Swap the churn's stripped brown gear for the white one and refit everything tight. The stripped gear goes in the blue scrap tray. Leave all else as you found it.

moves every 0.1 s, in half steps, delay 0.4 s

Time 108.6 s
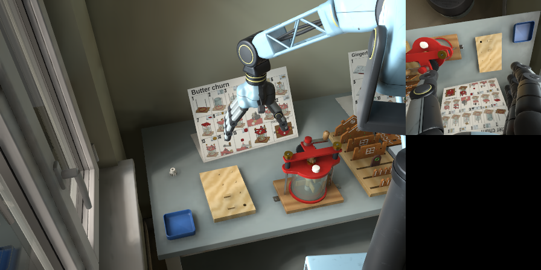C540 R523704500500600500400500496152t500408676i530590678m500590678r470590678e587577423

hold
Ri500503499r500503499
Ri500513494r500513494
Ri500520490r500520490
Ri500528483r500528483
Ri500522485r500522485
Ri500512491r500512491
Ri500506495r500506495
Ri500503497r500503497
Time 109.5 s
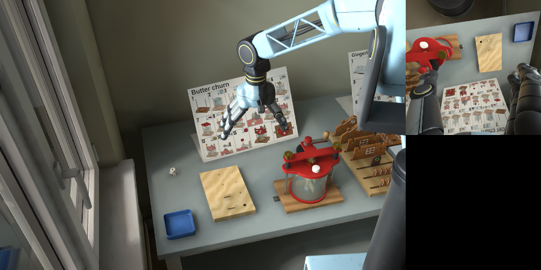C540 R523704500500600500400500496152t500408676i530606671m500590678r470606671e587577423

hold
R504500501500502500500t500504500m500497500
R511500502500506500500t500507500m500493500
R522500505500514500500t500510500m500490500
R532500507500520500500t500510499m500490499
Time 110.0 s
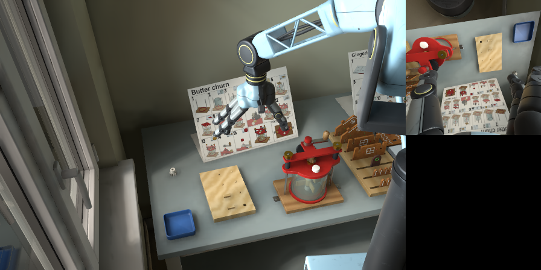C540 R523704500500600500400500496152t500407676i530623659m500590678r470623659e587577423

R541502509500526500500t500510499m500490499
R545504510500528500500t500508500m500490500
R548508512500530500500t500507500m500490500
R548510512500530500500t500506500m500489500
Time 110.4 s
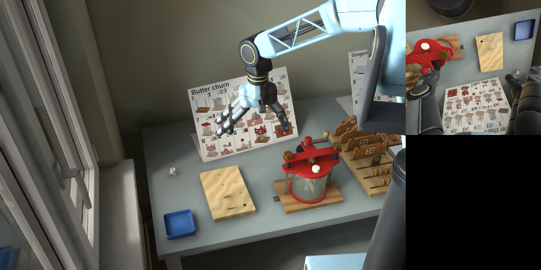C540 R525704500500600500400500501145t500414676i530621660m500583679r470621660e588577422

R548512512500530500500t500507500m500489500
R547512510500528500500t500507500m500489500
R547514510500528500500t500508499m500488500
R545514510500528500500t500508499m500488500
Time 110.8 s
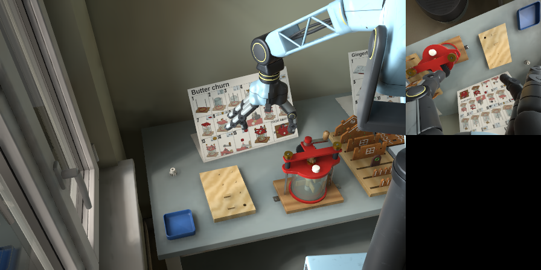C540 R534705503500600500402500521122t500425676i530621660m500570678r470621660e590576421

R548514512500530498500t500509500m500488500
R548512512500530498500t500509500m500489500
R547512510500530500500t500509500m500488500
R545512510500528500500t500509500m500488500
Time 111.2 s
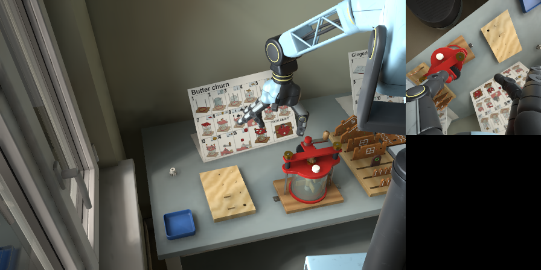C540 R544708505500600500409500541101t500432676i530621660m500556678r470621660e592575420

R547514510500528500500t500509500m500488500
R546514512500530500500t500510500m500495500
R545512510500528500500t500511500m500495500
R543510511500526500500t500512500m500496500
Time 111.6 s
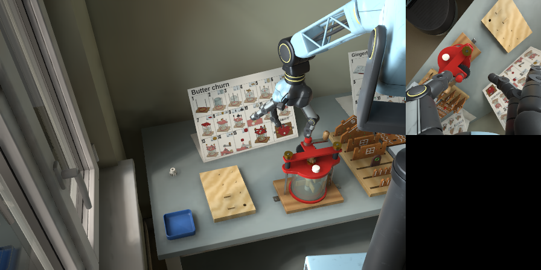C540 R555711507500600500422500562074t500443676i530621660m500541678r470621660e594576421

R535510508500522500500t500512500
R524508505500516500500t500512500
R511504502t500504499i500503497m500493498r500503497
R504500501t500513496i500500499m500477492r500500499
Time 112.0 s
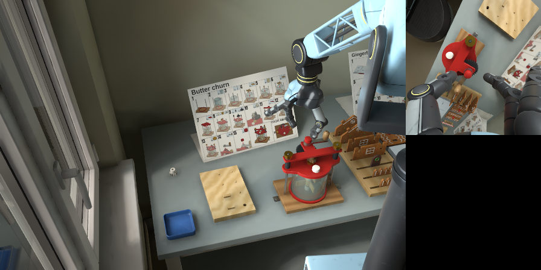C540 R564713510500600500436500576054t500454676i530621660m500532678r470621660e596576422

Rt500502500i500504496m500501500r500504496
Rt500503500i500504496m500501501r500504496
Rt500499502i500506494m500513504r500506494
R500502500i500503497r500503497
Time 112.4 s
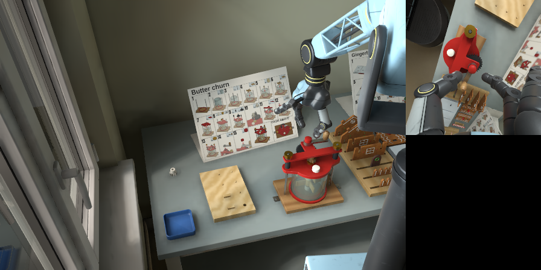C540 R568715511499600500443500582040t500465676i530621660m500528678r470621660e596576423

R500508500
R502520498i500506495r500506495
R502532498
R502538498i500508493r500508493
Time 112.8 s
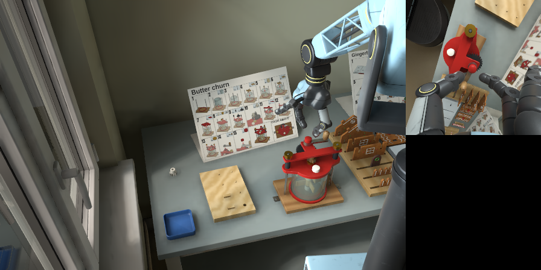C540 R568715511500600500443500582032t500469675i530619662m500524677r470619662e596576423

R500540500500502498500i500503497r500503497
R500534500
R500522500502500500500
R502512500
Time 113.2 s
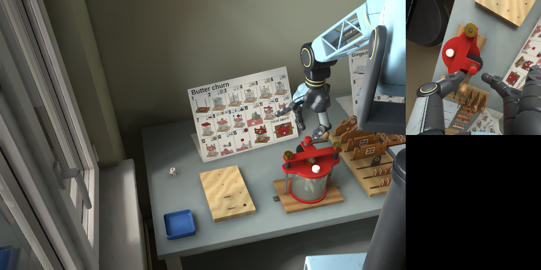C540 R568718511500600500443500582037t500469676i530622660m500529678r470622660e596577424

hold
hold
hold
Rt500501500
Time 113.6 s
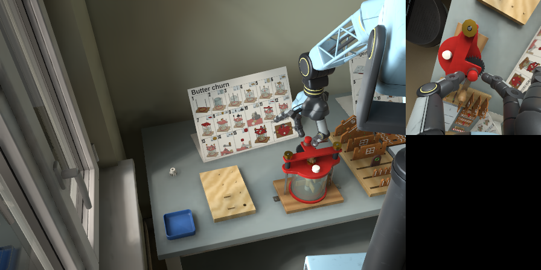C540 R568725511500600500444501583037t500469676i530624657m500529678r470624657e595580428

Rt500504500m500497500
Rt500505500m500496500
Rt500505500m500496500
Rt500505500m500496500
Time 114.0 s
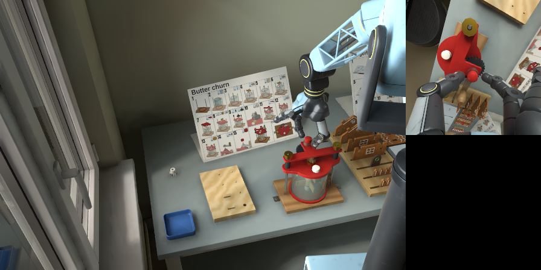C540 R569726511500600500444500583037t500469676i530624657m500529678r470624657e595580428

Rt500505500m500496500
Rt500505500m500496500
Rt500501500m500496500
Rm500496501
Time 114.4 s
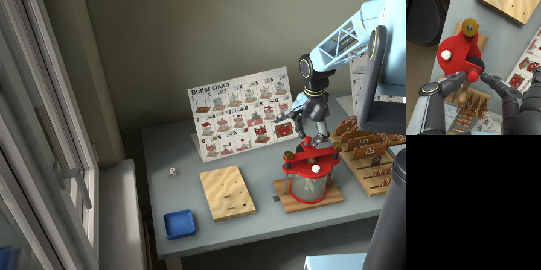C540 R569726511500600500444500583029t500473676i530624657m500525678r470624657e595580428

Rt500502499m500499500
Rt500515495i500496503m500482493r500496503
Rt500526489i500493506m500466482r500493506
Rt500532484i500492506m500456474r500492506
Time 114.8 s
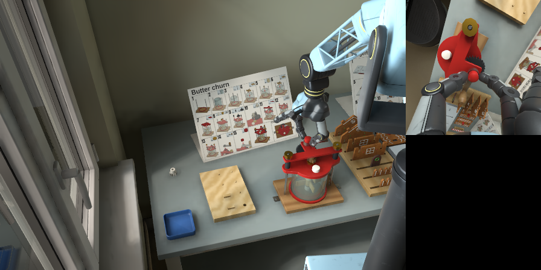C540 R569726511500600500444500583022t500476676i530624657m500521678r470624657e595580428

Ri500492506r500492506
Rt500531485i500492506r500492506
Ri500492505r500492505
Rt500529486i500492505r500492505
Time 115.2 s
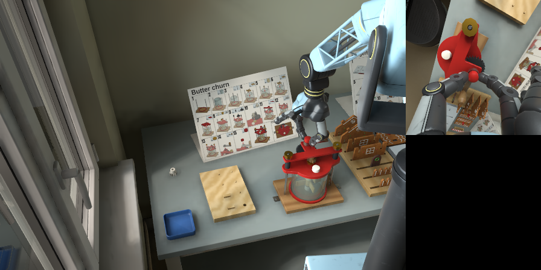C540 R569726511500600500444500583017t500479675i530620661m500519677r470620661e595580428

Ri500492505m500456474r500492505
R500498500i500492505r500492505
R500494500i500492505r500492505
R500488500i500491504r500491504
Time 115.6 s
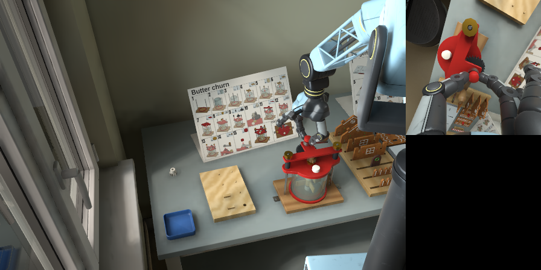C540 R569726511500600500444500583015t500480675i530610668m500519677r470610668e595580428

R500482500
R500476500
R500472500
R500470500
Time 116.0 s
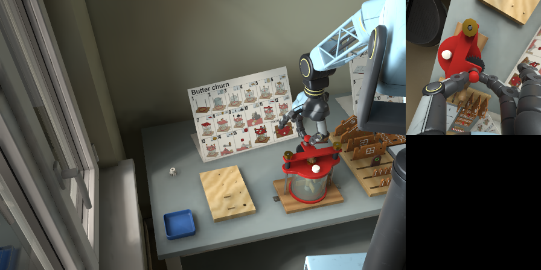C540 R569725511500600500444500583015t500480675i530601674m500519677r470601674e595580428

R500472500
R494474499498498500500
R483478496498496500500
R460488488500490500500
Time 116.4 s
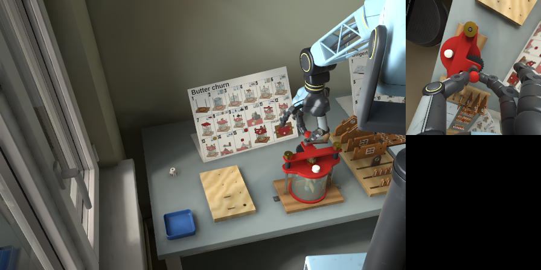C540 R568720510500600500444500583015t500480675i530595676m500519677r470595676e595578425

R434500480500484500500
R414514474500480500500
R405524472500478500500
R405534472500478500500
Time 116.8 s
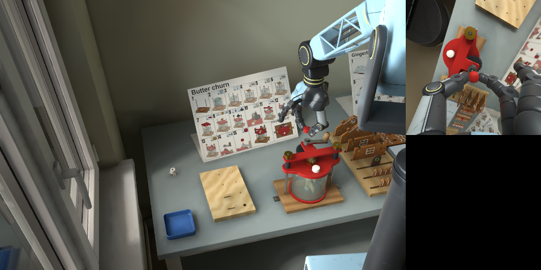C540 R565715510500600500441500581015t500480675i530595675m500519677r470595675e595576422

R405540472500476500500
R410548473500478500500
R417556476500480500500
R420562475500480502500
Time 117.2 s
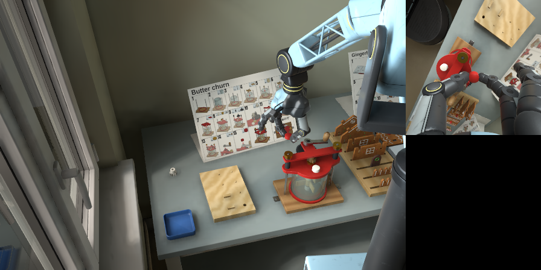C540 R549718505500600500431500572015t500480675i530595675m500519677r470595675e590577423

R421566477500480502500
R421566477500480502500
R421566477500482500500
R421566477500482500500
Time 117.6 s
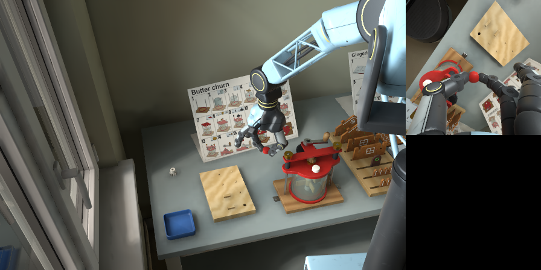C540 R528731499501600500419501559015t500480675i530595675m500519677r470595675e579584431

R421566477500480502500
R423568477502480502500
R423566477502480502500
R425564476500482502500
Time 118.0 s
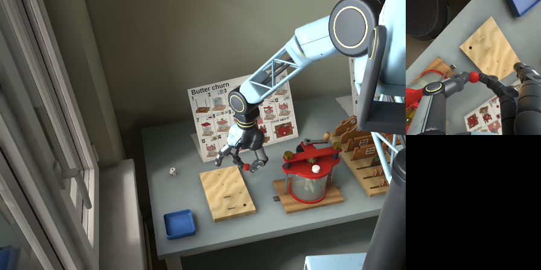C540 R512745494501600499412501547015t500480675i530595675m500519677r470595675e568592438

R430562481500484502500
R447556485500488502500
R465546490502492502500
R485536495502496500500
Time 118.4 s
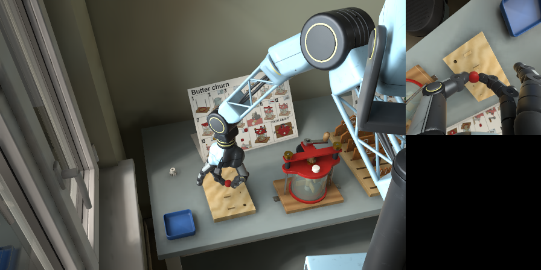C540 R496758489501600499406501534015t500480675i530595675m500519677r470595675e556603443

R495532497500498500500
R500524498
R502516500500500502500
R502508500
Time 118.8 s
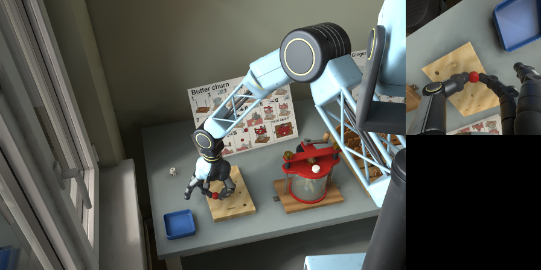C540 R488769487501600500404501528015t500480675i530595675m500519677r470595675e548611446

hold
hold
Rt500520491i500500501m500467483r500500501
R500502500500498500500t500506498i500500501m500489497r500500501
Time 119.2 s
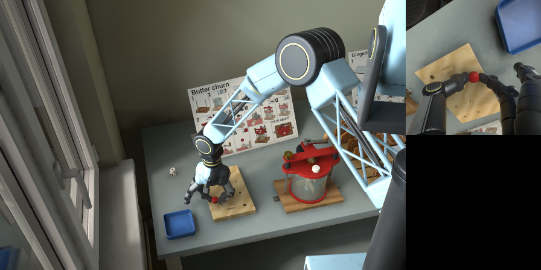C540 R487772487500600500404500528015t500480675i530595675m500519677r470595675e547613447

Rt500499500i500499500m500500501r500499500
Ri500499500m500501500r500499500
Ri500500499r500500499
Rt500500499m500501500
Rt500498500i500503499m500503500r500503499
R500500500t500494500i500512494m500506500r500512494
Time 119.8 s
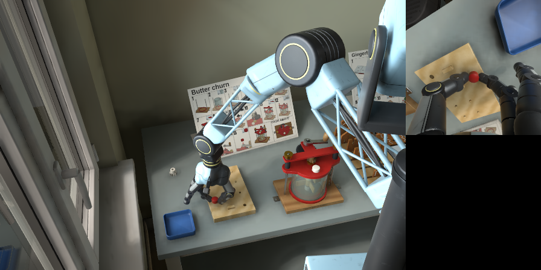C540 R487772487500600500404500527018t500478675i530594676m500520678r470594676e547613447

R502494500t500492501i500519489m500508501r500519489
R502484500t500492501i500520488m500508501r500520488
R502466500t500497501i500517489m500503501r500517489
R502452500i500511492m500499500r500511492
R509442502i500506495m500498500r500506495
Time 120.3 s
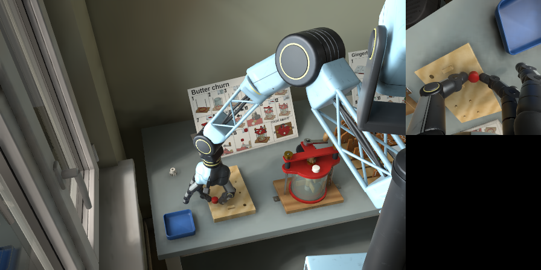C540 R487772487500600500404500527029t500473675i530605671m500525677r470605671e547612447

R520438506500498500500
R542436513500494502500i500504497r500504497
R563432516499492504500
R579430521499490504500i500502498r500502498
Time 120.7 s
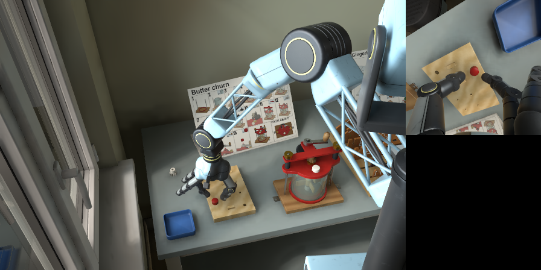C540 R488765487500600500404500527035t500470676i530622659m500528678r470622659e550609445

R583428522499490504500
R583430522501488504500
R583428522501488504500
R585428522498488502500
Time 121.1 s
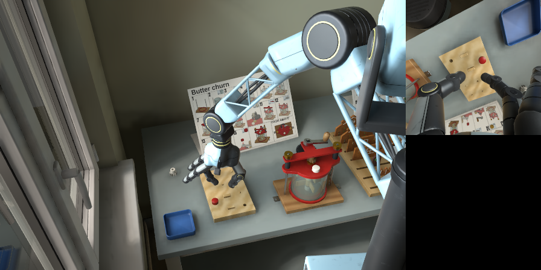C540 R500749490498600501402498522034t500470676i530624657m500527678r470624657e564596441

R583428524498490502500
R583432524498490502500
R583432524499488504500
R590440525499488504500
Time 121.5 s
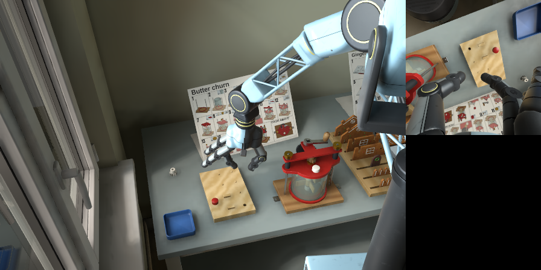C540 R514736494495600502401495514034t500470676i530625657m500527678r470625657e577589437

R594450526499488504500
R600464526499486504500
R603474528499486504500
R605478529499486504500
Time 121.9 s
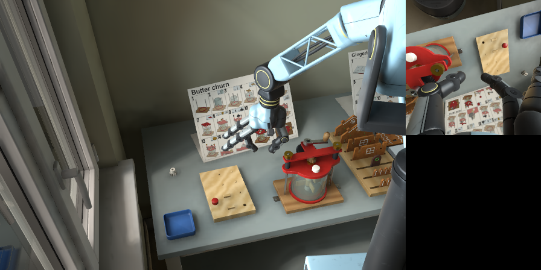C540 R532722499492600501400492506034t500470676i530625657m500527678r470625657e592581430

R605478529499486504500
R606482531499486504500
R605488529499486504500
R601502528499486504500
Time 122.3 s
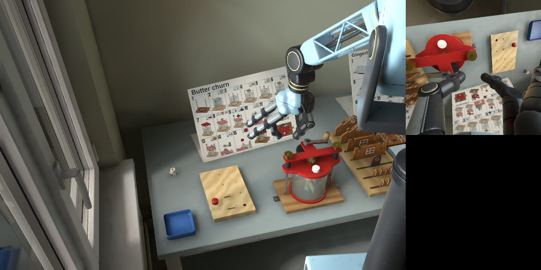C540 R555714505488599500401488495034t500470676i530625657m500527678r470625657e609577424

R589514523499488504500
R566522518499492504500
R540522512498494502500
R518514506
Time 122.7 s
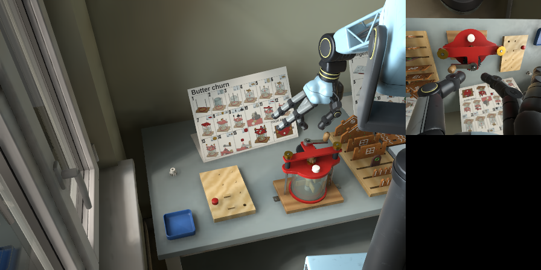C540 R574711511485599498402485485034t500470676i530625657m500527678r470625657e618578423

hold
hold
hold
R500504498
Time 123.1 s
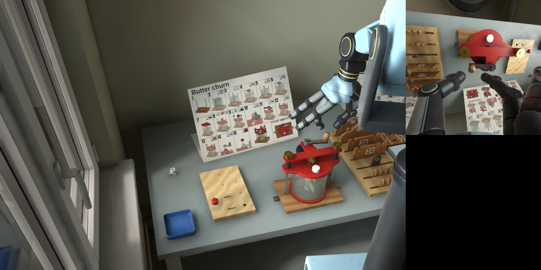C540 R586716514483598496404482479034t500470676i530625657m500527678r470625657e627581426

R498512498502502498500
R495524497
R493532497502502498500
R493536497
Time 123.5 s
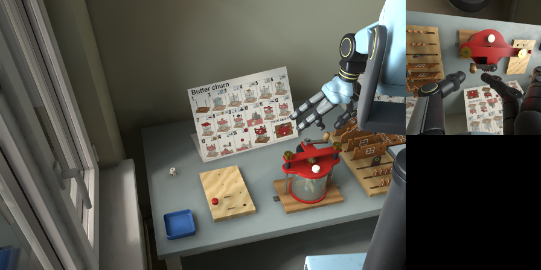C540 R586716514483598496404482480034t500470676i530625657m500527678r470625657e627581426

R495536497
R495528497
R498518498
R498508500
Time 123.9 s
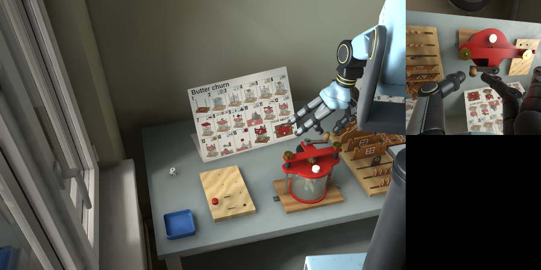C540 R585722514484599497403484481034t500470676i530625657m500527678r470625657e626583429

hold
hold
hold
Rt500502500m500498500
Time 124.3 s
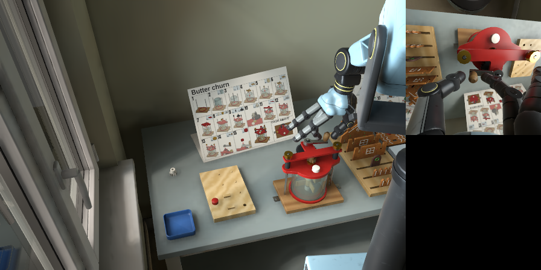C540 R585726513484599497403484481034t500470676i530625657m500527678r470625657e626584431

Rt500505500m500495500
Rt500505500m500495500
Rt500505500m500495500
Rt500505500m500495500
Rt500505500m500495500
Rt500505500m500495500
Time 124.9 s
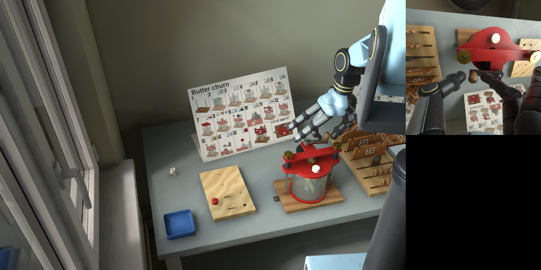C540 R585726513484599497403484481030t500472676i530625657m500525678r470625657e626585431

Rt500500499m500495500
Rt500505498i500498502m500492497r500498502
Rt500510496i500493506m500485493r500493506
R500500500500500498500t500515494m500479490
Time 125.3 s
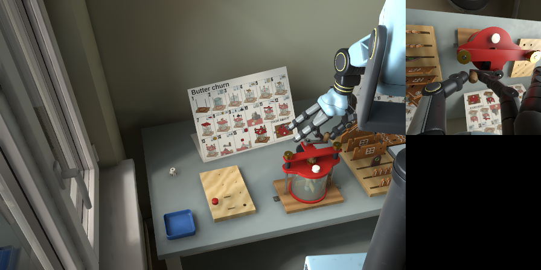C540 R585726513484599497403484481019t500478676i530625657m500519678r470625657e626585431

Ri500492506r500492506
Rt500514495i500492506r500492506
Ri500492506r500492506
Ri500492505r500492505
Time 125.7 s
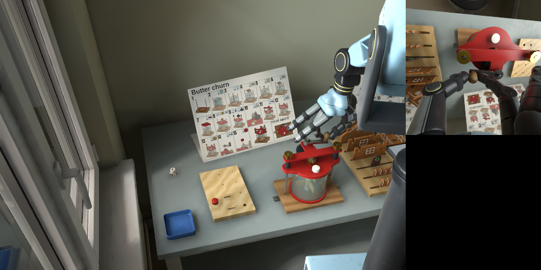C540 R585726513484599497403484481015t500479675i530621660m500517678r470621660e626585431

Ri500492505m500479491r500492505
R500498498502500498500i500492505r500492505
R498496498501500494500i500492505r500492505
R496492499501500487500
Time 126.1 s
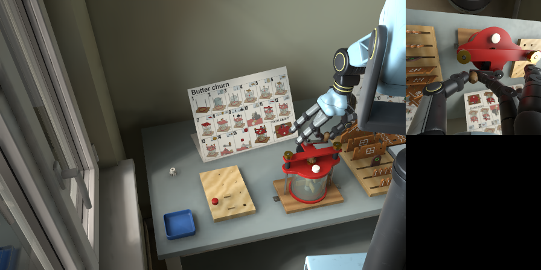C540 R585726513485599497403485481014t500480675i530612667m500517678r470612667e626585432

R494486499503500485500
R493480497505500485500
R496472499503500487500
R498468500
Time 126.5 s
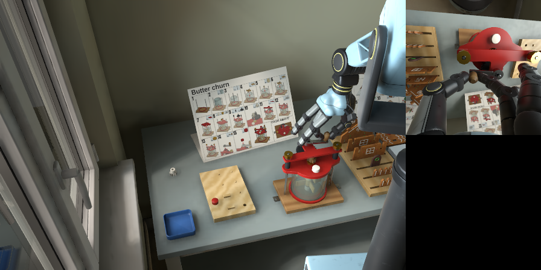C540 R584726513489599498402489481014t500480675i530601674m500517678r470601674e623584431

R500464500501500496500
R500462500
R497462505500500498500
R494474520
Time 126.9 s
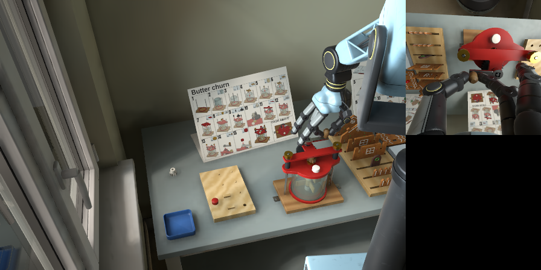C540 R584721513498600500402498481014t500480675i530600675m500517678r470600675e617581429

R494490536
R492518553
R489546562
R489570562500500502500
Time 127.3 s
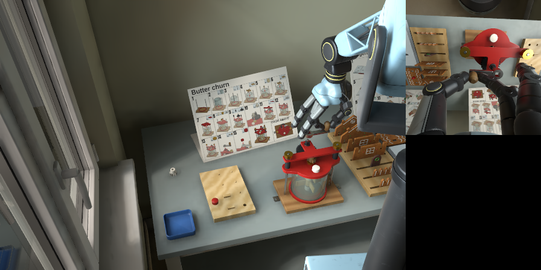C540 R583714515499600500402499481014t500480675i530600675m500517678r470600675e616579425

R490584556
R491592551
R491594551
R492594553
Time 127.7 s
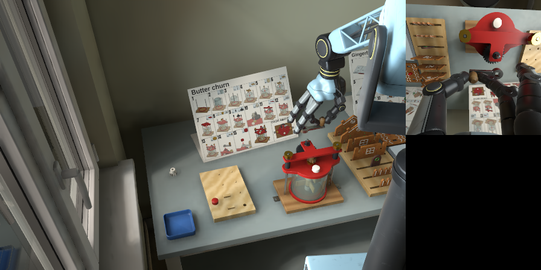C540 R581719525499600499402499481014t500480675i530600675m500517678r470600675e616584433

R492592553502500502500
R491592551
R491592551
R491588549502500502500
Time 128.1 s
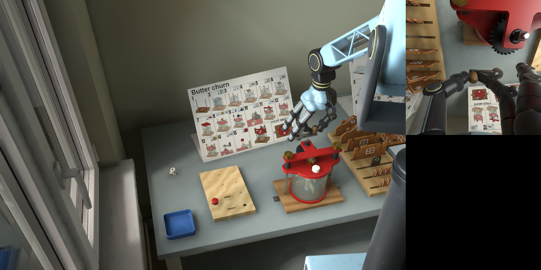C540 R579738536498600499402498481014t500480675i530600675m500517678r470600675e615597449

R493582543
R496566530
R498552517
R498538509
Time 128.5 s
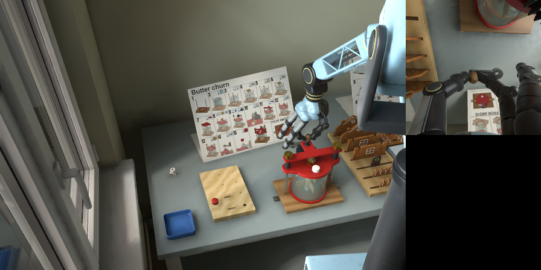C540 R577757547498600499402498481014t500480675i530600675m500517678r470600675e613613463

R500532502
R500520500
R500512500
hold
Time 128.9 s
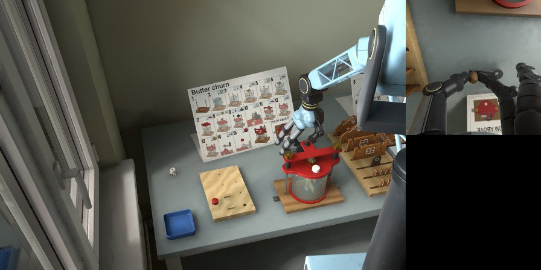C540 R577770552497600499402497481014t500480675i530600675m500517678r470600675e612626470

R502502500
hold
hold
Rt500510497i500499500m500484494r500499500
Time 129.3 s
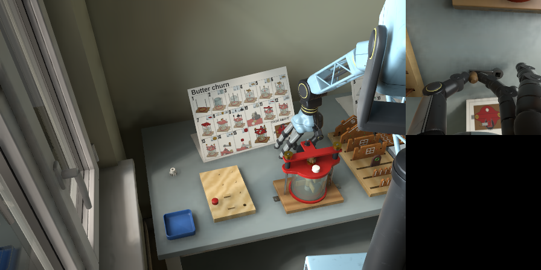C540 R576774553497600500402497481014t500480675i530600675m500517678r470600675e611629472

R500500500500498500500t500503499m500494498
Rt500499500i500501500m500501500r500501500
Ri500501500r500501500
Rt500499500
R500498500m500501500
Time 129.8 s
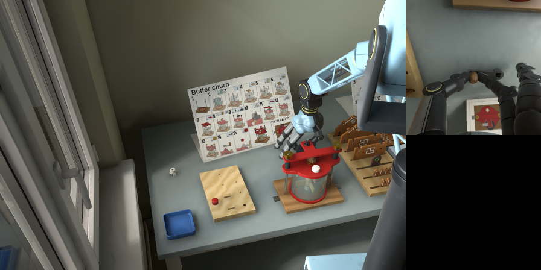C540 R577775552497600500402497481014t500480675i530599675m500517678r470599675e611629472

R500492500t500497500m500503500
R500484500t500493500i500508495m500508500r500508495
R500468500t500489500i500513492m500511500r500513492
R500456498t500492500i500514491m500508500r500514491
R500446498500502500500i500513490r500513490
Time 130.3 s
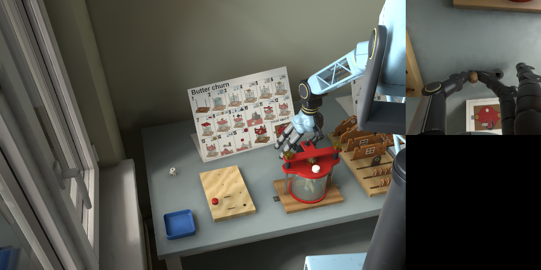C540 R577775553497600500402497480018t500478676i530600675m500519678r470600675e612629472

R500444498498506500500t500499500i500511492r500511492
R503444493498522500500i500510492r500510492
R505442485500538500500
R506440474500558498500i500503497r500503497
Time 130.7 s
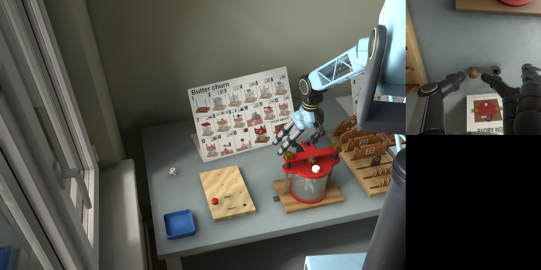C540 R577769553497600500402497480037t500469676i530611668m500529678r470611668e612625470

R509438467500574498500
R511438467498584498500i500501499r500501499
R510438465498586498500i500504496r500504496
R511438467498586498500
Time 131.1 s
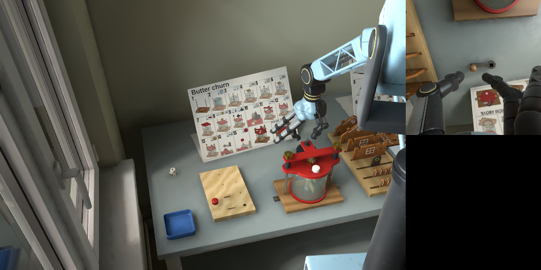C540 R577756550497600501400497499039t500468676i530624658m500530678r470624657e610613463

R510440465498586498500
R510438465498584498500i500503498
R510438465498584498500
R510438465498584498500
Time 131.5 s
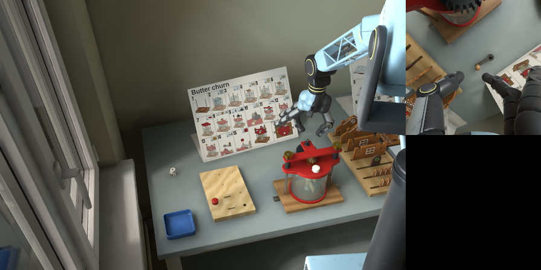C540 R579744544498600501413498550039t500468676i530622660m500530678r470622660e605604456

R510440465498584500500
R511442467498582500500
R510446471498574500500
R507460478498556498500
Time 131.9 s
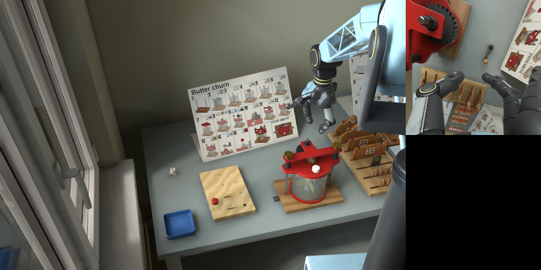C540 R582730536499600501465498594039t500468676i530624658m500530678r470622659e596590442

R505474485498536498500
R503488493498518500500
R500496498498506500500
R500500500
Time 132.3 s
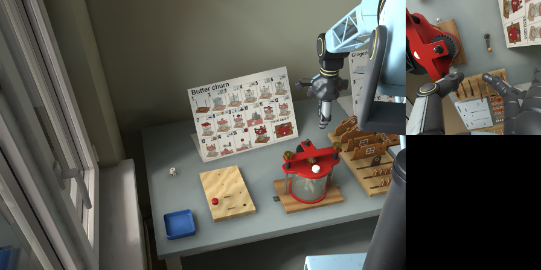C540 R584720530499600501516499599039t500468676i530625657m500530678r470622659e592584435

hold
Rt500499500m500501500r500503497
Rt500491503i500495504m500509502r500498501
Rt500472506i500485511m500524504r500491507
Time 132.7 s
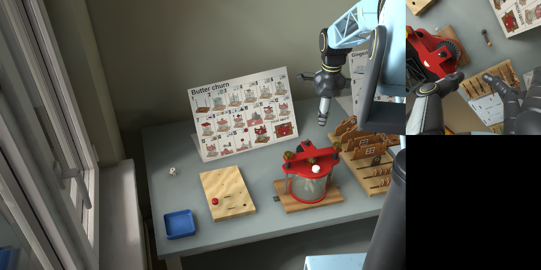C540 R584716528500600500533500594039t500468676i530625657m500530678r470622659e591583432

Rt500453503i500474517m500545503r500479513
Rt500450498i500472517m500546499r500476513
Rt500463495i500480511r500482508
Rm500519495
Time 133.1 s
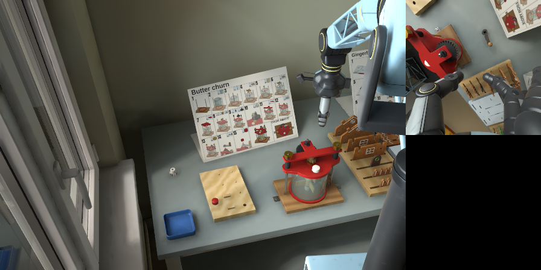C540 R584716528500600500532500595057t500459679i530619661m500539680r470616665e591583432

Rt500490496m500510497
Rt500496498
Rt500500499i500497501m500499500r500498500
R501500496500508500500t500504499i500494500m500494500r500495500
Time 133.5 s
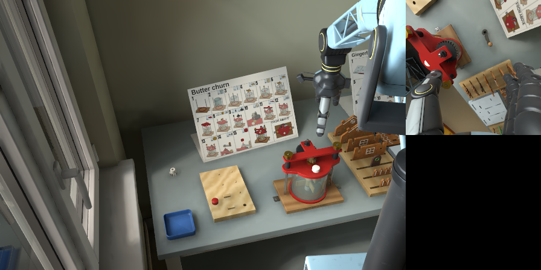C540 R584716528500600500532500595147t500413678i530593677m500583680r470591678e591583432

R502500491500520500500t500508500i500491500m500490500r500492500
R505498485500538500500t500509500i500490500m500490500r500490500
R507498478500552500500t500510500i500490500m500490500r500490500
R508500473500562500500t500509500i500490500m500490500r500490500
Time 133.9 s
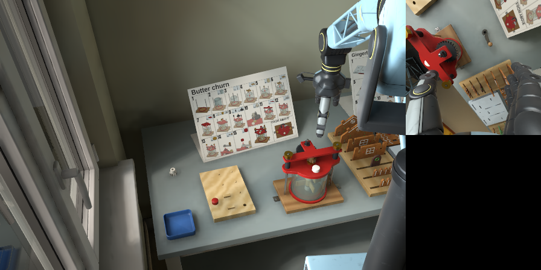C540 R584716528500600500534500594152t500410676i530588679m500587678r470588678e591583432

R510500471500566500500t500507500i500490500m500489500r500490500
R508500473500568498500t500506500i500489500m500489500r500489500
R508500473500568498500t500506500i500489500m500489500r500489500
R508502472500568500500t500507499i500489500m500489500r500489500
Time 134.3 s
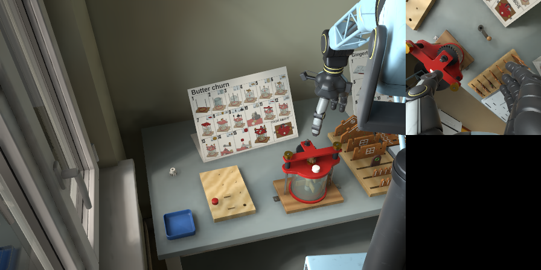C540 R585716524500600500564500577129t500422677i530575679m500574678r470575678e588581429

R510502471500568500500t500508499i500489500m500489500r500489500
R510500471500568500500t500509499i500489500m500489500r500489500
R508500472500568500500t500509500i500489500m500489500r500488500
R508500473500568500500t500510500i500489500m500488500r500488500
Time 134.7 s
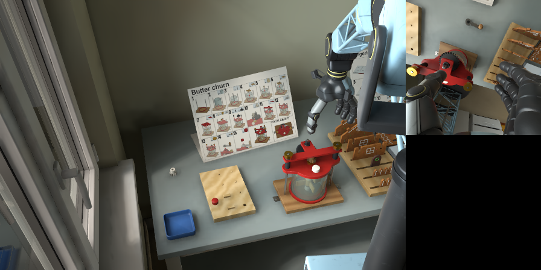C540 R587716519500600500590500543111t500428677i530563678m500562678r470563678e585579426

R510502471498568498500t500510500i500489500m500488500r500488500
R508502472498568498500t500511500i500488500m500488500r500489500
R508502472500568500500t500510500i500488500m500488500r500489500
R508500473500566500500t500510500i500488500m500494500r500489500
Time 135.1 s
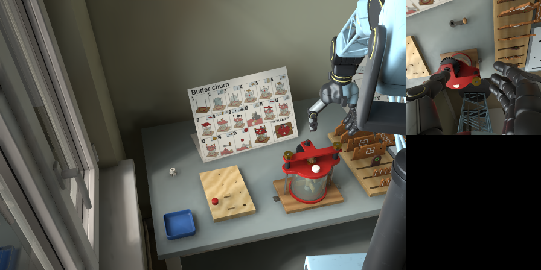C540 R589717512500600501599500488085t500438676i530549678m500547678r470548678e581577420

R509502475500560500500t500511500i500494500m500494500r500494500
R504502483500544498500t500512500i500495500r500495500
R503500487500528498500t500512500
R503500495500514500500t500508500i500499500r500499500
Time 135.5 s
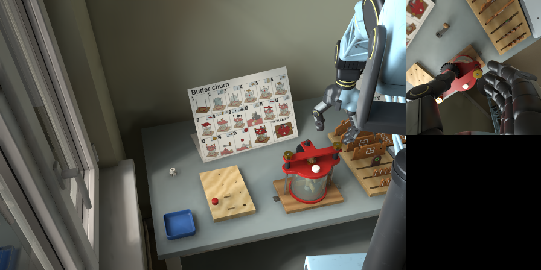C540 R591717507500600500585500447063t500449676i530537679m500534679r470536678e578576418

Rt500503499i500497499m500497499r500497499
Rt500502500i500500499m500500499r500500499
Rt500504500
Rt500505499i500499500m500499500r500499500
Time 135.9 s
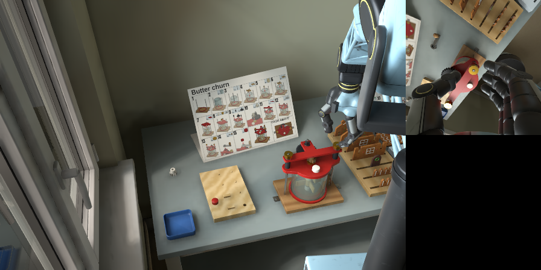C540 R592717503500600500566500425045t500462676i530530678m500530678r470530678e575575415

R500504500t500509497i500495499m500495499r500496499
R500510498t500501500i500500501m500500501r500500501
R500522498t500500501r500502501
R500530498498500500500i500503501m500503501
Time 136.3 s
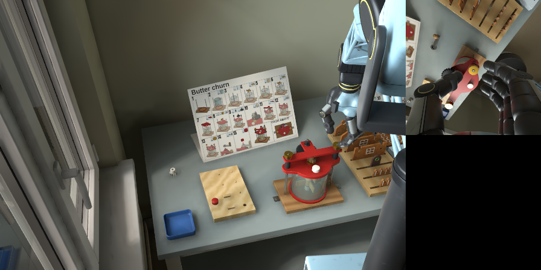C540 R592717503500600500566500425042t500465676i530530678m500530678r470530677e575575415

R500536500
R500534500
R500526500
R500516498
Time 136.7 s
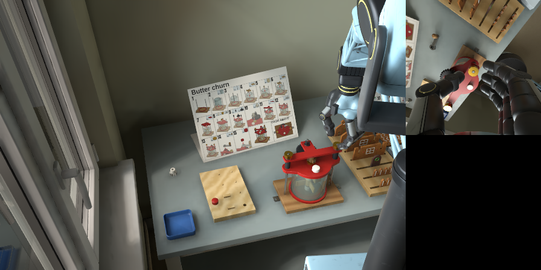C540 R592720503500600500566500425038t500468675i530529678m500529678r470529678e575576416

hold
hold
hold
R500500500502498500500t500504500i500496500m500496500r500496500
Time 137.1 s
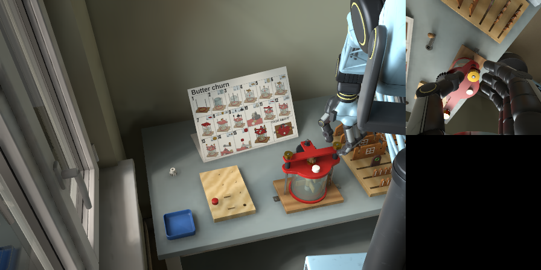C540 R592727503500600499566500425039t500468676i530530678m500530678r470530678e574579421

R500500500502496500500t500507500i500492500m500492500r500493500
R500500500500494500500t500510500i500489500m500489500r500490500
R500500500500494500500t500511500i500494500m500494500r500493500
R500500502500494500500t500505500i500494500m500498500r500494500
R500500500500490500500t500501500i500499500m500497499r500499500
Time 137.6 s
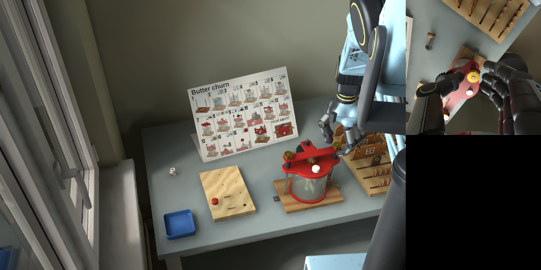C540 R592727503500600500566500425038t500468676i530529678m500529678r470529678e574579421

R502500500500480500500t500508496i500495498m500492497r500496498
R502500500500468500500t500517493i500492497m500487496r500493497
R502500500500446500500t500523490i500489496m500484495r500490496
R502500500500426500500
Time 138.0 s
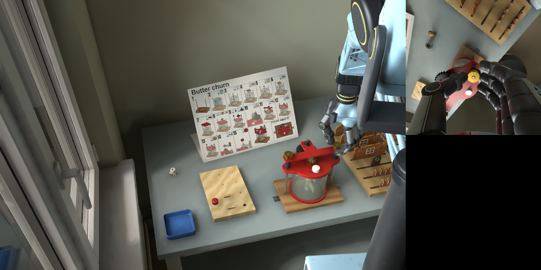C540 R591727503500600500570500428024t500476677i530519679m500524679r470520678e574579421

R503498497500414500500i500494498m500482494r500494498
R503498497500412500500t500521491
R504500499500410502500
R504500499500410502500t500520492
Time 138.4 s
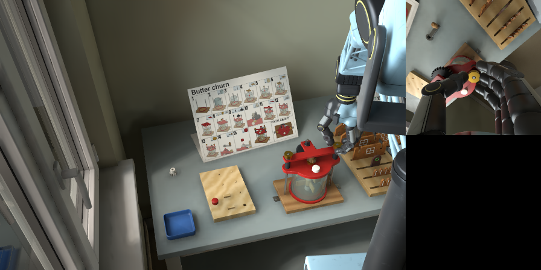C540 R591727503500600500584500446022t500478675i530512676m500523679r470513676e577578421

R506498501500412500500t500519492i500501500r500501500
R506498501500412500500
R504498501500412502500t500518493m500483495r500501501
R504498501500412502500r500501501
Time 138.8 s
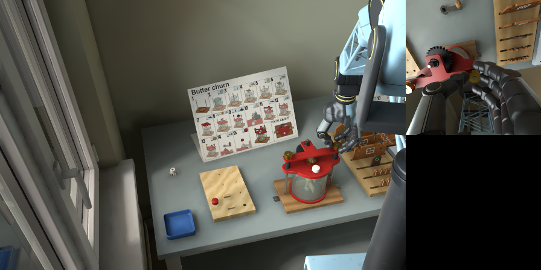C540 R591727503500600500600500505021t500479675i530507674m500524679r470508674e583577421

R505500503500412500500
R505500503498412500500
R505500503498412500500
R503500503500412502500
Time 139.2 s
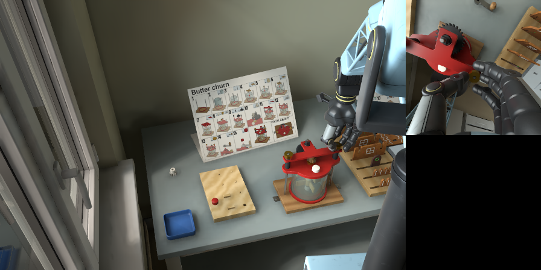C540 R591727503500600500578499563022t500479675i530507674m500524679r470509674e590576421

R503500503500412502500
R503500503500412500500t500517493i500501501
R501500504500412500500
R501500504500412500500
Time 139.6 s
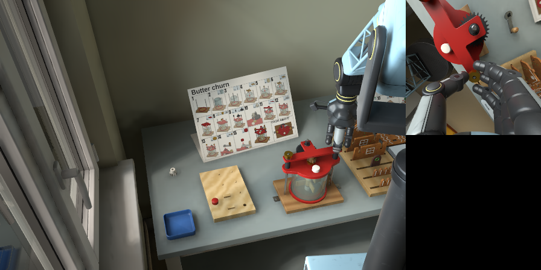C540 R591727503500600500526500597022t500479675i530508674m500524679r470509675e596576422

R501500504498410500500t500516494r500501500
R499500504498410500500m500484495
R498500502500412500500t500515494
R498500502500412500500i500501500
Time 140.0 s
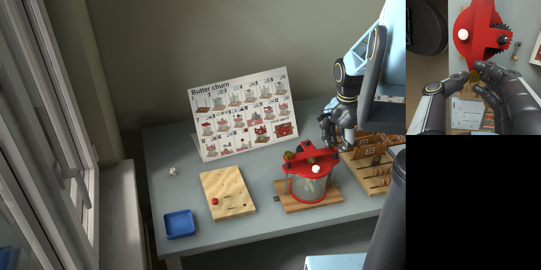C540 R592727503500600501464499593022t500479675i530508675m500524679r470509675e602576422

R498500502500412500500
R498500502500412500500e540508505
R498500500500412500500
R498500500500412500500
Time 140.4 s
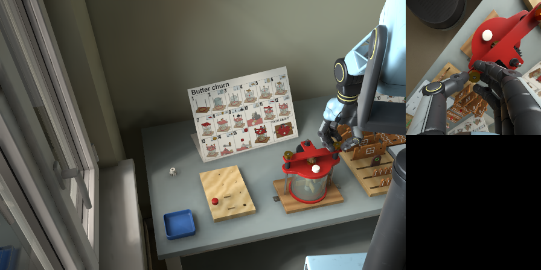C540 R592727503500600500416500554022t500479676i530509675m500524679r470510675e608576423

R496500499498412500500t500517493i500498499m500482494r500499500
R498500498500412500500
R498500498500412500500
R497500497500412500500
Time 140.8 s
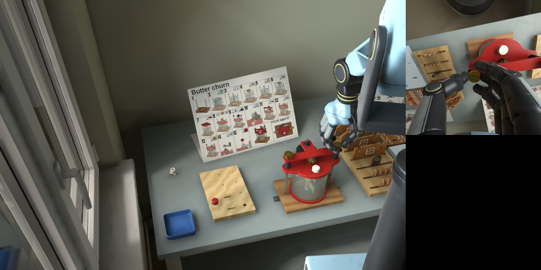C540 R592727503500600500400500494022t500479676i530509675m500524679r470510675e616578423

R497500497500412500500
R499500496500412500500
R499500496500412500500
R499500496500416500500
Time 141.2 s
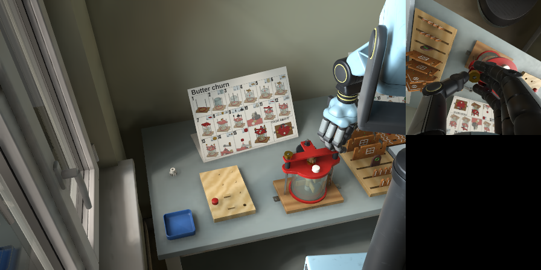C540 R592727504500600500428500431022t500479676i530508674m500524679r470509675e625580425

R499500496500446500500
hold
Rt500516494i500501501
R501500496500500500500
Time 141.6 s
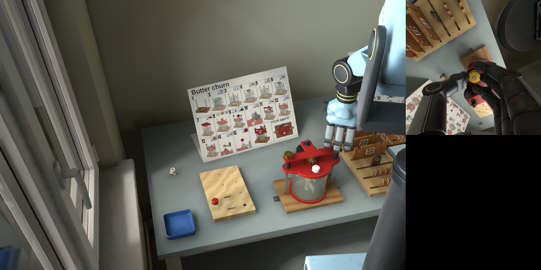C540 R592727504500600500475500403022t500479676i530508674m500524679r470509675e631582426

hold
hold
R500500500
hold
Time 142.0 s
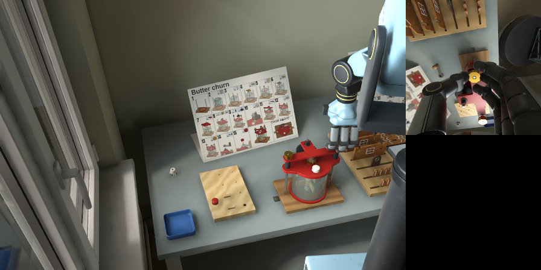C540 R592727504500600500499500400022t500479676i530509675m500524679r470509675e634583426

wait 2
R501500496500502500500t500513495m500485495
R501500494500506500500t500505498m500494498
R501500494500516500500t500500499m500501500
R501500496500532500500t500500499i500501500r500501500
R502500498500556500500t500501500i500502500m500502500r500502500
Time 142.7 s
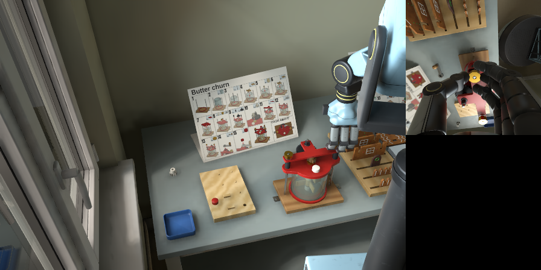C540 R592727504500600500499500400022t500479676i530509675m500524679r470509675e634584426

R502500498500578500500t500501500
R502500498500588500500t500499500i500503500m500503500r500503500
R500500498500592498500t500495499i500509501m500505500r500509501
R500500498500592498500t500493499i500514502r500513502
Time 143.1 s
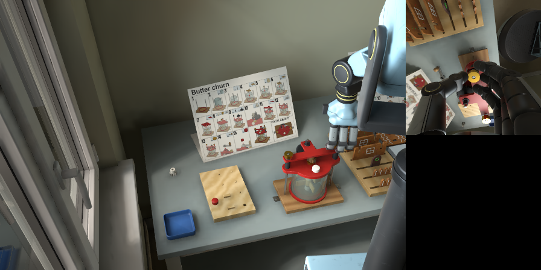C540 R592727504500600500487500401025t500476676i530509675m500524679r470509675e633583426

R500500500500592500500t500493499i500513502m500502499r500512502
R502500500500590500500t500497500i500509502m500499499r500509502
R502500500500590500500t500500501i500505501
R498498500500590500500r500503501
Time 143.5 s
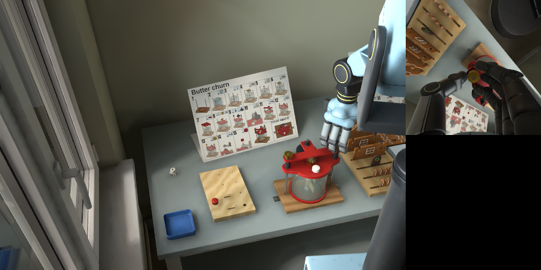C540 R592727503500600500434500425030t500474676i530513675m500527679r470513675e625580425

R498498500500590500500m500499500
R500500500500588498500t500501500
R500502500500588498500
R500500500500590500500
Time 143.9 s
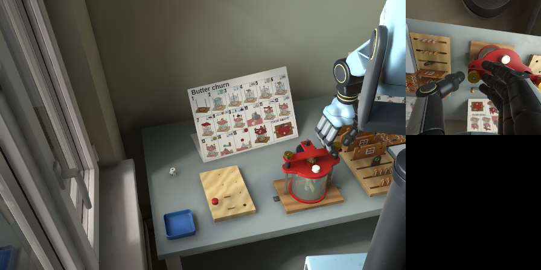C540 R592727503500600500402500481037t500469676i530526678m500529678r470526677e618578424

R502498500500590500500
R502498500500590500500
R498500500500590500500
R498500500500590500500
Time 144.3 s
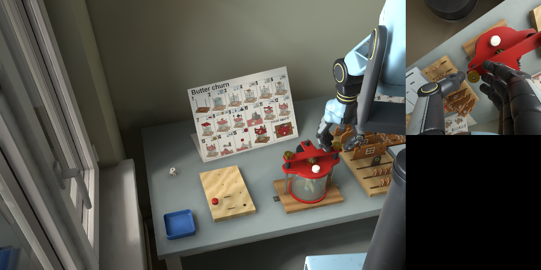C540 R592727503500600500410500544035t500470676i530527678m500528678r470527678e610577423

R500500500500590500500
R500500500500588498500
R500500500500588498500
R500500500500590500500
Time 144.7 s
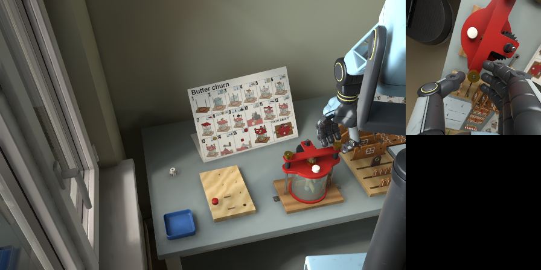C540 R592727503500600500455500589035t500470676i530527678m500528678r470527678e604576422

R500500500500590500500
R500500500500590500500
R500500500500590500500
R500500498500590500500
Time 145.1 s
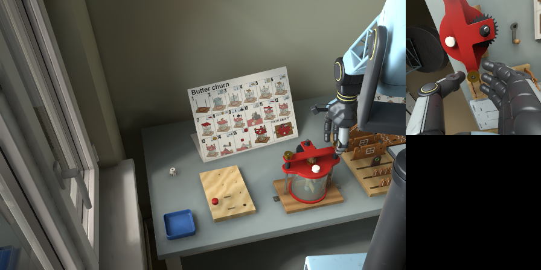C540 R592727503500600500526500597035t500470676i530527678m500528678r470527678e596576422

R500500500500588498500
R500500500500588498500
R500500500500590500500
R500500500500590500500
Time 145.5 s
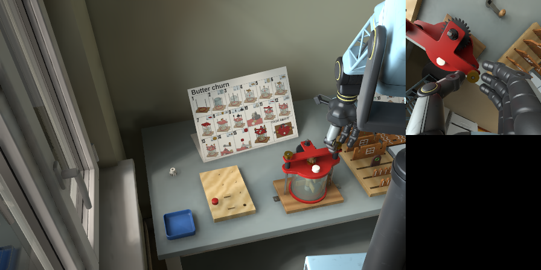C540 R592727503500600500574500567035t500470676i530527678m500528678r470527678e591576422

R500500500500590500500
R500500500500590498500
R502500500500584498500
R500500500500552498500
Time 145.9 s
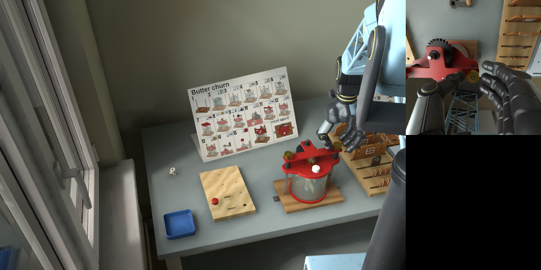C540 R592727503500600500600500501035t500470676i530527678m500528678r470527678e583577421

R498500500500520500500
hold
hold
R500500500500498500500t500502500i500499500m500498500r500499500
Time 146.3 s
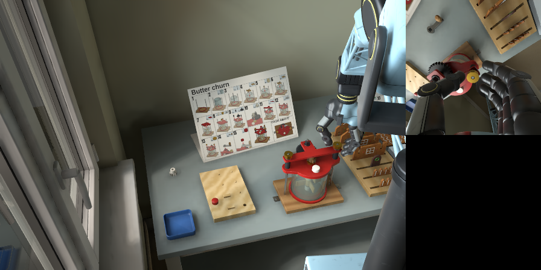C540 R592727503500600500585500448035t500470676i530527678m500528678r470527678e578578421

R500500500500496500500t500506500i500496500m500495500r500496500
R502500500500494500500
R502500500500494500500t500506500i500496500m500495500r500496500
R500500500500492500500t500501500i500496500m500495500r500496500
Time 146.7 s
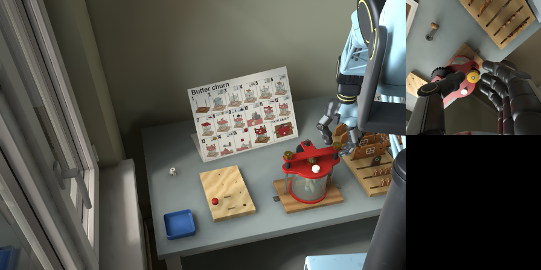C540 R592727503500600500580500440035t500470676i530527678m500528678r470527678e577578421

R500500500500490500500i500496500m500499500r500496500
R500500500500482500500i500496500r500496500
R500500500502468500500t500507498i500499500m500497499r500499500
R500500500500446500500t500513496i500497499m500493498r500497499
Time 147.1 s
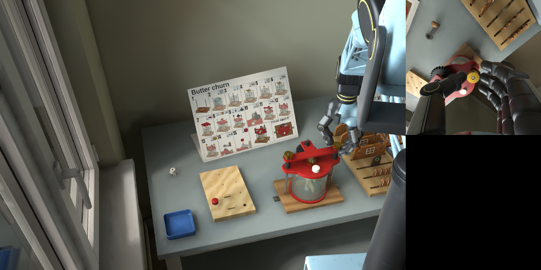C540 R592727503500600500582500443026t500474676i530523678m500524678r470523678e577578421

R502500500500426500500t500517494i500495498m500490497r500495498
R502500500500414500500
R504498499500412500500t500515495i500496499m500489497r500496499
R504498499500412500500
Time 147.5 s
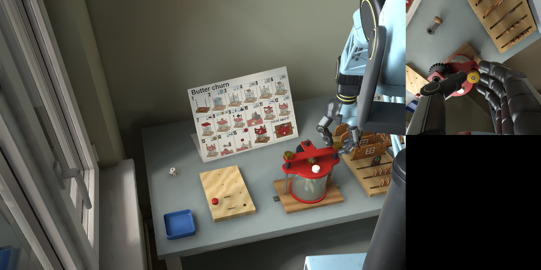C540 R591727503500600500591500459024t500476676i530519678m500523678r470519678e580578421

R504498499500412502500m500488497
R504498501500412502500
R504500501500412500500t500513495m500487496
R504500501500412500500m500488496
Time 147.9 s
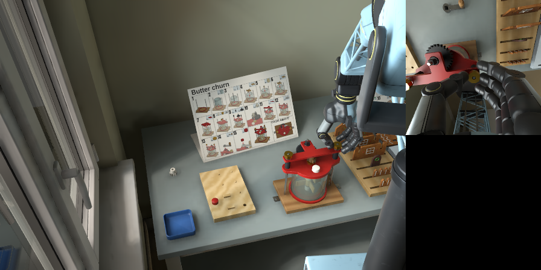C540 R591727503500600500599500511022t500478676i530515676m500523678r470515676e584577421

R504498501500412500500t500512495r500501500
R505500503500412502500i500501500
R503500503500414502500t500512496m500489497
R503500503500414500500
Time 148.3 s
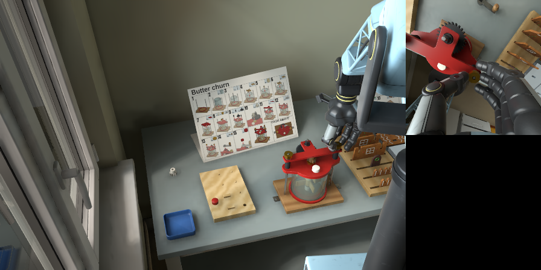C540 R591727503500600500574500567022t500478676i530514676m500523679r470514676e591576421

R502500502500412500500
R502500502500412500500t500514495i500499500m500488496r500499500
R503500503498412500500t500513495
R501500504498412500500
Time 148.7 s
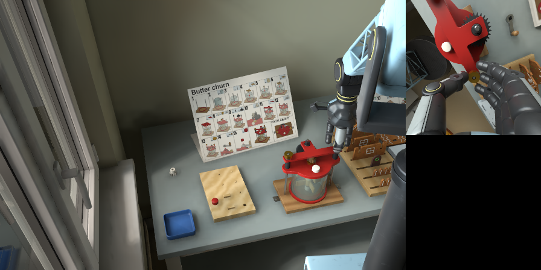C540 R591727503500600500520500598022t500478676i530514676m500523679r470514676e597576422

R501500504500412500500t500512495
R500500502500412502500t500511496i500501500m500488496r500501500
R498500502500412502500
R498500502500412500500
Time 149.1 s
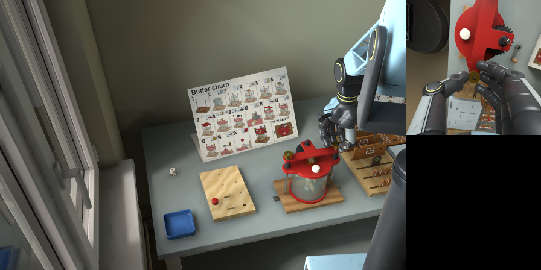C540 R592727503500600500459500591022t500479676i530514676m500523679r470514676e603576422

R498500502500412500500
R498500500500412500500
R498500500500412500500t500512495i500499500r500499500
R498500500500412500500
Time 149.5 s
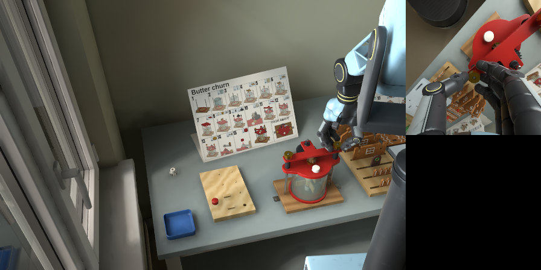C540 R592727503500600500413500549022t500479676i530514676m500523679r470514676e610577423

R498500500500414500500t500513495m500487496
R498500498500414500500
R498500498500412500500
R498500498498412500500
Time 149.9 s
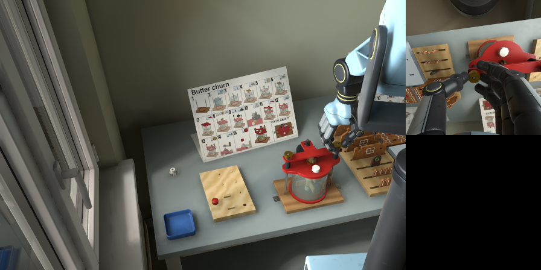C540 R592727503500600500402500480022t500478676i530514676m500523678r470514676e618578424

R499500496498412500500
R499500496500414500500
R499500496500414502500
R499500496500412502500
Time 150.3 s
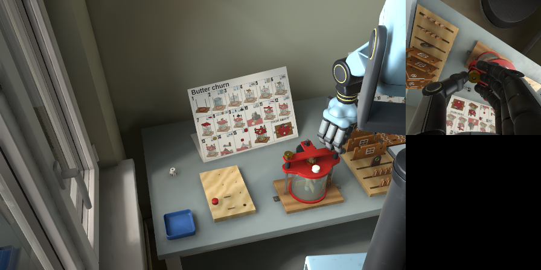C540 R592727504500600500427500432022t500479676i530514676m500523678r470514676e623579424

R499500496500418500500
R499500496500448500500
R501500496500480500500t500512496
hold
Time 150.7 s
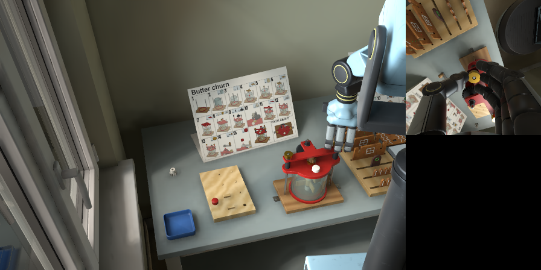C540 R592727504500600500481500402022t500479676i530514676m500523678r470514676e631582426

R501500496
R500500500500500500500
hold
hold
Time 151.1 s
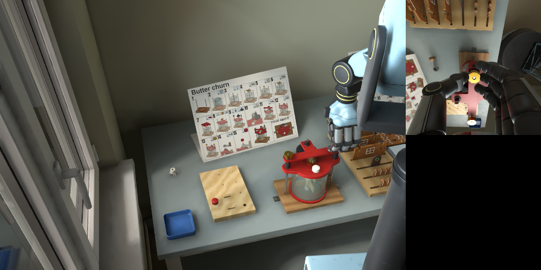C540 R592727504500600500520500402022t500478676i530514676m500523678r470514676e636584426

hold
R501500496500504500500t500510497m500488497
R501500496500508500500t500504499m500495499
R501500496498518500500t500500499m500501500
R501500496498532500500t500500499i500501500r500501500
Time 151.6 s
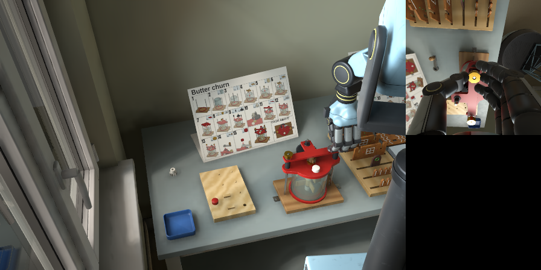C540 R591727504500600500521500402022t500479676i530514676m500523679r470514676e636584426

R502500498500554500500t500500499i500502500m500502500r500502500
R502500498500576498500
R502500498500588498500t500499500i500503500m500503500r500503500
R502500500500590500500t500496500i500508501m500505500r500508501
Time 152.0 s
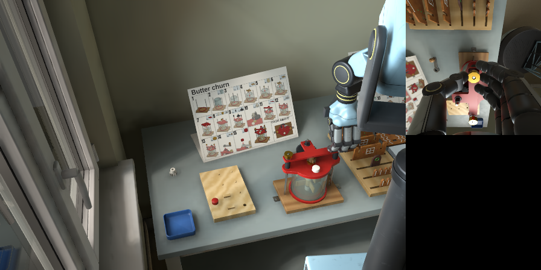C540 R592727504500600500515500401023t500477676i530514676m500523679r470514676e636584426

R502500498500588500500t500494499i500510501r500510501
R500500498500588500500i500509501m500502499r500509501
R498500500500588498500t500498500i500506501m500499499r500506501
R500498502500588498500r500503501
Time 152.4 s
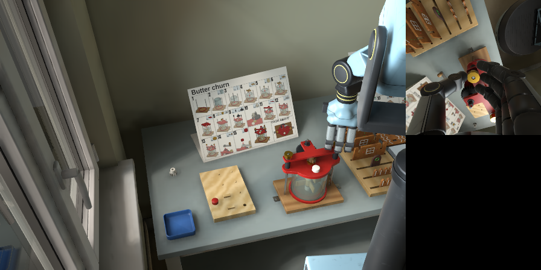C540 R592727503500600500467500406028t500475676i530516676m500525679r470516676e629581425

R500500502500588500500
R500500500500588500500
R500500498500588500500
R500498500500586500500
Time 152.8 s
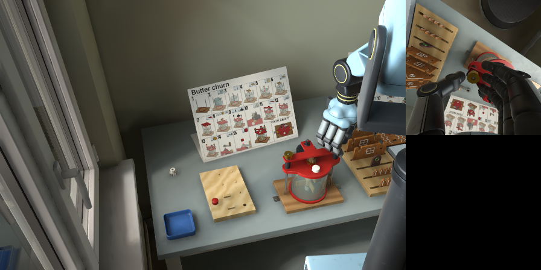C540 R592727503500600500417500444036t500470675i530526677m500529678r470526677e621579424

R500500500500586500500
R500500500500588498500
R500500500500588498500
R500498500500588500500
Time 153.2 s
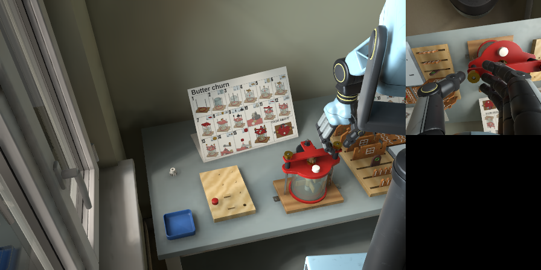C540 R592727503500600500400500504035t500470676i530527678m500528678r470527678e614577423

R502500500500586500500
R502500500500586500500
R500500500500588500500
R500500500500588500500
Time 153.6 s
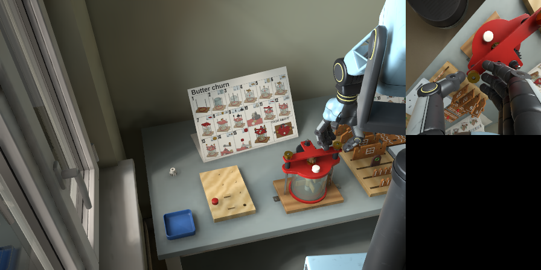C540 R592727503500600500427500568035t500470676i530527678m500528678r470527678e606576423

R500500500500588498500
R500500500500586498500
R500500500500586500500
R500500500500588500500
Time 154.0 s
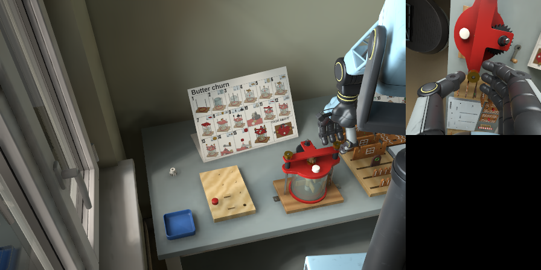C540 R592727503499600500482500598035t500470676i530527678m500528678r470527678e600576422

R500500500500588500500
R498500500500588500500
R500500498500586500500
R502500500500586498500
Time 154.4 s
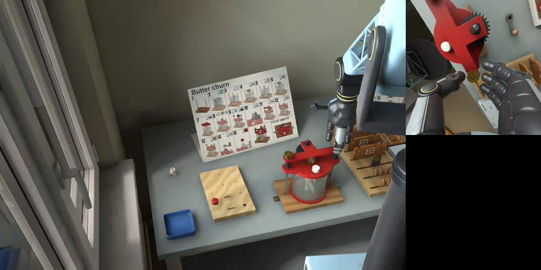C540 R592727503500600500536500593035t500470676i530527678m500528678r470527678e595576422

R500500500500588498500
R500498500500588500500
R500500500500588500500
R500500500500588500500
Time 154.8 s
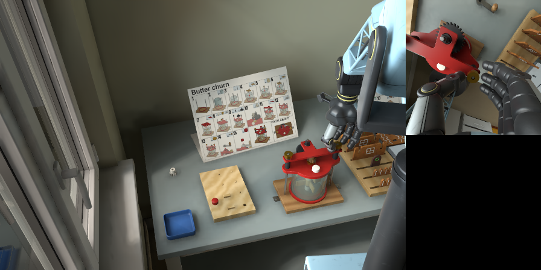C540 R592727503499600500584500554035t500470676i530527678m500528678r470527678e589576421

R498500500500586498500
R500500500500580498500
R502500500500552500500
R502500500500520500500
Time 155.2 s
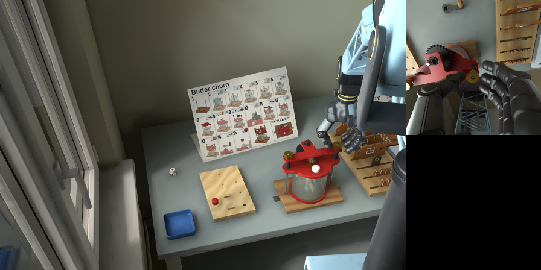C540 R592727503500600500599500485035t500470676i530527678m500528678r470527678e581577421

hold
hold
Rt500502500i500499500m500499500r500499500
R500500500500496500500t500505500i500496500m500495500r500496500
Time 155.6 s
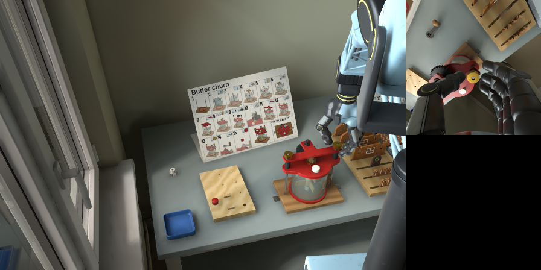C540 R592727503500600500582500443035t500470676i530527678m500528678r470527678e577578421

R500500500500494500500t500505500
R500500500500494500500t500505500i500496500m500495500r500496500
R500500500500494500500t500501500i500496500m500495500r500496500
R500500500500490500500i500501500m500499500r500501500
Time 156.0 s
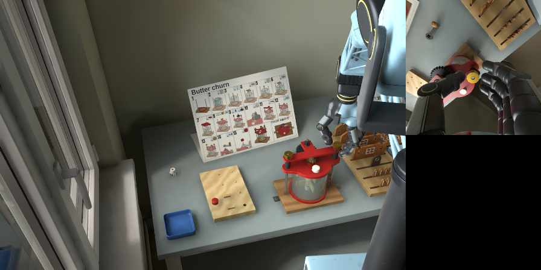C540 R592727503500600500582500442034t500470676i530527678m500528678r470527678e577578421

R500500500500480500500t500505498i500499500m500498499r500499500
R500500500500468500500t500510496i500498499m500496498r500498499
R500500500500446500500t500513496i500496499m500494498r500495499
R502498500500426500500t500511496
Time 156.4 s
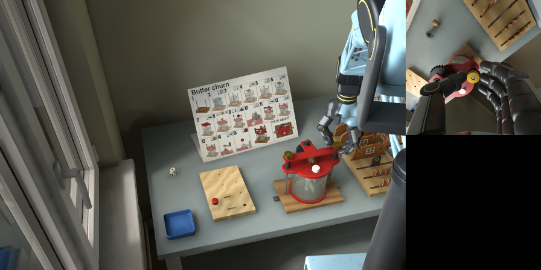C540 R592727503500600500584500447026t500474676i530522678m500523678r470522678e577578421

R504498499500414500500i500497499m500493498r500497499
R504498499500412502500t500510497m500492498r500498499
R504498499500412502500
R504498499500412500500
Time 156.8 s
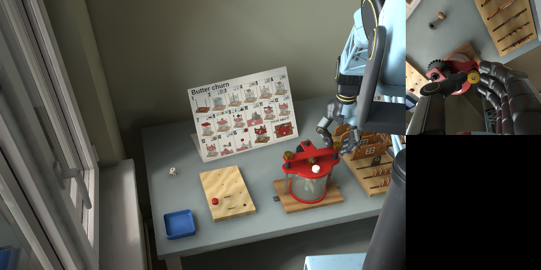C540 R591727503500600500594500467024t500476675i530520677m500524678r470520677e579578421

R504498499500412500500
R504500499500412502500
R504500501500412502500i500499500m500491498
R502498502500412500500
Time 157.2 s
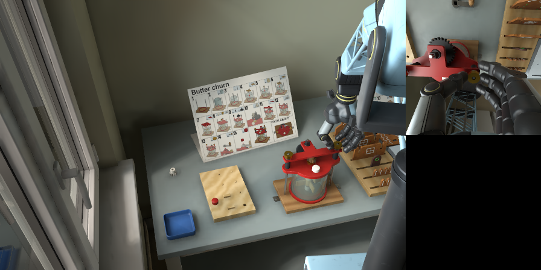C540 R591727503500600500596500528024t500476675i530518676m500524678r470517676e586577421

R502498502500412500500
R502500502500412500500
R504500501500412502500m500491497r500499500
R502500502500412500500
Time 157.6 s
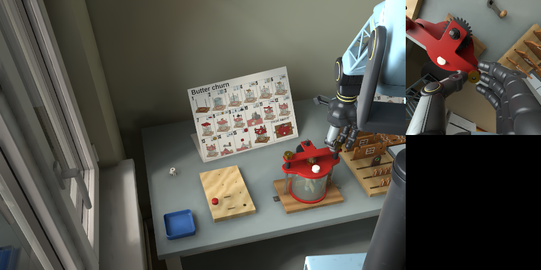C540 R591727503500600500561500579024t500477675i530518676m500524678r470517676e592576422

R502500502500412500500
R500500502498412500500
R502500502498412500500
R500500502500412500500t500510497
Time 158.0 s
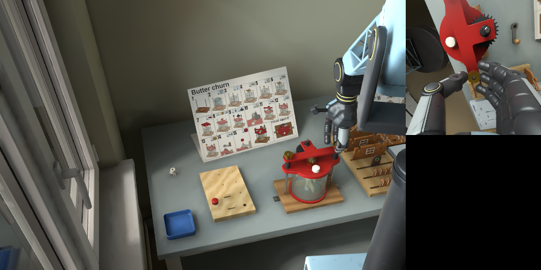C540 R591727503500600500502500600024t500477675i530517676m500524678r470517676e598576422

R500500502500412502500
R500500502500412502500
R500500502500412500500
R498500500500414500500
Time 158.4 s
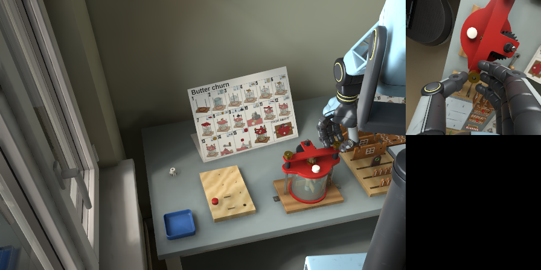C540 R592727503500600500443500582024t500477675i530517676m500524678r470516676e604576423

R498500500500414500500
R498500500500412500500
R498500500500412500500
R498500500500412500500
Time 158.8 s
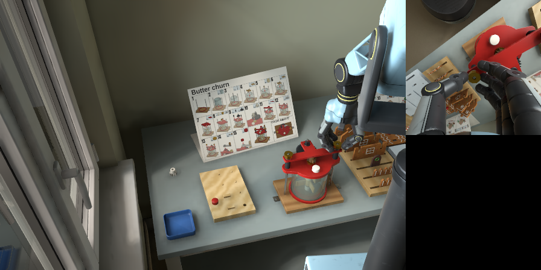C540 R592727503500600500403500525024t500478676i530517676m500524678r470516676e612577423

R498500498500414500500i500499500m500489497
R500500498500414500500
R500500498498412500500
R500500498498412500500
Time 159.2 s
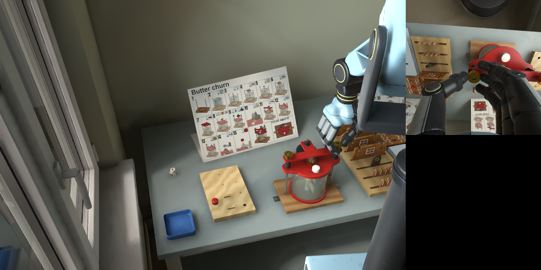C540 R592727503500600500404500470024t500477676i530517676m500524678r470516676e617578424

R500500498500412500500
R499500496500414502500
R499500496500414502500
R499500496500418500500
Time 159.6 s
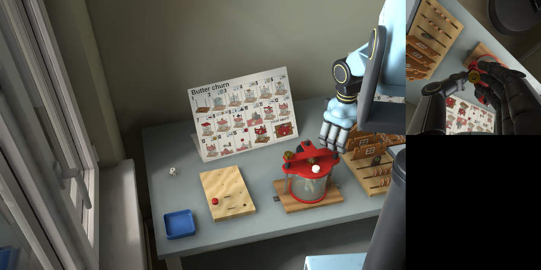C540 R592727504501600500440500420023t500477676i530516676m500524678r470516676e625580425

R499500496500448500500
R502500498500480500500
Rt500511496r500499500
hold
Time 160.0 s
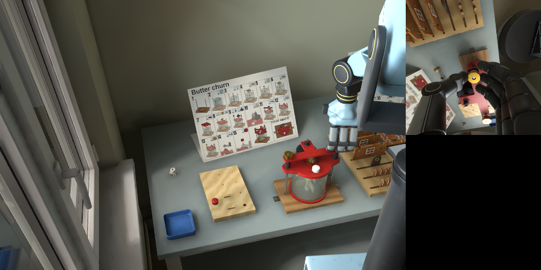C540 R592727504500600500499500400023t500477676i530516676m500524678r470516676e633583426

Rt500508497m500492498
R501500496498504500500t500503499m500497499r500501500
R501500496498508500500t500499500m500501500
R502500498500518500500i500501500r500502500
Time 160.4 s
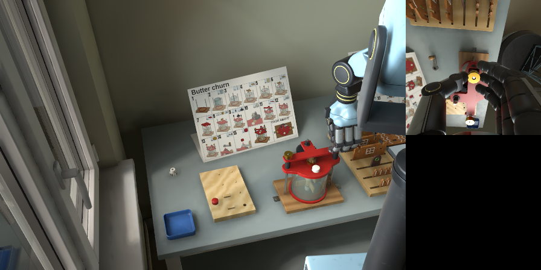C540 R592727504500600501523500403023t500477676i530516676m500524678r470516676e636584426

R502500498500532500500t500499500i500502500m500501500r500502500
R500500498500556500500m500501500r500502500
R500500500500576500500t500498500i500504500m500503500r500504500
R500500500500586498500t500495500i500507501m500504500r500507501
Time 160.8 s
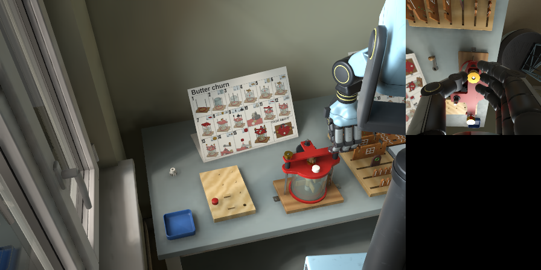C540 R592727503500600500520500402026t500475676i530516676m500524678r470516676e636584426

R500500500500588498500t500494499i500508501r500507501
R500500500500588500500i500506502m500501500r500506502
R502500500500588500500t500499500i500504501
R502498500500588500500
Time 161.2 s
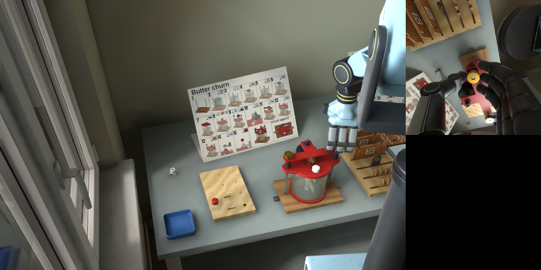C540 R592727503500600500469500405031t500473676i530520676m500527678r470521676e629581425

R500498500500588500500r500501500
R500500500500588500500r500501500
R500500500500588498500
R500500500500588498500
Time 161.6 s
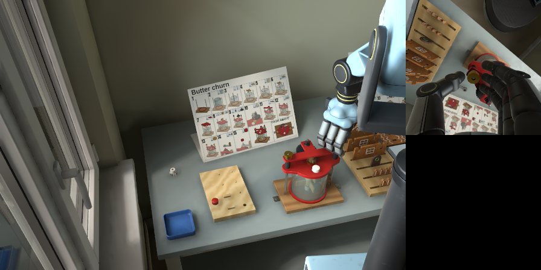C540 R592727503500600500418500442036t500469676i530526678m500528678r470526678e621579424

R498500500500588500500
R500500500500588500500
R500500500500588500500
R500498500500588500500
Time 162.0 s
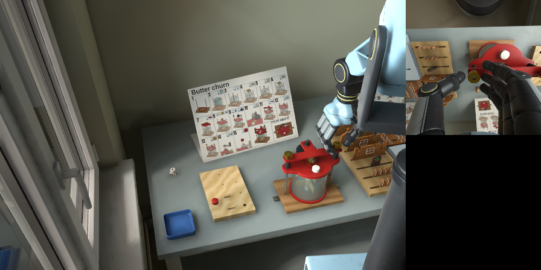C540 R592727503500600500400500502035t500470676i530527678m500528678r470527678e614577423

R500498498500588500500
R500500500500588500500
R500500500500586500500
R500500500500586500500
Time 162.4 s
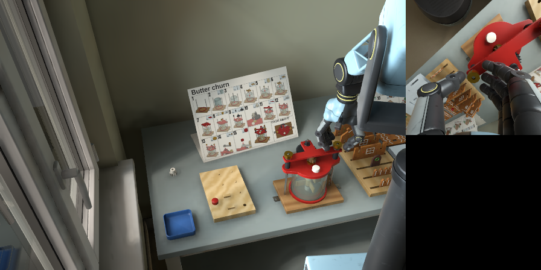C540 R592727503500600500421500561035t500470676i530527678m500528678r470527678e608576423

R500500498500588500500
R500500500500588498500
R500500500500588498500
R500500500500588500500
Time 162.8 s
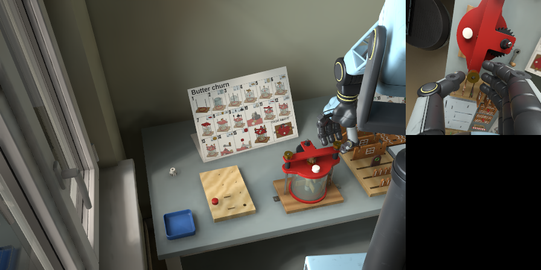C540 R592727503499600500465500594035t500470676i530527678m500528678r470527678e603576422

R500500500500588500500
R500500500500588500500
R500500500500588500500
R500498500500588500500
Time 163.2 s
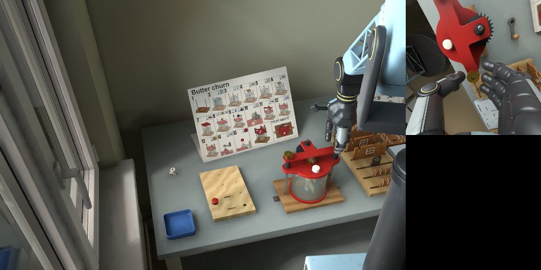C540 R592727503500600500528500596035t500470676i530527678m500528678r470527678e597576422

R500498500500588500500
R500500500500586500500
R500500500500586498500
R500500500500588498500
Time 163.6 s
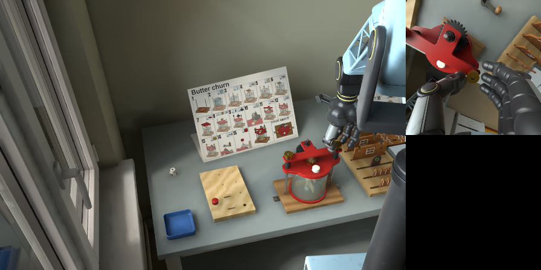C540 R592727503500600500584500554035t500470676i530527678m500528678r470527678e589576421

R500500500500588500500
R500500500500588500500
R502500500500582500500
R500500500500552498500
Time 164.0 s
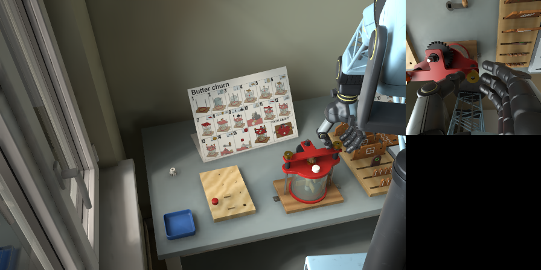C540 R592727503500600500600500502035t500470676i530527678m500528678r470527678e584577421

R500500500500520498500
hold
hold
R500500500500496500500t500502500i500499501m500497500r500498500
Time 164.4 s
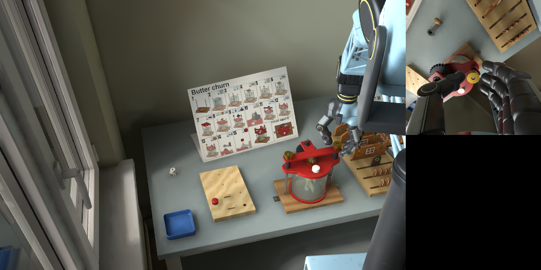C540 R592727503500600500583500445035t500470676i530527678m500528678r470527678e577578421

Rt500505500i500496501m500494500r500495500
R500500500500496502500t500505500i500495500
R500500500500494500500t500505500i500494500m500494500r500495500
R502500500500492500500t500501500i500499500m500498500r500499500
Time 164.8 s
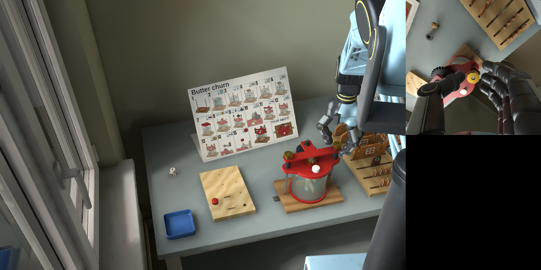C540 R592727503500600500582500442034t500470676i530527678m500528678r470527678e576578421

R500500500500490500500t500503499i500498500m500497499r500499500
R500500500500480500500t500507497i500497498m500495498r500498499
R500500500500468500500t500511496i500495498m500493497r500495498
R500500498500446500500
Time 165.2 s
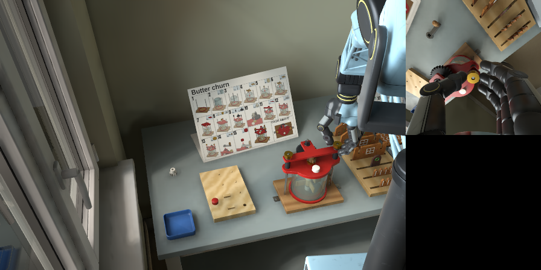C540 R592727503500600500584500445026t500474676i530522678m500523679r470522678e576578421

R502498498500426502500t500510497i500496499m500492498r500496499
R502498500500414502500
R504498499500412500500t500510497m500491498
R502498500500412500500r500499500
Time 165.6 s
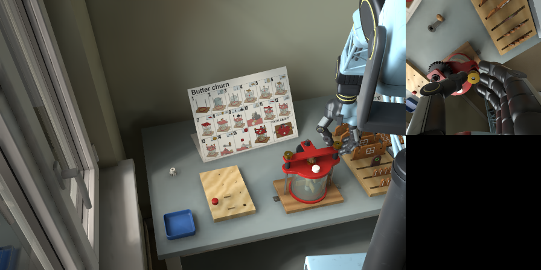C540 R591727503500600500594500467023t500477675i530518677m500523678r470518677e579578421

R502498500500412500500
R504498499500412502500i500499500m500490497r500499500
R504500499500412502500
R504500499500412500500
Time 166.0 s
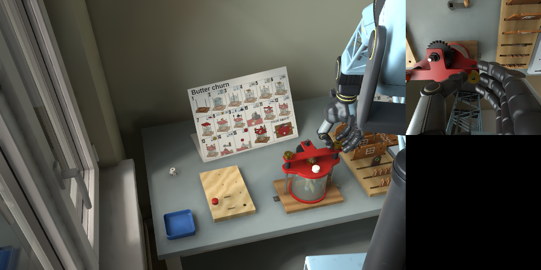C540 R591727503500600500596500528023t500477675i530516676m500523679r470516676e586577421

R502498500500412500500
R502498500500412500500t500511497
R504500501500414500500
R502500502498414500500
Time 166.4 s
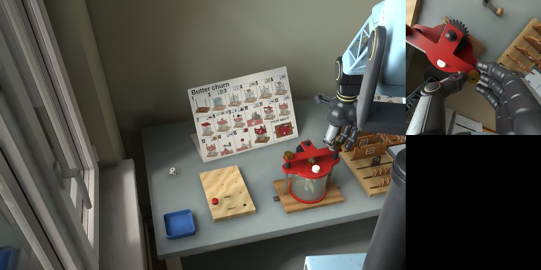C540 R591727503500600500561500579023t500477675i530515676m500523679r470515676e592576421

R502500502498412500500t500510497
R502500502500412502500t500509497
R502500502500412502500t500508497i500501500m500491497r500501500
R502500502500412500500t500507498i500501501m500492498
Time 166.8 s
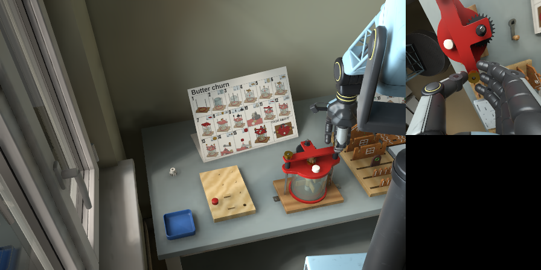C540 R591727503500600500511500599023t500477676i530515676m500523679r470515676e596576421

R502500502500412500500r500501501
R500500502500412500500t500506498
R500500502500412500500
R500500502500412500500t500505498i500501500m500492498r500501500
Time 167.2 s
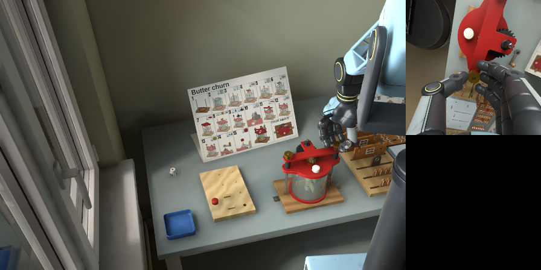C540 R592727503500600500450500587023t500477676i530515676m500523679r470516676e603576422

R500500502500414500500m500493498
R500500502500414500500t500504498
R500500500500412500500m500492497
R500500500500412500500t500506498m500491497
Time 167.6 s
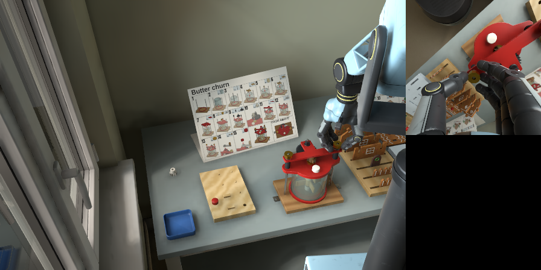C540 R592727503500600500405500533023t500477676i530516677m500523679r470517677e610577423

R500500500498412500500t500509497i500499499m500491497r500499499
R500500500498414500500t500510496i500498499m500490497r500498499
R500500500500414502500t500511496
R500500498500412502500t500510497m500489497r500498500
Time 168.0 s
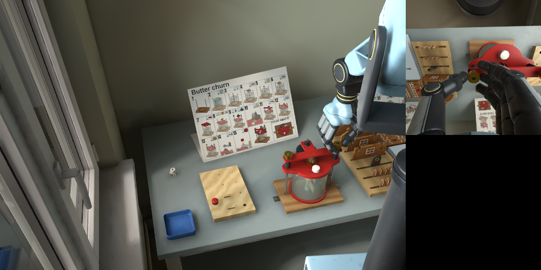C540 R592727503501600500402501478024t500476676i530517677m500523679r470517677e615577423

R500500498500412500500i500499500
R500500498500414500500
R500500498500414500500
R500500498500412500500
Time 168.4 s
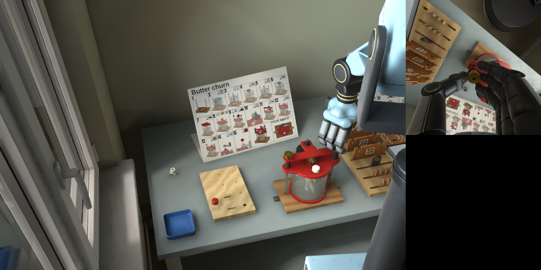C540 R592727503500600500440500420023t500477675i530515676m500523679r470516676e624580424

R500500498500418500500t500508497m500490497r500501500e546518506
R500500498500448502500i500501501m500491498
R502500498500480502500t500507498r500502501
Rm500491497
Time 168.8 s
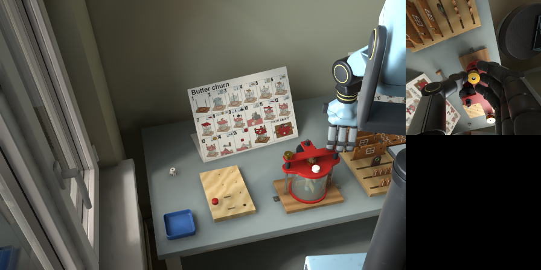C540 R592727504501600500499500400023t500477676i530515676m500523679r470515676e632582425

Rt500506498
Rt500505499m500494498
R500500498500504500500t500502500m500498500
R500500498500508500500t500500499m500501500
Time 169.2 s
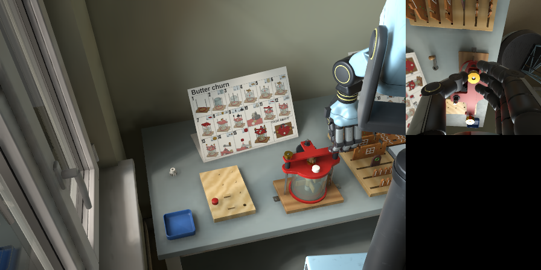C540 R592727503500600500523500403023t500477676i530516677m500523679r470516677e637584426

R500500498500518500500t500500499i500501500
R500502500500530500500t500500499i500502500m500501500r500501500
R500500500500554500500t500499500m500502500r500502500
R502500500500576500500t500497500i500504500m500504500r500504500
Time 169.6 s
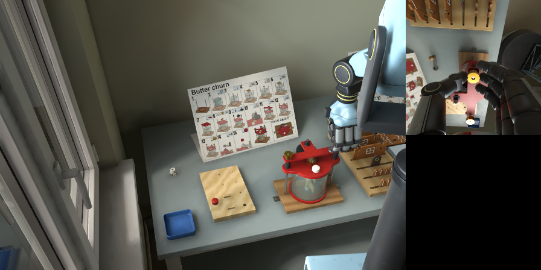C540 R592727503500600500521500402024t500476676i530516677m500523679r470516677e637584426

R500498498500586498500t500494500i500509500m500505500r500508500
R500498500500588498500t500493500i500509501r500508501
R500498502500588500500t500496500m500501499r500507501
R500500500500588500500t500499500
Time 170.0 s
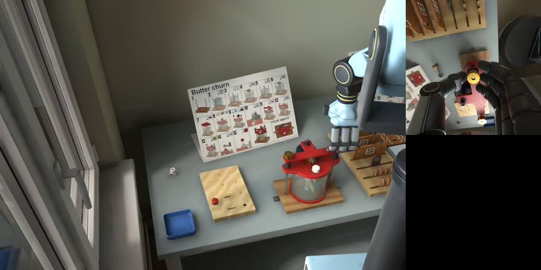C540 R592727503500600501492501400027t500474676i530517677m500525679r470518677e634583425

R500500500500588500500t500502500i500502500
R498500500500588500500
R500500500500588500500
R502498500500588500500
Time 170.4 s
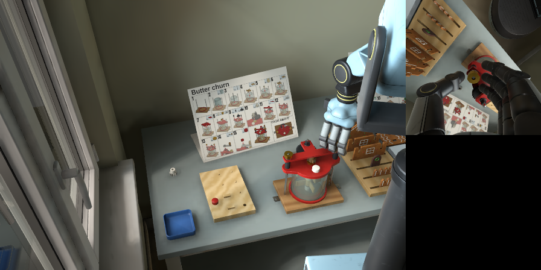C540 R592727503500600500428500430036t500468676i530526678m500528678r470526678e623579424

R500498498500588500500
R500500500498588500500
R500500500498588498500
R500500500500588498500
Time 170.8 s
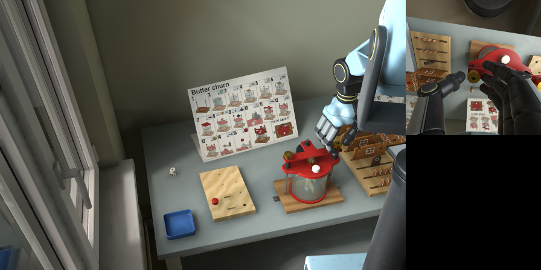C540 R592727503500600500402500479034t500470676i530527678m500528678r470527678e618578423

R500500498500586500500
R500500500500586500500
R502500502500588500500
R500498500500588498500
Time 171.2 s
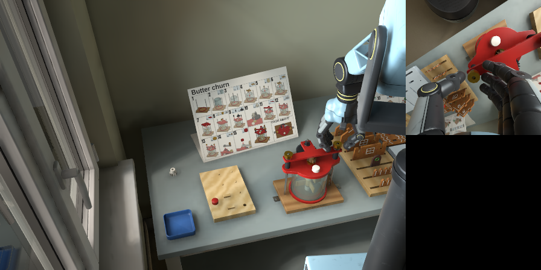C540 R592727503500600499413500548034t500470676i530528678m500528678r470527678e609577423

R500498498500588498500
R500500500500588500500
R500502500500588500500
R500500500500588500500
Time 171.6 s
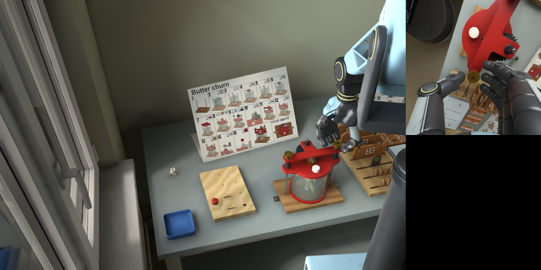C540 R592727503500600500451500587034t500470676i530528678m500528678r470527678e605576422

R500500500500588500500
R500500500500588498500
R500500500500588498500
R500498500502586500500
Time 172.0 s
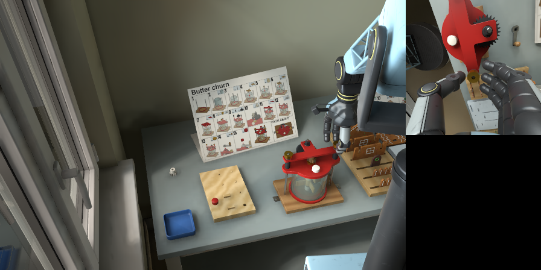C540 R592727503499600499513501599034t500470676i530528678m500528678r470527678e599576422

R502498500502586500500
R502500500500588500500
R498500500500588500500
R498500500500588498500
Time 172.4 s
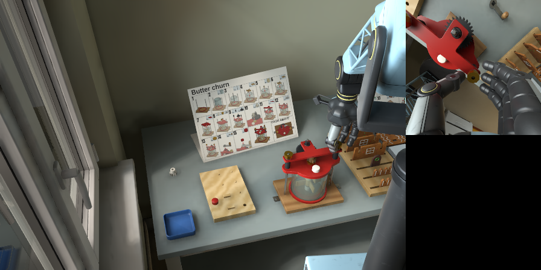C540 R592727503500600500575500567034t500470676i530528678m500528678r470527678e591576421

R500498500500588498500
R500500500500588500500
R500500500500588500500
R502500500500582500500
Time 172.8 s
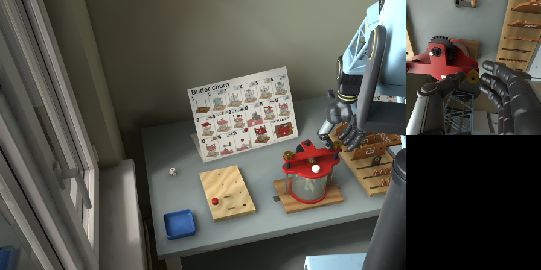C540 R592727503500600500600500509034t500470676i530528678m500528678r470527678e585577421

R500500500500552500500
hold
hold
hold
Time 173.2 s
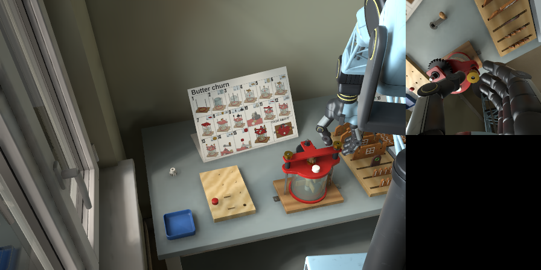C540 R592726503500600500586500449034t500470676i530528678m500528678r470527678e578578420

Rt500502500i500499500m500498500r500498500
R500500500500496498500t500505500i500495500m500495500r500495500
R500500500500494498500
R500500500500494500500t500505500i500495500m500495500r500495500
R502500500500494500500t500505500i500495500m500495500r500496500
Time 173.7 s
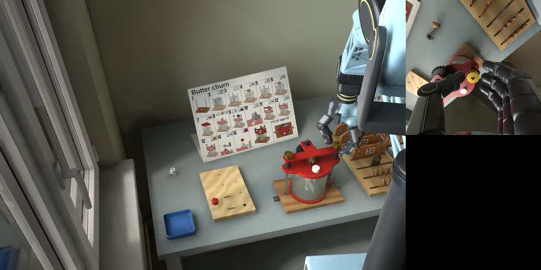C540 R592727503500600500582500442034t500470676i530528678m500528678r470527678e577578420

R502500500500490500500t500502500i500499500m500499500r500499500
R500500500500480500500t500507497i500498499m500497499r500498499
R500500500500468500500t500512495i500497498m500495498r500496498
R502500500500446500500t500513495i500496498m500493497r500495498
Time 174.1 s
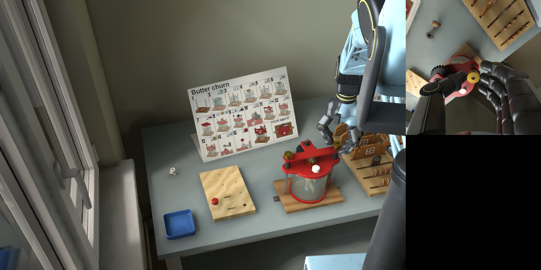C540 R592727503500600500583500445026t500474676i530523678m500523678r470522678e577578420

R502500500500426500500t500513496i500495499m500492498r500495499
R504498499500414500500m500491497
R504498499500412500500i500498500
R504500499500412500500
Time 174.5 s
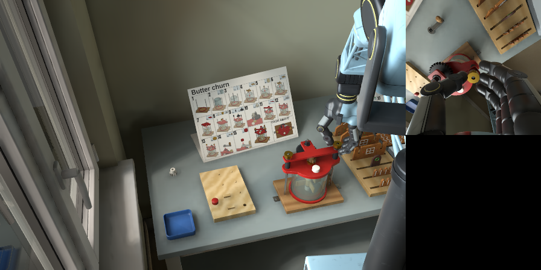C540 R591727503500600500590500457024t500476676i530520677m500523678r470519677e578578420

R504500499500412502500
R504498499500412502500
R504498501500412500500t500511496
R504500501500412500500
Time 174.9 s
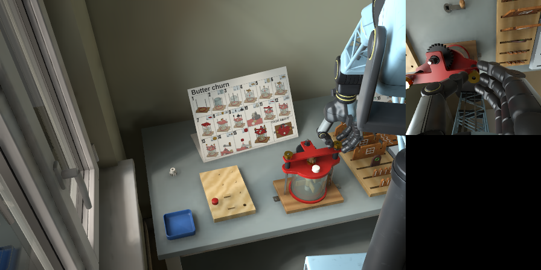C540 R591727503501600500598499520022t500478675i530515676m500523678r470514676e586576421

R504500501498412500500
R504500501498412500500
R502500502500410500500
R502498502500410502500
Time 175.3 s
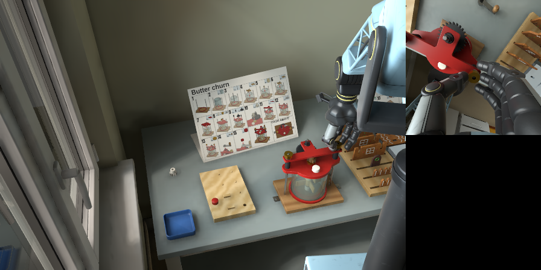C540 R591727503500600501567499574023t500478675i530515676m500523678r470514676e592576421

R502500502500412502500t500512496i500499500m500489497r500499500
R503500503500412500500
R503500503500412500500
R501500504500412500500
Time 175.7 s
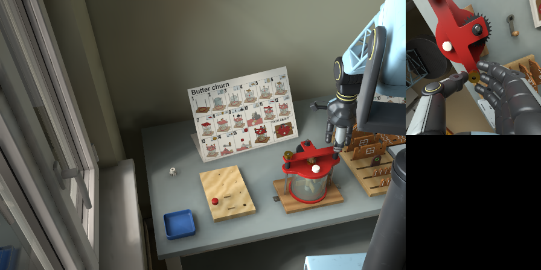C540 R591727503500600500518500598023t500478675i530515676m500523678r470514676e597576421

R501500504500412500500t500511496
R500500502500412500500
R500500502500412502500t500510496m500489497
R498500502500412502500t500510497
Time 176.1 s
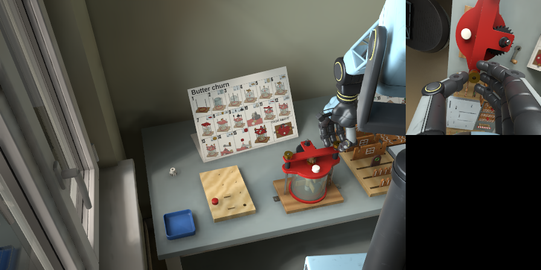C540 R592726503500600500457500590022t500478675i530515676m500524678r470514676e603576422

R498500502500412500500i500501500r500501500
R498500500500412500500t500509497
R498500500500412500500
R498500500500412500500
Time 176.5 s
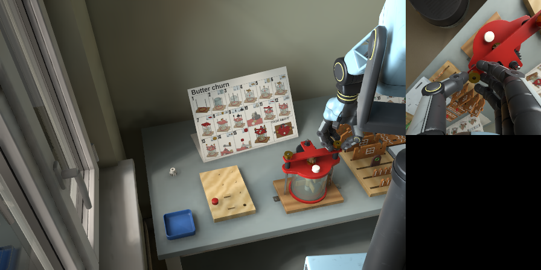C540 R592726503500600500409500541022t500478675i530514676m500524678r470513676e611577422

R498500500500412500500
R500500498500414500500
R500500498500414500500
R500500498500412500500
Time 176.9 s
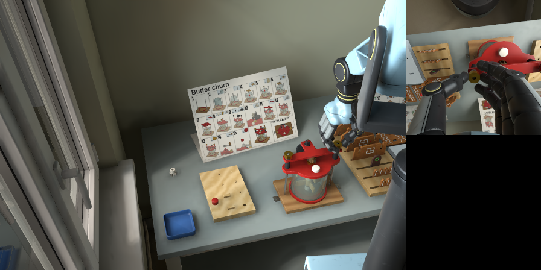C540 R592726503500600500402500478022t500478676i530515676m500524678r470514676e617578423

R500500498498412500500
R500498498498414500500
R500496498500414502500
R499496496500412502500
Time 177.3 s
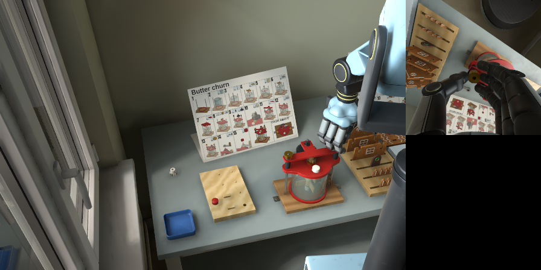C540 R592726503500600500428500431022t500478676i530515676m500524678r470514676e622579424

R502496498500418500500
R500498498500448500500
R500498498500480500500
hold
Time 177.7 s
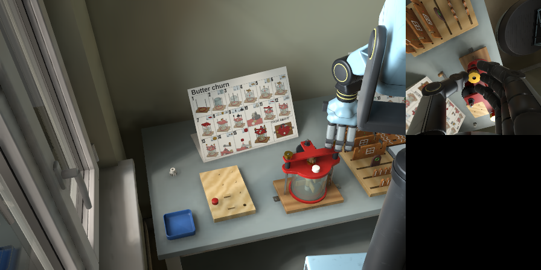C540 R592726503500600500491500400022t500478676i530515676m500524678r470514676e633582425

hold
R502494498
R502488498
R502476498
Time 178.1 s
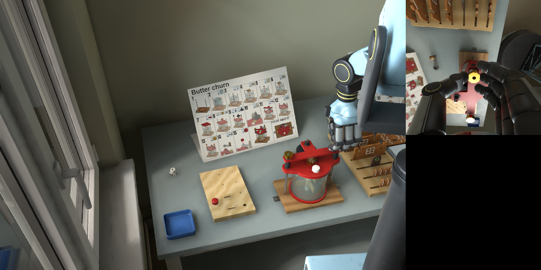C540 R592725504500600500523500403022t500478676i530515676m500523678r470514676e636583425

R500468498
R494466501500504500500
R485468506500508500500
R462476515498518500500
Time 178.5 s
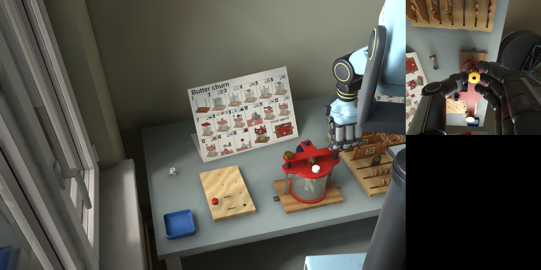C540 R592724503500600500522500403022t500478676i530515676m500523678r470514676e636583424

R440488524498528500500
R417502531500538500500
R403508534500546500500
R396514532500548500500
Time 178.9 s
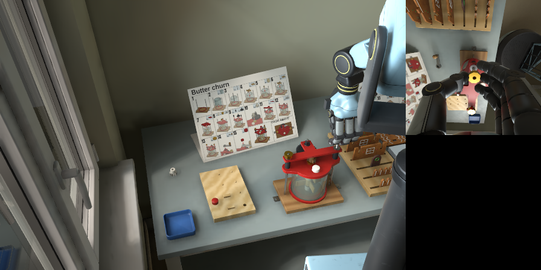C540 R590718504500600500519500402022t500479675i530515676m500524679r470514676e634580421

R398522529500548500500
R401532525502548500500
R402538520502548500500
R405548514502546500500
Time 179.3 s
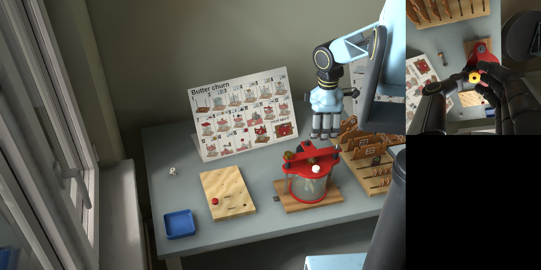C540 R575717509500600500494500400022t500479675i530515676m500524679r470514676e625582429

R405554507500544500500
R408554500502544500500
R407554497502546500500
R408554490502546500500
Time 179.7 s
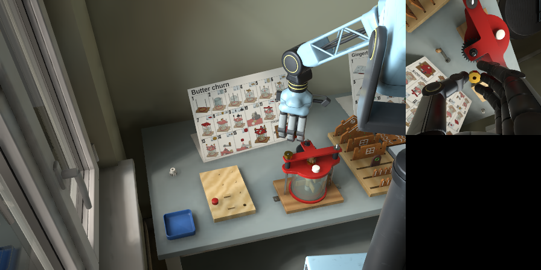C540 R552724515500600499456500410022t500479675i530515676m500524679r470514676e607590442

R409554486502546502500
R409554480502544502500
R410554475502544500500
R409554471500544500500
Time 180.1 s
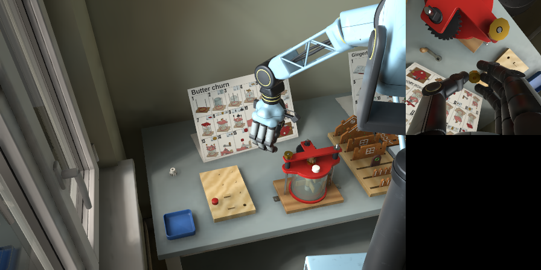C540 R534735515501600499433500426022t500479675i530515676m500524679r470514676e595595447

R410552467500544500500
R412552465502542502500t500508497m500488496
R413552462502542502500
R419550461502540500500
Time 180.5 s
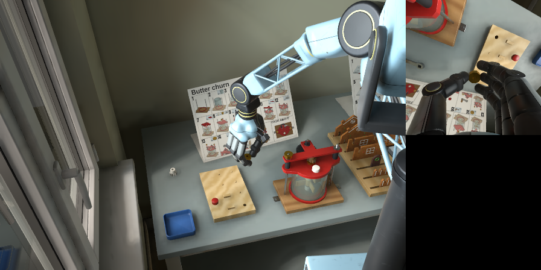C540 R513748511501600500410500455022t500479675i530515676m500524679r470514676e574604451

R426546465500536500500
R446544471500526502500
R467540483500516502500
R486534493502508502500
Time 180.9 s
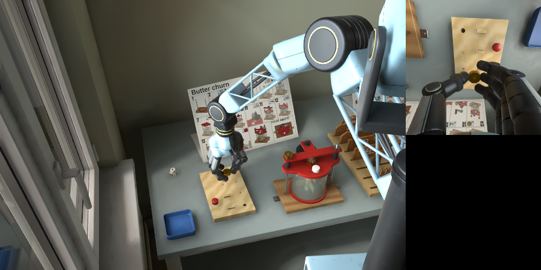C540 R495759504500600500401500485022t500479675i530515676m500524679r470514676e557610450

R496528499
R502522500500500500500
R502512500
R500506500
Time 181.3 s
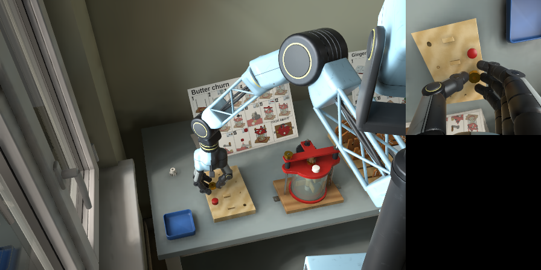C540 R485767499500600499400500501022t500479675i530515676m500524679r470514676e549615450

hold
hold
Rt500504499m500494498
Rt500501500m500500501
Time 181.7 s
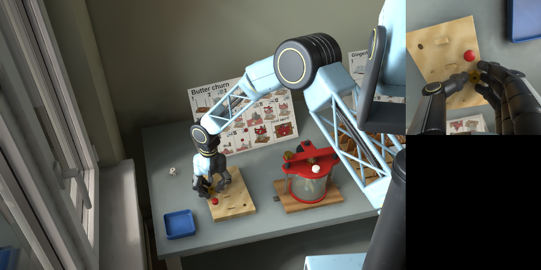C540 R485772499500600500400500503022t500479675i530515676m500524679r470514676e547618451

Rt500499500i500501500m500501500r500501500
hold
Rt500499499i500502500m500501500r500502500
R502500498i500502500m500502500r500502500
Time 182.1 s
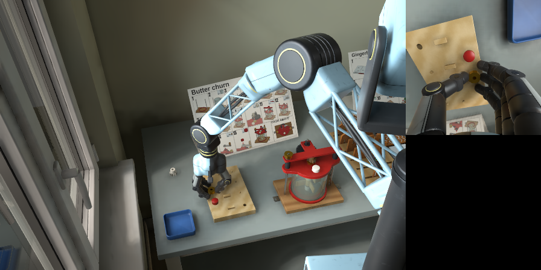C540 R485772499500600500400500503023t500478676i530515676m500524678r470514676e547618451

R502494498t500495499i500506500m500506500r500506500
R500484500t500491500i500511501m500510500r500512501
R500468500i500511502m500507500r500512502
R500456500t500495501m500502500
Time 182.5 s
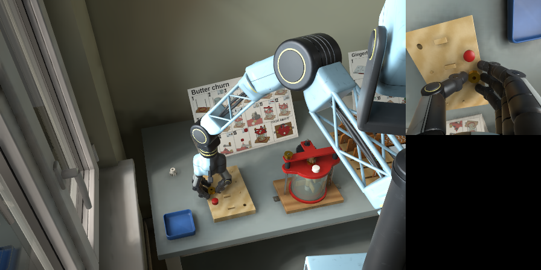C540 R485772499500600500400500503026t500476676i530517676m500525678r470516676e547618451

R504450499500506500500i500504501m500497500
R508450500500516500500r500502500
R521450501500534500500
R534452498500554500500
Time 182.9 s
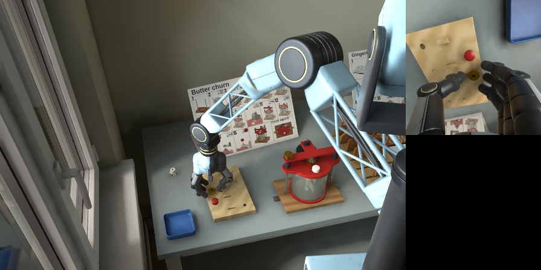C540 R485767498500600500400500503041t500469675i530527677m500533678r470527677e549614449

R545456498500570500500
R549456497500580500500
R552458496498584500500
R554458496498584498500
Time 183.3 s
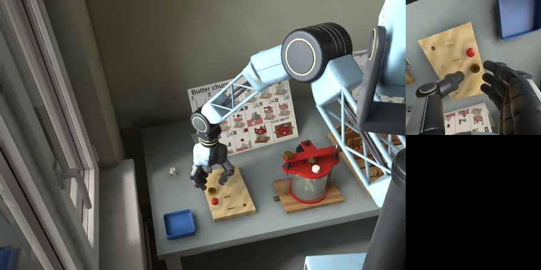C540 R487758498500600500401500515039t500468676i530529678m500530678r470529678e551609445

R552458496500584498500
R551458497500584498500
R551458497500584500500
R553458498500584500500
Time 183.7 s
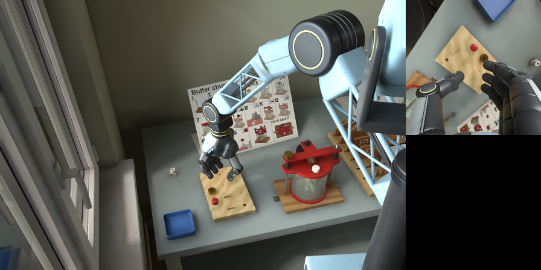C540 R498748498499600500428499570039t500468676i530529678m500530678r470530678e553597435

R552458496500584498500
R551458497500584498500
R552460496500584498500
R553458498500584500500
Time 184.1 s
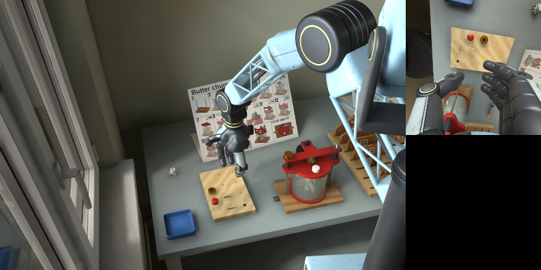C540 R507741497499600500474499597039t500468676i530529678m500530678r470530678e554591428

R552458496500582500500
R552460496498582498500
R552462496498584498500
R551466499500584498500
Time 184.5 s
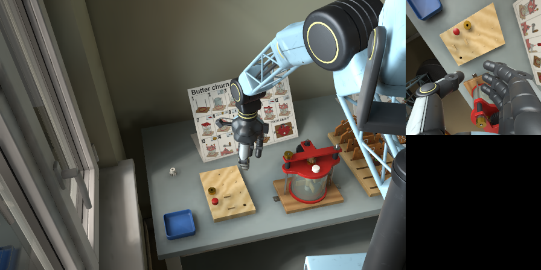C540 R518732497500600501534499594039t500468676i530529678m500530678r470530678e556585420

R551472497500584498500
R552480496500584500500
R553486498500584500500
R552488496500584498500
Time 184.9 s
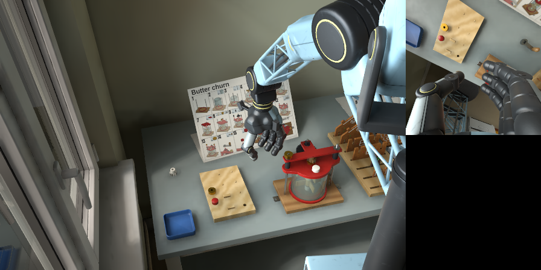C540 R529724496500600500582500558039t500468676i530529678m500530678r470530678e557580412

R549490497500580498500
R545490498500572498500
R534492498500554500500
R524496497500536498500
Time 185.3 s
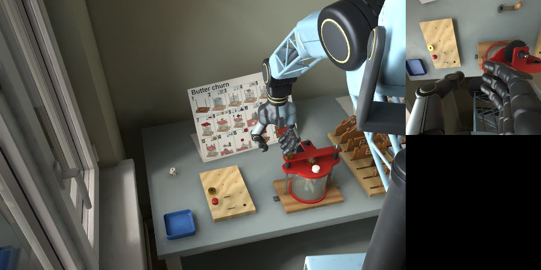C540 R540719495499600500600501500039t500468676i530529678m500530678r470530678e558577407

R510500500500518498500
R502500500
hold
hold
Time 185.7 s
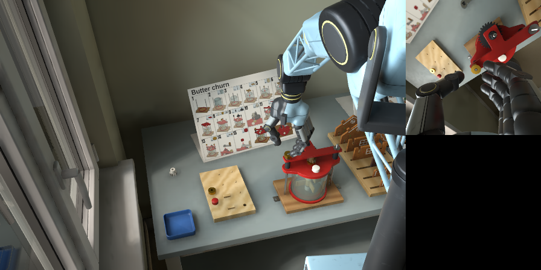C540 R549717495500600500587500451039t500468676i530529678m500530678r470530678e558576404

R500504500
R500512500
R502522500
R502530500
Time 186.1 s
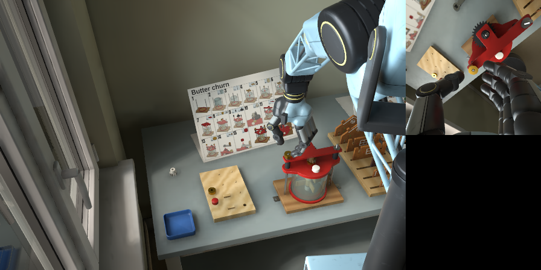C540 R550717494500600500583500444039t500468676i530529678m500530678r470530678e557577404

R500534500
R500534500
R500526498
R502516500
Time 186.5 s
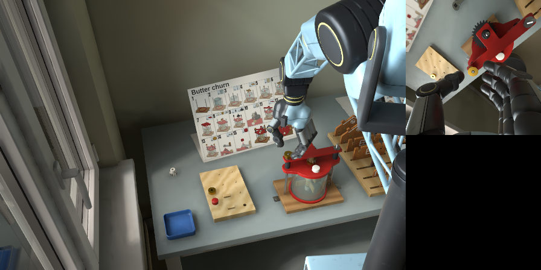C540 R550720494501600500583499445039t500468676i530529678m500530678r470530678e556577405

R502506500
hold
hold
hold
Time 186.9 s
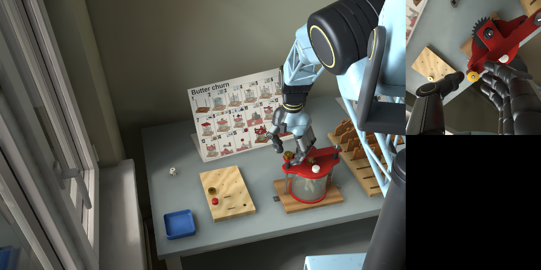C540 R550727494501600500583499445039t500468676i530529678m500530678r470530678e554580409

R500500500500498502500t500504500i500497500m500496500r500497500
R500500500500496502500t500507500i500493500m500492500r500494500
R500500500500496500500t500510500i500490500m500490500r500490500
R500500500500494500500t500511500i500490500m500494500r500489500
R500500500500492500500t500500499i500495500m500498500r500495500
R502500500500490500500t500498499i500496500m500499499r500496500
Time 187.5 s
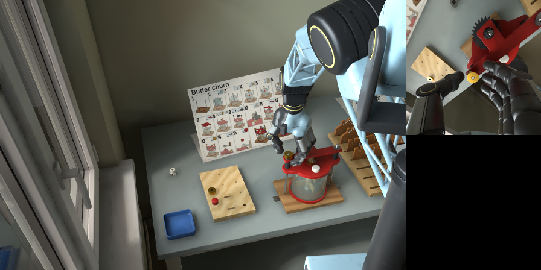C540 R550727494500600500584500445036t500469676i530528678m500528678r470528678e554580409

R502500500500482500500t500510497i500498499m500493498r500498499
R500500500500468500500t500520493i500494497m500489496r500494497
R500500500500446500500t500526490i500491496m500486495r500491496
R502500498500426500500
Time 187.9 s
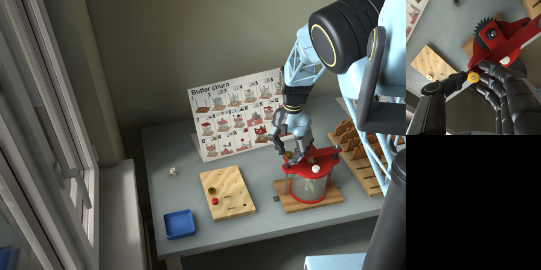C540 R550727495500600500586500450026t500474676i530519678m500523679r470519678e555580410

R503498497500414500500m500484495
R506498499500412500500t500520492m500483495
R506498499500412500500
R506498499498412502500i500499500
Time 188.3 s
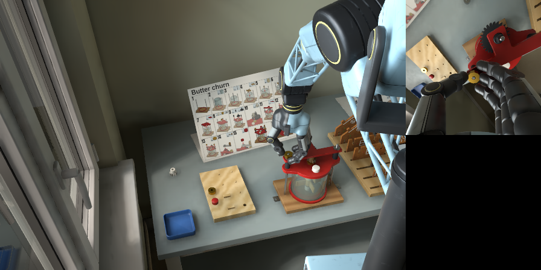C540 R550727495500600500597500477022t500478675i530511675m500523678r470512675e559579411

R504500501498410502500m500482494
R504500501500412500500t500520491i500499500r500499500
R504498501500412500500
R505500503500412500500
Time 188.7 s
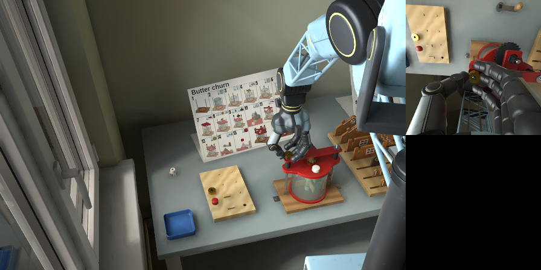C540 R549727494500600500595500531022t500479675i530509674m500524679r470509674e564578412

R505500503498412502500m500481494r500499500
R503498503500412502500
R503500503500412502500e525498509
R503498503500412500500
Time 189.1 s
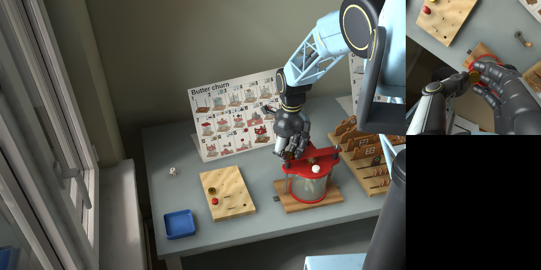C540 R549727494501600500559500581022t500479675i530508674m500524679r470508674e570577415

R501500504498412500500
R501500504498412500500
R501498504500412502500
R499500504500410502500
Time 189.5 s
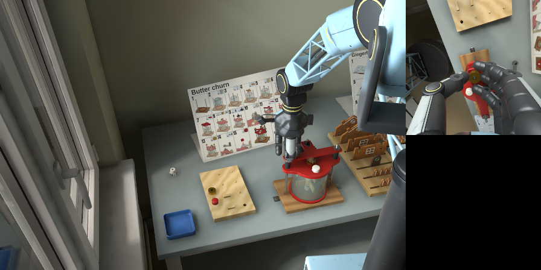C540 R550727494500600500500500600022t500479675i530508674m500524679r470508674e576576417

R499500504500410500500
R498500502500412500500
R497500503500412500500
R497500503498412500500
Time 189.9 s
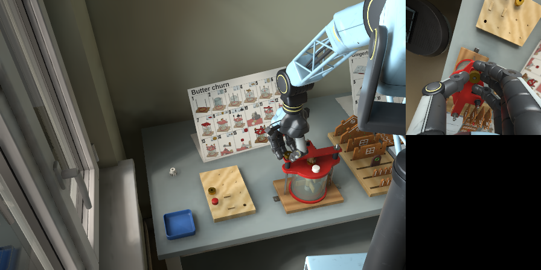C540 R550727494500600500435500576022t500479675i530508674m500524679r470508674e583576419

R496500501498412500500
R496500501500412500500
R496500499500410500500t500519492
R496500499500410500500
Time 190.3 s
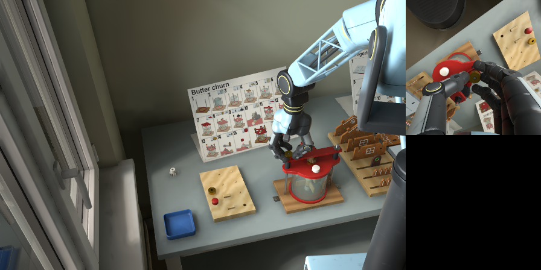C540 R550727494500600500403500523022t500479675i530508674m500524679r470508674e589576422

R496500499500412500500
R495500497500412500500
R495500497500412500500
R497500497500410500500
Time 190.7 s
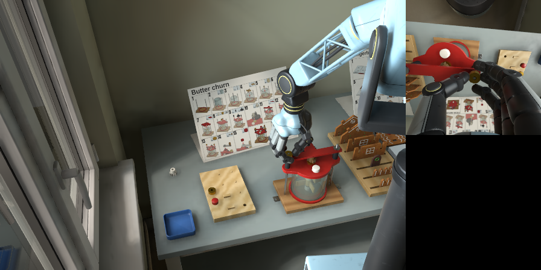C540 R551727494500600500405500468022t500479675i530508674m500524679r470508674e593577423

R497500495500410500500
R497500495500412500500e527508512
R499500494498412500500
R499500494498416500500
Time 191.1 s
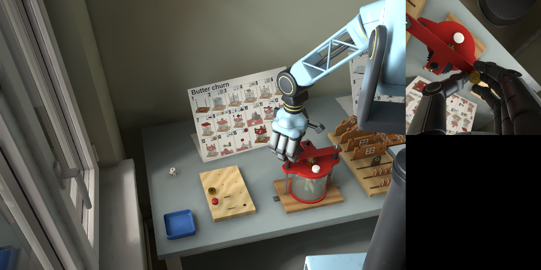C540 R551727495500600501448501414021t500479675i530508674m500524679r470508674e602579427

R501500494500446500500
hold
R500500492500496500500
hold
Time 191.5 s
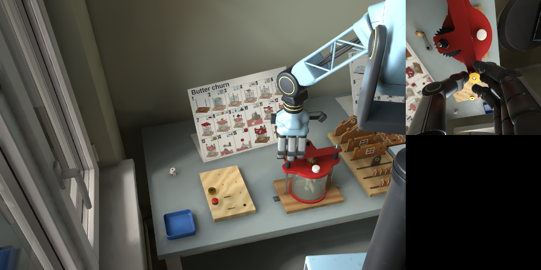C540 R550727495500600500509500400021t500479675i530508674m500523679r470508674e608581430

hold
R501500494500502500500t500514495m500487496r500501500
R499500494500506500500t500505499m500495499
R499500494500516500500t500499500m500501500
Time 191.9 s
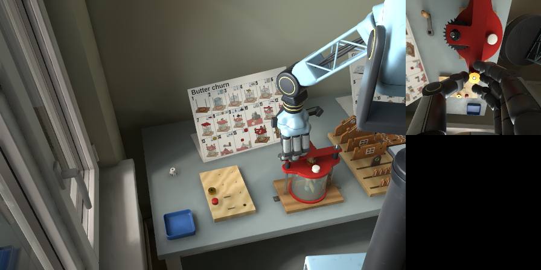C540 R550727495500600500525500403021t500479675i530508674m500523679r470508674e609581430

R499500494500532500500i500501500
R499502494500556500500t500500499i500502500m500501500r500501500
R499502496500578500500t500501499m500501500r500502500
R502502498498590498500t500499499i500504500m500503500r500503500
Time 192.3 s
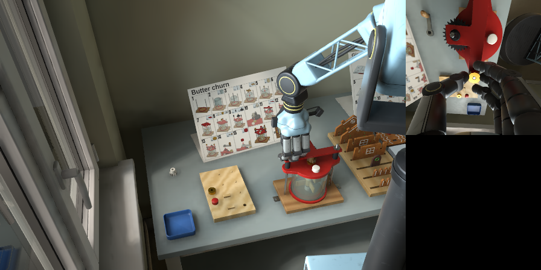C540 R550727495500600501522501402023t500477676i530508674m500524679r470508674e609581430

R502500500498592498500t500496499i500511502m500506500r500511502
R500500500500592500500t500494499i500514503m500504499r500514503
R500500500502592500500t500495500i500513503m500501499r500513503
R500498500500590500500t500498500i500509502m500499499r500509502
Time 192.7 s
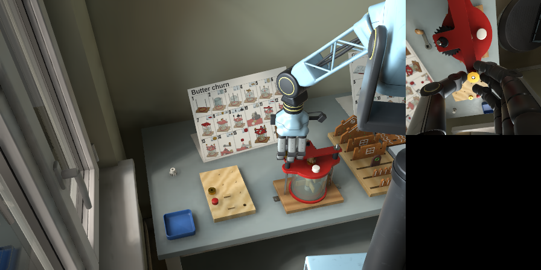C540 R550727494500600501479501402028t500474676i530509674m500525679r470509674e603579428

R500498500500590500500t500500501
R500500500500590500500i500503501m500499500r500503501
R500500498500590498500
R500500500500590498500t500501500
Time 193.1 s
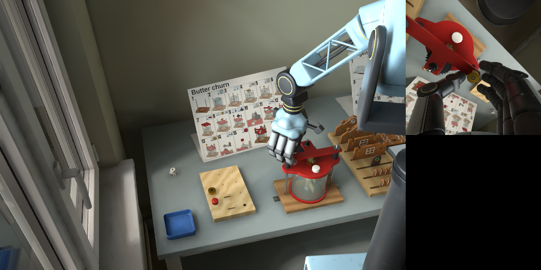C540 R550727494500600500429500430036t500470675i530522677m500529678r470522677e598578425

R500500500500590500500
R500500500500590500500
R500500500500590500500
R500500500500590500500
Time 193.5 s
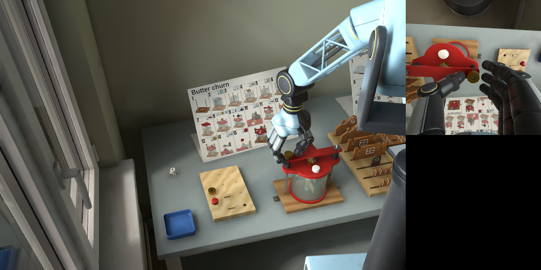C540 R550727494500600500401500487035t500470676i530527678m500528678r470527678e591577423

R502500500500590500500
R502498500500590498500
R500500500500590498500
R498500500500590500500
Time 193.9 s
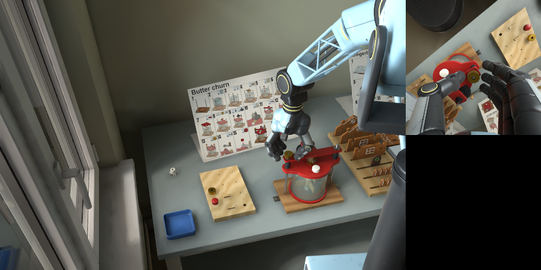C540 R550727494500600500418500557035t500470676i530527678m500528678r470527678e584576420

R500500500500590500500
R502500500500590500500e464502486
R500500500500590500500
R500500500502590500500
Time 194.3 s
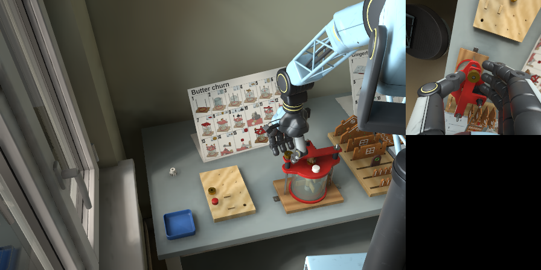C540 R550727494500600499462501592035t500470676i530527678m500528678r470527678e580576418

R502500500502590498500
R500500500500590498500
R498500500500590500500
R500500500500590500500
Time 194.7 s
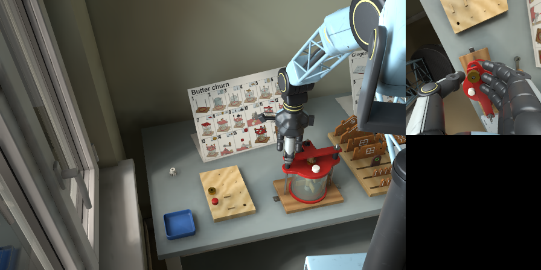C540 R550727494500600499526501597035t500470676i530527678m500528678r470527678e573577416

R502500498500590500500
R500500500500590500500
R500500500500590500500
R500500500500590500500
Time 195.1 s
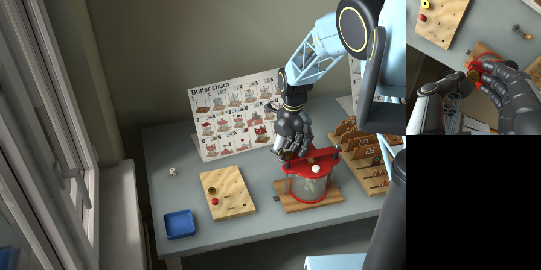C540 R550727494500600500579500561035t500470676i530527678m500528678r470527678e567577414

R500500500500584498500
R500500500500554498500
R500500500500522500500
hold
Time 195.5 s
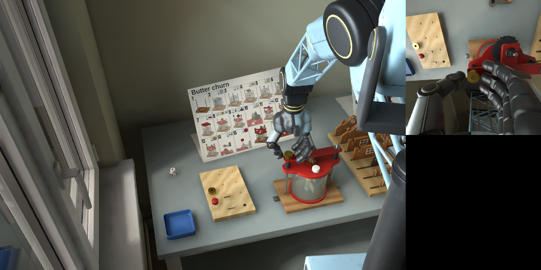C540 R550727494499600500600501492035t500470676i530527678m500528678r470527678e559579411

hold
R498500500500496498500t500502500i500498500m500499500r500498500
R500500500502494498500t500505500i500495500m500495500r500495500
R500500500502494500500t500505500
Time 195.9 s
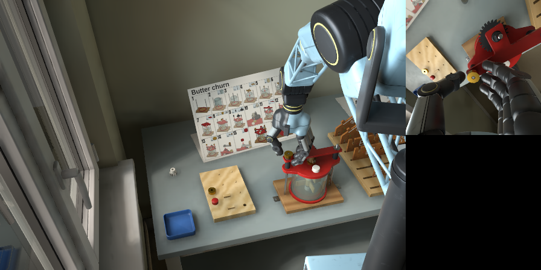C540 R550727494499600500592500460035t500470676i530527678m500528678r470527678e556580410

R500500500500494500500t500505500i500495500m500495500r500495500
R500498500500494500500t500505500i500495500m500495500r500495500
R500500500500490500500t500501500m500495500
R502500500500480500500t500503499i500499500m500498500r500499500
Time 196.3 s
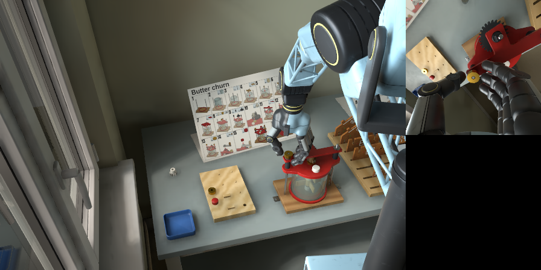C540 R550727494500600500592500462032t500472676i530525678m500527678r470525678e556580410

R502500500500468500500t500509497i500498499m500495498r500498499
R500500500500446500500t500515494i500495498m500493497r500495498
R502500500500426500500t500515494m500492497
R502500500500414500500t500515494i500495498m500490496r500495498
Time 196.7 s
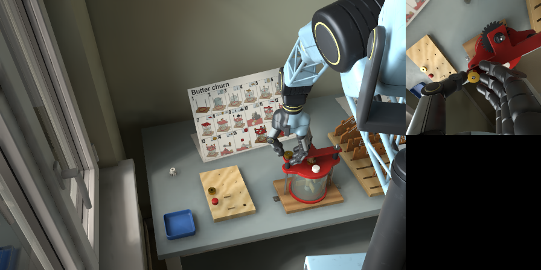C540 R550727494500600500594500467024t500476676i530520678m500523679r470519678e556579410

R504498499500412500500t500514495m500489497
R504498501498412500500
R504498501498412500500
R504498501500412502500
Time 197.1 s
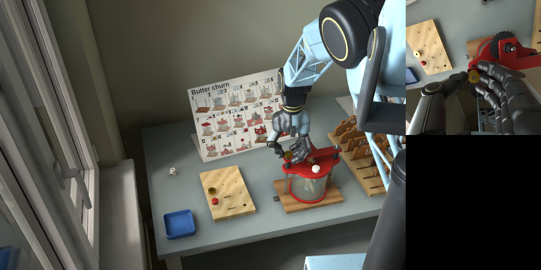C540 R550727494500600500600500502022t500478675i530516676m500523678r470515676e560578411

R504498501500412502500
R502498502500412502500i500499500m500488496r500499500
R503498503500412500500
R503498503500412500500
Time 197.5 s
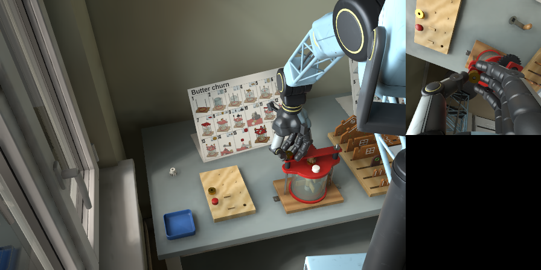C540 R550727494501600500579500561022t500479675i530513675m500523678r470513675e567577414

R501498504498412500500
R501498504498412500500
R500498502500412500500
R500498502500412502500
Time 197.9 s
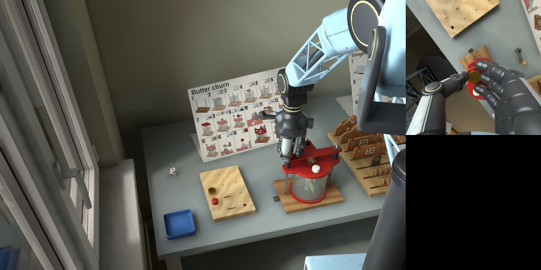C540 R550727494500600500528500596022t500479675i530512675m500524678r470512675e573576415

R500500502500412502500
R498500502498412500500
R498498502500412500500
R498498502500412500500
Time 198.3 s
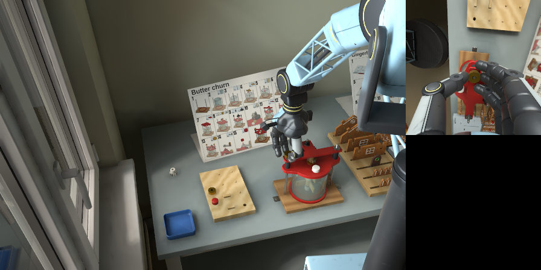C540 R550727494500600500459500591022t500479675i530512675m500524678r470512675e581576418

R498498500500412500500
R498500500498412500500
R498498500498412500500e521502512
R498498498500412500500
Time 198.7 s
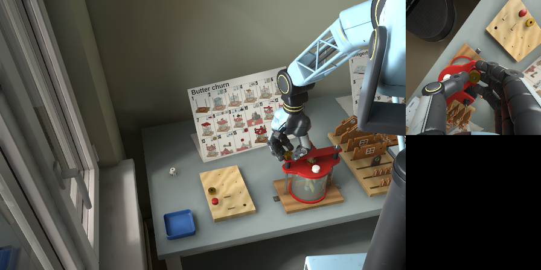C540 R550727494500600500417500556022t500479675i530512675m500524678r470512675e585576420

R496500499500412500500m500486496
R498500498500412500500
R497500497500412500500
R497498497500412500500
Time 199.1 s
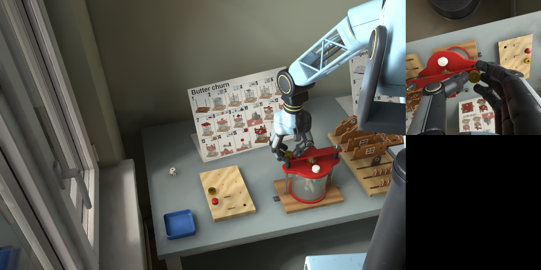C540 R551727495500600500400500497022t500479675i530512675m500524678r470512675e591577423

R499500496498412500500m500487496
R499500496498412500500
R499500496500412500500
R499500494500412500500
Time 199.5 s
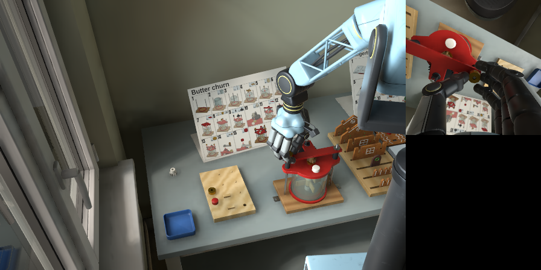C540 R550727495500600500426501432022t500479675i530512675m500523678r470512675e598578426

R501500494500412500500
R501500496498412500500
R501500496498418500500
R501500496500448500500
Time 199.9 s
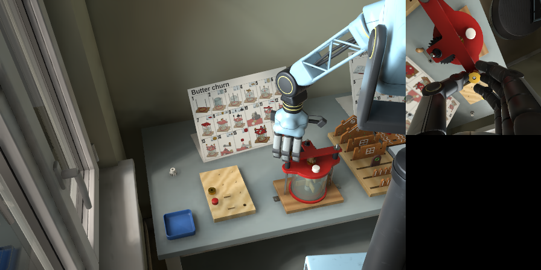C540 R550727495500600500480500402022t500479675i530512675m500523678r470512675e604580429

R503500495500480500500
Rt500513495
R503500495
R502500500500500500500
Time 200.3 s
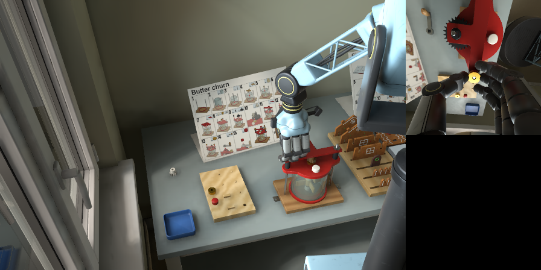C540 R550727495500600500539500408022t500478675i530512675m500523678r470512675e611582432

hold
hold
hold
R500500500
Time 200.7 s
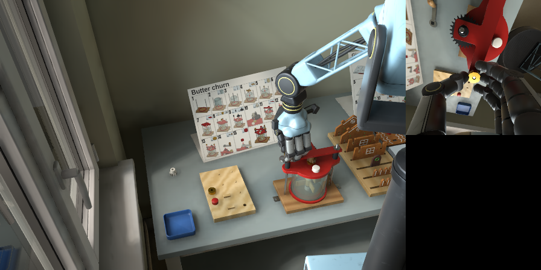C540 R550727495500600500542500409022t500479675i530512675m500523678r470512675e611582432

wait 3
Rt500511496
R503500495500502500500t500506498m500493498
R503500493500506500500t500499500m500500501
R503500495500516500500i500501500m500501500r500501500
R503500495500532500500
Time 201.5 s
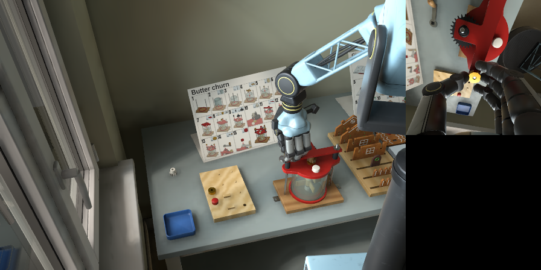C540 R550727495500600500542500409022t500479675i530512675m500524678r470512675e611583432

R502500498500556500500t500501499i500502500m500502499r500502500
R502500498500576500500t500500499i500503500m500503500r500503500
R502500500500586500500t500497499i500507501m500506500r500507501
R502500500500588500500t500495500i500511502r500511502
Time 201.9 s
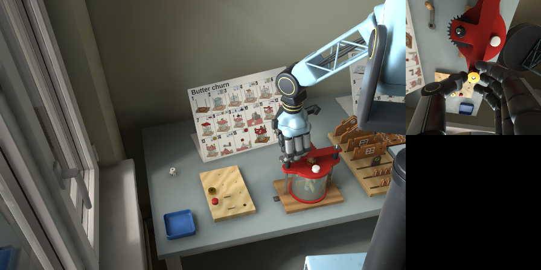C540 R550727495500600500535500406025t500476676i530512675m500524679r470512675e611582432

R502498500500588500500t500495500i500510502m500502500r500510502
R500498500500588500500i500508502m500499500r500508502
R500500500500588500500t500499500m500498500
R500500500500588498500
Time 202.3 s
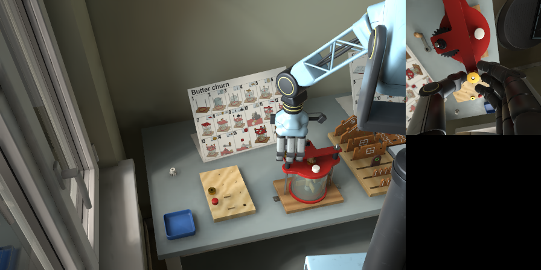C540 R550727494500600500474500403033t500473675i530519676m500529678r470519676e604580428

R500498498500588498500
R498498500500588500500i500501500r500501500
R500500500500586500500
R500500500500586500500
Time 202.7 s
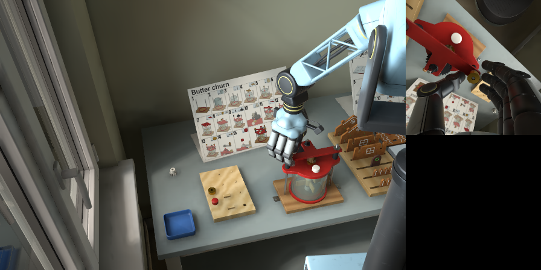C540 R550727494500600500422500438035t500470676i530526678m500528678r470526678e597578425

R500500500500586500500
R500500500500588500500
R500500500500588500500
R500500500500586498500
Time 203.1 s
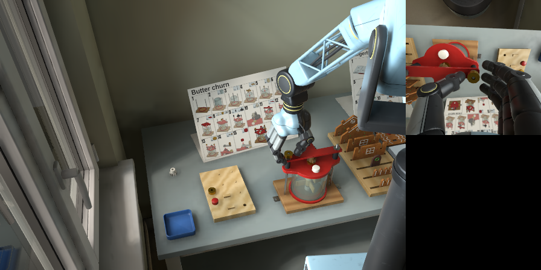C540 R550727494500600500401500488035t500470676i530527678m500528678r470527678e592577423

R500500500500586498500
R500500500500588500500
R500498500500588500500
R502498498500586500500
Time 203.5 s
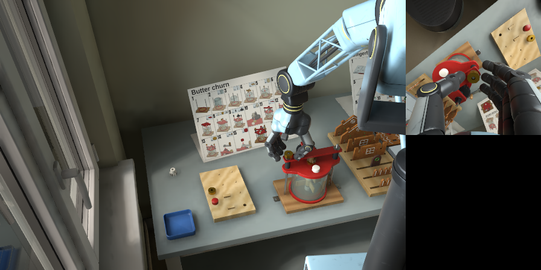C540 R550727494500600500417500556035t500470676i530527678m500528678r470527678e585576421

R500500500500586500500
R500502500500588500500
R500500500500588498500
R500500500500586498500
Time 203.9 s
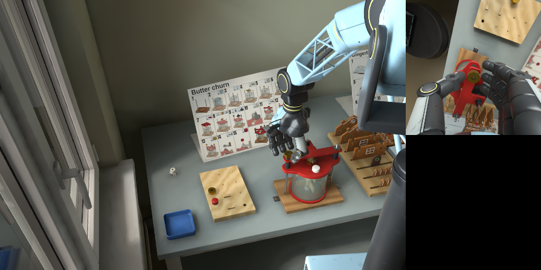C540 R550727494500600500459500591035t500470676i530527678m500528678r470527678e581576419

R500500500502586500500
R500500500502588500500
R500498500500588500500e464504486
R500498500500586500500
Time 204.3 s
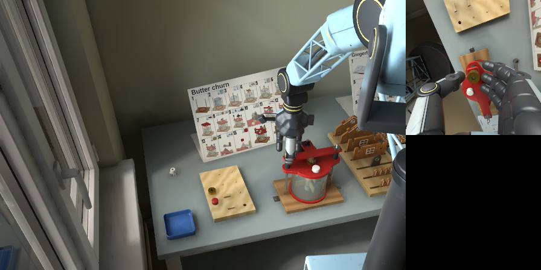C540 R550727494500600500528501596035t500470676i530527678m500528678r470527678e574576416

R500500500500586500500
R502500500500588500500
R500502500500588498500
R500502500500586498500
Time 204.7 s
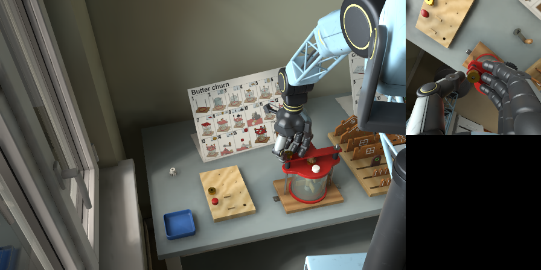C540 R550727494500600500579500561035t500470676i530527678m500528678r470527678e567577414

R500500500500586500500
R500498500500582500500
R500500500500552500500
hold
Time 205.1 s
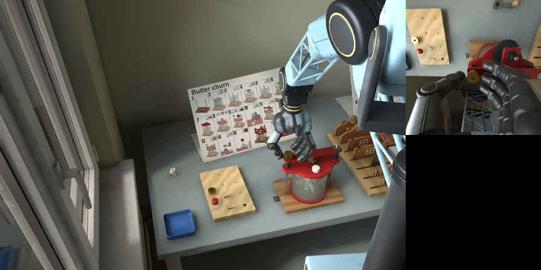C540 R550727494500600500600500502035t500470676i530527678m500528678r470527678e560578412

hold
R502498500500500500500
hold
hold
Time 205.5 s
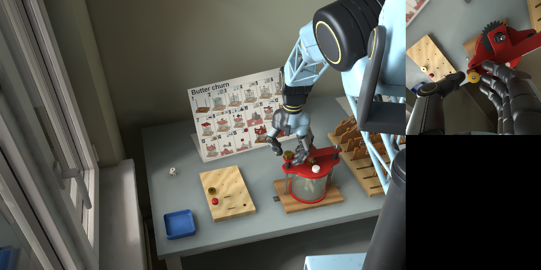C540 R550727494500600500593500464035t500470676i530527678m500528678r470527678e557579410

R500500500500498500500t500501500i500498500m500498500r500498500
R500500500500496498500t500504500i500495500m500494500r500495500
R500500500500494498500
R500500500500494500500t500504500i500495500m500494500r500495500
R502500500500494500500t500504500i500496500m500499500r500496500
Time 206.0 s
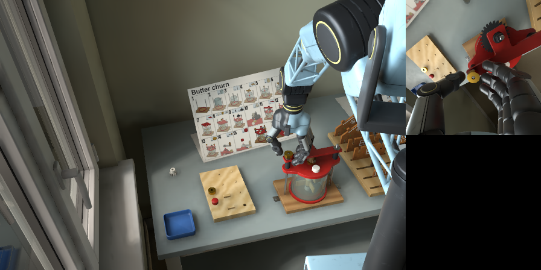C540 R550727494500600500593500464035t500470676i530527678m500528678r470527678e556579410

R500500500500490500500t500504500
R500500500500480500500t500502500i500499500m500497499r500499500
R500500500500468500500t500505498i500498499m500494498r500498499
R502500500500446500500t500509496i500496498m500491497r500496498
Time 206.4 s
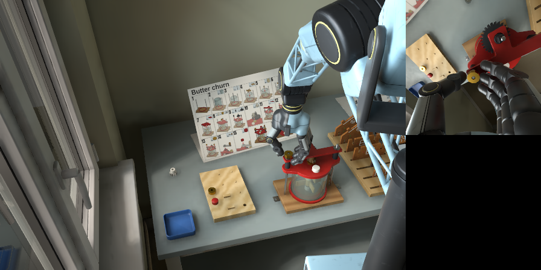C540 R550727494500600500594500467027t500473676i530523678m500524679r470522678e556579410

R500500500500426500500t500510496
R502500500500414502500t500510497i500496499m500491498r500496499
R502498500500412502500
R502498500500412500500
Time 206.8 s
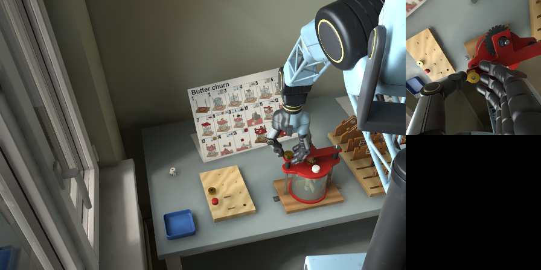C540 R550727494501600500598499480025t500475676i530520678m500523679r470520678e558579411

R502500500500412500500m500490497
R502500500500414500500t500510497i500499500r500499500
R502500502498414502500m500489497
R502500502498412500500
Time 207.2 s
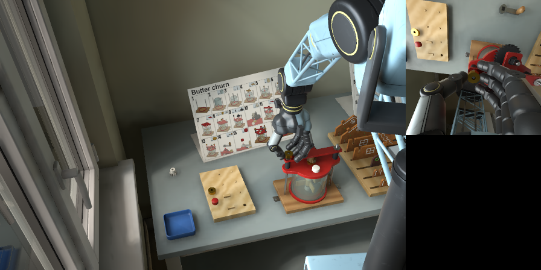C540 R550727494500600500590500544024t500476675i530515676m500523679r470515676e566577413

R502500502500412500500
R500500500500414502500
R500500500498414502500
R500500502498412500500
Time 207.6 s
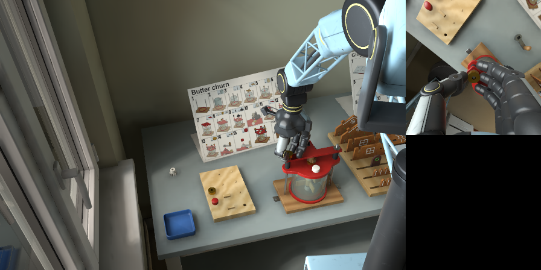C540 R550727494500600500553499585023t500477675i530515676m500523679r470514676e571576415

R500500500500412500500
R500500500500414500500
R500500500500414500500
R500500500498412500500
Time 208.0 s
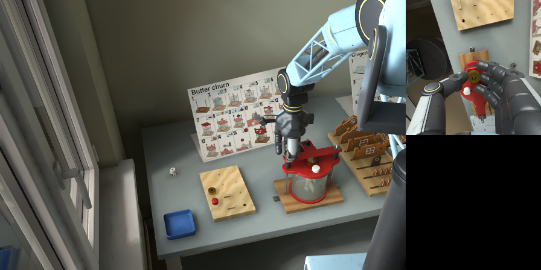C540 R550727494500600500485500599023t500477675i530514676m500523679r470514676e579576418

R500500500498412500500t500509497
R500500500500412500500t500508497
R498500500500414500500
R498500500500414500500
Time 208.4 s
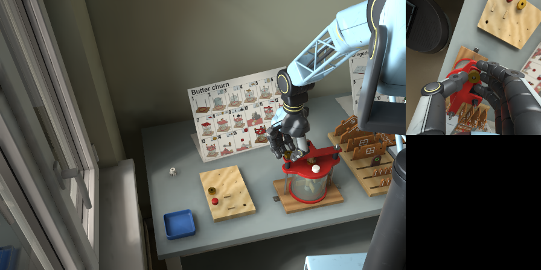C540 R550727494500600500430500571023t500477675i530514676m500523679r470514676e584576420

R500500500498412500500e523504511
R500500498500412500500
R500500498500414500500
R500500498500414500500
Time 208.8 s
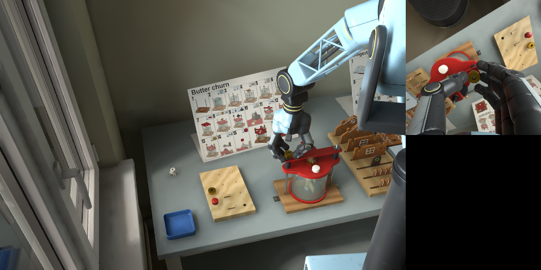C540 R550727494500600500403500524024t500477675i530514676m500523679r470514676e589576422

R500500498498412500500
R500500498500412500500
R500500498500412500500t500510497
R500500498500414500500
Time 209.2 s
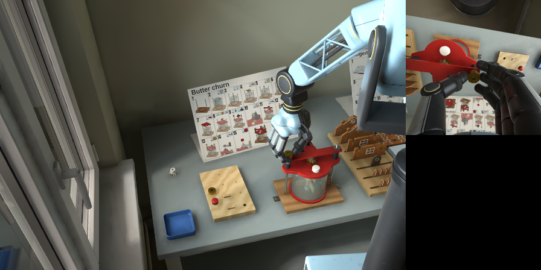C540 R550727494500600500407500462023t500476675i530514676m500523679r470514676e594577424

R500502498498414500500
R502500498500412500500
R502500498500412500500
R502502498500412500500
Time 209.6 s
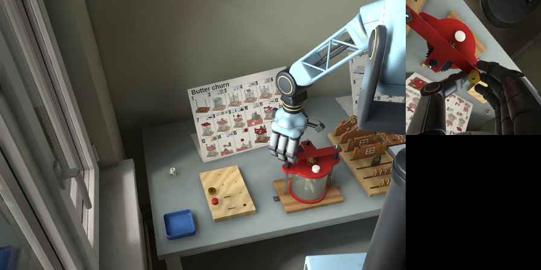C540 R550727495500600500455500411023t500476676i530514676m500522679r470514676e602579428

R502502498498418502500
R502500498500448502500
R502500498500480500500
hold
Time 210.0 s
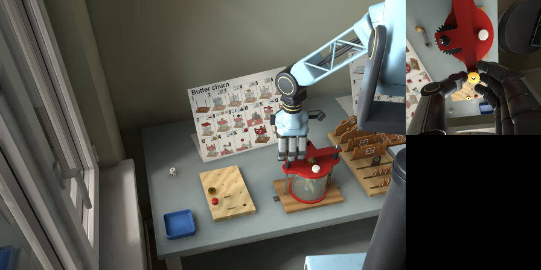C540 R550727495501600500516500401023t500476676i530514676m500522679r470514676e609582431

hold
R502502498500504500500t500507498m500493498
R502502498500508500500t500502499m500498499
R502500498500518500500t500499500m500501500
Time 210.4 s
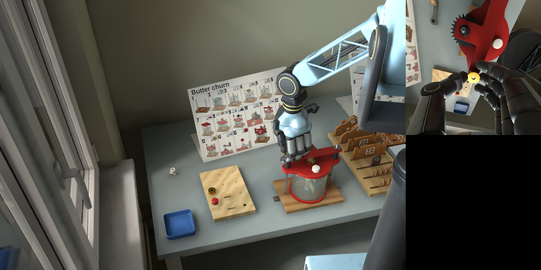C540 R550727495500600500546500411023t500476676i530514676m500522679r470514676e612583432

R502500498500532500500i500501500r500501500
R502500498500556500500t500499500i500502500m500501500r500502500
R502500500500576500500t500499500m500502500
R500500500500586500500t500497500i500504500m500504500r500504500
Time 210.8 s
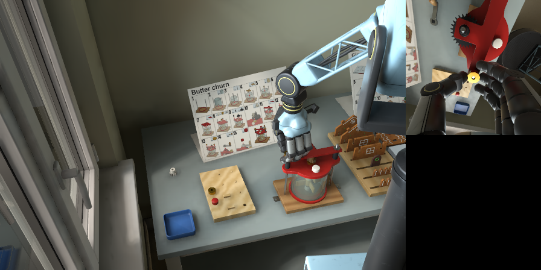C540 R550727495500600500544500410024t500476676i530514676m500523679r470514676e612583432

R500500500500588500500t500495500i500509501m500505500r500509501
R500500500500590498500t500494499i500509501m500503499r500510501
R500498500500588498500t500497499i500508501r500508501
R500498500500588500500t500500499
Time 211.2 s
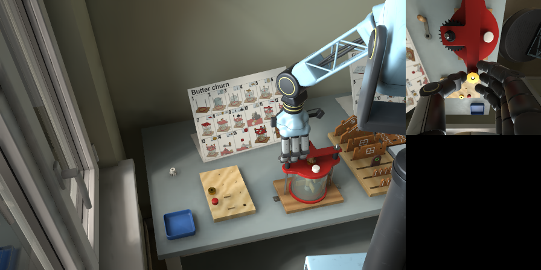C540 R550727494500600500509500400027t500474676i530516676m500524679r470515676e608581430

R500500500500588500500t500502500i500503501r500502501
R500500500500588500500
R500500500500588500500t500501501r500501501
R502500500500588500500
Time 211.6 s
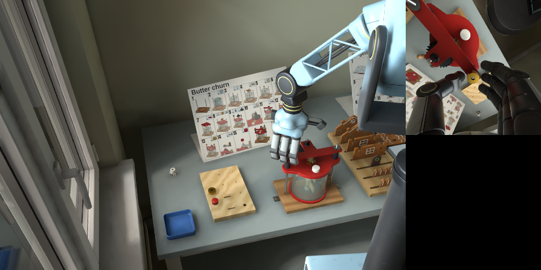C540 R550727494500600500448500415036t500468675i530525677m500528678r470525677e601579427

R502500500500586500500
R500500500500586498500
R500498500500588498500
R500498500500588500500
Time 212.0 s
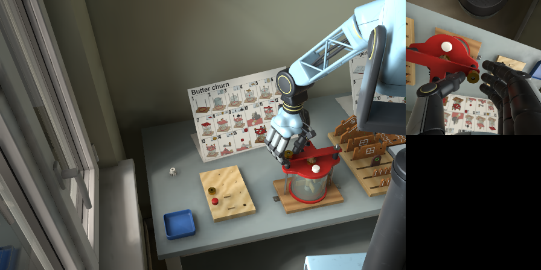C540 R550727494500600500407500463035t500470675i530527678m500528678r470527678e595577424

R500500500500588500500e466496485
R500500500500588500500
R498500500500588500500
R500500500500588500500
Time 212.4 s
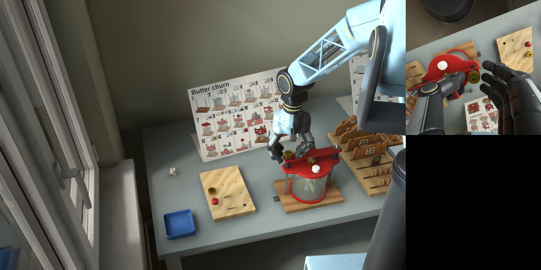C540 R550727494500600500405500532035t500470676i530527678m500528678r470527678e587576421

R502500500500586498500
R500500500500586498500
R500500500500588500500
R500498500502588500500
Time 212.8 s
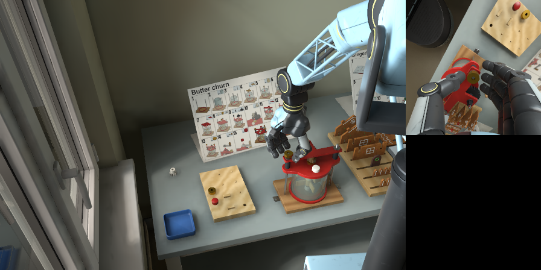C540 R550727494499600500437500578035t500470676i530527678m500528678r470527678e582576419

R500498498500588500500
R498500498500588500500
R500500500500588500500
R500500502500586498500
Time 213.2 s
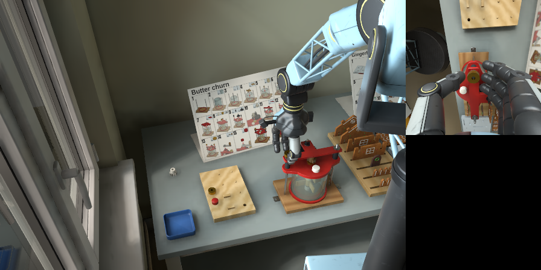C540 R550727494500600500495500600035t500470676i530527678m500528678r470527678e577576417

R500500500500586498500
R500500500500588500500
R502500500502588500500
R502500500500588500500
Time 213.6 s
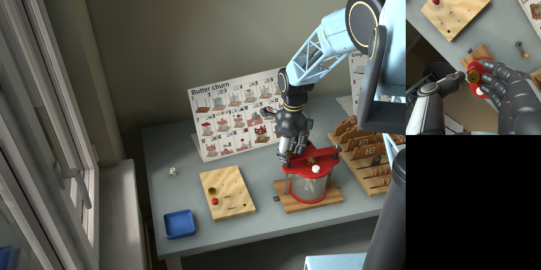C540 R550727494499600500556500583035t500470676i530527678m500528678r470527678e571576415

R500500500500588500500
R500500500500588498500
R500500500500582498500
R498500500500552500500
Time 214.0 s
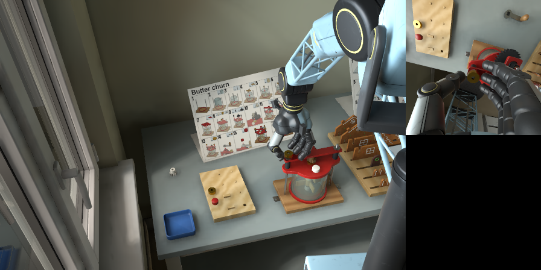C540 R550727494500600500594500534035t500470676i530527678m500528678r470527678e565577413

hold
R502500500500502500500
hold
R500500500t500502500i500498500m500499500r500498500
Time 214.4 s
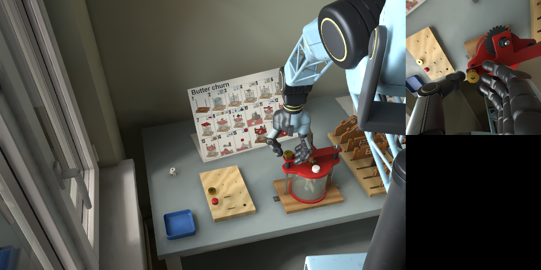C540 R550727494500600500596500473035t500470676i530527678m500528678r470527678e558579410

R500500500500498500500t500505500i500495500m500495500r500494500
R500498500500496500500t500505500
R500500500500494500500t500505500i500495500m500495500r500494500
R500500500500494500500t500505500i500496500m500495500
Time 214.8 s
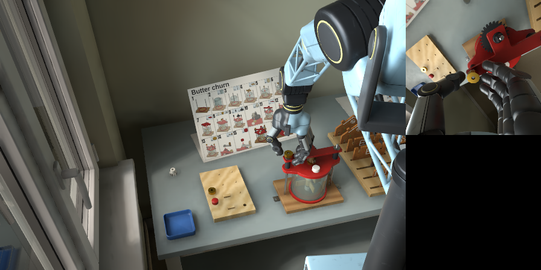C540 R550727494500600500593500464035t500470676i530527678m500528678r470527678e557579410

R502500500500494500500t500502499i500499500m500499500r500499499
R500500500500490500500t500506498i500498499m500498499r500498499
R500500500500480500500t500510496i500497498m500495498r500496498
R502500500500468500500t500511496
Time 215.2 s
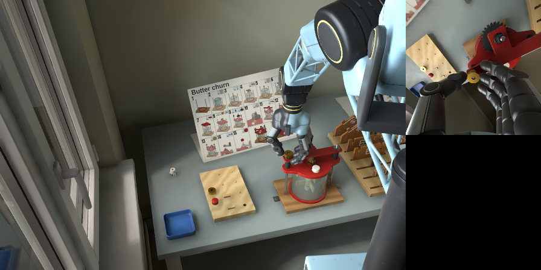C540 R550727494500600500594500467026t500474676i530523678m500524678r470522678e557579410

R502500500500446500500t500511496i500496499m500493498r500495499
R502498500500426500500
R504498499500414500500r500498500
R504498499500412500500t500510497m500492498
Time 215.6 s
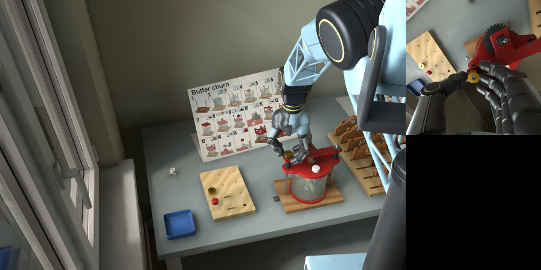C540 R550727494500600500597500477024t500477675i530519677m500524678r470518677e559579411

R504498499500412502500
R504500499500412502500
R504500501500412502500i500499500m500491498r500499500
R502498502500410500500
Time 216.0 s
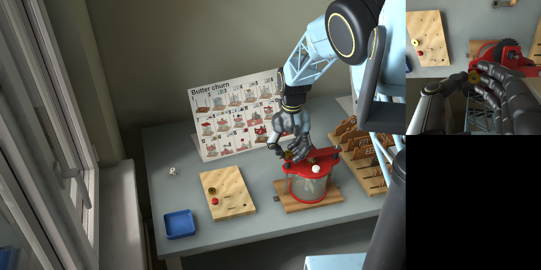C540 R550727494501600500596499529023t500477675i530516676m500524678r470514676e565577413

R502498502500410500500
R502500502500412500500
R502500502500412500500t500509497i500501500r500501500
R500500502498412500500t500508497m500492497
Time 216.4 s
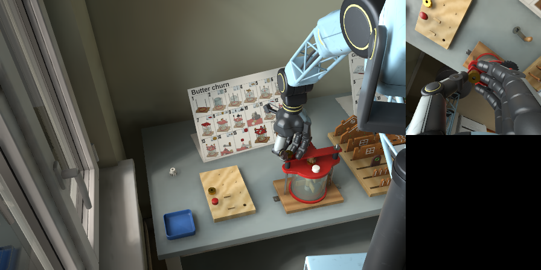C540 R550727494500600501566500575023t500478675i530516676m500524678r470514676e570576414

R500500502498412500500m500492498e523500511
R500500502500412500500t500507498
R500498502500412502500t500509497
R500500502498412502500t500510497i500499500m500491498r500499500
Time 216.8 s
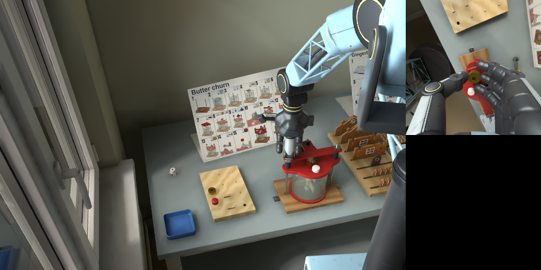C540 R550727494500600501501499600023t500478675i530515676m500524678r470514676e577576417

R500500502498412500500
R498500500500412500500
R498500500500412500500t500509497
R498500500500412500500t500508497i500501500m500492497r500501500
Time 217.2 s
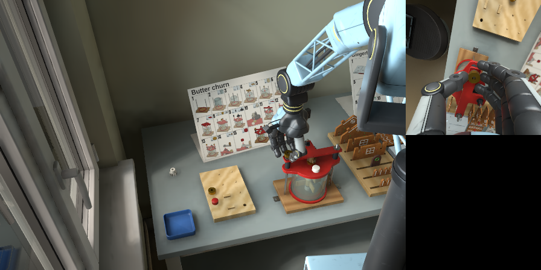C540 R550727494500600500442499581023t500477675i530516676m500524678r470514676e583576419

R498500500500412500500t500507498i500501501m500493498
R498500500500412500500t500506498i500502501
R498500500500412500500
R498500498500414500500
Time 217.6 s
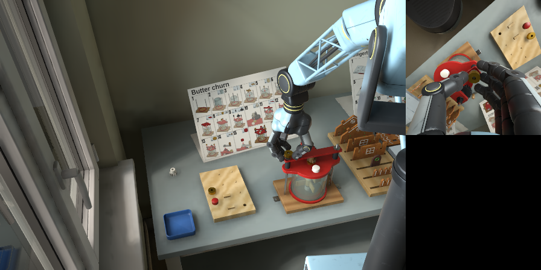C540 R550727494500600500408500539023t500478676i530515676m500524678r470514676e587576421

R498500498498414500500
R500500498498412500500
R500500498500412500500t500508498
R500500498500412502500m500493498
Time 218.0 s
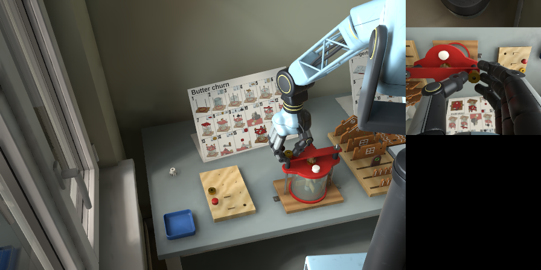C540 R550727495500600500405500469023t500477676i530517677m500524678r470515676e594577424

R500500498500412500500i500499500
R500502498498414500500
R499502496498414500500t500507498e528508514
R501500496500412500500t500506498i500501500m500494498r500501501
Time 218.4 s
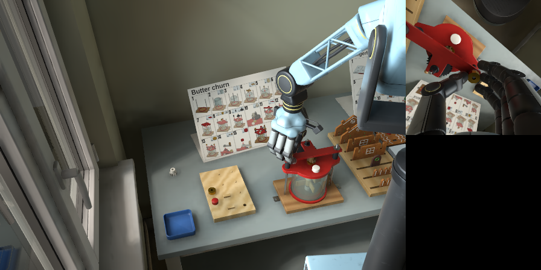C540 R550727495500600500441500419023t500477676i530517677m500523678r470515676e601579427

R501500496500412500500
R502502498500418500500t500505498
R502502498498448500500i500501500m500495499r500501500
hold
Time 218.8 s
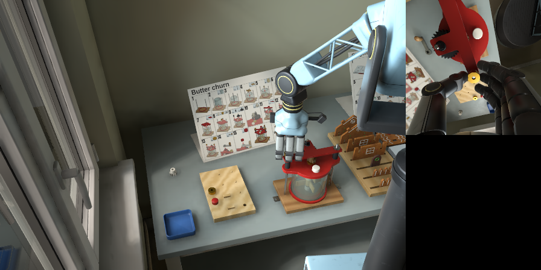C540 R550727495500600500500500400023t500477676i530516677m500523678r470515676e607580430

Rt500507498
Rt500508498i500499500m500494498r500499500
Rt500507498m500495499
Rt500502500i500499500m500498500
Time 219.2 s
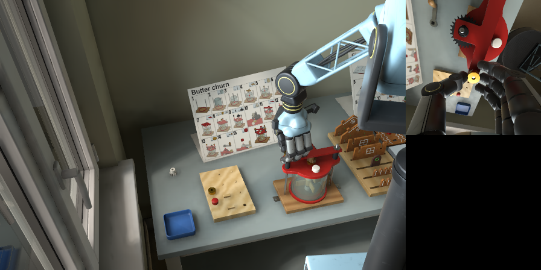C540 R550727495501600500545500411024t500476676i530517677m500523678r470516677e611582432

R502502498500506500500t500499500i500501500m500501500r500501500
R502502498500518500500i500502500r500502500
R502502498500534500500t500499500m500501500
R502500498500556500500t500499500i500502500m500502500r500502500
R500498500500576500500t500497499i500504500m500504500r500504500
R500498500500586500500t500494499i500507500m500505499r500508500
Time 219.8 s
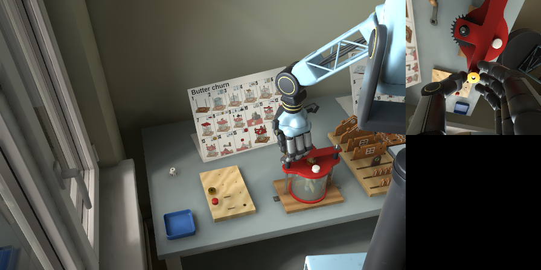C540 R550727494500600500542500409026t500475676i530517677m500524678r470516677e611582432

R500500500500588500500i500507501m500503500r500509501
R500500500500588500500t500497500m500501500
R500498500500588498500t500501500i500503501
R500500500500588498500t500501500
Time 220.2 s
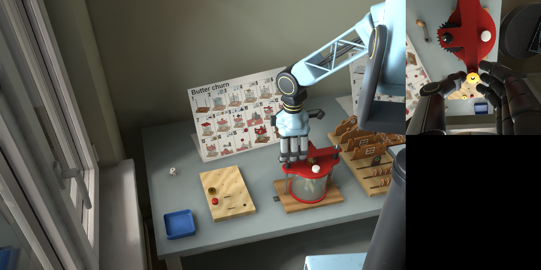C540 R550727494500600500502500400031t500472676i530520677m500526678r470519677e607581430

R500500500500588500500r500501500
R500500500500588500500i500501500
R500498500500588500500
R500500500500588500500
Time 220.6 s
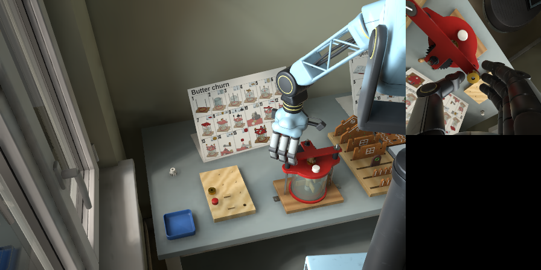C540 R550727494500600499442500419036t500469676i530526678m500528678r470527678e601579427

R502500500500588500500
R502500500500588498500
R500498500500588498500
R498498500500588500500
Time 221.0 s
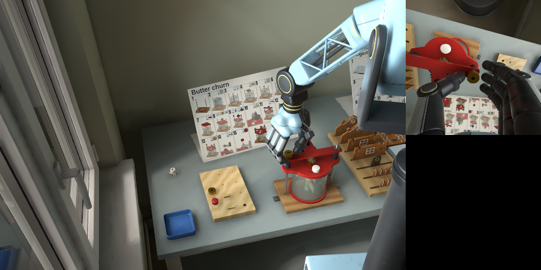C540 R550727494499600500405499470035t500470676i530527678m500528678r470527678e594577424

R500498500500586500500
R502500500500586500500
R500500500500588500500
R500500500500588500500
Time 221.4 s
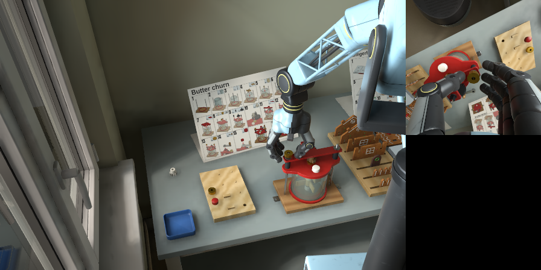C540 R550727494500600500405500532035t500470676i530527678m500528678r470527678e588576422

R500500500500588498500
R500500500500588498500
R500500498500588500500
R502500500502588500500
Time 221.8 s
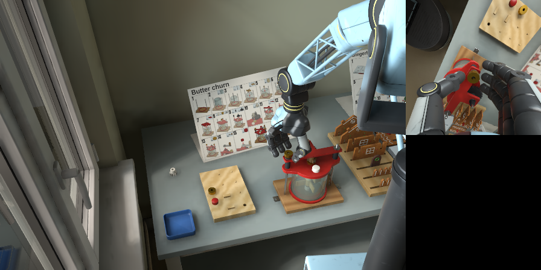C540 R550727494499600500450500586035t500470676i530527678m500528678r470527678e582576419

R502500500500588500500
R498500500500588500500
R500498500500588498500
R500498500500588498500
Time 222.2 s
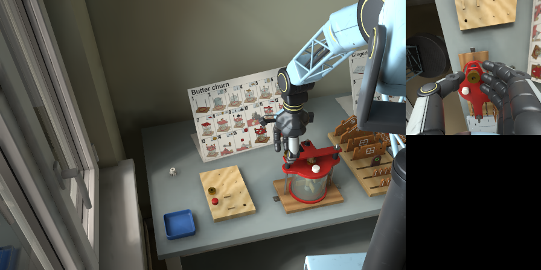C540 R550727494499600500511500599035t500470676i530527678m500528678r470527678e576576416

R500500500500588500500e464504486
R500500500502586500500
R500500500500586500500
R500500500500588500500
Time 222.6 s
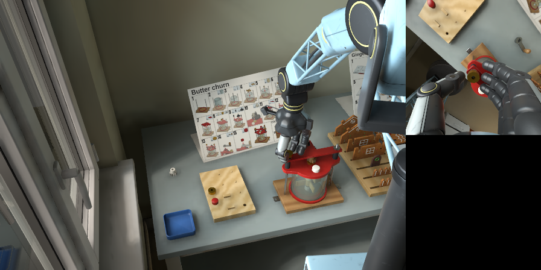C540 R550727494500600500562500578035t500470676i530527678m500528678r470527678e571576415

R500500502500588498500
R500500498500588498500
R500500498500582500500
R502500500500552500500
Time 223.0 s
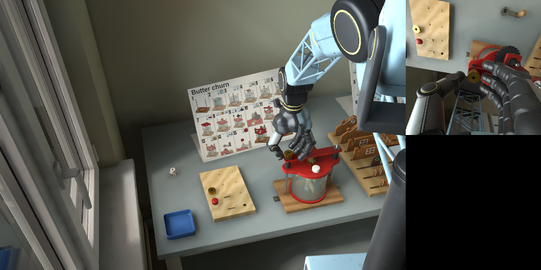C540 R550727494500600500596500527035t500470676i530527678m500528678r470527678e564577412

hold
hold
R500500500500500500500
hold
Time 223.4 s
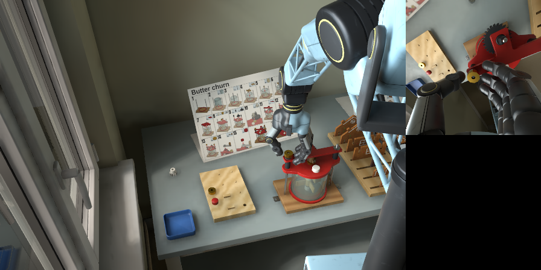C540 R550727494500600500594500465035t500470676i530527678m500528678r470527678e557579410

hold
R500500500500498500500t500502500i500498500m500498500r500498500
R500500500500496500500t500505500i500495500m500495500r500495500
R502500500500494500500m500495500
R502500500500494500500t500505500i500495500m500495500r500495500
R500500500500494500500t500505500i500495500m500495500r500495500
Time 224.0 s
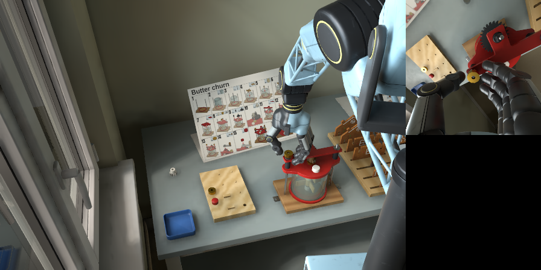C540 R550727494500600500593500464035t500470676i530527678m500528678r470527678e557579410

R500500500500490500500t500502500i500499500m500499500r500499500
R500500500500480500500t500506498i500498499m500497499r500498499
R500500500500468500500t500511496i500496498m500494497r500496498
R500500500500446500500t500512495m500493497r500495498
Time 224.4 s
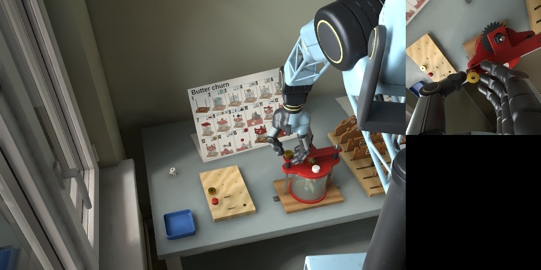C540 R550727494500600500595500468026t500474676i530522678m500523678r470522678e557579410

R502500500500426500500t500513496i500495499m500491498r500495499
R504498499500414500500t500511496m500490497
R504498499500412502500
R502498502500412502500t500511496m500489497r500498499
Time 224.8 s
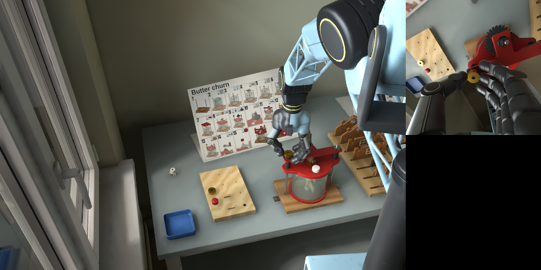C540 R550727494500600500598500481024t500476676i530519677m500523678r470519677e558579410

R502498502500412500500i500499499
R502498502500412500500i500499500r500499500
R502498502500412500500
R502498502500412502500
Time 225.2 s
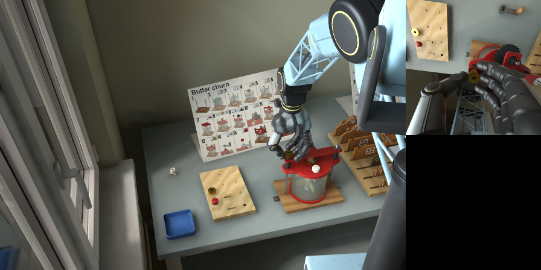C540 R550727494500600500593500537023t500478675i530515676m500523678r470515676e565577412

R502500502500412502500
R502500502498414500500t500512496
R500498502498414500500
R500500502500412500500
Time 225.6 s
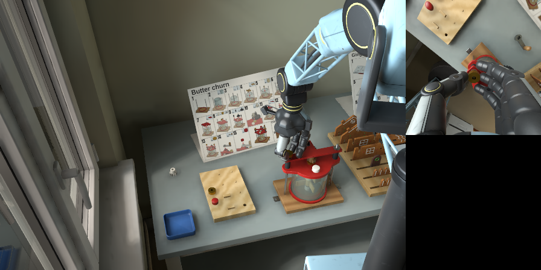C540 R550727494500600501546499589022t500478675i530514676m500523678r470513676e573576415

R500500502500412502500
R498500502500412500500
R498500502498412500500t500510497m500488497
R498500502498412500500
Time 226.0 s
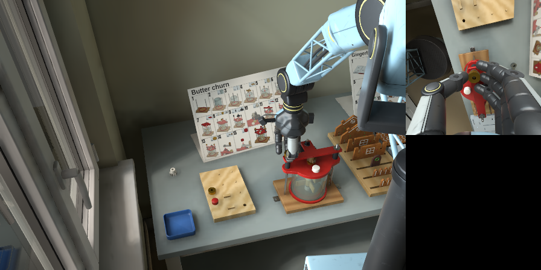C540 R550727494500600500486500599022t500478675i530514676m500523678r470513676e579576417

R498500500500412500500m500489497
R498500500500412500500t500510497
R498500500500412500500t500509497i500501500m500490497r500501500
R498500500498412500500t500508497e523504511
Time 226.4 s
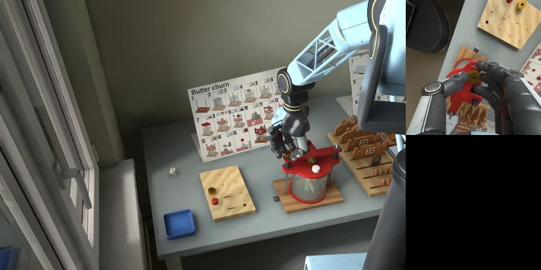C540 R550726494500600500430500571022t500478675i530514676m500523678r470513676e585576420

R498500498498412500500
R498500498500414500500
R500500498500414500500
R500500498500412500500t500510497
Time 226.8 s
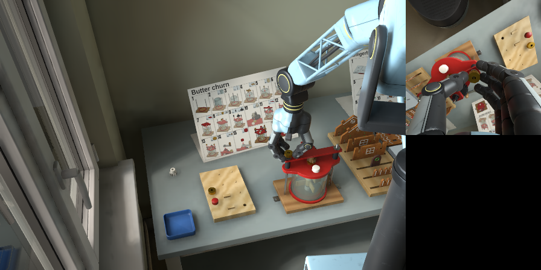C540 R550726494500600500401500516022t500478676i530514676m500523678r470514676e590576422

R500500498498412500500m500490497
R500500498498414500500i500499500r500499500
R500500498500414502500
R500500498500412502500
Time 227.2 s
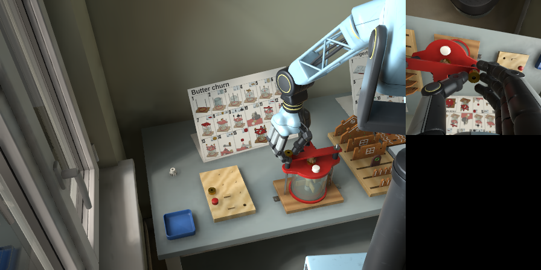C540 R550726494500600500408500462023t500477676i530514676m500523678r470514676e594577424

R501500496500412500500
R500498498500414500500t500509497i500501500r500501500
R500496498498414500500t500508497
R502496498498412500500
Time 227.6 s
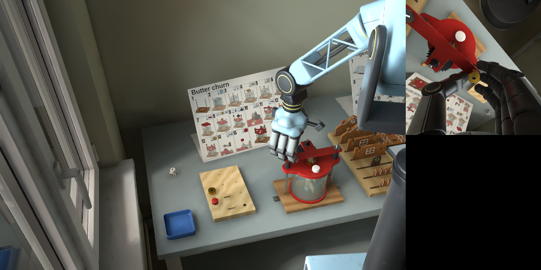C540 R550726495500600500448500415022t500477676i530514676m500523678r470514676e600578426

R502496498500418500500
R502498498500448500500
R502498498500480500500t500509497
hold
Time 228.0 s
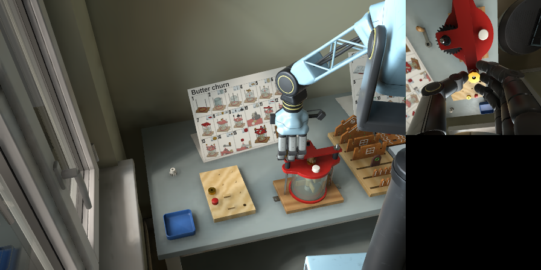C540 R550726495500600500516500401022t500477676i530514676m500523679r470514676e609581430

Rt500510497i500499500
hold
R502494498
R502488498
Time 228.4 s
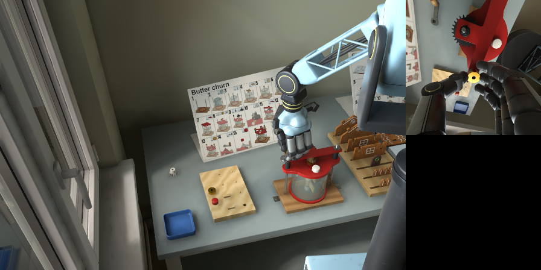C540 R550725495501600500546500411023t500477676i530515676m500523679r470514676e612582431

R502478498
R502470498t500508497i500501500e496486480
R498466500500506500500
R493468504500512500500t500506498m500491497
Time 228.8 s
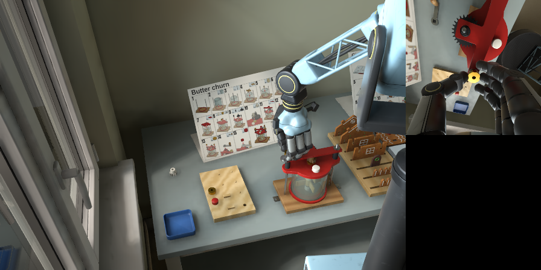C540 R550725495500600500546500411022t500477676i530514676m500523679r470514676e613582431

R479476509500528500500m500490497r500501501
R464486514500548500500m500489496
R451504517500566500500
R443522521500576500500
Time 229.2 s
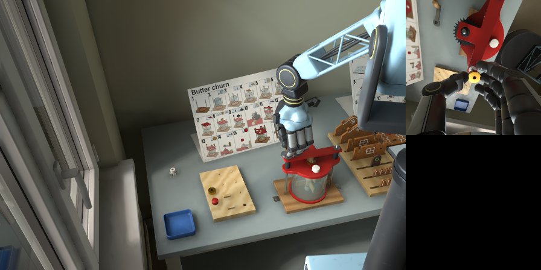C540 R550720494500600500545500411022t500478675i530514676m500524679r470514676e612579427

R441534522500580500500
R439540522500582500500
R439546522500584500500
R437548522500584500500
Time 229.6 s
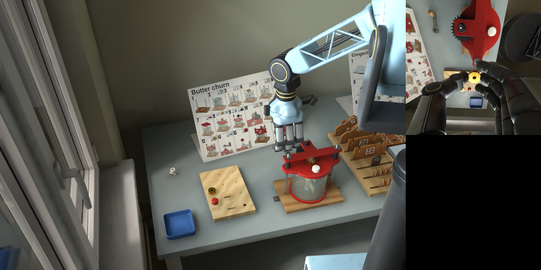C540 R543717497500600500515500401022t500478676i530515676m500524679r470515677e606579428

R437548522502586500500
R437546522502586500500
R437546522502586500500
R437548522502586500500
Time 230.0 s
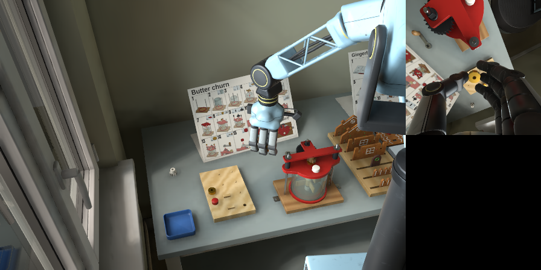C540 R531725501500600499458499409023t500478676i530515676m500524679r470515677e593585435

R437548522502586500500
R437546522502586500500
R437546522502586500500
R437548522502586500500
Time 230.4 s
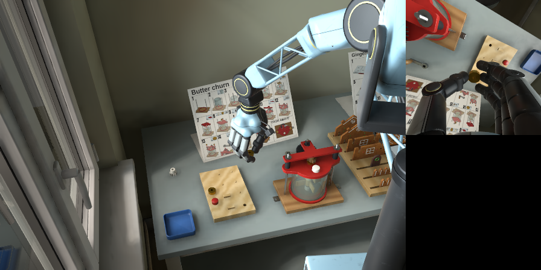C540 R518735506500600499413500451023t500478676i530515676m500524679r470515677e578592441

R437548522502584500500
R437548522502584502500
R437548522502586502500
R439548522502586502500
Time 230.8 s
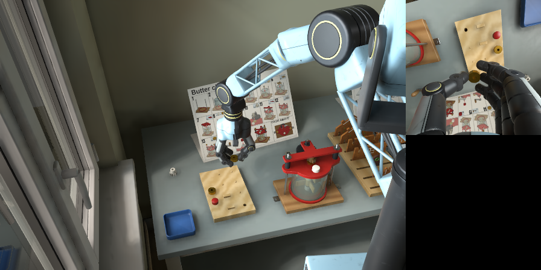C540 R503746511500600499402501519023t500478676i530515676m500524679r470515677e557604445

R441546522502582500500
R447546518502574500500e433558493
R460542513502556502500e448550495
R475538508502534502500e465538500
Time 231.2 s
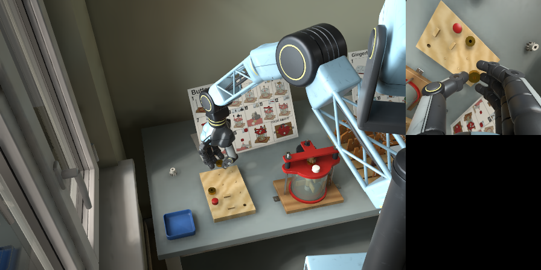C540 R490757516500600499431501572023t500478676i530515676m500524679r470515677e541615445

R489532507500516502500
R496530501500506502500
R500522500
R502514498
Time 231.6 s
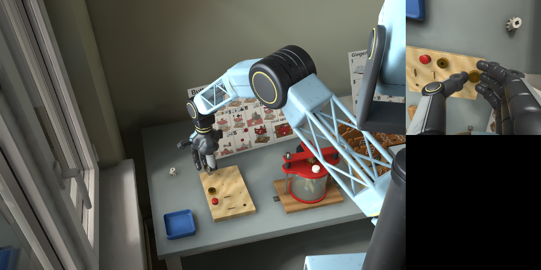C540 R480766520500600500471500596023t500478676i530515676m500524679r470515677e530626445

R502506500
hold
hold
R500502500t500504499m500494499
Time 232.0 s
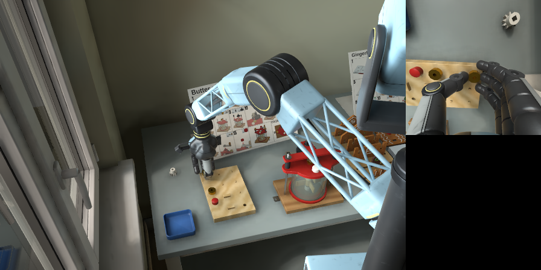C540 R479771520500600500476500597023t500478676i530515676m500524679r470515677e529629446

Rt500501500m500499500
Rt500499500m500501500r500501500
Ri500501500
Rt500499500i500502500m500501500r500502500
Rt500498500i500503500r500502500
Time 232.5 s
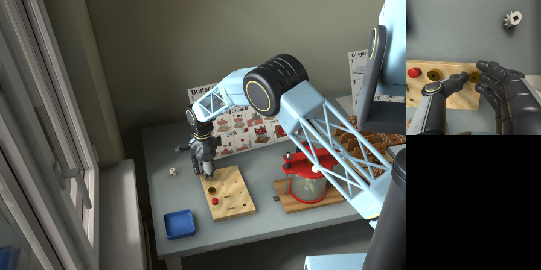C540 R479772520499600500476500597023t500478676i530515676m500524678r470515677e529629446

R502494500t500495500i500505500m500503499r500505500
R502484500t500490500i500511501m500508499r500511500
R500464500t500490500i500511501r500511500
R500450500t500494500i500509501m500504500r500509501
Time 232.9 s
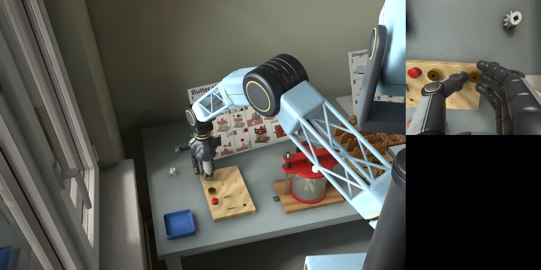C540 R479772520500600500476500597026t500477676i530516676m500526679r470517677e529630446

R508440498t500498500i500505501m500499500
R520438498m500497500
R542432495
R561428490
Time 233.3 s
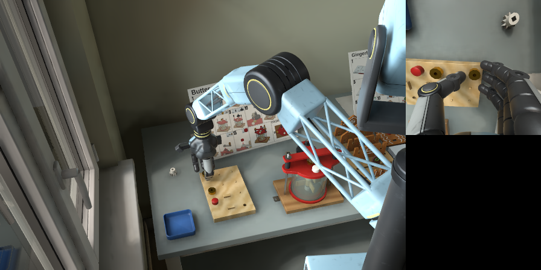C540 R479769520500600500476500597039t500470676i530525677m500532678r470525677e530627445

R575422487
R579422486
R581422486498502498500
R583424487
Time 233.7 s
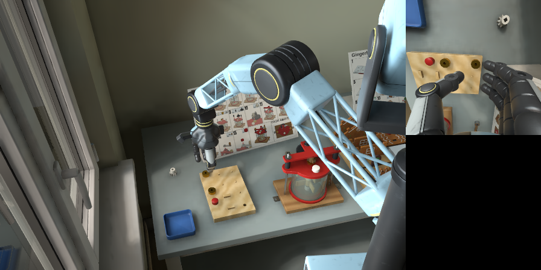C540 R483756520499600500476500597040t500467676i530529678m500531678r470530678e534618442

R583422487
R581424486
R579424486500502498500
R573430487
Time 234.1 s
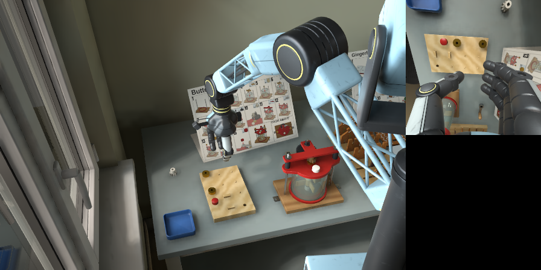C540 R501738516499600500477499597040t500467676i530529678m500530678r470530678e549599434

R555446491
R538466495
R518486498
R506496501
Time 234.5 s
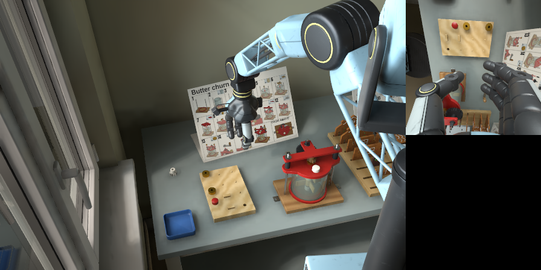C540 R516724514499600501477499597040t500467676i530529678m500530678r470530678e558589428

hold
hold
Ri500501500r500501500
Rt500492503i500513503m500509503r500513503
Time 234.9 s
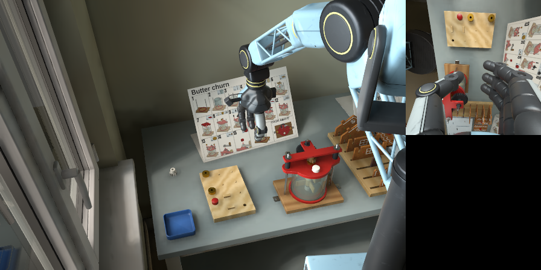C540 R524716512500600500477500597040t500467676i530529678m500530678r470530678e563584424

Rt500472506i500545503m500528505r500545503
Rt500453504i500569495m500547503r500568495
Rt500449498i500570483m500549497r500570483
Ri500546481m500534495r500546481
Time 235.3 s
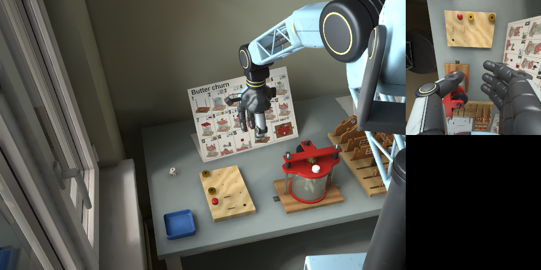C540 R524716513500600500477500597040t500467676i530530678m500530678r470530678e563584424

Rt500479494i500521488r500521488
Rt500490496i500515488r500514489
Rt500496498i500510491r500511491
R502500500t500500499m500499500
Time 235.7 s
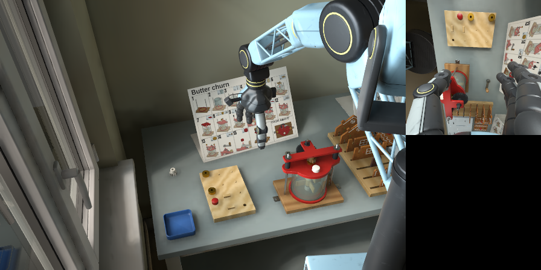C540 R524716513500600500477500597123t500428682i530595676m500574682r470595676e563584424

R514500497t500504500i500504497m500496500
R529500493t500507500m500492500r500501499
R555500490t500510499m500490499
R575500487t500510499m500490499
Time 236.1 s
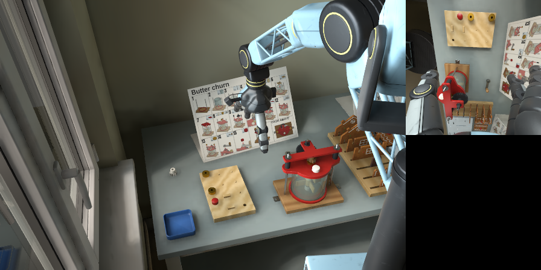C540 R524716513500600500477500597152t500408676i530621660m500590679r470621660e563584424

R593500485500502502500t500509499m500490499
R599502484t500507500m500490500
R601502483t500506500m500490500e535482484
R598504482498502498500t500507500m500489500e531484485
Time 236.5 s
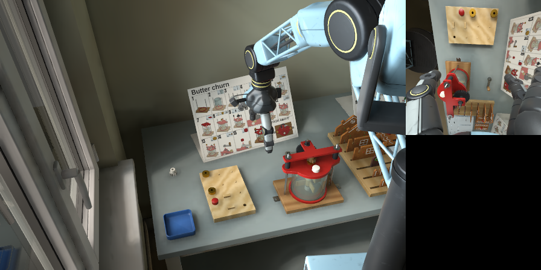C540 R532717511500600500477500597139t500418676i530625656m500579679r470625657e568581422

R594504483t500507500m500489500
R587504484t500508500m500495500
R565502489t500508500m500495500
R541502493t500508500m500496500
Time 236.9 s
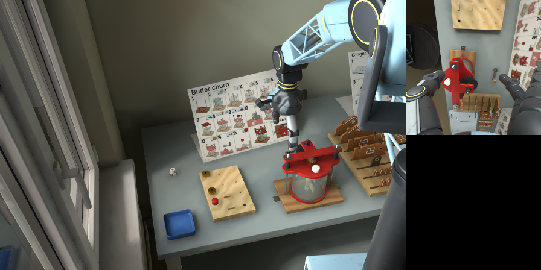C540 R550717508499600501478499598120t500425676i530625657m500569678r470625657e575578419

R520500498t500508500
R508500498t500501500i500499501m500493500r500499501
Rt500498500i500499500m500499500r500501500
Rt500500499
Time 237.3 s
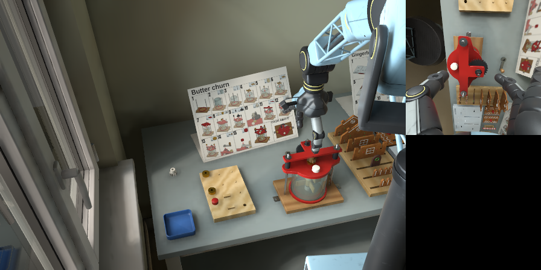C540 R568718505499600500479500598101t500434676i530625657m500559678r470625657e582575417

Ri500501499
R500504500t500505500r500499501
R500510500m500501500
R500522500
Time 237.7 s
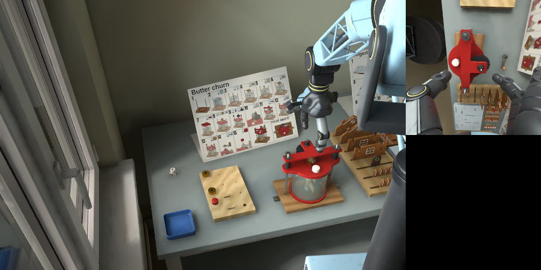C540 R570718505500600500479500598093t500437676i530624657m500554678r470625657e582575417

R500530498
R500536498
R500538500
R500538500
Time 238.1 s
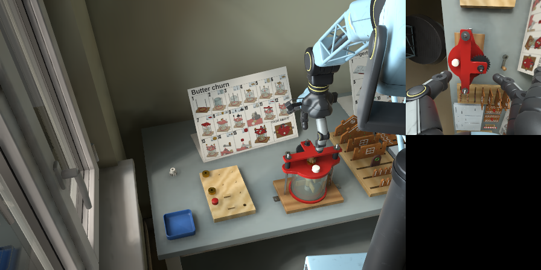C540 R570719505500600500479500598092t500441676i530625656m500555678r470624657e582576418

R500534500
R500524500
R500514500
R502508500
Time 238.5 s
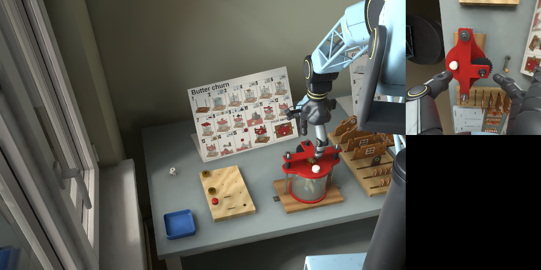C540 R570726505500600499479500598091t500441676i530625656m500556678r470624657e581577421

hold
hold
hold
Rt500502500m500496500
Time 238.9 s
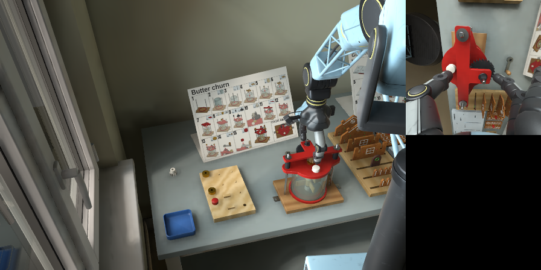C540 R569731505500600500479500598091t500442676i530625656m500556678r470624657e580580425

Rt500503500m500495500
Rt500503500m500495500
Rt500503500m500495500
Rt500504500m500495500
Rt500504500m500495500
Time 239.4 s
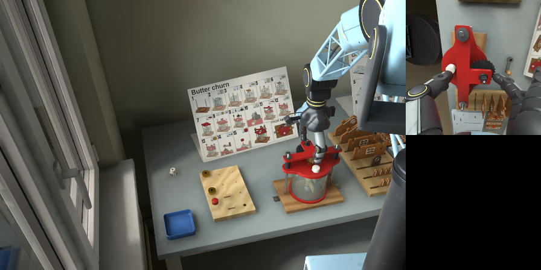C540 R570732505500600500479500598087t500443676i530625656m500553678r470624657e580580425

Rt500504500m500501500
Rt500504500m500501500
Rt500505500
Rt500505500
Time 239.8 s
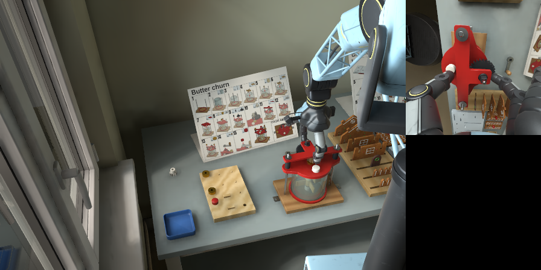C540 R570732505500600500479500598080t500446676i530625656m500549678r470624657e580580425

Rt500505500
Rt500502500i500499501m500495500
Rt500506499i500494505m500487499r500497503
Rt500510498i500493506m500480497r500493506
Rt500511498i500493506m500481497r500491508
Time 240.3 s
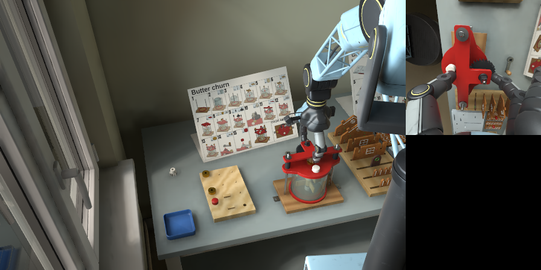C540 R570732505500600500479500598077t500450676i530625656m500550678r470624657e580580425

Rt500513498i500492506m500480497r500492506
Ri500492506r500491506
Ri500492506r500494505
Ri500492505r500498501
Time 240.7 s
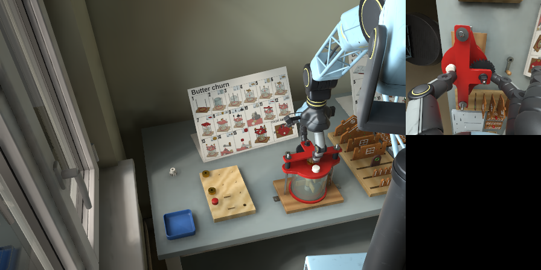C540 R570732505500600500479500598073t500452676i530621660m500548678r470622660e580580425

R500496500i500492505r500501499
R500494500i500493504r500499501
R500490500i500492504r500495503
R500484498r500496502
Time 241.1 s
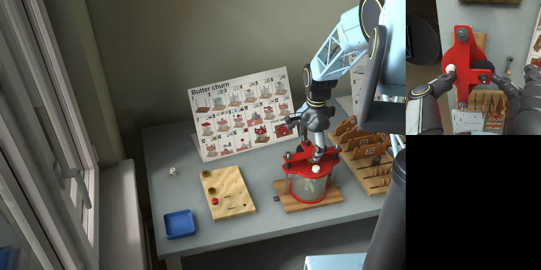C540 R570732505500600500479500598073t500452676i530611668m500548678r470608671e580580425

R500478500i500494503r500499501
R500472500i500495502r500498501
R500468500
R500464500i500497501r500502499
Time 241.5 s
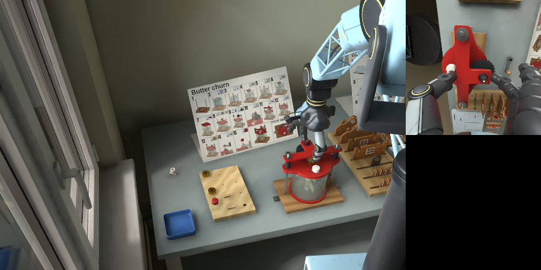C540 R570731505500600500479500598073t500452676i530603673m500548678r470607671e580579424

R496466499
R489470498
R476474493
R463478490
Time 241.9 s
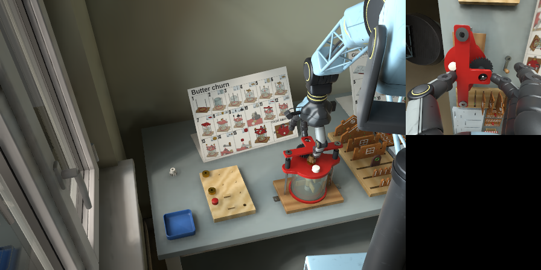C540 R570726505500600500479500598073t500452676i530596676m500548678r470600675e581577421

R448486487
R437492484
R428496481500498500500
R424498480
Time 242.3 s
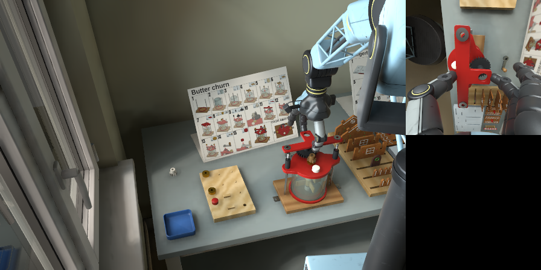C540 R567720504500600500479500598073t500452676i530595676m500548678r470606672e582575417

R423498478
R421500479
R421500479
R422500481500498500500
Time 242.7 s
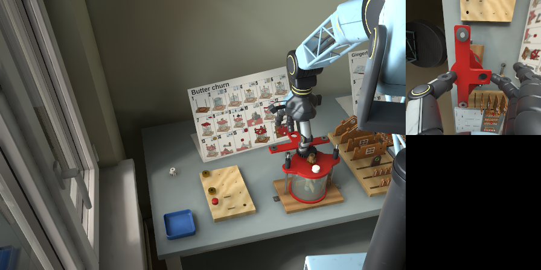C540 R553718500500600500478500598073t500452676i530595676m500548678r470606672e576575414

R424504480
R426510480
R432522483
R441532485e461518509
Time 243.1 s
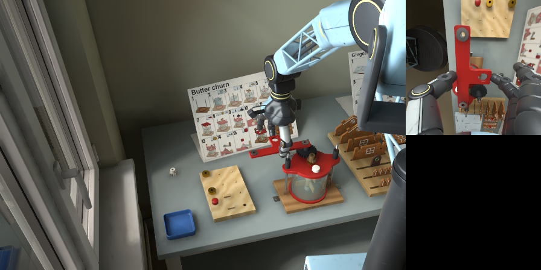C540 R539718496500600500478500598073t500452676i530595676m500548678r470606672e572575413

R450546487e458522514
R457556489500498502500
R465566490
R469570491
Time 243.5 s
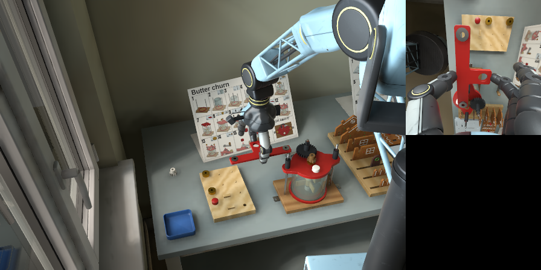C540 R522721492500600500477500597073t500452676i530595676m500548678r470606672e563579414

R471572490
R472572492
R472574492
R472574492
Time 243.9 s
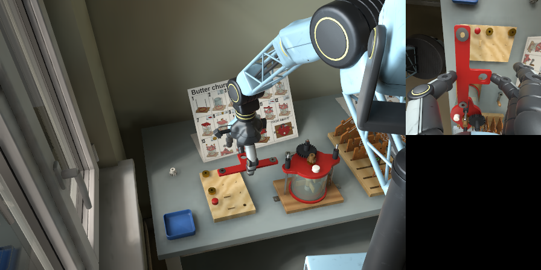C540 R514731490500600500477500597073t500452676i530595676m500548678r470606672e557583418

R472572492
R474568494
R476562493
R480552494
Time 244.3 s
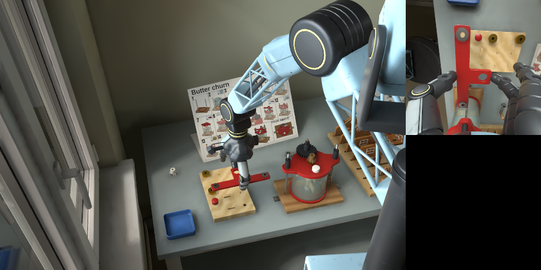C540 R507749488500600500477500597073t500452676i530595676m500548678r470606672e547593426

R485538495
R489524496
R495514497
hold
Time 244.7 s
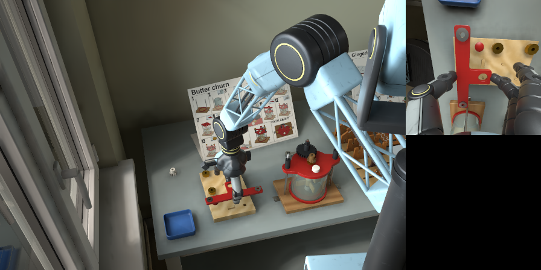C540 R501763487500600500477500597073t500452676i530595676m500548678r470606672e540602431

R500498500
hold
hold
R500502500
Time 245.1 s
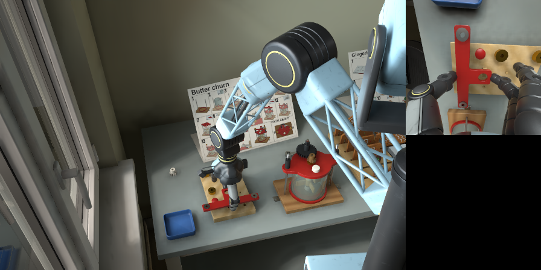C540 R500768486500600500477500597073t500452676i530595676m500548678r470606672e538604432

R500506500502500502500
R502510500
R502512498502498502500
R502512498
R500510500500500502500
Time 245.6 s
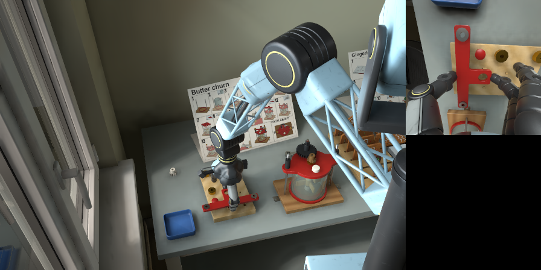C540 R499769487499600501477499597073t500452676i530595676m500548678r470606672e538605432

hold
R502500500
hold
hold
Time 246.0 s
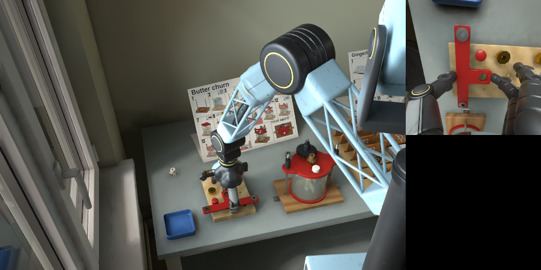C540 R499771486498600502476498597073t500452676i530595676m500548678r470606672e537605433

Rt500510499m500485498
Rt500503500m500495500r500501500
Rt500499500m500501500
hold
Rt500499500r500500501
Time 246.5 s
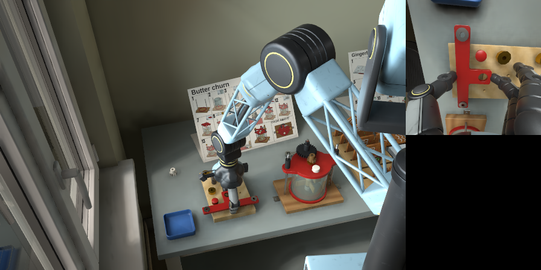C540 R500771486498600502476498597073t500452676i530595676m500548678r470606672e538606433

Rt500499500m500501500r500498502
R500494500t500497500m500502500r500499501
R500486500t500495500m500504500
R502472500t500496500m500503500r500501499
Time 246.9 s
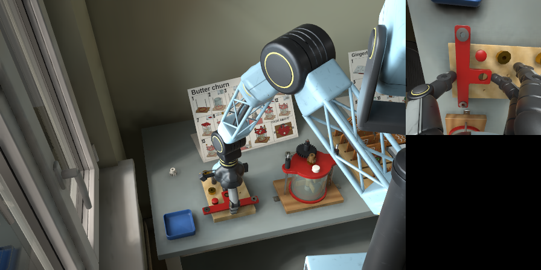C540 R500771486498600502476498597076t500450676i530595676m500550678r470606671e538606433

R502462500i500514493m500501500r500510493
R500462500i500517491r500514490
R500472500i500517490r500515489
R500486500i500516489r500508494
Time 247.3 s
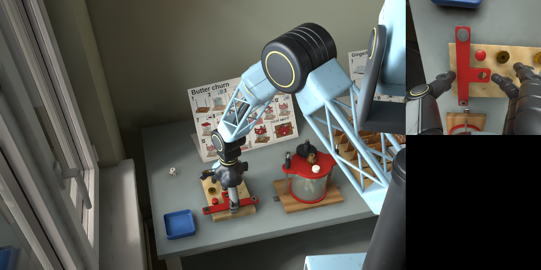C540 R500770486498600502476498597082t500447676i530595676m500552678r470605672e538605433

Ri500514490r500505495
Ri500510492r500505496
hold
R500498500t500501500i500502498m500498500
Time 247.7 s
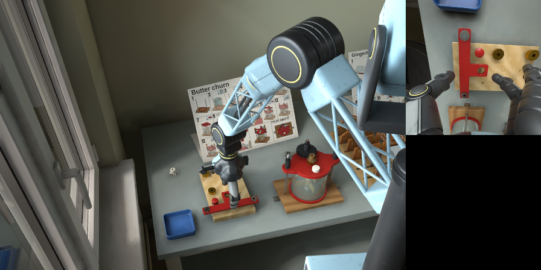C540 R500763486498600502476498597084t500445676i530614665m500553678r470620662e541600429

R509488502500494500500t500505500m500495500r500501499
R521476503500486500500t500508500i500501499m500492500
R541456507500476500500t500511500m500489500
R556438510500468500500t500512500m500488500
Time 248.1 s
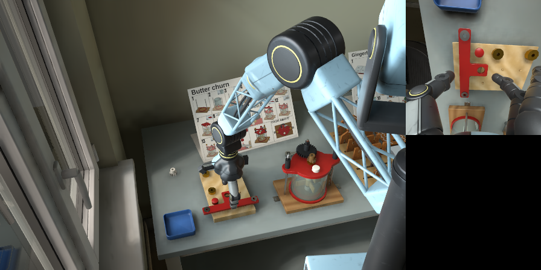C540 R500763486498600502476498597084t500446676i530624658m500553678r470624657e540600429

R566424512500460498500t500512500m500488500
R568420511500456498500t500512500m500488500
R571420513498456498500t500512500m500489500
R571420513498458498500t500504499i500499501m500495499r500499501
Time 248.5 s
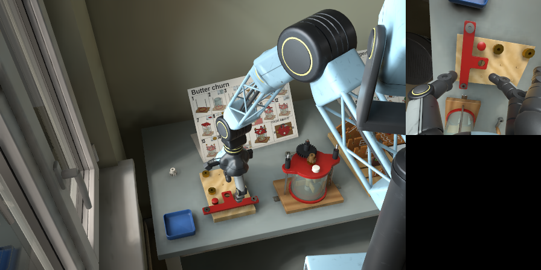C540 R507755488498600502461497592063t500455676i530625657m500542678r470625657e549594428

R571420513498458498500t500501500i500501500m500499500r500501500
R571420513498456498500t500503500m500498500
R573424514500456498500t500504499i500499501m500496499r500499501
R577430515500454498500t500508498i500496504m500489497r500496504
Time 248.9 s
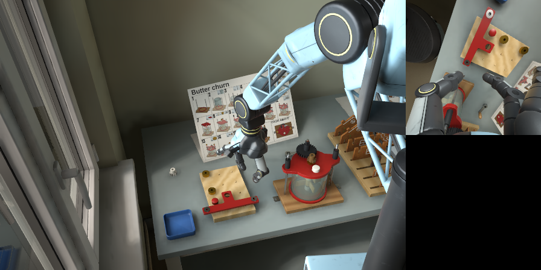C540 R519740490498600501437498578040t500467676i530625657m500530678r470625657e562586426

R583446514500448498500t500502500i500500499m500499500r500500499
R592462516498444498500t500503500i500501499m500496500r500500499
R599482519498440498500t500498501i500503497m500504502r500503497
R601498518500438498500m500503501
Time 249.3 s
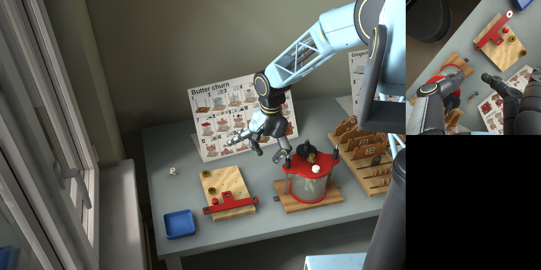C540 R534724492498600501416498554034t500470676i530624658m500527677r470624658e577577419

R596514517500440498500r500501499e541500507
R586524515502448498500
R562526511500462498500
R538522506500476500500
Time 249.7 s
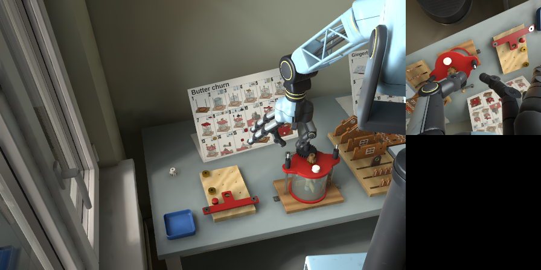C540 R554717496499600500401499515029t500472675i530624657m500524678r470624657e589573416

R517512504
hold
R500500500502500498500
hold
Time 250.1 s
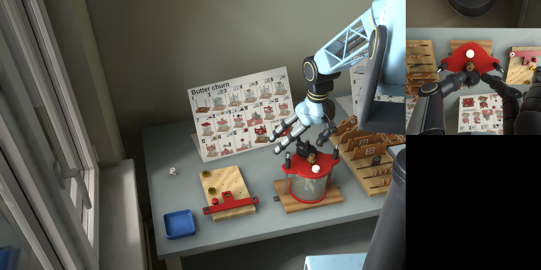C540 R569722498500600500402500482033t500471676i530625657m500527678r470624657e597574418

hold
R500506500
R500514500
R500526500
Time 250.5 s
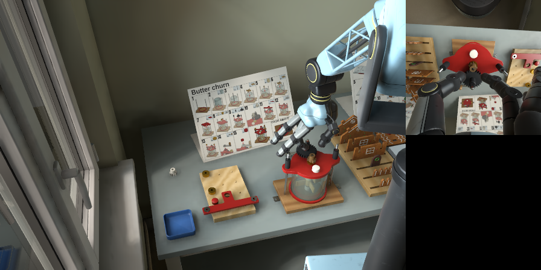C540 R570723499500600500402500479033t500471676i530625656m500527678r470624657e598574419

R500536500
R500544500
R500542498
R500532498
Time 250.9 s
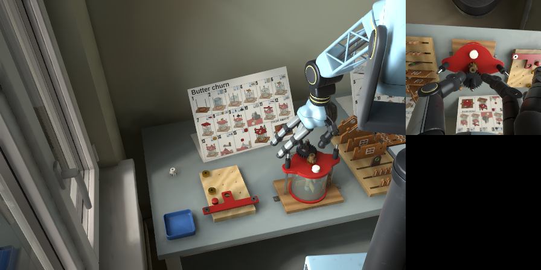C540 R570725499500600500402500479033t500471676i530625656m500527678r470624657e598575420

R502520498
R500510502500500500500
hold
R500500500
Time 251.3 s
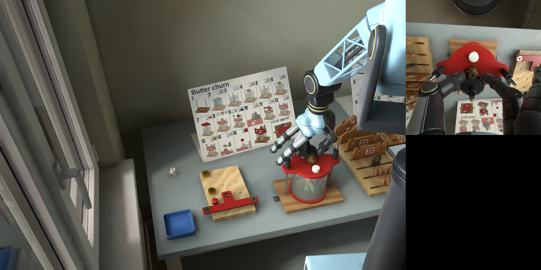C540 R570734499500600500402500479033t500471676i530625656m500527678r470624657e597578426

hold
hold
hold
Rt500503500m500497500
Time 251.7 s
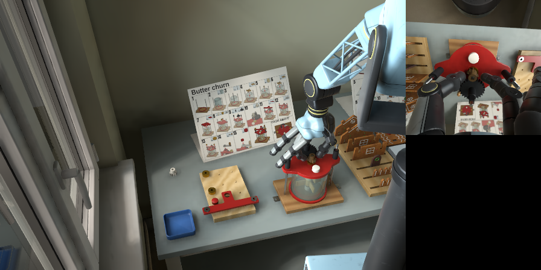C540 R570735499500600500402500479033t500471676i530625656m500527678r470624657e597579427

Rt500505500m500495500
hold
Rt500505500m500495500
Rt500505500m500495500
Rt500505500m500495500
Rt500505500m500495500
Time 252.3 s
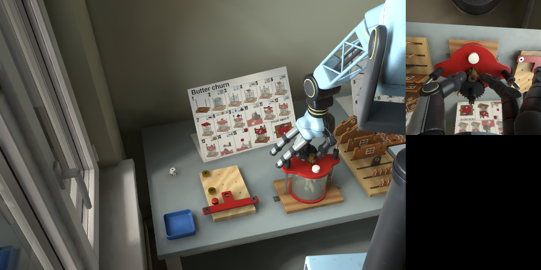C540 R570735499500600500402500479025t500474676i530625656m500523678r470624657e597579427

Rt500501500m500499500
Rt500504498i500497503m500494497r500499501
Rt500507497i500493506m500488495r500496504
Rt500509496i500493506m500486494r500493506
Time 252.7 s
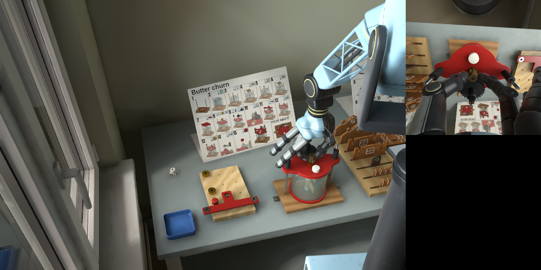C540 R570735499500600500402500479018t500478676i530625656m500519678r470624657e597579427

Ri500492506r500492506
Rt500509497i500492506m500486495r500492506
Ri500492506r500492506
Ri500492505r500492505
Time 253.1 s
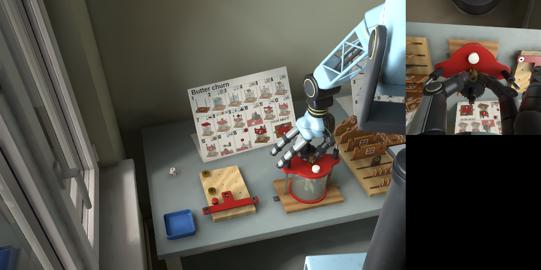C540 R570735499500600500402500479015t500479675i530621660m500517677r470622659e597579427

Ri500492505r500492505
Ri500492505r500492505
R500496500i500492505r500492504
R500490500i500492504r500492504
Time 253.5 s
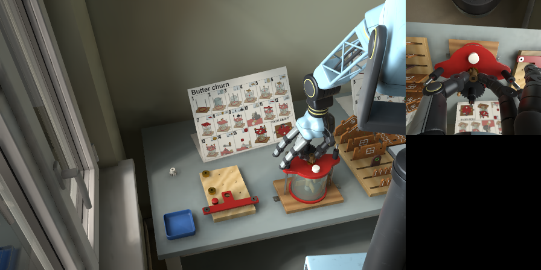C540 R570735499500600500402500479014t500480675i530612667m500517677r470613666e597579427

R500482500r500493504
R500470500
R500462500i500496502r500496503
R500458498
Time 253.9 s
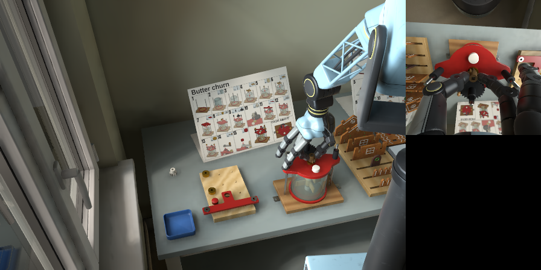C540 R570735499500600500402500479014t500480675i530602673m500517677r470602672e597579427

R490460492498496500500
R473464481498490500500
R451472466500484500500
R431478450500476500500
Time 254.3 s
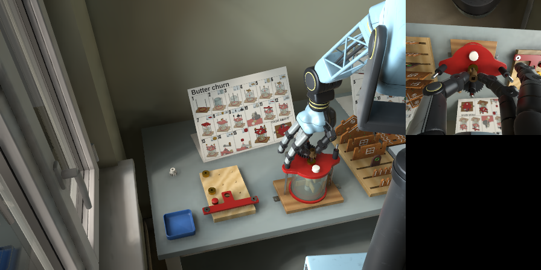C540 R570728499500600500402500479014t500480675i530596676m500517678r470597675e598577423

R419490441500470500500
R415504441500470500500
R415520441498470500500
R414532446498470500500
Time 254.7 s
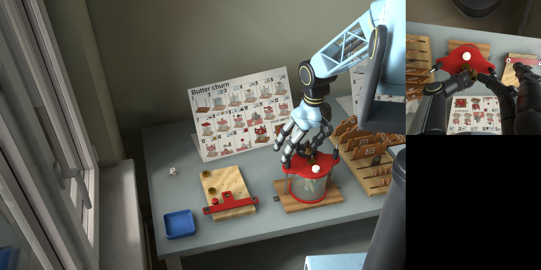C540 R561721492500600500405500468014t500480675i530594677m500517678r470595676e596573416

R412540448498468500500
R411544453500468502500
R408544457500470502500
R409544461500470502500
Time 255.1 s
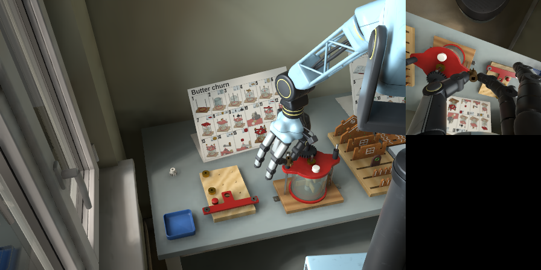C540 R546723482500600500413500451014t500480675i530594677m500517678r470595676e592572414

R406544466500468500500
R405542470500468500500
R402542475500468502500e438536533
R401544481500470502500e436540533
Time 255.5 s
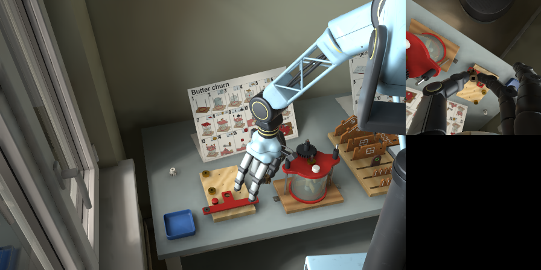C540 R527732472500600500426500433014t500480675i530594677m500517678r470595676e584576419

R402544485500470502500e434546535
R401544490500470502500e436550535
R400542494500468502500e436554533
R399542498500468502500
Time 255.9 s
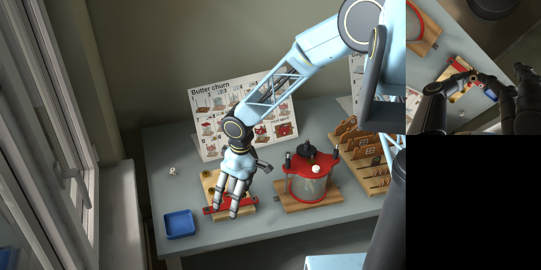C540 R507741466500600500444500417014t500480675i530594677m500517678r470595676e572582426

R398542503500470502500
R400542504500470502500
R403542506500472502500
R405540507500472502500
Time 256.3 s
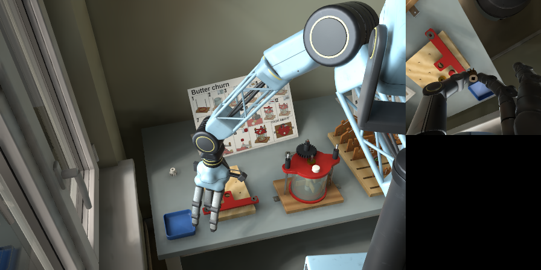C540 R484751464500600499466500406014t500480675i530594677m500517678r470595676e555596435

R420532508500476502500
R444522507502484502500
R470512503502492502500
R488504501
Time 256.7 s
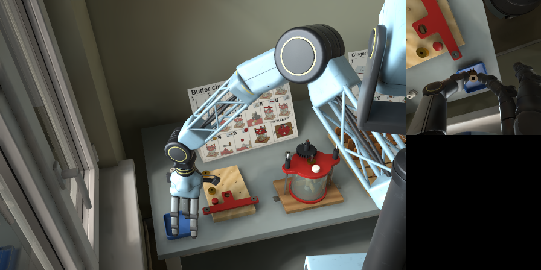C540 R466759465501600499484499401014t500480675i530594677m500517678r470595676e545607440

hold
hold
hold
hold
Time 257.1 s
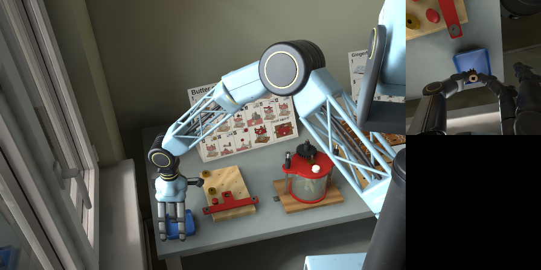C540 R455764466501600499494500400014t500480675i530594677m500517678r470595676e537616443

R502506498
R501514496500498500500
R501526496
R499536496
R500540498
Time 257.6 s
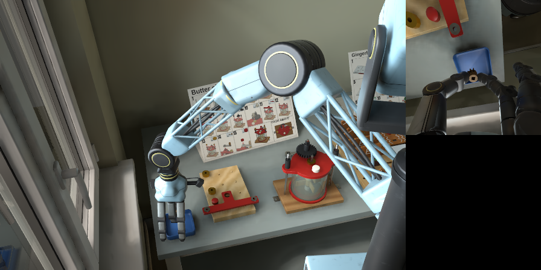C540 R455764466500600500494500400014t500480675i530594677m500517678r470595676e537617443

R500536498
R502526500
R502516500
R500506500
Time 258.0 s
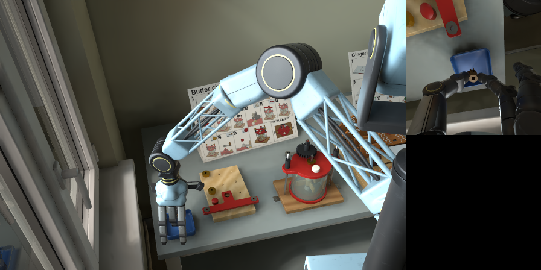C540 R455770465500600500495500400014t500480675i530594677m500517678r470595676e535620444

hold
hold
hold
Rt500504499m500493498
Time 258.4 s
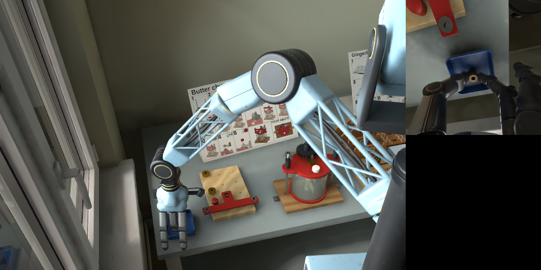C540 R455775465500600500495500400014t500480675i530594677m500517678r470595676e533623445

Rt500501500m500499500
Rt500499500m500501500
hold
Rt500499499m500501499
Rt500499500
R500492500t500495500i500502499m500505500r500502499
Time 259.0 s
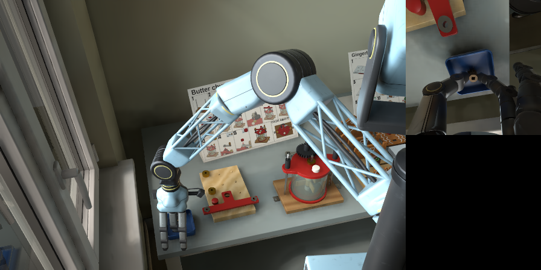C540 R455775465500600500495500400016t500479676i530594677m500518678r470595676e533623445

R500482500t500492500i500516491m500508500r500515492
R502466500i500517491r500517490
R502456500t500496500i500516490m500504500r500516490
R501448504i500516489r500514490
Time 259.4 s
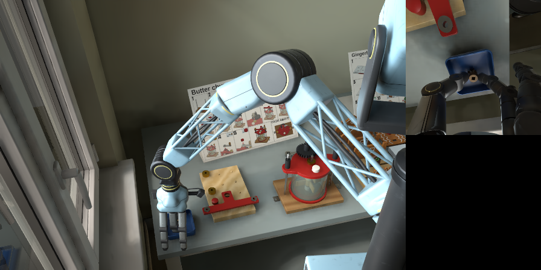C540 R455775465500600500495500400019t500478675i530594677m500520677r470595676e533623445

R498448511i500513490r500513490
R496458528i500510492
R495472550500498500500
R491488578i500504497r500502498
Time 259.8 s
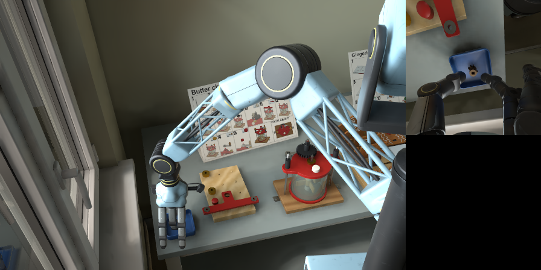C540 R455767465500600500495500400033t500471675i530612667m500527678r470613666e536619444

R490500599500496500500
R489508607500496500500
R490510609500496500500i500501499
R488508607
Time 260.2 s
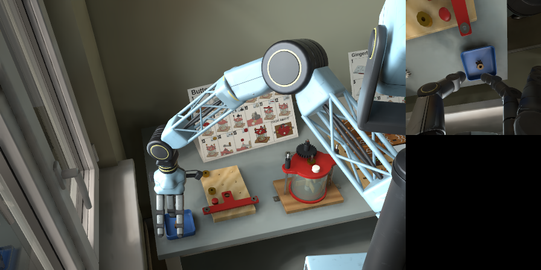C540 R454759473500600500496500400033t500471675i530623659m500527678r470624658e539616444

R488508607502496502500
R488508607502496502500
R487508605502496502500
R489508603
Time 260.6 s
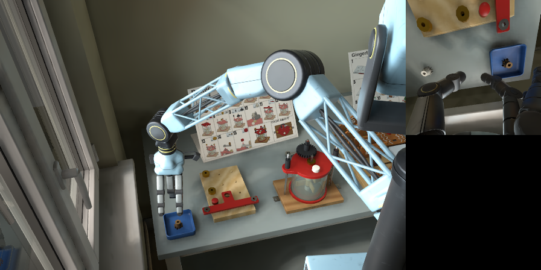C540 R452761495500600499499499400033t500471675i530625657m500527678r470624657e540627453

R489508595502498500500
R492506572502498500500
R492504547
R497500523504498501500
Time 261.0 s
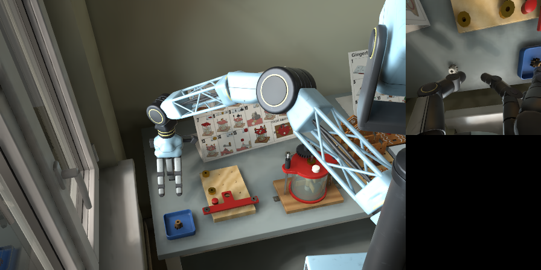C540 R449762520500600499501499400033t500471675i530625656m500527678r470624657e537647461

hold
hold
hold
R500492500500512500500
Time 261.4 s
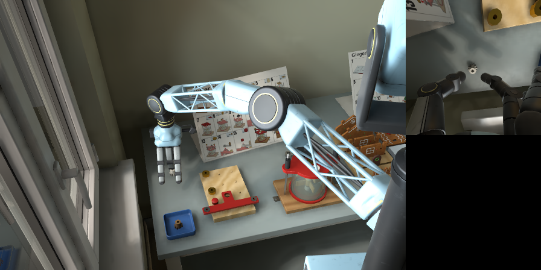C540 R448763531500600499502499400033t500471675i530625657m500527678r470624657e534658462

R502482500500526500500
R506468501500546500500
R508456500500562500500
R511446502500576500500
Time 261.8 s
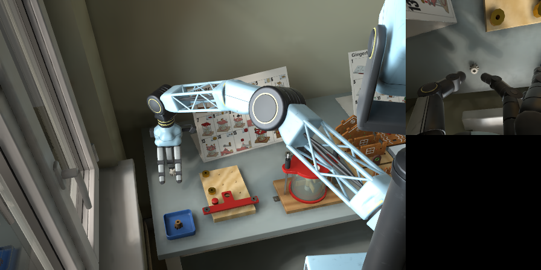C540 R448763531500600500500500400033t500471675i530625657m500527678r470624657e534658462

R511444502500582500500
R511450502500584500500
R511458502500582500500
R511474502500582500500
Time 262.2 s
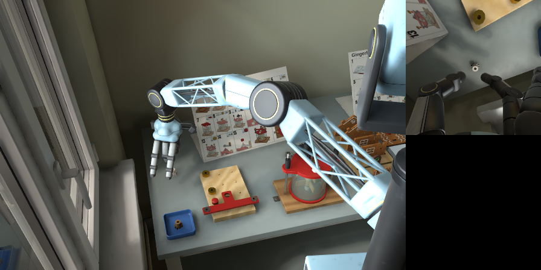C540 R449756531500600500466500406033t500471675i530625657m500527678r470624657e534653461

R513496501498584498500
R511518502498584498500
R511534502500584500500
R511546502502584500500
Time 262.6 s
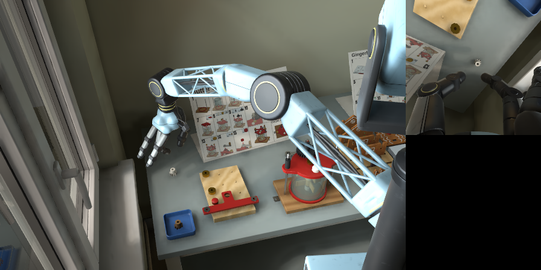C540 R451746532500600501415500448033t500471675i530625657m500527678r470624657e534643458

R511554502500582500500
R506562501500578500500
R500560500500570500500
R482550494502552500500
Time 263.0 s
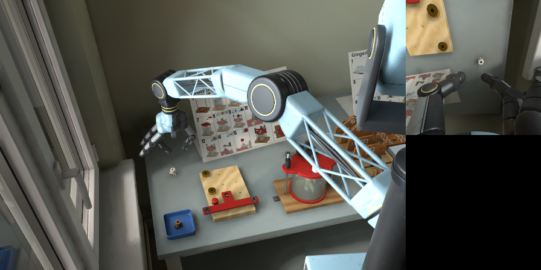C540 R453751532500600500400500499033t500471675i530625657m500527678r470624657e533644457

R468538493502534500500
R461534490500516500500
R466532493
R478534495
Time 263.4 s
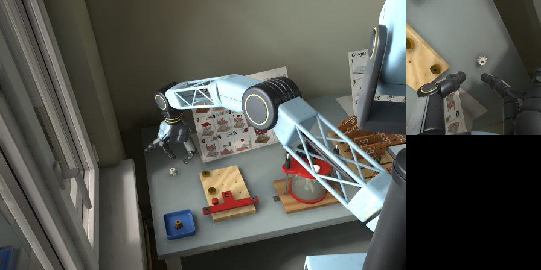C540 R454763532500600500414501551033t500471675i530625657m500527678r470624657e529649456

R489534496
R498528500
R500520500
R500508500
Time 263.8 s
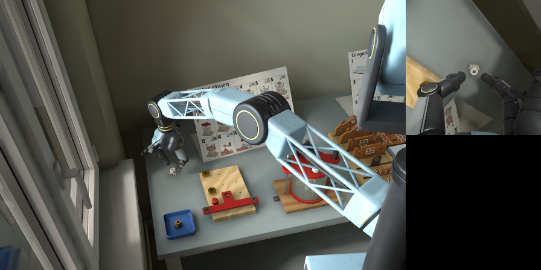C540 R447770531501600500420501560033t500471675i530625657m500527678r470624657e523659455

hold
hold
Rt500501500m500499500
Rt500504500m500496500
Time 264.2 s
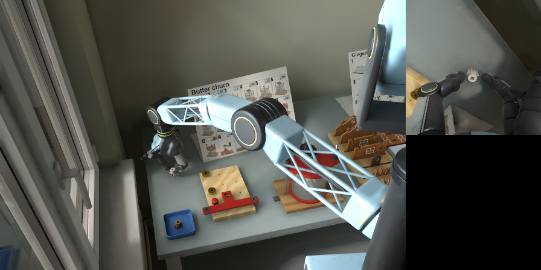C540 R446776530501600500420501559033t500471675i530625657m500527678r470624657e522664455

hold
Rt500504500m500496500
Rt500504500m500496500
Rt500504500m500496500
Rt500504500m500496500
Rt500504500m500496500
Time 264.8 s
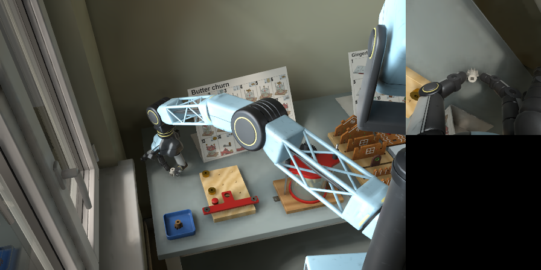C540 R446776530500600500419500559026t500474675i530625657m500523678r470624657e522664455

Rt500501500i500499501m500497499
Rt500503499i500495504m500494498r500496504
Ri500493506r500493506
Rt500505498i500493506m500493498
Ri500493505
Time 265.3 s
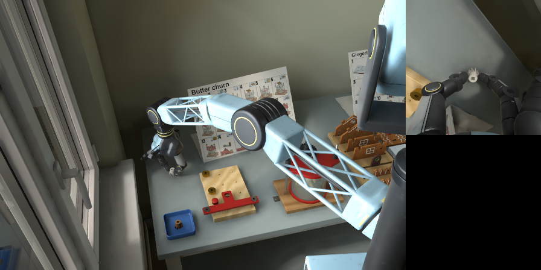C540 R446776530500600500419500559019t500478676i530625657m500520678r470624657e522664455

Ri500494504r500496503
Ri500495504r500496503
Rt500505499i500496503m500493498r500495504
R502496500t500506498i500495504r500495504
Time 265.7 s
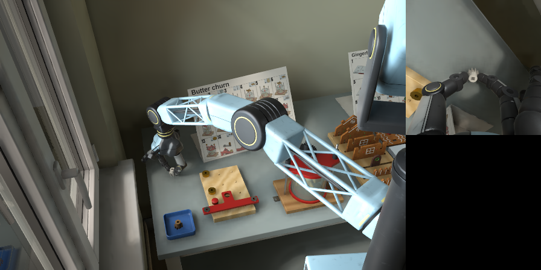C540 R446775530500600500419500559016t500478675i530619662m500518677r470619662e522664455

R502488500t500507498i500495503m500491497r500495503
R500476500i500495503m500489496r500498501
R502466500t500508498i500496502m500488496r500498501
R510462498500498500500t500509497i500495503m500487495r500495503
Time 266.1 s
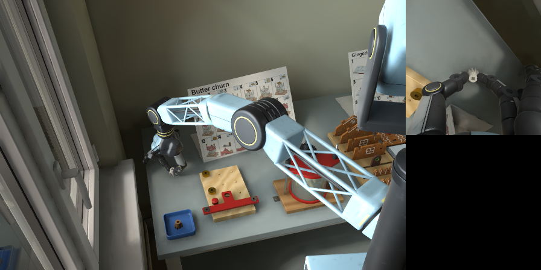C540 R446775530500600500419500559015t500479675i530612667m500517677r470614666e522664455

R523458495500496500500t500510497i500494503m500486495r500493504
R547456489500492500500t500511496i500493504m500484494r500493504
R568456483500486500500i500494503r500493504
R585456479500484500500i500494503r500493503
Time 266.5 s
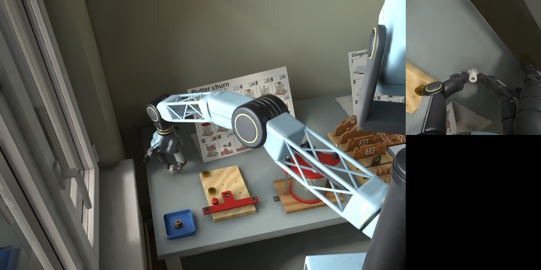C540 R446770530500600500419500559014t500479675i530606671m500517677r470610668e523659454

R593456477498482500500
R597458476498482498500i500497501r500496502
R597458476498480498500
R595458476500480498500r500498501
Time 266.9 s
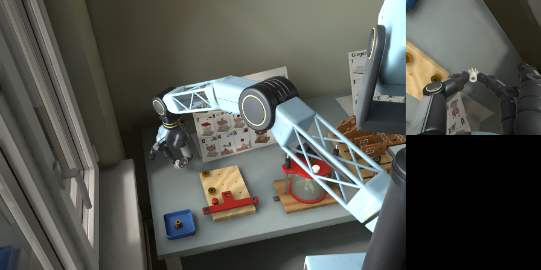C540 R454763528500600500416500554014t500480675i530600674m500517677r470602673e529645454

R595456476500482500500
R595458476498482498500
R595458476498482498500
R595458476498482498500
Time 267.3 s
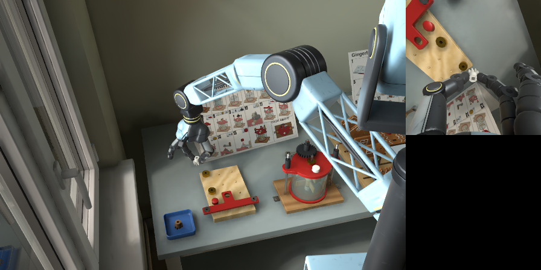C540 R476753523500600501409500541014t500480675i530595676m500517677r470596676e546620451

R595458476498482498500
R595458476498482498500
R596458478498480498500
R596458478498480500500
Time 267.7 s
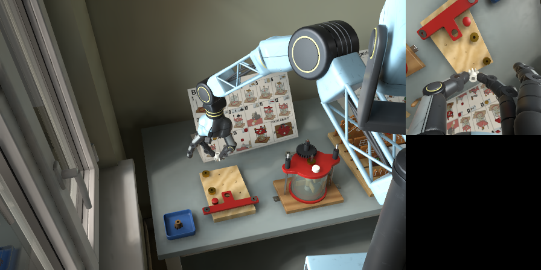C540 R496745518500600501404500528014t500480675i530595676m500517677r470595676e560605447

R595458476498482500500
R595458476498482498500
R593458477500482498500
R596458478500482498500
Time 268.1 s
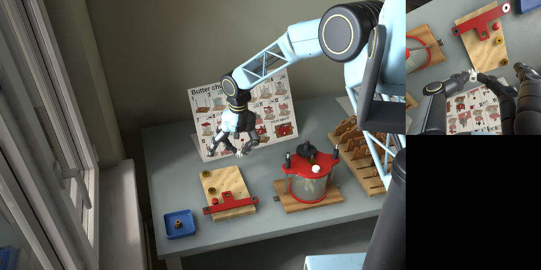C540 R513737513500600501401500517014t500480675i530595676m500517677r470595676e570596443

R595458476498482498500
R595464476498482500500
R597470476498482500500
R599480475498480498500
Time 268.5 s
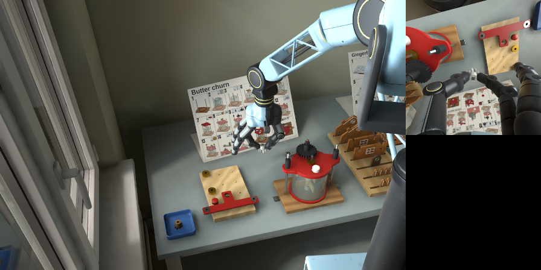C540 R535728508500600501400500501014t500480675i530595676m500517677r470595676e587583433

R596492478500482498500
R578506480500484498500
R556516485498488500500
R531526493
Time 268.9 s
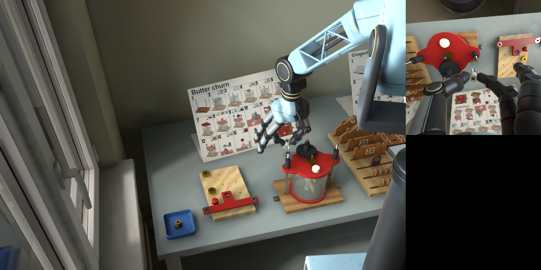C540 R555721502499600501401500488014t500480675i530595676m500517677r470595676e599576423

R514532499
R502526500500500498500
R500516500
R500508500
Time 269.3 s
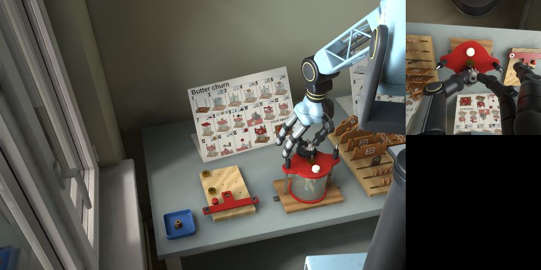C540 R569722499500600500403500478014t500480675i530595676m500517677r470595676e604575421

hold
hold
hold
R500500500502498500500
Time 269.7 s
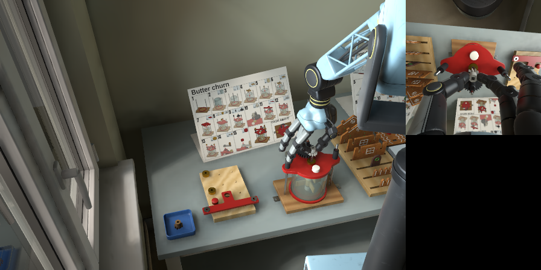C540 R571727499500600500403500477014t500480675i530595676m500517677r470595676e604577424

R500506500502494502500
R500508498502494502500
R502510498
R500510500
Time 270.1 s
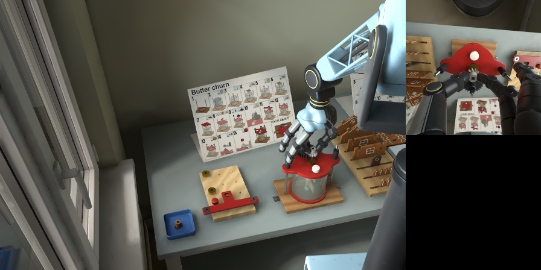C540 R571727499500600500403500477014t500480675i530595676m500517677r470595676e604577424

R500512500
R500512500
R502510500
R500506500
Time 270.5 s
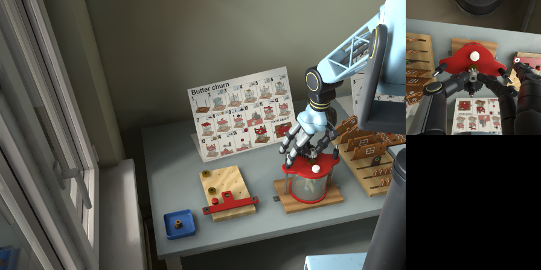C540 R571729499500600501403500474014t500480675i530595676m500517677r470595676e605577425

hold
hold
hold
R502500500500506500500
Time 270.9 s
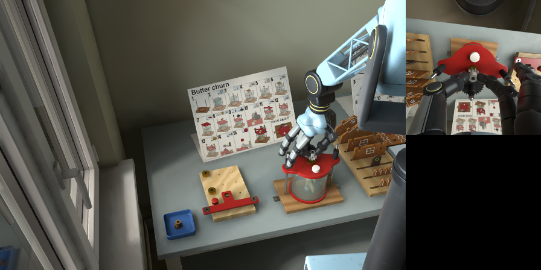C540 R571731499500600501403500474014t500480675i530595676m500517677r470595676e604578426

R500500500500514500500
R500500500500520500500
R500500500500524498500
R500500500500522498500
R500500500500518500500
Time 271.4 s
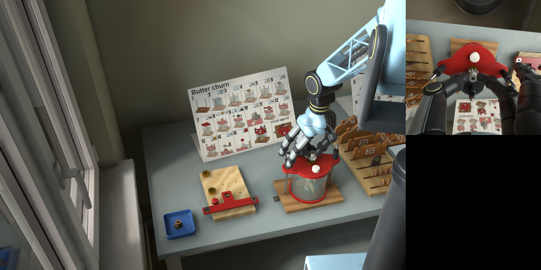C540 R571732499500600501403500477014t500480675i530595676m500517677r470595676e604578426

hold
hold
hold
hold
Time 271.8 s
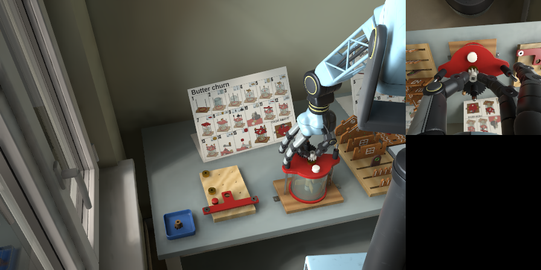C540 R570732499500600501400501492014t500480675i530595676m500517677r470595676e602578426

R500504500
R500508500502502500500
R500512500
R500512500
R500512500
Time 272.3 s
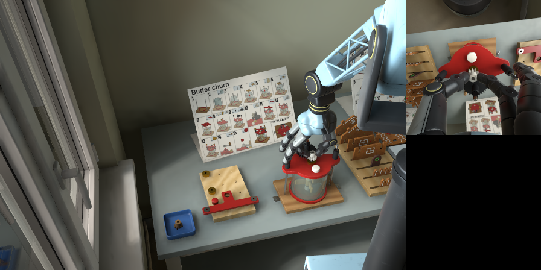C540 R571732499500600501400500495014t500480675i530595676m500517677r470595676e602578426

R500510500
hold
R500500500
hold
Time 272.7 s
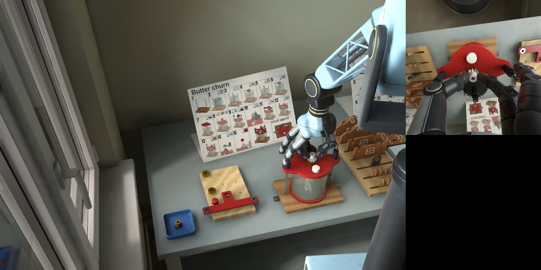C540 R571734499500600502400500496014t500480675i530595676m500517677r470595676e601579427

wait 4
Rt500509497m500485494
R500500500500498500500t500504499m500493498
Rt500499500m500500501
Rm500501500
hold
R502500500t500500499m500501499
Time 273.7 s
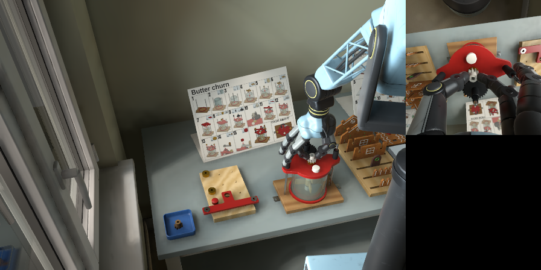C540 R571735499500600502400500495014t500480675i530595676m500517677r470595676e601579427

R502492500t500498500m500502500
R500482498t500494500i500505497m500507500r500505497
R500468498t500490500i500517491m500511500r500516491
R498456500t500488500i500520488m500512500r500520488
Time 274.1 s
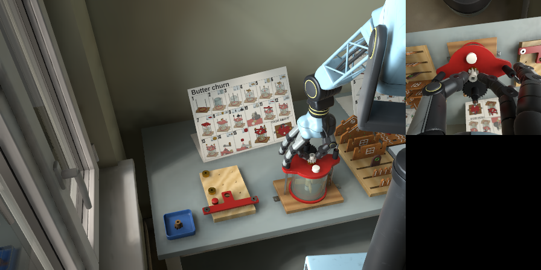C540 R571735499500600502400500495017t500478676i530595676m500518678r470595676e601579427

R498448500500502500500t500488500i500517490m500512501r500519488
R494446499498506498500t500488500i500513491m500512501r500515490
R474452496498516498500t500488500i500510493m500512500
R449464491498528500500t500488500i500506495m500512500r500506495
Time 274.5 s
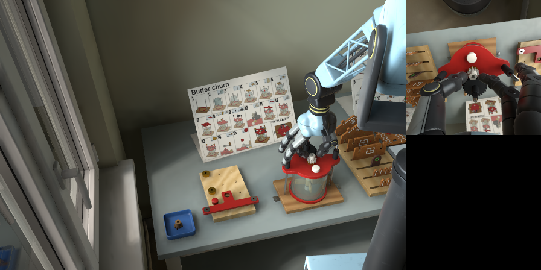C540 R571731498500600502400500495028t500473676i530601673m500524677r470600673e602577425

R421476487500542500500t500488500i500503497m500512500
R404488485500554500500t500487500i500502498m500512500
R396502483498558500500t500489500i500503497m500510500
R398516482498556500500i500504496
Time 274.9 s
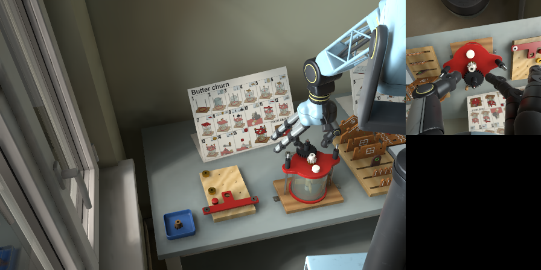C540 R567720498501600501400501503059t500458676i530623659m500541678r470623659e599573417

R404534483500552500500
R412552483500548500500i500504496
R419566486500544502500i500505496
R421572487500542502500
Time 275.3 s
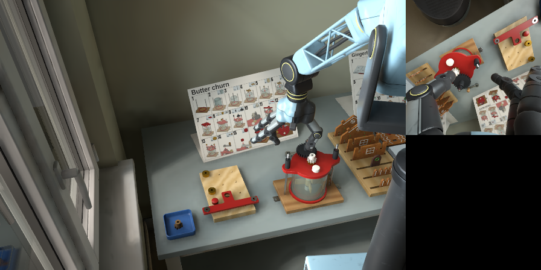C540 R550718495501600501406501535084t500446676i530622660m500553678r470624657e591574417

R423574487500542502500i500503497
R423576487500542502500
R423576487500542502500
R425574486502542502500
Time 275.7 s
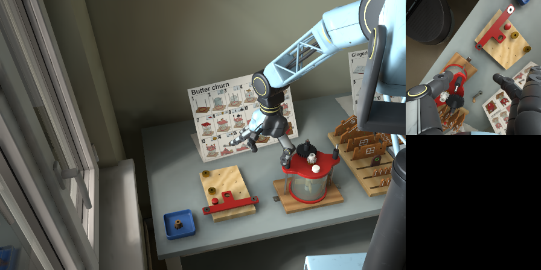C540 R529729492501600500427501568090t500442676i530624658m500555678r470624657e575581425

R427572486502540500500
R431566487502536502500
R449550491500528502500
R468532495500518502500
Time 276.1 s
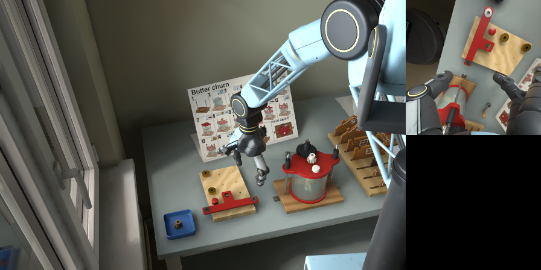C540 R513745489500600499452501587090t500442676i530625656m500555678r470624657e559590431

R485514497500508502500
hold
hold
hold
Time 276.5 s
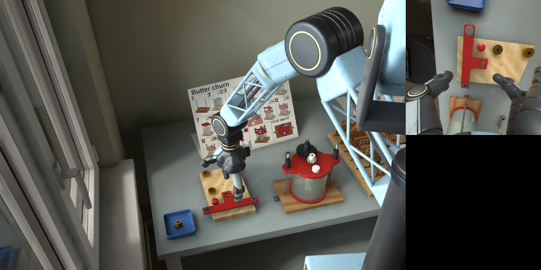C540 R501757487500600499474501597090t500442676i530625656m500555678r470624657e547598433

R500508500
R500516500
R500528500
R500538500498502498500
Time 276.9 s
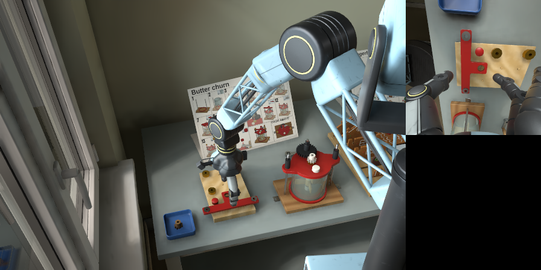C540 R500759486500600499476501597090t500442676i530625656m500555678r470624657e547599433

R500544500
R500542502
R502532500
R502520500
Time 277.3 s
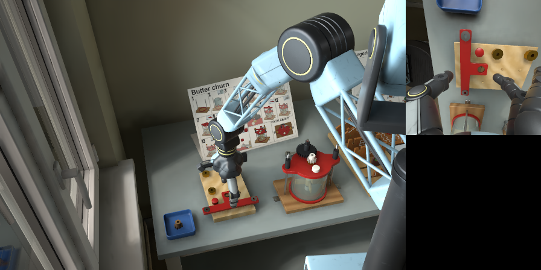C540 R499762486499600499476501597090t500442676i530625656m500555678r470624657e546600434

R502510498
hold
R500500500
hold
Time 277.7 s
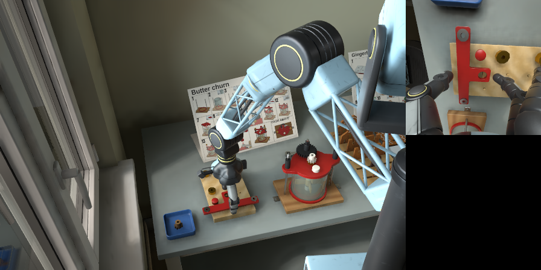C540 R499770487500600498477502597090t500442676i530625656m500555678r470624657e543607438

Rt500502500m500498500
Rt500505500m500495500
hold
Rt500505500m500495500
Rt500505500m500495500
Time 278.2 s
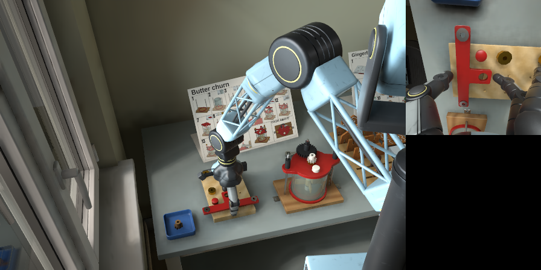C540 R499771486500600498477502597090t500442676i530625656m500555678r470624657e542607438

Rt500505500m500495500
Rt500505500m500500499
Rt500505500m500501500
Rt500503500i500498502m500493500r500499501
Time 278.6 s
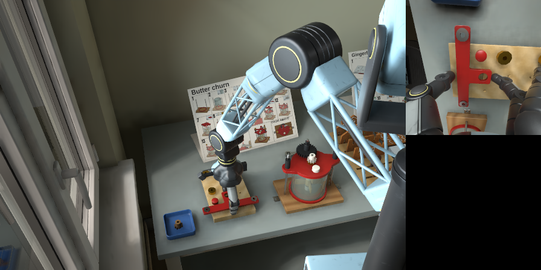C540 R499771486500600498477502597080t500447676i530625656m500550678r470624657e542607438

Rt500507499i500493506m500484498r500493506
Rt500510499i500493506m500478497
Rt500511498i500492506m500480497r500492506
Rt500513498i500492506m500480497r500492506
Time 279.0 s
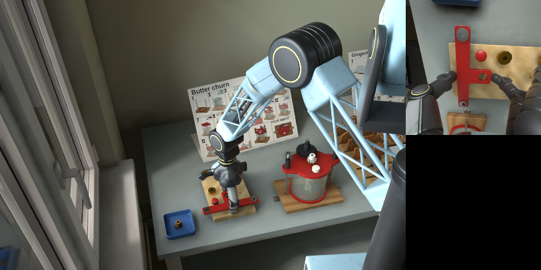C540 R499771486500600498477502597076t500451676i530625656m500550678r470624657e542607439

Ri500492506r500492506
Ri500492505r500492505
Ri500492505r500492505
R500496500i500492505r500492505
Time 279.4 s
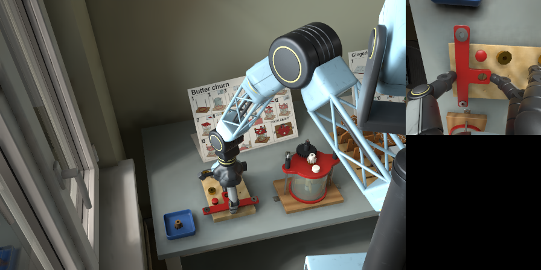C540 R499771486500600498477502597073t500451676i530617663m500547678r470616664e542607439

R500492500i500492505r500492505
R500484500i500492505r500492504
R502478500
R502470500
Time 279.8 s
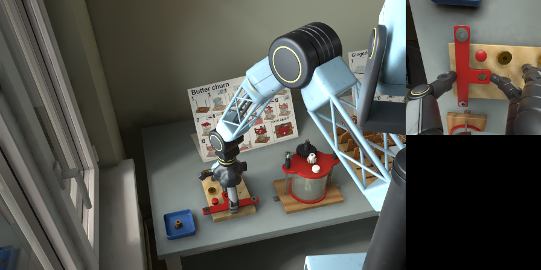C540 R499771486500600498477502597073t500451676i530607670m500547678r470607670e542607439

R504462499r500496502
R507452503
R513446503
R520440506
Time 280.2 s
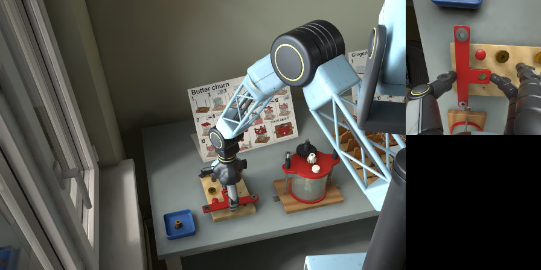C540 R500768486500600498477502597073t500451676i530599675m500547678r470598675e543605437

R524436507
R528430508
R532428507
R535426508
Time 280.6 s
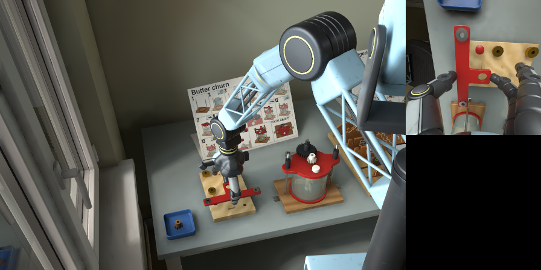C540 R501758487500600499477501597073t500451676i530598675m500547678r470595677e547599434

R533426509
R533426509
R533426509
R537430510
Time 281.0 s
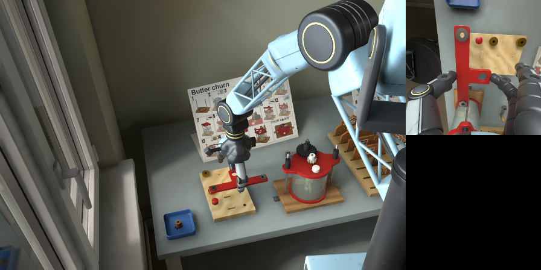C540 R507744488500600499477501597073t500451676i530598675m500547678r470594677e555591429

R541436511500500500500
R550448513
R559458515
R565472516500502498500
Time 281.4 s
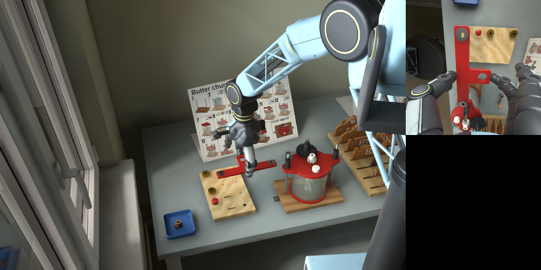C540 R514729490500600499477501597072t500451676i530598675m500547678r470594677e563583422

R570482519
R576490520500502500500
R579494521
R581498521
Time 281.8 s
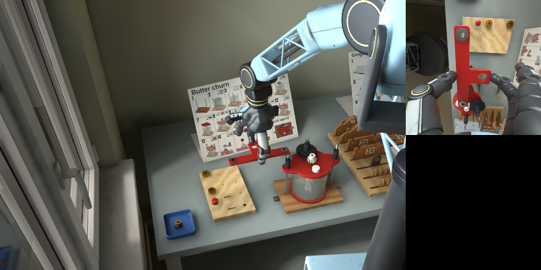C540 R525719493500600499477501597072t500451676i530598675m500547678r470594677e571577417

R578498519
R578500519500502498500
R576500520
R572506520
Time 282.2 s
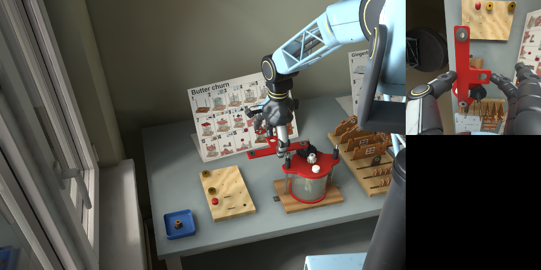C540 R541717497499600499478501597072t500451676i530598675m500547678r470594677e578575416

R570510519502502500500
R559514515
R545514510
R530512507
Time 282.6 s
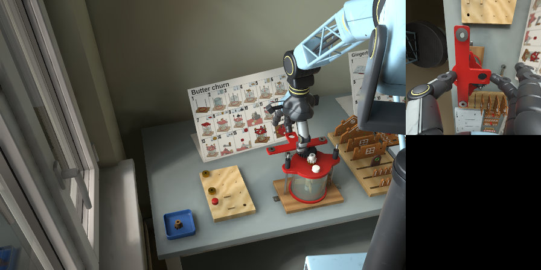C540 R559718502500600499478501598072t500451676i530598675m500547678r470594677e585575418

R519510504
hold
hold
R500498500
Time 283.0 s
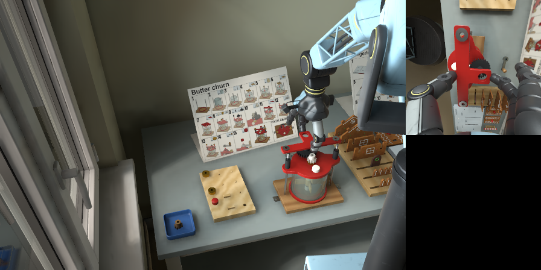C540 R568721504500600500479500598072t500451676i530598675m500547678r470594677e588575419

hold
hold
R500504502498500502500
R500508502
R502512502
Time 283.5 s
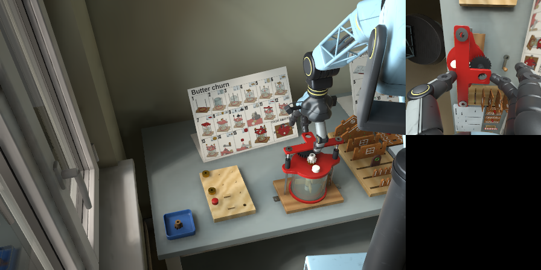C540 R570721505500600500479500598072t500451676i530598675m500547678r470594677e588576420

R500510500
R500510500
R500510500
R500510500
R500510500
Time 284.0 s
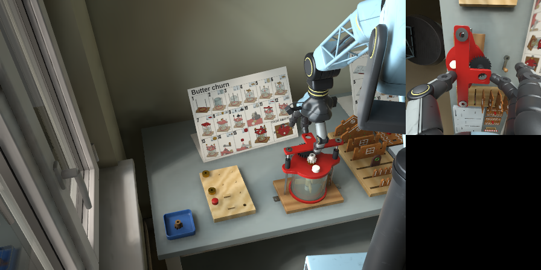C540 R570724505499600499479500598072t500451676i530598675m500547678r470594677e589577422

R500510500
R500512500
R500510498
R500510498
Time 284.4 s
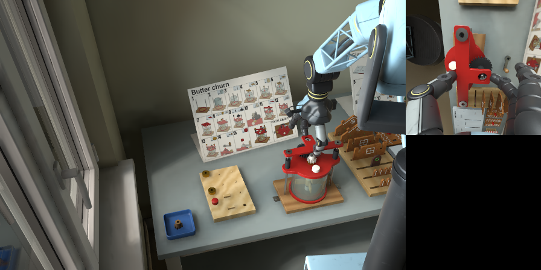C540 R570726505499600499479500598072t500451676i530598675m500547678r470594677e588577424

R500510500
R500510500
R502510500
R502510500
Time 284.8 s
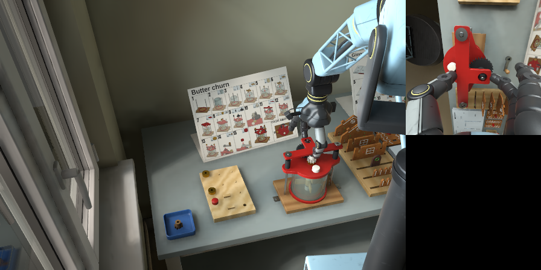C540 R570728505499600499479500598072t500451676i530598675m500547678r470594677e588578425

hold
R500502500
hold
hold
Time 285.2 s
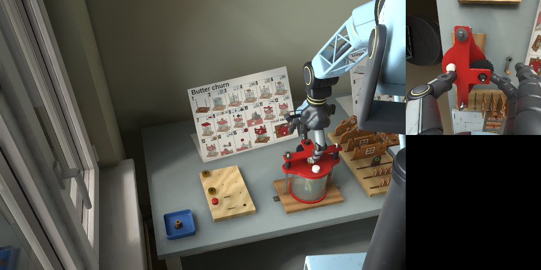C540 R570731505499600499479500598072t500451676i530598675m500547678r470594677e588579426

R500498500
R500494500
R500492500500500498500
R500490500502498498500
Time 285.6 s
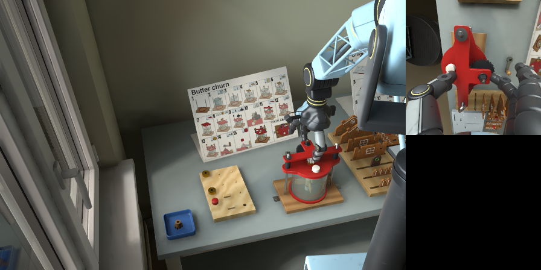C540 R570731505499600499479500598072t500451676i530598675m500547678r470594677e588579427

R498490500502498498500
R500490500
R500492500500500498500
R500494500
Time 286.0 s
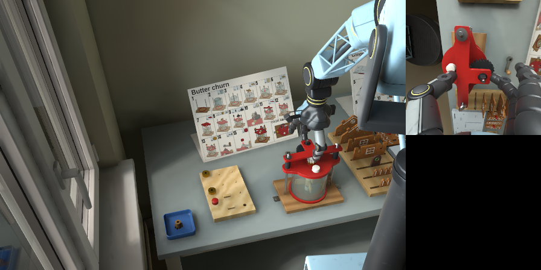C540 R570730505500600499479501598072t500451676i530598675m500547678r470594677e588579426

R500494500
R500494500
R500494500500500498500
R500494500
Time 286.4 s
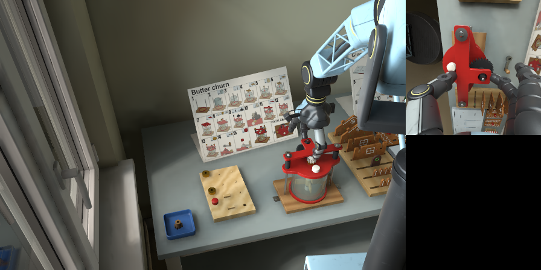C540 R570729505501600500479500598072t500451676i530598675m500547678r470594677e587578425

hold
R500496500
R500496500
hold
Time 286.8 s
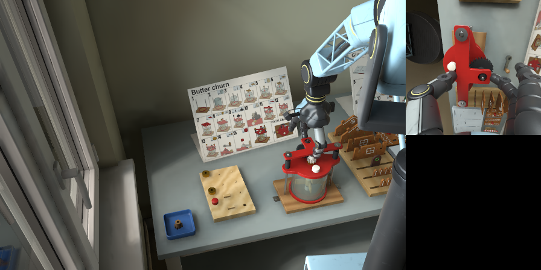C540 R570728505502600500479501598072t500451676i530598675m500547678r470594677e587578424

R500496500502500498500
hold
R500498498500500500500
hold
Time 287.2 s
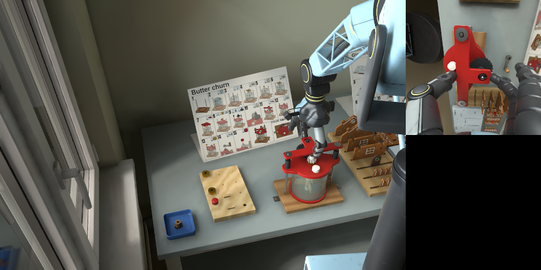C540 R570727505502600500479501598072t500451676i530598675m500547678r470594677e587578424

hold
hold
hold
hold
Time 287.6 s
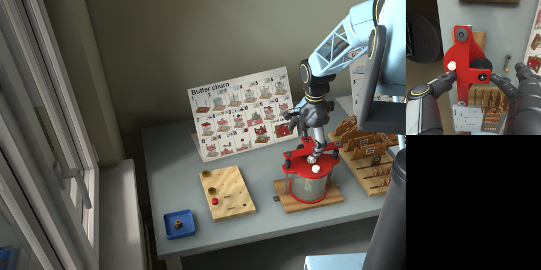C540 R570727505503600500479500598073t500451676i530598675m500547678r470594677e586578424

hold
R500500500
R500502502
hold
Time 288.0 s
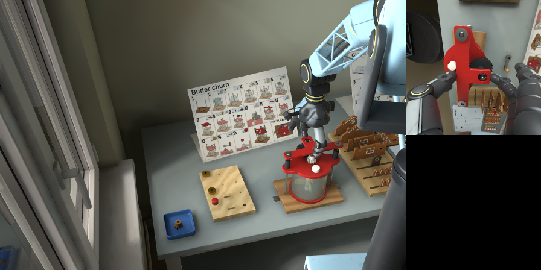C540 R570727505503600500479500598073t500451676i530598675m500547678r470594677e586578424

R500502500
R500504500500500502500
R500504500
R502504500498500502500
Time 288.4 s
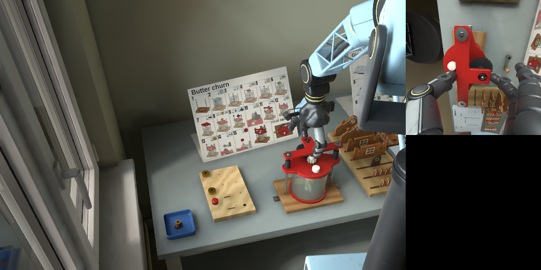C540 R570728505503600500479501598072t500451676i530598675m500547678r470594677e586578424

hold
R500502500
hold
hold
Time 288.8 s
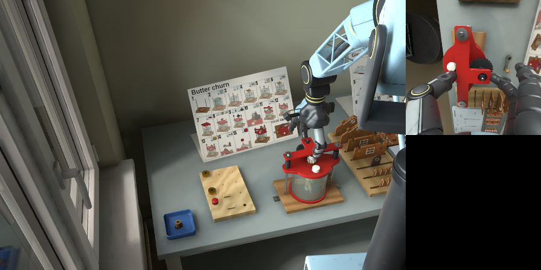C540 R570728505502600500479500598072t500451676i530598675m500547678r470594677e587578425

hold
hold
R502500500
R502502500500502502500
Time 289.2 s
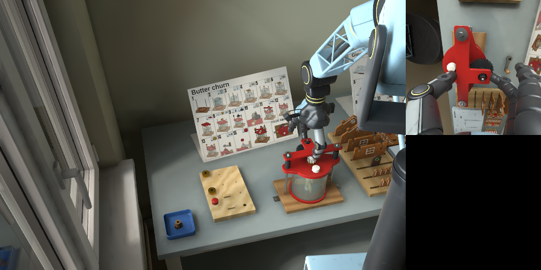C540 R569729505501600500479501598073t500451676i530598675m500547678r470594677e587579425

R502506500
R502506500498500502500
R502506500498500502500
R502506500
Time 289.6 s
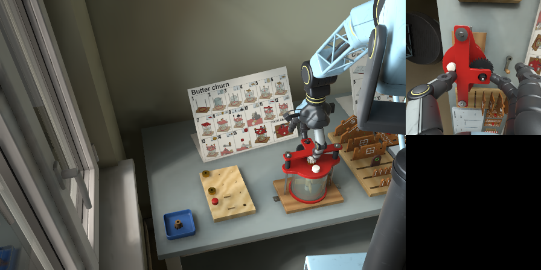C540 R570729505501600500479500598073t500451676i530598675m500547678r470594677e587579425

hold
R500504500
R500502500
hold
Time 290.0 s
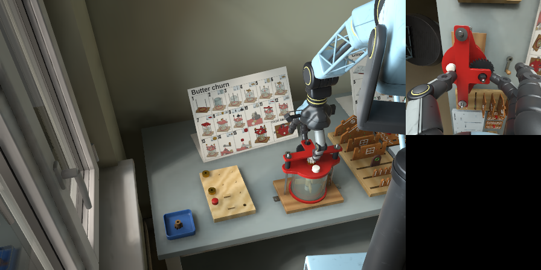C540 R570730505499600499480501598073t500451676i530598675m500547678r470594677e588579426

hold
Rt500507499m500490499
R500500500500498500500t500499500m500499500
Rm500501500
hold
Rt500499500m500501500
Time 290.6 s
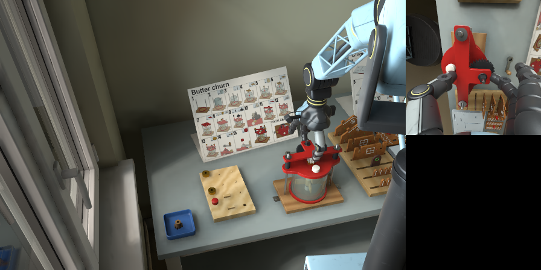C540 R570731505499600499480501598073t500451676i530598675m500547678r470594677e588579427

hold
R502492500t500494500i500502499m500504500r500502499
R502484500t500490500i500514492m500509500r500516491
R500468500i500515491m500508500r500517491
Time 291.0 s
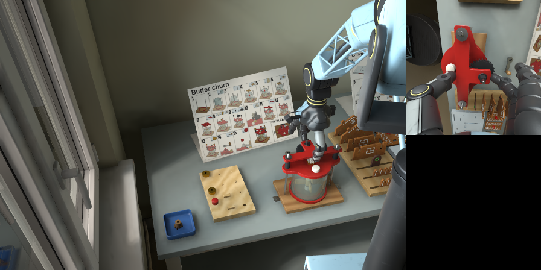C540 R570731505499600499479501598076t500450676i530598675m500549678r470594677e588579427

R498456500t500495500i500513491m500505500r500516490
R492450502500498500500i500509493m500501500r500516489
R480456502500492500500i500511491r500513490
R455468508500482500500i500510492r500510492
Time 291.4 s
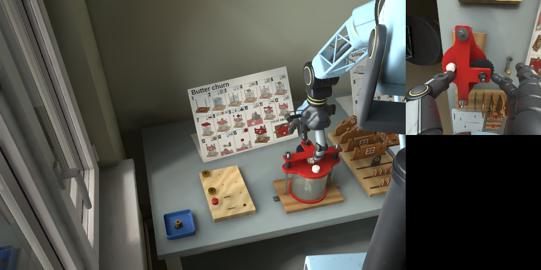C540 R570730505499600499479501598084t500446676i530602674m500553678r470598675e588579426

R431480512500472500500i500507494
R411488514500462500500r500504497
R401494516500458500500
R395494518500456500500i500501499r500501499
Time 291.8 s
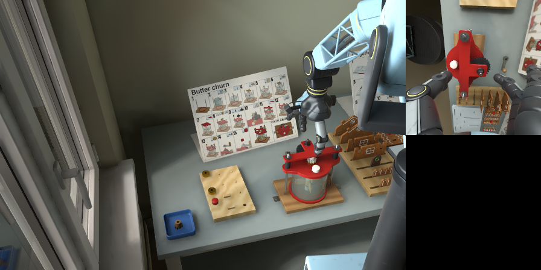C540 R568721505499600500477500597094t500440676i530617663m500557678r470621661e589576421

R395496518500456500500
R399496517502458500500
R409496515502462502500
R431496512500472502500
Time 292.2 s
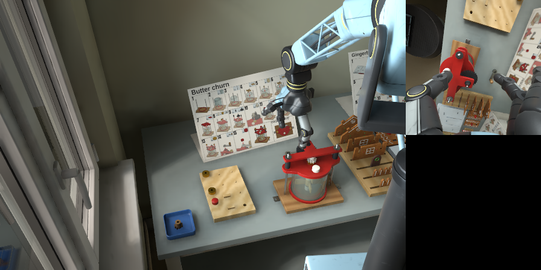C540 R551717508500600499453500588094t500441676i530624657m500557678r470624658e584578423

R457498508500482502500
R479500505
hold
R500500500500500500500
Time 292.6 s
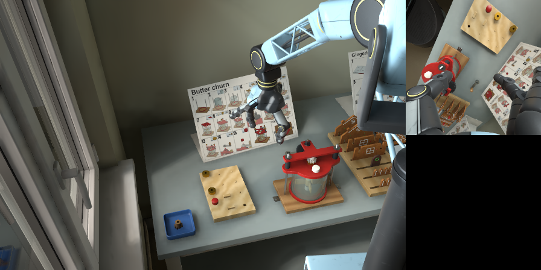C540 R530716511500600500429500570093t500441676i530624657m500557678r470625657e578582428

hold
hold
hold
Rt500495502i500496504m500505501r500495504
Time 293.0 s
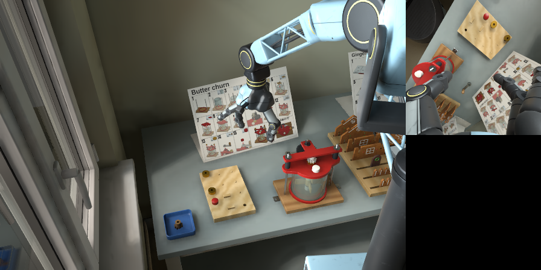C540 R524716513500600500424500565093t500441676i530624657m500557678r470625657e576584430

Rt500488503i500485511m500516502r500485511
Rt500474502i500473518m500524502r500475517
Rt500475500i500471517m500522500r500472516
Rt500478497i500480511m500514499
Rm500510498r500489505
Rt500494498
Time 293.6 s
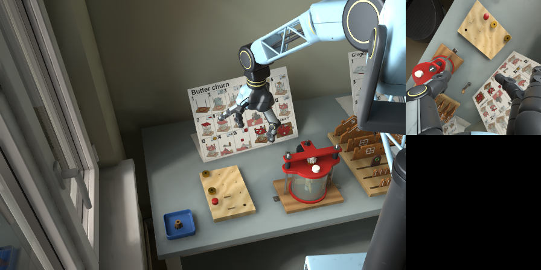C540 R524716513500600500424500564104t500436677i530620661m500563679r470619662e576584430

hold
R500500500500498500500t500501500i500498500m500499500r500497501
R494500501500490500500t500505500i500494500m500495500r500494500
R486500501500480500500t500508500i500491500m500492500r500491500
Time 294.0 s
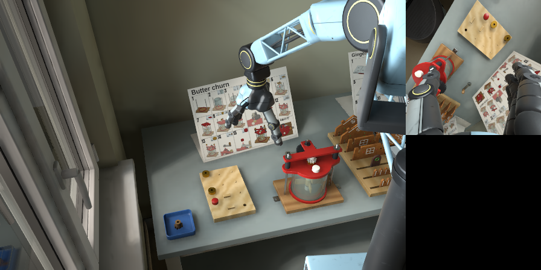C540 R524716513500600500424500564152t500409677i530592678m500587679r470592677e576584430

R472502504500466500500t500510500i500490500m500490500r500490500
R459506507500452500500t500510499i500490499m500490499r500490499
R451520509500440500500t500509499i500490499m500490499r500490499
R449538510500436502500t500507500i500490500m500490500r500490500
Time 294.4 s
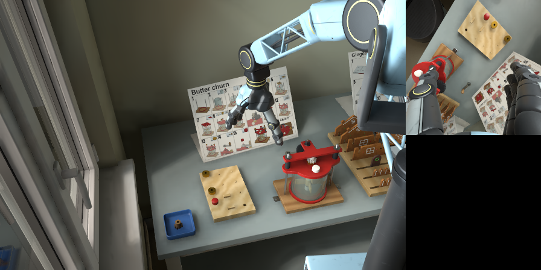C540 R524716513500600500422500562152t500409676i530588679m500588679r470588678e576584431

R451550509500436502500t500506500i500490500m500490500r500490500
R451556509500436502500t500507500i500489500m500489500r500489500
R448560508502436500500t500508500i500489500m500489500r500488500
R446562508502436502500t500508500i500489500m500489500r500488501
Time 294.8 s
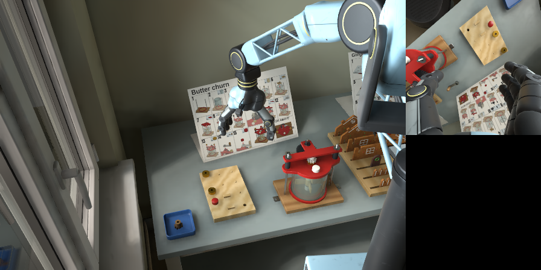C540 R515719514500600499404500528127t500423676i530573678m500573678r470573678e574590437

R446560508500434502500t500509500i500489500m500489500r500488501
R451560509500436502500t500509500i500488500m500488500r500489500
R450560507500436502500t500510500i500488500m500488500r500489500
R448560508500436502500t500510500i500488500m500488500r500489500
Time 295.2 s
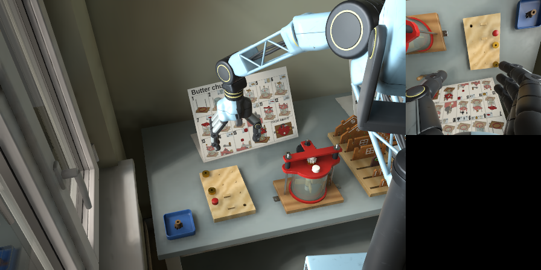C540 R506729516500600499401500488109t500429676i530562678m500562678r470561678e571597445

R449560510502436502500t500510500i500488500m500488500r500488500
R448562508502436502500t500510500i500488500m500488500r500488500
R450558505500438502500t500510500i500489500m500489500r500489500
R455552508500444500500t500511500i500495500m500495500r500494500
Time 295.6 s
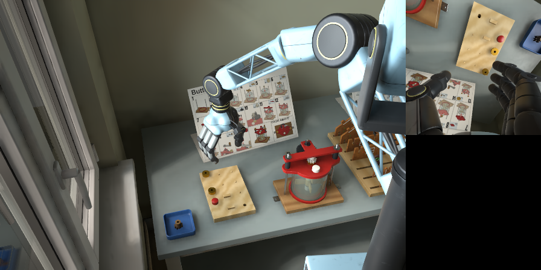C540 R495742518500600499417500444086t500438676i530548678m500548678r470548678e568609454

R467540508502458502500t500512500i500496500m500496500r500496500
R478526503502472502500t500512500
R490510500500486502500t500512500
Rt500503499i500498499m500498499r500498499
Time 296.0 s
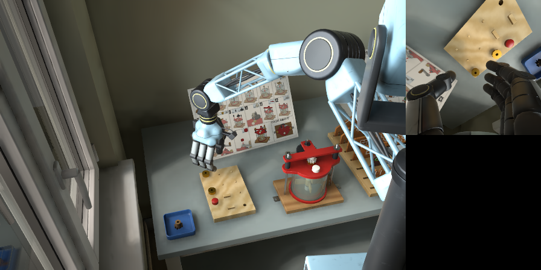C540 R484754519500600499451499413061t500450676i530534678m500534678r470534678e563623462

Rt500502500i500499500m500499500r500500499
Rt500503500i500501500m500501500
R502500500t500505499i500499500m500499500r500499500
Rt500502500i500501500m500501500r500500501
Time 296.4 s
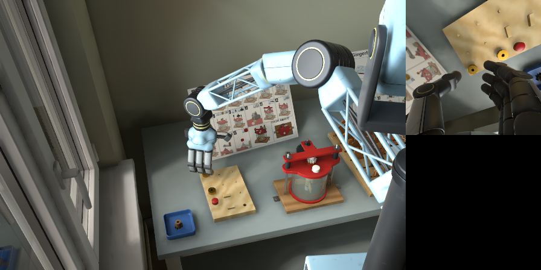C540 R479760520500600500472500404044t500463676i530530678m500530678r470530678e560630465

R500502500t500501500
R500508502r500501500
R500520502
R500530502502500500500
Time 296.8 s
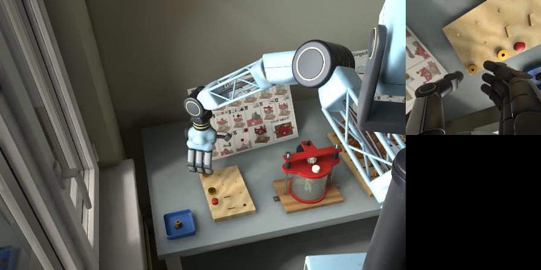C540 R479760520500600499472499404040t500466676i530530678m500530678r470530678e561630465

R498538502
R498540502
R500534502
R500524500
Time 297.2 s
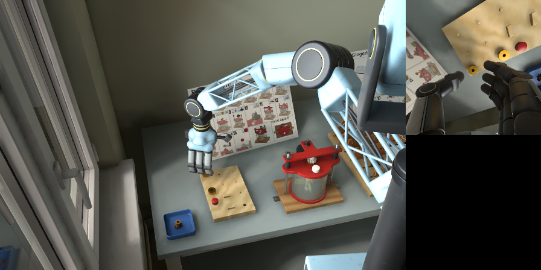C540 R479763521500600499472499404040t500467676i530530678m500530678r470530678e560632466

R500512498
hold
hold
hold
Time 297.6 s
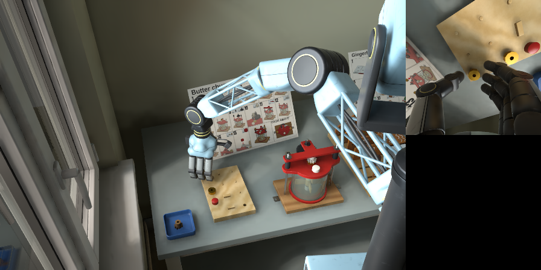C540 R479770521500600500472500404040t500467676i530530678m500530678r470530678e558636467

Rt500504500i500497500m500497500r500497500
Rt500507500i500493500m500493500r500493500
Rt500505500i500490500m500490500r500490500
Rt500505500i500495500m500495500r500495500
Rt500505500i500495500m500495500r500495500
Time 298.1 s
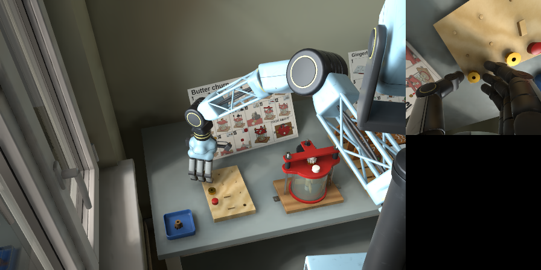C540 R479772521500600500472500404039t500468676i530530678m500530678r470530678e558637467

Rt500501500i500501500m500499500r500501500
Rt500504499i500499500m500497500r500499500
R500502500t500507497i500497499m500495498r500497499
Rt500509497i500496499m500494498r500496499
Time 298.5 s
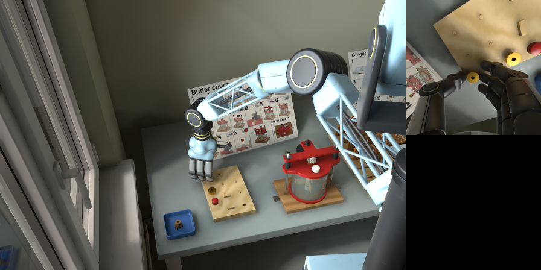C540 R479772521500600500472500404027t500473676i530522678m500523678r470522678e558637467

hold
Ri500497499m500492498r500497499
Rt500507498
hold
hold
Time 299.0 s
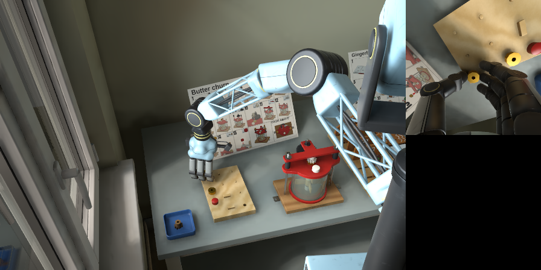C540 R479772521500600500472500404024t500476675i530519677m500524678r470519677e558637467

R500496500t500507498i500499500r500499500
R500488500
R500476500
R502466500t500504499i500501501r500501501
R510458498t500501500i500502501m500493498r500502501
R519454494500498500500
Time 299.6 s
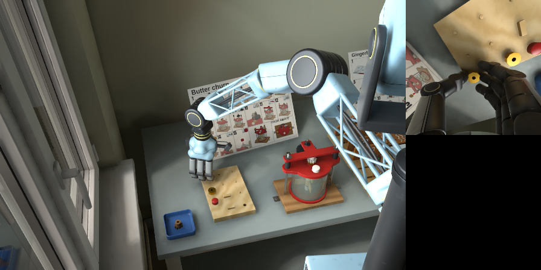C540 R479772521500600500472500404024t500477675i530517676m500524678r470517676e558637467

R538446487500494500500
R559442478498490498500
R574438473498488498500t500504499
R580438472500488500500m500493498
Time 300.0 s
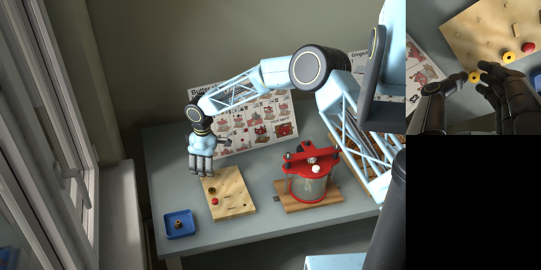C540 R480766521500600500472500404025t500476675i530517677m500524679r470517677e560632466

R581438469500486500500t500506498i500499500m500492498r500499500
R581436469498486500500t500507498
R582436471498486498500i500498499r500498499
R582436471498488498500t500508497m500491497
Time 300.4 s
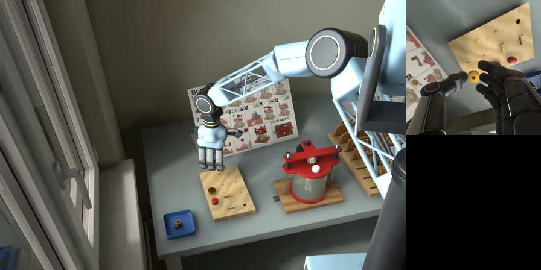C540 R492753516500600500479500402025t500475676i530518677m500524678r470518677e573616461

R582438471498488498500m500490497
R582438471498486500500i500498500m500489497r500498500
R582438471498486500500
R583438469498486498500t500507498r500499500
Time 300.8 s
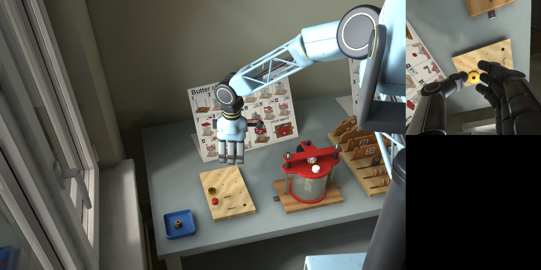C540 R507741511500600501488501401024t500476676i530517677m500524679r470517677e584605455

R583444469498488498500
R585452468498486498500
R586472470498486500500t500506499i500501500
R578494472498488500500m500490497
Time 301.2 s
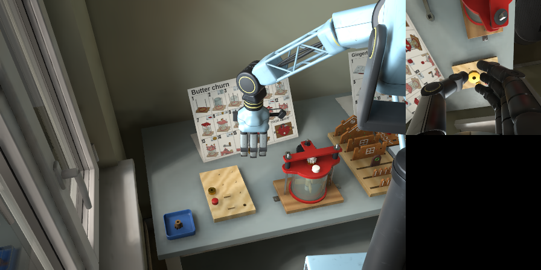C540 R524729505499600501497501400024t500477675i530515677m500524679r470515677e598592445

R559508478498490498500t500504499i500502500m500491497r500502500
R538512485498494498500t500503499i500502501m500492498r500502501
R519508494t500502499i500502501m500493498r500503501
Rt500501499i500502501
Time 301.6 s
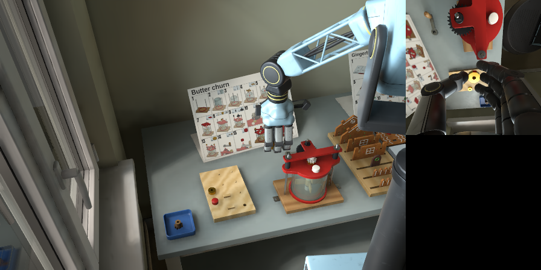C540 R541719498500600501507501400024t500477675i530515677m500524679r470515677e609583433

hold
hold
R500500500t500504499m500493498
R502504500t500505499
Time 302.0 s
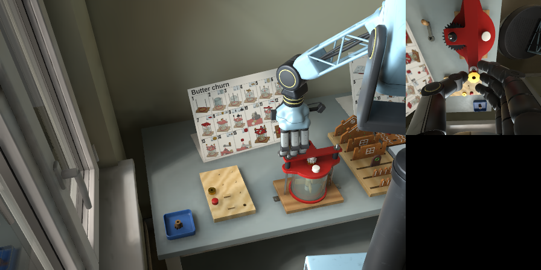C540 R550721495500600500512500401025t500476676i530517677m500524679r470516677e614581429

R502508500500498500500
R502508502
R502508500
R500508500
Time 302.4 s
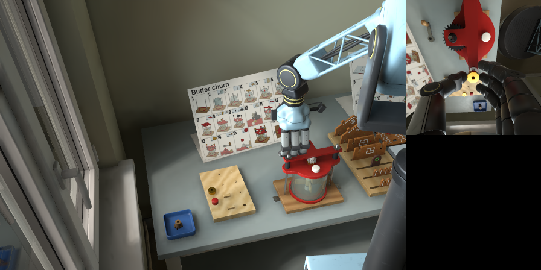C540 R550721495500600500512500401025t500475676i530518678m500523679r470518677e614581430

R500510500
R500498500
Ri500499500m500493498r500499500
R500498498
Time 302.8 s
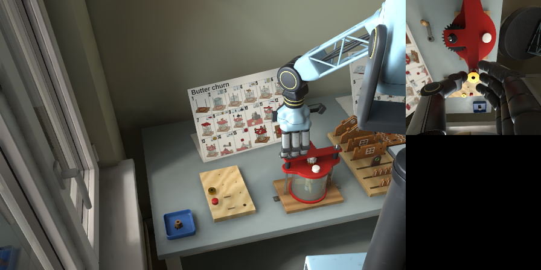C540 R551723495500600500513500401025t500475676i530518678m500523679r470518677e614582431

hold
hold
hold
hold
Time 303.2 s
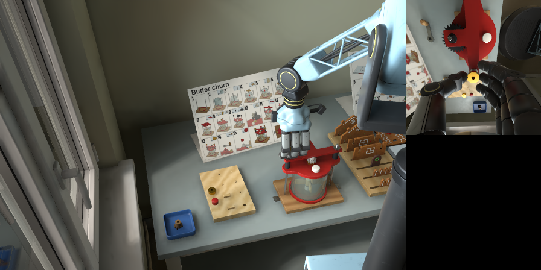C540 R551723495500600500513500401025t500475676i530517678m500523679r470517677e614582431

hold
R502500500i500501500r500501500
R502504500t500504499
R500508500
R500512498
R500498500t500506499i500499500r500499500
Rm500493498
hold
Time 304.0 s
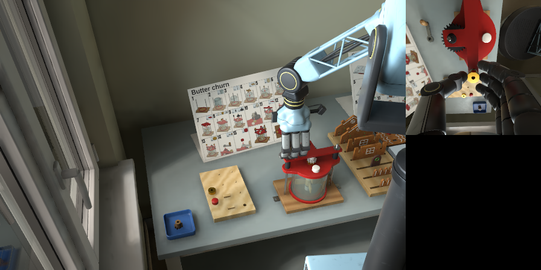C540 R551723495500600500513500401025t500475676i530517678m500523678r470517677e614582431

Rm500492498
hold
hold
R500498498500502500500t500503499i500501500m500494498r500501500
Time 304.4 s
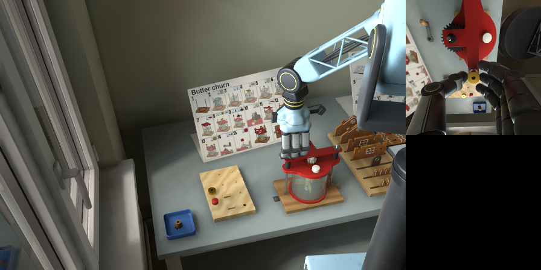C540 R551723495500600500513500401024t500476676i530517678m500523678r470517677e614582431

R498500498t500502499m500495498
R498502498
R500506498i500501500m500495499r500501500
R500510500m500494498
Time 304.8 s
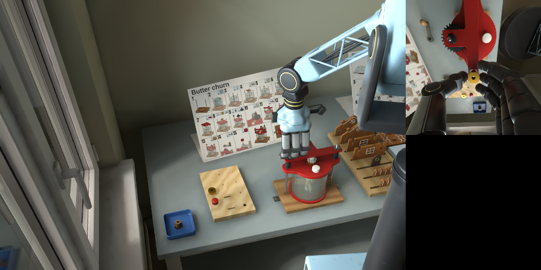C540 R551723495500600500513500401024t500476676i530517678m500523679r470517677e614582431

R500510500t500504499
R500508500i500499500m500493498r500499500
R502504500502500500500t500505498
Rt500506498
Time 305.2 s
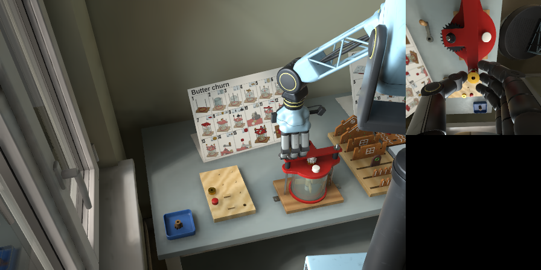C540 R550724495500600500512500401024t500475676i530518678m500523678r470517677e614582431

Rm500493498r500499500
hold
R500500500m500492498
R500504500500502500500t500504499m500493498
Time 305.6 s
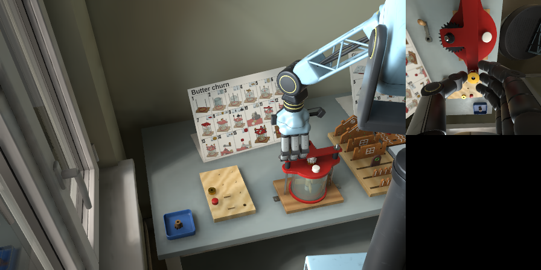C540 R550726495500600500512500401024t500476676i530517678m500523678r470517677e614582432

R500506500498506502500
R500506500498508500500
R500504500500514500500m500494498
R500504500500524500500t500503499
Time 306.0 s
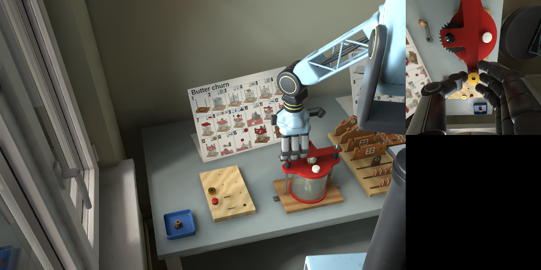C540 R550726495500600501512501401023t500476676i530517678m500523679r470517677e614582432

R500502498500544500500
R500502498500568500500
R500500498500584500500
R500500498500588500500t500504499m500493499
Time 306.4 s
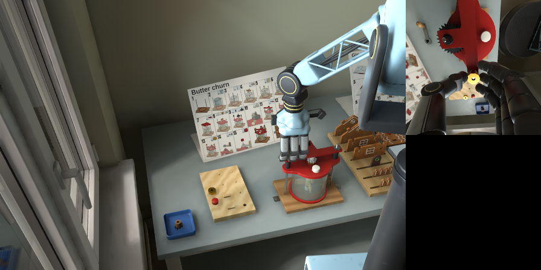C540 R550727495500600500506500400023t500476676i530517678m500523678r470516677e613583432

R500500498500588498500t500505499
R498500500500590498500m500493498
R498500500500590500500
R498500500502588500500t500504499m500494498
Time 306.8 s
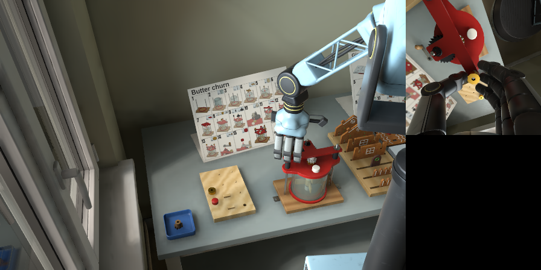C540 R550727494500600500463500407023t500476676i530517678m500522678r470516677e608580430

R498500500500588500500t500503499r500501500
R498500500500590500500t500502499i500501500m500495499
R498500500500590500500
R498500500500588498500
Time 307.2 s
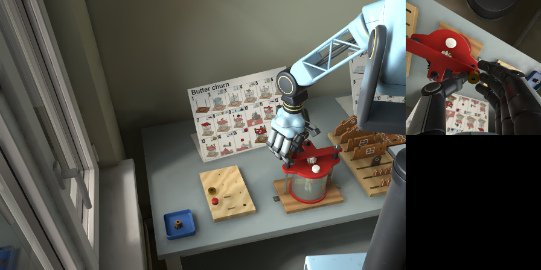C540 R550727494500600500415500448023t500476676i530517678m500522678r470516677e600578426

R498500500500588498500t500504499i500499500m500494498
R498500500500588500500t500506498m500494498r500499500
R500500500500588500500t500507498m500494498
R500500500500590500500i500499499
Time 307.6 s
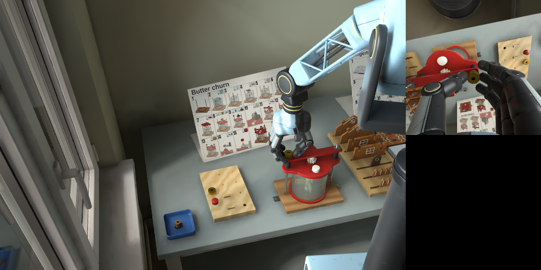C540 R550727494500600500402500518023t500475676i530518678m500522679r470517677e592577423

R498500502500590500500
R498500502500588500500t500505499
R498500502500588498500
R498500502500588498500
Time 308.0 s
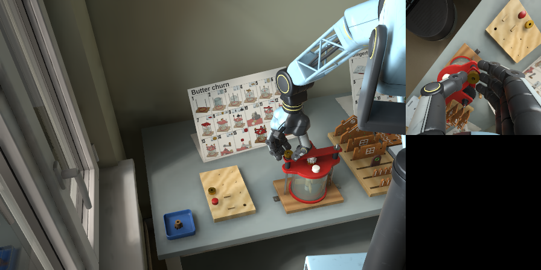C540 R550727494500600500431500573023t500476676i530517678m500522678r470517677e586576421

R498500502502588500500
R500500502502590500500i500501501
R500498502500590500500
R500500502500588500500t500504499m500495499r500501500
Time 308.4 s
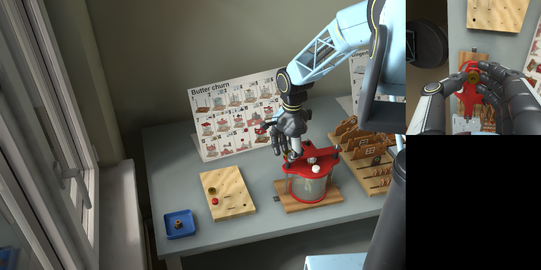C540 R550727495500600499481501598023t500476676i530516677m500522678r470516677e582576419

R500500502500588500500
R500500502500588500500t500503499
R500500502500588498500i500501500m500496499
R500500502500590498500r500501500
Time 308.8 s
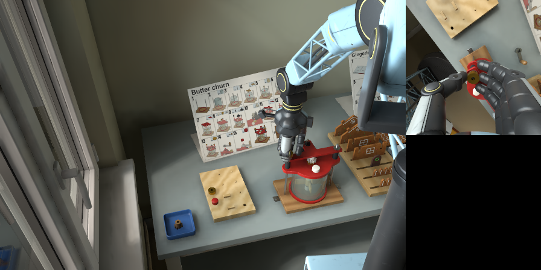C540 R550727495500600500544500590023t500476676i530517677m500522678r470516677e576576417

R500500502500590500500
R502500502500588500500
R502500500500568500500m500495498
R500500500500536498500t500504499i500499500m500494498r500499500
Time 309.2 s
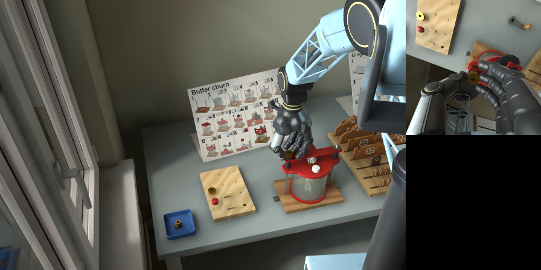C540 R550727495500600499589501546023t500475676i530517678m500522679r470517677e570577415

hold
Rt500505498
hold
R500500498502498500500t500502499m500497499
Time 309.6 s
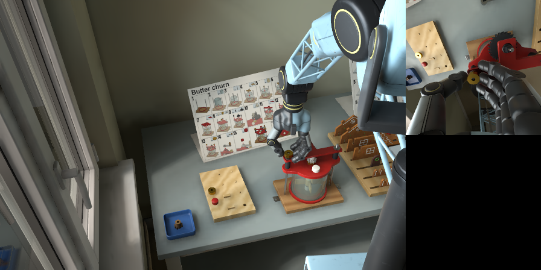C540 R550727495499600500599501485024t500475676i530518678m500522679r470518677e564578413

R501500496502496500500t500499500m500499500
R501498496500490500500i500501500m500501500r500501500
R502500498500478500500t500499500i500502500r500502500
R500500500500458500500t500499500m500501500
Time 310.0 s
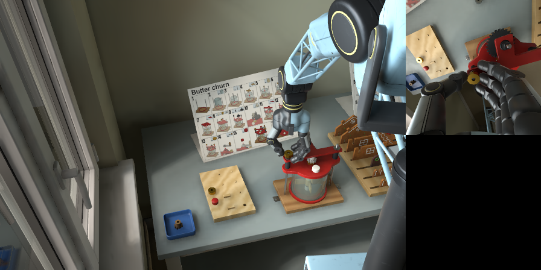C540 R550727495500600499599500484023t500476676i530517678m500522679r470517677e564578413

R500500498500432500500t500498500i500502500m500501500r500502500
R500500500500416500500t500495500i500506500m500505500r500506500
R500500500500410502500i500508500m500505499r500508500
R500500500500410502500m500503499
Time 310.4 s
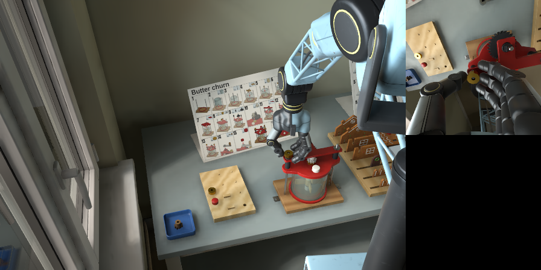C540 R550727495500600500600500495026t500474676i530518678m500524679r470518677e564577413

R502498500500410500500t500499500r500504501
R500498500500410500500
R500500500498410500500m500499500
R500500500498412500500i500501500
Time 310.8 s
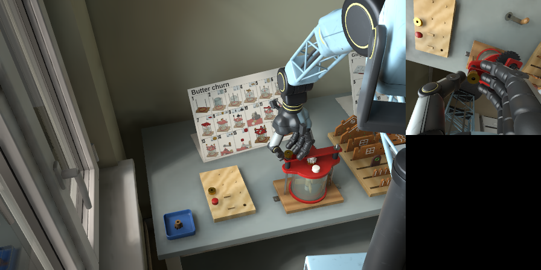C540 R550727495500600500581500559035t500470676i530525678m500528678r470525677e572576415

R500500500500412500500
R500500500500410500500
R502500500500410500500
R502500500498410500500
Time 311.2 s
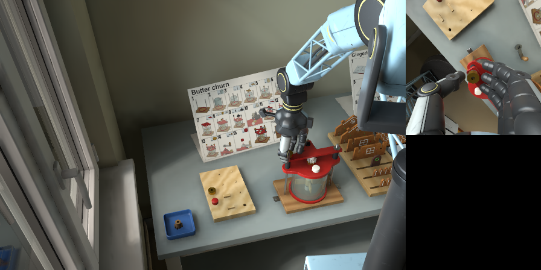C540 R550727495500600500529500596035t500470676i530527678m500528678r470527678e577576418

R500500498498410502500
R500500500500412502500
R500500502500412500500
R500498500500410500500
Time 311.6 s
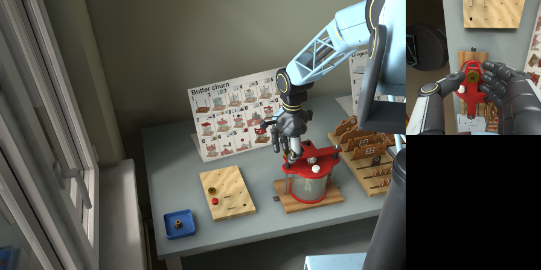C540 R550727495500600500473500596034t500470676i530528678m500527678r470527678e582576419

R500500500500410500500
R502500500500410500500
R500500500500410500500
R500500500498412500500
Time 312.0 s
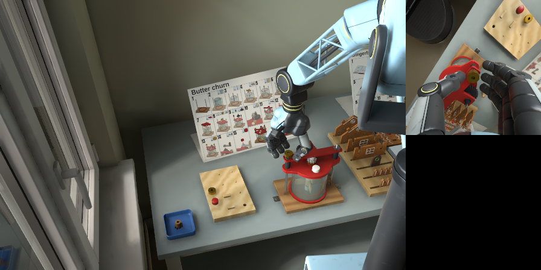C540 R550727495500600500420500560034t500470676i530528678m500527678r470527678e588576422

R500500498498412500500
R500500500500410502500
R500500500500410502500
R502500500500410500500
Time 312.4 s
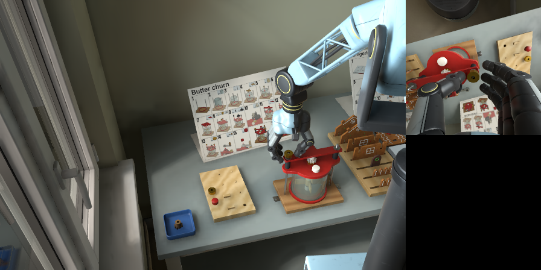C540 R550727495501600500400501499034t500470676i530528678m500527678r470527678e594577424

R500500500500410500500
R500500500500430500500
R500500500500466500500
hold
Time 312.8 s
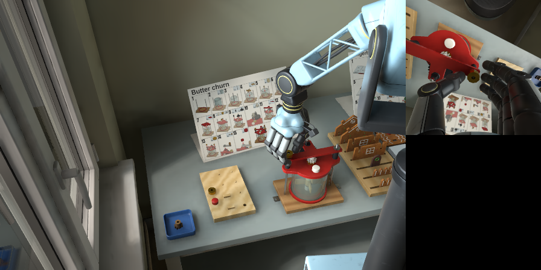C540 R550727495500600500421500439034t500470676i530528678m500527678r470527678e601579427

hold
hold
Rt500505500i500497500m500497500r500496500
R500500500498504500500t500506500i500496500m500495500r500494500
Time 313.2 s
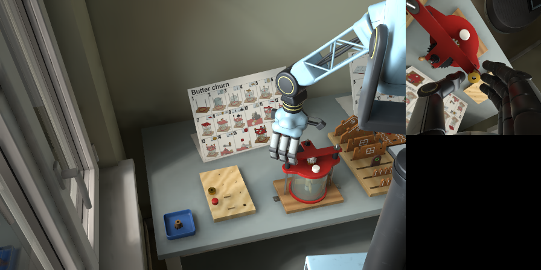C540 R550727495500600500451501413034t500470676i530528678m500527678r470527678e606580429

Rt500506499i500496500
R502500500500506502500t500505499i500496500m500495500r500495499
R502500500500508502500t500501500i500496500m500501500r500497500
R502500500500510500500t500502499i500501500m500499499r500499499
R500500500500518498500t500507498i500499499m500497499r500498499
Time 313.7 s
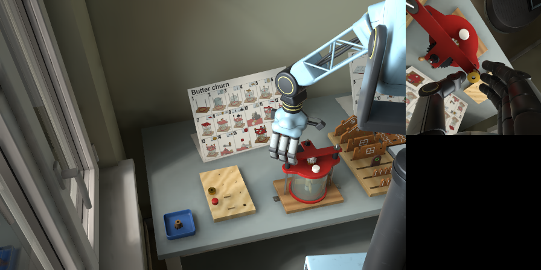C540 R550727495500600500450500414029t500473676i530526678m500525678r470524678e606580429

R500500500500532500500t500511496i500497498m500493498r500496498
R500498498500556500500t500511496i500496499m500493498r500495499
R500498498500576500500m500493498
R498498498500586498500t500509497i500498500
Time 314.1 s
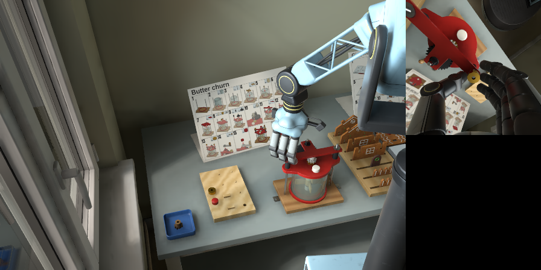C540 R550727495500600500445499416027t500475676i530522678m500524678r470520678e606580429

R498498498500588500500m500492498
R498498498502590500500r500499500
R498498498502590500500t500510497i500499500
R498498498500590498500
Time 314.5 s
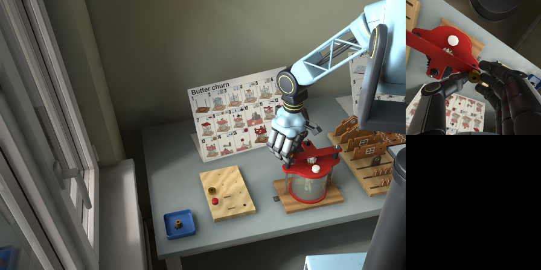C540 R550727495500600500414500448023t500478675i530519676m500524678r470515676e600579427

R498500500500590500500m500492498
R496500501500588500500i500499500m500491498r500499500
R496498501500588500500
R497498503500590500500
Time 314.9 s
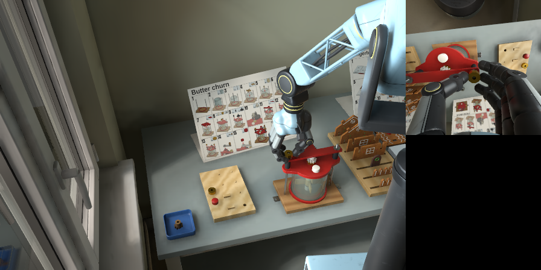C540 R550727495500600500400500502022t500478675i530518676m500523678r470514676e595577424

R497498503502590500500
R497500503502590500500t500509497m500492498r500501500
R497500503500590500500i500501500m500493498
R498498502500588500500t500508497
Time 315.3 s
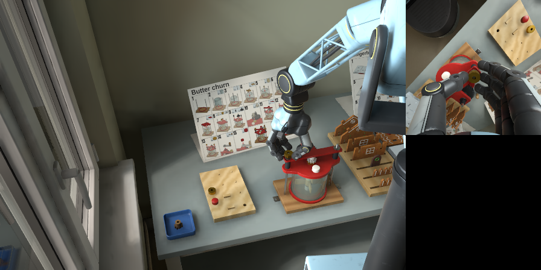C540 R550727494500600500421500561022t500478675i530517676m500523678r470514676e589576422

R498500502500588500500
R498500502500590500500
R499500504500590498500t500509497
R499500504500590498500
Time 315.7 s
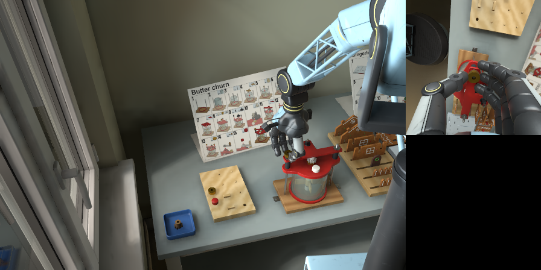C540 R550727494500600500473500596022t500478676i530517676m500523678r470514676e583576419

R499500504502590500500
R501498504502588500500m500492498
R501498504500588500500
R501500504500590500500
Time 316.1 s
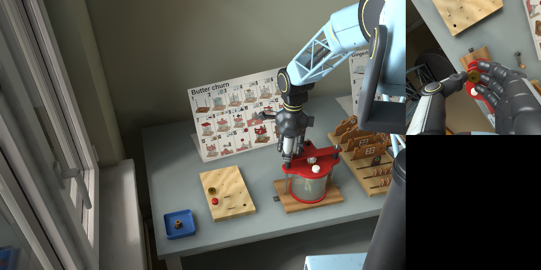C540 R550727494500600499543500590022t500477676i530518676m500523678r470514676e575576417

R501500504502590500500
R500498502502590498500
R501500504500590500500i500499500
R503500503500590500500
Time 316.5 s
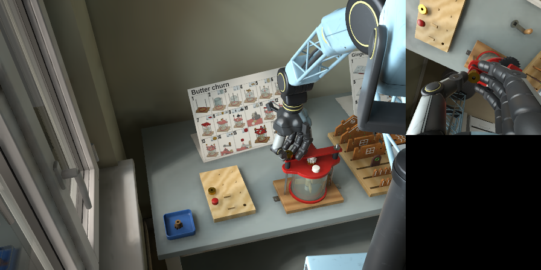C540 R550727494500600500584500554022t500477676i530518676m500523678r470514676e571576415

R502498502500588500500
R502500502500588500500
R502500502500584500500t500507498i500501500
R502498502500554498500
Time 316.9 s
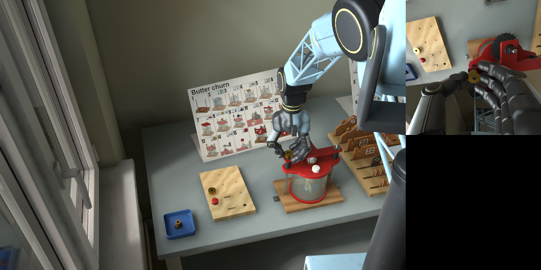C540 R550727494500600500600500492022t500478676i530518676m500523679r470514676e565577413

Rm500492497
R502500500500502500500t500505499i500501501m500493498r500501501
hold
Rt500506498
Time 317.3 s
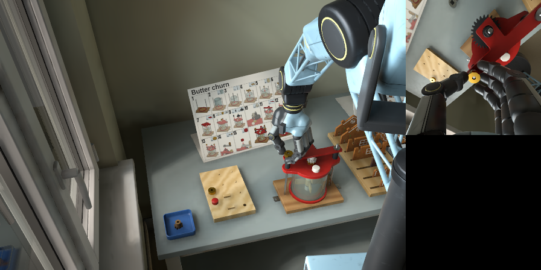C540 R550727495499600500576500435022t500478676i530517676m500523679r470514676e558579411

Rt500505498m500495498
R502500500500498500500t500502500m500498500
R502500500500494500500t500499500m500501500
R502500500500484500500i500501500r500501500
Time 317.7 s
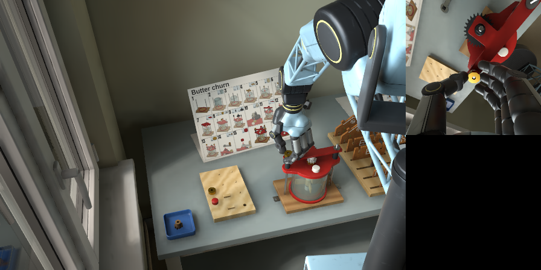C540 R550727495500600500570500429023t500477676i530519677m500523679r470515677e557579411

R500500500500468500500t500499500m500501500
R500500500500444500500t500499500i500502500m500501500r500502500
R500500500500424500500t500497500i500504500m500503500r500504500
R502500500500414500500t500494499i500507500m500506499r500509500
R502500500500412500500t500494499m500505499r500509500
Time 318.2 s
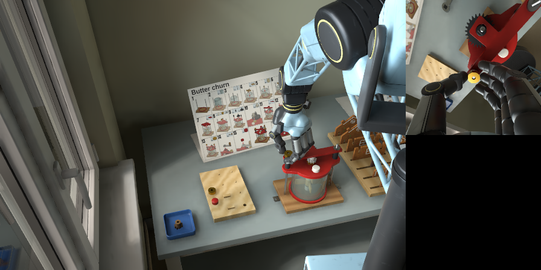C540 R550727495500600500575500434026t500476676i530519677m500525679r470516677e558579411

R500498500500414500500t500496499m500501499
R500498500500414502500t500499500i500502501m500498500r500504501
R500500500500412502500
R502500500500412500500
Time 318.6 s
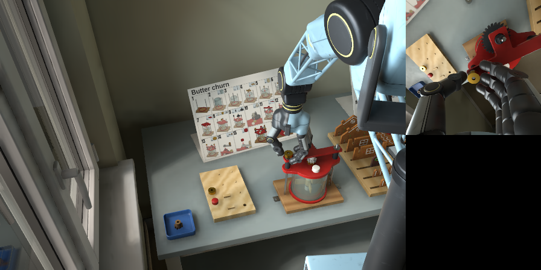C540 R550727495500600500597500475031t500473676i530523677m500527679r470520677e563578413

R500500500500412500500
R500500500500412500500
R502500500498414500500
R502500500498414500500
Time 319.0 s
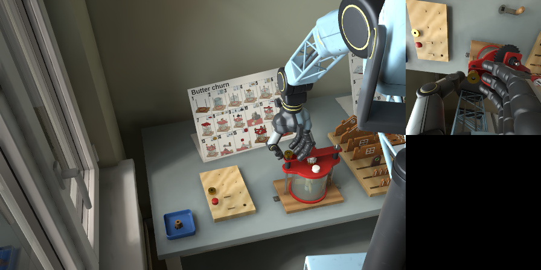C540 R550727495500600500590500544035t500470676i530527678m500528678r470527678e571577415

R500500500500412502500
R500498500500412502500
R500498500500412500500
R500500500500412500500
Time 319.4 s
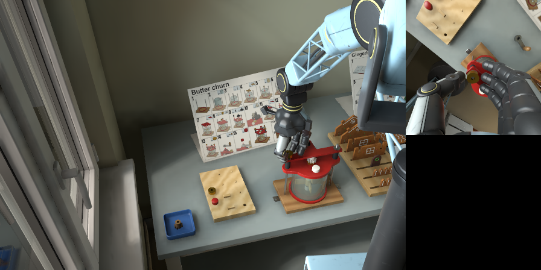C540 R550727495501600500553500585035t500470676i530527678m500528678r470527678e575576417

R500502500500414500500
R502500500498414500500
R502500500498412500500
R500500500500412500500
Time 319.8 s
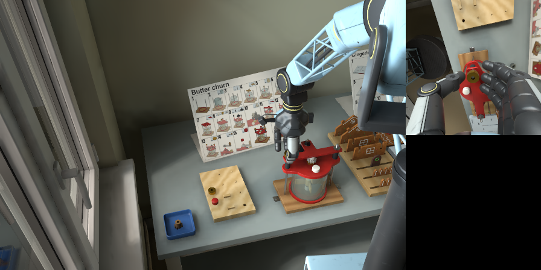C540 R550727495500600500484500599035t500470676i530527678m500528678r470527678e582576419

R500500500500412500500
R500500500500414500500
R502500500500414502500
R502500500500412502500
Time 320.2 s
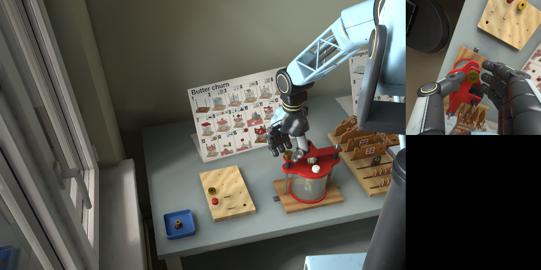C540 R550727495500600500429500570035t500470676i530527678m500528678r470527678e588576422

R500500500500412500500
R500500500500412500500
R500500500498412500500
R502498500500414500500
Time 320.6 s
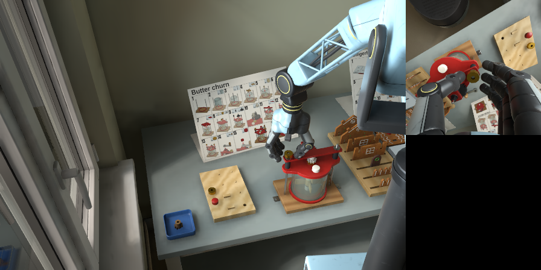C540 R550727495500600500401500515035t500470676i530527678m500528678r470527678e594577424

R500500502500414500500
R500502500500418500500
R500500500500448500500
R500500500500480500500
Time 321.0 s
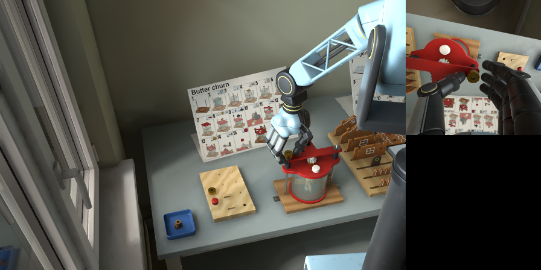C540 R550727495500600500412500453035t500470676i530527678m500528678r470527678e601579427

hold
hold
R502500500500504500500t500502500i500498500m500498500r500498500
Rt500505500i500494500m500495500r500495500
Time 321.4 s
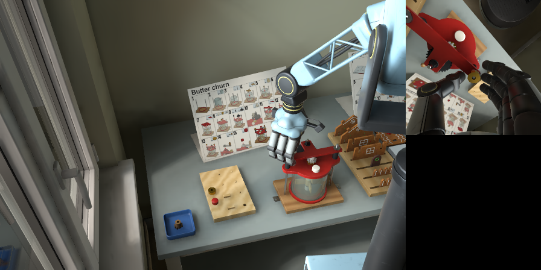C540 R550727495500600500443500418035t500470676i530527678m500528678r470527678e605580429

R500500498498504500500m500495500r500495500
R500500500498506500500t500505500i500494500m500495500r500495500
R500500500500508500500t500505500m500496500r500496500
R500498500500510500500t500503499i500498499m500498499r500498499
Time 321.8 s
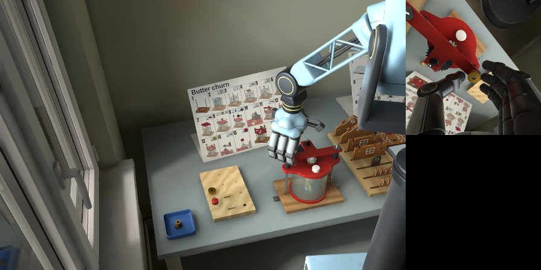C540 R550727495500600500442500418034t500470676i530527678m500527678r470527678e605580429

R500500500500520500500t500506497i500497498m500495498r500497498
R500500500500532500500t500510496i500496498m500494497r500496498
R500500500500554500500
R500498498500576500500t500509497i500497499m500493498r500497499
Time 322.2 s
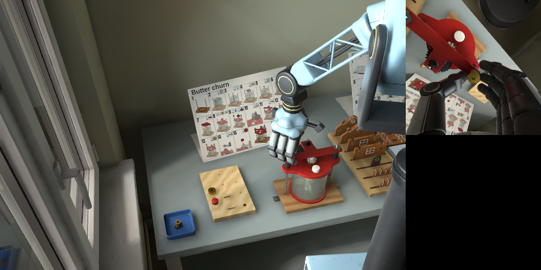C540 R550727495500600500439500421025t500475676i530520678m500523679r470521678e605580429

R500498498502588500500m500492498r500498500
R500498498502590500500
R498498498500588500500i500499500
R498498500500588500500t500509497
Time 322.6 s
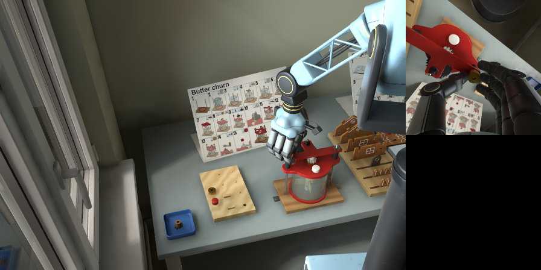C540 R550727495500600499422500437023t500477675i530517676m500523678r470517676e602579428

R498498500500588500500
R498498500500590500500r500499500
R498498500500590500500i500499500m500492498
R498498500500590500500
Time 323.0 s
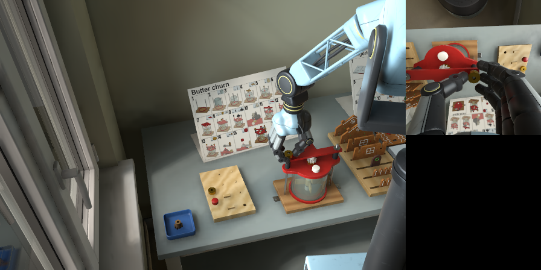C540 R550727495500600500400500503022t500477675i530515676m500523678r470515676e594577424

R498498500500588498500
R498498500500588498500m500491498
R497498503502588500500
R498498502502590500500
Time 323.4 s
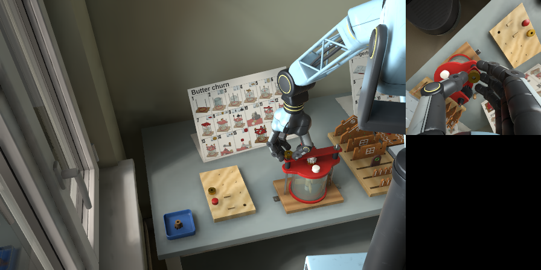C540 R550727494499600500422500562022t500477675i530514676m500523678r470515676e588576422

R498498502500590500500t500510497
R498498502500590500500
R498498502500588500500
R498498502500588500500
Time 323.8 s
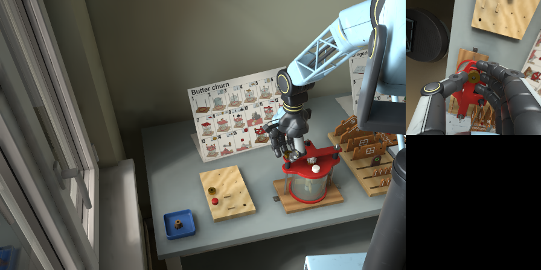C540 R550727494500600500467500594022t500477675i530514676m500522678r470515676e583576420

R498500502500588498500
R498500502500590498500
R499498504500590500500t500509497
R501498504502590500500t500508497
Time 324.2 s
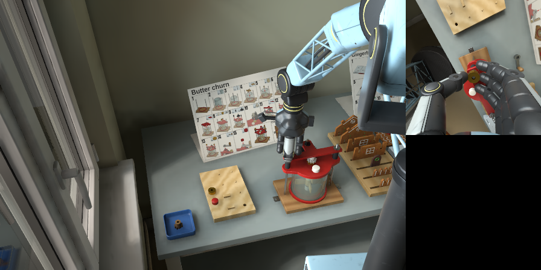C540 R550727494500600500530500595022t500477675i530514676m500522678r470515676e578576418

R501500504502588500500t500507498
R500500502500588500500i500501501m500492498
R500498502500590500500r500501501
R500500502500590500500t500507498
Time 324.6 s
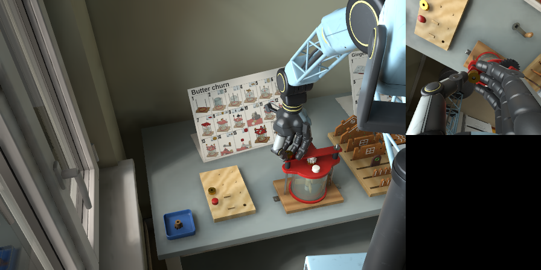C540 R550727494500600500585500552022t500477675i530514676m500523679r470515676e570577415

R500500502500588498500t500506498
R502500502500588498500t500505499i500501500m500493498r500501500
R502500502500588500500t500504499m500494498
R502500502502582500500t500503499i500502500r500502500
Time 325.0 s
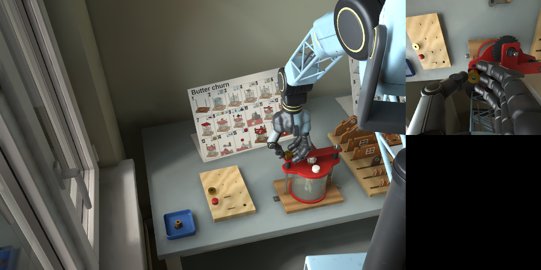C540 R550727494500600500600500491023t500477676i530515677m500523679r470515677e564578413

R502500502500554500500t500502499m500495498
R500500500
Rt500503499m500493498
Rt500506498i500499500m500492498r500499500
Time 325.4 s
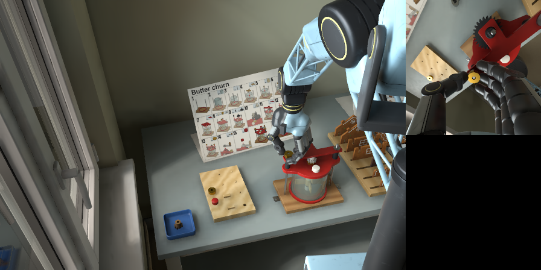C540 R550727495500600500575500433023t500477676i530515677m500523679r470516677e557579411

Rt500505498m500494498
R500500500500498500500t500502500m500498500
R500498500502494500500t500499500i500501500m500501500r500501500
R500498500502484500500i500502500r500502500
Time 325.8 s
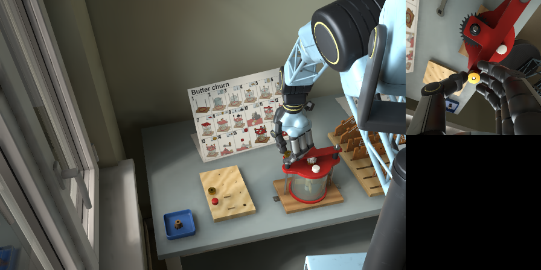C540 R550727495500600499563500422023t500477676i530517677m500523679r470518677e556580411

R500500500500470500500t500498500m500501500
R502500500500444500500t500498500i500502500r500502500
R502500500500424500500t500496500i500504500m500503500r500504500
R502500500500412500500t500495500i500508500m500505499r500508500
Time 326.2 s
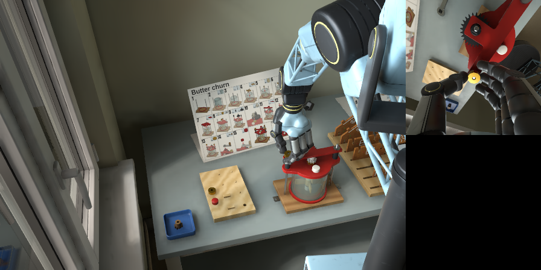C540 R550727495500600500564500423024t500477676i530516677m500524679r470517677e556579410

R500500500500410500500t500495500i500508501m500504499r500507501
R500500500500410500500t500497500m500501499r500505501
R500498498500412500500t500499500i500503501m500499500
R500500500500412500500r500502500
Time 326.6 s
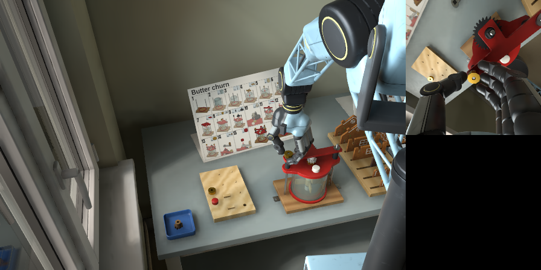C540 R550727495500600500587500451029t500474676i530519677m500526679r470519677e560578411

R500500500498412500500i500501500
R500500500498410500500i500501500r500501500
R500498500500410502500
R500498500500412502500
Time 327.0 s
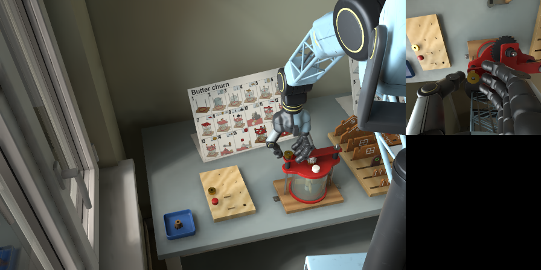C540 R550727495501600501598499522036t500470676i530526678m500528678r470526678e568577414

R502500498500412500500
R500500500500412500500
R500500500498410500500
R500498500498410500500
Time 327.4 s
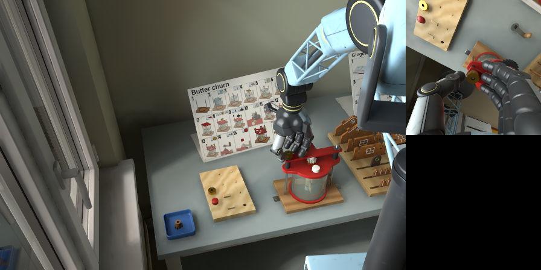C540 R550727495500600500570500571035t500470676i530527678m500528678r470527678e573576416

R502500500500412500500
R500500500500412502500
R500500500500412502500
R500500500498410500500
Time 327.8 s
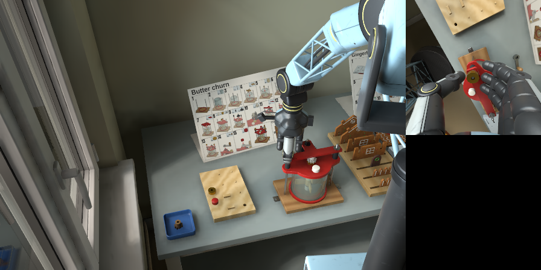C540 R550727495500600500514500599035t500470676i530527678m500528678r470527678e579576418

R500500500500410500500
R500500500500412500500
R502500500500412500500
R502500500500412500500
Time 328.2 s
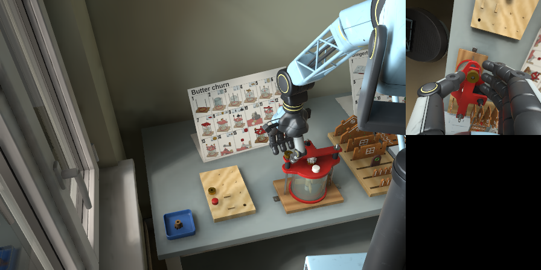C540 R550727495500600500452499588035t500470676i530527678m500528678r470527678e585576421

R500500500500412500500
R500500500498410500500
R500500500498410500500
R502500500500412500500
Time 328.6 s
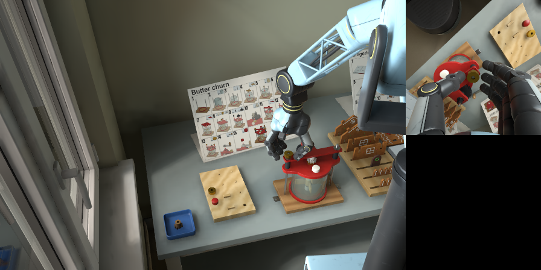C540 R550727495500600500409500541035t500470676i530527678m500528678r470527678e591577423

R500500500500412502500
R500500500500410502500
R500500500500416500500
R500500500500448500500
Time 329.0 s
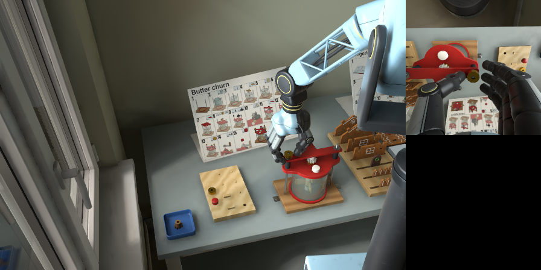C540 R550727495500600499403500477035t500470676i530527678m500528678r470527678e597578426

R500500500500480500500
R500500500
hold
Rt500502500i500499500m500498500r500498500
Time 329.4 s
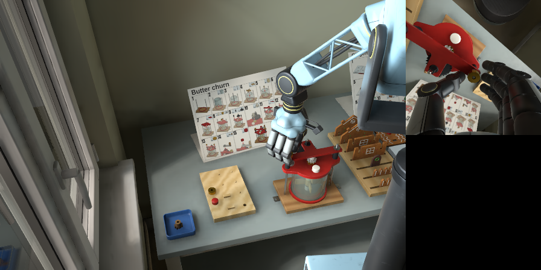C540 R550727495500600500439500421035t500470676i530527678m500528678r470527678e605580429

R502500500500504500500t500505500i500495500m500495500r500495500
Rt500505500m500495500
R500500500500504500500t500505500i500495500m500495500r500495500
R500500500500506500500t500501500i500501500m500499500r500499500
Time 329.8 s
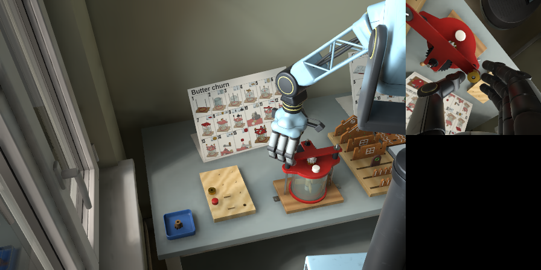C540 R550727495500600500442500419035t500470676i530527678m500528678r470527678e605580429

R500500500500508500500t500503499i500499500m500498499r500499500
R500500500500510500500t500507497i500498499m500495498r500498499
R500500500500518500500t500511496i500495498m500493498r500496498
R500498500500532500500
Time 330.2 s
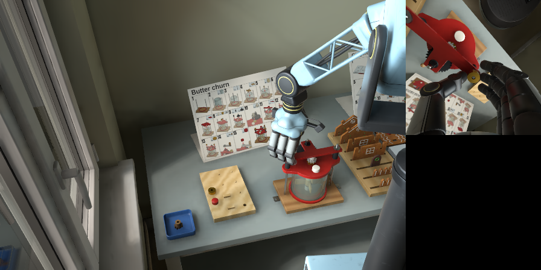C540 R550727495500600500440500420026t500475676i530522678m500524679r470522678e605580429

R500498498500556500500i500496499m500492498r500496499
R500498498500576500500t500509497
R498498498500586500500
R498498498500590500500i500499500
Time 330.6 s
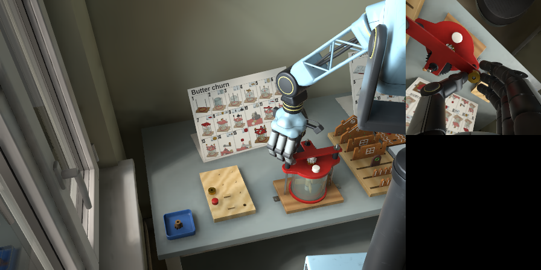C540 R550727495500600500429500430023t500477675i530519676m500524678r470519676e603580428

R498498498500590500500t500509497m500491498r500499500
R498498500500590500500i500499500
R498498500500588498500
R498498500500588498500t500510497
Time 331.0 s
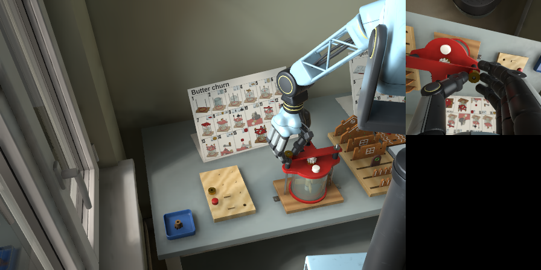C540 R550727495500600500402500481023t500477675i530517676m500523678r470517676e597578426

R498500500500590500500
R498500500502590500500
R498498500502590500500
R497498503500588500500m500491497
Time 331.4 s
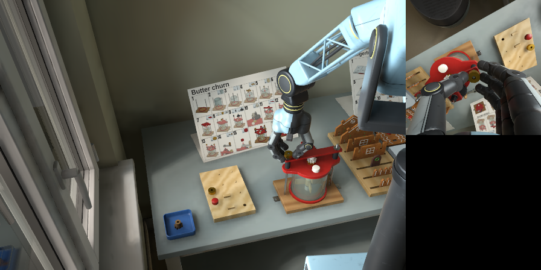C540 R550727495500600499407500536023t500477675i530516676m500523679r470516676e593577424

R498500502500588500500
R498500502500590498500
R498498502500590498500
R498498502500590500500
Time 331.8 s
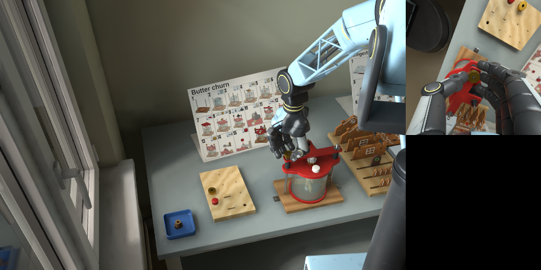C540 R550727494499600500453500589022t500477675i530516676m500523679r470516676e585576421

R498498502502588500500
R498500502502588500500
R499500504500590500500
R501498504500590500500i500499500r500499500
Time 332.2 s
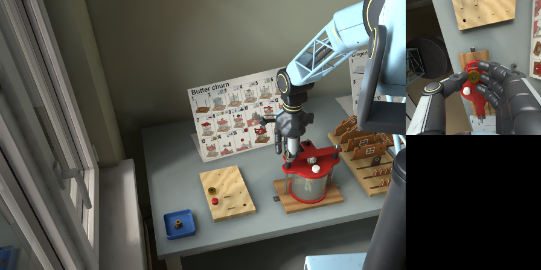C540 R550727494500600499516501599022t500477675i530516676m500523678r470516676e579576418

R501498504500590500500
R501498504502590500500
R501498504502588498500
R500498502500588498500
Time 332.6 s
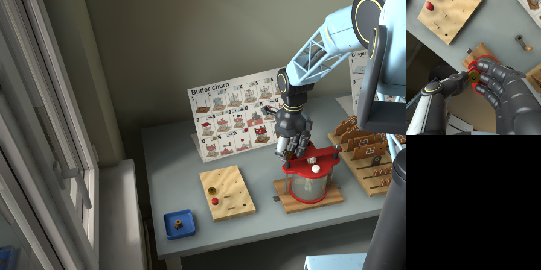C540 R550727494500600500571500570022t500477675i530516676m500523678r470516676e573576416

R501500504500590500500
R503500503500590500500m500490497
R502498502500590500500t500509497
R502498502500588500500
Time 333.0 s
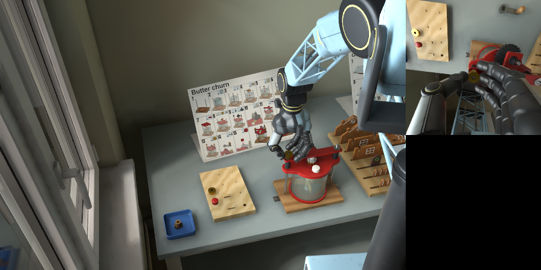C540 R550727494500600500598500522022t500478675i530515676m500523678r470515676e568577414

R502498502502588500500
R502500502500584498500t500508497
R502498500500554498500
hold
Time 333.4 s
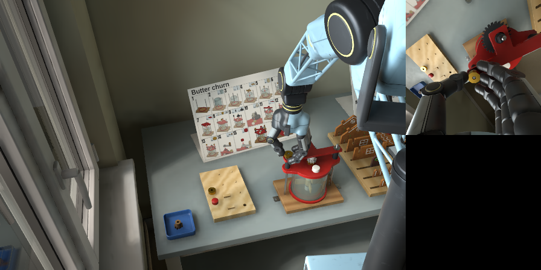C540 R550727494500600500591500459022t500478675i530515676m500523679r470515676e562578412

R502498500t500507498i500501501m500490497r500501501
R502500500500500500500
Rt500506498m500493498
R502498500500498500500t500502499i500499499m500498499r500499499
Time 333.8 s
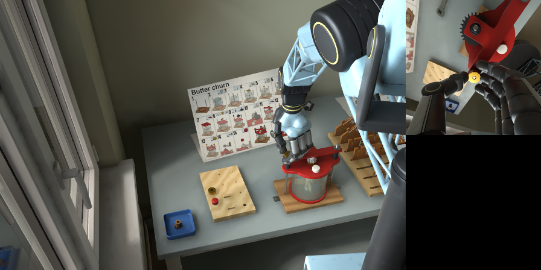C540 R550727495500600500562500421022t500478675i530515676m500523679r470515676e556580410

R502498500500494500500t500499500i500499499m500501500r500499499
R502498500500482500500i500500499r500500499
R502500500500468500500t500499500i500502500m500501500r500502500
R500500500500444500500m500501500
R500500500500424500500t500497499i500504500m500503499r500504500
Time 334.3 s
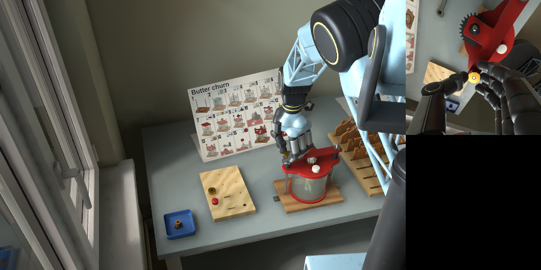C540 R550727495500600500562500422024t500477676i530516676m500524679r470515676e556580410

R500500500500412500500t500495500i500508501m500505500r500508501
R502500500500410500500t500494500i500508502m500504500r500509502
R500498500500410502500t500496500i500507502m500501500
R500498498500410502500t500499500m500499500r500504501
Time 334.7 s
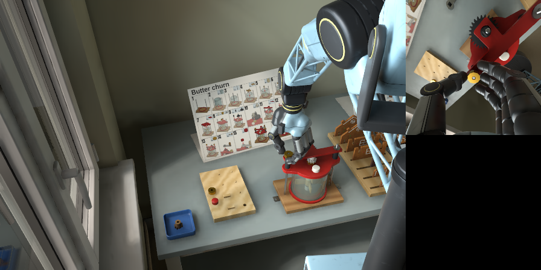C540 R550727495501600500587500450028t500475676i530517676m500526679r470517676e560578412

R500500500500412500500r500502500
R500500500500412500500i500502500
R500500500498410500500r500501500
R502500500498410500500
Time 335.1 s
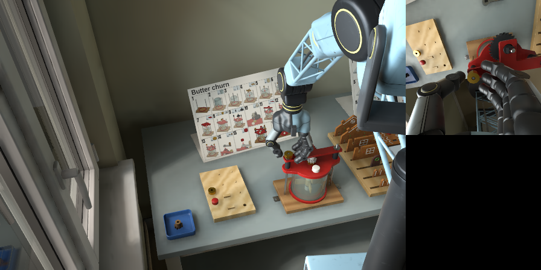C540 R550727495500600501600500505036t500470676i530525678m500529679r470525678e565577413

R500500500500410500500
R500498500500410502500
R502498498500412502500
R502500500500412500500
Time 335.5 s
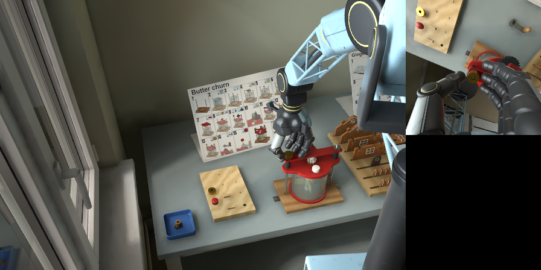C540 R550727495500600500571500570035t500470676i530527678m500528678r470527678e573576416

R500500500500410500500
R500500500498410500500
R502500500498412500500
R500500500500412500500
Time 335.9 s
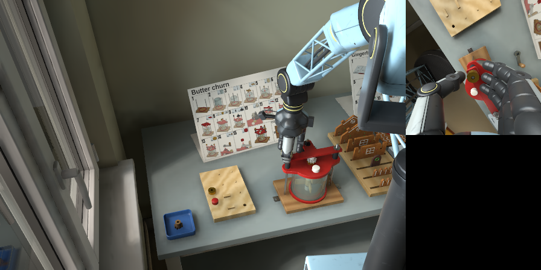C540 R550727495500600501523499597035t500470676i530528678m500528678r470527678e578576418

R498500500500410500500
R500500500500410500500
R502500500500410500500
R502500500500412500500
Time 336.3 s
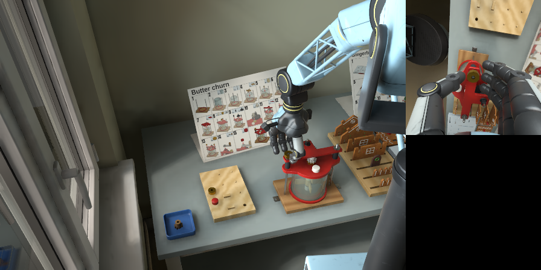C540 R550727495500600500459500591035t500470676i530528678m500528678r470527678e584576420

R500498500498412500500
R500500500498410500500
R500500500500410502500
R502500500500412502500
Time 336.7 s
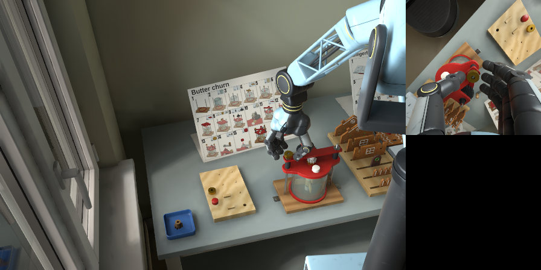C540 R550727495500600500409500541035t500470676i530528678m500528678r470527678e591577423

R502500500500412500500
R500500500500410500500
R498500500500410500500
R500500500500416500500
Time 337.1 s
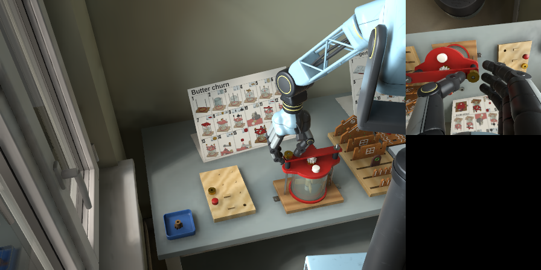C540 R550727495500600500401500485035t500470676i530528678m500528678r470527678e596578425

R500500500500448500500
R500500500500480500500
hold
hold
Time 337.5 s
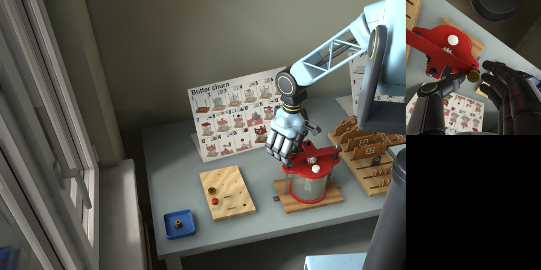C540 R550727495500600500435500424035t500470676i530528678m500528678r470527678e604580429

R502500500498504500500t500501500i500498500m500497499r500499500
Rt500505500i500495500m500494499r500496500
R500500500500506500500m500494500
R500500500500506500500t500505500i500495500r500496500
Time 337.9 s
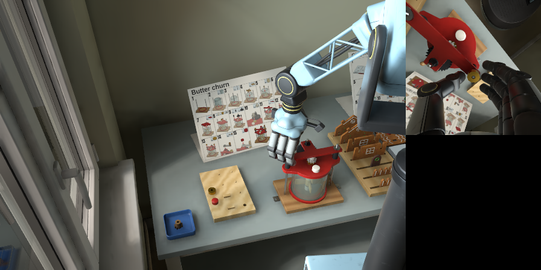C540 R550727495500600500442500418035t500470676i530528678m500528678r470527678e605580429

R500498500500506500500t500505500i500496500m500501500r500496500
R500500500500510500500t500502499i500499500m500499499r500499500
R500500500500520500500t500506498i500498499m500496498r500498499
R500500498500532500500t500509497i500497499m500492498r500497499
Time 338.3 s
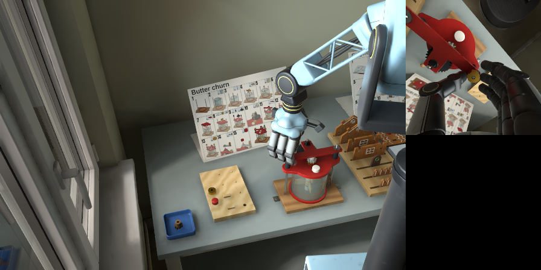C540 R550727495500600500440500420027t500474676i530523678m500524678r470524678e605580429

R500500500500554500500t500510496i500497498
R502498498500576500500t500511496i500496499m500493498r500496499
R500498498500588500500m500492498
R498498498502590500500t500509497
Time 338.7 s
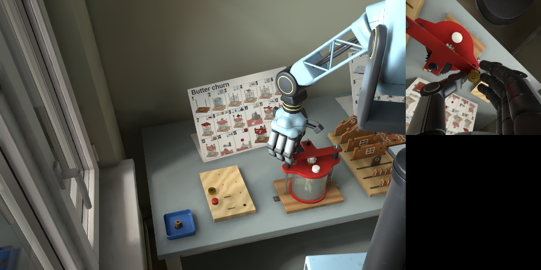C540 R550727495500600499431500427025t500475676i530521678m500524678r470521677e604580429

R498498498502588500500
R498498498500588500500i500499500m500491498
R498500500500590500500r500499500
R498500500500590500500t500510497
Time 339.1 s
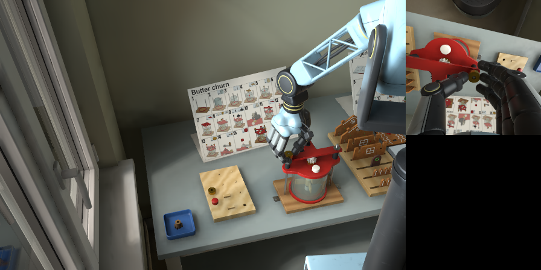C540 R550727495500600500402500481023t500478675i530516676m500523678r470517676e598578426

R498498500500588500500
R498498500500588500500
R496500501500590498500
R497500503500590498500
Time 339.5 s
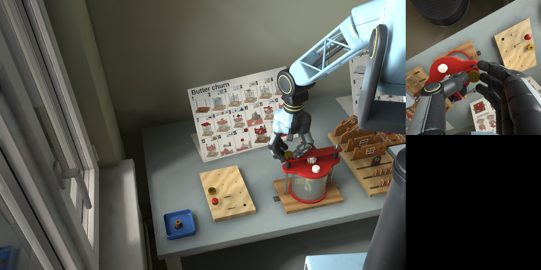C540 R550727495499600500407499536022t500477675i530516676m500523678r470517676e593577424

R498500502500590500500
R498498502502588500500
R498498502502588500500
R498500502500590500500
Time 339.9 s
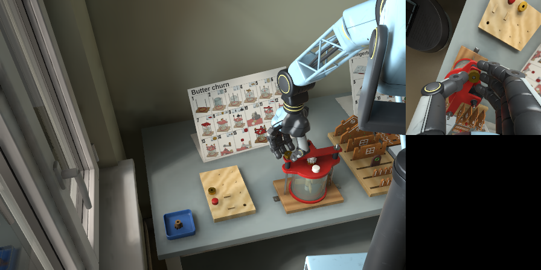C540 R550727494500600500446500584022t500477675i530516676m500523678r470516676e587576421

R498500502500590500500
R499500504500590500500
R499498504500588498500
R499498504500588500500i500499500r500499500
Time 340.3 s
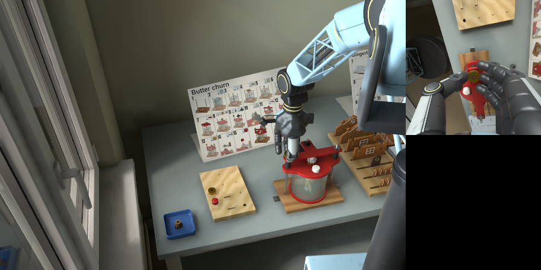C540 R550727494500600500507500600022t500477675i530516676m500523678r470516676e581576419

R501500504500590500500
R501498504502590500500
R501500504502590498500
R500500502500588498500
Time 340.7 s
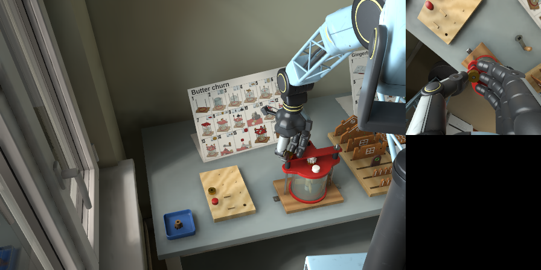C540 R550727494500600500565500576022t500477675i530516676m500523678r470516676e575576417

R503500503500588500500m500491497
R503500503500590500500t500509497
R502498502500590500500
R502500502500590500500t500508497r500501500
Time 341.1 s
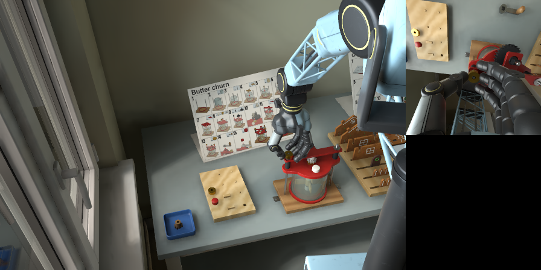C540 R550727494500600500598500522022t500478675i530515676m500523678r470515676e568577414

R502500502502588500500i500501500
R502498502500582498500t500508498m500491498
R502498500500554498500
Rt500509497
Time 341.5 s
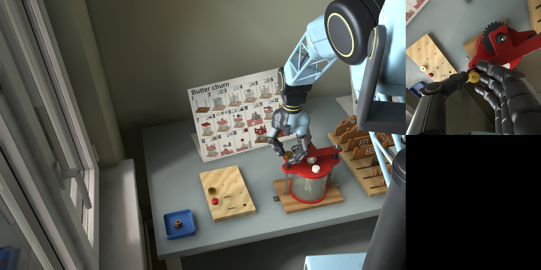C540 R550727495500600500588500452022t500478675i530515676m500523678r470515676e560578412

Rt500508497m500490497
R502500500
Rt500505498m500493498
Rt500502499m500498499
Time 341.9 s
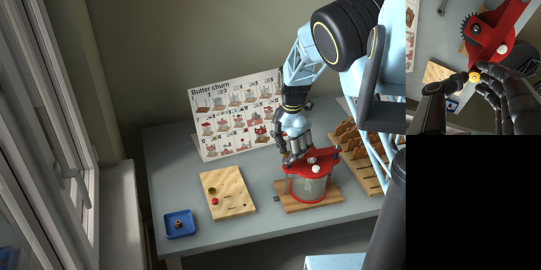C540 R550727495500600500562499422022t500478676i530515676m500524679r470516676e556580410

Rt500499500m500501500
Ri500501500r500501500
Rt500499500i500502500m500501500r500502500
Rt500499500m500501500
Rt500497500i500504500m500503500r500504500
Rt500493500i500509501m500506500r500508501
R500498500t500492499i500511501r500510501
R500492500t500494500i500509501m500503499r500509501
R500484500t500497500r500506501
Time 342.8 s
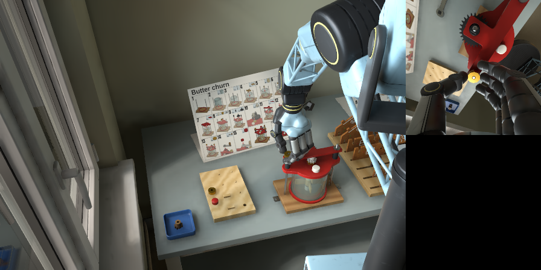C540 R550727495501600500562499422026t500476676i530517676m500525679r470517676e556580410

R500470500i500503501
R500458500
R496454501500494500500
R492456500500484500500
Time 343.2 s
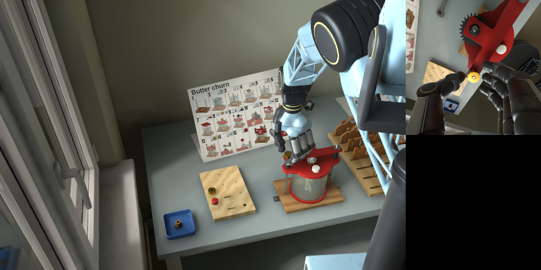C540 R550727495501600500562499422038t500469676i530527677m500530679r470527677e556579410

R482468502500466500500
R470482503500448500500
R460500503500430500500
R455514502500420500500
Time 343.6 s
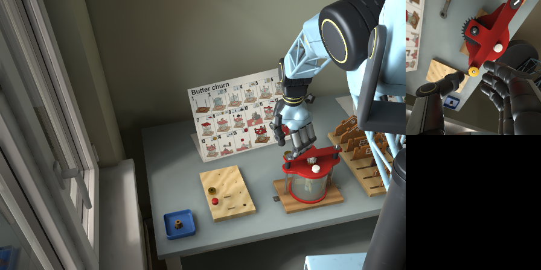C540 R549718495500600500565500424039t500468676i530530678m500530678r470529678e559576405

R453526502500416500500
R453532502500416500500
R451534503498416502500
R451536503498416502500
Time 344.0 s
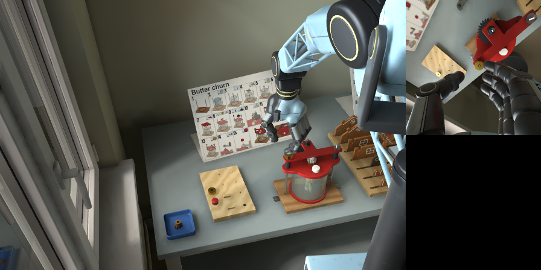C540 R543715495501600500590500456039t500468676i530530678m500530678r470529678e561576406

R453536502500416502500
R453538500500416500500
R453538502500416502500
R454538504500416502500
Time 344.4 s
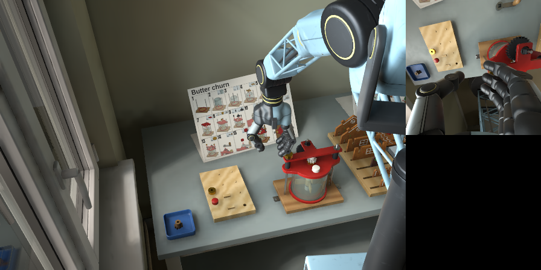C540 R533722496501600500599499515039t500468676i530530678m500530678r470529678e560579413

R453538502500416502500
R451536503500416502500
R453538502500416502500
R453538502500416502500
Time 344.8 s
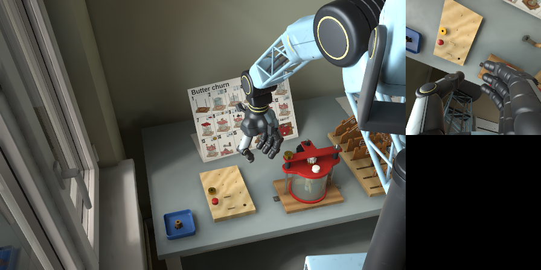C540 R524729496501600500577499563039t500468676i530530678m500530678r470529678e559582418

R453538502500416500500
R453540500500416500500
R453540502500416502500
R453538502500416502500
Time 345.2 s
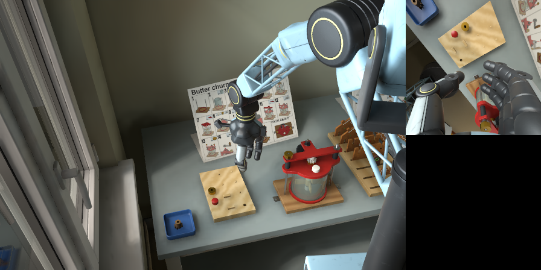C540 R513738497500600500519500598039t500468676i530530678m500530678r470530678e558589428

R454536504500416502500
R453538502500416500500
R453540502500418502500
R453538500500418502500
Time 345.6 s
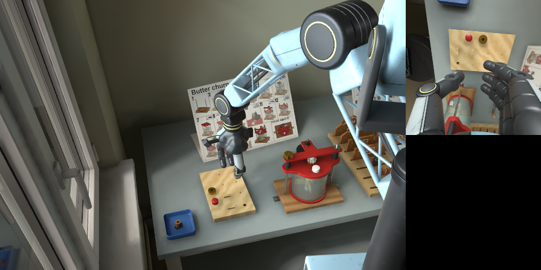C540 R504745497500600500466500594039t500468676i530530678m500530678r470530678e557594434

R455536502500420502500
R460532503500426500500
R469526501500444500500
R480516501500464502500
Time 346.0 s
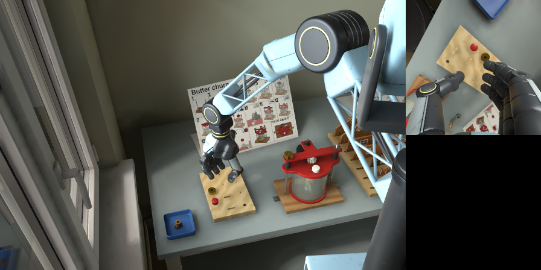C540 R494753498500600500419500558039t500468676i530530678m500530678r470530678e556603443

R490508500500484502500
hold
R500500500500500500500
hold
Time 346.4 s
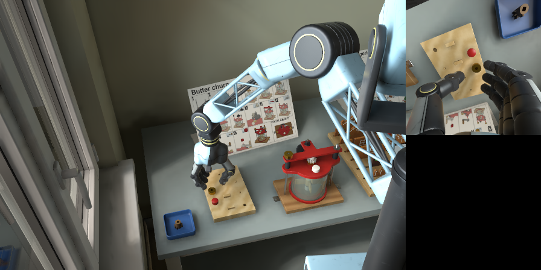C540 R486760498500600500401500510039t500468676i530530678m500530678r470530678e555611450

hold
R500506500
R500512500
R500524500
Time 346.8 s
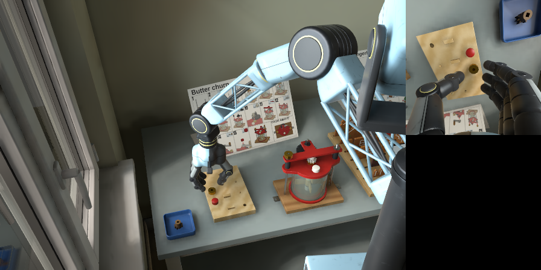C540 R485761498500600500400500503039t500468676i530530678m500530678r470530678e555612451

R498532502
R500540500
R500538500
R502530500
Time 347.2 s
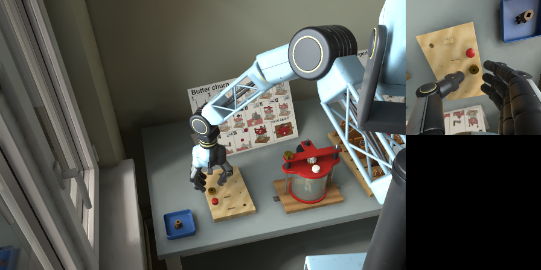C540 R485762498500600500400500503039t500468676i530530678m500530678r470530678e555613452

R500518500
R502510500
hold
hold
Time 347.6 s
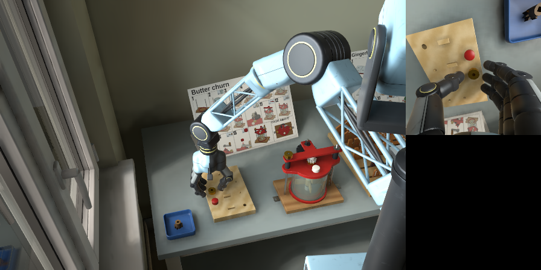C540 R485769499500600500400500503039t500468676i530530678m500530678r470530678e552618454

hold
Rt500501500i500498500m500499500r500499500
Rt500505500i500495500m500495500r500495500
Rt500508500i500495500m500492500r500492500
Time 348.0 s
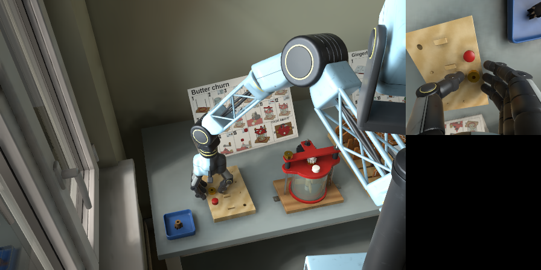C540 R485772499500600500400500503039t500468676i530530678m500530678r470530678e552619455

Rt500505500i500495500m500495500r500496500
Rt500505500i500495500m500495500r500495500
Rt500502500i500499500m500499500r500500501
Rt500504499i500498499m500498499r500498499
Rt500507498i500497499m500496499r500497499
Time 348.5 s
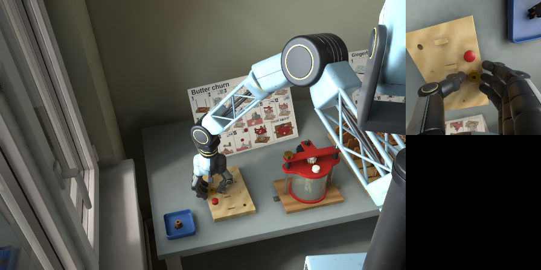C540 R485772499500600500400500503028t500473676i530525678m500524678r470524678e552619455

Rt500509497i500496499m500495499r500496499
Ri500497499r500497499
Rt500507498i500497499m500493498r500497499
Rm500492498
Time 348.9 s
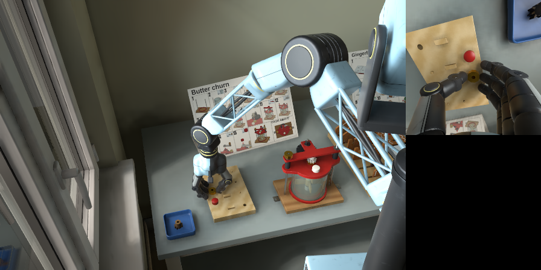C540 R485772499500600500400500503024t500476675i530522678m500523678r470521677e552619455

Rr500498500
R500498500i500499500
R500494500m500491498
R500488500i500499500
R500476500
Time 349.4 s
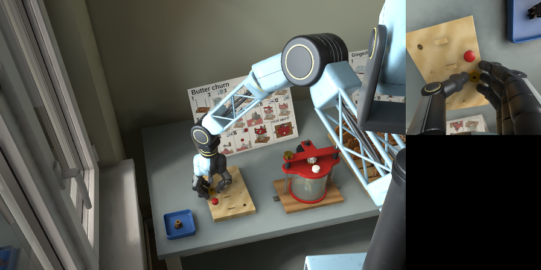C540 R485772499500600500400500503022t500478675i530518677m500524678r470518676e552619455

R502466500500498500500
R508458500500496500500
R519454502500492500500
R540446503500484500500
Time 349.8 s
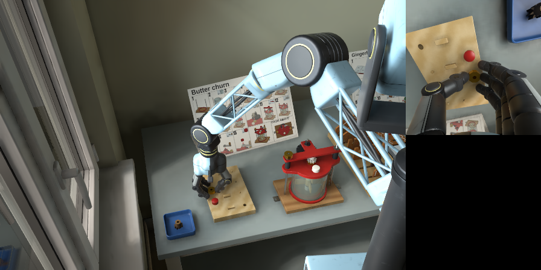C540 R485770499500600500400500503022t500479675i530517677m500524679r470517677e552618454

R560440503500474500500
R575434504500468500500
R581434504498464500500
R583434504498464498500
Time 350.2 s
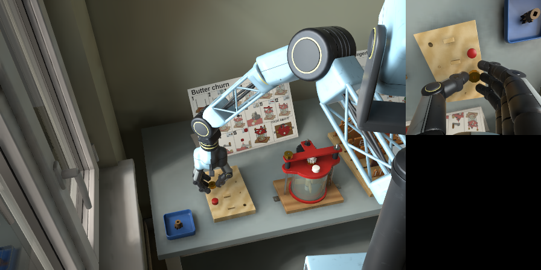C540 R486763499500600500400500500022t500479675i530517676m500524679r470517677e556613452

R583434504498464498500
R582432502500464500500i500499500m500490497r500499500
R583434504500464500500
R583434506498464500500
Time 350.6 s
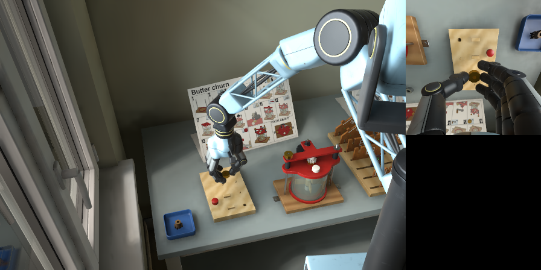C540 R500750499499600501402500478022t500479675i530517676m500524679r470517677e570602449

R583434506498464498500
R583434506498464498500
R585436503498464498500
R587446505498462500500
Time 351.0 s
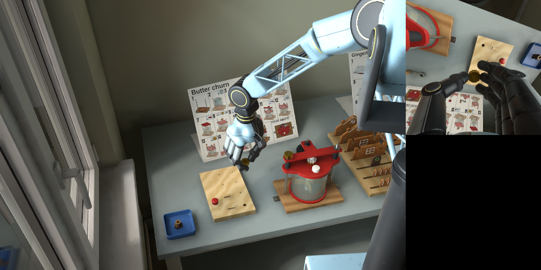C540 R517736500499600501411500454022t500479675i530516676m500524679r470516677e587592444

R593460503500458500500
R599476504500456500500
R602488506498456500500
R604496507498456498500
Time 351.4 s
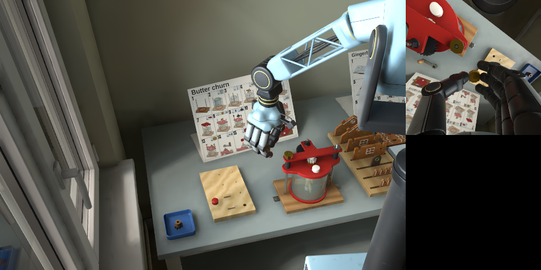C540 R535723501500600500426500432022t500479675i530516676m500524679r470516677e602585436

R606498507500454498500m500489496
R605502503500454500500
R605504503500454500500
R599512504500456500500
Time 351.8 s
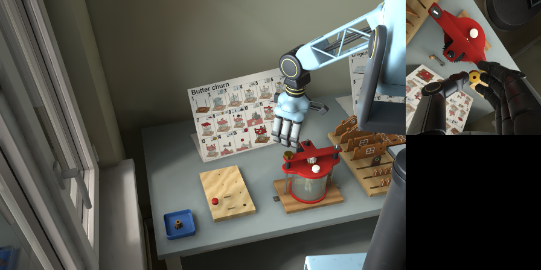C540 R555717502499600500451500413022t500479675i530516676m500524679r470516677e616581429

R589518504500462500500
R564518504500472500500
R542514503500482498500
R516508500
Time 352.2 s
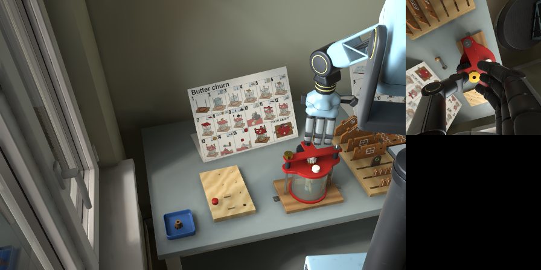C540 R577717503499600500482500402022t500478675i530516676m500524678r470516677e630581425

R506502501
R502500500500500500500
hold
hold
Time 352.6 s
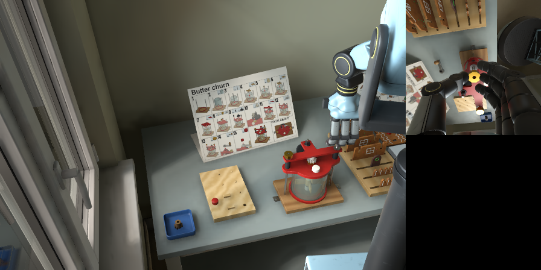C540 R591720504499600500504500400022t500478675i530516676m500524678r470516677e639583423

hold
R500504500
R500508502
R500510502
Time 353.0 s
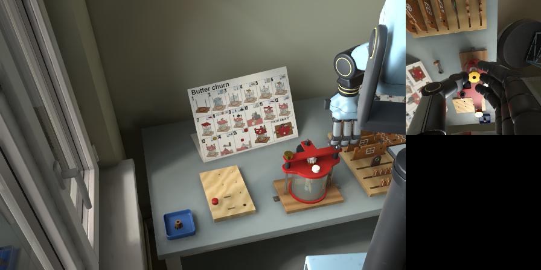C540 R592721504500600500505500400022t500478675i530516676m500524678r470516677e640583423

R500510500
R500510498
R500510500
R500510500
R500508500
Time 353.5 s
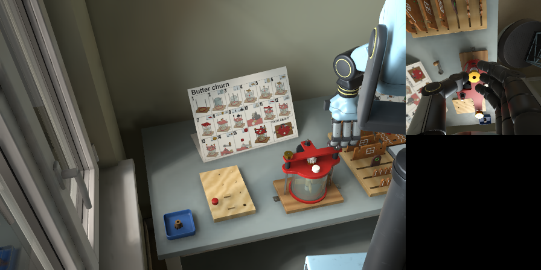C540 R592722504500600500505500400022t500478675i530516676m500524678r470516677e640584424

hold
R500502500
hold
hold
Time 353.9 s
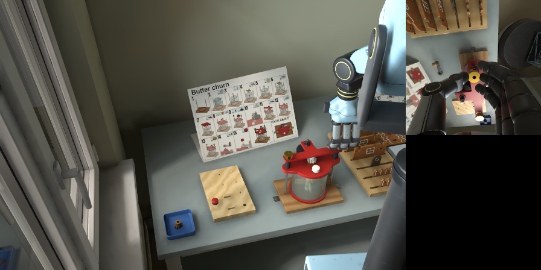C540 R592724504500600500504500400022t500478675i530516676m500524678r470516677e640585426

R500502500502502500500
R500504500502504500500
R500504500500506500500
R502504500500510500500
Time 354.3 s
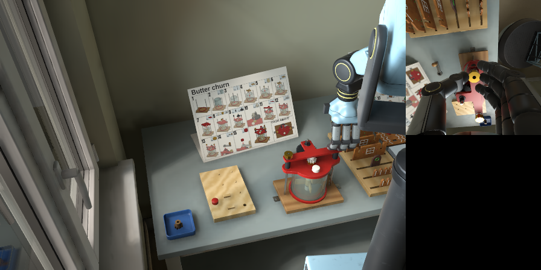C540 R592725504500600500505500400022t500478675i530516676m500524678r470516677e640585426

R502504500500520500500t500507498m500489497r500499500
R502502500500532500500i500499500
R502502500500554500500t500508498
R502502498500576500500t500507498
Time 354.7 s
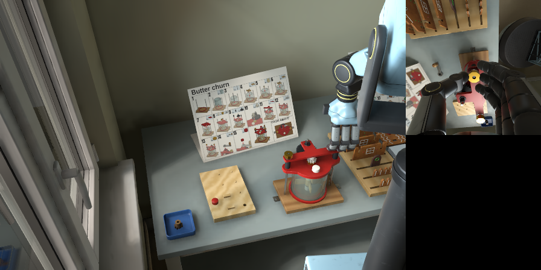C540 R592726504500600500502500400022t500478675i530516676m500523678r470516677e639585426

R502502498500588498500
R502502498500590498500t500506498i500501500m500490497r500501500
R502502498500588500500t500505498m500491497
R502502498500588500500t500505499
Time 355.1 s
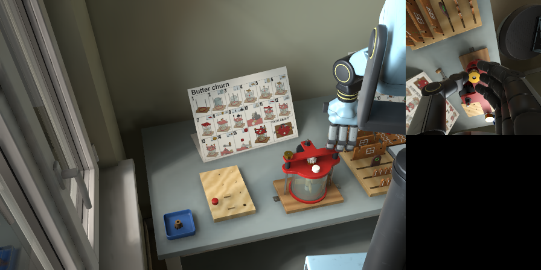C540 R592726504500600500472500404022t500478675i530515676m500523678r470515676e634582425

R502502498500588500500t500505499
R500502498500588498500t500506498m500490497
R500502498500588498500t500507498
R500502498500588500500
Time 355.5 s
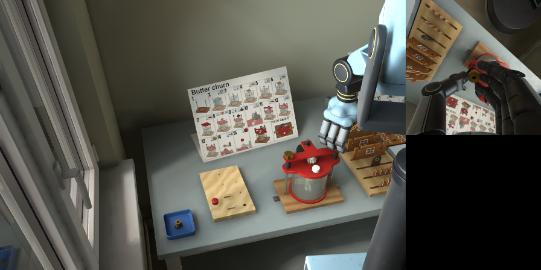C540 R592726503500600500425500433022t500478675i530516676m500523678r470516676e627580424

R500502498500588500500t500506498
R500502498500588500500
R498502498500588500500
R498502498500588500500
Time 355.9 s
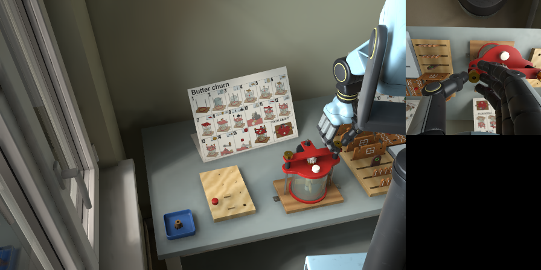C540 R592726503500600500400500490022t500478676i530516676m500523678r470516677e619578423

R498502498500588498500
R498500498500588498500
R498500498500588500500
R498502500500588500500
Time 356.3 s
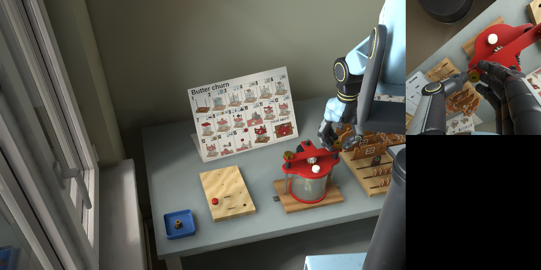C540 R592726503500600500414500551022t500478676i530516676m500523678r470516677e612576422

R496502501500586500500
R496500501500586500500
R498500500500588500500
R498502500500588500500
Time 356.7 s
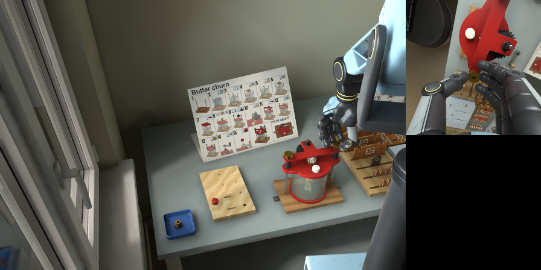C540 R591726503500600500469500595022t500478675i530516676m500523678r470516677e604576422

R497502503500588500500
R497500503500586500500
R498500502500586500500
R498500502500588500500e478502501
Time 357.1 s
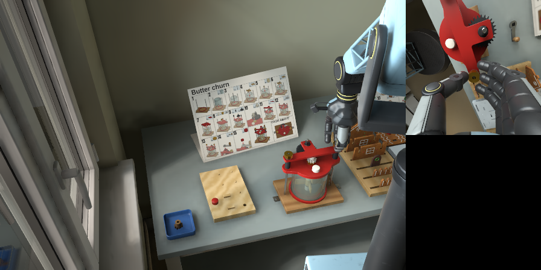C540 R591726503500600500523500597022t500478676i530516676m500523678r470516677e600575421

R498500502500588500500
R498500502500588500500
R498500502500586498500
R501500504500586498500
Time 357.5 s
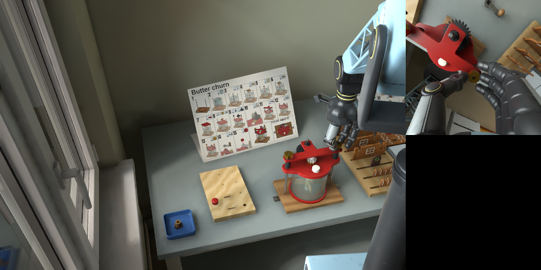C540 R591726503500600500576500565022t500478676i530516676m500523678r470516677e594576421

R501500504500588500500
R500500502500588500500
R500500502500588500500
R500500502500582500500
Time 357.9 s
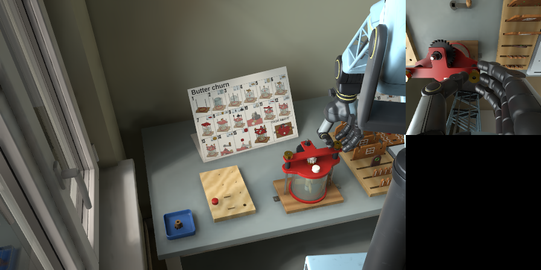C540 R591726503500600500600500508022t500478675i530516676m500523678r470516677e588576421

R500500502500552500500
R500500502500520500500
hold
hold
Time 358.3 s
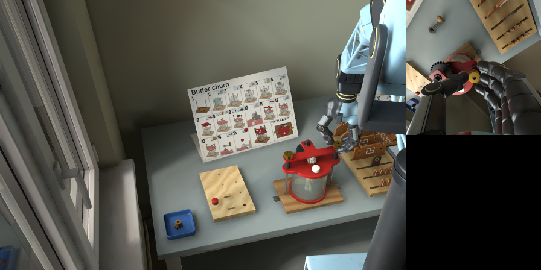C540 R591726504500600500585500447022t500478675i530516676m500524678r470516677e582577421

R500500500500496500500t500504499m500492498
R502500498500492500500t500501500m500497500
R502500498500482500500t500499500m500501500
R502500498500468500500i500501500r500501500
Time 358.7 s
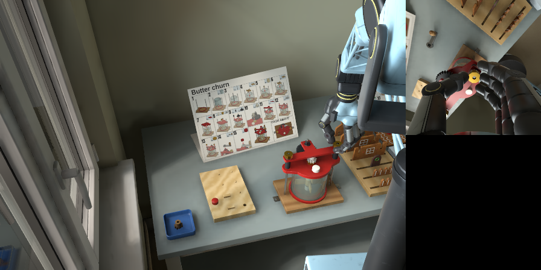C540 R591726504499600500570500428022t500478675i530516676m500524678r470516677e579577421

R500502498500444500500i500502500m500501500r500502500
R500502498500424500500t500499500m500501500
R502500498500412500500t500497500i500504500m500503500r500504500
R502500500500410500500t500494500i500507501m500506500r500508501
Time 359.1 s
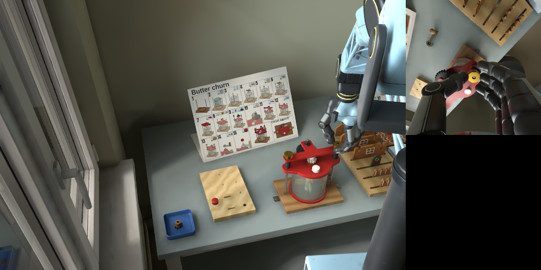C540 R591726503500600500574500432024t500477676i530516676m500524678r470516677e580577421

R500500500500412502500t500494499i500508501m500505500r500508501
R500500500500412502500t500497500i500506501m500502500r500506501
R500498500500412500500i500504501m500499500r500504501
R500498500500412500500m500497500
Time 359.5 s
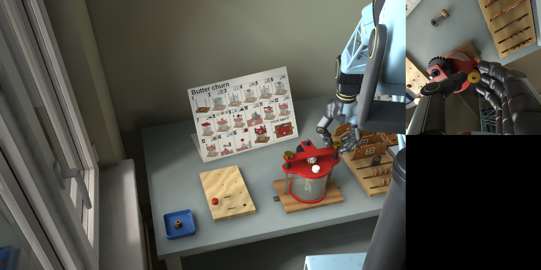C540 R591726503500600500597500476028t500475676i530519676m500526678r470518677e585576421

R500500500500412500500
R502502500500412502500
R500500500500412502500
R500500500500410500500
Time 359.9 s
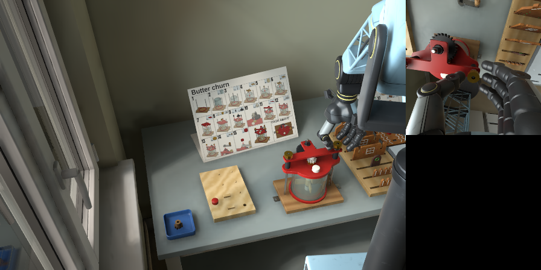C540 R591726503500600500589500546037t500470676i530526678m500530678r470526678e592576421

R500500500500410500500
R500500500500412500500
R502500500500412500500
R500500500500412500500
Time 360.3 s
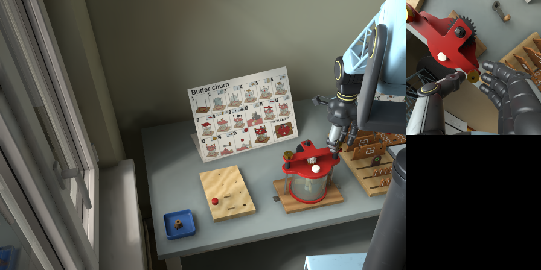C540 R591726503500600500551500586034t500470676i530527678m500528678r470527678e597576422

R500500500498412500500
R500500500498412500500
R500500500500412500500e540504503
R500500500500412502500
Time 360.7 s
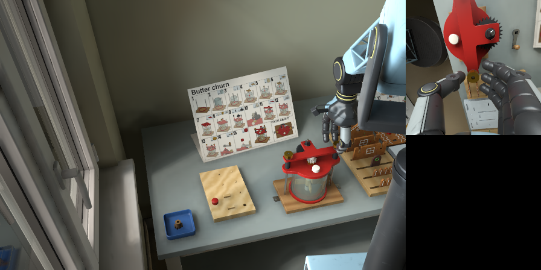C540 R591726503500600500489500599034t500470676i530527678m500528678r470527678e603576422

R502500500500412502500
R500502500500412500500
R500502498500412500500
R500500500500412500500
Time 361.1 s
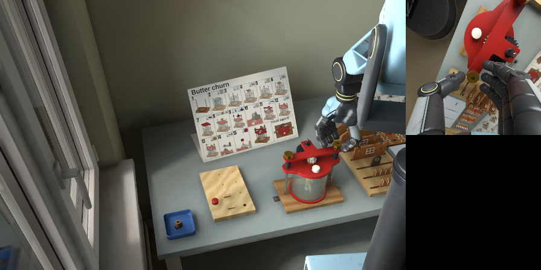C540 R591726503501600500432501573034t500470676i530527678m500528678r470527678e609576423

R502500500500412500500
R500500500500410500500
R500500500500410500500
R500500502500412502500
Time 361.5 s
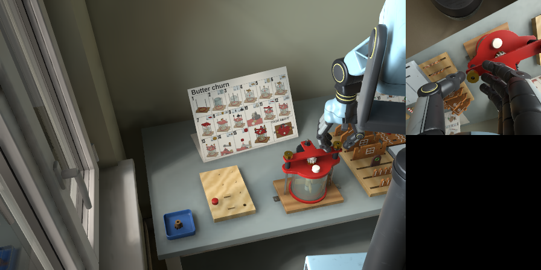C540 R591727503500600500401500510034t500470676i530527678m500528678r470527678e619578424

R500500500498412502500
R500500500500418500500
R500500500500448500500
R500500500500480500500
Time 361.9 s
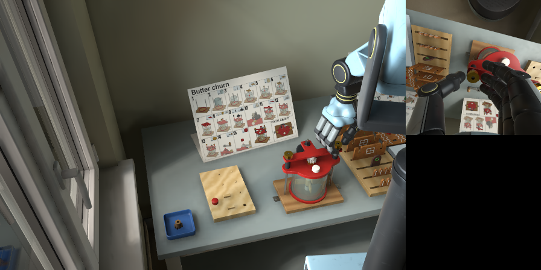C540 R591727503501600500411501455034t500470676i530527678m500528678r470527678e624579424

R500500500
hold
Rt500502500i500498500m500498500r500498500
R500500500500502500500t500505500i500495500m500495500r500495500
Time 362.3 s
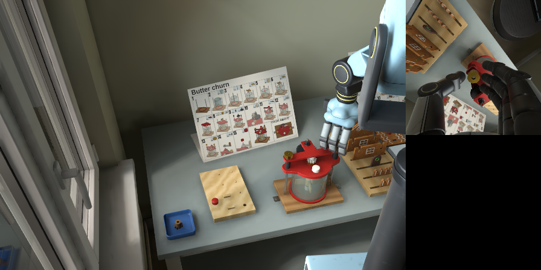C540 R591727503500600500447500415034t500470676i530527678m500528678r470527678e631582425

R500500500500504500500t500505500m500495500
R500500500500506500500t500505500i500495500m500495500r500495500
R500500500500506500500t500501500i500499500m500499500r500499500
R500500500500506500500t500505498i500499499m500497499r500499499
R500500500500510500500t500509497i500497499m500495498r500497499
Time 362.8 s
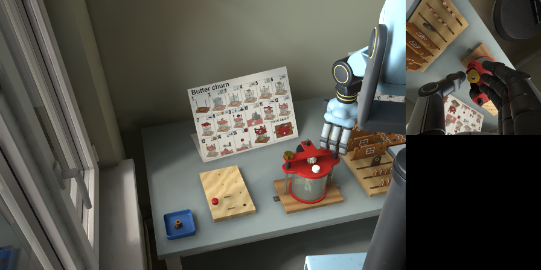C540 R591727503500600500447500415031t500472676i530525678m500526678r470525678e631582425

R500500498500520500500t500511496i500496499m500494498r500496499
R500498498500532500500r500496499
R500498498500554500500t500510497i500496499m500492498r500496499
R498498498500574500500
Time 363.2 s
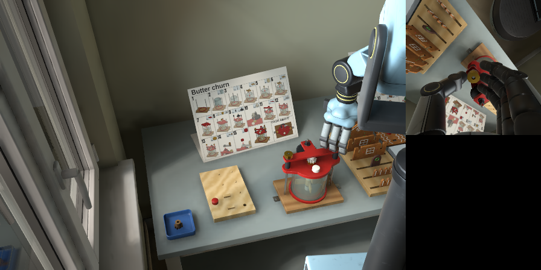C540 R592727503500600500444500417026t500475676i530522678m500524678r470522678e631582425

R498498498500586500500
R498498498500588500500t500510497m500491498
R498498498500588500500i500499500r500499500
R498500498500588500500
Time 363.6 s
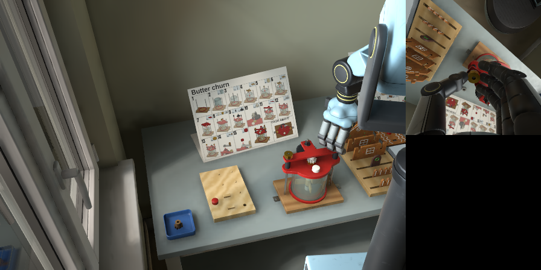C540 R592727503500600500426500433023t500477675i530518677m500523678r470517677e628580425

R498500500500590498500i500499500m500491497r500499500
R498498500500590498500
R498498500500588500500t500509497
R498500500500588500500
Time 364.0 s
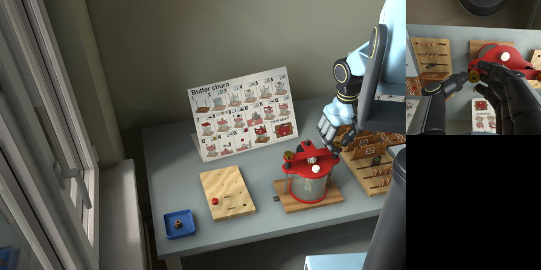C540 R592727503500600500401500488023t500477676i530516676m500523679r470516676e620578424

R498500500500588500500t500508497i500501500m500492497r500501500
R498498500500588498500m500492498
R498498500500588500500t500507498
R498500502500588500500t500508498
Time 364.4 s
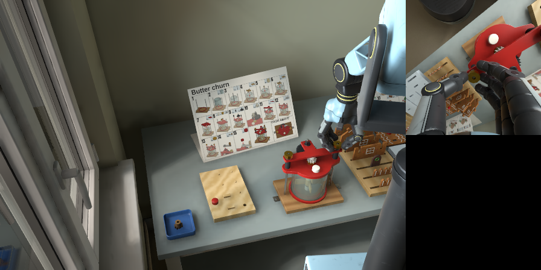C540 R592727503500600500413500549022t500477676i530515676m500523678r470515676e613577423

R498500502500588500500
R498500502500588498500
R498498502500588498500
R498500502500588500500
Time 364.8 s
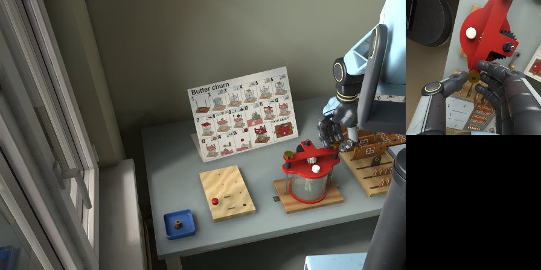C540 R592727503500600500459500591023t500477676i530516676m500523678r470516676e606576423

R500500502502588500500m500493498
R500500502502588500500t500507498i500501501
R500500502500588498500r500501501
R500500502500588500500t500506498
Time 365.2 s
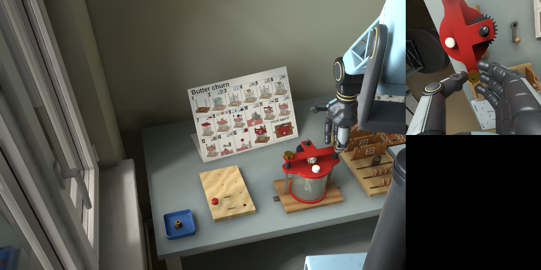C540 R591727503500600499520501598023t500477676i530516676m500523679r470516676e600576422

R500500502500588500500i500501500m500494498
R500500502500588500500t500505498m500495498r500501500
R500500502500588498500t500504498
R502500500500588498500i500501500e475502498
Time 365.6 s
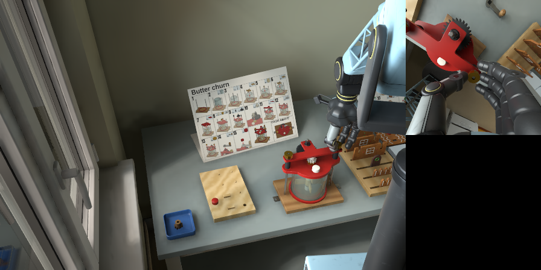C540 R591727503500600500574500567023t500477676i530517677m500523679r470516677e594576422

R502498500500586500500t500505498m500493498
R502498500500586500500t500508498i500498500m500492498r500498500
R500500500500588500500t500511496i500497499m500491497r500497499
R500500500500588500500
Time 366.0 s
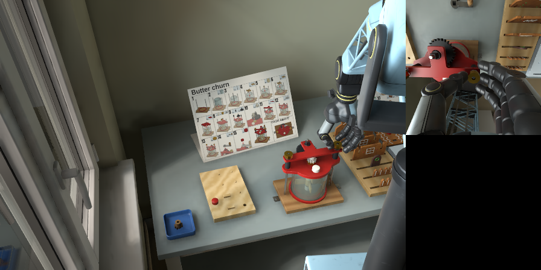C540 R591727503500600500600500502023t500477676i530518677m500523678r470517677e586576422

R502498500500586500500
R502498500500586498500t500508497
R500498498500588498500t500507498m500491498
R500498498500582500500i500500501r500501501
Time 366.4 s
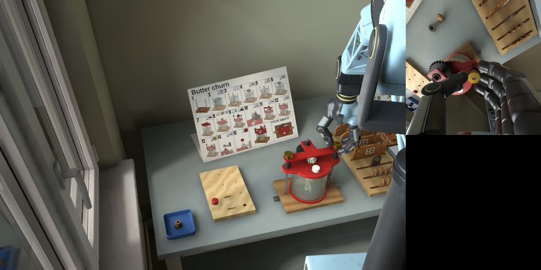C540 R591727503499600500586500450022t500477676i530516677m500523678r470516677e582577421

R500498498500552500500
Rt500507498i500501501m500492498
R500500500t500506498i500501500m500494498r500501500
Rt500504499i500502500r500501500
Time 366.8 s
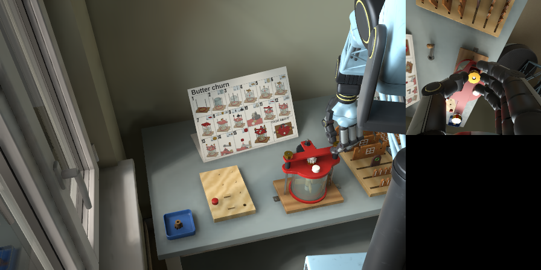C540 R591727503500600500540500408022t500478676i530515676m500523678r470515676e575579421

Rt500503499m500496499
Rt500501500i500500501m500498500
R500500500500494500500t500499500i500499500m500501500
R500500500500484500500i500499500
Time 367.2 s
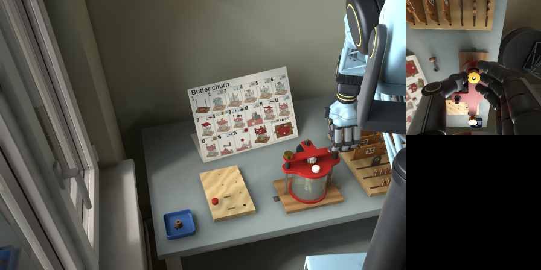C540 R591727503500600500518500402023t500477676i530516677m500523679r470516677e572579421

R500500500500470500500t500499500i500501500r500501500
R500500498500446500500t500499500m500501500r500502500
R502500500500426500500t500497500i500504500m500503500r500504500
R502500500500416500500t500493499i500509500m500506499r500508500
R500500500500414500500t500493499i500509500m500504499r500508501
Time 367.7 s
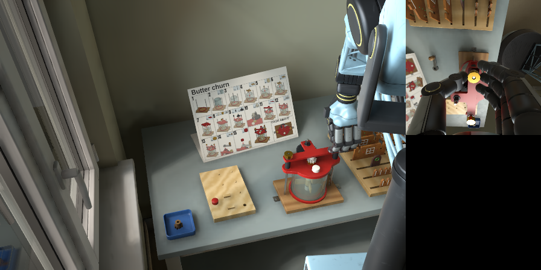C540 R591727503500600500526500403026t500476676i530517677m500525679r470517677e573579421

R500498498500412502500t500497500m500501500
R500498500500412502500m500499500r500503501
R502500500500414500500t500501500r500502500
R500500500500414500500
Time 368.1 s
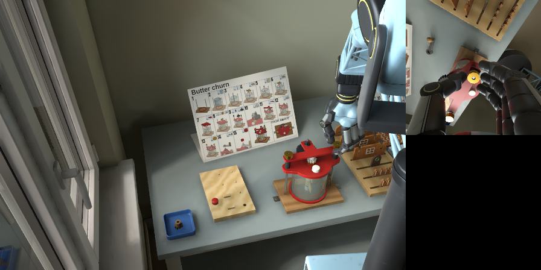C540 R592727503500600500571500429034t500471676i530522678m500528678r470522677e579578421

R498500500500414500500m500499500
R500498500500414502500
R500500500500414502500
R502500500500414500500
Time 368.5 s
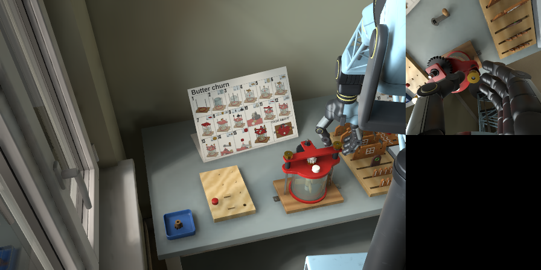C540 R592727503500600500597500477036t500469676i530527678m500529678r470527678e585577421

R502500500500414500500
R500500500500414500500
R500500500500414500500
R500500500498414500500
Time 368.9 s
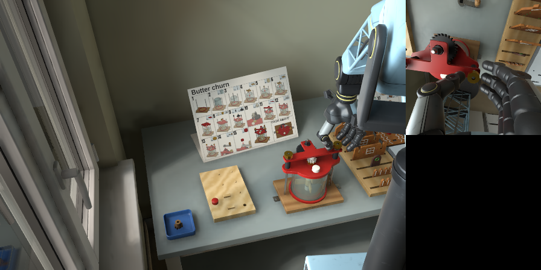C540 R591727503500600500592500539035t500470676i530527678m500528678r470527678e591576422

R500500500498414500500
R502500500500414502500
R500500498500414502500
R500498498500414500500
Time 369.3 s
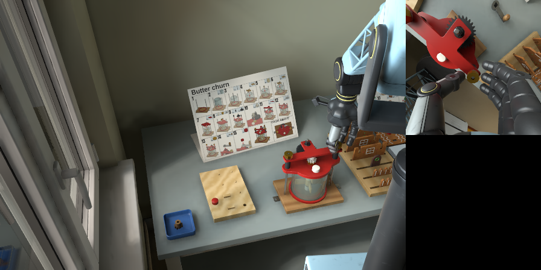C540 R591727503500600500552500585035t500470676i530527678m500528678r470527678e597576422

R500500500500414500500
R500500500500414500500
R502500500500414500500
R500500500500414500500
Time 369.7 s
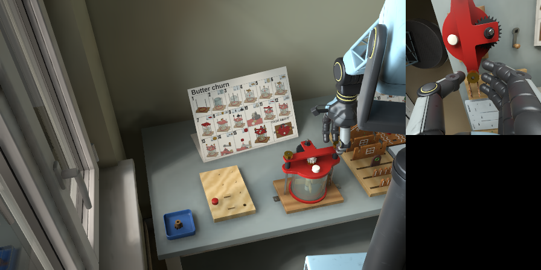C540 R591727503500600500492500600035t500470676i530527678m500528678r470527678e603576423

R500500500500414500500e540506505
R500500500500414500500
R502500500498414502500
R500500500498414502500
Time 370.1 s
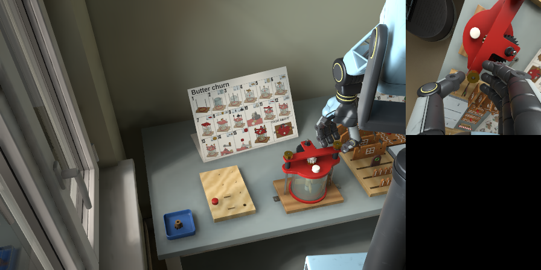C540 R591727503501600500430500571035t500470676i530527678m500528678r470527678e610576423

R500500502500414500500
R500500500500414500500
R500500498500414500500
R500500500500414500500
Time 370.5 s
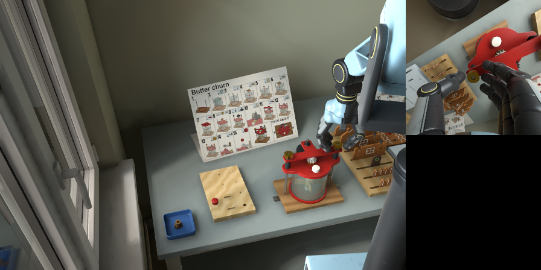C540 R591727503500600500401500517035t500470676i530527678m500528678r470527678e618578424

R500500500500414502500
R500500500500420502500
R502500500500450500500
R500500500500480500500
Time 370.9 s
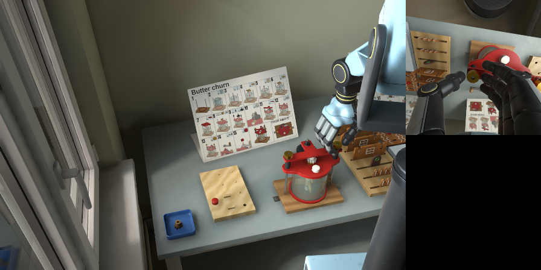C540 R591727503500600500410500456035t500470676i530527678m500528678r470527678e625580425

hold
hold
R500500500500504500500t500502500i500499500m500498500r500499500
R500500500500506500500t500505500i500496500m500494500r500495500
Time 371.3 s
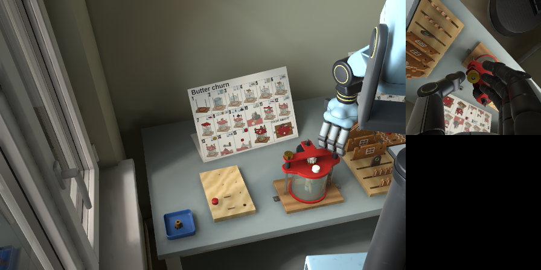C540 R592727503500600500439500421035t500470676i530527678m500528678r470527678e630581425

R500500500500506500500
R502500500500506500500t500505500i500496500m500494500r500495500
R500500500500506500500t500505500i500496500r500496500
R500498500500510500500t500502499i500501500m500498499r500499500
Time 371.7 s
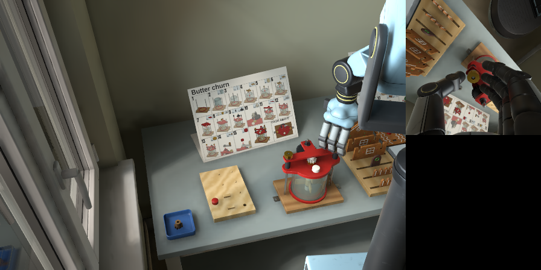C540 R591727503500600500439500421033t500471676i530527678m500527678r470527678e630581425

R500500500500518500500t500505498i500499499m500496498r500499499
R500500500500532500500t500509497i500497499m500494498r500497499
R500500500500554500500t500510497i500496499m500493498r500496499
R500498500500576500500t500510497i500496499m500492498r500496499
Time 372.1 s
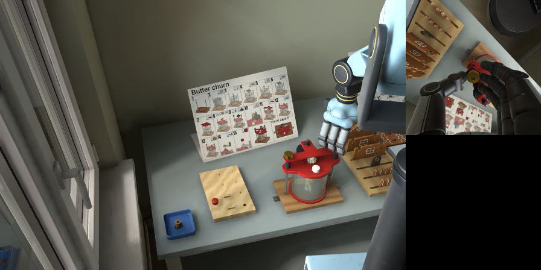C540 R591727503500600500436500423024t500475676i530522678m500522679r470522678e630581425

R498498498500586498500i500497499m500491497r500497499
R498500498500588498500t500510497
R498500500500586500500i500498500m500490497
R498498500500586500500r500499500
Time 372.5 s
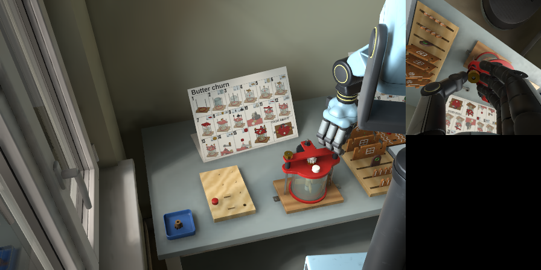C540 R592727503500600500416500446023t500477675i530519677m500523678r470518677e625580425

R498498500500588500500
R498500500500588498500r500499500
R498500500500588500500
R498500500500586500500
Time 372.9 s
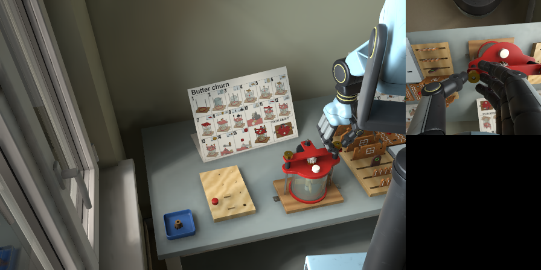C540 R592727503500600500400500506022t500477675i530517676m500523678r470516676e617578424

R498498500500586500500
R498500500500588498500
R498500502500588498500
R498498502500588500500
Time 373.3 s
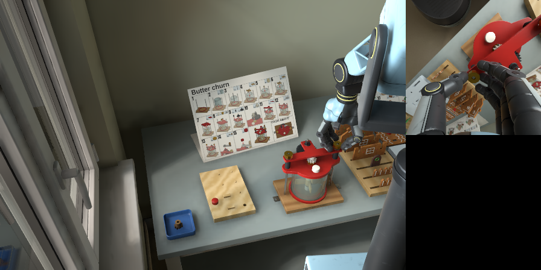C540 R592727503500600500418500558022t500477676i530516676m500522678r470516676e612577424

R498498502500586500500
R498500502500586500500
R498500502500588498500
R500498502502588498500
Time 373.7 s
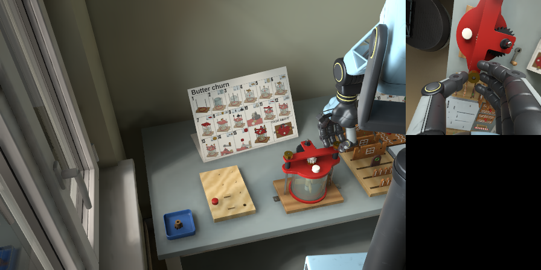C540 R592727503500600499468501595022t500477676i530516676m500522678r470515676e605576423

R500500502502586500500
R500500502500586500500
R500500502500588500500t500509496
R500498502500588498500
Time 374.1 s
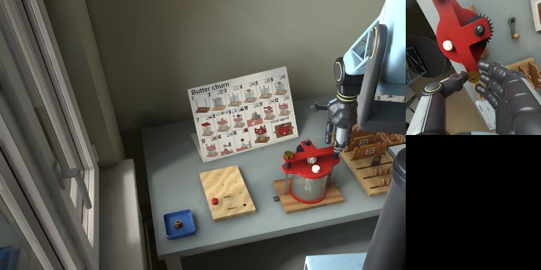C540 R591727503500600499538501593022t500477676i530516676m500522678r470515676e597576422

R500498502500588500500
R500500502500588500500
R502498502500588500500e477502497
R502498502500586500500t500510497
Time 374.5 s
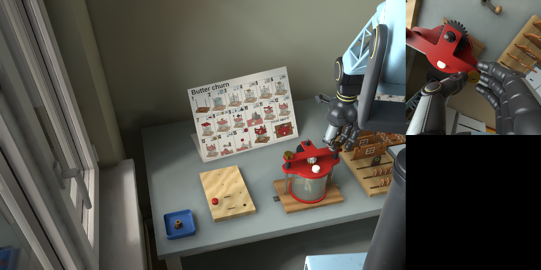C540 R591727503500600500585500553022t500477675i530516676m500523678r470515676e591576422

R502498502500586500500
R500498500500586498500
R500500500500588498500m500489497
R502500500500588500500
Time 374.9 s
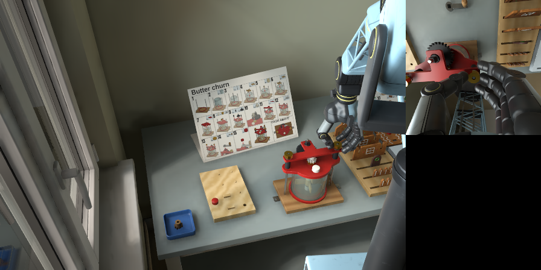C540 R591727503500600500600500500022t500477675i530516676m500523679r470515676e587576422

R502498500500588500500
R502498500500586500500
R500498500500586500500t500509497m500489497
R500500498500582500500t500508497
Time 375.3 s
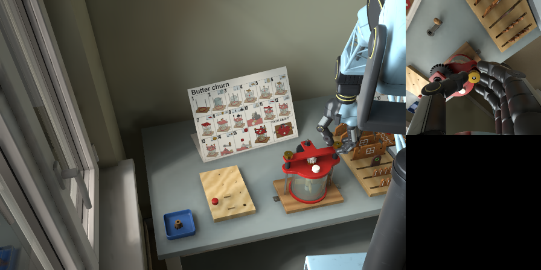C540 R591727503500600500576500435022t500478675i530516676m500523679r470515676e579578421

R500500498500552500500
R500498498500520500500m500490497
Ri500501500
Rr500501500
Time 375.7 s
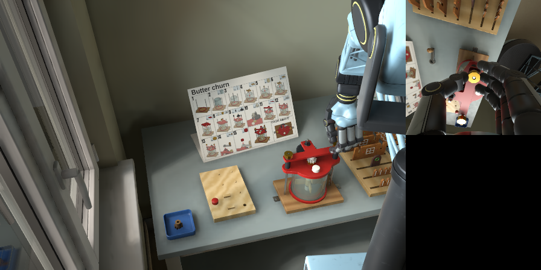C540 R591727503500600500531500405022t500478676i530516676m500523679r470515676e573579421

Rt500506498m500492498
R500498500500498498500t500502499i500499500m500497499r500500501
R500498500500494498500t500499500i500499500m500501500r500499500
R500500500500482500500i500501500r500501500
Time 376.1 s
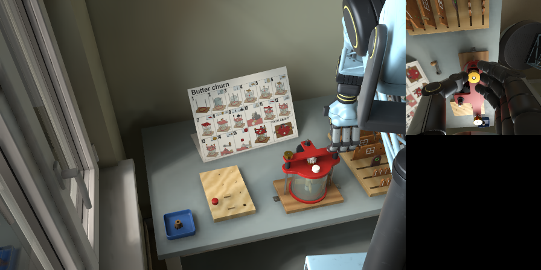C540 R591727503500600500508500400022t500477676i530517676m500523679r470515676e570580421

R500500498500468500500t500499500m500501500
R502500498500446500500t500499500i500502500r500502500
R500500500500426500500t500497500i500504500m500503500r500504500
R502500500500414502500t500494500i500507501m500504500r500508501
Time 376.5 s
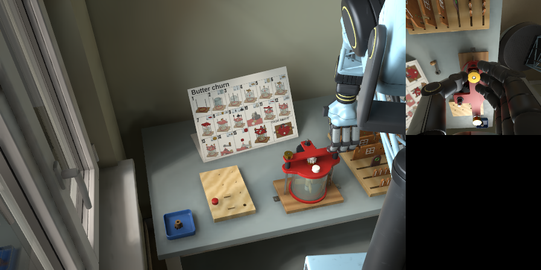C540 R591727503500600500511500401025t500476676i530516676m500524679r470516677e570580421

R500500500500412502500t500494500i500507501m500503499r500508501
R500498500500412500500t500497500i500506501m500501499r500507501
R500498500500412500500i500504501r500504501
R500500500500412502500
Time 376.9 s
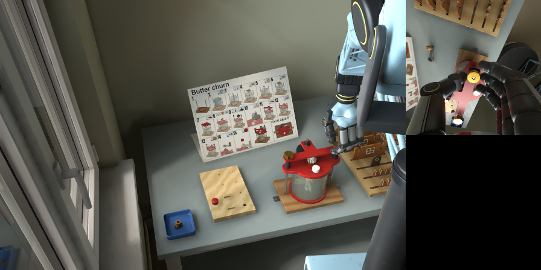C540 R591727503500600500558500419031t500473676i530521676m500527679r470520677e576578421

R500500500500412502500
R500500500500414500500r500501500
R500498500500414500500
R500500500500412502500
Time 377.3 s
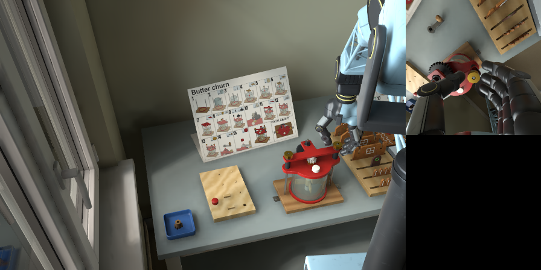C540 R591727503500600500592500462035t500470676i530526678m500528678r470526678e582577421

R502500500500412502500
R500500498500412500500
R500498498500414500500
R500498500500414500500
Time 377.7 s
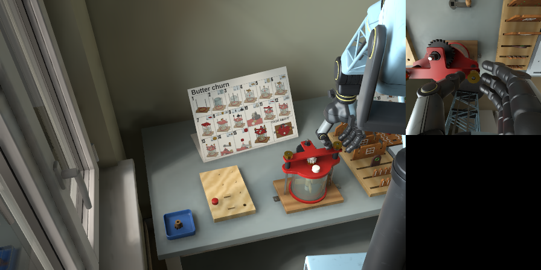C540 R591727503500600500597500524035t500470676i530527678m500528678r470527678e588576422

R502500500500412502500
R500500500500412502500
R500500500500412500500e538502504
R500500500500412500500
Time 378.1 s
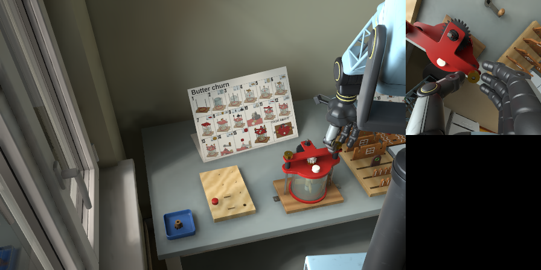C540 R591727503500600500564500576035t500470676i530527678m500528678r470527678e594576422

R500500500498414500500
R500500500498414500500
R500500500500412500500
R502500500500412502500
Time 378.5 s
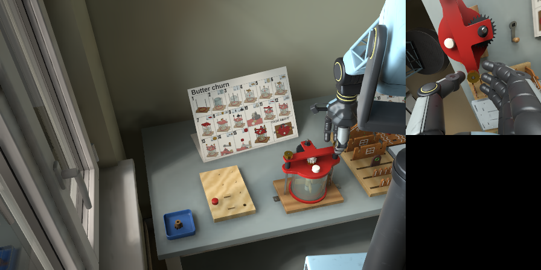C540 R591727503500600500506500600035t500470676i530527678m500528678r470527678e601576422

R502500500500414502500
R500500500500414500500
R500500500500412500500
R500500500500412500500
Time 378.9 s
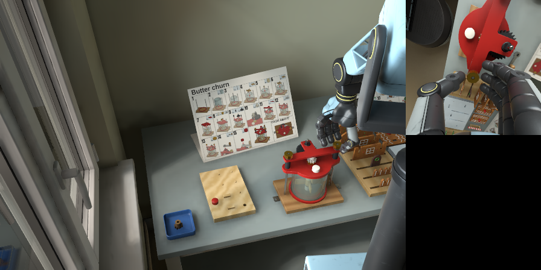C540 R591727503500600500446500584035t500470676i530527678m500528678r470527678e608576423

R502500500500412500500
R500500500500414500500
R500498500500414500500
R500500500500412502500
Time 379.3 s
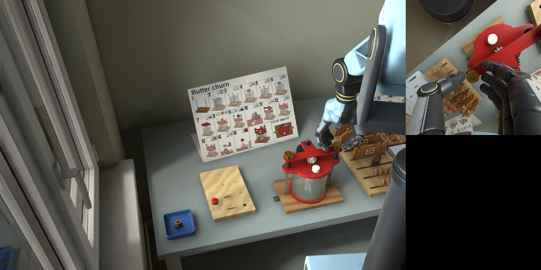C540 R591727503500600500407500536035t500470676i530527678m500528678r470527678e614577424

R500500500500412502500
R500500500500412500500
R500500500500418500500
R498500498500448500500
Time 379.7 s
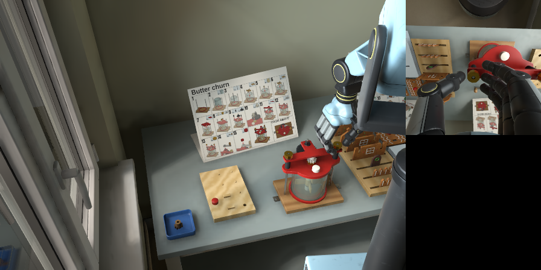C540 R592727503501600500404501474035t500470676i530527678m500528678r470527678e621579424

hold
R498500500500498500500
R500500500
Rt500502500i500499500m500498500r500499500
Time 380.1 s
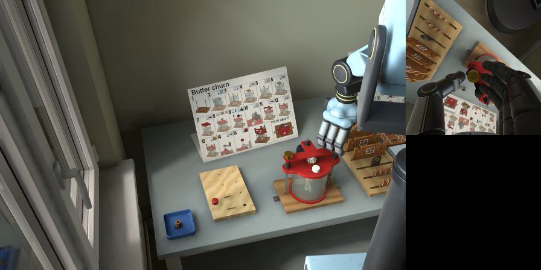C540 R591727503500600500435500424035t500470676i530527678m500528678r470527678e628581425

R502500500500502500500t500505500i500496500m500495500r500495500
R500500500500504500500t500505500m500495500
R500500500500506500500t500505500i500496500m500495500r500495500
R500498500500506500500t500505500i500496500m500496500r500496500
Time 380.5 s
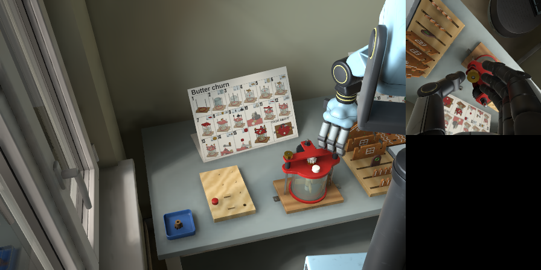C540 R591727503500600500438500422034t500470676i530527678m500527678r470527678e629581425

R500498500500506500500t500503499i500499500m500498499r500499500
R500500500500510500500t500507497i500498499m500496498r500498499
R500500500500520500500t500511496i500497499m500494498r500497499
R500500500500532500500
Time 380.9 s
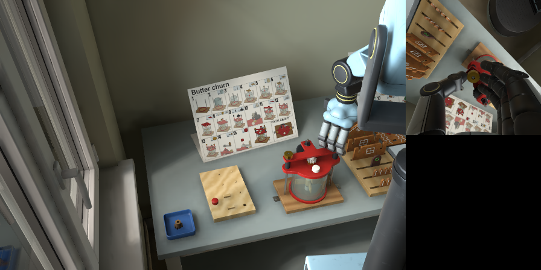C540 R591727503500600500435500424025t500475676i530522678m500523679r470522678e629581425

R498498498500554500500t500510497i500496499m500492498r500496499
R498498498500574500500t500510497m500491498
R498498498500586500500
R498498498500588500500
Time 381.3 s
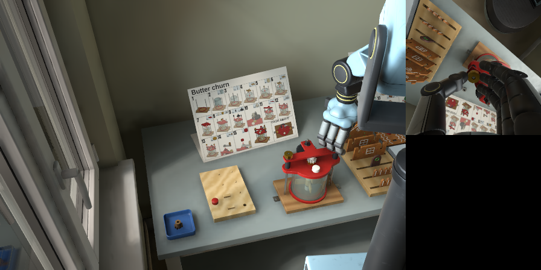C540 R592727503500600500428500431023t500477675i530520677m500523678r470520677e628581425

R498500498500588500500i500499500r500499500
R498500500500588500500t500511496m500490497
R498498500500588498500i500499500r500499500
R498498500500588498500
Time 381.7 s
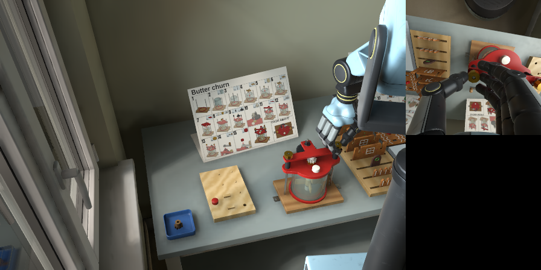C540 R592727503500600500401500485022t500477676i530517676m500523679r470517676e620579424

R498500500500588500500t500510497m500491497
R498500500500588500500
R498498500500588500500t500509497
R498498502500588498500
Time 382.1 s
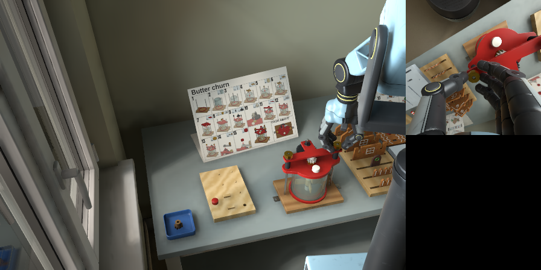C540 R592727503500600500411500546022t500477676i530516676m500523678r470516676e613577423

R498498502500588498500i500501500r500501500
R498500502500588500500t500508497
R498498502502588500500
R498498502500588500500m500492498
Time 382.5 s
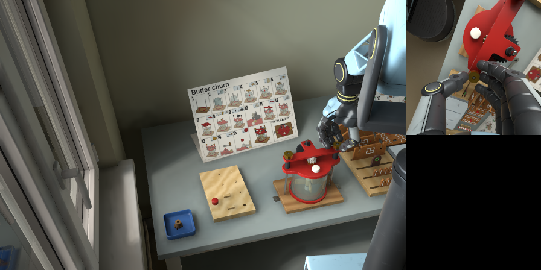C540 R592727503499600500448500585022t500477676i530516676m500523678r470515676e608576423

R498500502500588500500t500510497i500499500m500491498r500499500
R500500502500588500500t500511496
R500498502500588498500
R500500502500590498500t500510496m500491497e475500499
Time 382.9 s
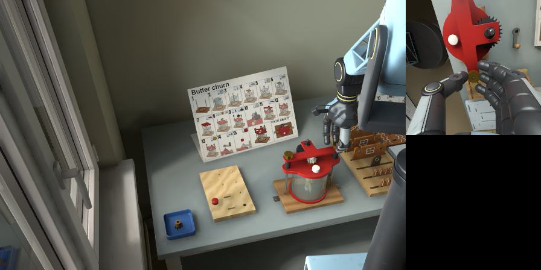C540 R591727503500600500516500599022t500477676i530517676m500523678r470516676e600576422

R500500502500590500500t500509497
R500498502500588500500t500508497i500501500r500501500
R500498502500588500500m500492497
R500498502500588498500
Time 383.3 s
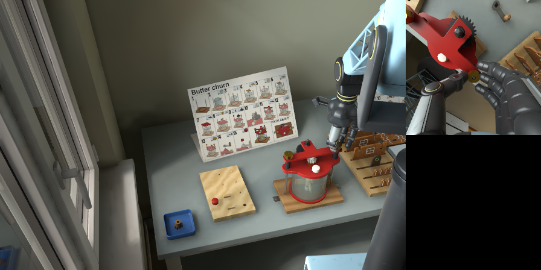C540 R591727503500600500565500576022t500477676i530516676m500523679r470515676e596576422

R502498502500588500500
R502500502500588500500t500509497i500499500m500491497
R502498500500586500500t500510497m500490497r500499500
R502498500500586498500
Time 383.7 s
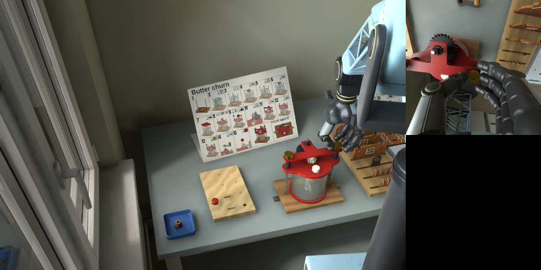C540 R591727503500600500598500522022t500477676i530516676m500523678r470516676e591576422

R502498500500588498500
R500498500500588500500
R502500500500586500500t500509497
R502498500500586500500t500507497i500501500m500492497r500501500
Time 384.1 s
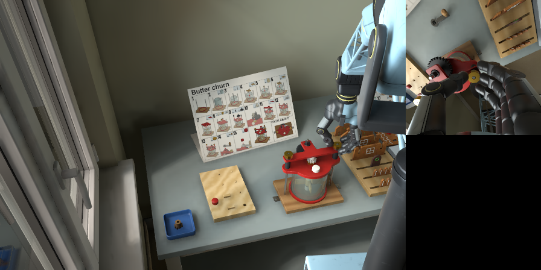C540 R591727503500600500588500453022t500477676i530516676m500523678r470516676e582577421

R500498500500588498500t500507498m500492498
R500500498500582498500t500506498i500502501
R500498498500552500500m500491498
R500498498500520500500
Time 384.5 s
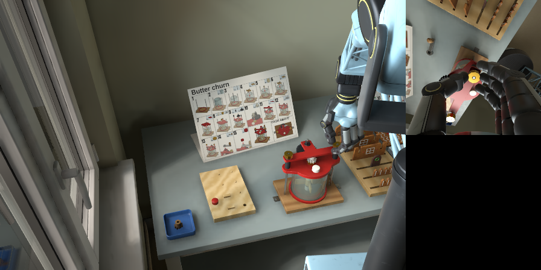C540 R591727503500600500551500414022t500478676i530516676m500523678r470515676e577578421

hold
hold
R500500500500498500500t500505498m500494498
R500500500500494500500t500502499m500498499
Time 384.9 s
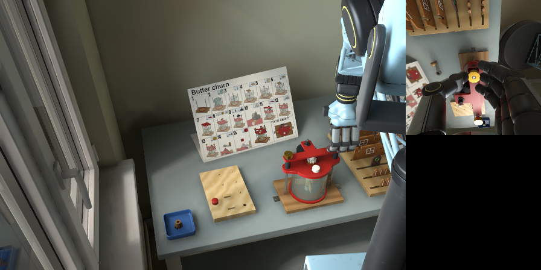C540 R591727503500600500505500400023t500477676i530517677m500523679r470516676e570580421

R500498500500482500500t500499500m500501500
R500498498500468500500i500501500r500501500
R502500498500446500500t500499500i500502500m500501500r500502500
R502500500500424500500t500499500m500501500
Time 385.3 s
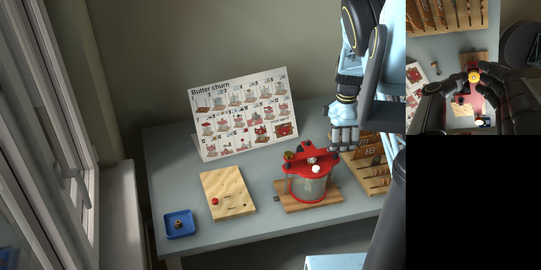C540 R591727503500600500507500400023t500477676i530517677m500523679r470516676e570580421

R500500500500414502500t500497500i500504500m500503500r500504500
R500500500500412502500t500494500i500507501m500505500r500507501
R500500498500412500500i500507500m500503499r500508501
R500498500500412500500t500497499i500505500m500501499r500506501
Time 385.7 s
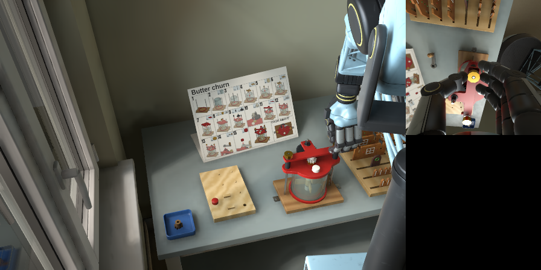C540 R592727503501600500543500410027t500475676i530519677m500525679r470518676e574579421

R500498500500412502500t500499500r500504501
R500500500500412502500i500502501m500499500
R500500500500412500500
R500500500500412500500
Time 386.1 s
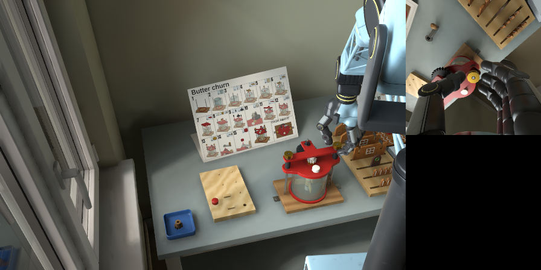C540 R591727503500600500588500453035t500470676i530526677m500528678r470525677e581577421

R500500500500412502500t500501500
R502500500500412502500
R500498500500412500500
R500498500500412500500
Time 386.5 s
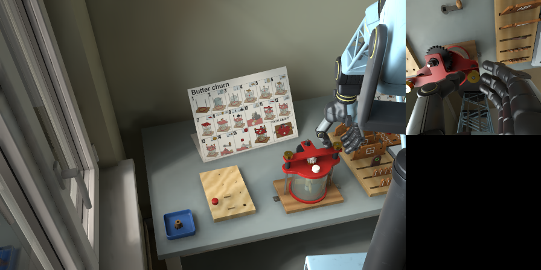C540 R591727503500600500599500515035t500470676i530528678m500528678r470527678e588576422

R500500500500412500500
R502500500500412500500
R500500498500412500500
R500500498498414502500
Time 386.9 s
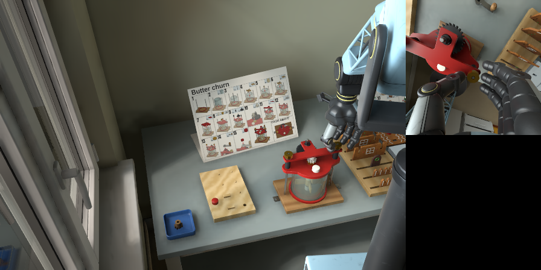C540 R591727503500600500571500571034t500470676i530528678m500528678r470527678e594576422

R500500500498414502500
R500500502500412500500
R500500500500412500500e537502502
R500500498500412500500
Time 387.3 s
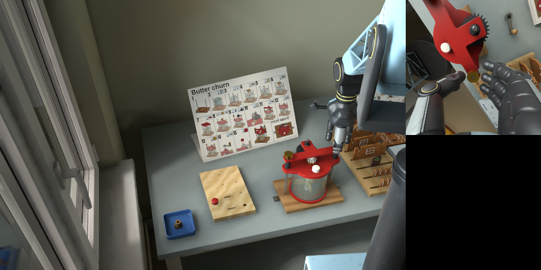C540 R591727503500600500522500597034t500470676i530528678m500528678r470527678e599576422

R502500500500412500500
R500498500500412502500
R500498500500412502500
R502500502500412500500
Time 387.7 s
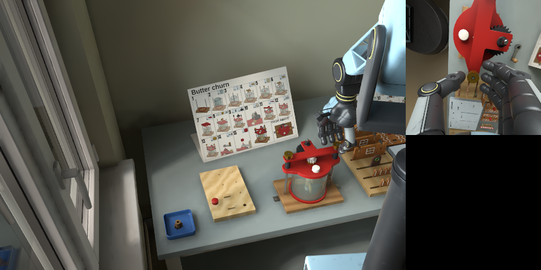C540 R591727503500600500461500592034t500470676i530528678m500528678r470527678e605576423

R500502500500412500500
R498500500500412500500
R502500500500412500500
R502500500500414500500
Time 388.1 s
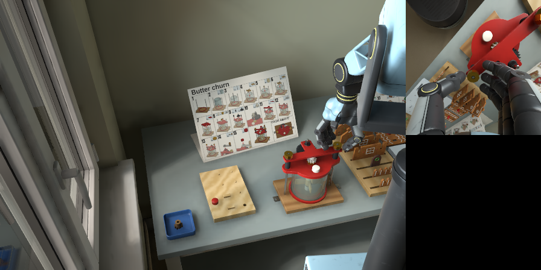C540 R592727503500600500414500550034t500470676i530528678m500528678r470527678e612577423

R500500500500414500500
R500500500500412500500
R500500500500412500500
R500500500500418500500
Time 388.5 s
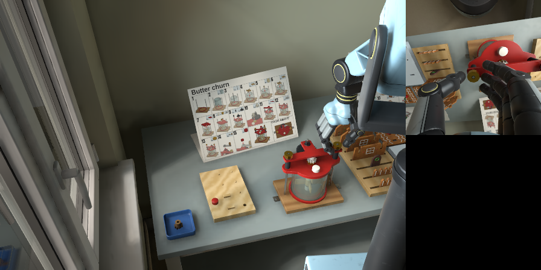C540 R592727503500600500402500481034t500470676i530528678m500527678r470527678e621579424

R500500500500448500500
R500500498498480500500
hold
hold
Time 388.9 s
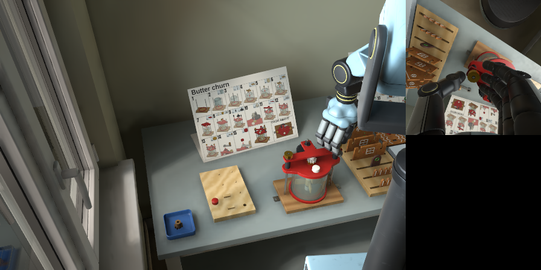C540 R591727503501600500426501432034t500470676i530528678m500528678r470527678e626580425

R500500500500502502500t500502500i500498500m500498500r500499500
R500500500502504502500t500506500i500494500m500494500r500495500
R500500500502506500500r500492500
R500500500500506500500t500506500i500494500m500495500r500495500
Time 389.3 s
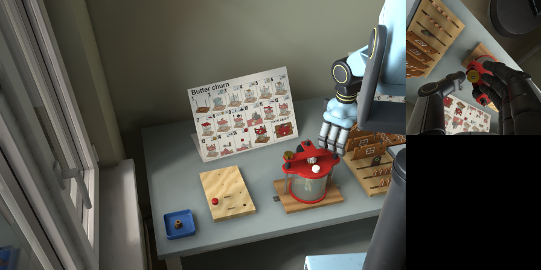C540 R591727503501600500438500422034t500470676i530528678m500528678r470527678e629581425

R500500500500506500500t500501500i500494500m500494500r500495500
R500500500500510500500t500504498i500498499m500498499r500499499
R500500500500520500500t500511496i500496498m500493498r500495499
R500500500500532500500t500520492i500493497m500490496r500492497
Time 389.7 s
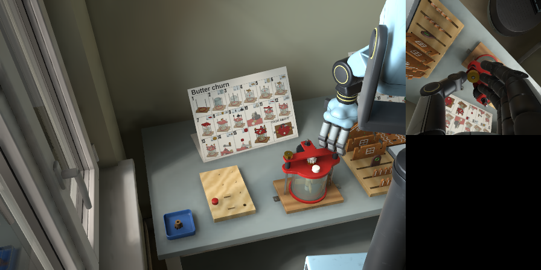C540 R591727503500600501436501423025t500475676i530523678m500523678r470522678e629581425

R500500500500554500500t500521492i500492497m500488496r500491497
R498498498500574500500t500520492i500493498m500486495
R496498499500586500500m500484495r500496499
R496498499500588500500
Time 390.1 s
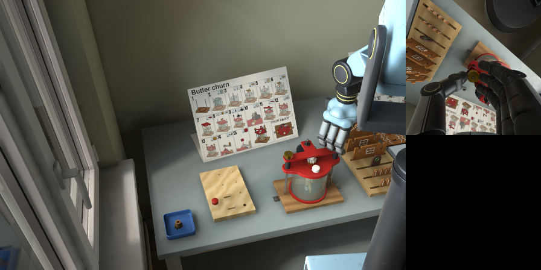C540 R592727503500600500425500433022t500478675i530517677m500523679r470516677e627580425

R496498499500588500500
R496498499500588498500
R496498501500588498500t500518493
R496498501500588500500
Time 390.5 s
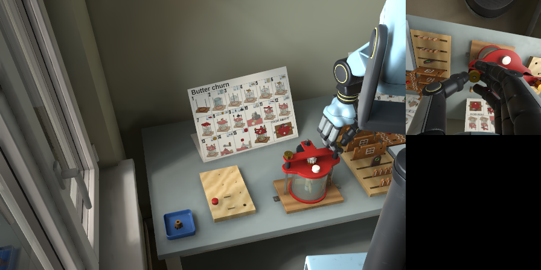C540 R592727503500600500401500484021t500479675i530510675m500523679r470509674e621578424

R496498501500588500500
R497498503500588498500
R495498503500588498500t500516493r500501500
R497498503502588500500t500516494m500484495
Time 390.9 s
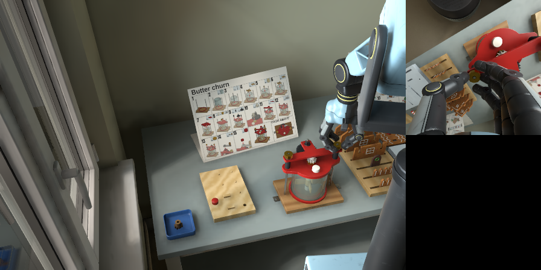C540 R592727503500600500408500538021t500479675i530510675m500524679r470509674e615577424

R497498505502588500500t500515494i500501501
R497498505500588498500
R499498504500588498500i500501500m500485495
R499498504500588500500
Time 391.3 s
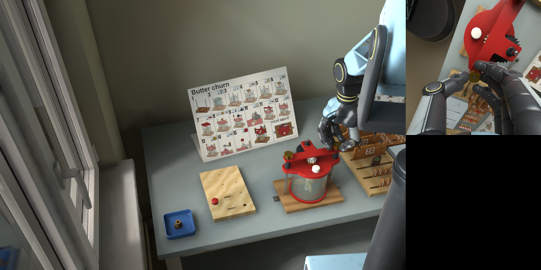C540 R592727503500600500455500589021t500479675i530510675m500524679r470509674e607576423

R499498504500590500500
R499500504500590500500
R501498504500588500500
R501498504500588500500
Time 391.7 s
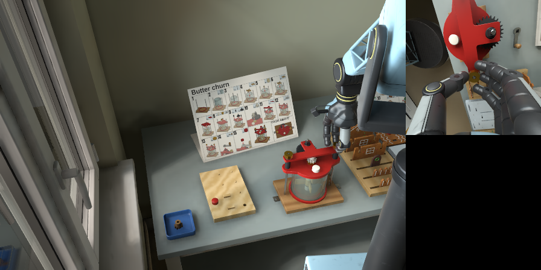C540 R591727503500600500508500600021t500479676i530511675m500523679r470510674e602576422

R501500504500588498500
R503498503500588498500e475502499
R503498503500588500500
R503498503500590500500
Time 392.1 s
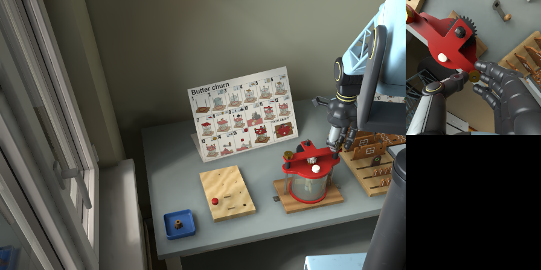C540 R591727503500600500565501576021t500479676i530511675m500523679r470510674e596576422

R502498502500590500500
R502498502502588498500
R504498501502588498500t500517493i500499500m500483494r500499500
R504498501500588500500
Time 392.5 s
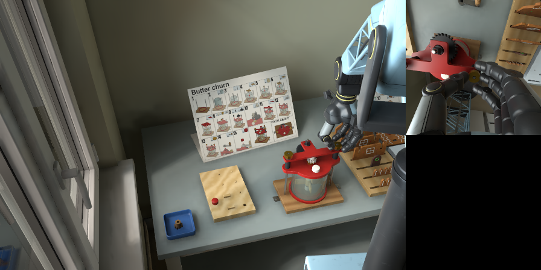C540 R591727503500600499597501523022t500479675i530511675m500524679r470510674e590576422

R504498499500590500500
R504498499500590500500
R504498499500590500500t500516494
R504498499500588500500
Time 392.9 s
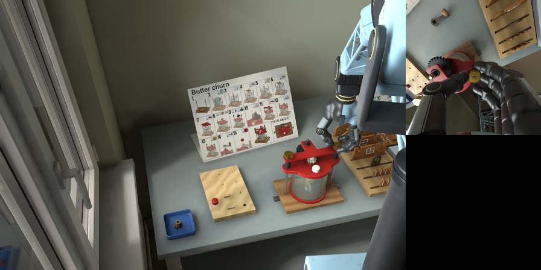C540 R591727503500600500592500461022t500479675i530511675m500524679r470510674e583577421

R503498497500588500500
R502498498500584500500t500515495r500501501
R502500500500472500500
hold
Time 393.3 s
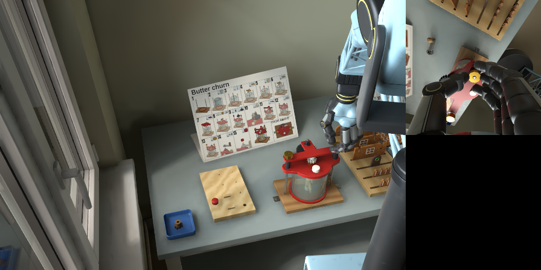C540 R591727504500600500545500411022t500479676i530510675m500524679r470509674e575579421

hold
Rm500485496
Rm500483495
R500500500500500500500t500513495i500501501m500485496
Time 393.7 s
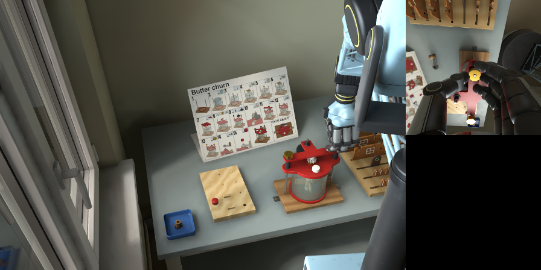C540 R590727503499600500531500405021t500480676i530510675m500524678r470510675e572579421

hold
R502500500t500512495m500484495
Rt500513495i500499500m500482495r500499500
R500500500500500500500
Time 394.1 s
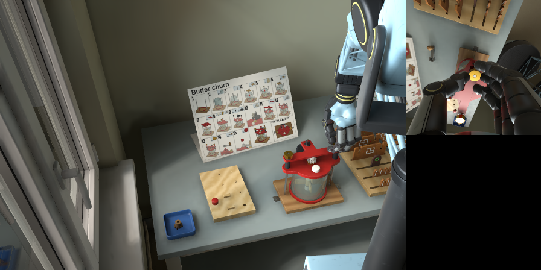C540 R590727503499600500542500409022t500480676i530510675m500525679r470510675e574579421

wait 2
R502500500
hold
R504500499t500507498m500490498
R506500501502496500500t500501500m500499500
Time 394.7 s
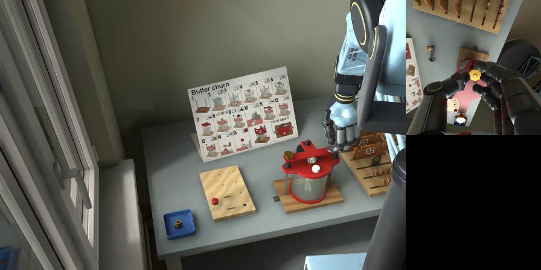C540 R590727503499600499541500409021t500481676i530510675m500525679r470509675e574579421

R509500502t500499500i500501500m500501500r500501500
hold
Rt500500499i500502500m500500499r500502500
Rt500500499i500502500m500500499r500502500
Rt500496499i500505500m500504499r500505500
R502500500t500492499i500512501m500507499r500513501
R502496500t500488499i500516502m500508499r500516502
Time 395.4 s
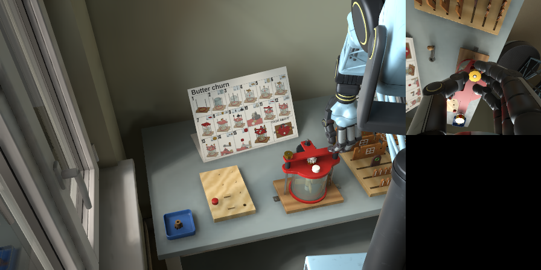C540 R591727504500600500542500409026t500478676i530511675m500527680r470510675e574579421

R500488500t500492500i500513502m500504499r500514502
R500478500i500508502m500499500
R500464500t500499501i500504501m500497500r500504501
R500454498500496500500m500497500
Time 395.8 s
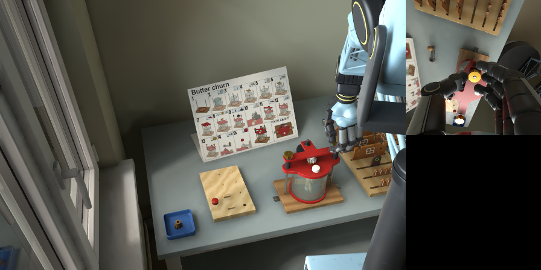C540 R591727504500600500543500409032t500475675i530516676m500530679r470515676e575579421

R496452499500490500500m500497500
R491460498500476500500m500498500r500501500
R485474497498454500500
R481486496498436500500
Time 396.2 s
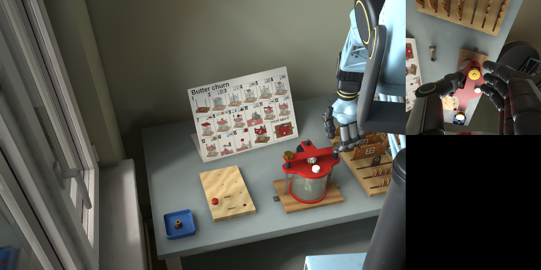C540 R591723504500600500542500409042t500467675i530529678m500533678r470529677e575577419

R476496495500422500500
R476500495500416500500
R476500493500414500500
R476500495500414500500
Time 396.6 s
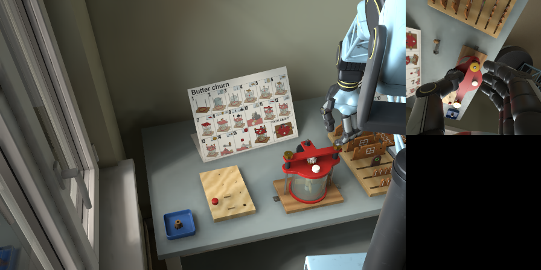C540 R590715503499600500558501419040t500467676i530530678m500530678r470530678e578574413

R474500494500414500500
R474500494500414500500
R474502496500414502500
R474502496500414502500
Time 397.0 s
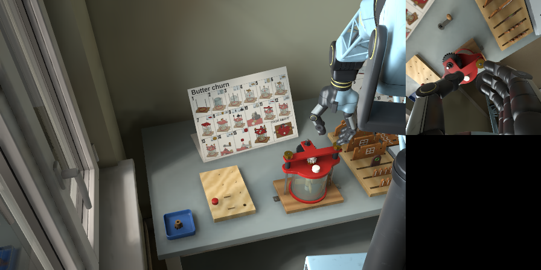C540 R585714502500600500593500464040t500467676i530530678m500530678r470530678e581573412

R476502493500414500500
R474502494500414500500
R474502494500414500500
R476502495500414502500
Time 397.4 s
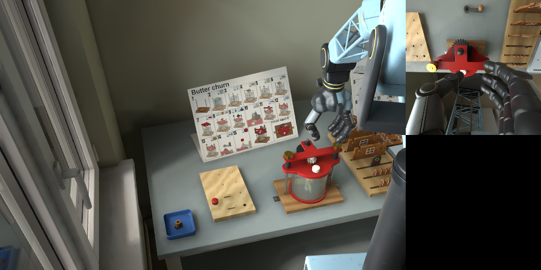C540 R579715501500600500594500533040t500467676i530530678m500530678r470530678e585572412

R474502494498414502500
R476502493498414500500
R474504494500414500500
R474504494500414500500
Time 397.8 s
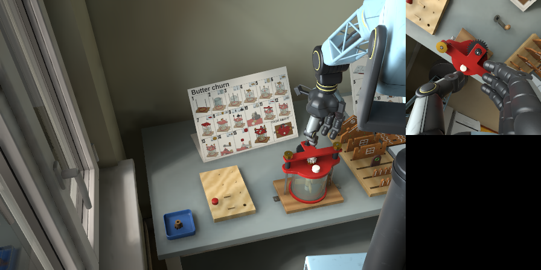C540 R573715500501600500557499582040t500467676i530530678m500530678r470530678e588572412

R476502493500414502500
R476502495500414502500
R476502495500414500500
R474502494500414500500
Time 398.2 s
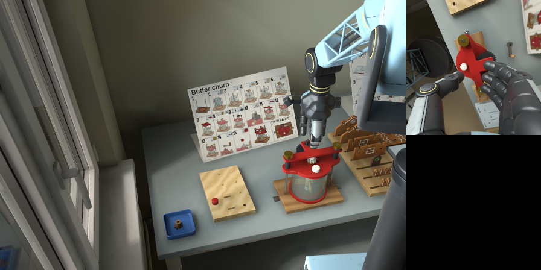C540 R569715499500600500506500600040t500467676i530530678m500530678r470530678e590572413

R472502494498414500500
R476502493498414500500
R476502495500414500500
R474502496500414502500
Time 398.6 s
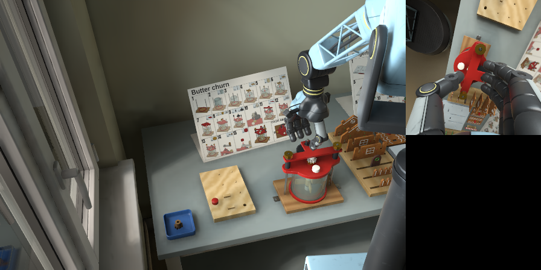C540 R563716497500600500440500580040t500467676i530530678m500530678r470530678e593572415

R474502496500414502500
R476502495500416500500
R476502495500420500500
R478502495500432500500
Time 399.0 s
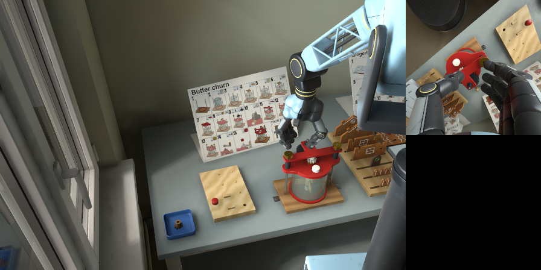C540 R558717496500600500407501537040t500467676i530530678m500530678r470530678e595573416

R485502497500450502500
R491500498500470502500
R498500498
hold
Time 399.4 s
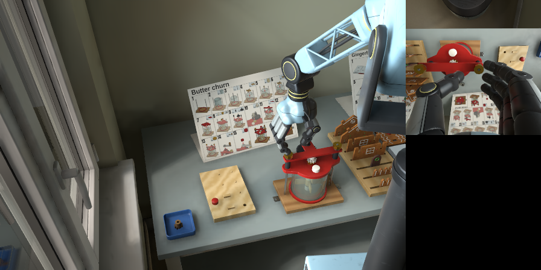C540 R552717495500600500404500471040t500467676i530530678m500530678r470530678e598574419

hold
hold
R500504500
R498512500
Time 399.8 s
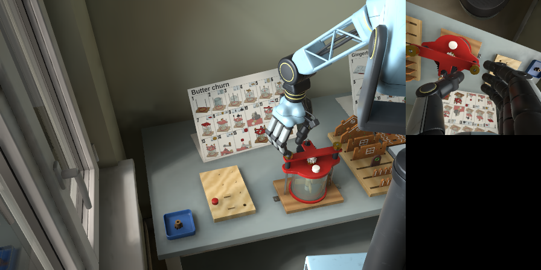C540 R551717495500600500411500454040t500467676i530530678m500530678r470530678e599574420

R498522498
R498530498
R500534498500500498500
R500534500
R500526500
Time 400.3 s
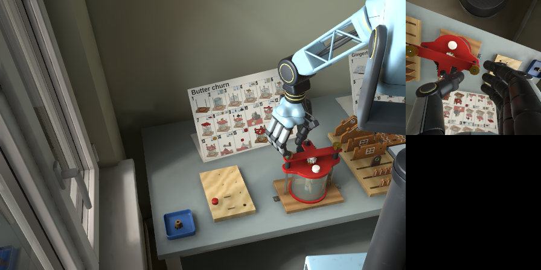C540 R551719495500600500411500454040t500467676i530530678m500530678r470530678e599575421

R500516500
R500506500
hold
hold
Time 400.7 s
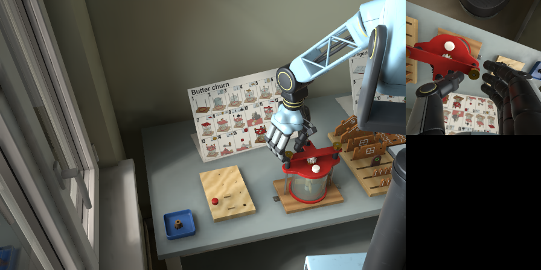C540 R550726495501600500411500454040t500467676i530530678m500530678r470530678e598578426

R500500500500502502500t500502500i500498500m500498500r500499500
R500500500500504502500t500506500i500495500m500495500r500495500
R502500500500504500500t500509500i500491500m500492500r500492500
R502500498500506500500t500511500i500489500m500490500r500490500
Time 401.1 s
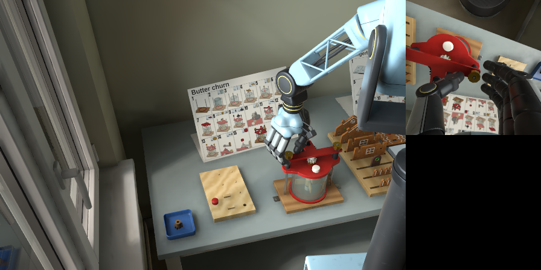C540 R550727495501600500411500454040t500467676i530530678m500530678r470530678e598578426

R500500498500508500500t500503499i500499500m500499500r500499500
R500500500500510500500t500506497i500499499m500497499r500499499
R500500500500518500500t500513494i500496497m500493497r500496498
R500500500500532500500t500518492i500492496m500490496r500492497
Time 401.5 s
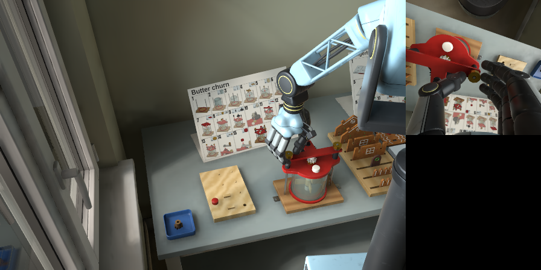C540 R550727495500600500410500456029t500473676i530524678m500525678r470525678e598578426

R500498500500556500500t500514494i500495498m500491497r500495498
R500498500500578500500t500513495m500489497r500497499
R498498498500588500500t500513495i500499500m500488496
R498498498500592500500t500516495i500496500m500485496r500496500
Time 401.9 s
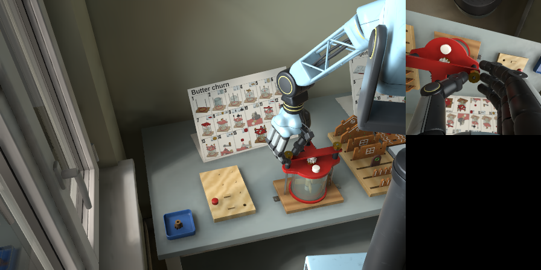C540 R550727495500600500406500466023t500478675i530519676m500524678r470520677e597578426

R498498500500592498500
R496498501500592498500t500516494
R497498503500592500500t500516493i500497499m500483495r500497499
R497498503502592500500t500517493m500482495
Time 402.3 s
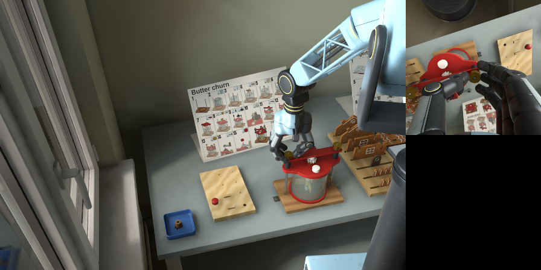C540 R551727494499600500404499528022t500479674i530514675m500525678r470515675e591577423

R497498503502592500500
R497498505500592498500i500499500
R499498504500592500500
R499498504500592500500
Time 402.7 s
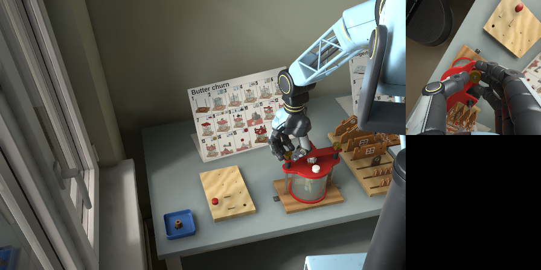C540 R550727494499600500434500575022t500480675i530511675m500525678r470512675e586576421

R499498504500592500500
R501498506500594498500
R501498506500594498500
R501498506500590500500
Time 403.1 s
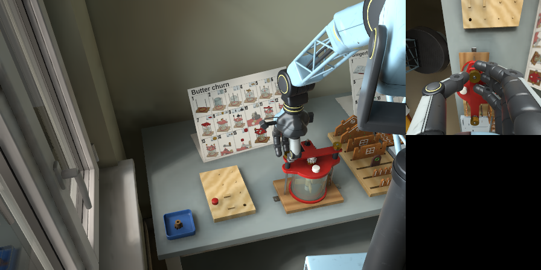C540 R550727494499600500493500600022t500479675i530510674m500525679r470511674e580576418

R499498506502568500500
R498498509502546500500
R501498506500534500500t500518493i500499500r500499500
R503498505500532500500m500482494
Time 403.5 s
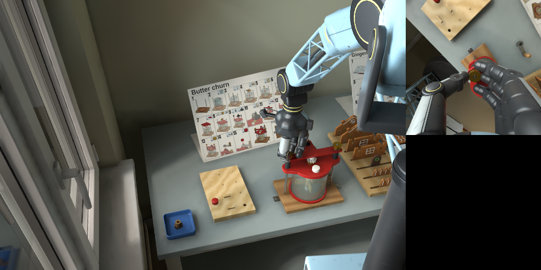C540 R550727493500600500555500583022t500479675i530510674m500524679r470511674e574576416

R503498505500532500500
R503498505502532500500
R500500500500498500500
hold
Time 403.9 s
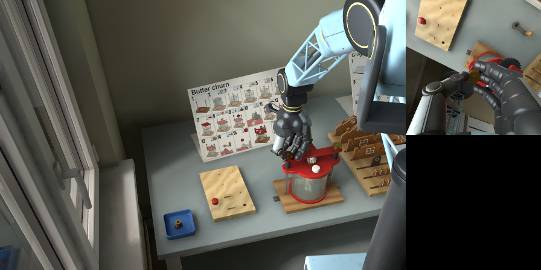C540 R550727494500600500581500559021t500480675i530509674m500524679r470511674e570577415

R502500502
hold
hold
Rt500515494i500499500m500482494r500499500
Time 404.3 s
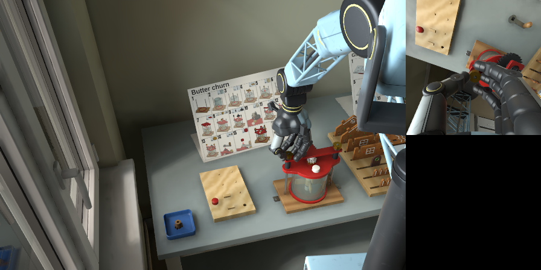C540 R549727494500600500584500555021t500481675i530509674m500525679r470510674e569577414

Rt500507498m500492498
Rt500499500i500501500m500500501r500501500
Rm500501500
Ri500502500r500502500
Rt500500499i500502500m500501499r500502500
Rt500499499i500503500m500502499r500503500
Rt500495500i500508501m500505500r500508501
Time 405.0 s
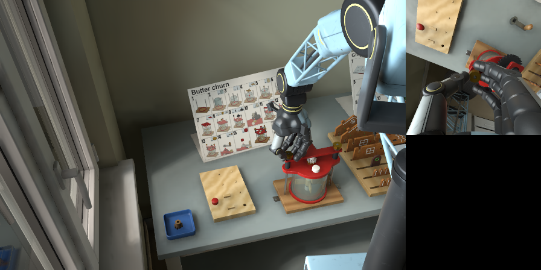C540 R549727494500600500583500555023t500480675i530508674m500526679r470510674e569577414

R500492500t500490500i500515502m500507499r500514502
R500482500t500489501i500515503m500505500r500514503
R500466500t500493500i500512502m500501499r500511502
R502456500t500498501i500507502r500506502
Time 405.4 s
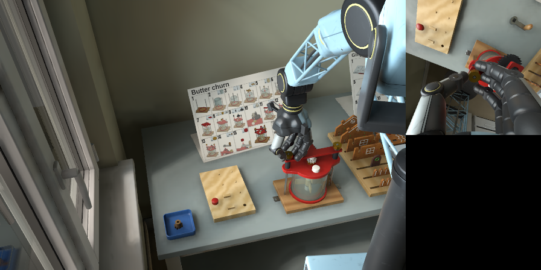C540 R550727494500600500584500555029t500477675i530513674m500528679r470514675e570577415

R503452505500492500500m500498500
R505456513500480500500
R513470532500458500500r500501500
R523484546498438500500m500499500
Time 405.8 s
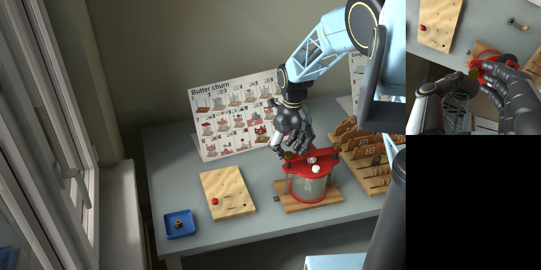C540 R550722494500600500584500555041t500468676i530527677m500532678r470528677e571575413

R530498559498426500500
R531504563500420500500
R531504563500416500500
R531504563500416500500
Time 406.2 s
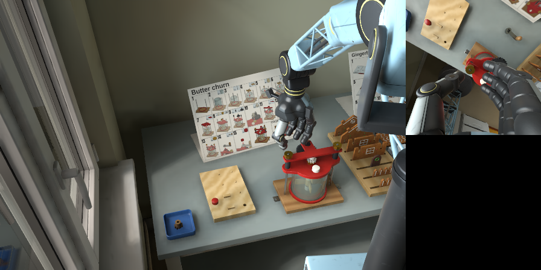C540 R552714500500600500565500576039t500468676i530529678m500531678r470530678e575574412

R531504563500416502500
R528506559500420502500
R525504546502436502500
R515504531502456500500
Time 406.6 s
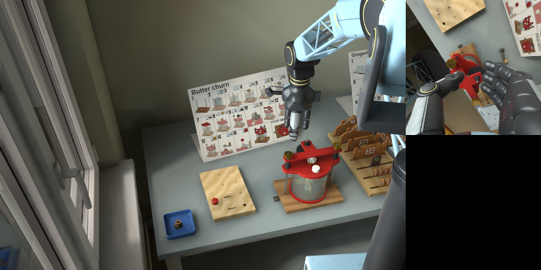C540 R558715513500600499512501599039t500468676i530529678m500530678r470530678e581578422

R508500517502478500500
hold
hold
R500500498500500500500
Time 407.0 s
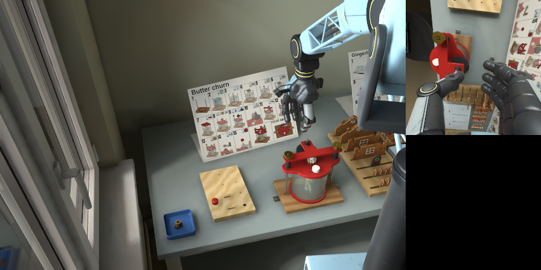C540 R563716522500600500466500594039t500468676i530529678m500530678r470530678e586582430

hold
Ri500501500
Rt500494502i500511503m500506502r500510503
Rt500476506i500532506m500523505r500536504
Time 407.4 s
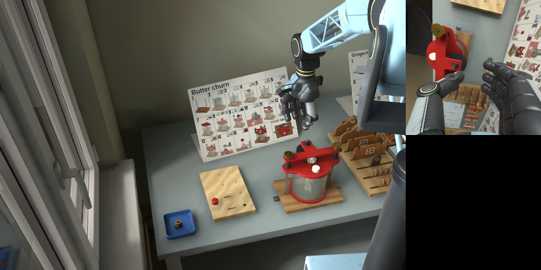C540 R564716523500600500463500593039t500468676i530529678m500530678r470530678e587582431

Rt500458504i500566496m500543503r500570494
Rt500446498i500573483m500548499r500578479
Rt500460495m500538495r500558475
Rt500476494r500529482
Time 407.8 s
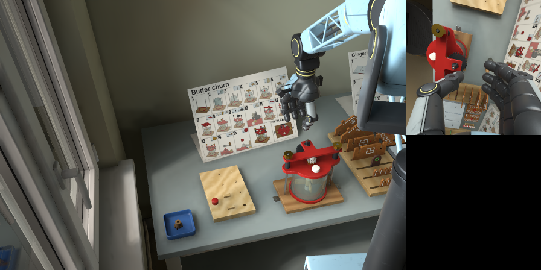C540 R563716523500600500463500593053t500462679i530542682m500538681r470542681e587582431

Rt500489496i500516489r500511491
Rt500495498i500512490m500503499r500504496
Rt500498499m500500499r500502498
R503500503500494500500t500504500m500496500
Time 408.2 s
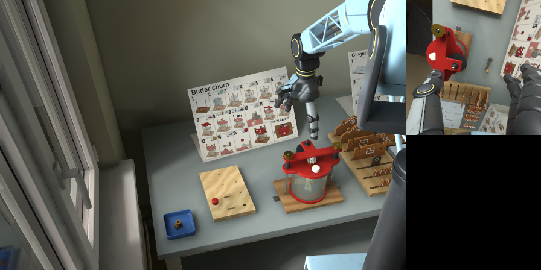C540 R563716523500600500463500593152t500412678i530612667m500587679r470620660e587582431

R507500511500484500500t500507499m500493500
R511500522500470500500t500510499m500491500
R515502531500458502500t500510499m500490500
R517514537502452502500t500509499m500490499
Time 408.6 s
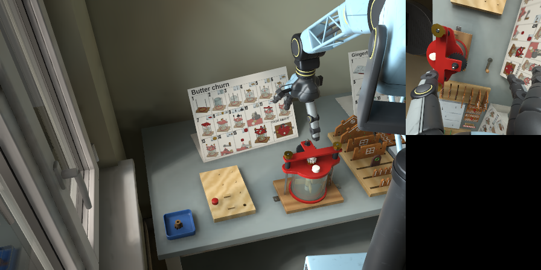C540 R563716523500600500462500593152t500408677i530623658m500589678r470624657e587582431

R519530537502452502500t500508500m500489500
R516544535500454502500t500506500m500489500
R515556531500456502500t500506500m500489500
R517562531502458502500t500507500m500489500
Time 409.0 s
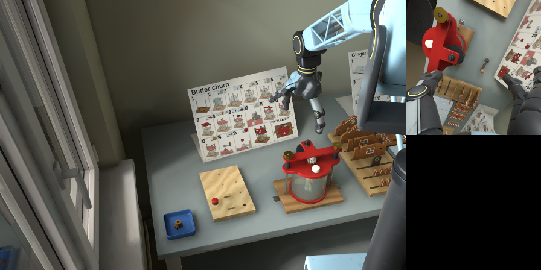C540 R566716528500600500441500581134t500420676i530624657m500577679r470625657e589584434

R515564529502458502500t500508500m500489500
R515564531502460502500t500508500m500489500
R513564532502460502500t500508500m500489500
R515564529502460500500t500509500m500488500
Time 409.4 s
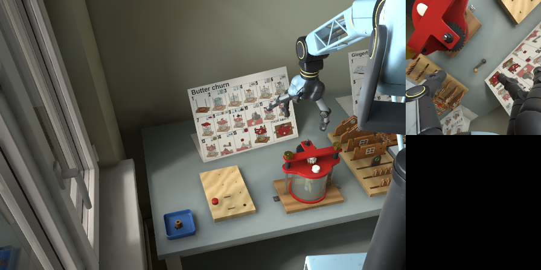C540 R569726535499600500418499557113t500428676i530624657m500564678r470625657e594590442

R515564529502458502500t500509500m500488500
R515564529500458502500t500509500m500488500
R515564531500460502500t500509500m500488500
R513562530500462502500t500509500m500488500
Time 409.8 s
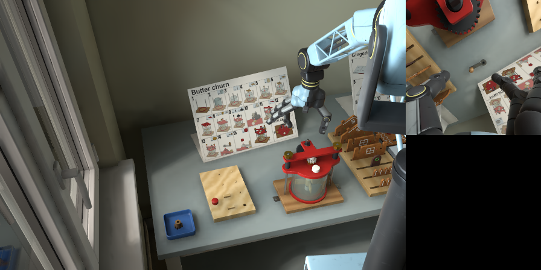C540 R572740542498600500405498530091t500436676i530624657m500551678r470625657e599600452

R513560528502462502500t500509500m500489500
R511546522502470502500t500510500m500495500
R507532513502480500500t500511500m500496500
R504514507502490500500t500512500
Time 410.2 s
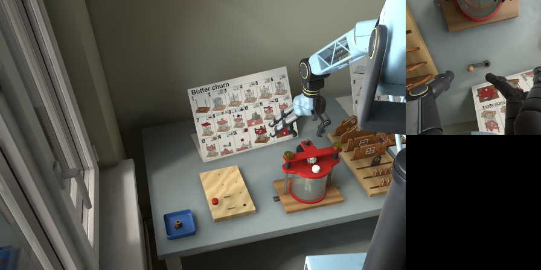C540 R575753548497600499400497501067t500446676i530624657m500536678r470625657e604611461

Rt500512500
hold
Rt500505499i500499501m500492498r500498502
R500500500i500501500m500500499r500500501
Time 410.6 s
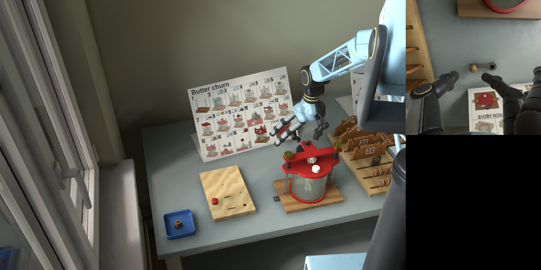C540 R577762552497600499402497481048t500457676i530624657m500528678r470625657e608620467

R500506500t500504499m500501500
R500512500500498500500t500504500
R498524500i500499501
R498536500500498500500
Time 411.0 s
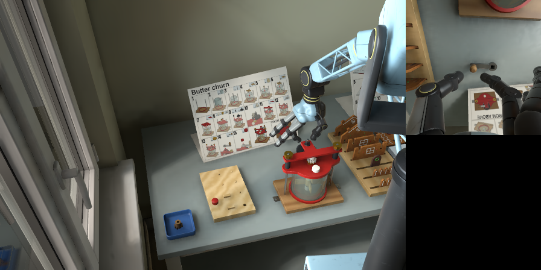C540 R577762553497600500402497481034t500467676i530624657m500524677r470624657e608620468

R498544498500498500500
R498544500
R498534500
R500524500
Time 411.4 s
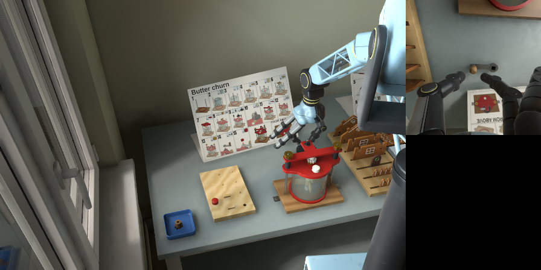C540 R577765553497600499402497480033t500470676i530625657m500526678r470624657e608622469

R500510500
hold
hold
Rt500501500m500499500
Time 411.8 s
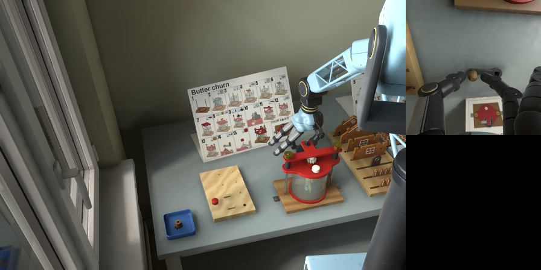C540 R576774553497600499402497479032t500471676i530625657m500526678r470624657e608627472

Rt500505500m500496500
hold
Rt500505500m500496500
Rt500505500m500496500
Rt500505500m500496500
Rt500505500m500496500
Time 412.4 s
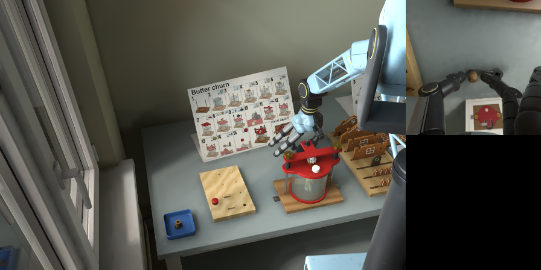C540 R576774553497600499402497479028t500473676i530625657m500524678r470624657e607628472

Rt500499500m500496500
Rt500501500m500499500
Rt500507498i500498502m500491497r500497502
Rt500513495i500494505m500483493r500493506
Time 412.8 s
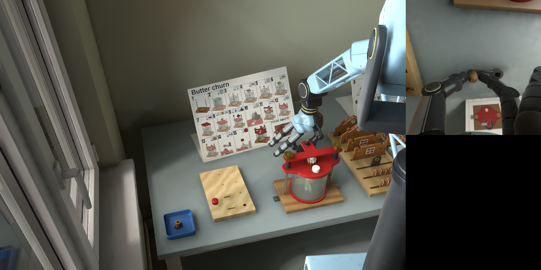C540 R576774553497600499402497479019t500478676i530625657m500520678r470624657e607628472

Rt500515494i500491508m500479491r500493506
Ri500492507r500492506
Rt500514495i500492506m500479491r500492506
Ri500492506r500492506
Ri500494504r500492505
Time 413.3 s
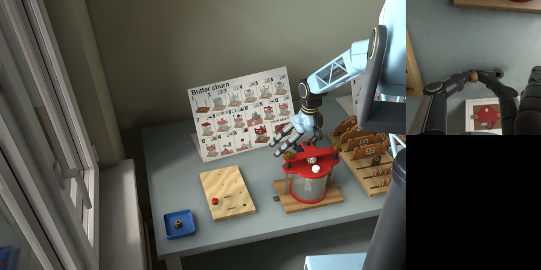C540 R576774553497600499402497479014t500481675i530620661m500518678r470619662e607628472

Rr500492505
Rr500493504
R500496500i500502499r500492504
R500490500
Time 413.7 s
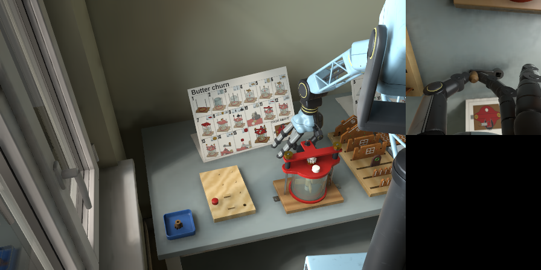C540 R576774553497600499402497479014t500481675i530609669m500518678r470611668e607628472

R500478500r500494503
R500466498r500495502
R503454493
R503444487
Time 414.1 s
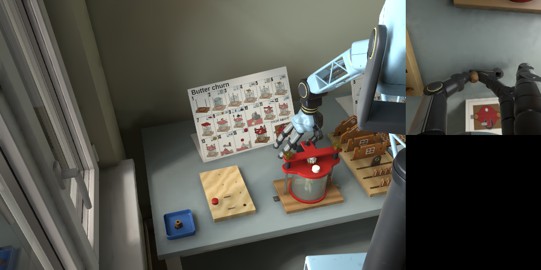C540 R576774553497600499402497479014t500481675i530605672m500518678r470601673e607628472

R506432474
R506420462
R507410451
R509408449498502498500
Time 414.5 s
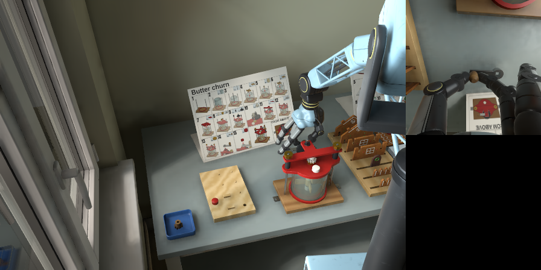C540 R577767552497600500402497479014t500481675i530607671m500518678r470595676e608624470

R510406446
R510406446
R508406447500500498500
R508408447
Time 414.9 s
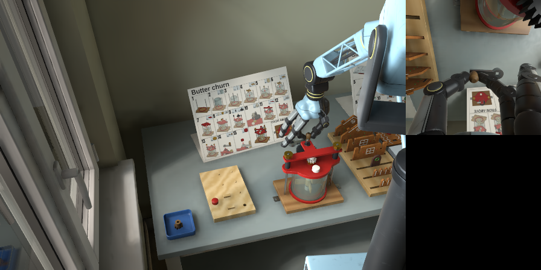C540 R578750544497600500402497479014t500481675i530607671m500518678r470595676e610610461

R508410445498502498500
R511414442
R512434438498502498500
R512460434
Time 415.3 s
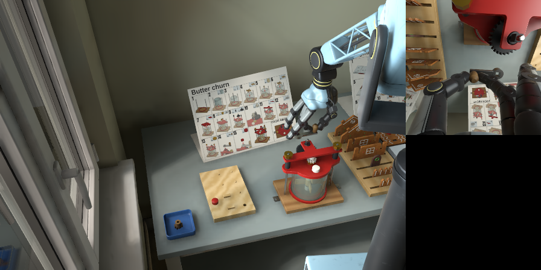C540 R580731533498600501402499480014t500481675i530607671m500518678r470595676e611594447

R509488442
R507504459
R503508479
hold
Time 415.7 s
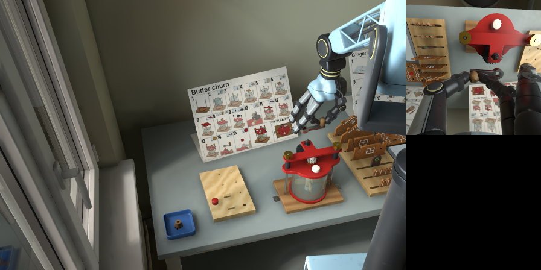C540 R582716520499600501402500481014t500481675i530607671m500518678r470595676e611582431

hold
hold
R502504502
R502508502
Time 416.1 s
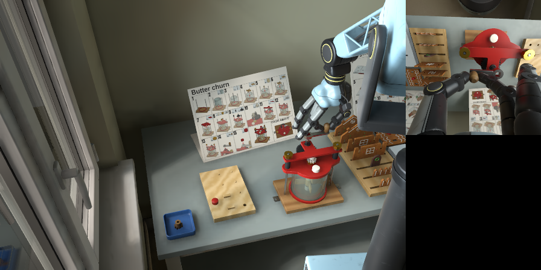C540 R583716513500600500402500481014t500481675i530607671m500518678r470595676e611578425

R504514501499498504500
R502516502
R502520502
R498520500500500502500
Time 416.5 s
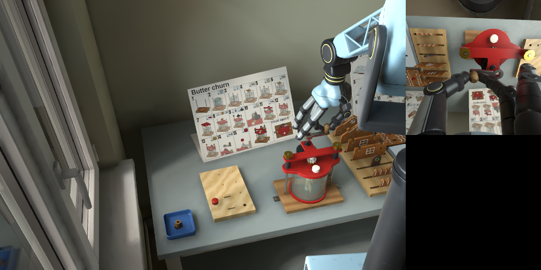C540 R584717513500600500402499481014t500481675i530607671m500518678r470595676e611578425

R500520498
R502516500
R500512500
R500508500
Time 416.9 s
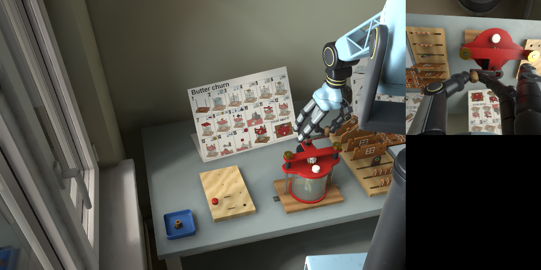C540 R584721513497600499402497480014t500481675i530607671m500518678r470595676e613580428

hold
hold
hold
R500500500500498500500t500507498i500501500m500489496
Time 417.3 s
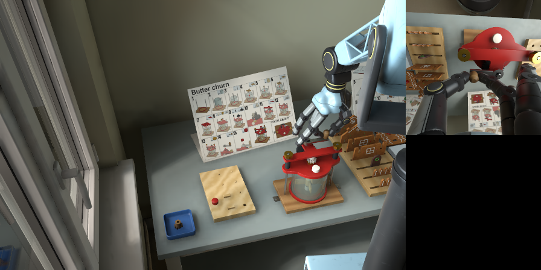C540 R584724513497600499402497480014t500481675i530607671m500518678r470595676e613581429

Rt500499500m500499500
Rm500501500
Ri500500501
Rt500500499i500498501m500500499
R500498500t500499499i500499501m500500499
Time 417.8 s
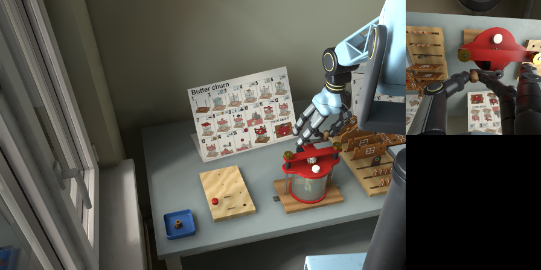C540 R584724513497600499402497480014t500481676i530606671m500518678r470595676e613581429

R500492500t500494500i500502499m500504500r500502499
R500482500t500489500i500507496m500509500r500515492
R500468500t500488500i500512492r500517491
R500456500t500493500i500516488r500516490
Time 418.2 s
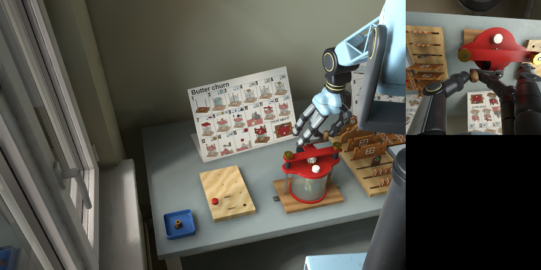C540 R584724513497600499402497480018t500479675i530602674m500520678r470595676e613581429

R500448500t500498500i500514489r500515490
R498448498r500513490
R485456495500502500500
R467468491500504500500i500505496r500503497
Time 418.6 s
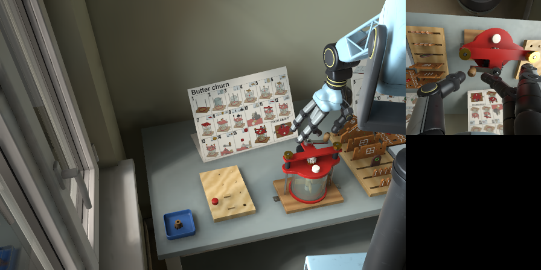C540 R584719513497600500402497479036t500469675i530610669m500528678r470609669e613580427

R439486485500504498500r500505496
R419504479500506498500i500504496r500505496
R406522474500506498500
R404532473500506500500
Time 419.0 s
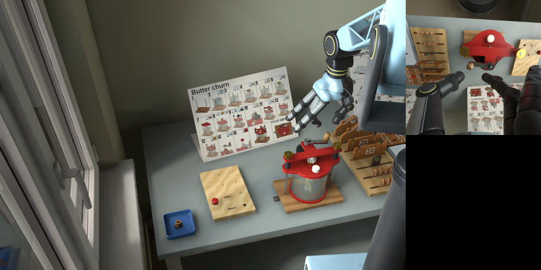C540 R582710513497600500402497480038t500468676i530620662m500529678r470620661e612576422

R404536473500506500500i500501499
R404536473500506500500
R404534473500506500500
R404536473500506500500
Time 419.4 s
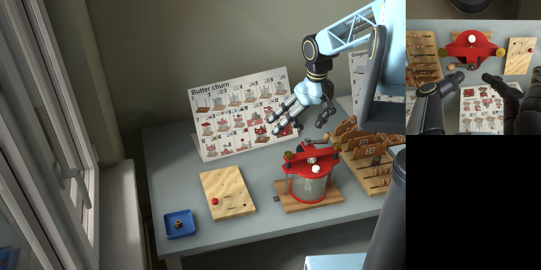C540 R565711508498600500401498484038t500468676i530624658m500529678r470624658e606575421

R406540476500506500500
R410548475500506500500
R415556476
R419562475500504500500
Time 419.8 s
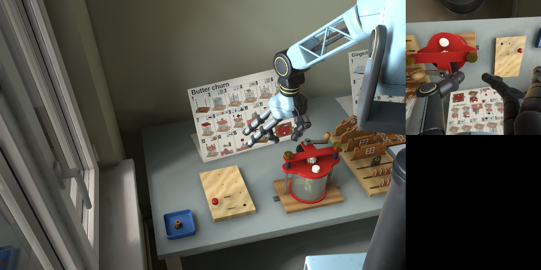C540 R545719503499600500401499489038t500468676i530624657m500529678r470623658e597578426

R419564477502506500500
R419564477502506500500
R419564477502504500500e431536522
R421564477500504502500e429540520
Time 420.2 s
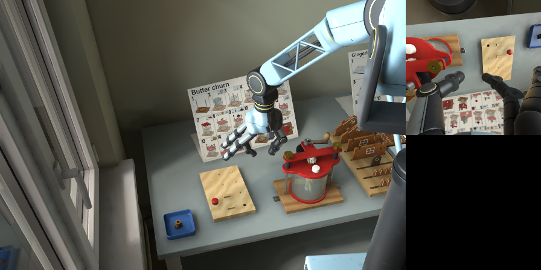C540 R527729498499600499400499493038t500468676i530624657m500529678r470623658e586583432

R419564477500504502500e428542518
R419562479502506500500e430546518
R423562478502506500500e431546514
R430558479
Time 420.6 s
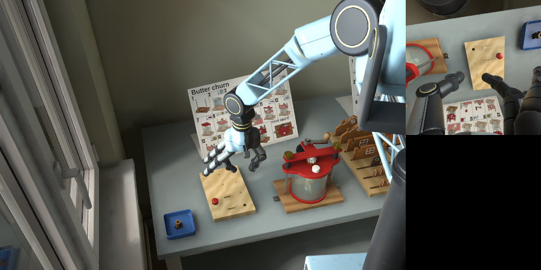C540 R508745492500600499400500497038t500468676i530624657m500529678r470623658e568593439

R447542483500502502500
R467526491
R487512497
R496504499
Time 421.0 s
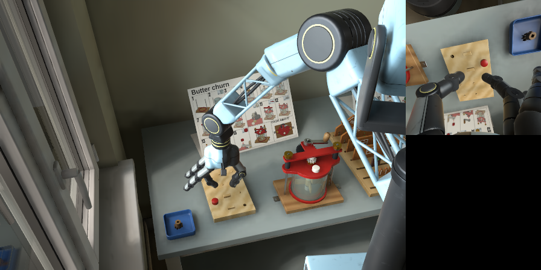C540 R494756489501600499400501501038t500468676i530624657m500529678r470623658e557600442

hold
R500498500500500500500
hold
hold
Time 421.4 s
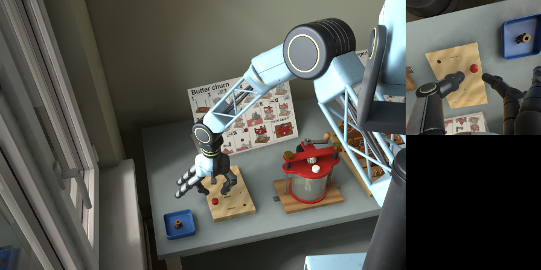C540 R487761487500600500400500502038t500468676i530624657m500529678r470623658e550606443

R500506500
R500514500
R498524500
R496532501502502500500
R498538498
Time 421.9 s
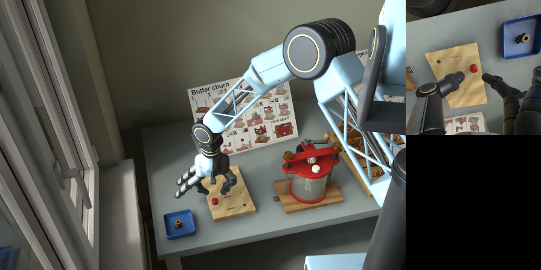C540 R487761487500600500400500502038t500468676i530624657m500529678r470623658e550606443

R500538498
R500530500
R500518500
hold
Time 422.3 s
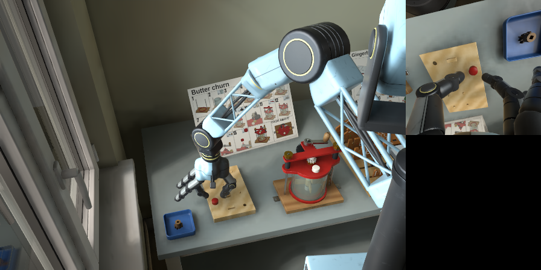C540 R487768487500600500400500503038t500468676i530624657m500529678r470623658e547610444

R502502500
hold
hold
Rt500500501m500499500
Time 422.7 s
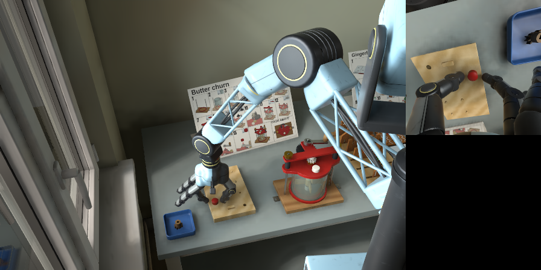C540 R487772487500600500400500503038t500468675i530624657m500529678r470623658e546612446

Rt500504500m500496500
hold
Rt500504500m500496500
Rt500504500m500496500
Rt500504500m500501500
Rt500504500m500501500
Rt500504500
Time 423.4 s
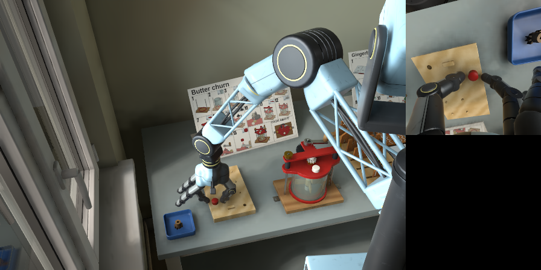C540 R487772487501600500400501503032t500471676i530624657m500526678r470623658e546612446

Rt500504500
Rt500504500
Rt500505500
hold
Rt500505500
Rt500505500
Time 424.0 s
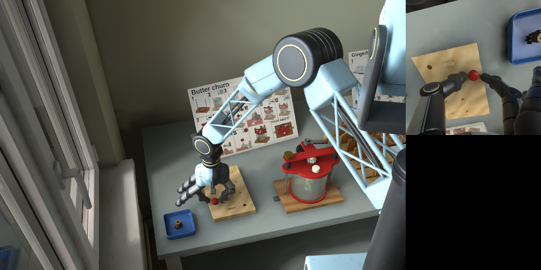C540 R487772487501600500400501503028t500476676i530624657m500526678r470623658e546612446

Rt500505500
Rt500505500
Rt500505500
Rt500501500
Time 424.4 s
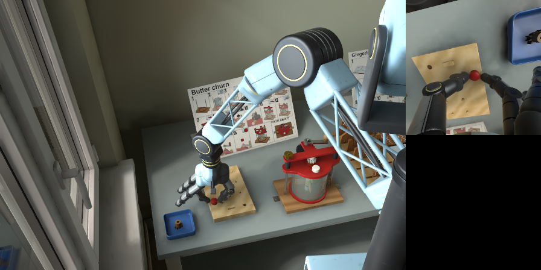C540 R487772487501600500400501503024t500479676i530624657m500526678r470623658e546612446

Rt500505498i500498502m500491498r500500499
Rt500509496i500493506m500483495r500496503
Rt500513494m500479492r500493506
Ri500492506m500481493r500493505
Rt500513495i500492506m500480493r500494504
Ri500492506r500495503
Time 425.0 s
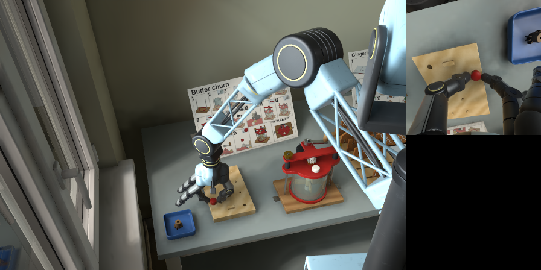C540 R487772487501600500400501503021t500482676i530624657m500526678r470623659e546612446

Ri500492505r500492505
Ri500492505r500492505
R500496498i500492505r500492505
R500490498i500492505r500494503
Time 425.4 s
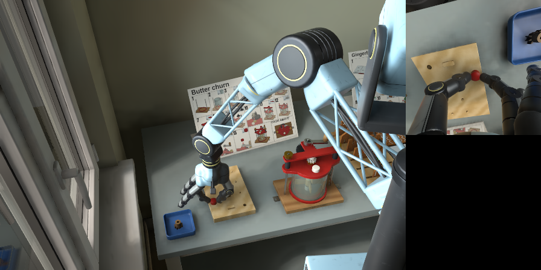C540 R487772487501600500400501503018t500483675i530615665m500524677r470612667e546612446

R500478500i500492504
R502468502
R507458503r500496502
R517454504500504500500i500497501r500496502
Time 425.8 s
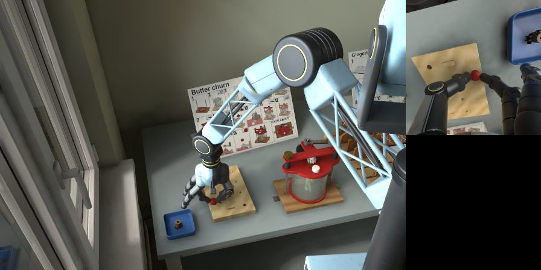C540 R487771487500600500400500503018t500483675i530604672m500524677r470603673e546612445

R537448510498508500500
R557442516498512500500
R572438520500514500500
R577438522500516500500
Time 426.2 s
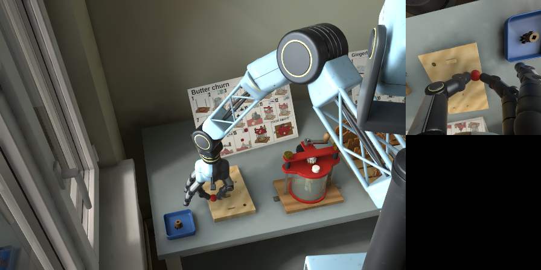C540 R487766487500600500400500503018t500483675i530597675m500524677r470599674e548608444

R581438521500516500500
R581436523498516498500
R581436523498516498500
R579436523500516498500
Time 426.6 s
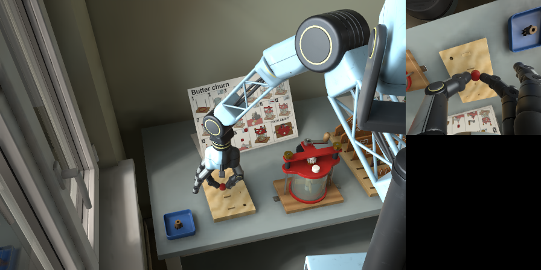C540 R500753490500600501401500511018t500483675i530595676m500524677r470596676e561597439

R581438523500516498500
R581436523500516500500
R581438523498516500500
R583442522498516498500
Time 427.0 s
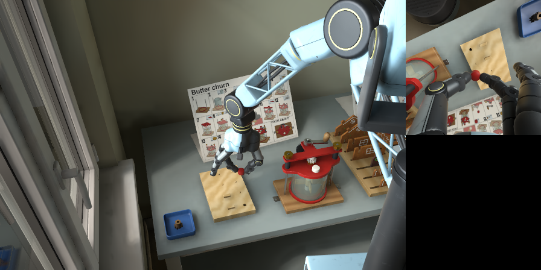C540 R514741494500600500402500521018t500483675i530595676m500524677r470596676e570590435

R585452524500516498500
R590464525500518498500
R596476525500520500500
R598488527500520500500
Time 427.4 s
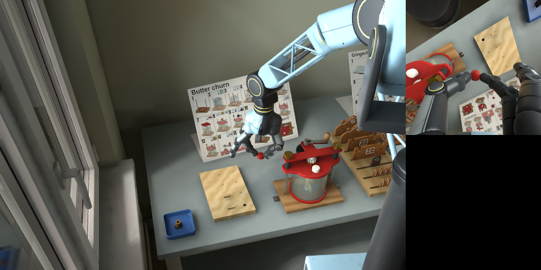C540 R533727500499600500406499534018t500483675i530595676m500524677r470596676e583580427

R596496525500518500500
R587500523498516498500
R566502518500514498500
R542504513
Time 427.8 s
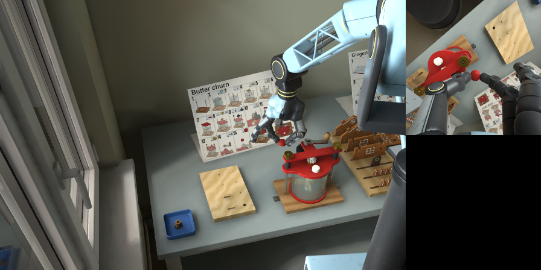C540 R549720504500600500410500545018t500483675i530595676m500524677r470596676e590578424

R520504506500504500500
hold
hold
hold
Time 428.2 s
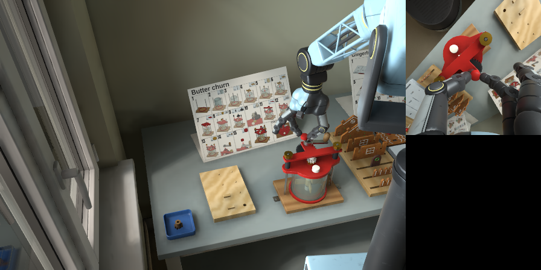C540 R567720509500600500416500555018t500483675i530595676m500524677r470596676e596577424

hold
R500502500
R500506500
R500510500
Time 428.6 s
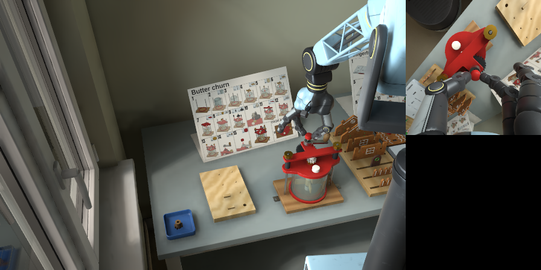C540 R570720510500600500417500556018t500483675i530595676m500524677r470596676e597577425

R502510500
R502508500
R500508500502500500500
R500510500
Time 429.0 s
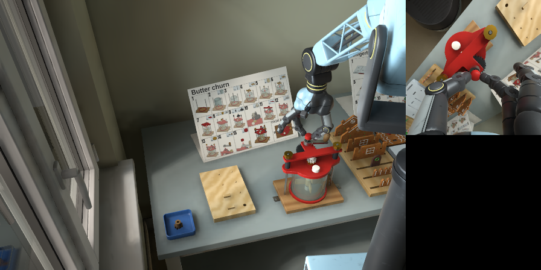C540 R570721510500600500417500556018t500483675i530595676m500524677r470596676e596578425

R500508500
R500504500
R500502500
hold
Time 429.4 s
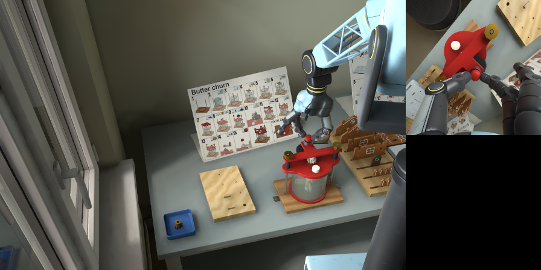C540 R570723510500600500417500556017t500483675i530595676m500524677r470596676e596578426

hold
R500502500
R500506500
R500510500
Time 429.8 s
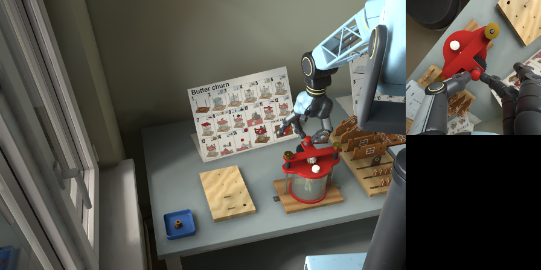C540 R570724510500600501417500556018t500483675i530595676m500524677r470596676e596579427

R502514498
R502514498
R502514500498500498500
hold
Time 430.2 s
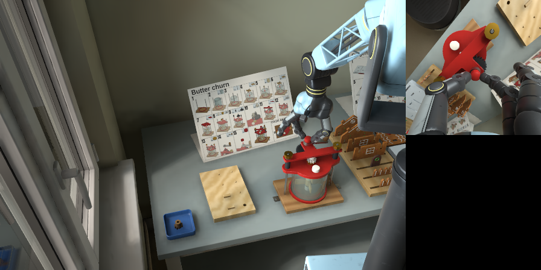C540 R570724510500600501417500556018t500483675i530595676m500524677r470596676e596579427

hold
hold
R502510500t500506498m500490497r500499500
R502506500t500499500m500499500r500501500
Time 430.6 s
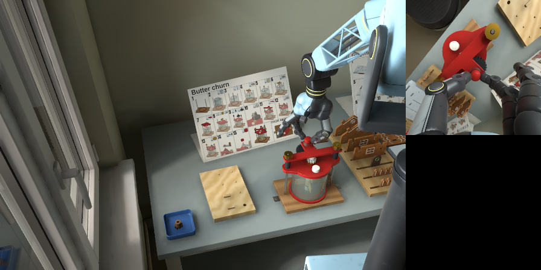C540 R570725510500600501417500556018t500484675i530595676m500524677r470596676e596579427

R502506500500498500500m500500501r500501500
Rt500499500m500500501
Rt500499500m500500499r500499500
R500500500t500499500m500500499
R500494500t500495500i500502499m500504499r500502499
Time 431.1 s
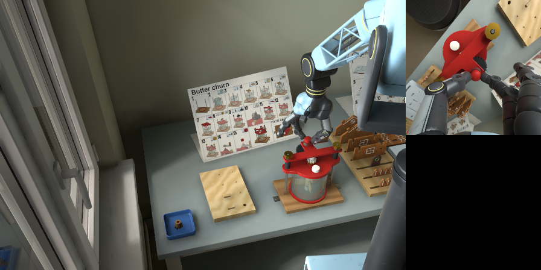C540 R570725510500600500417500556020t500483675i530595676m500526677r470597676e596579427

R500486500t500486500i500515492m500510500r500515491
R500472500500502500500t500482500i500517491m500512501r500517490
R500456500t500485500i500516490r500516490
R500440500i500515489r500514490
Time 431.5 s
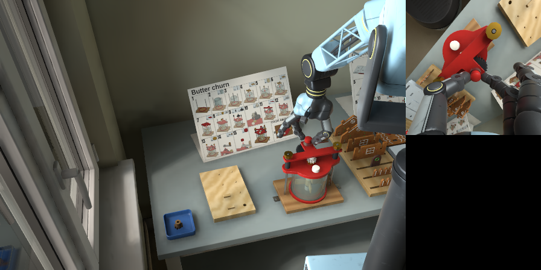C540 R570725510500600500417500556024t500480676i530595676m500527677r470596676e596579427

R500432500i500513490m500501500r500512491
R500428500i500509493m500499500r500509493
R500434500i500505496m500498500
R500450500m500497500
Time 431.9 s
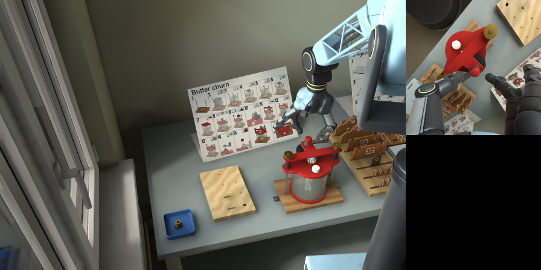C540 R570717510500600500417500556052t500464676i530614665m500539678r470615664e597576423

R500468500
R500484500
hold
hold
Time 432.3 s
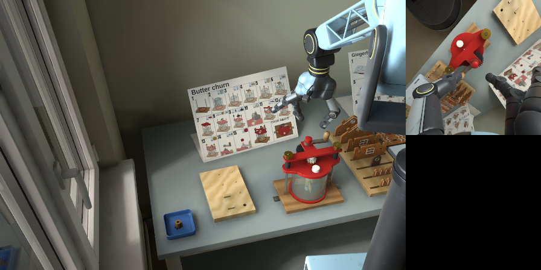C540 R570704509500600501417500556052t500462676i530624658m500538678r470624657e597573417

hold
hold
hold
hold
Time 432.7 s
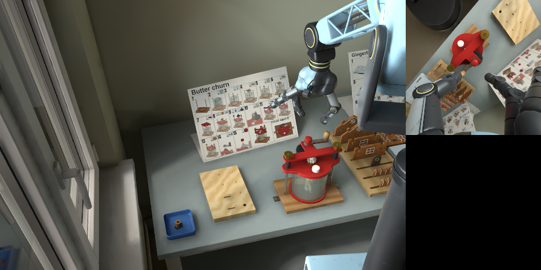C540 R570701510500600500417500556051t500462676i530624657m500536678r470624657e598572415

hold
hold
hold
hold
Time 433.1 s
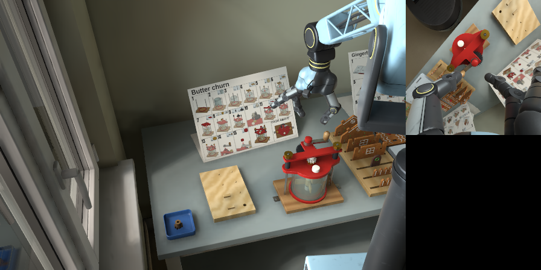C540 R570701510500600500417500556051t500462676i530624657m500536678r470624657e598572415

hold
hold
hold
hold
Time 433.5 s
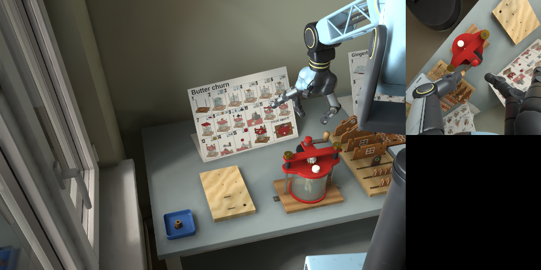C540 R570701510500600500417500556051t500462676i530624657m500536678r470624657e598572415

done
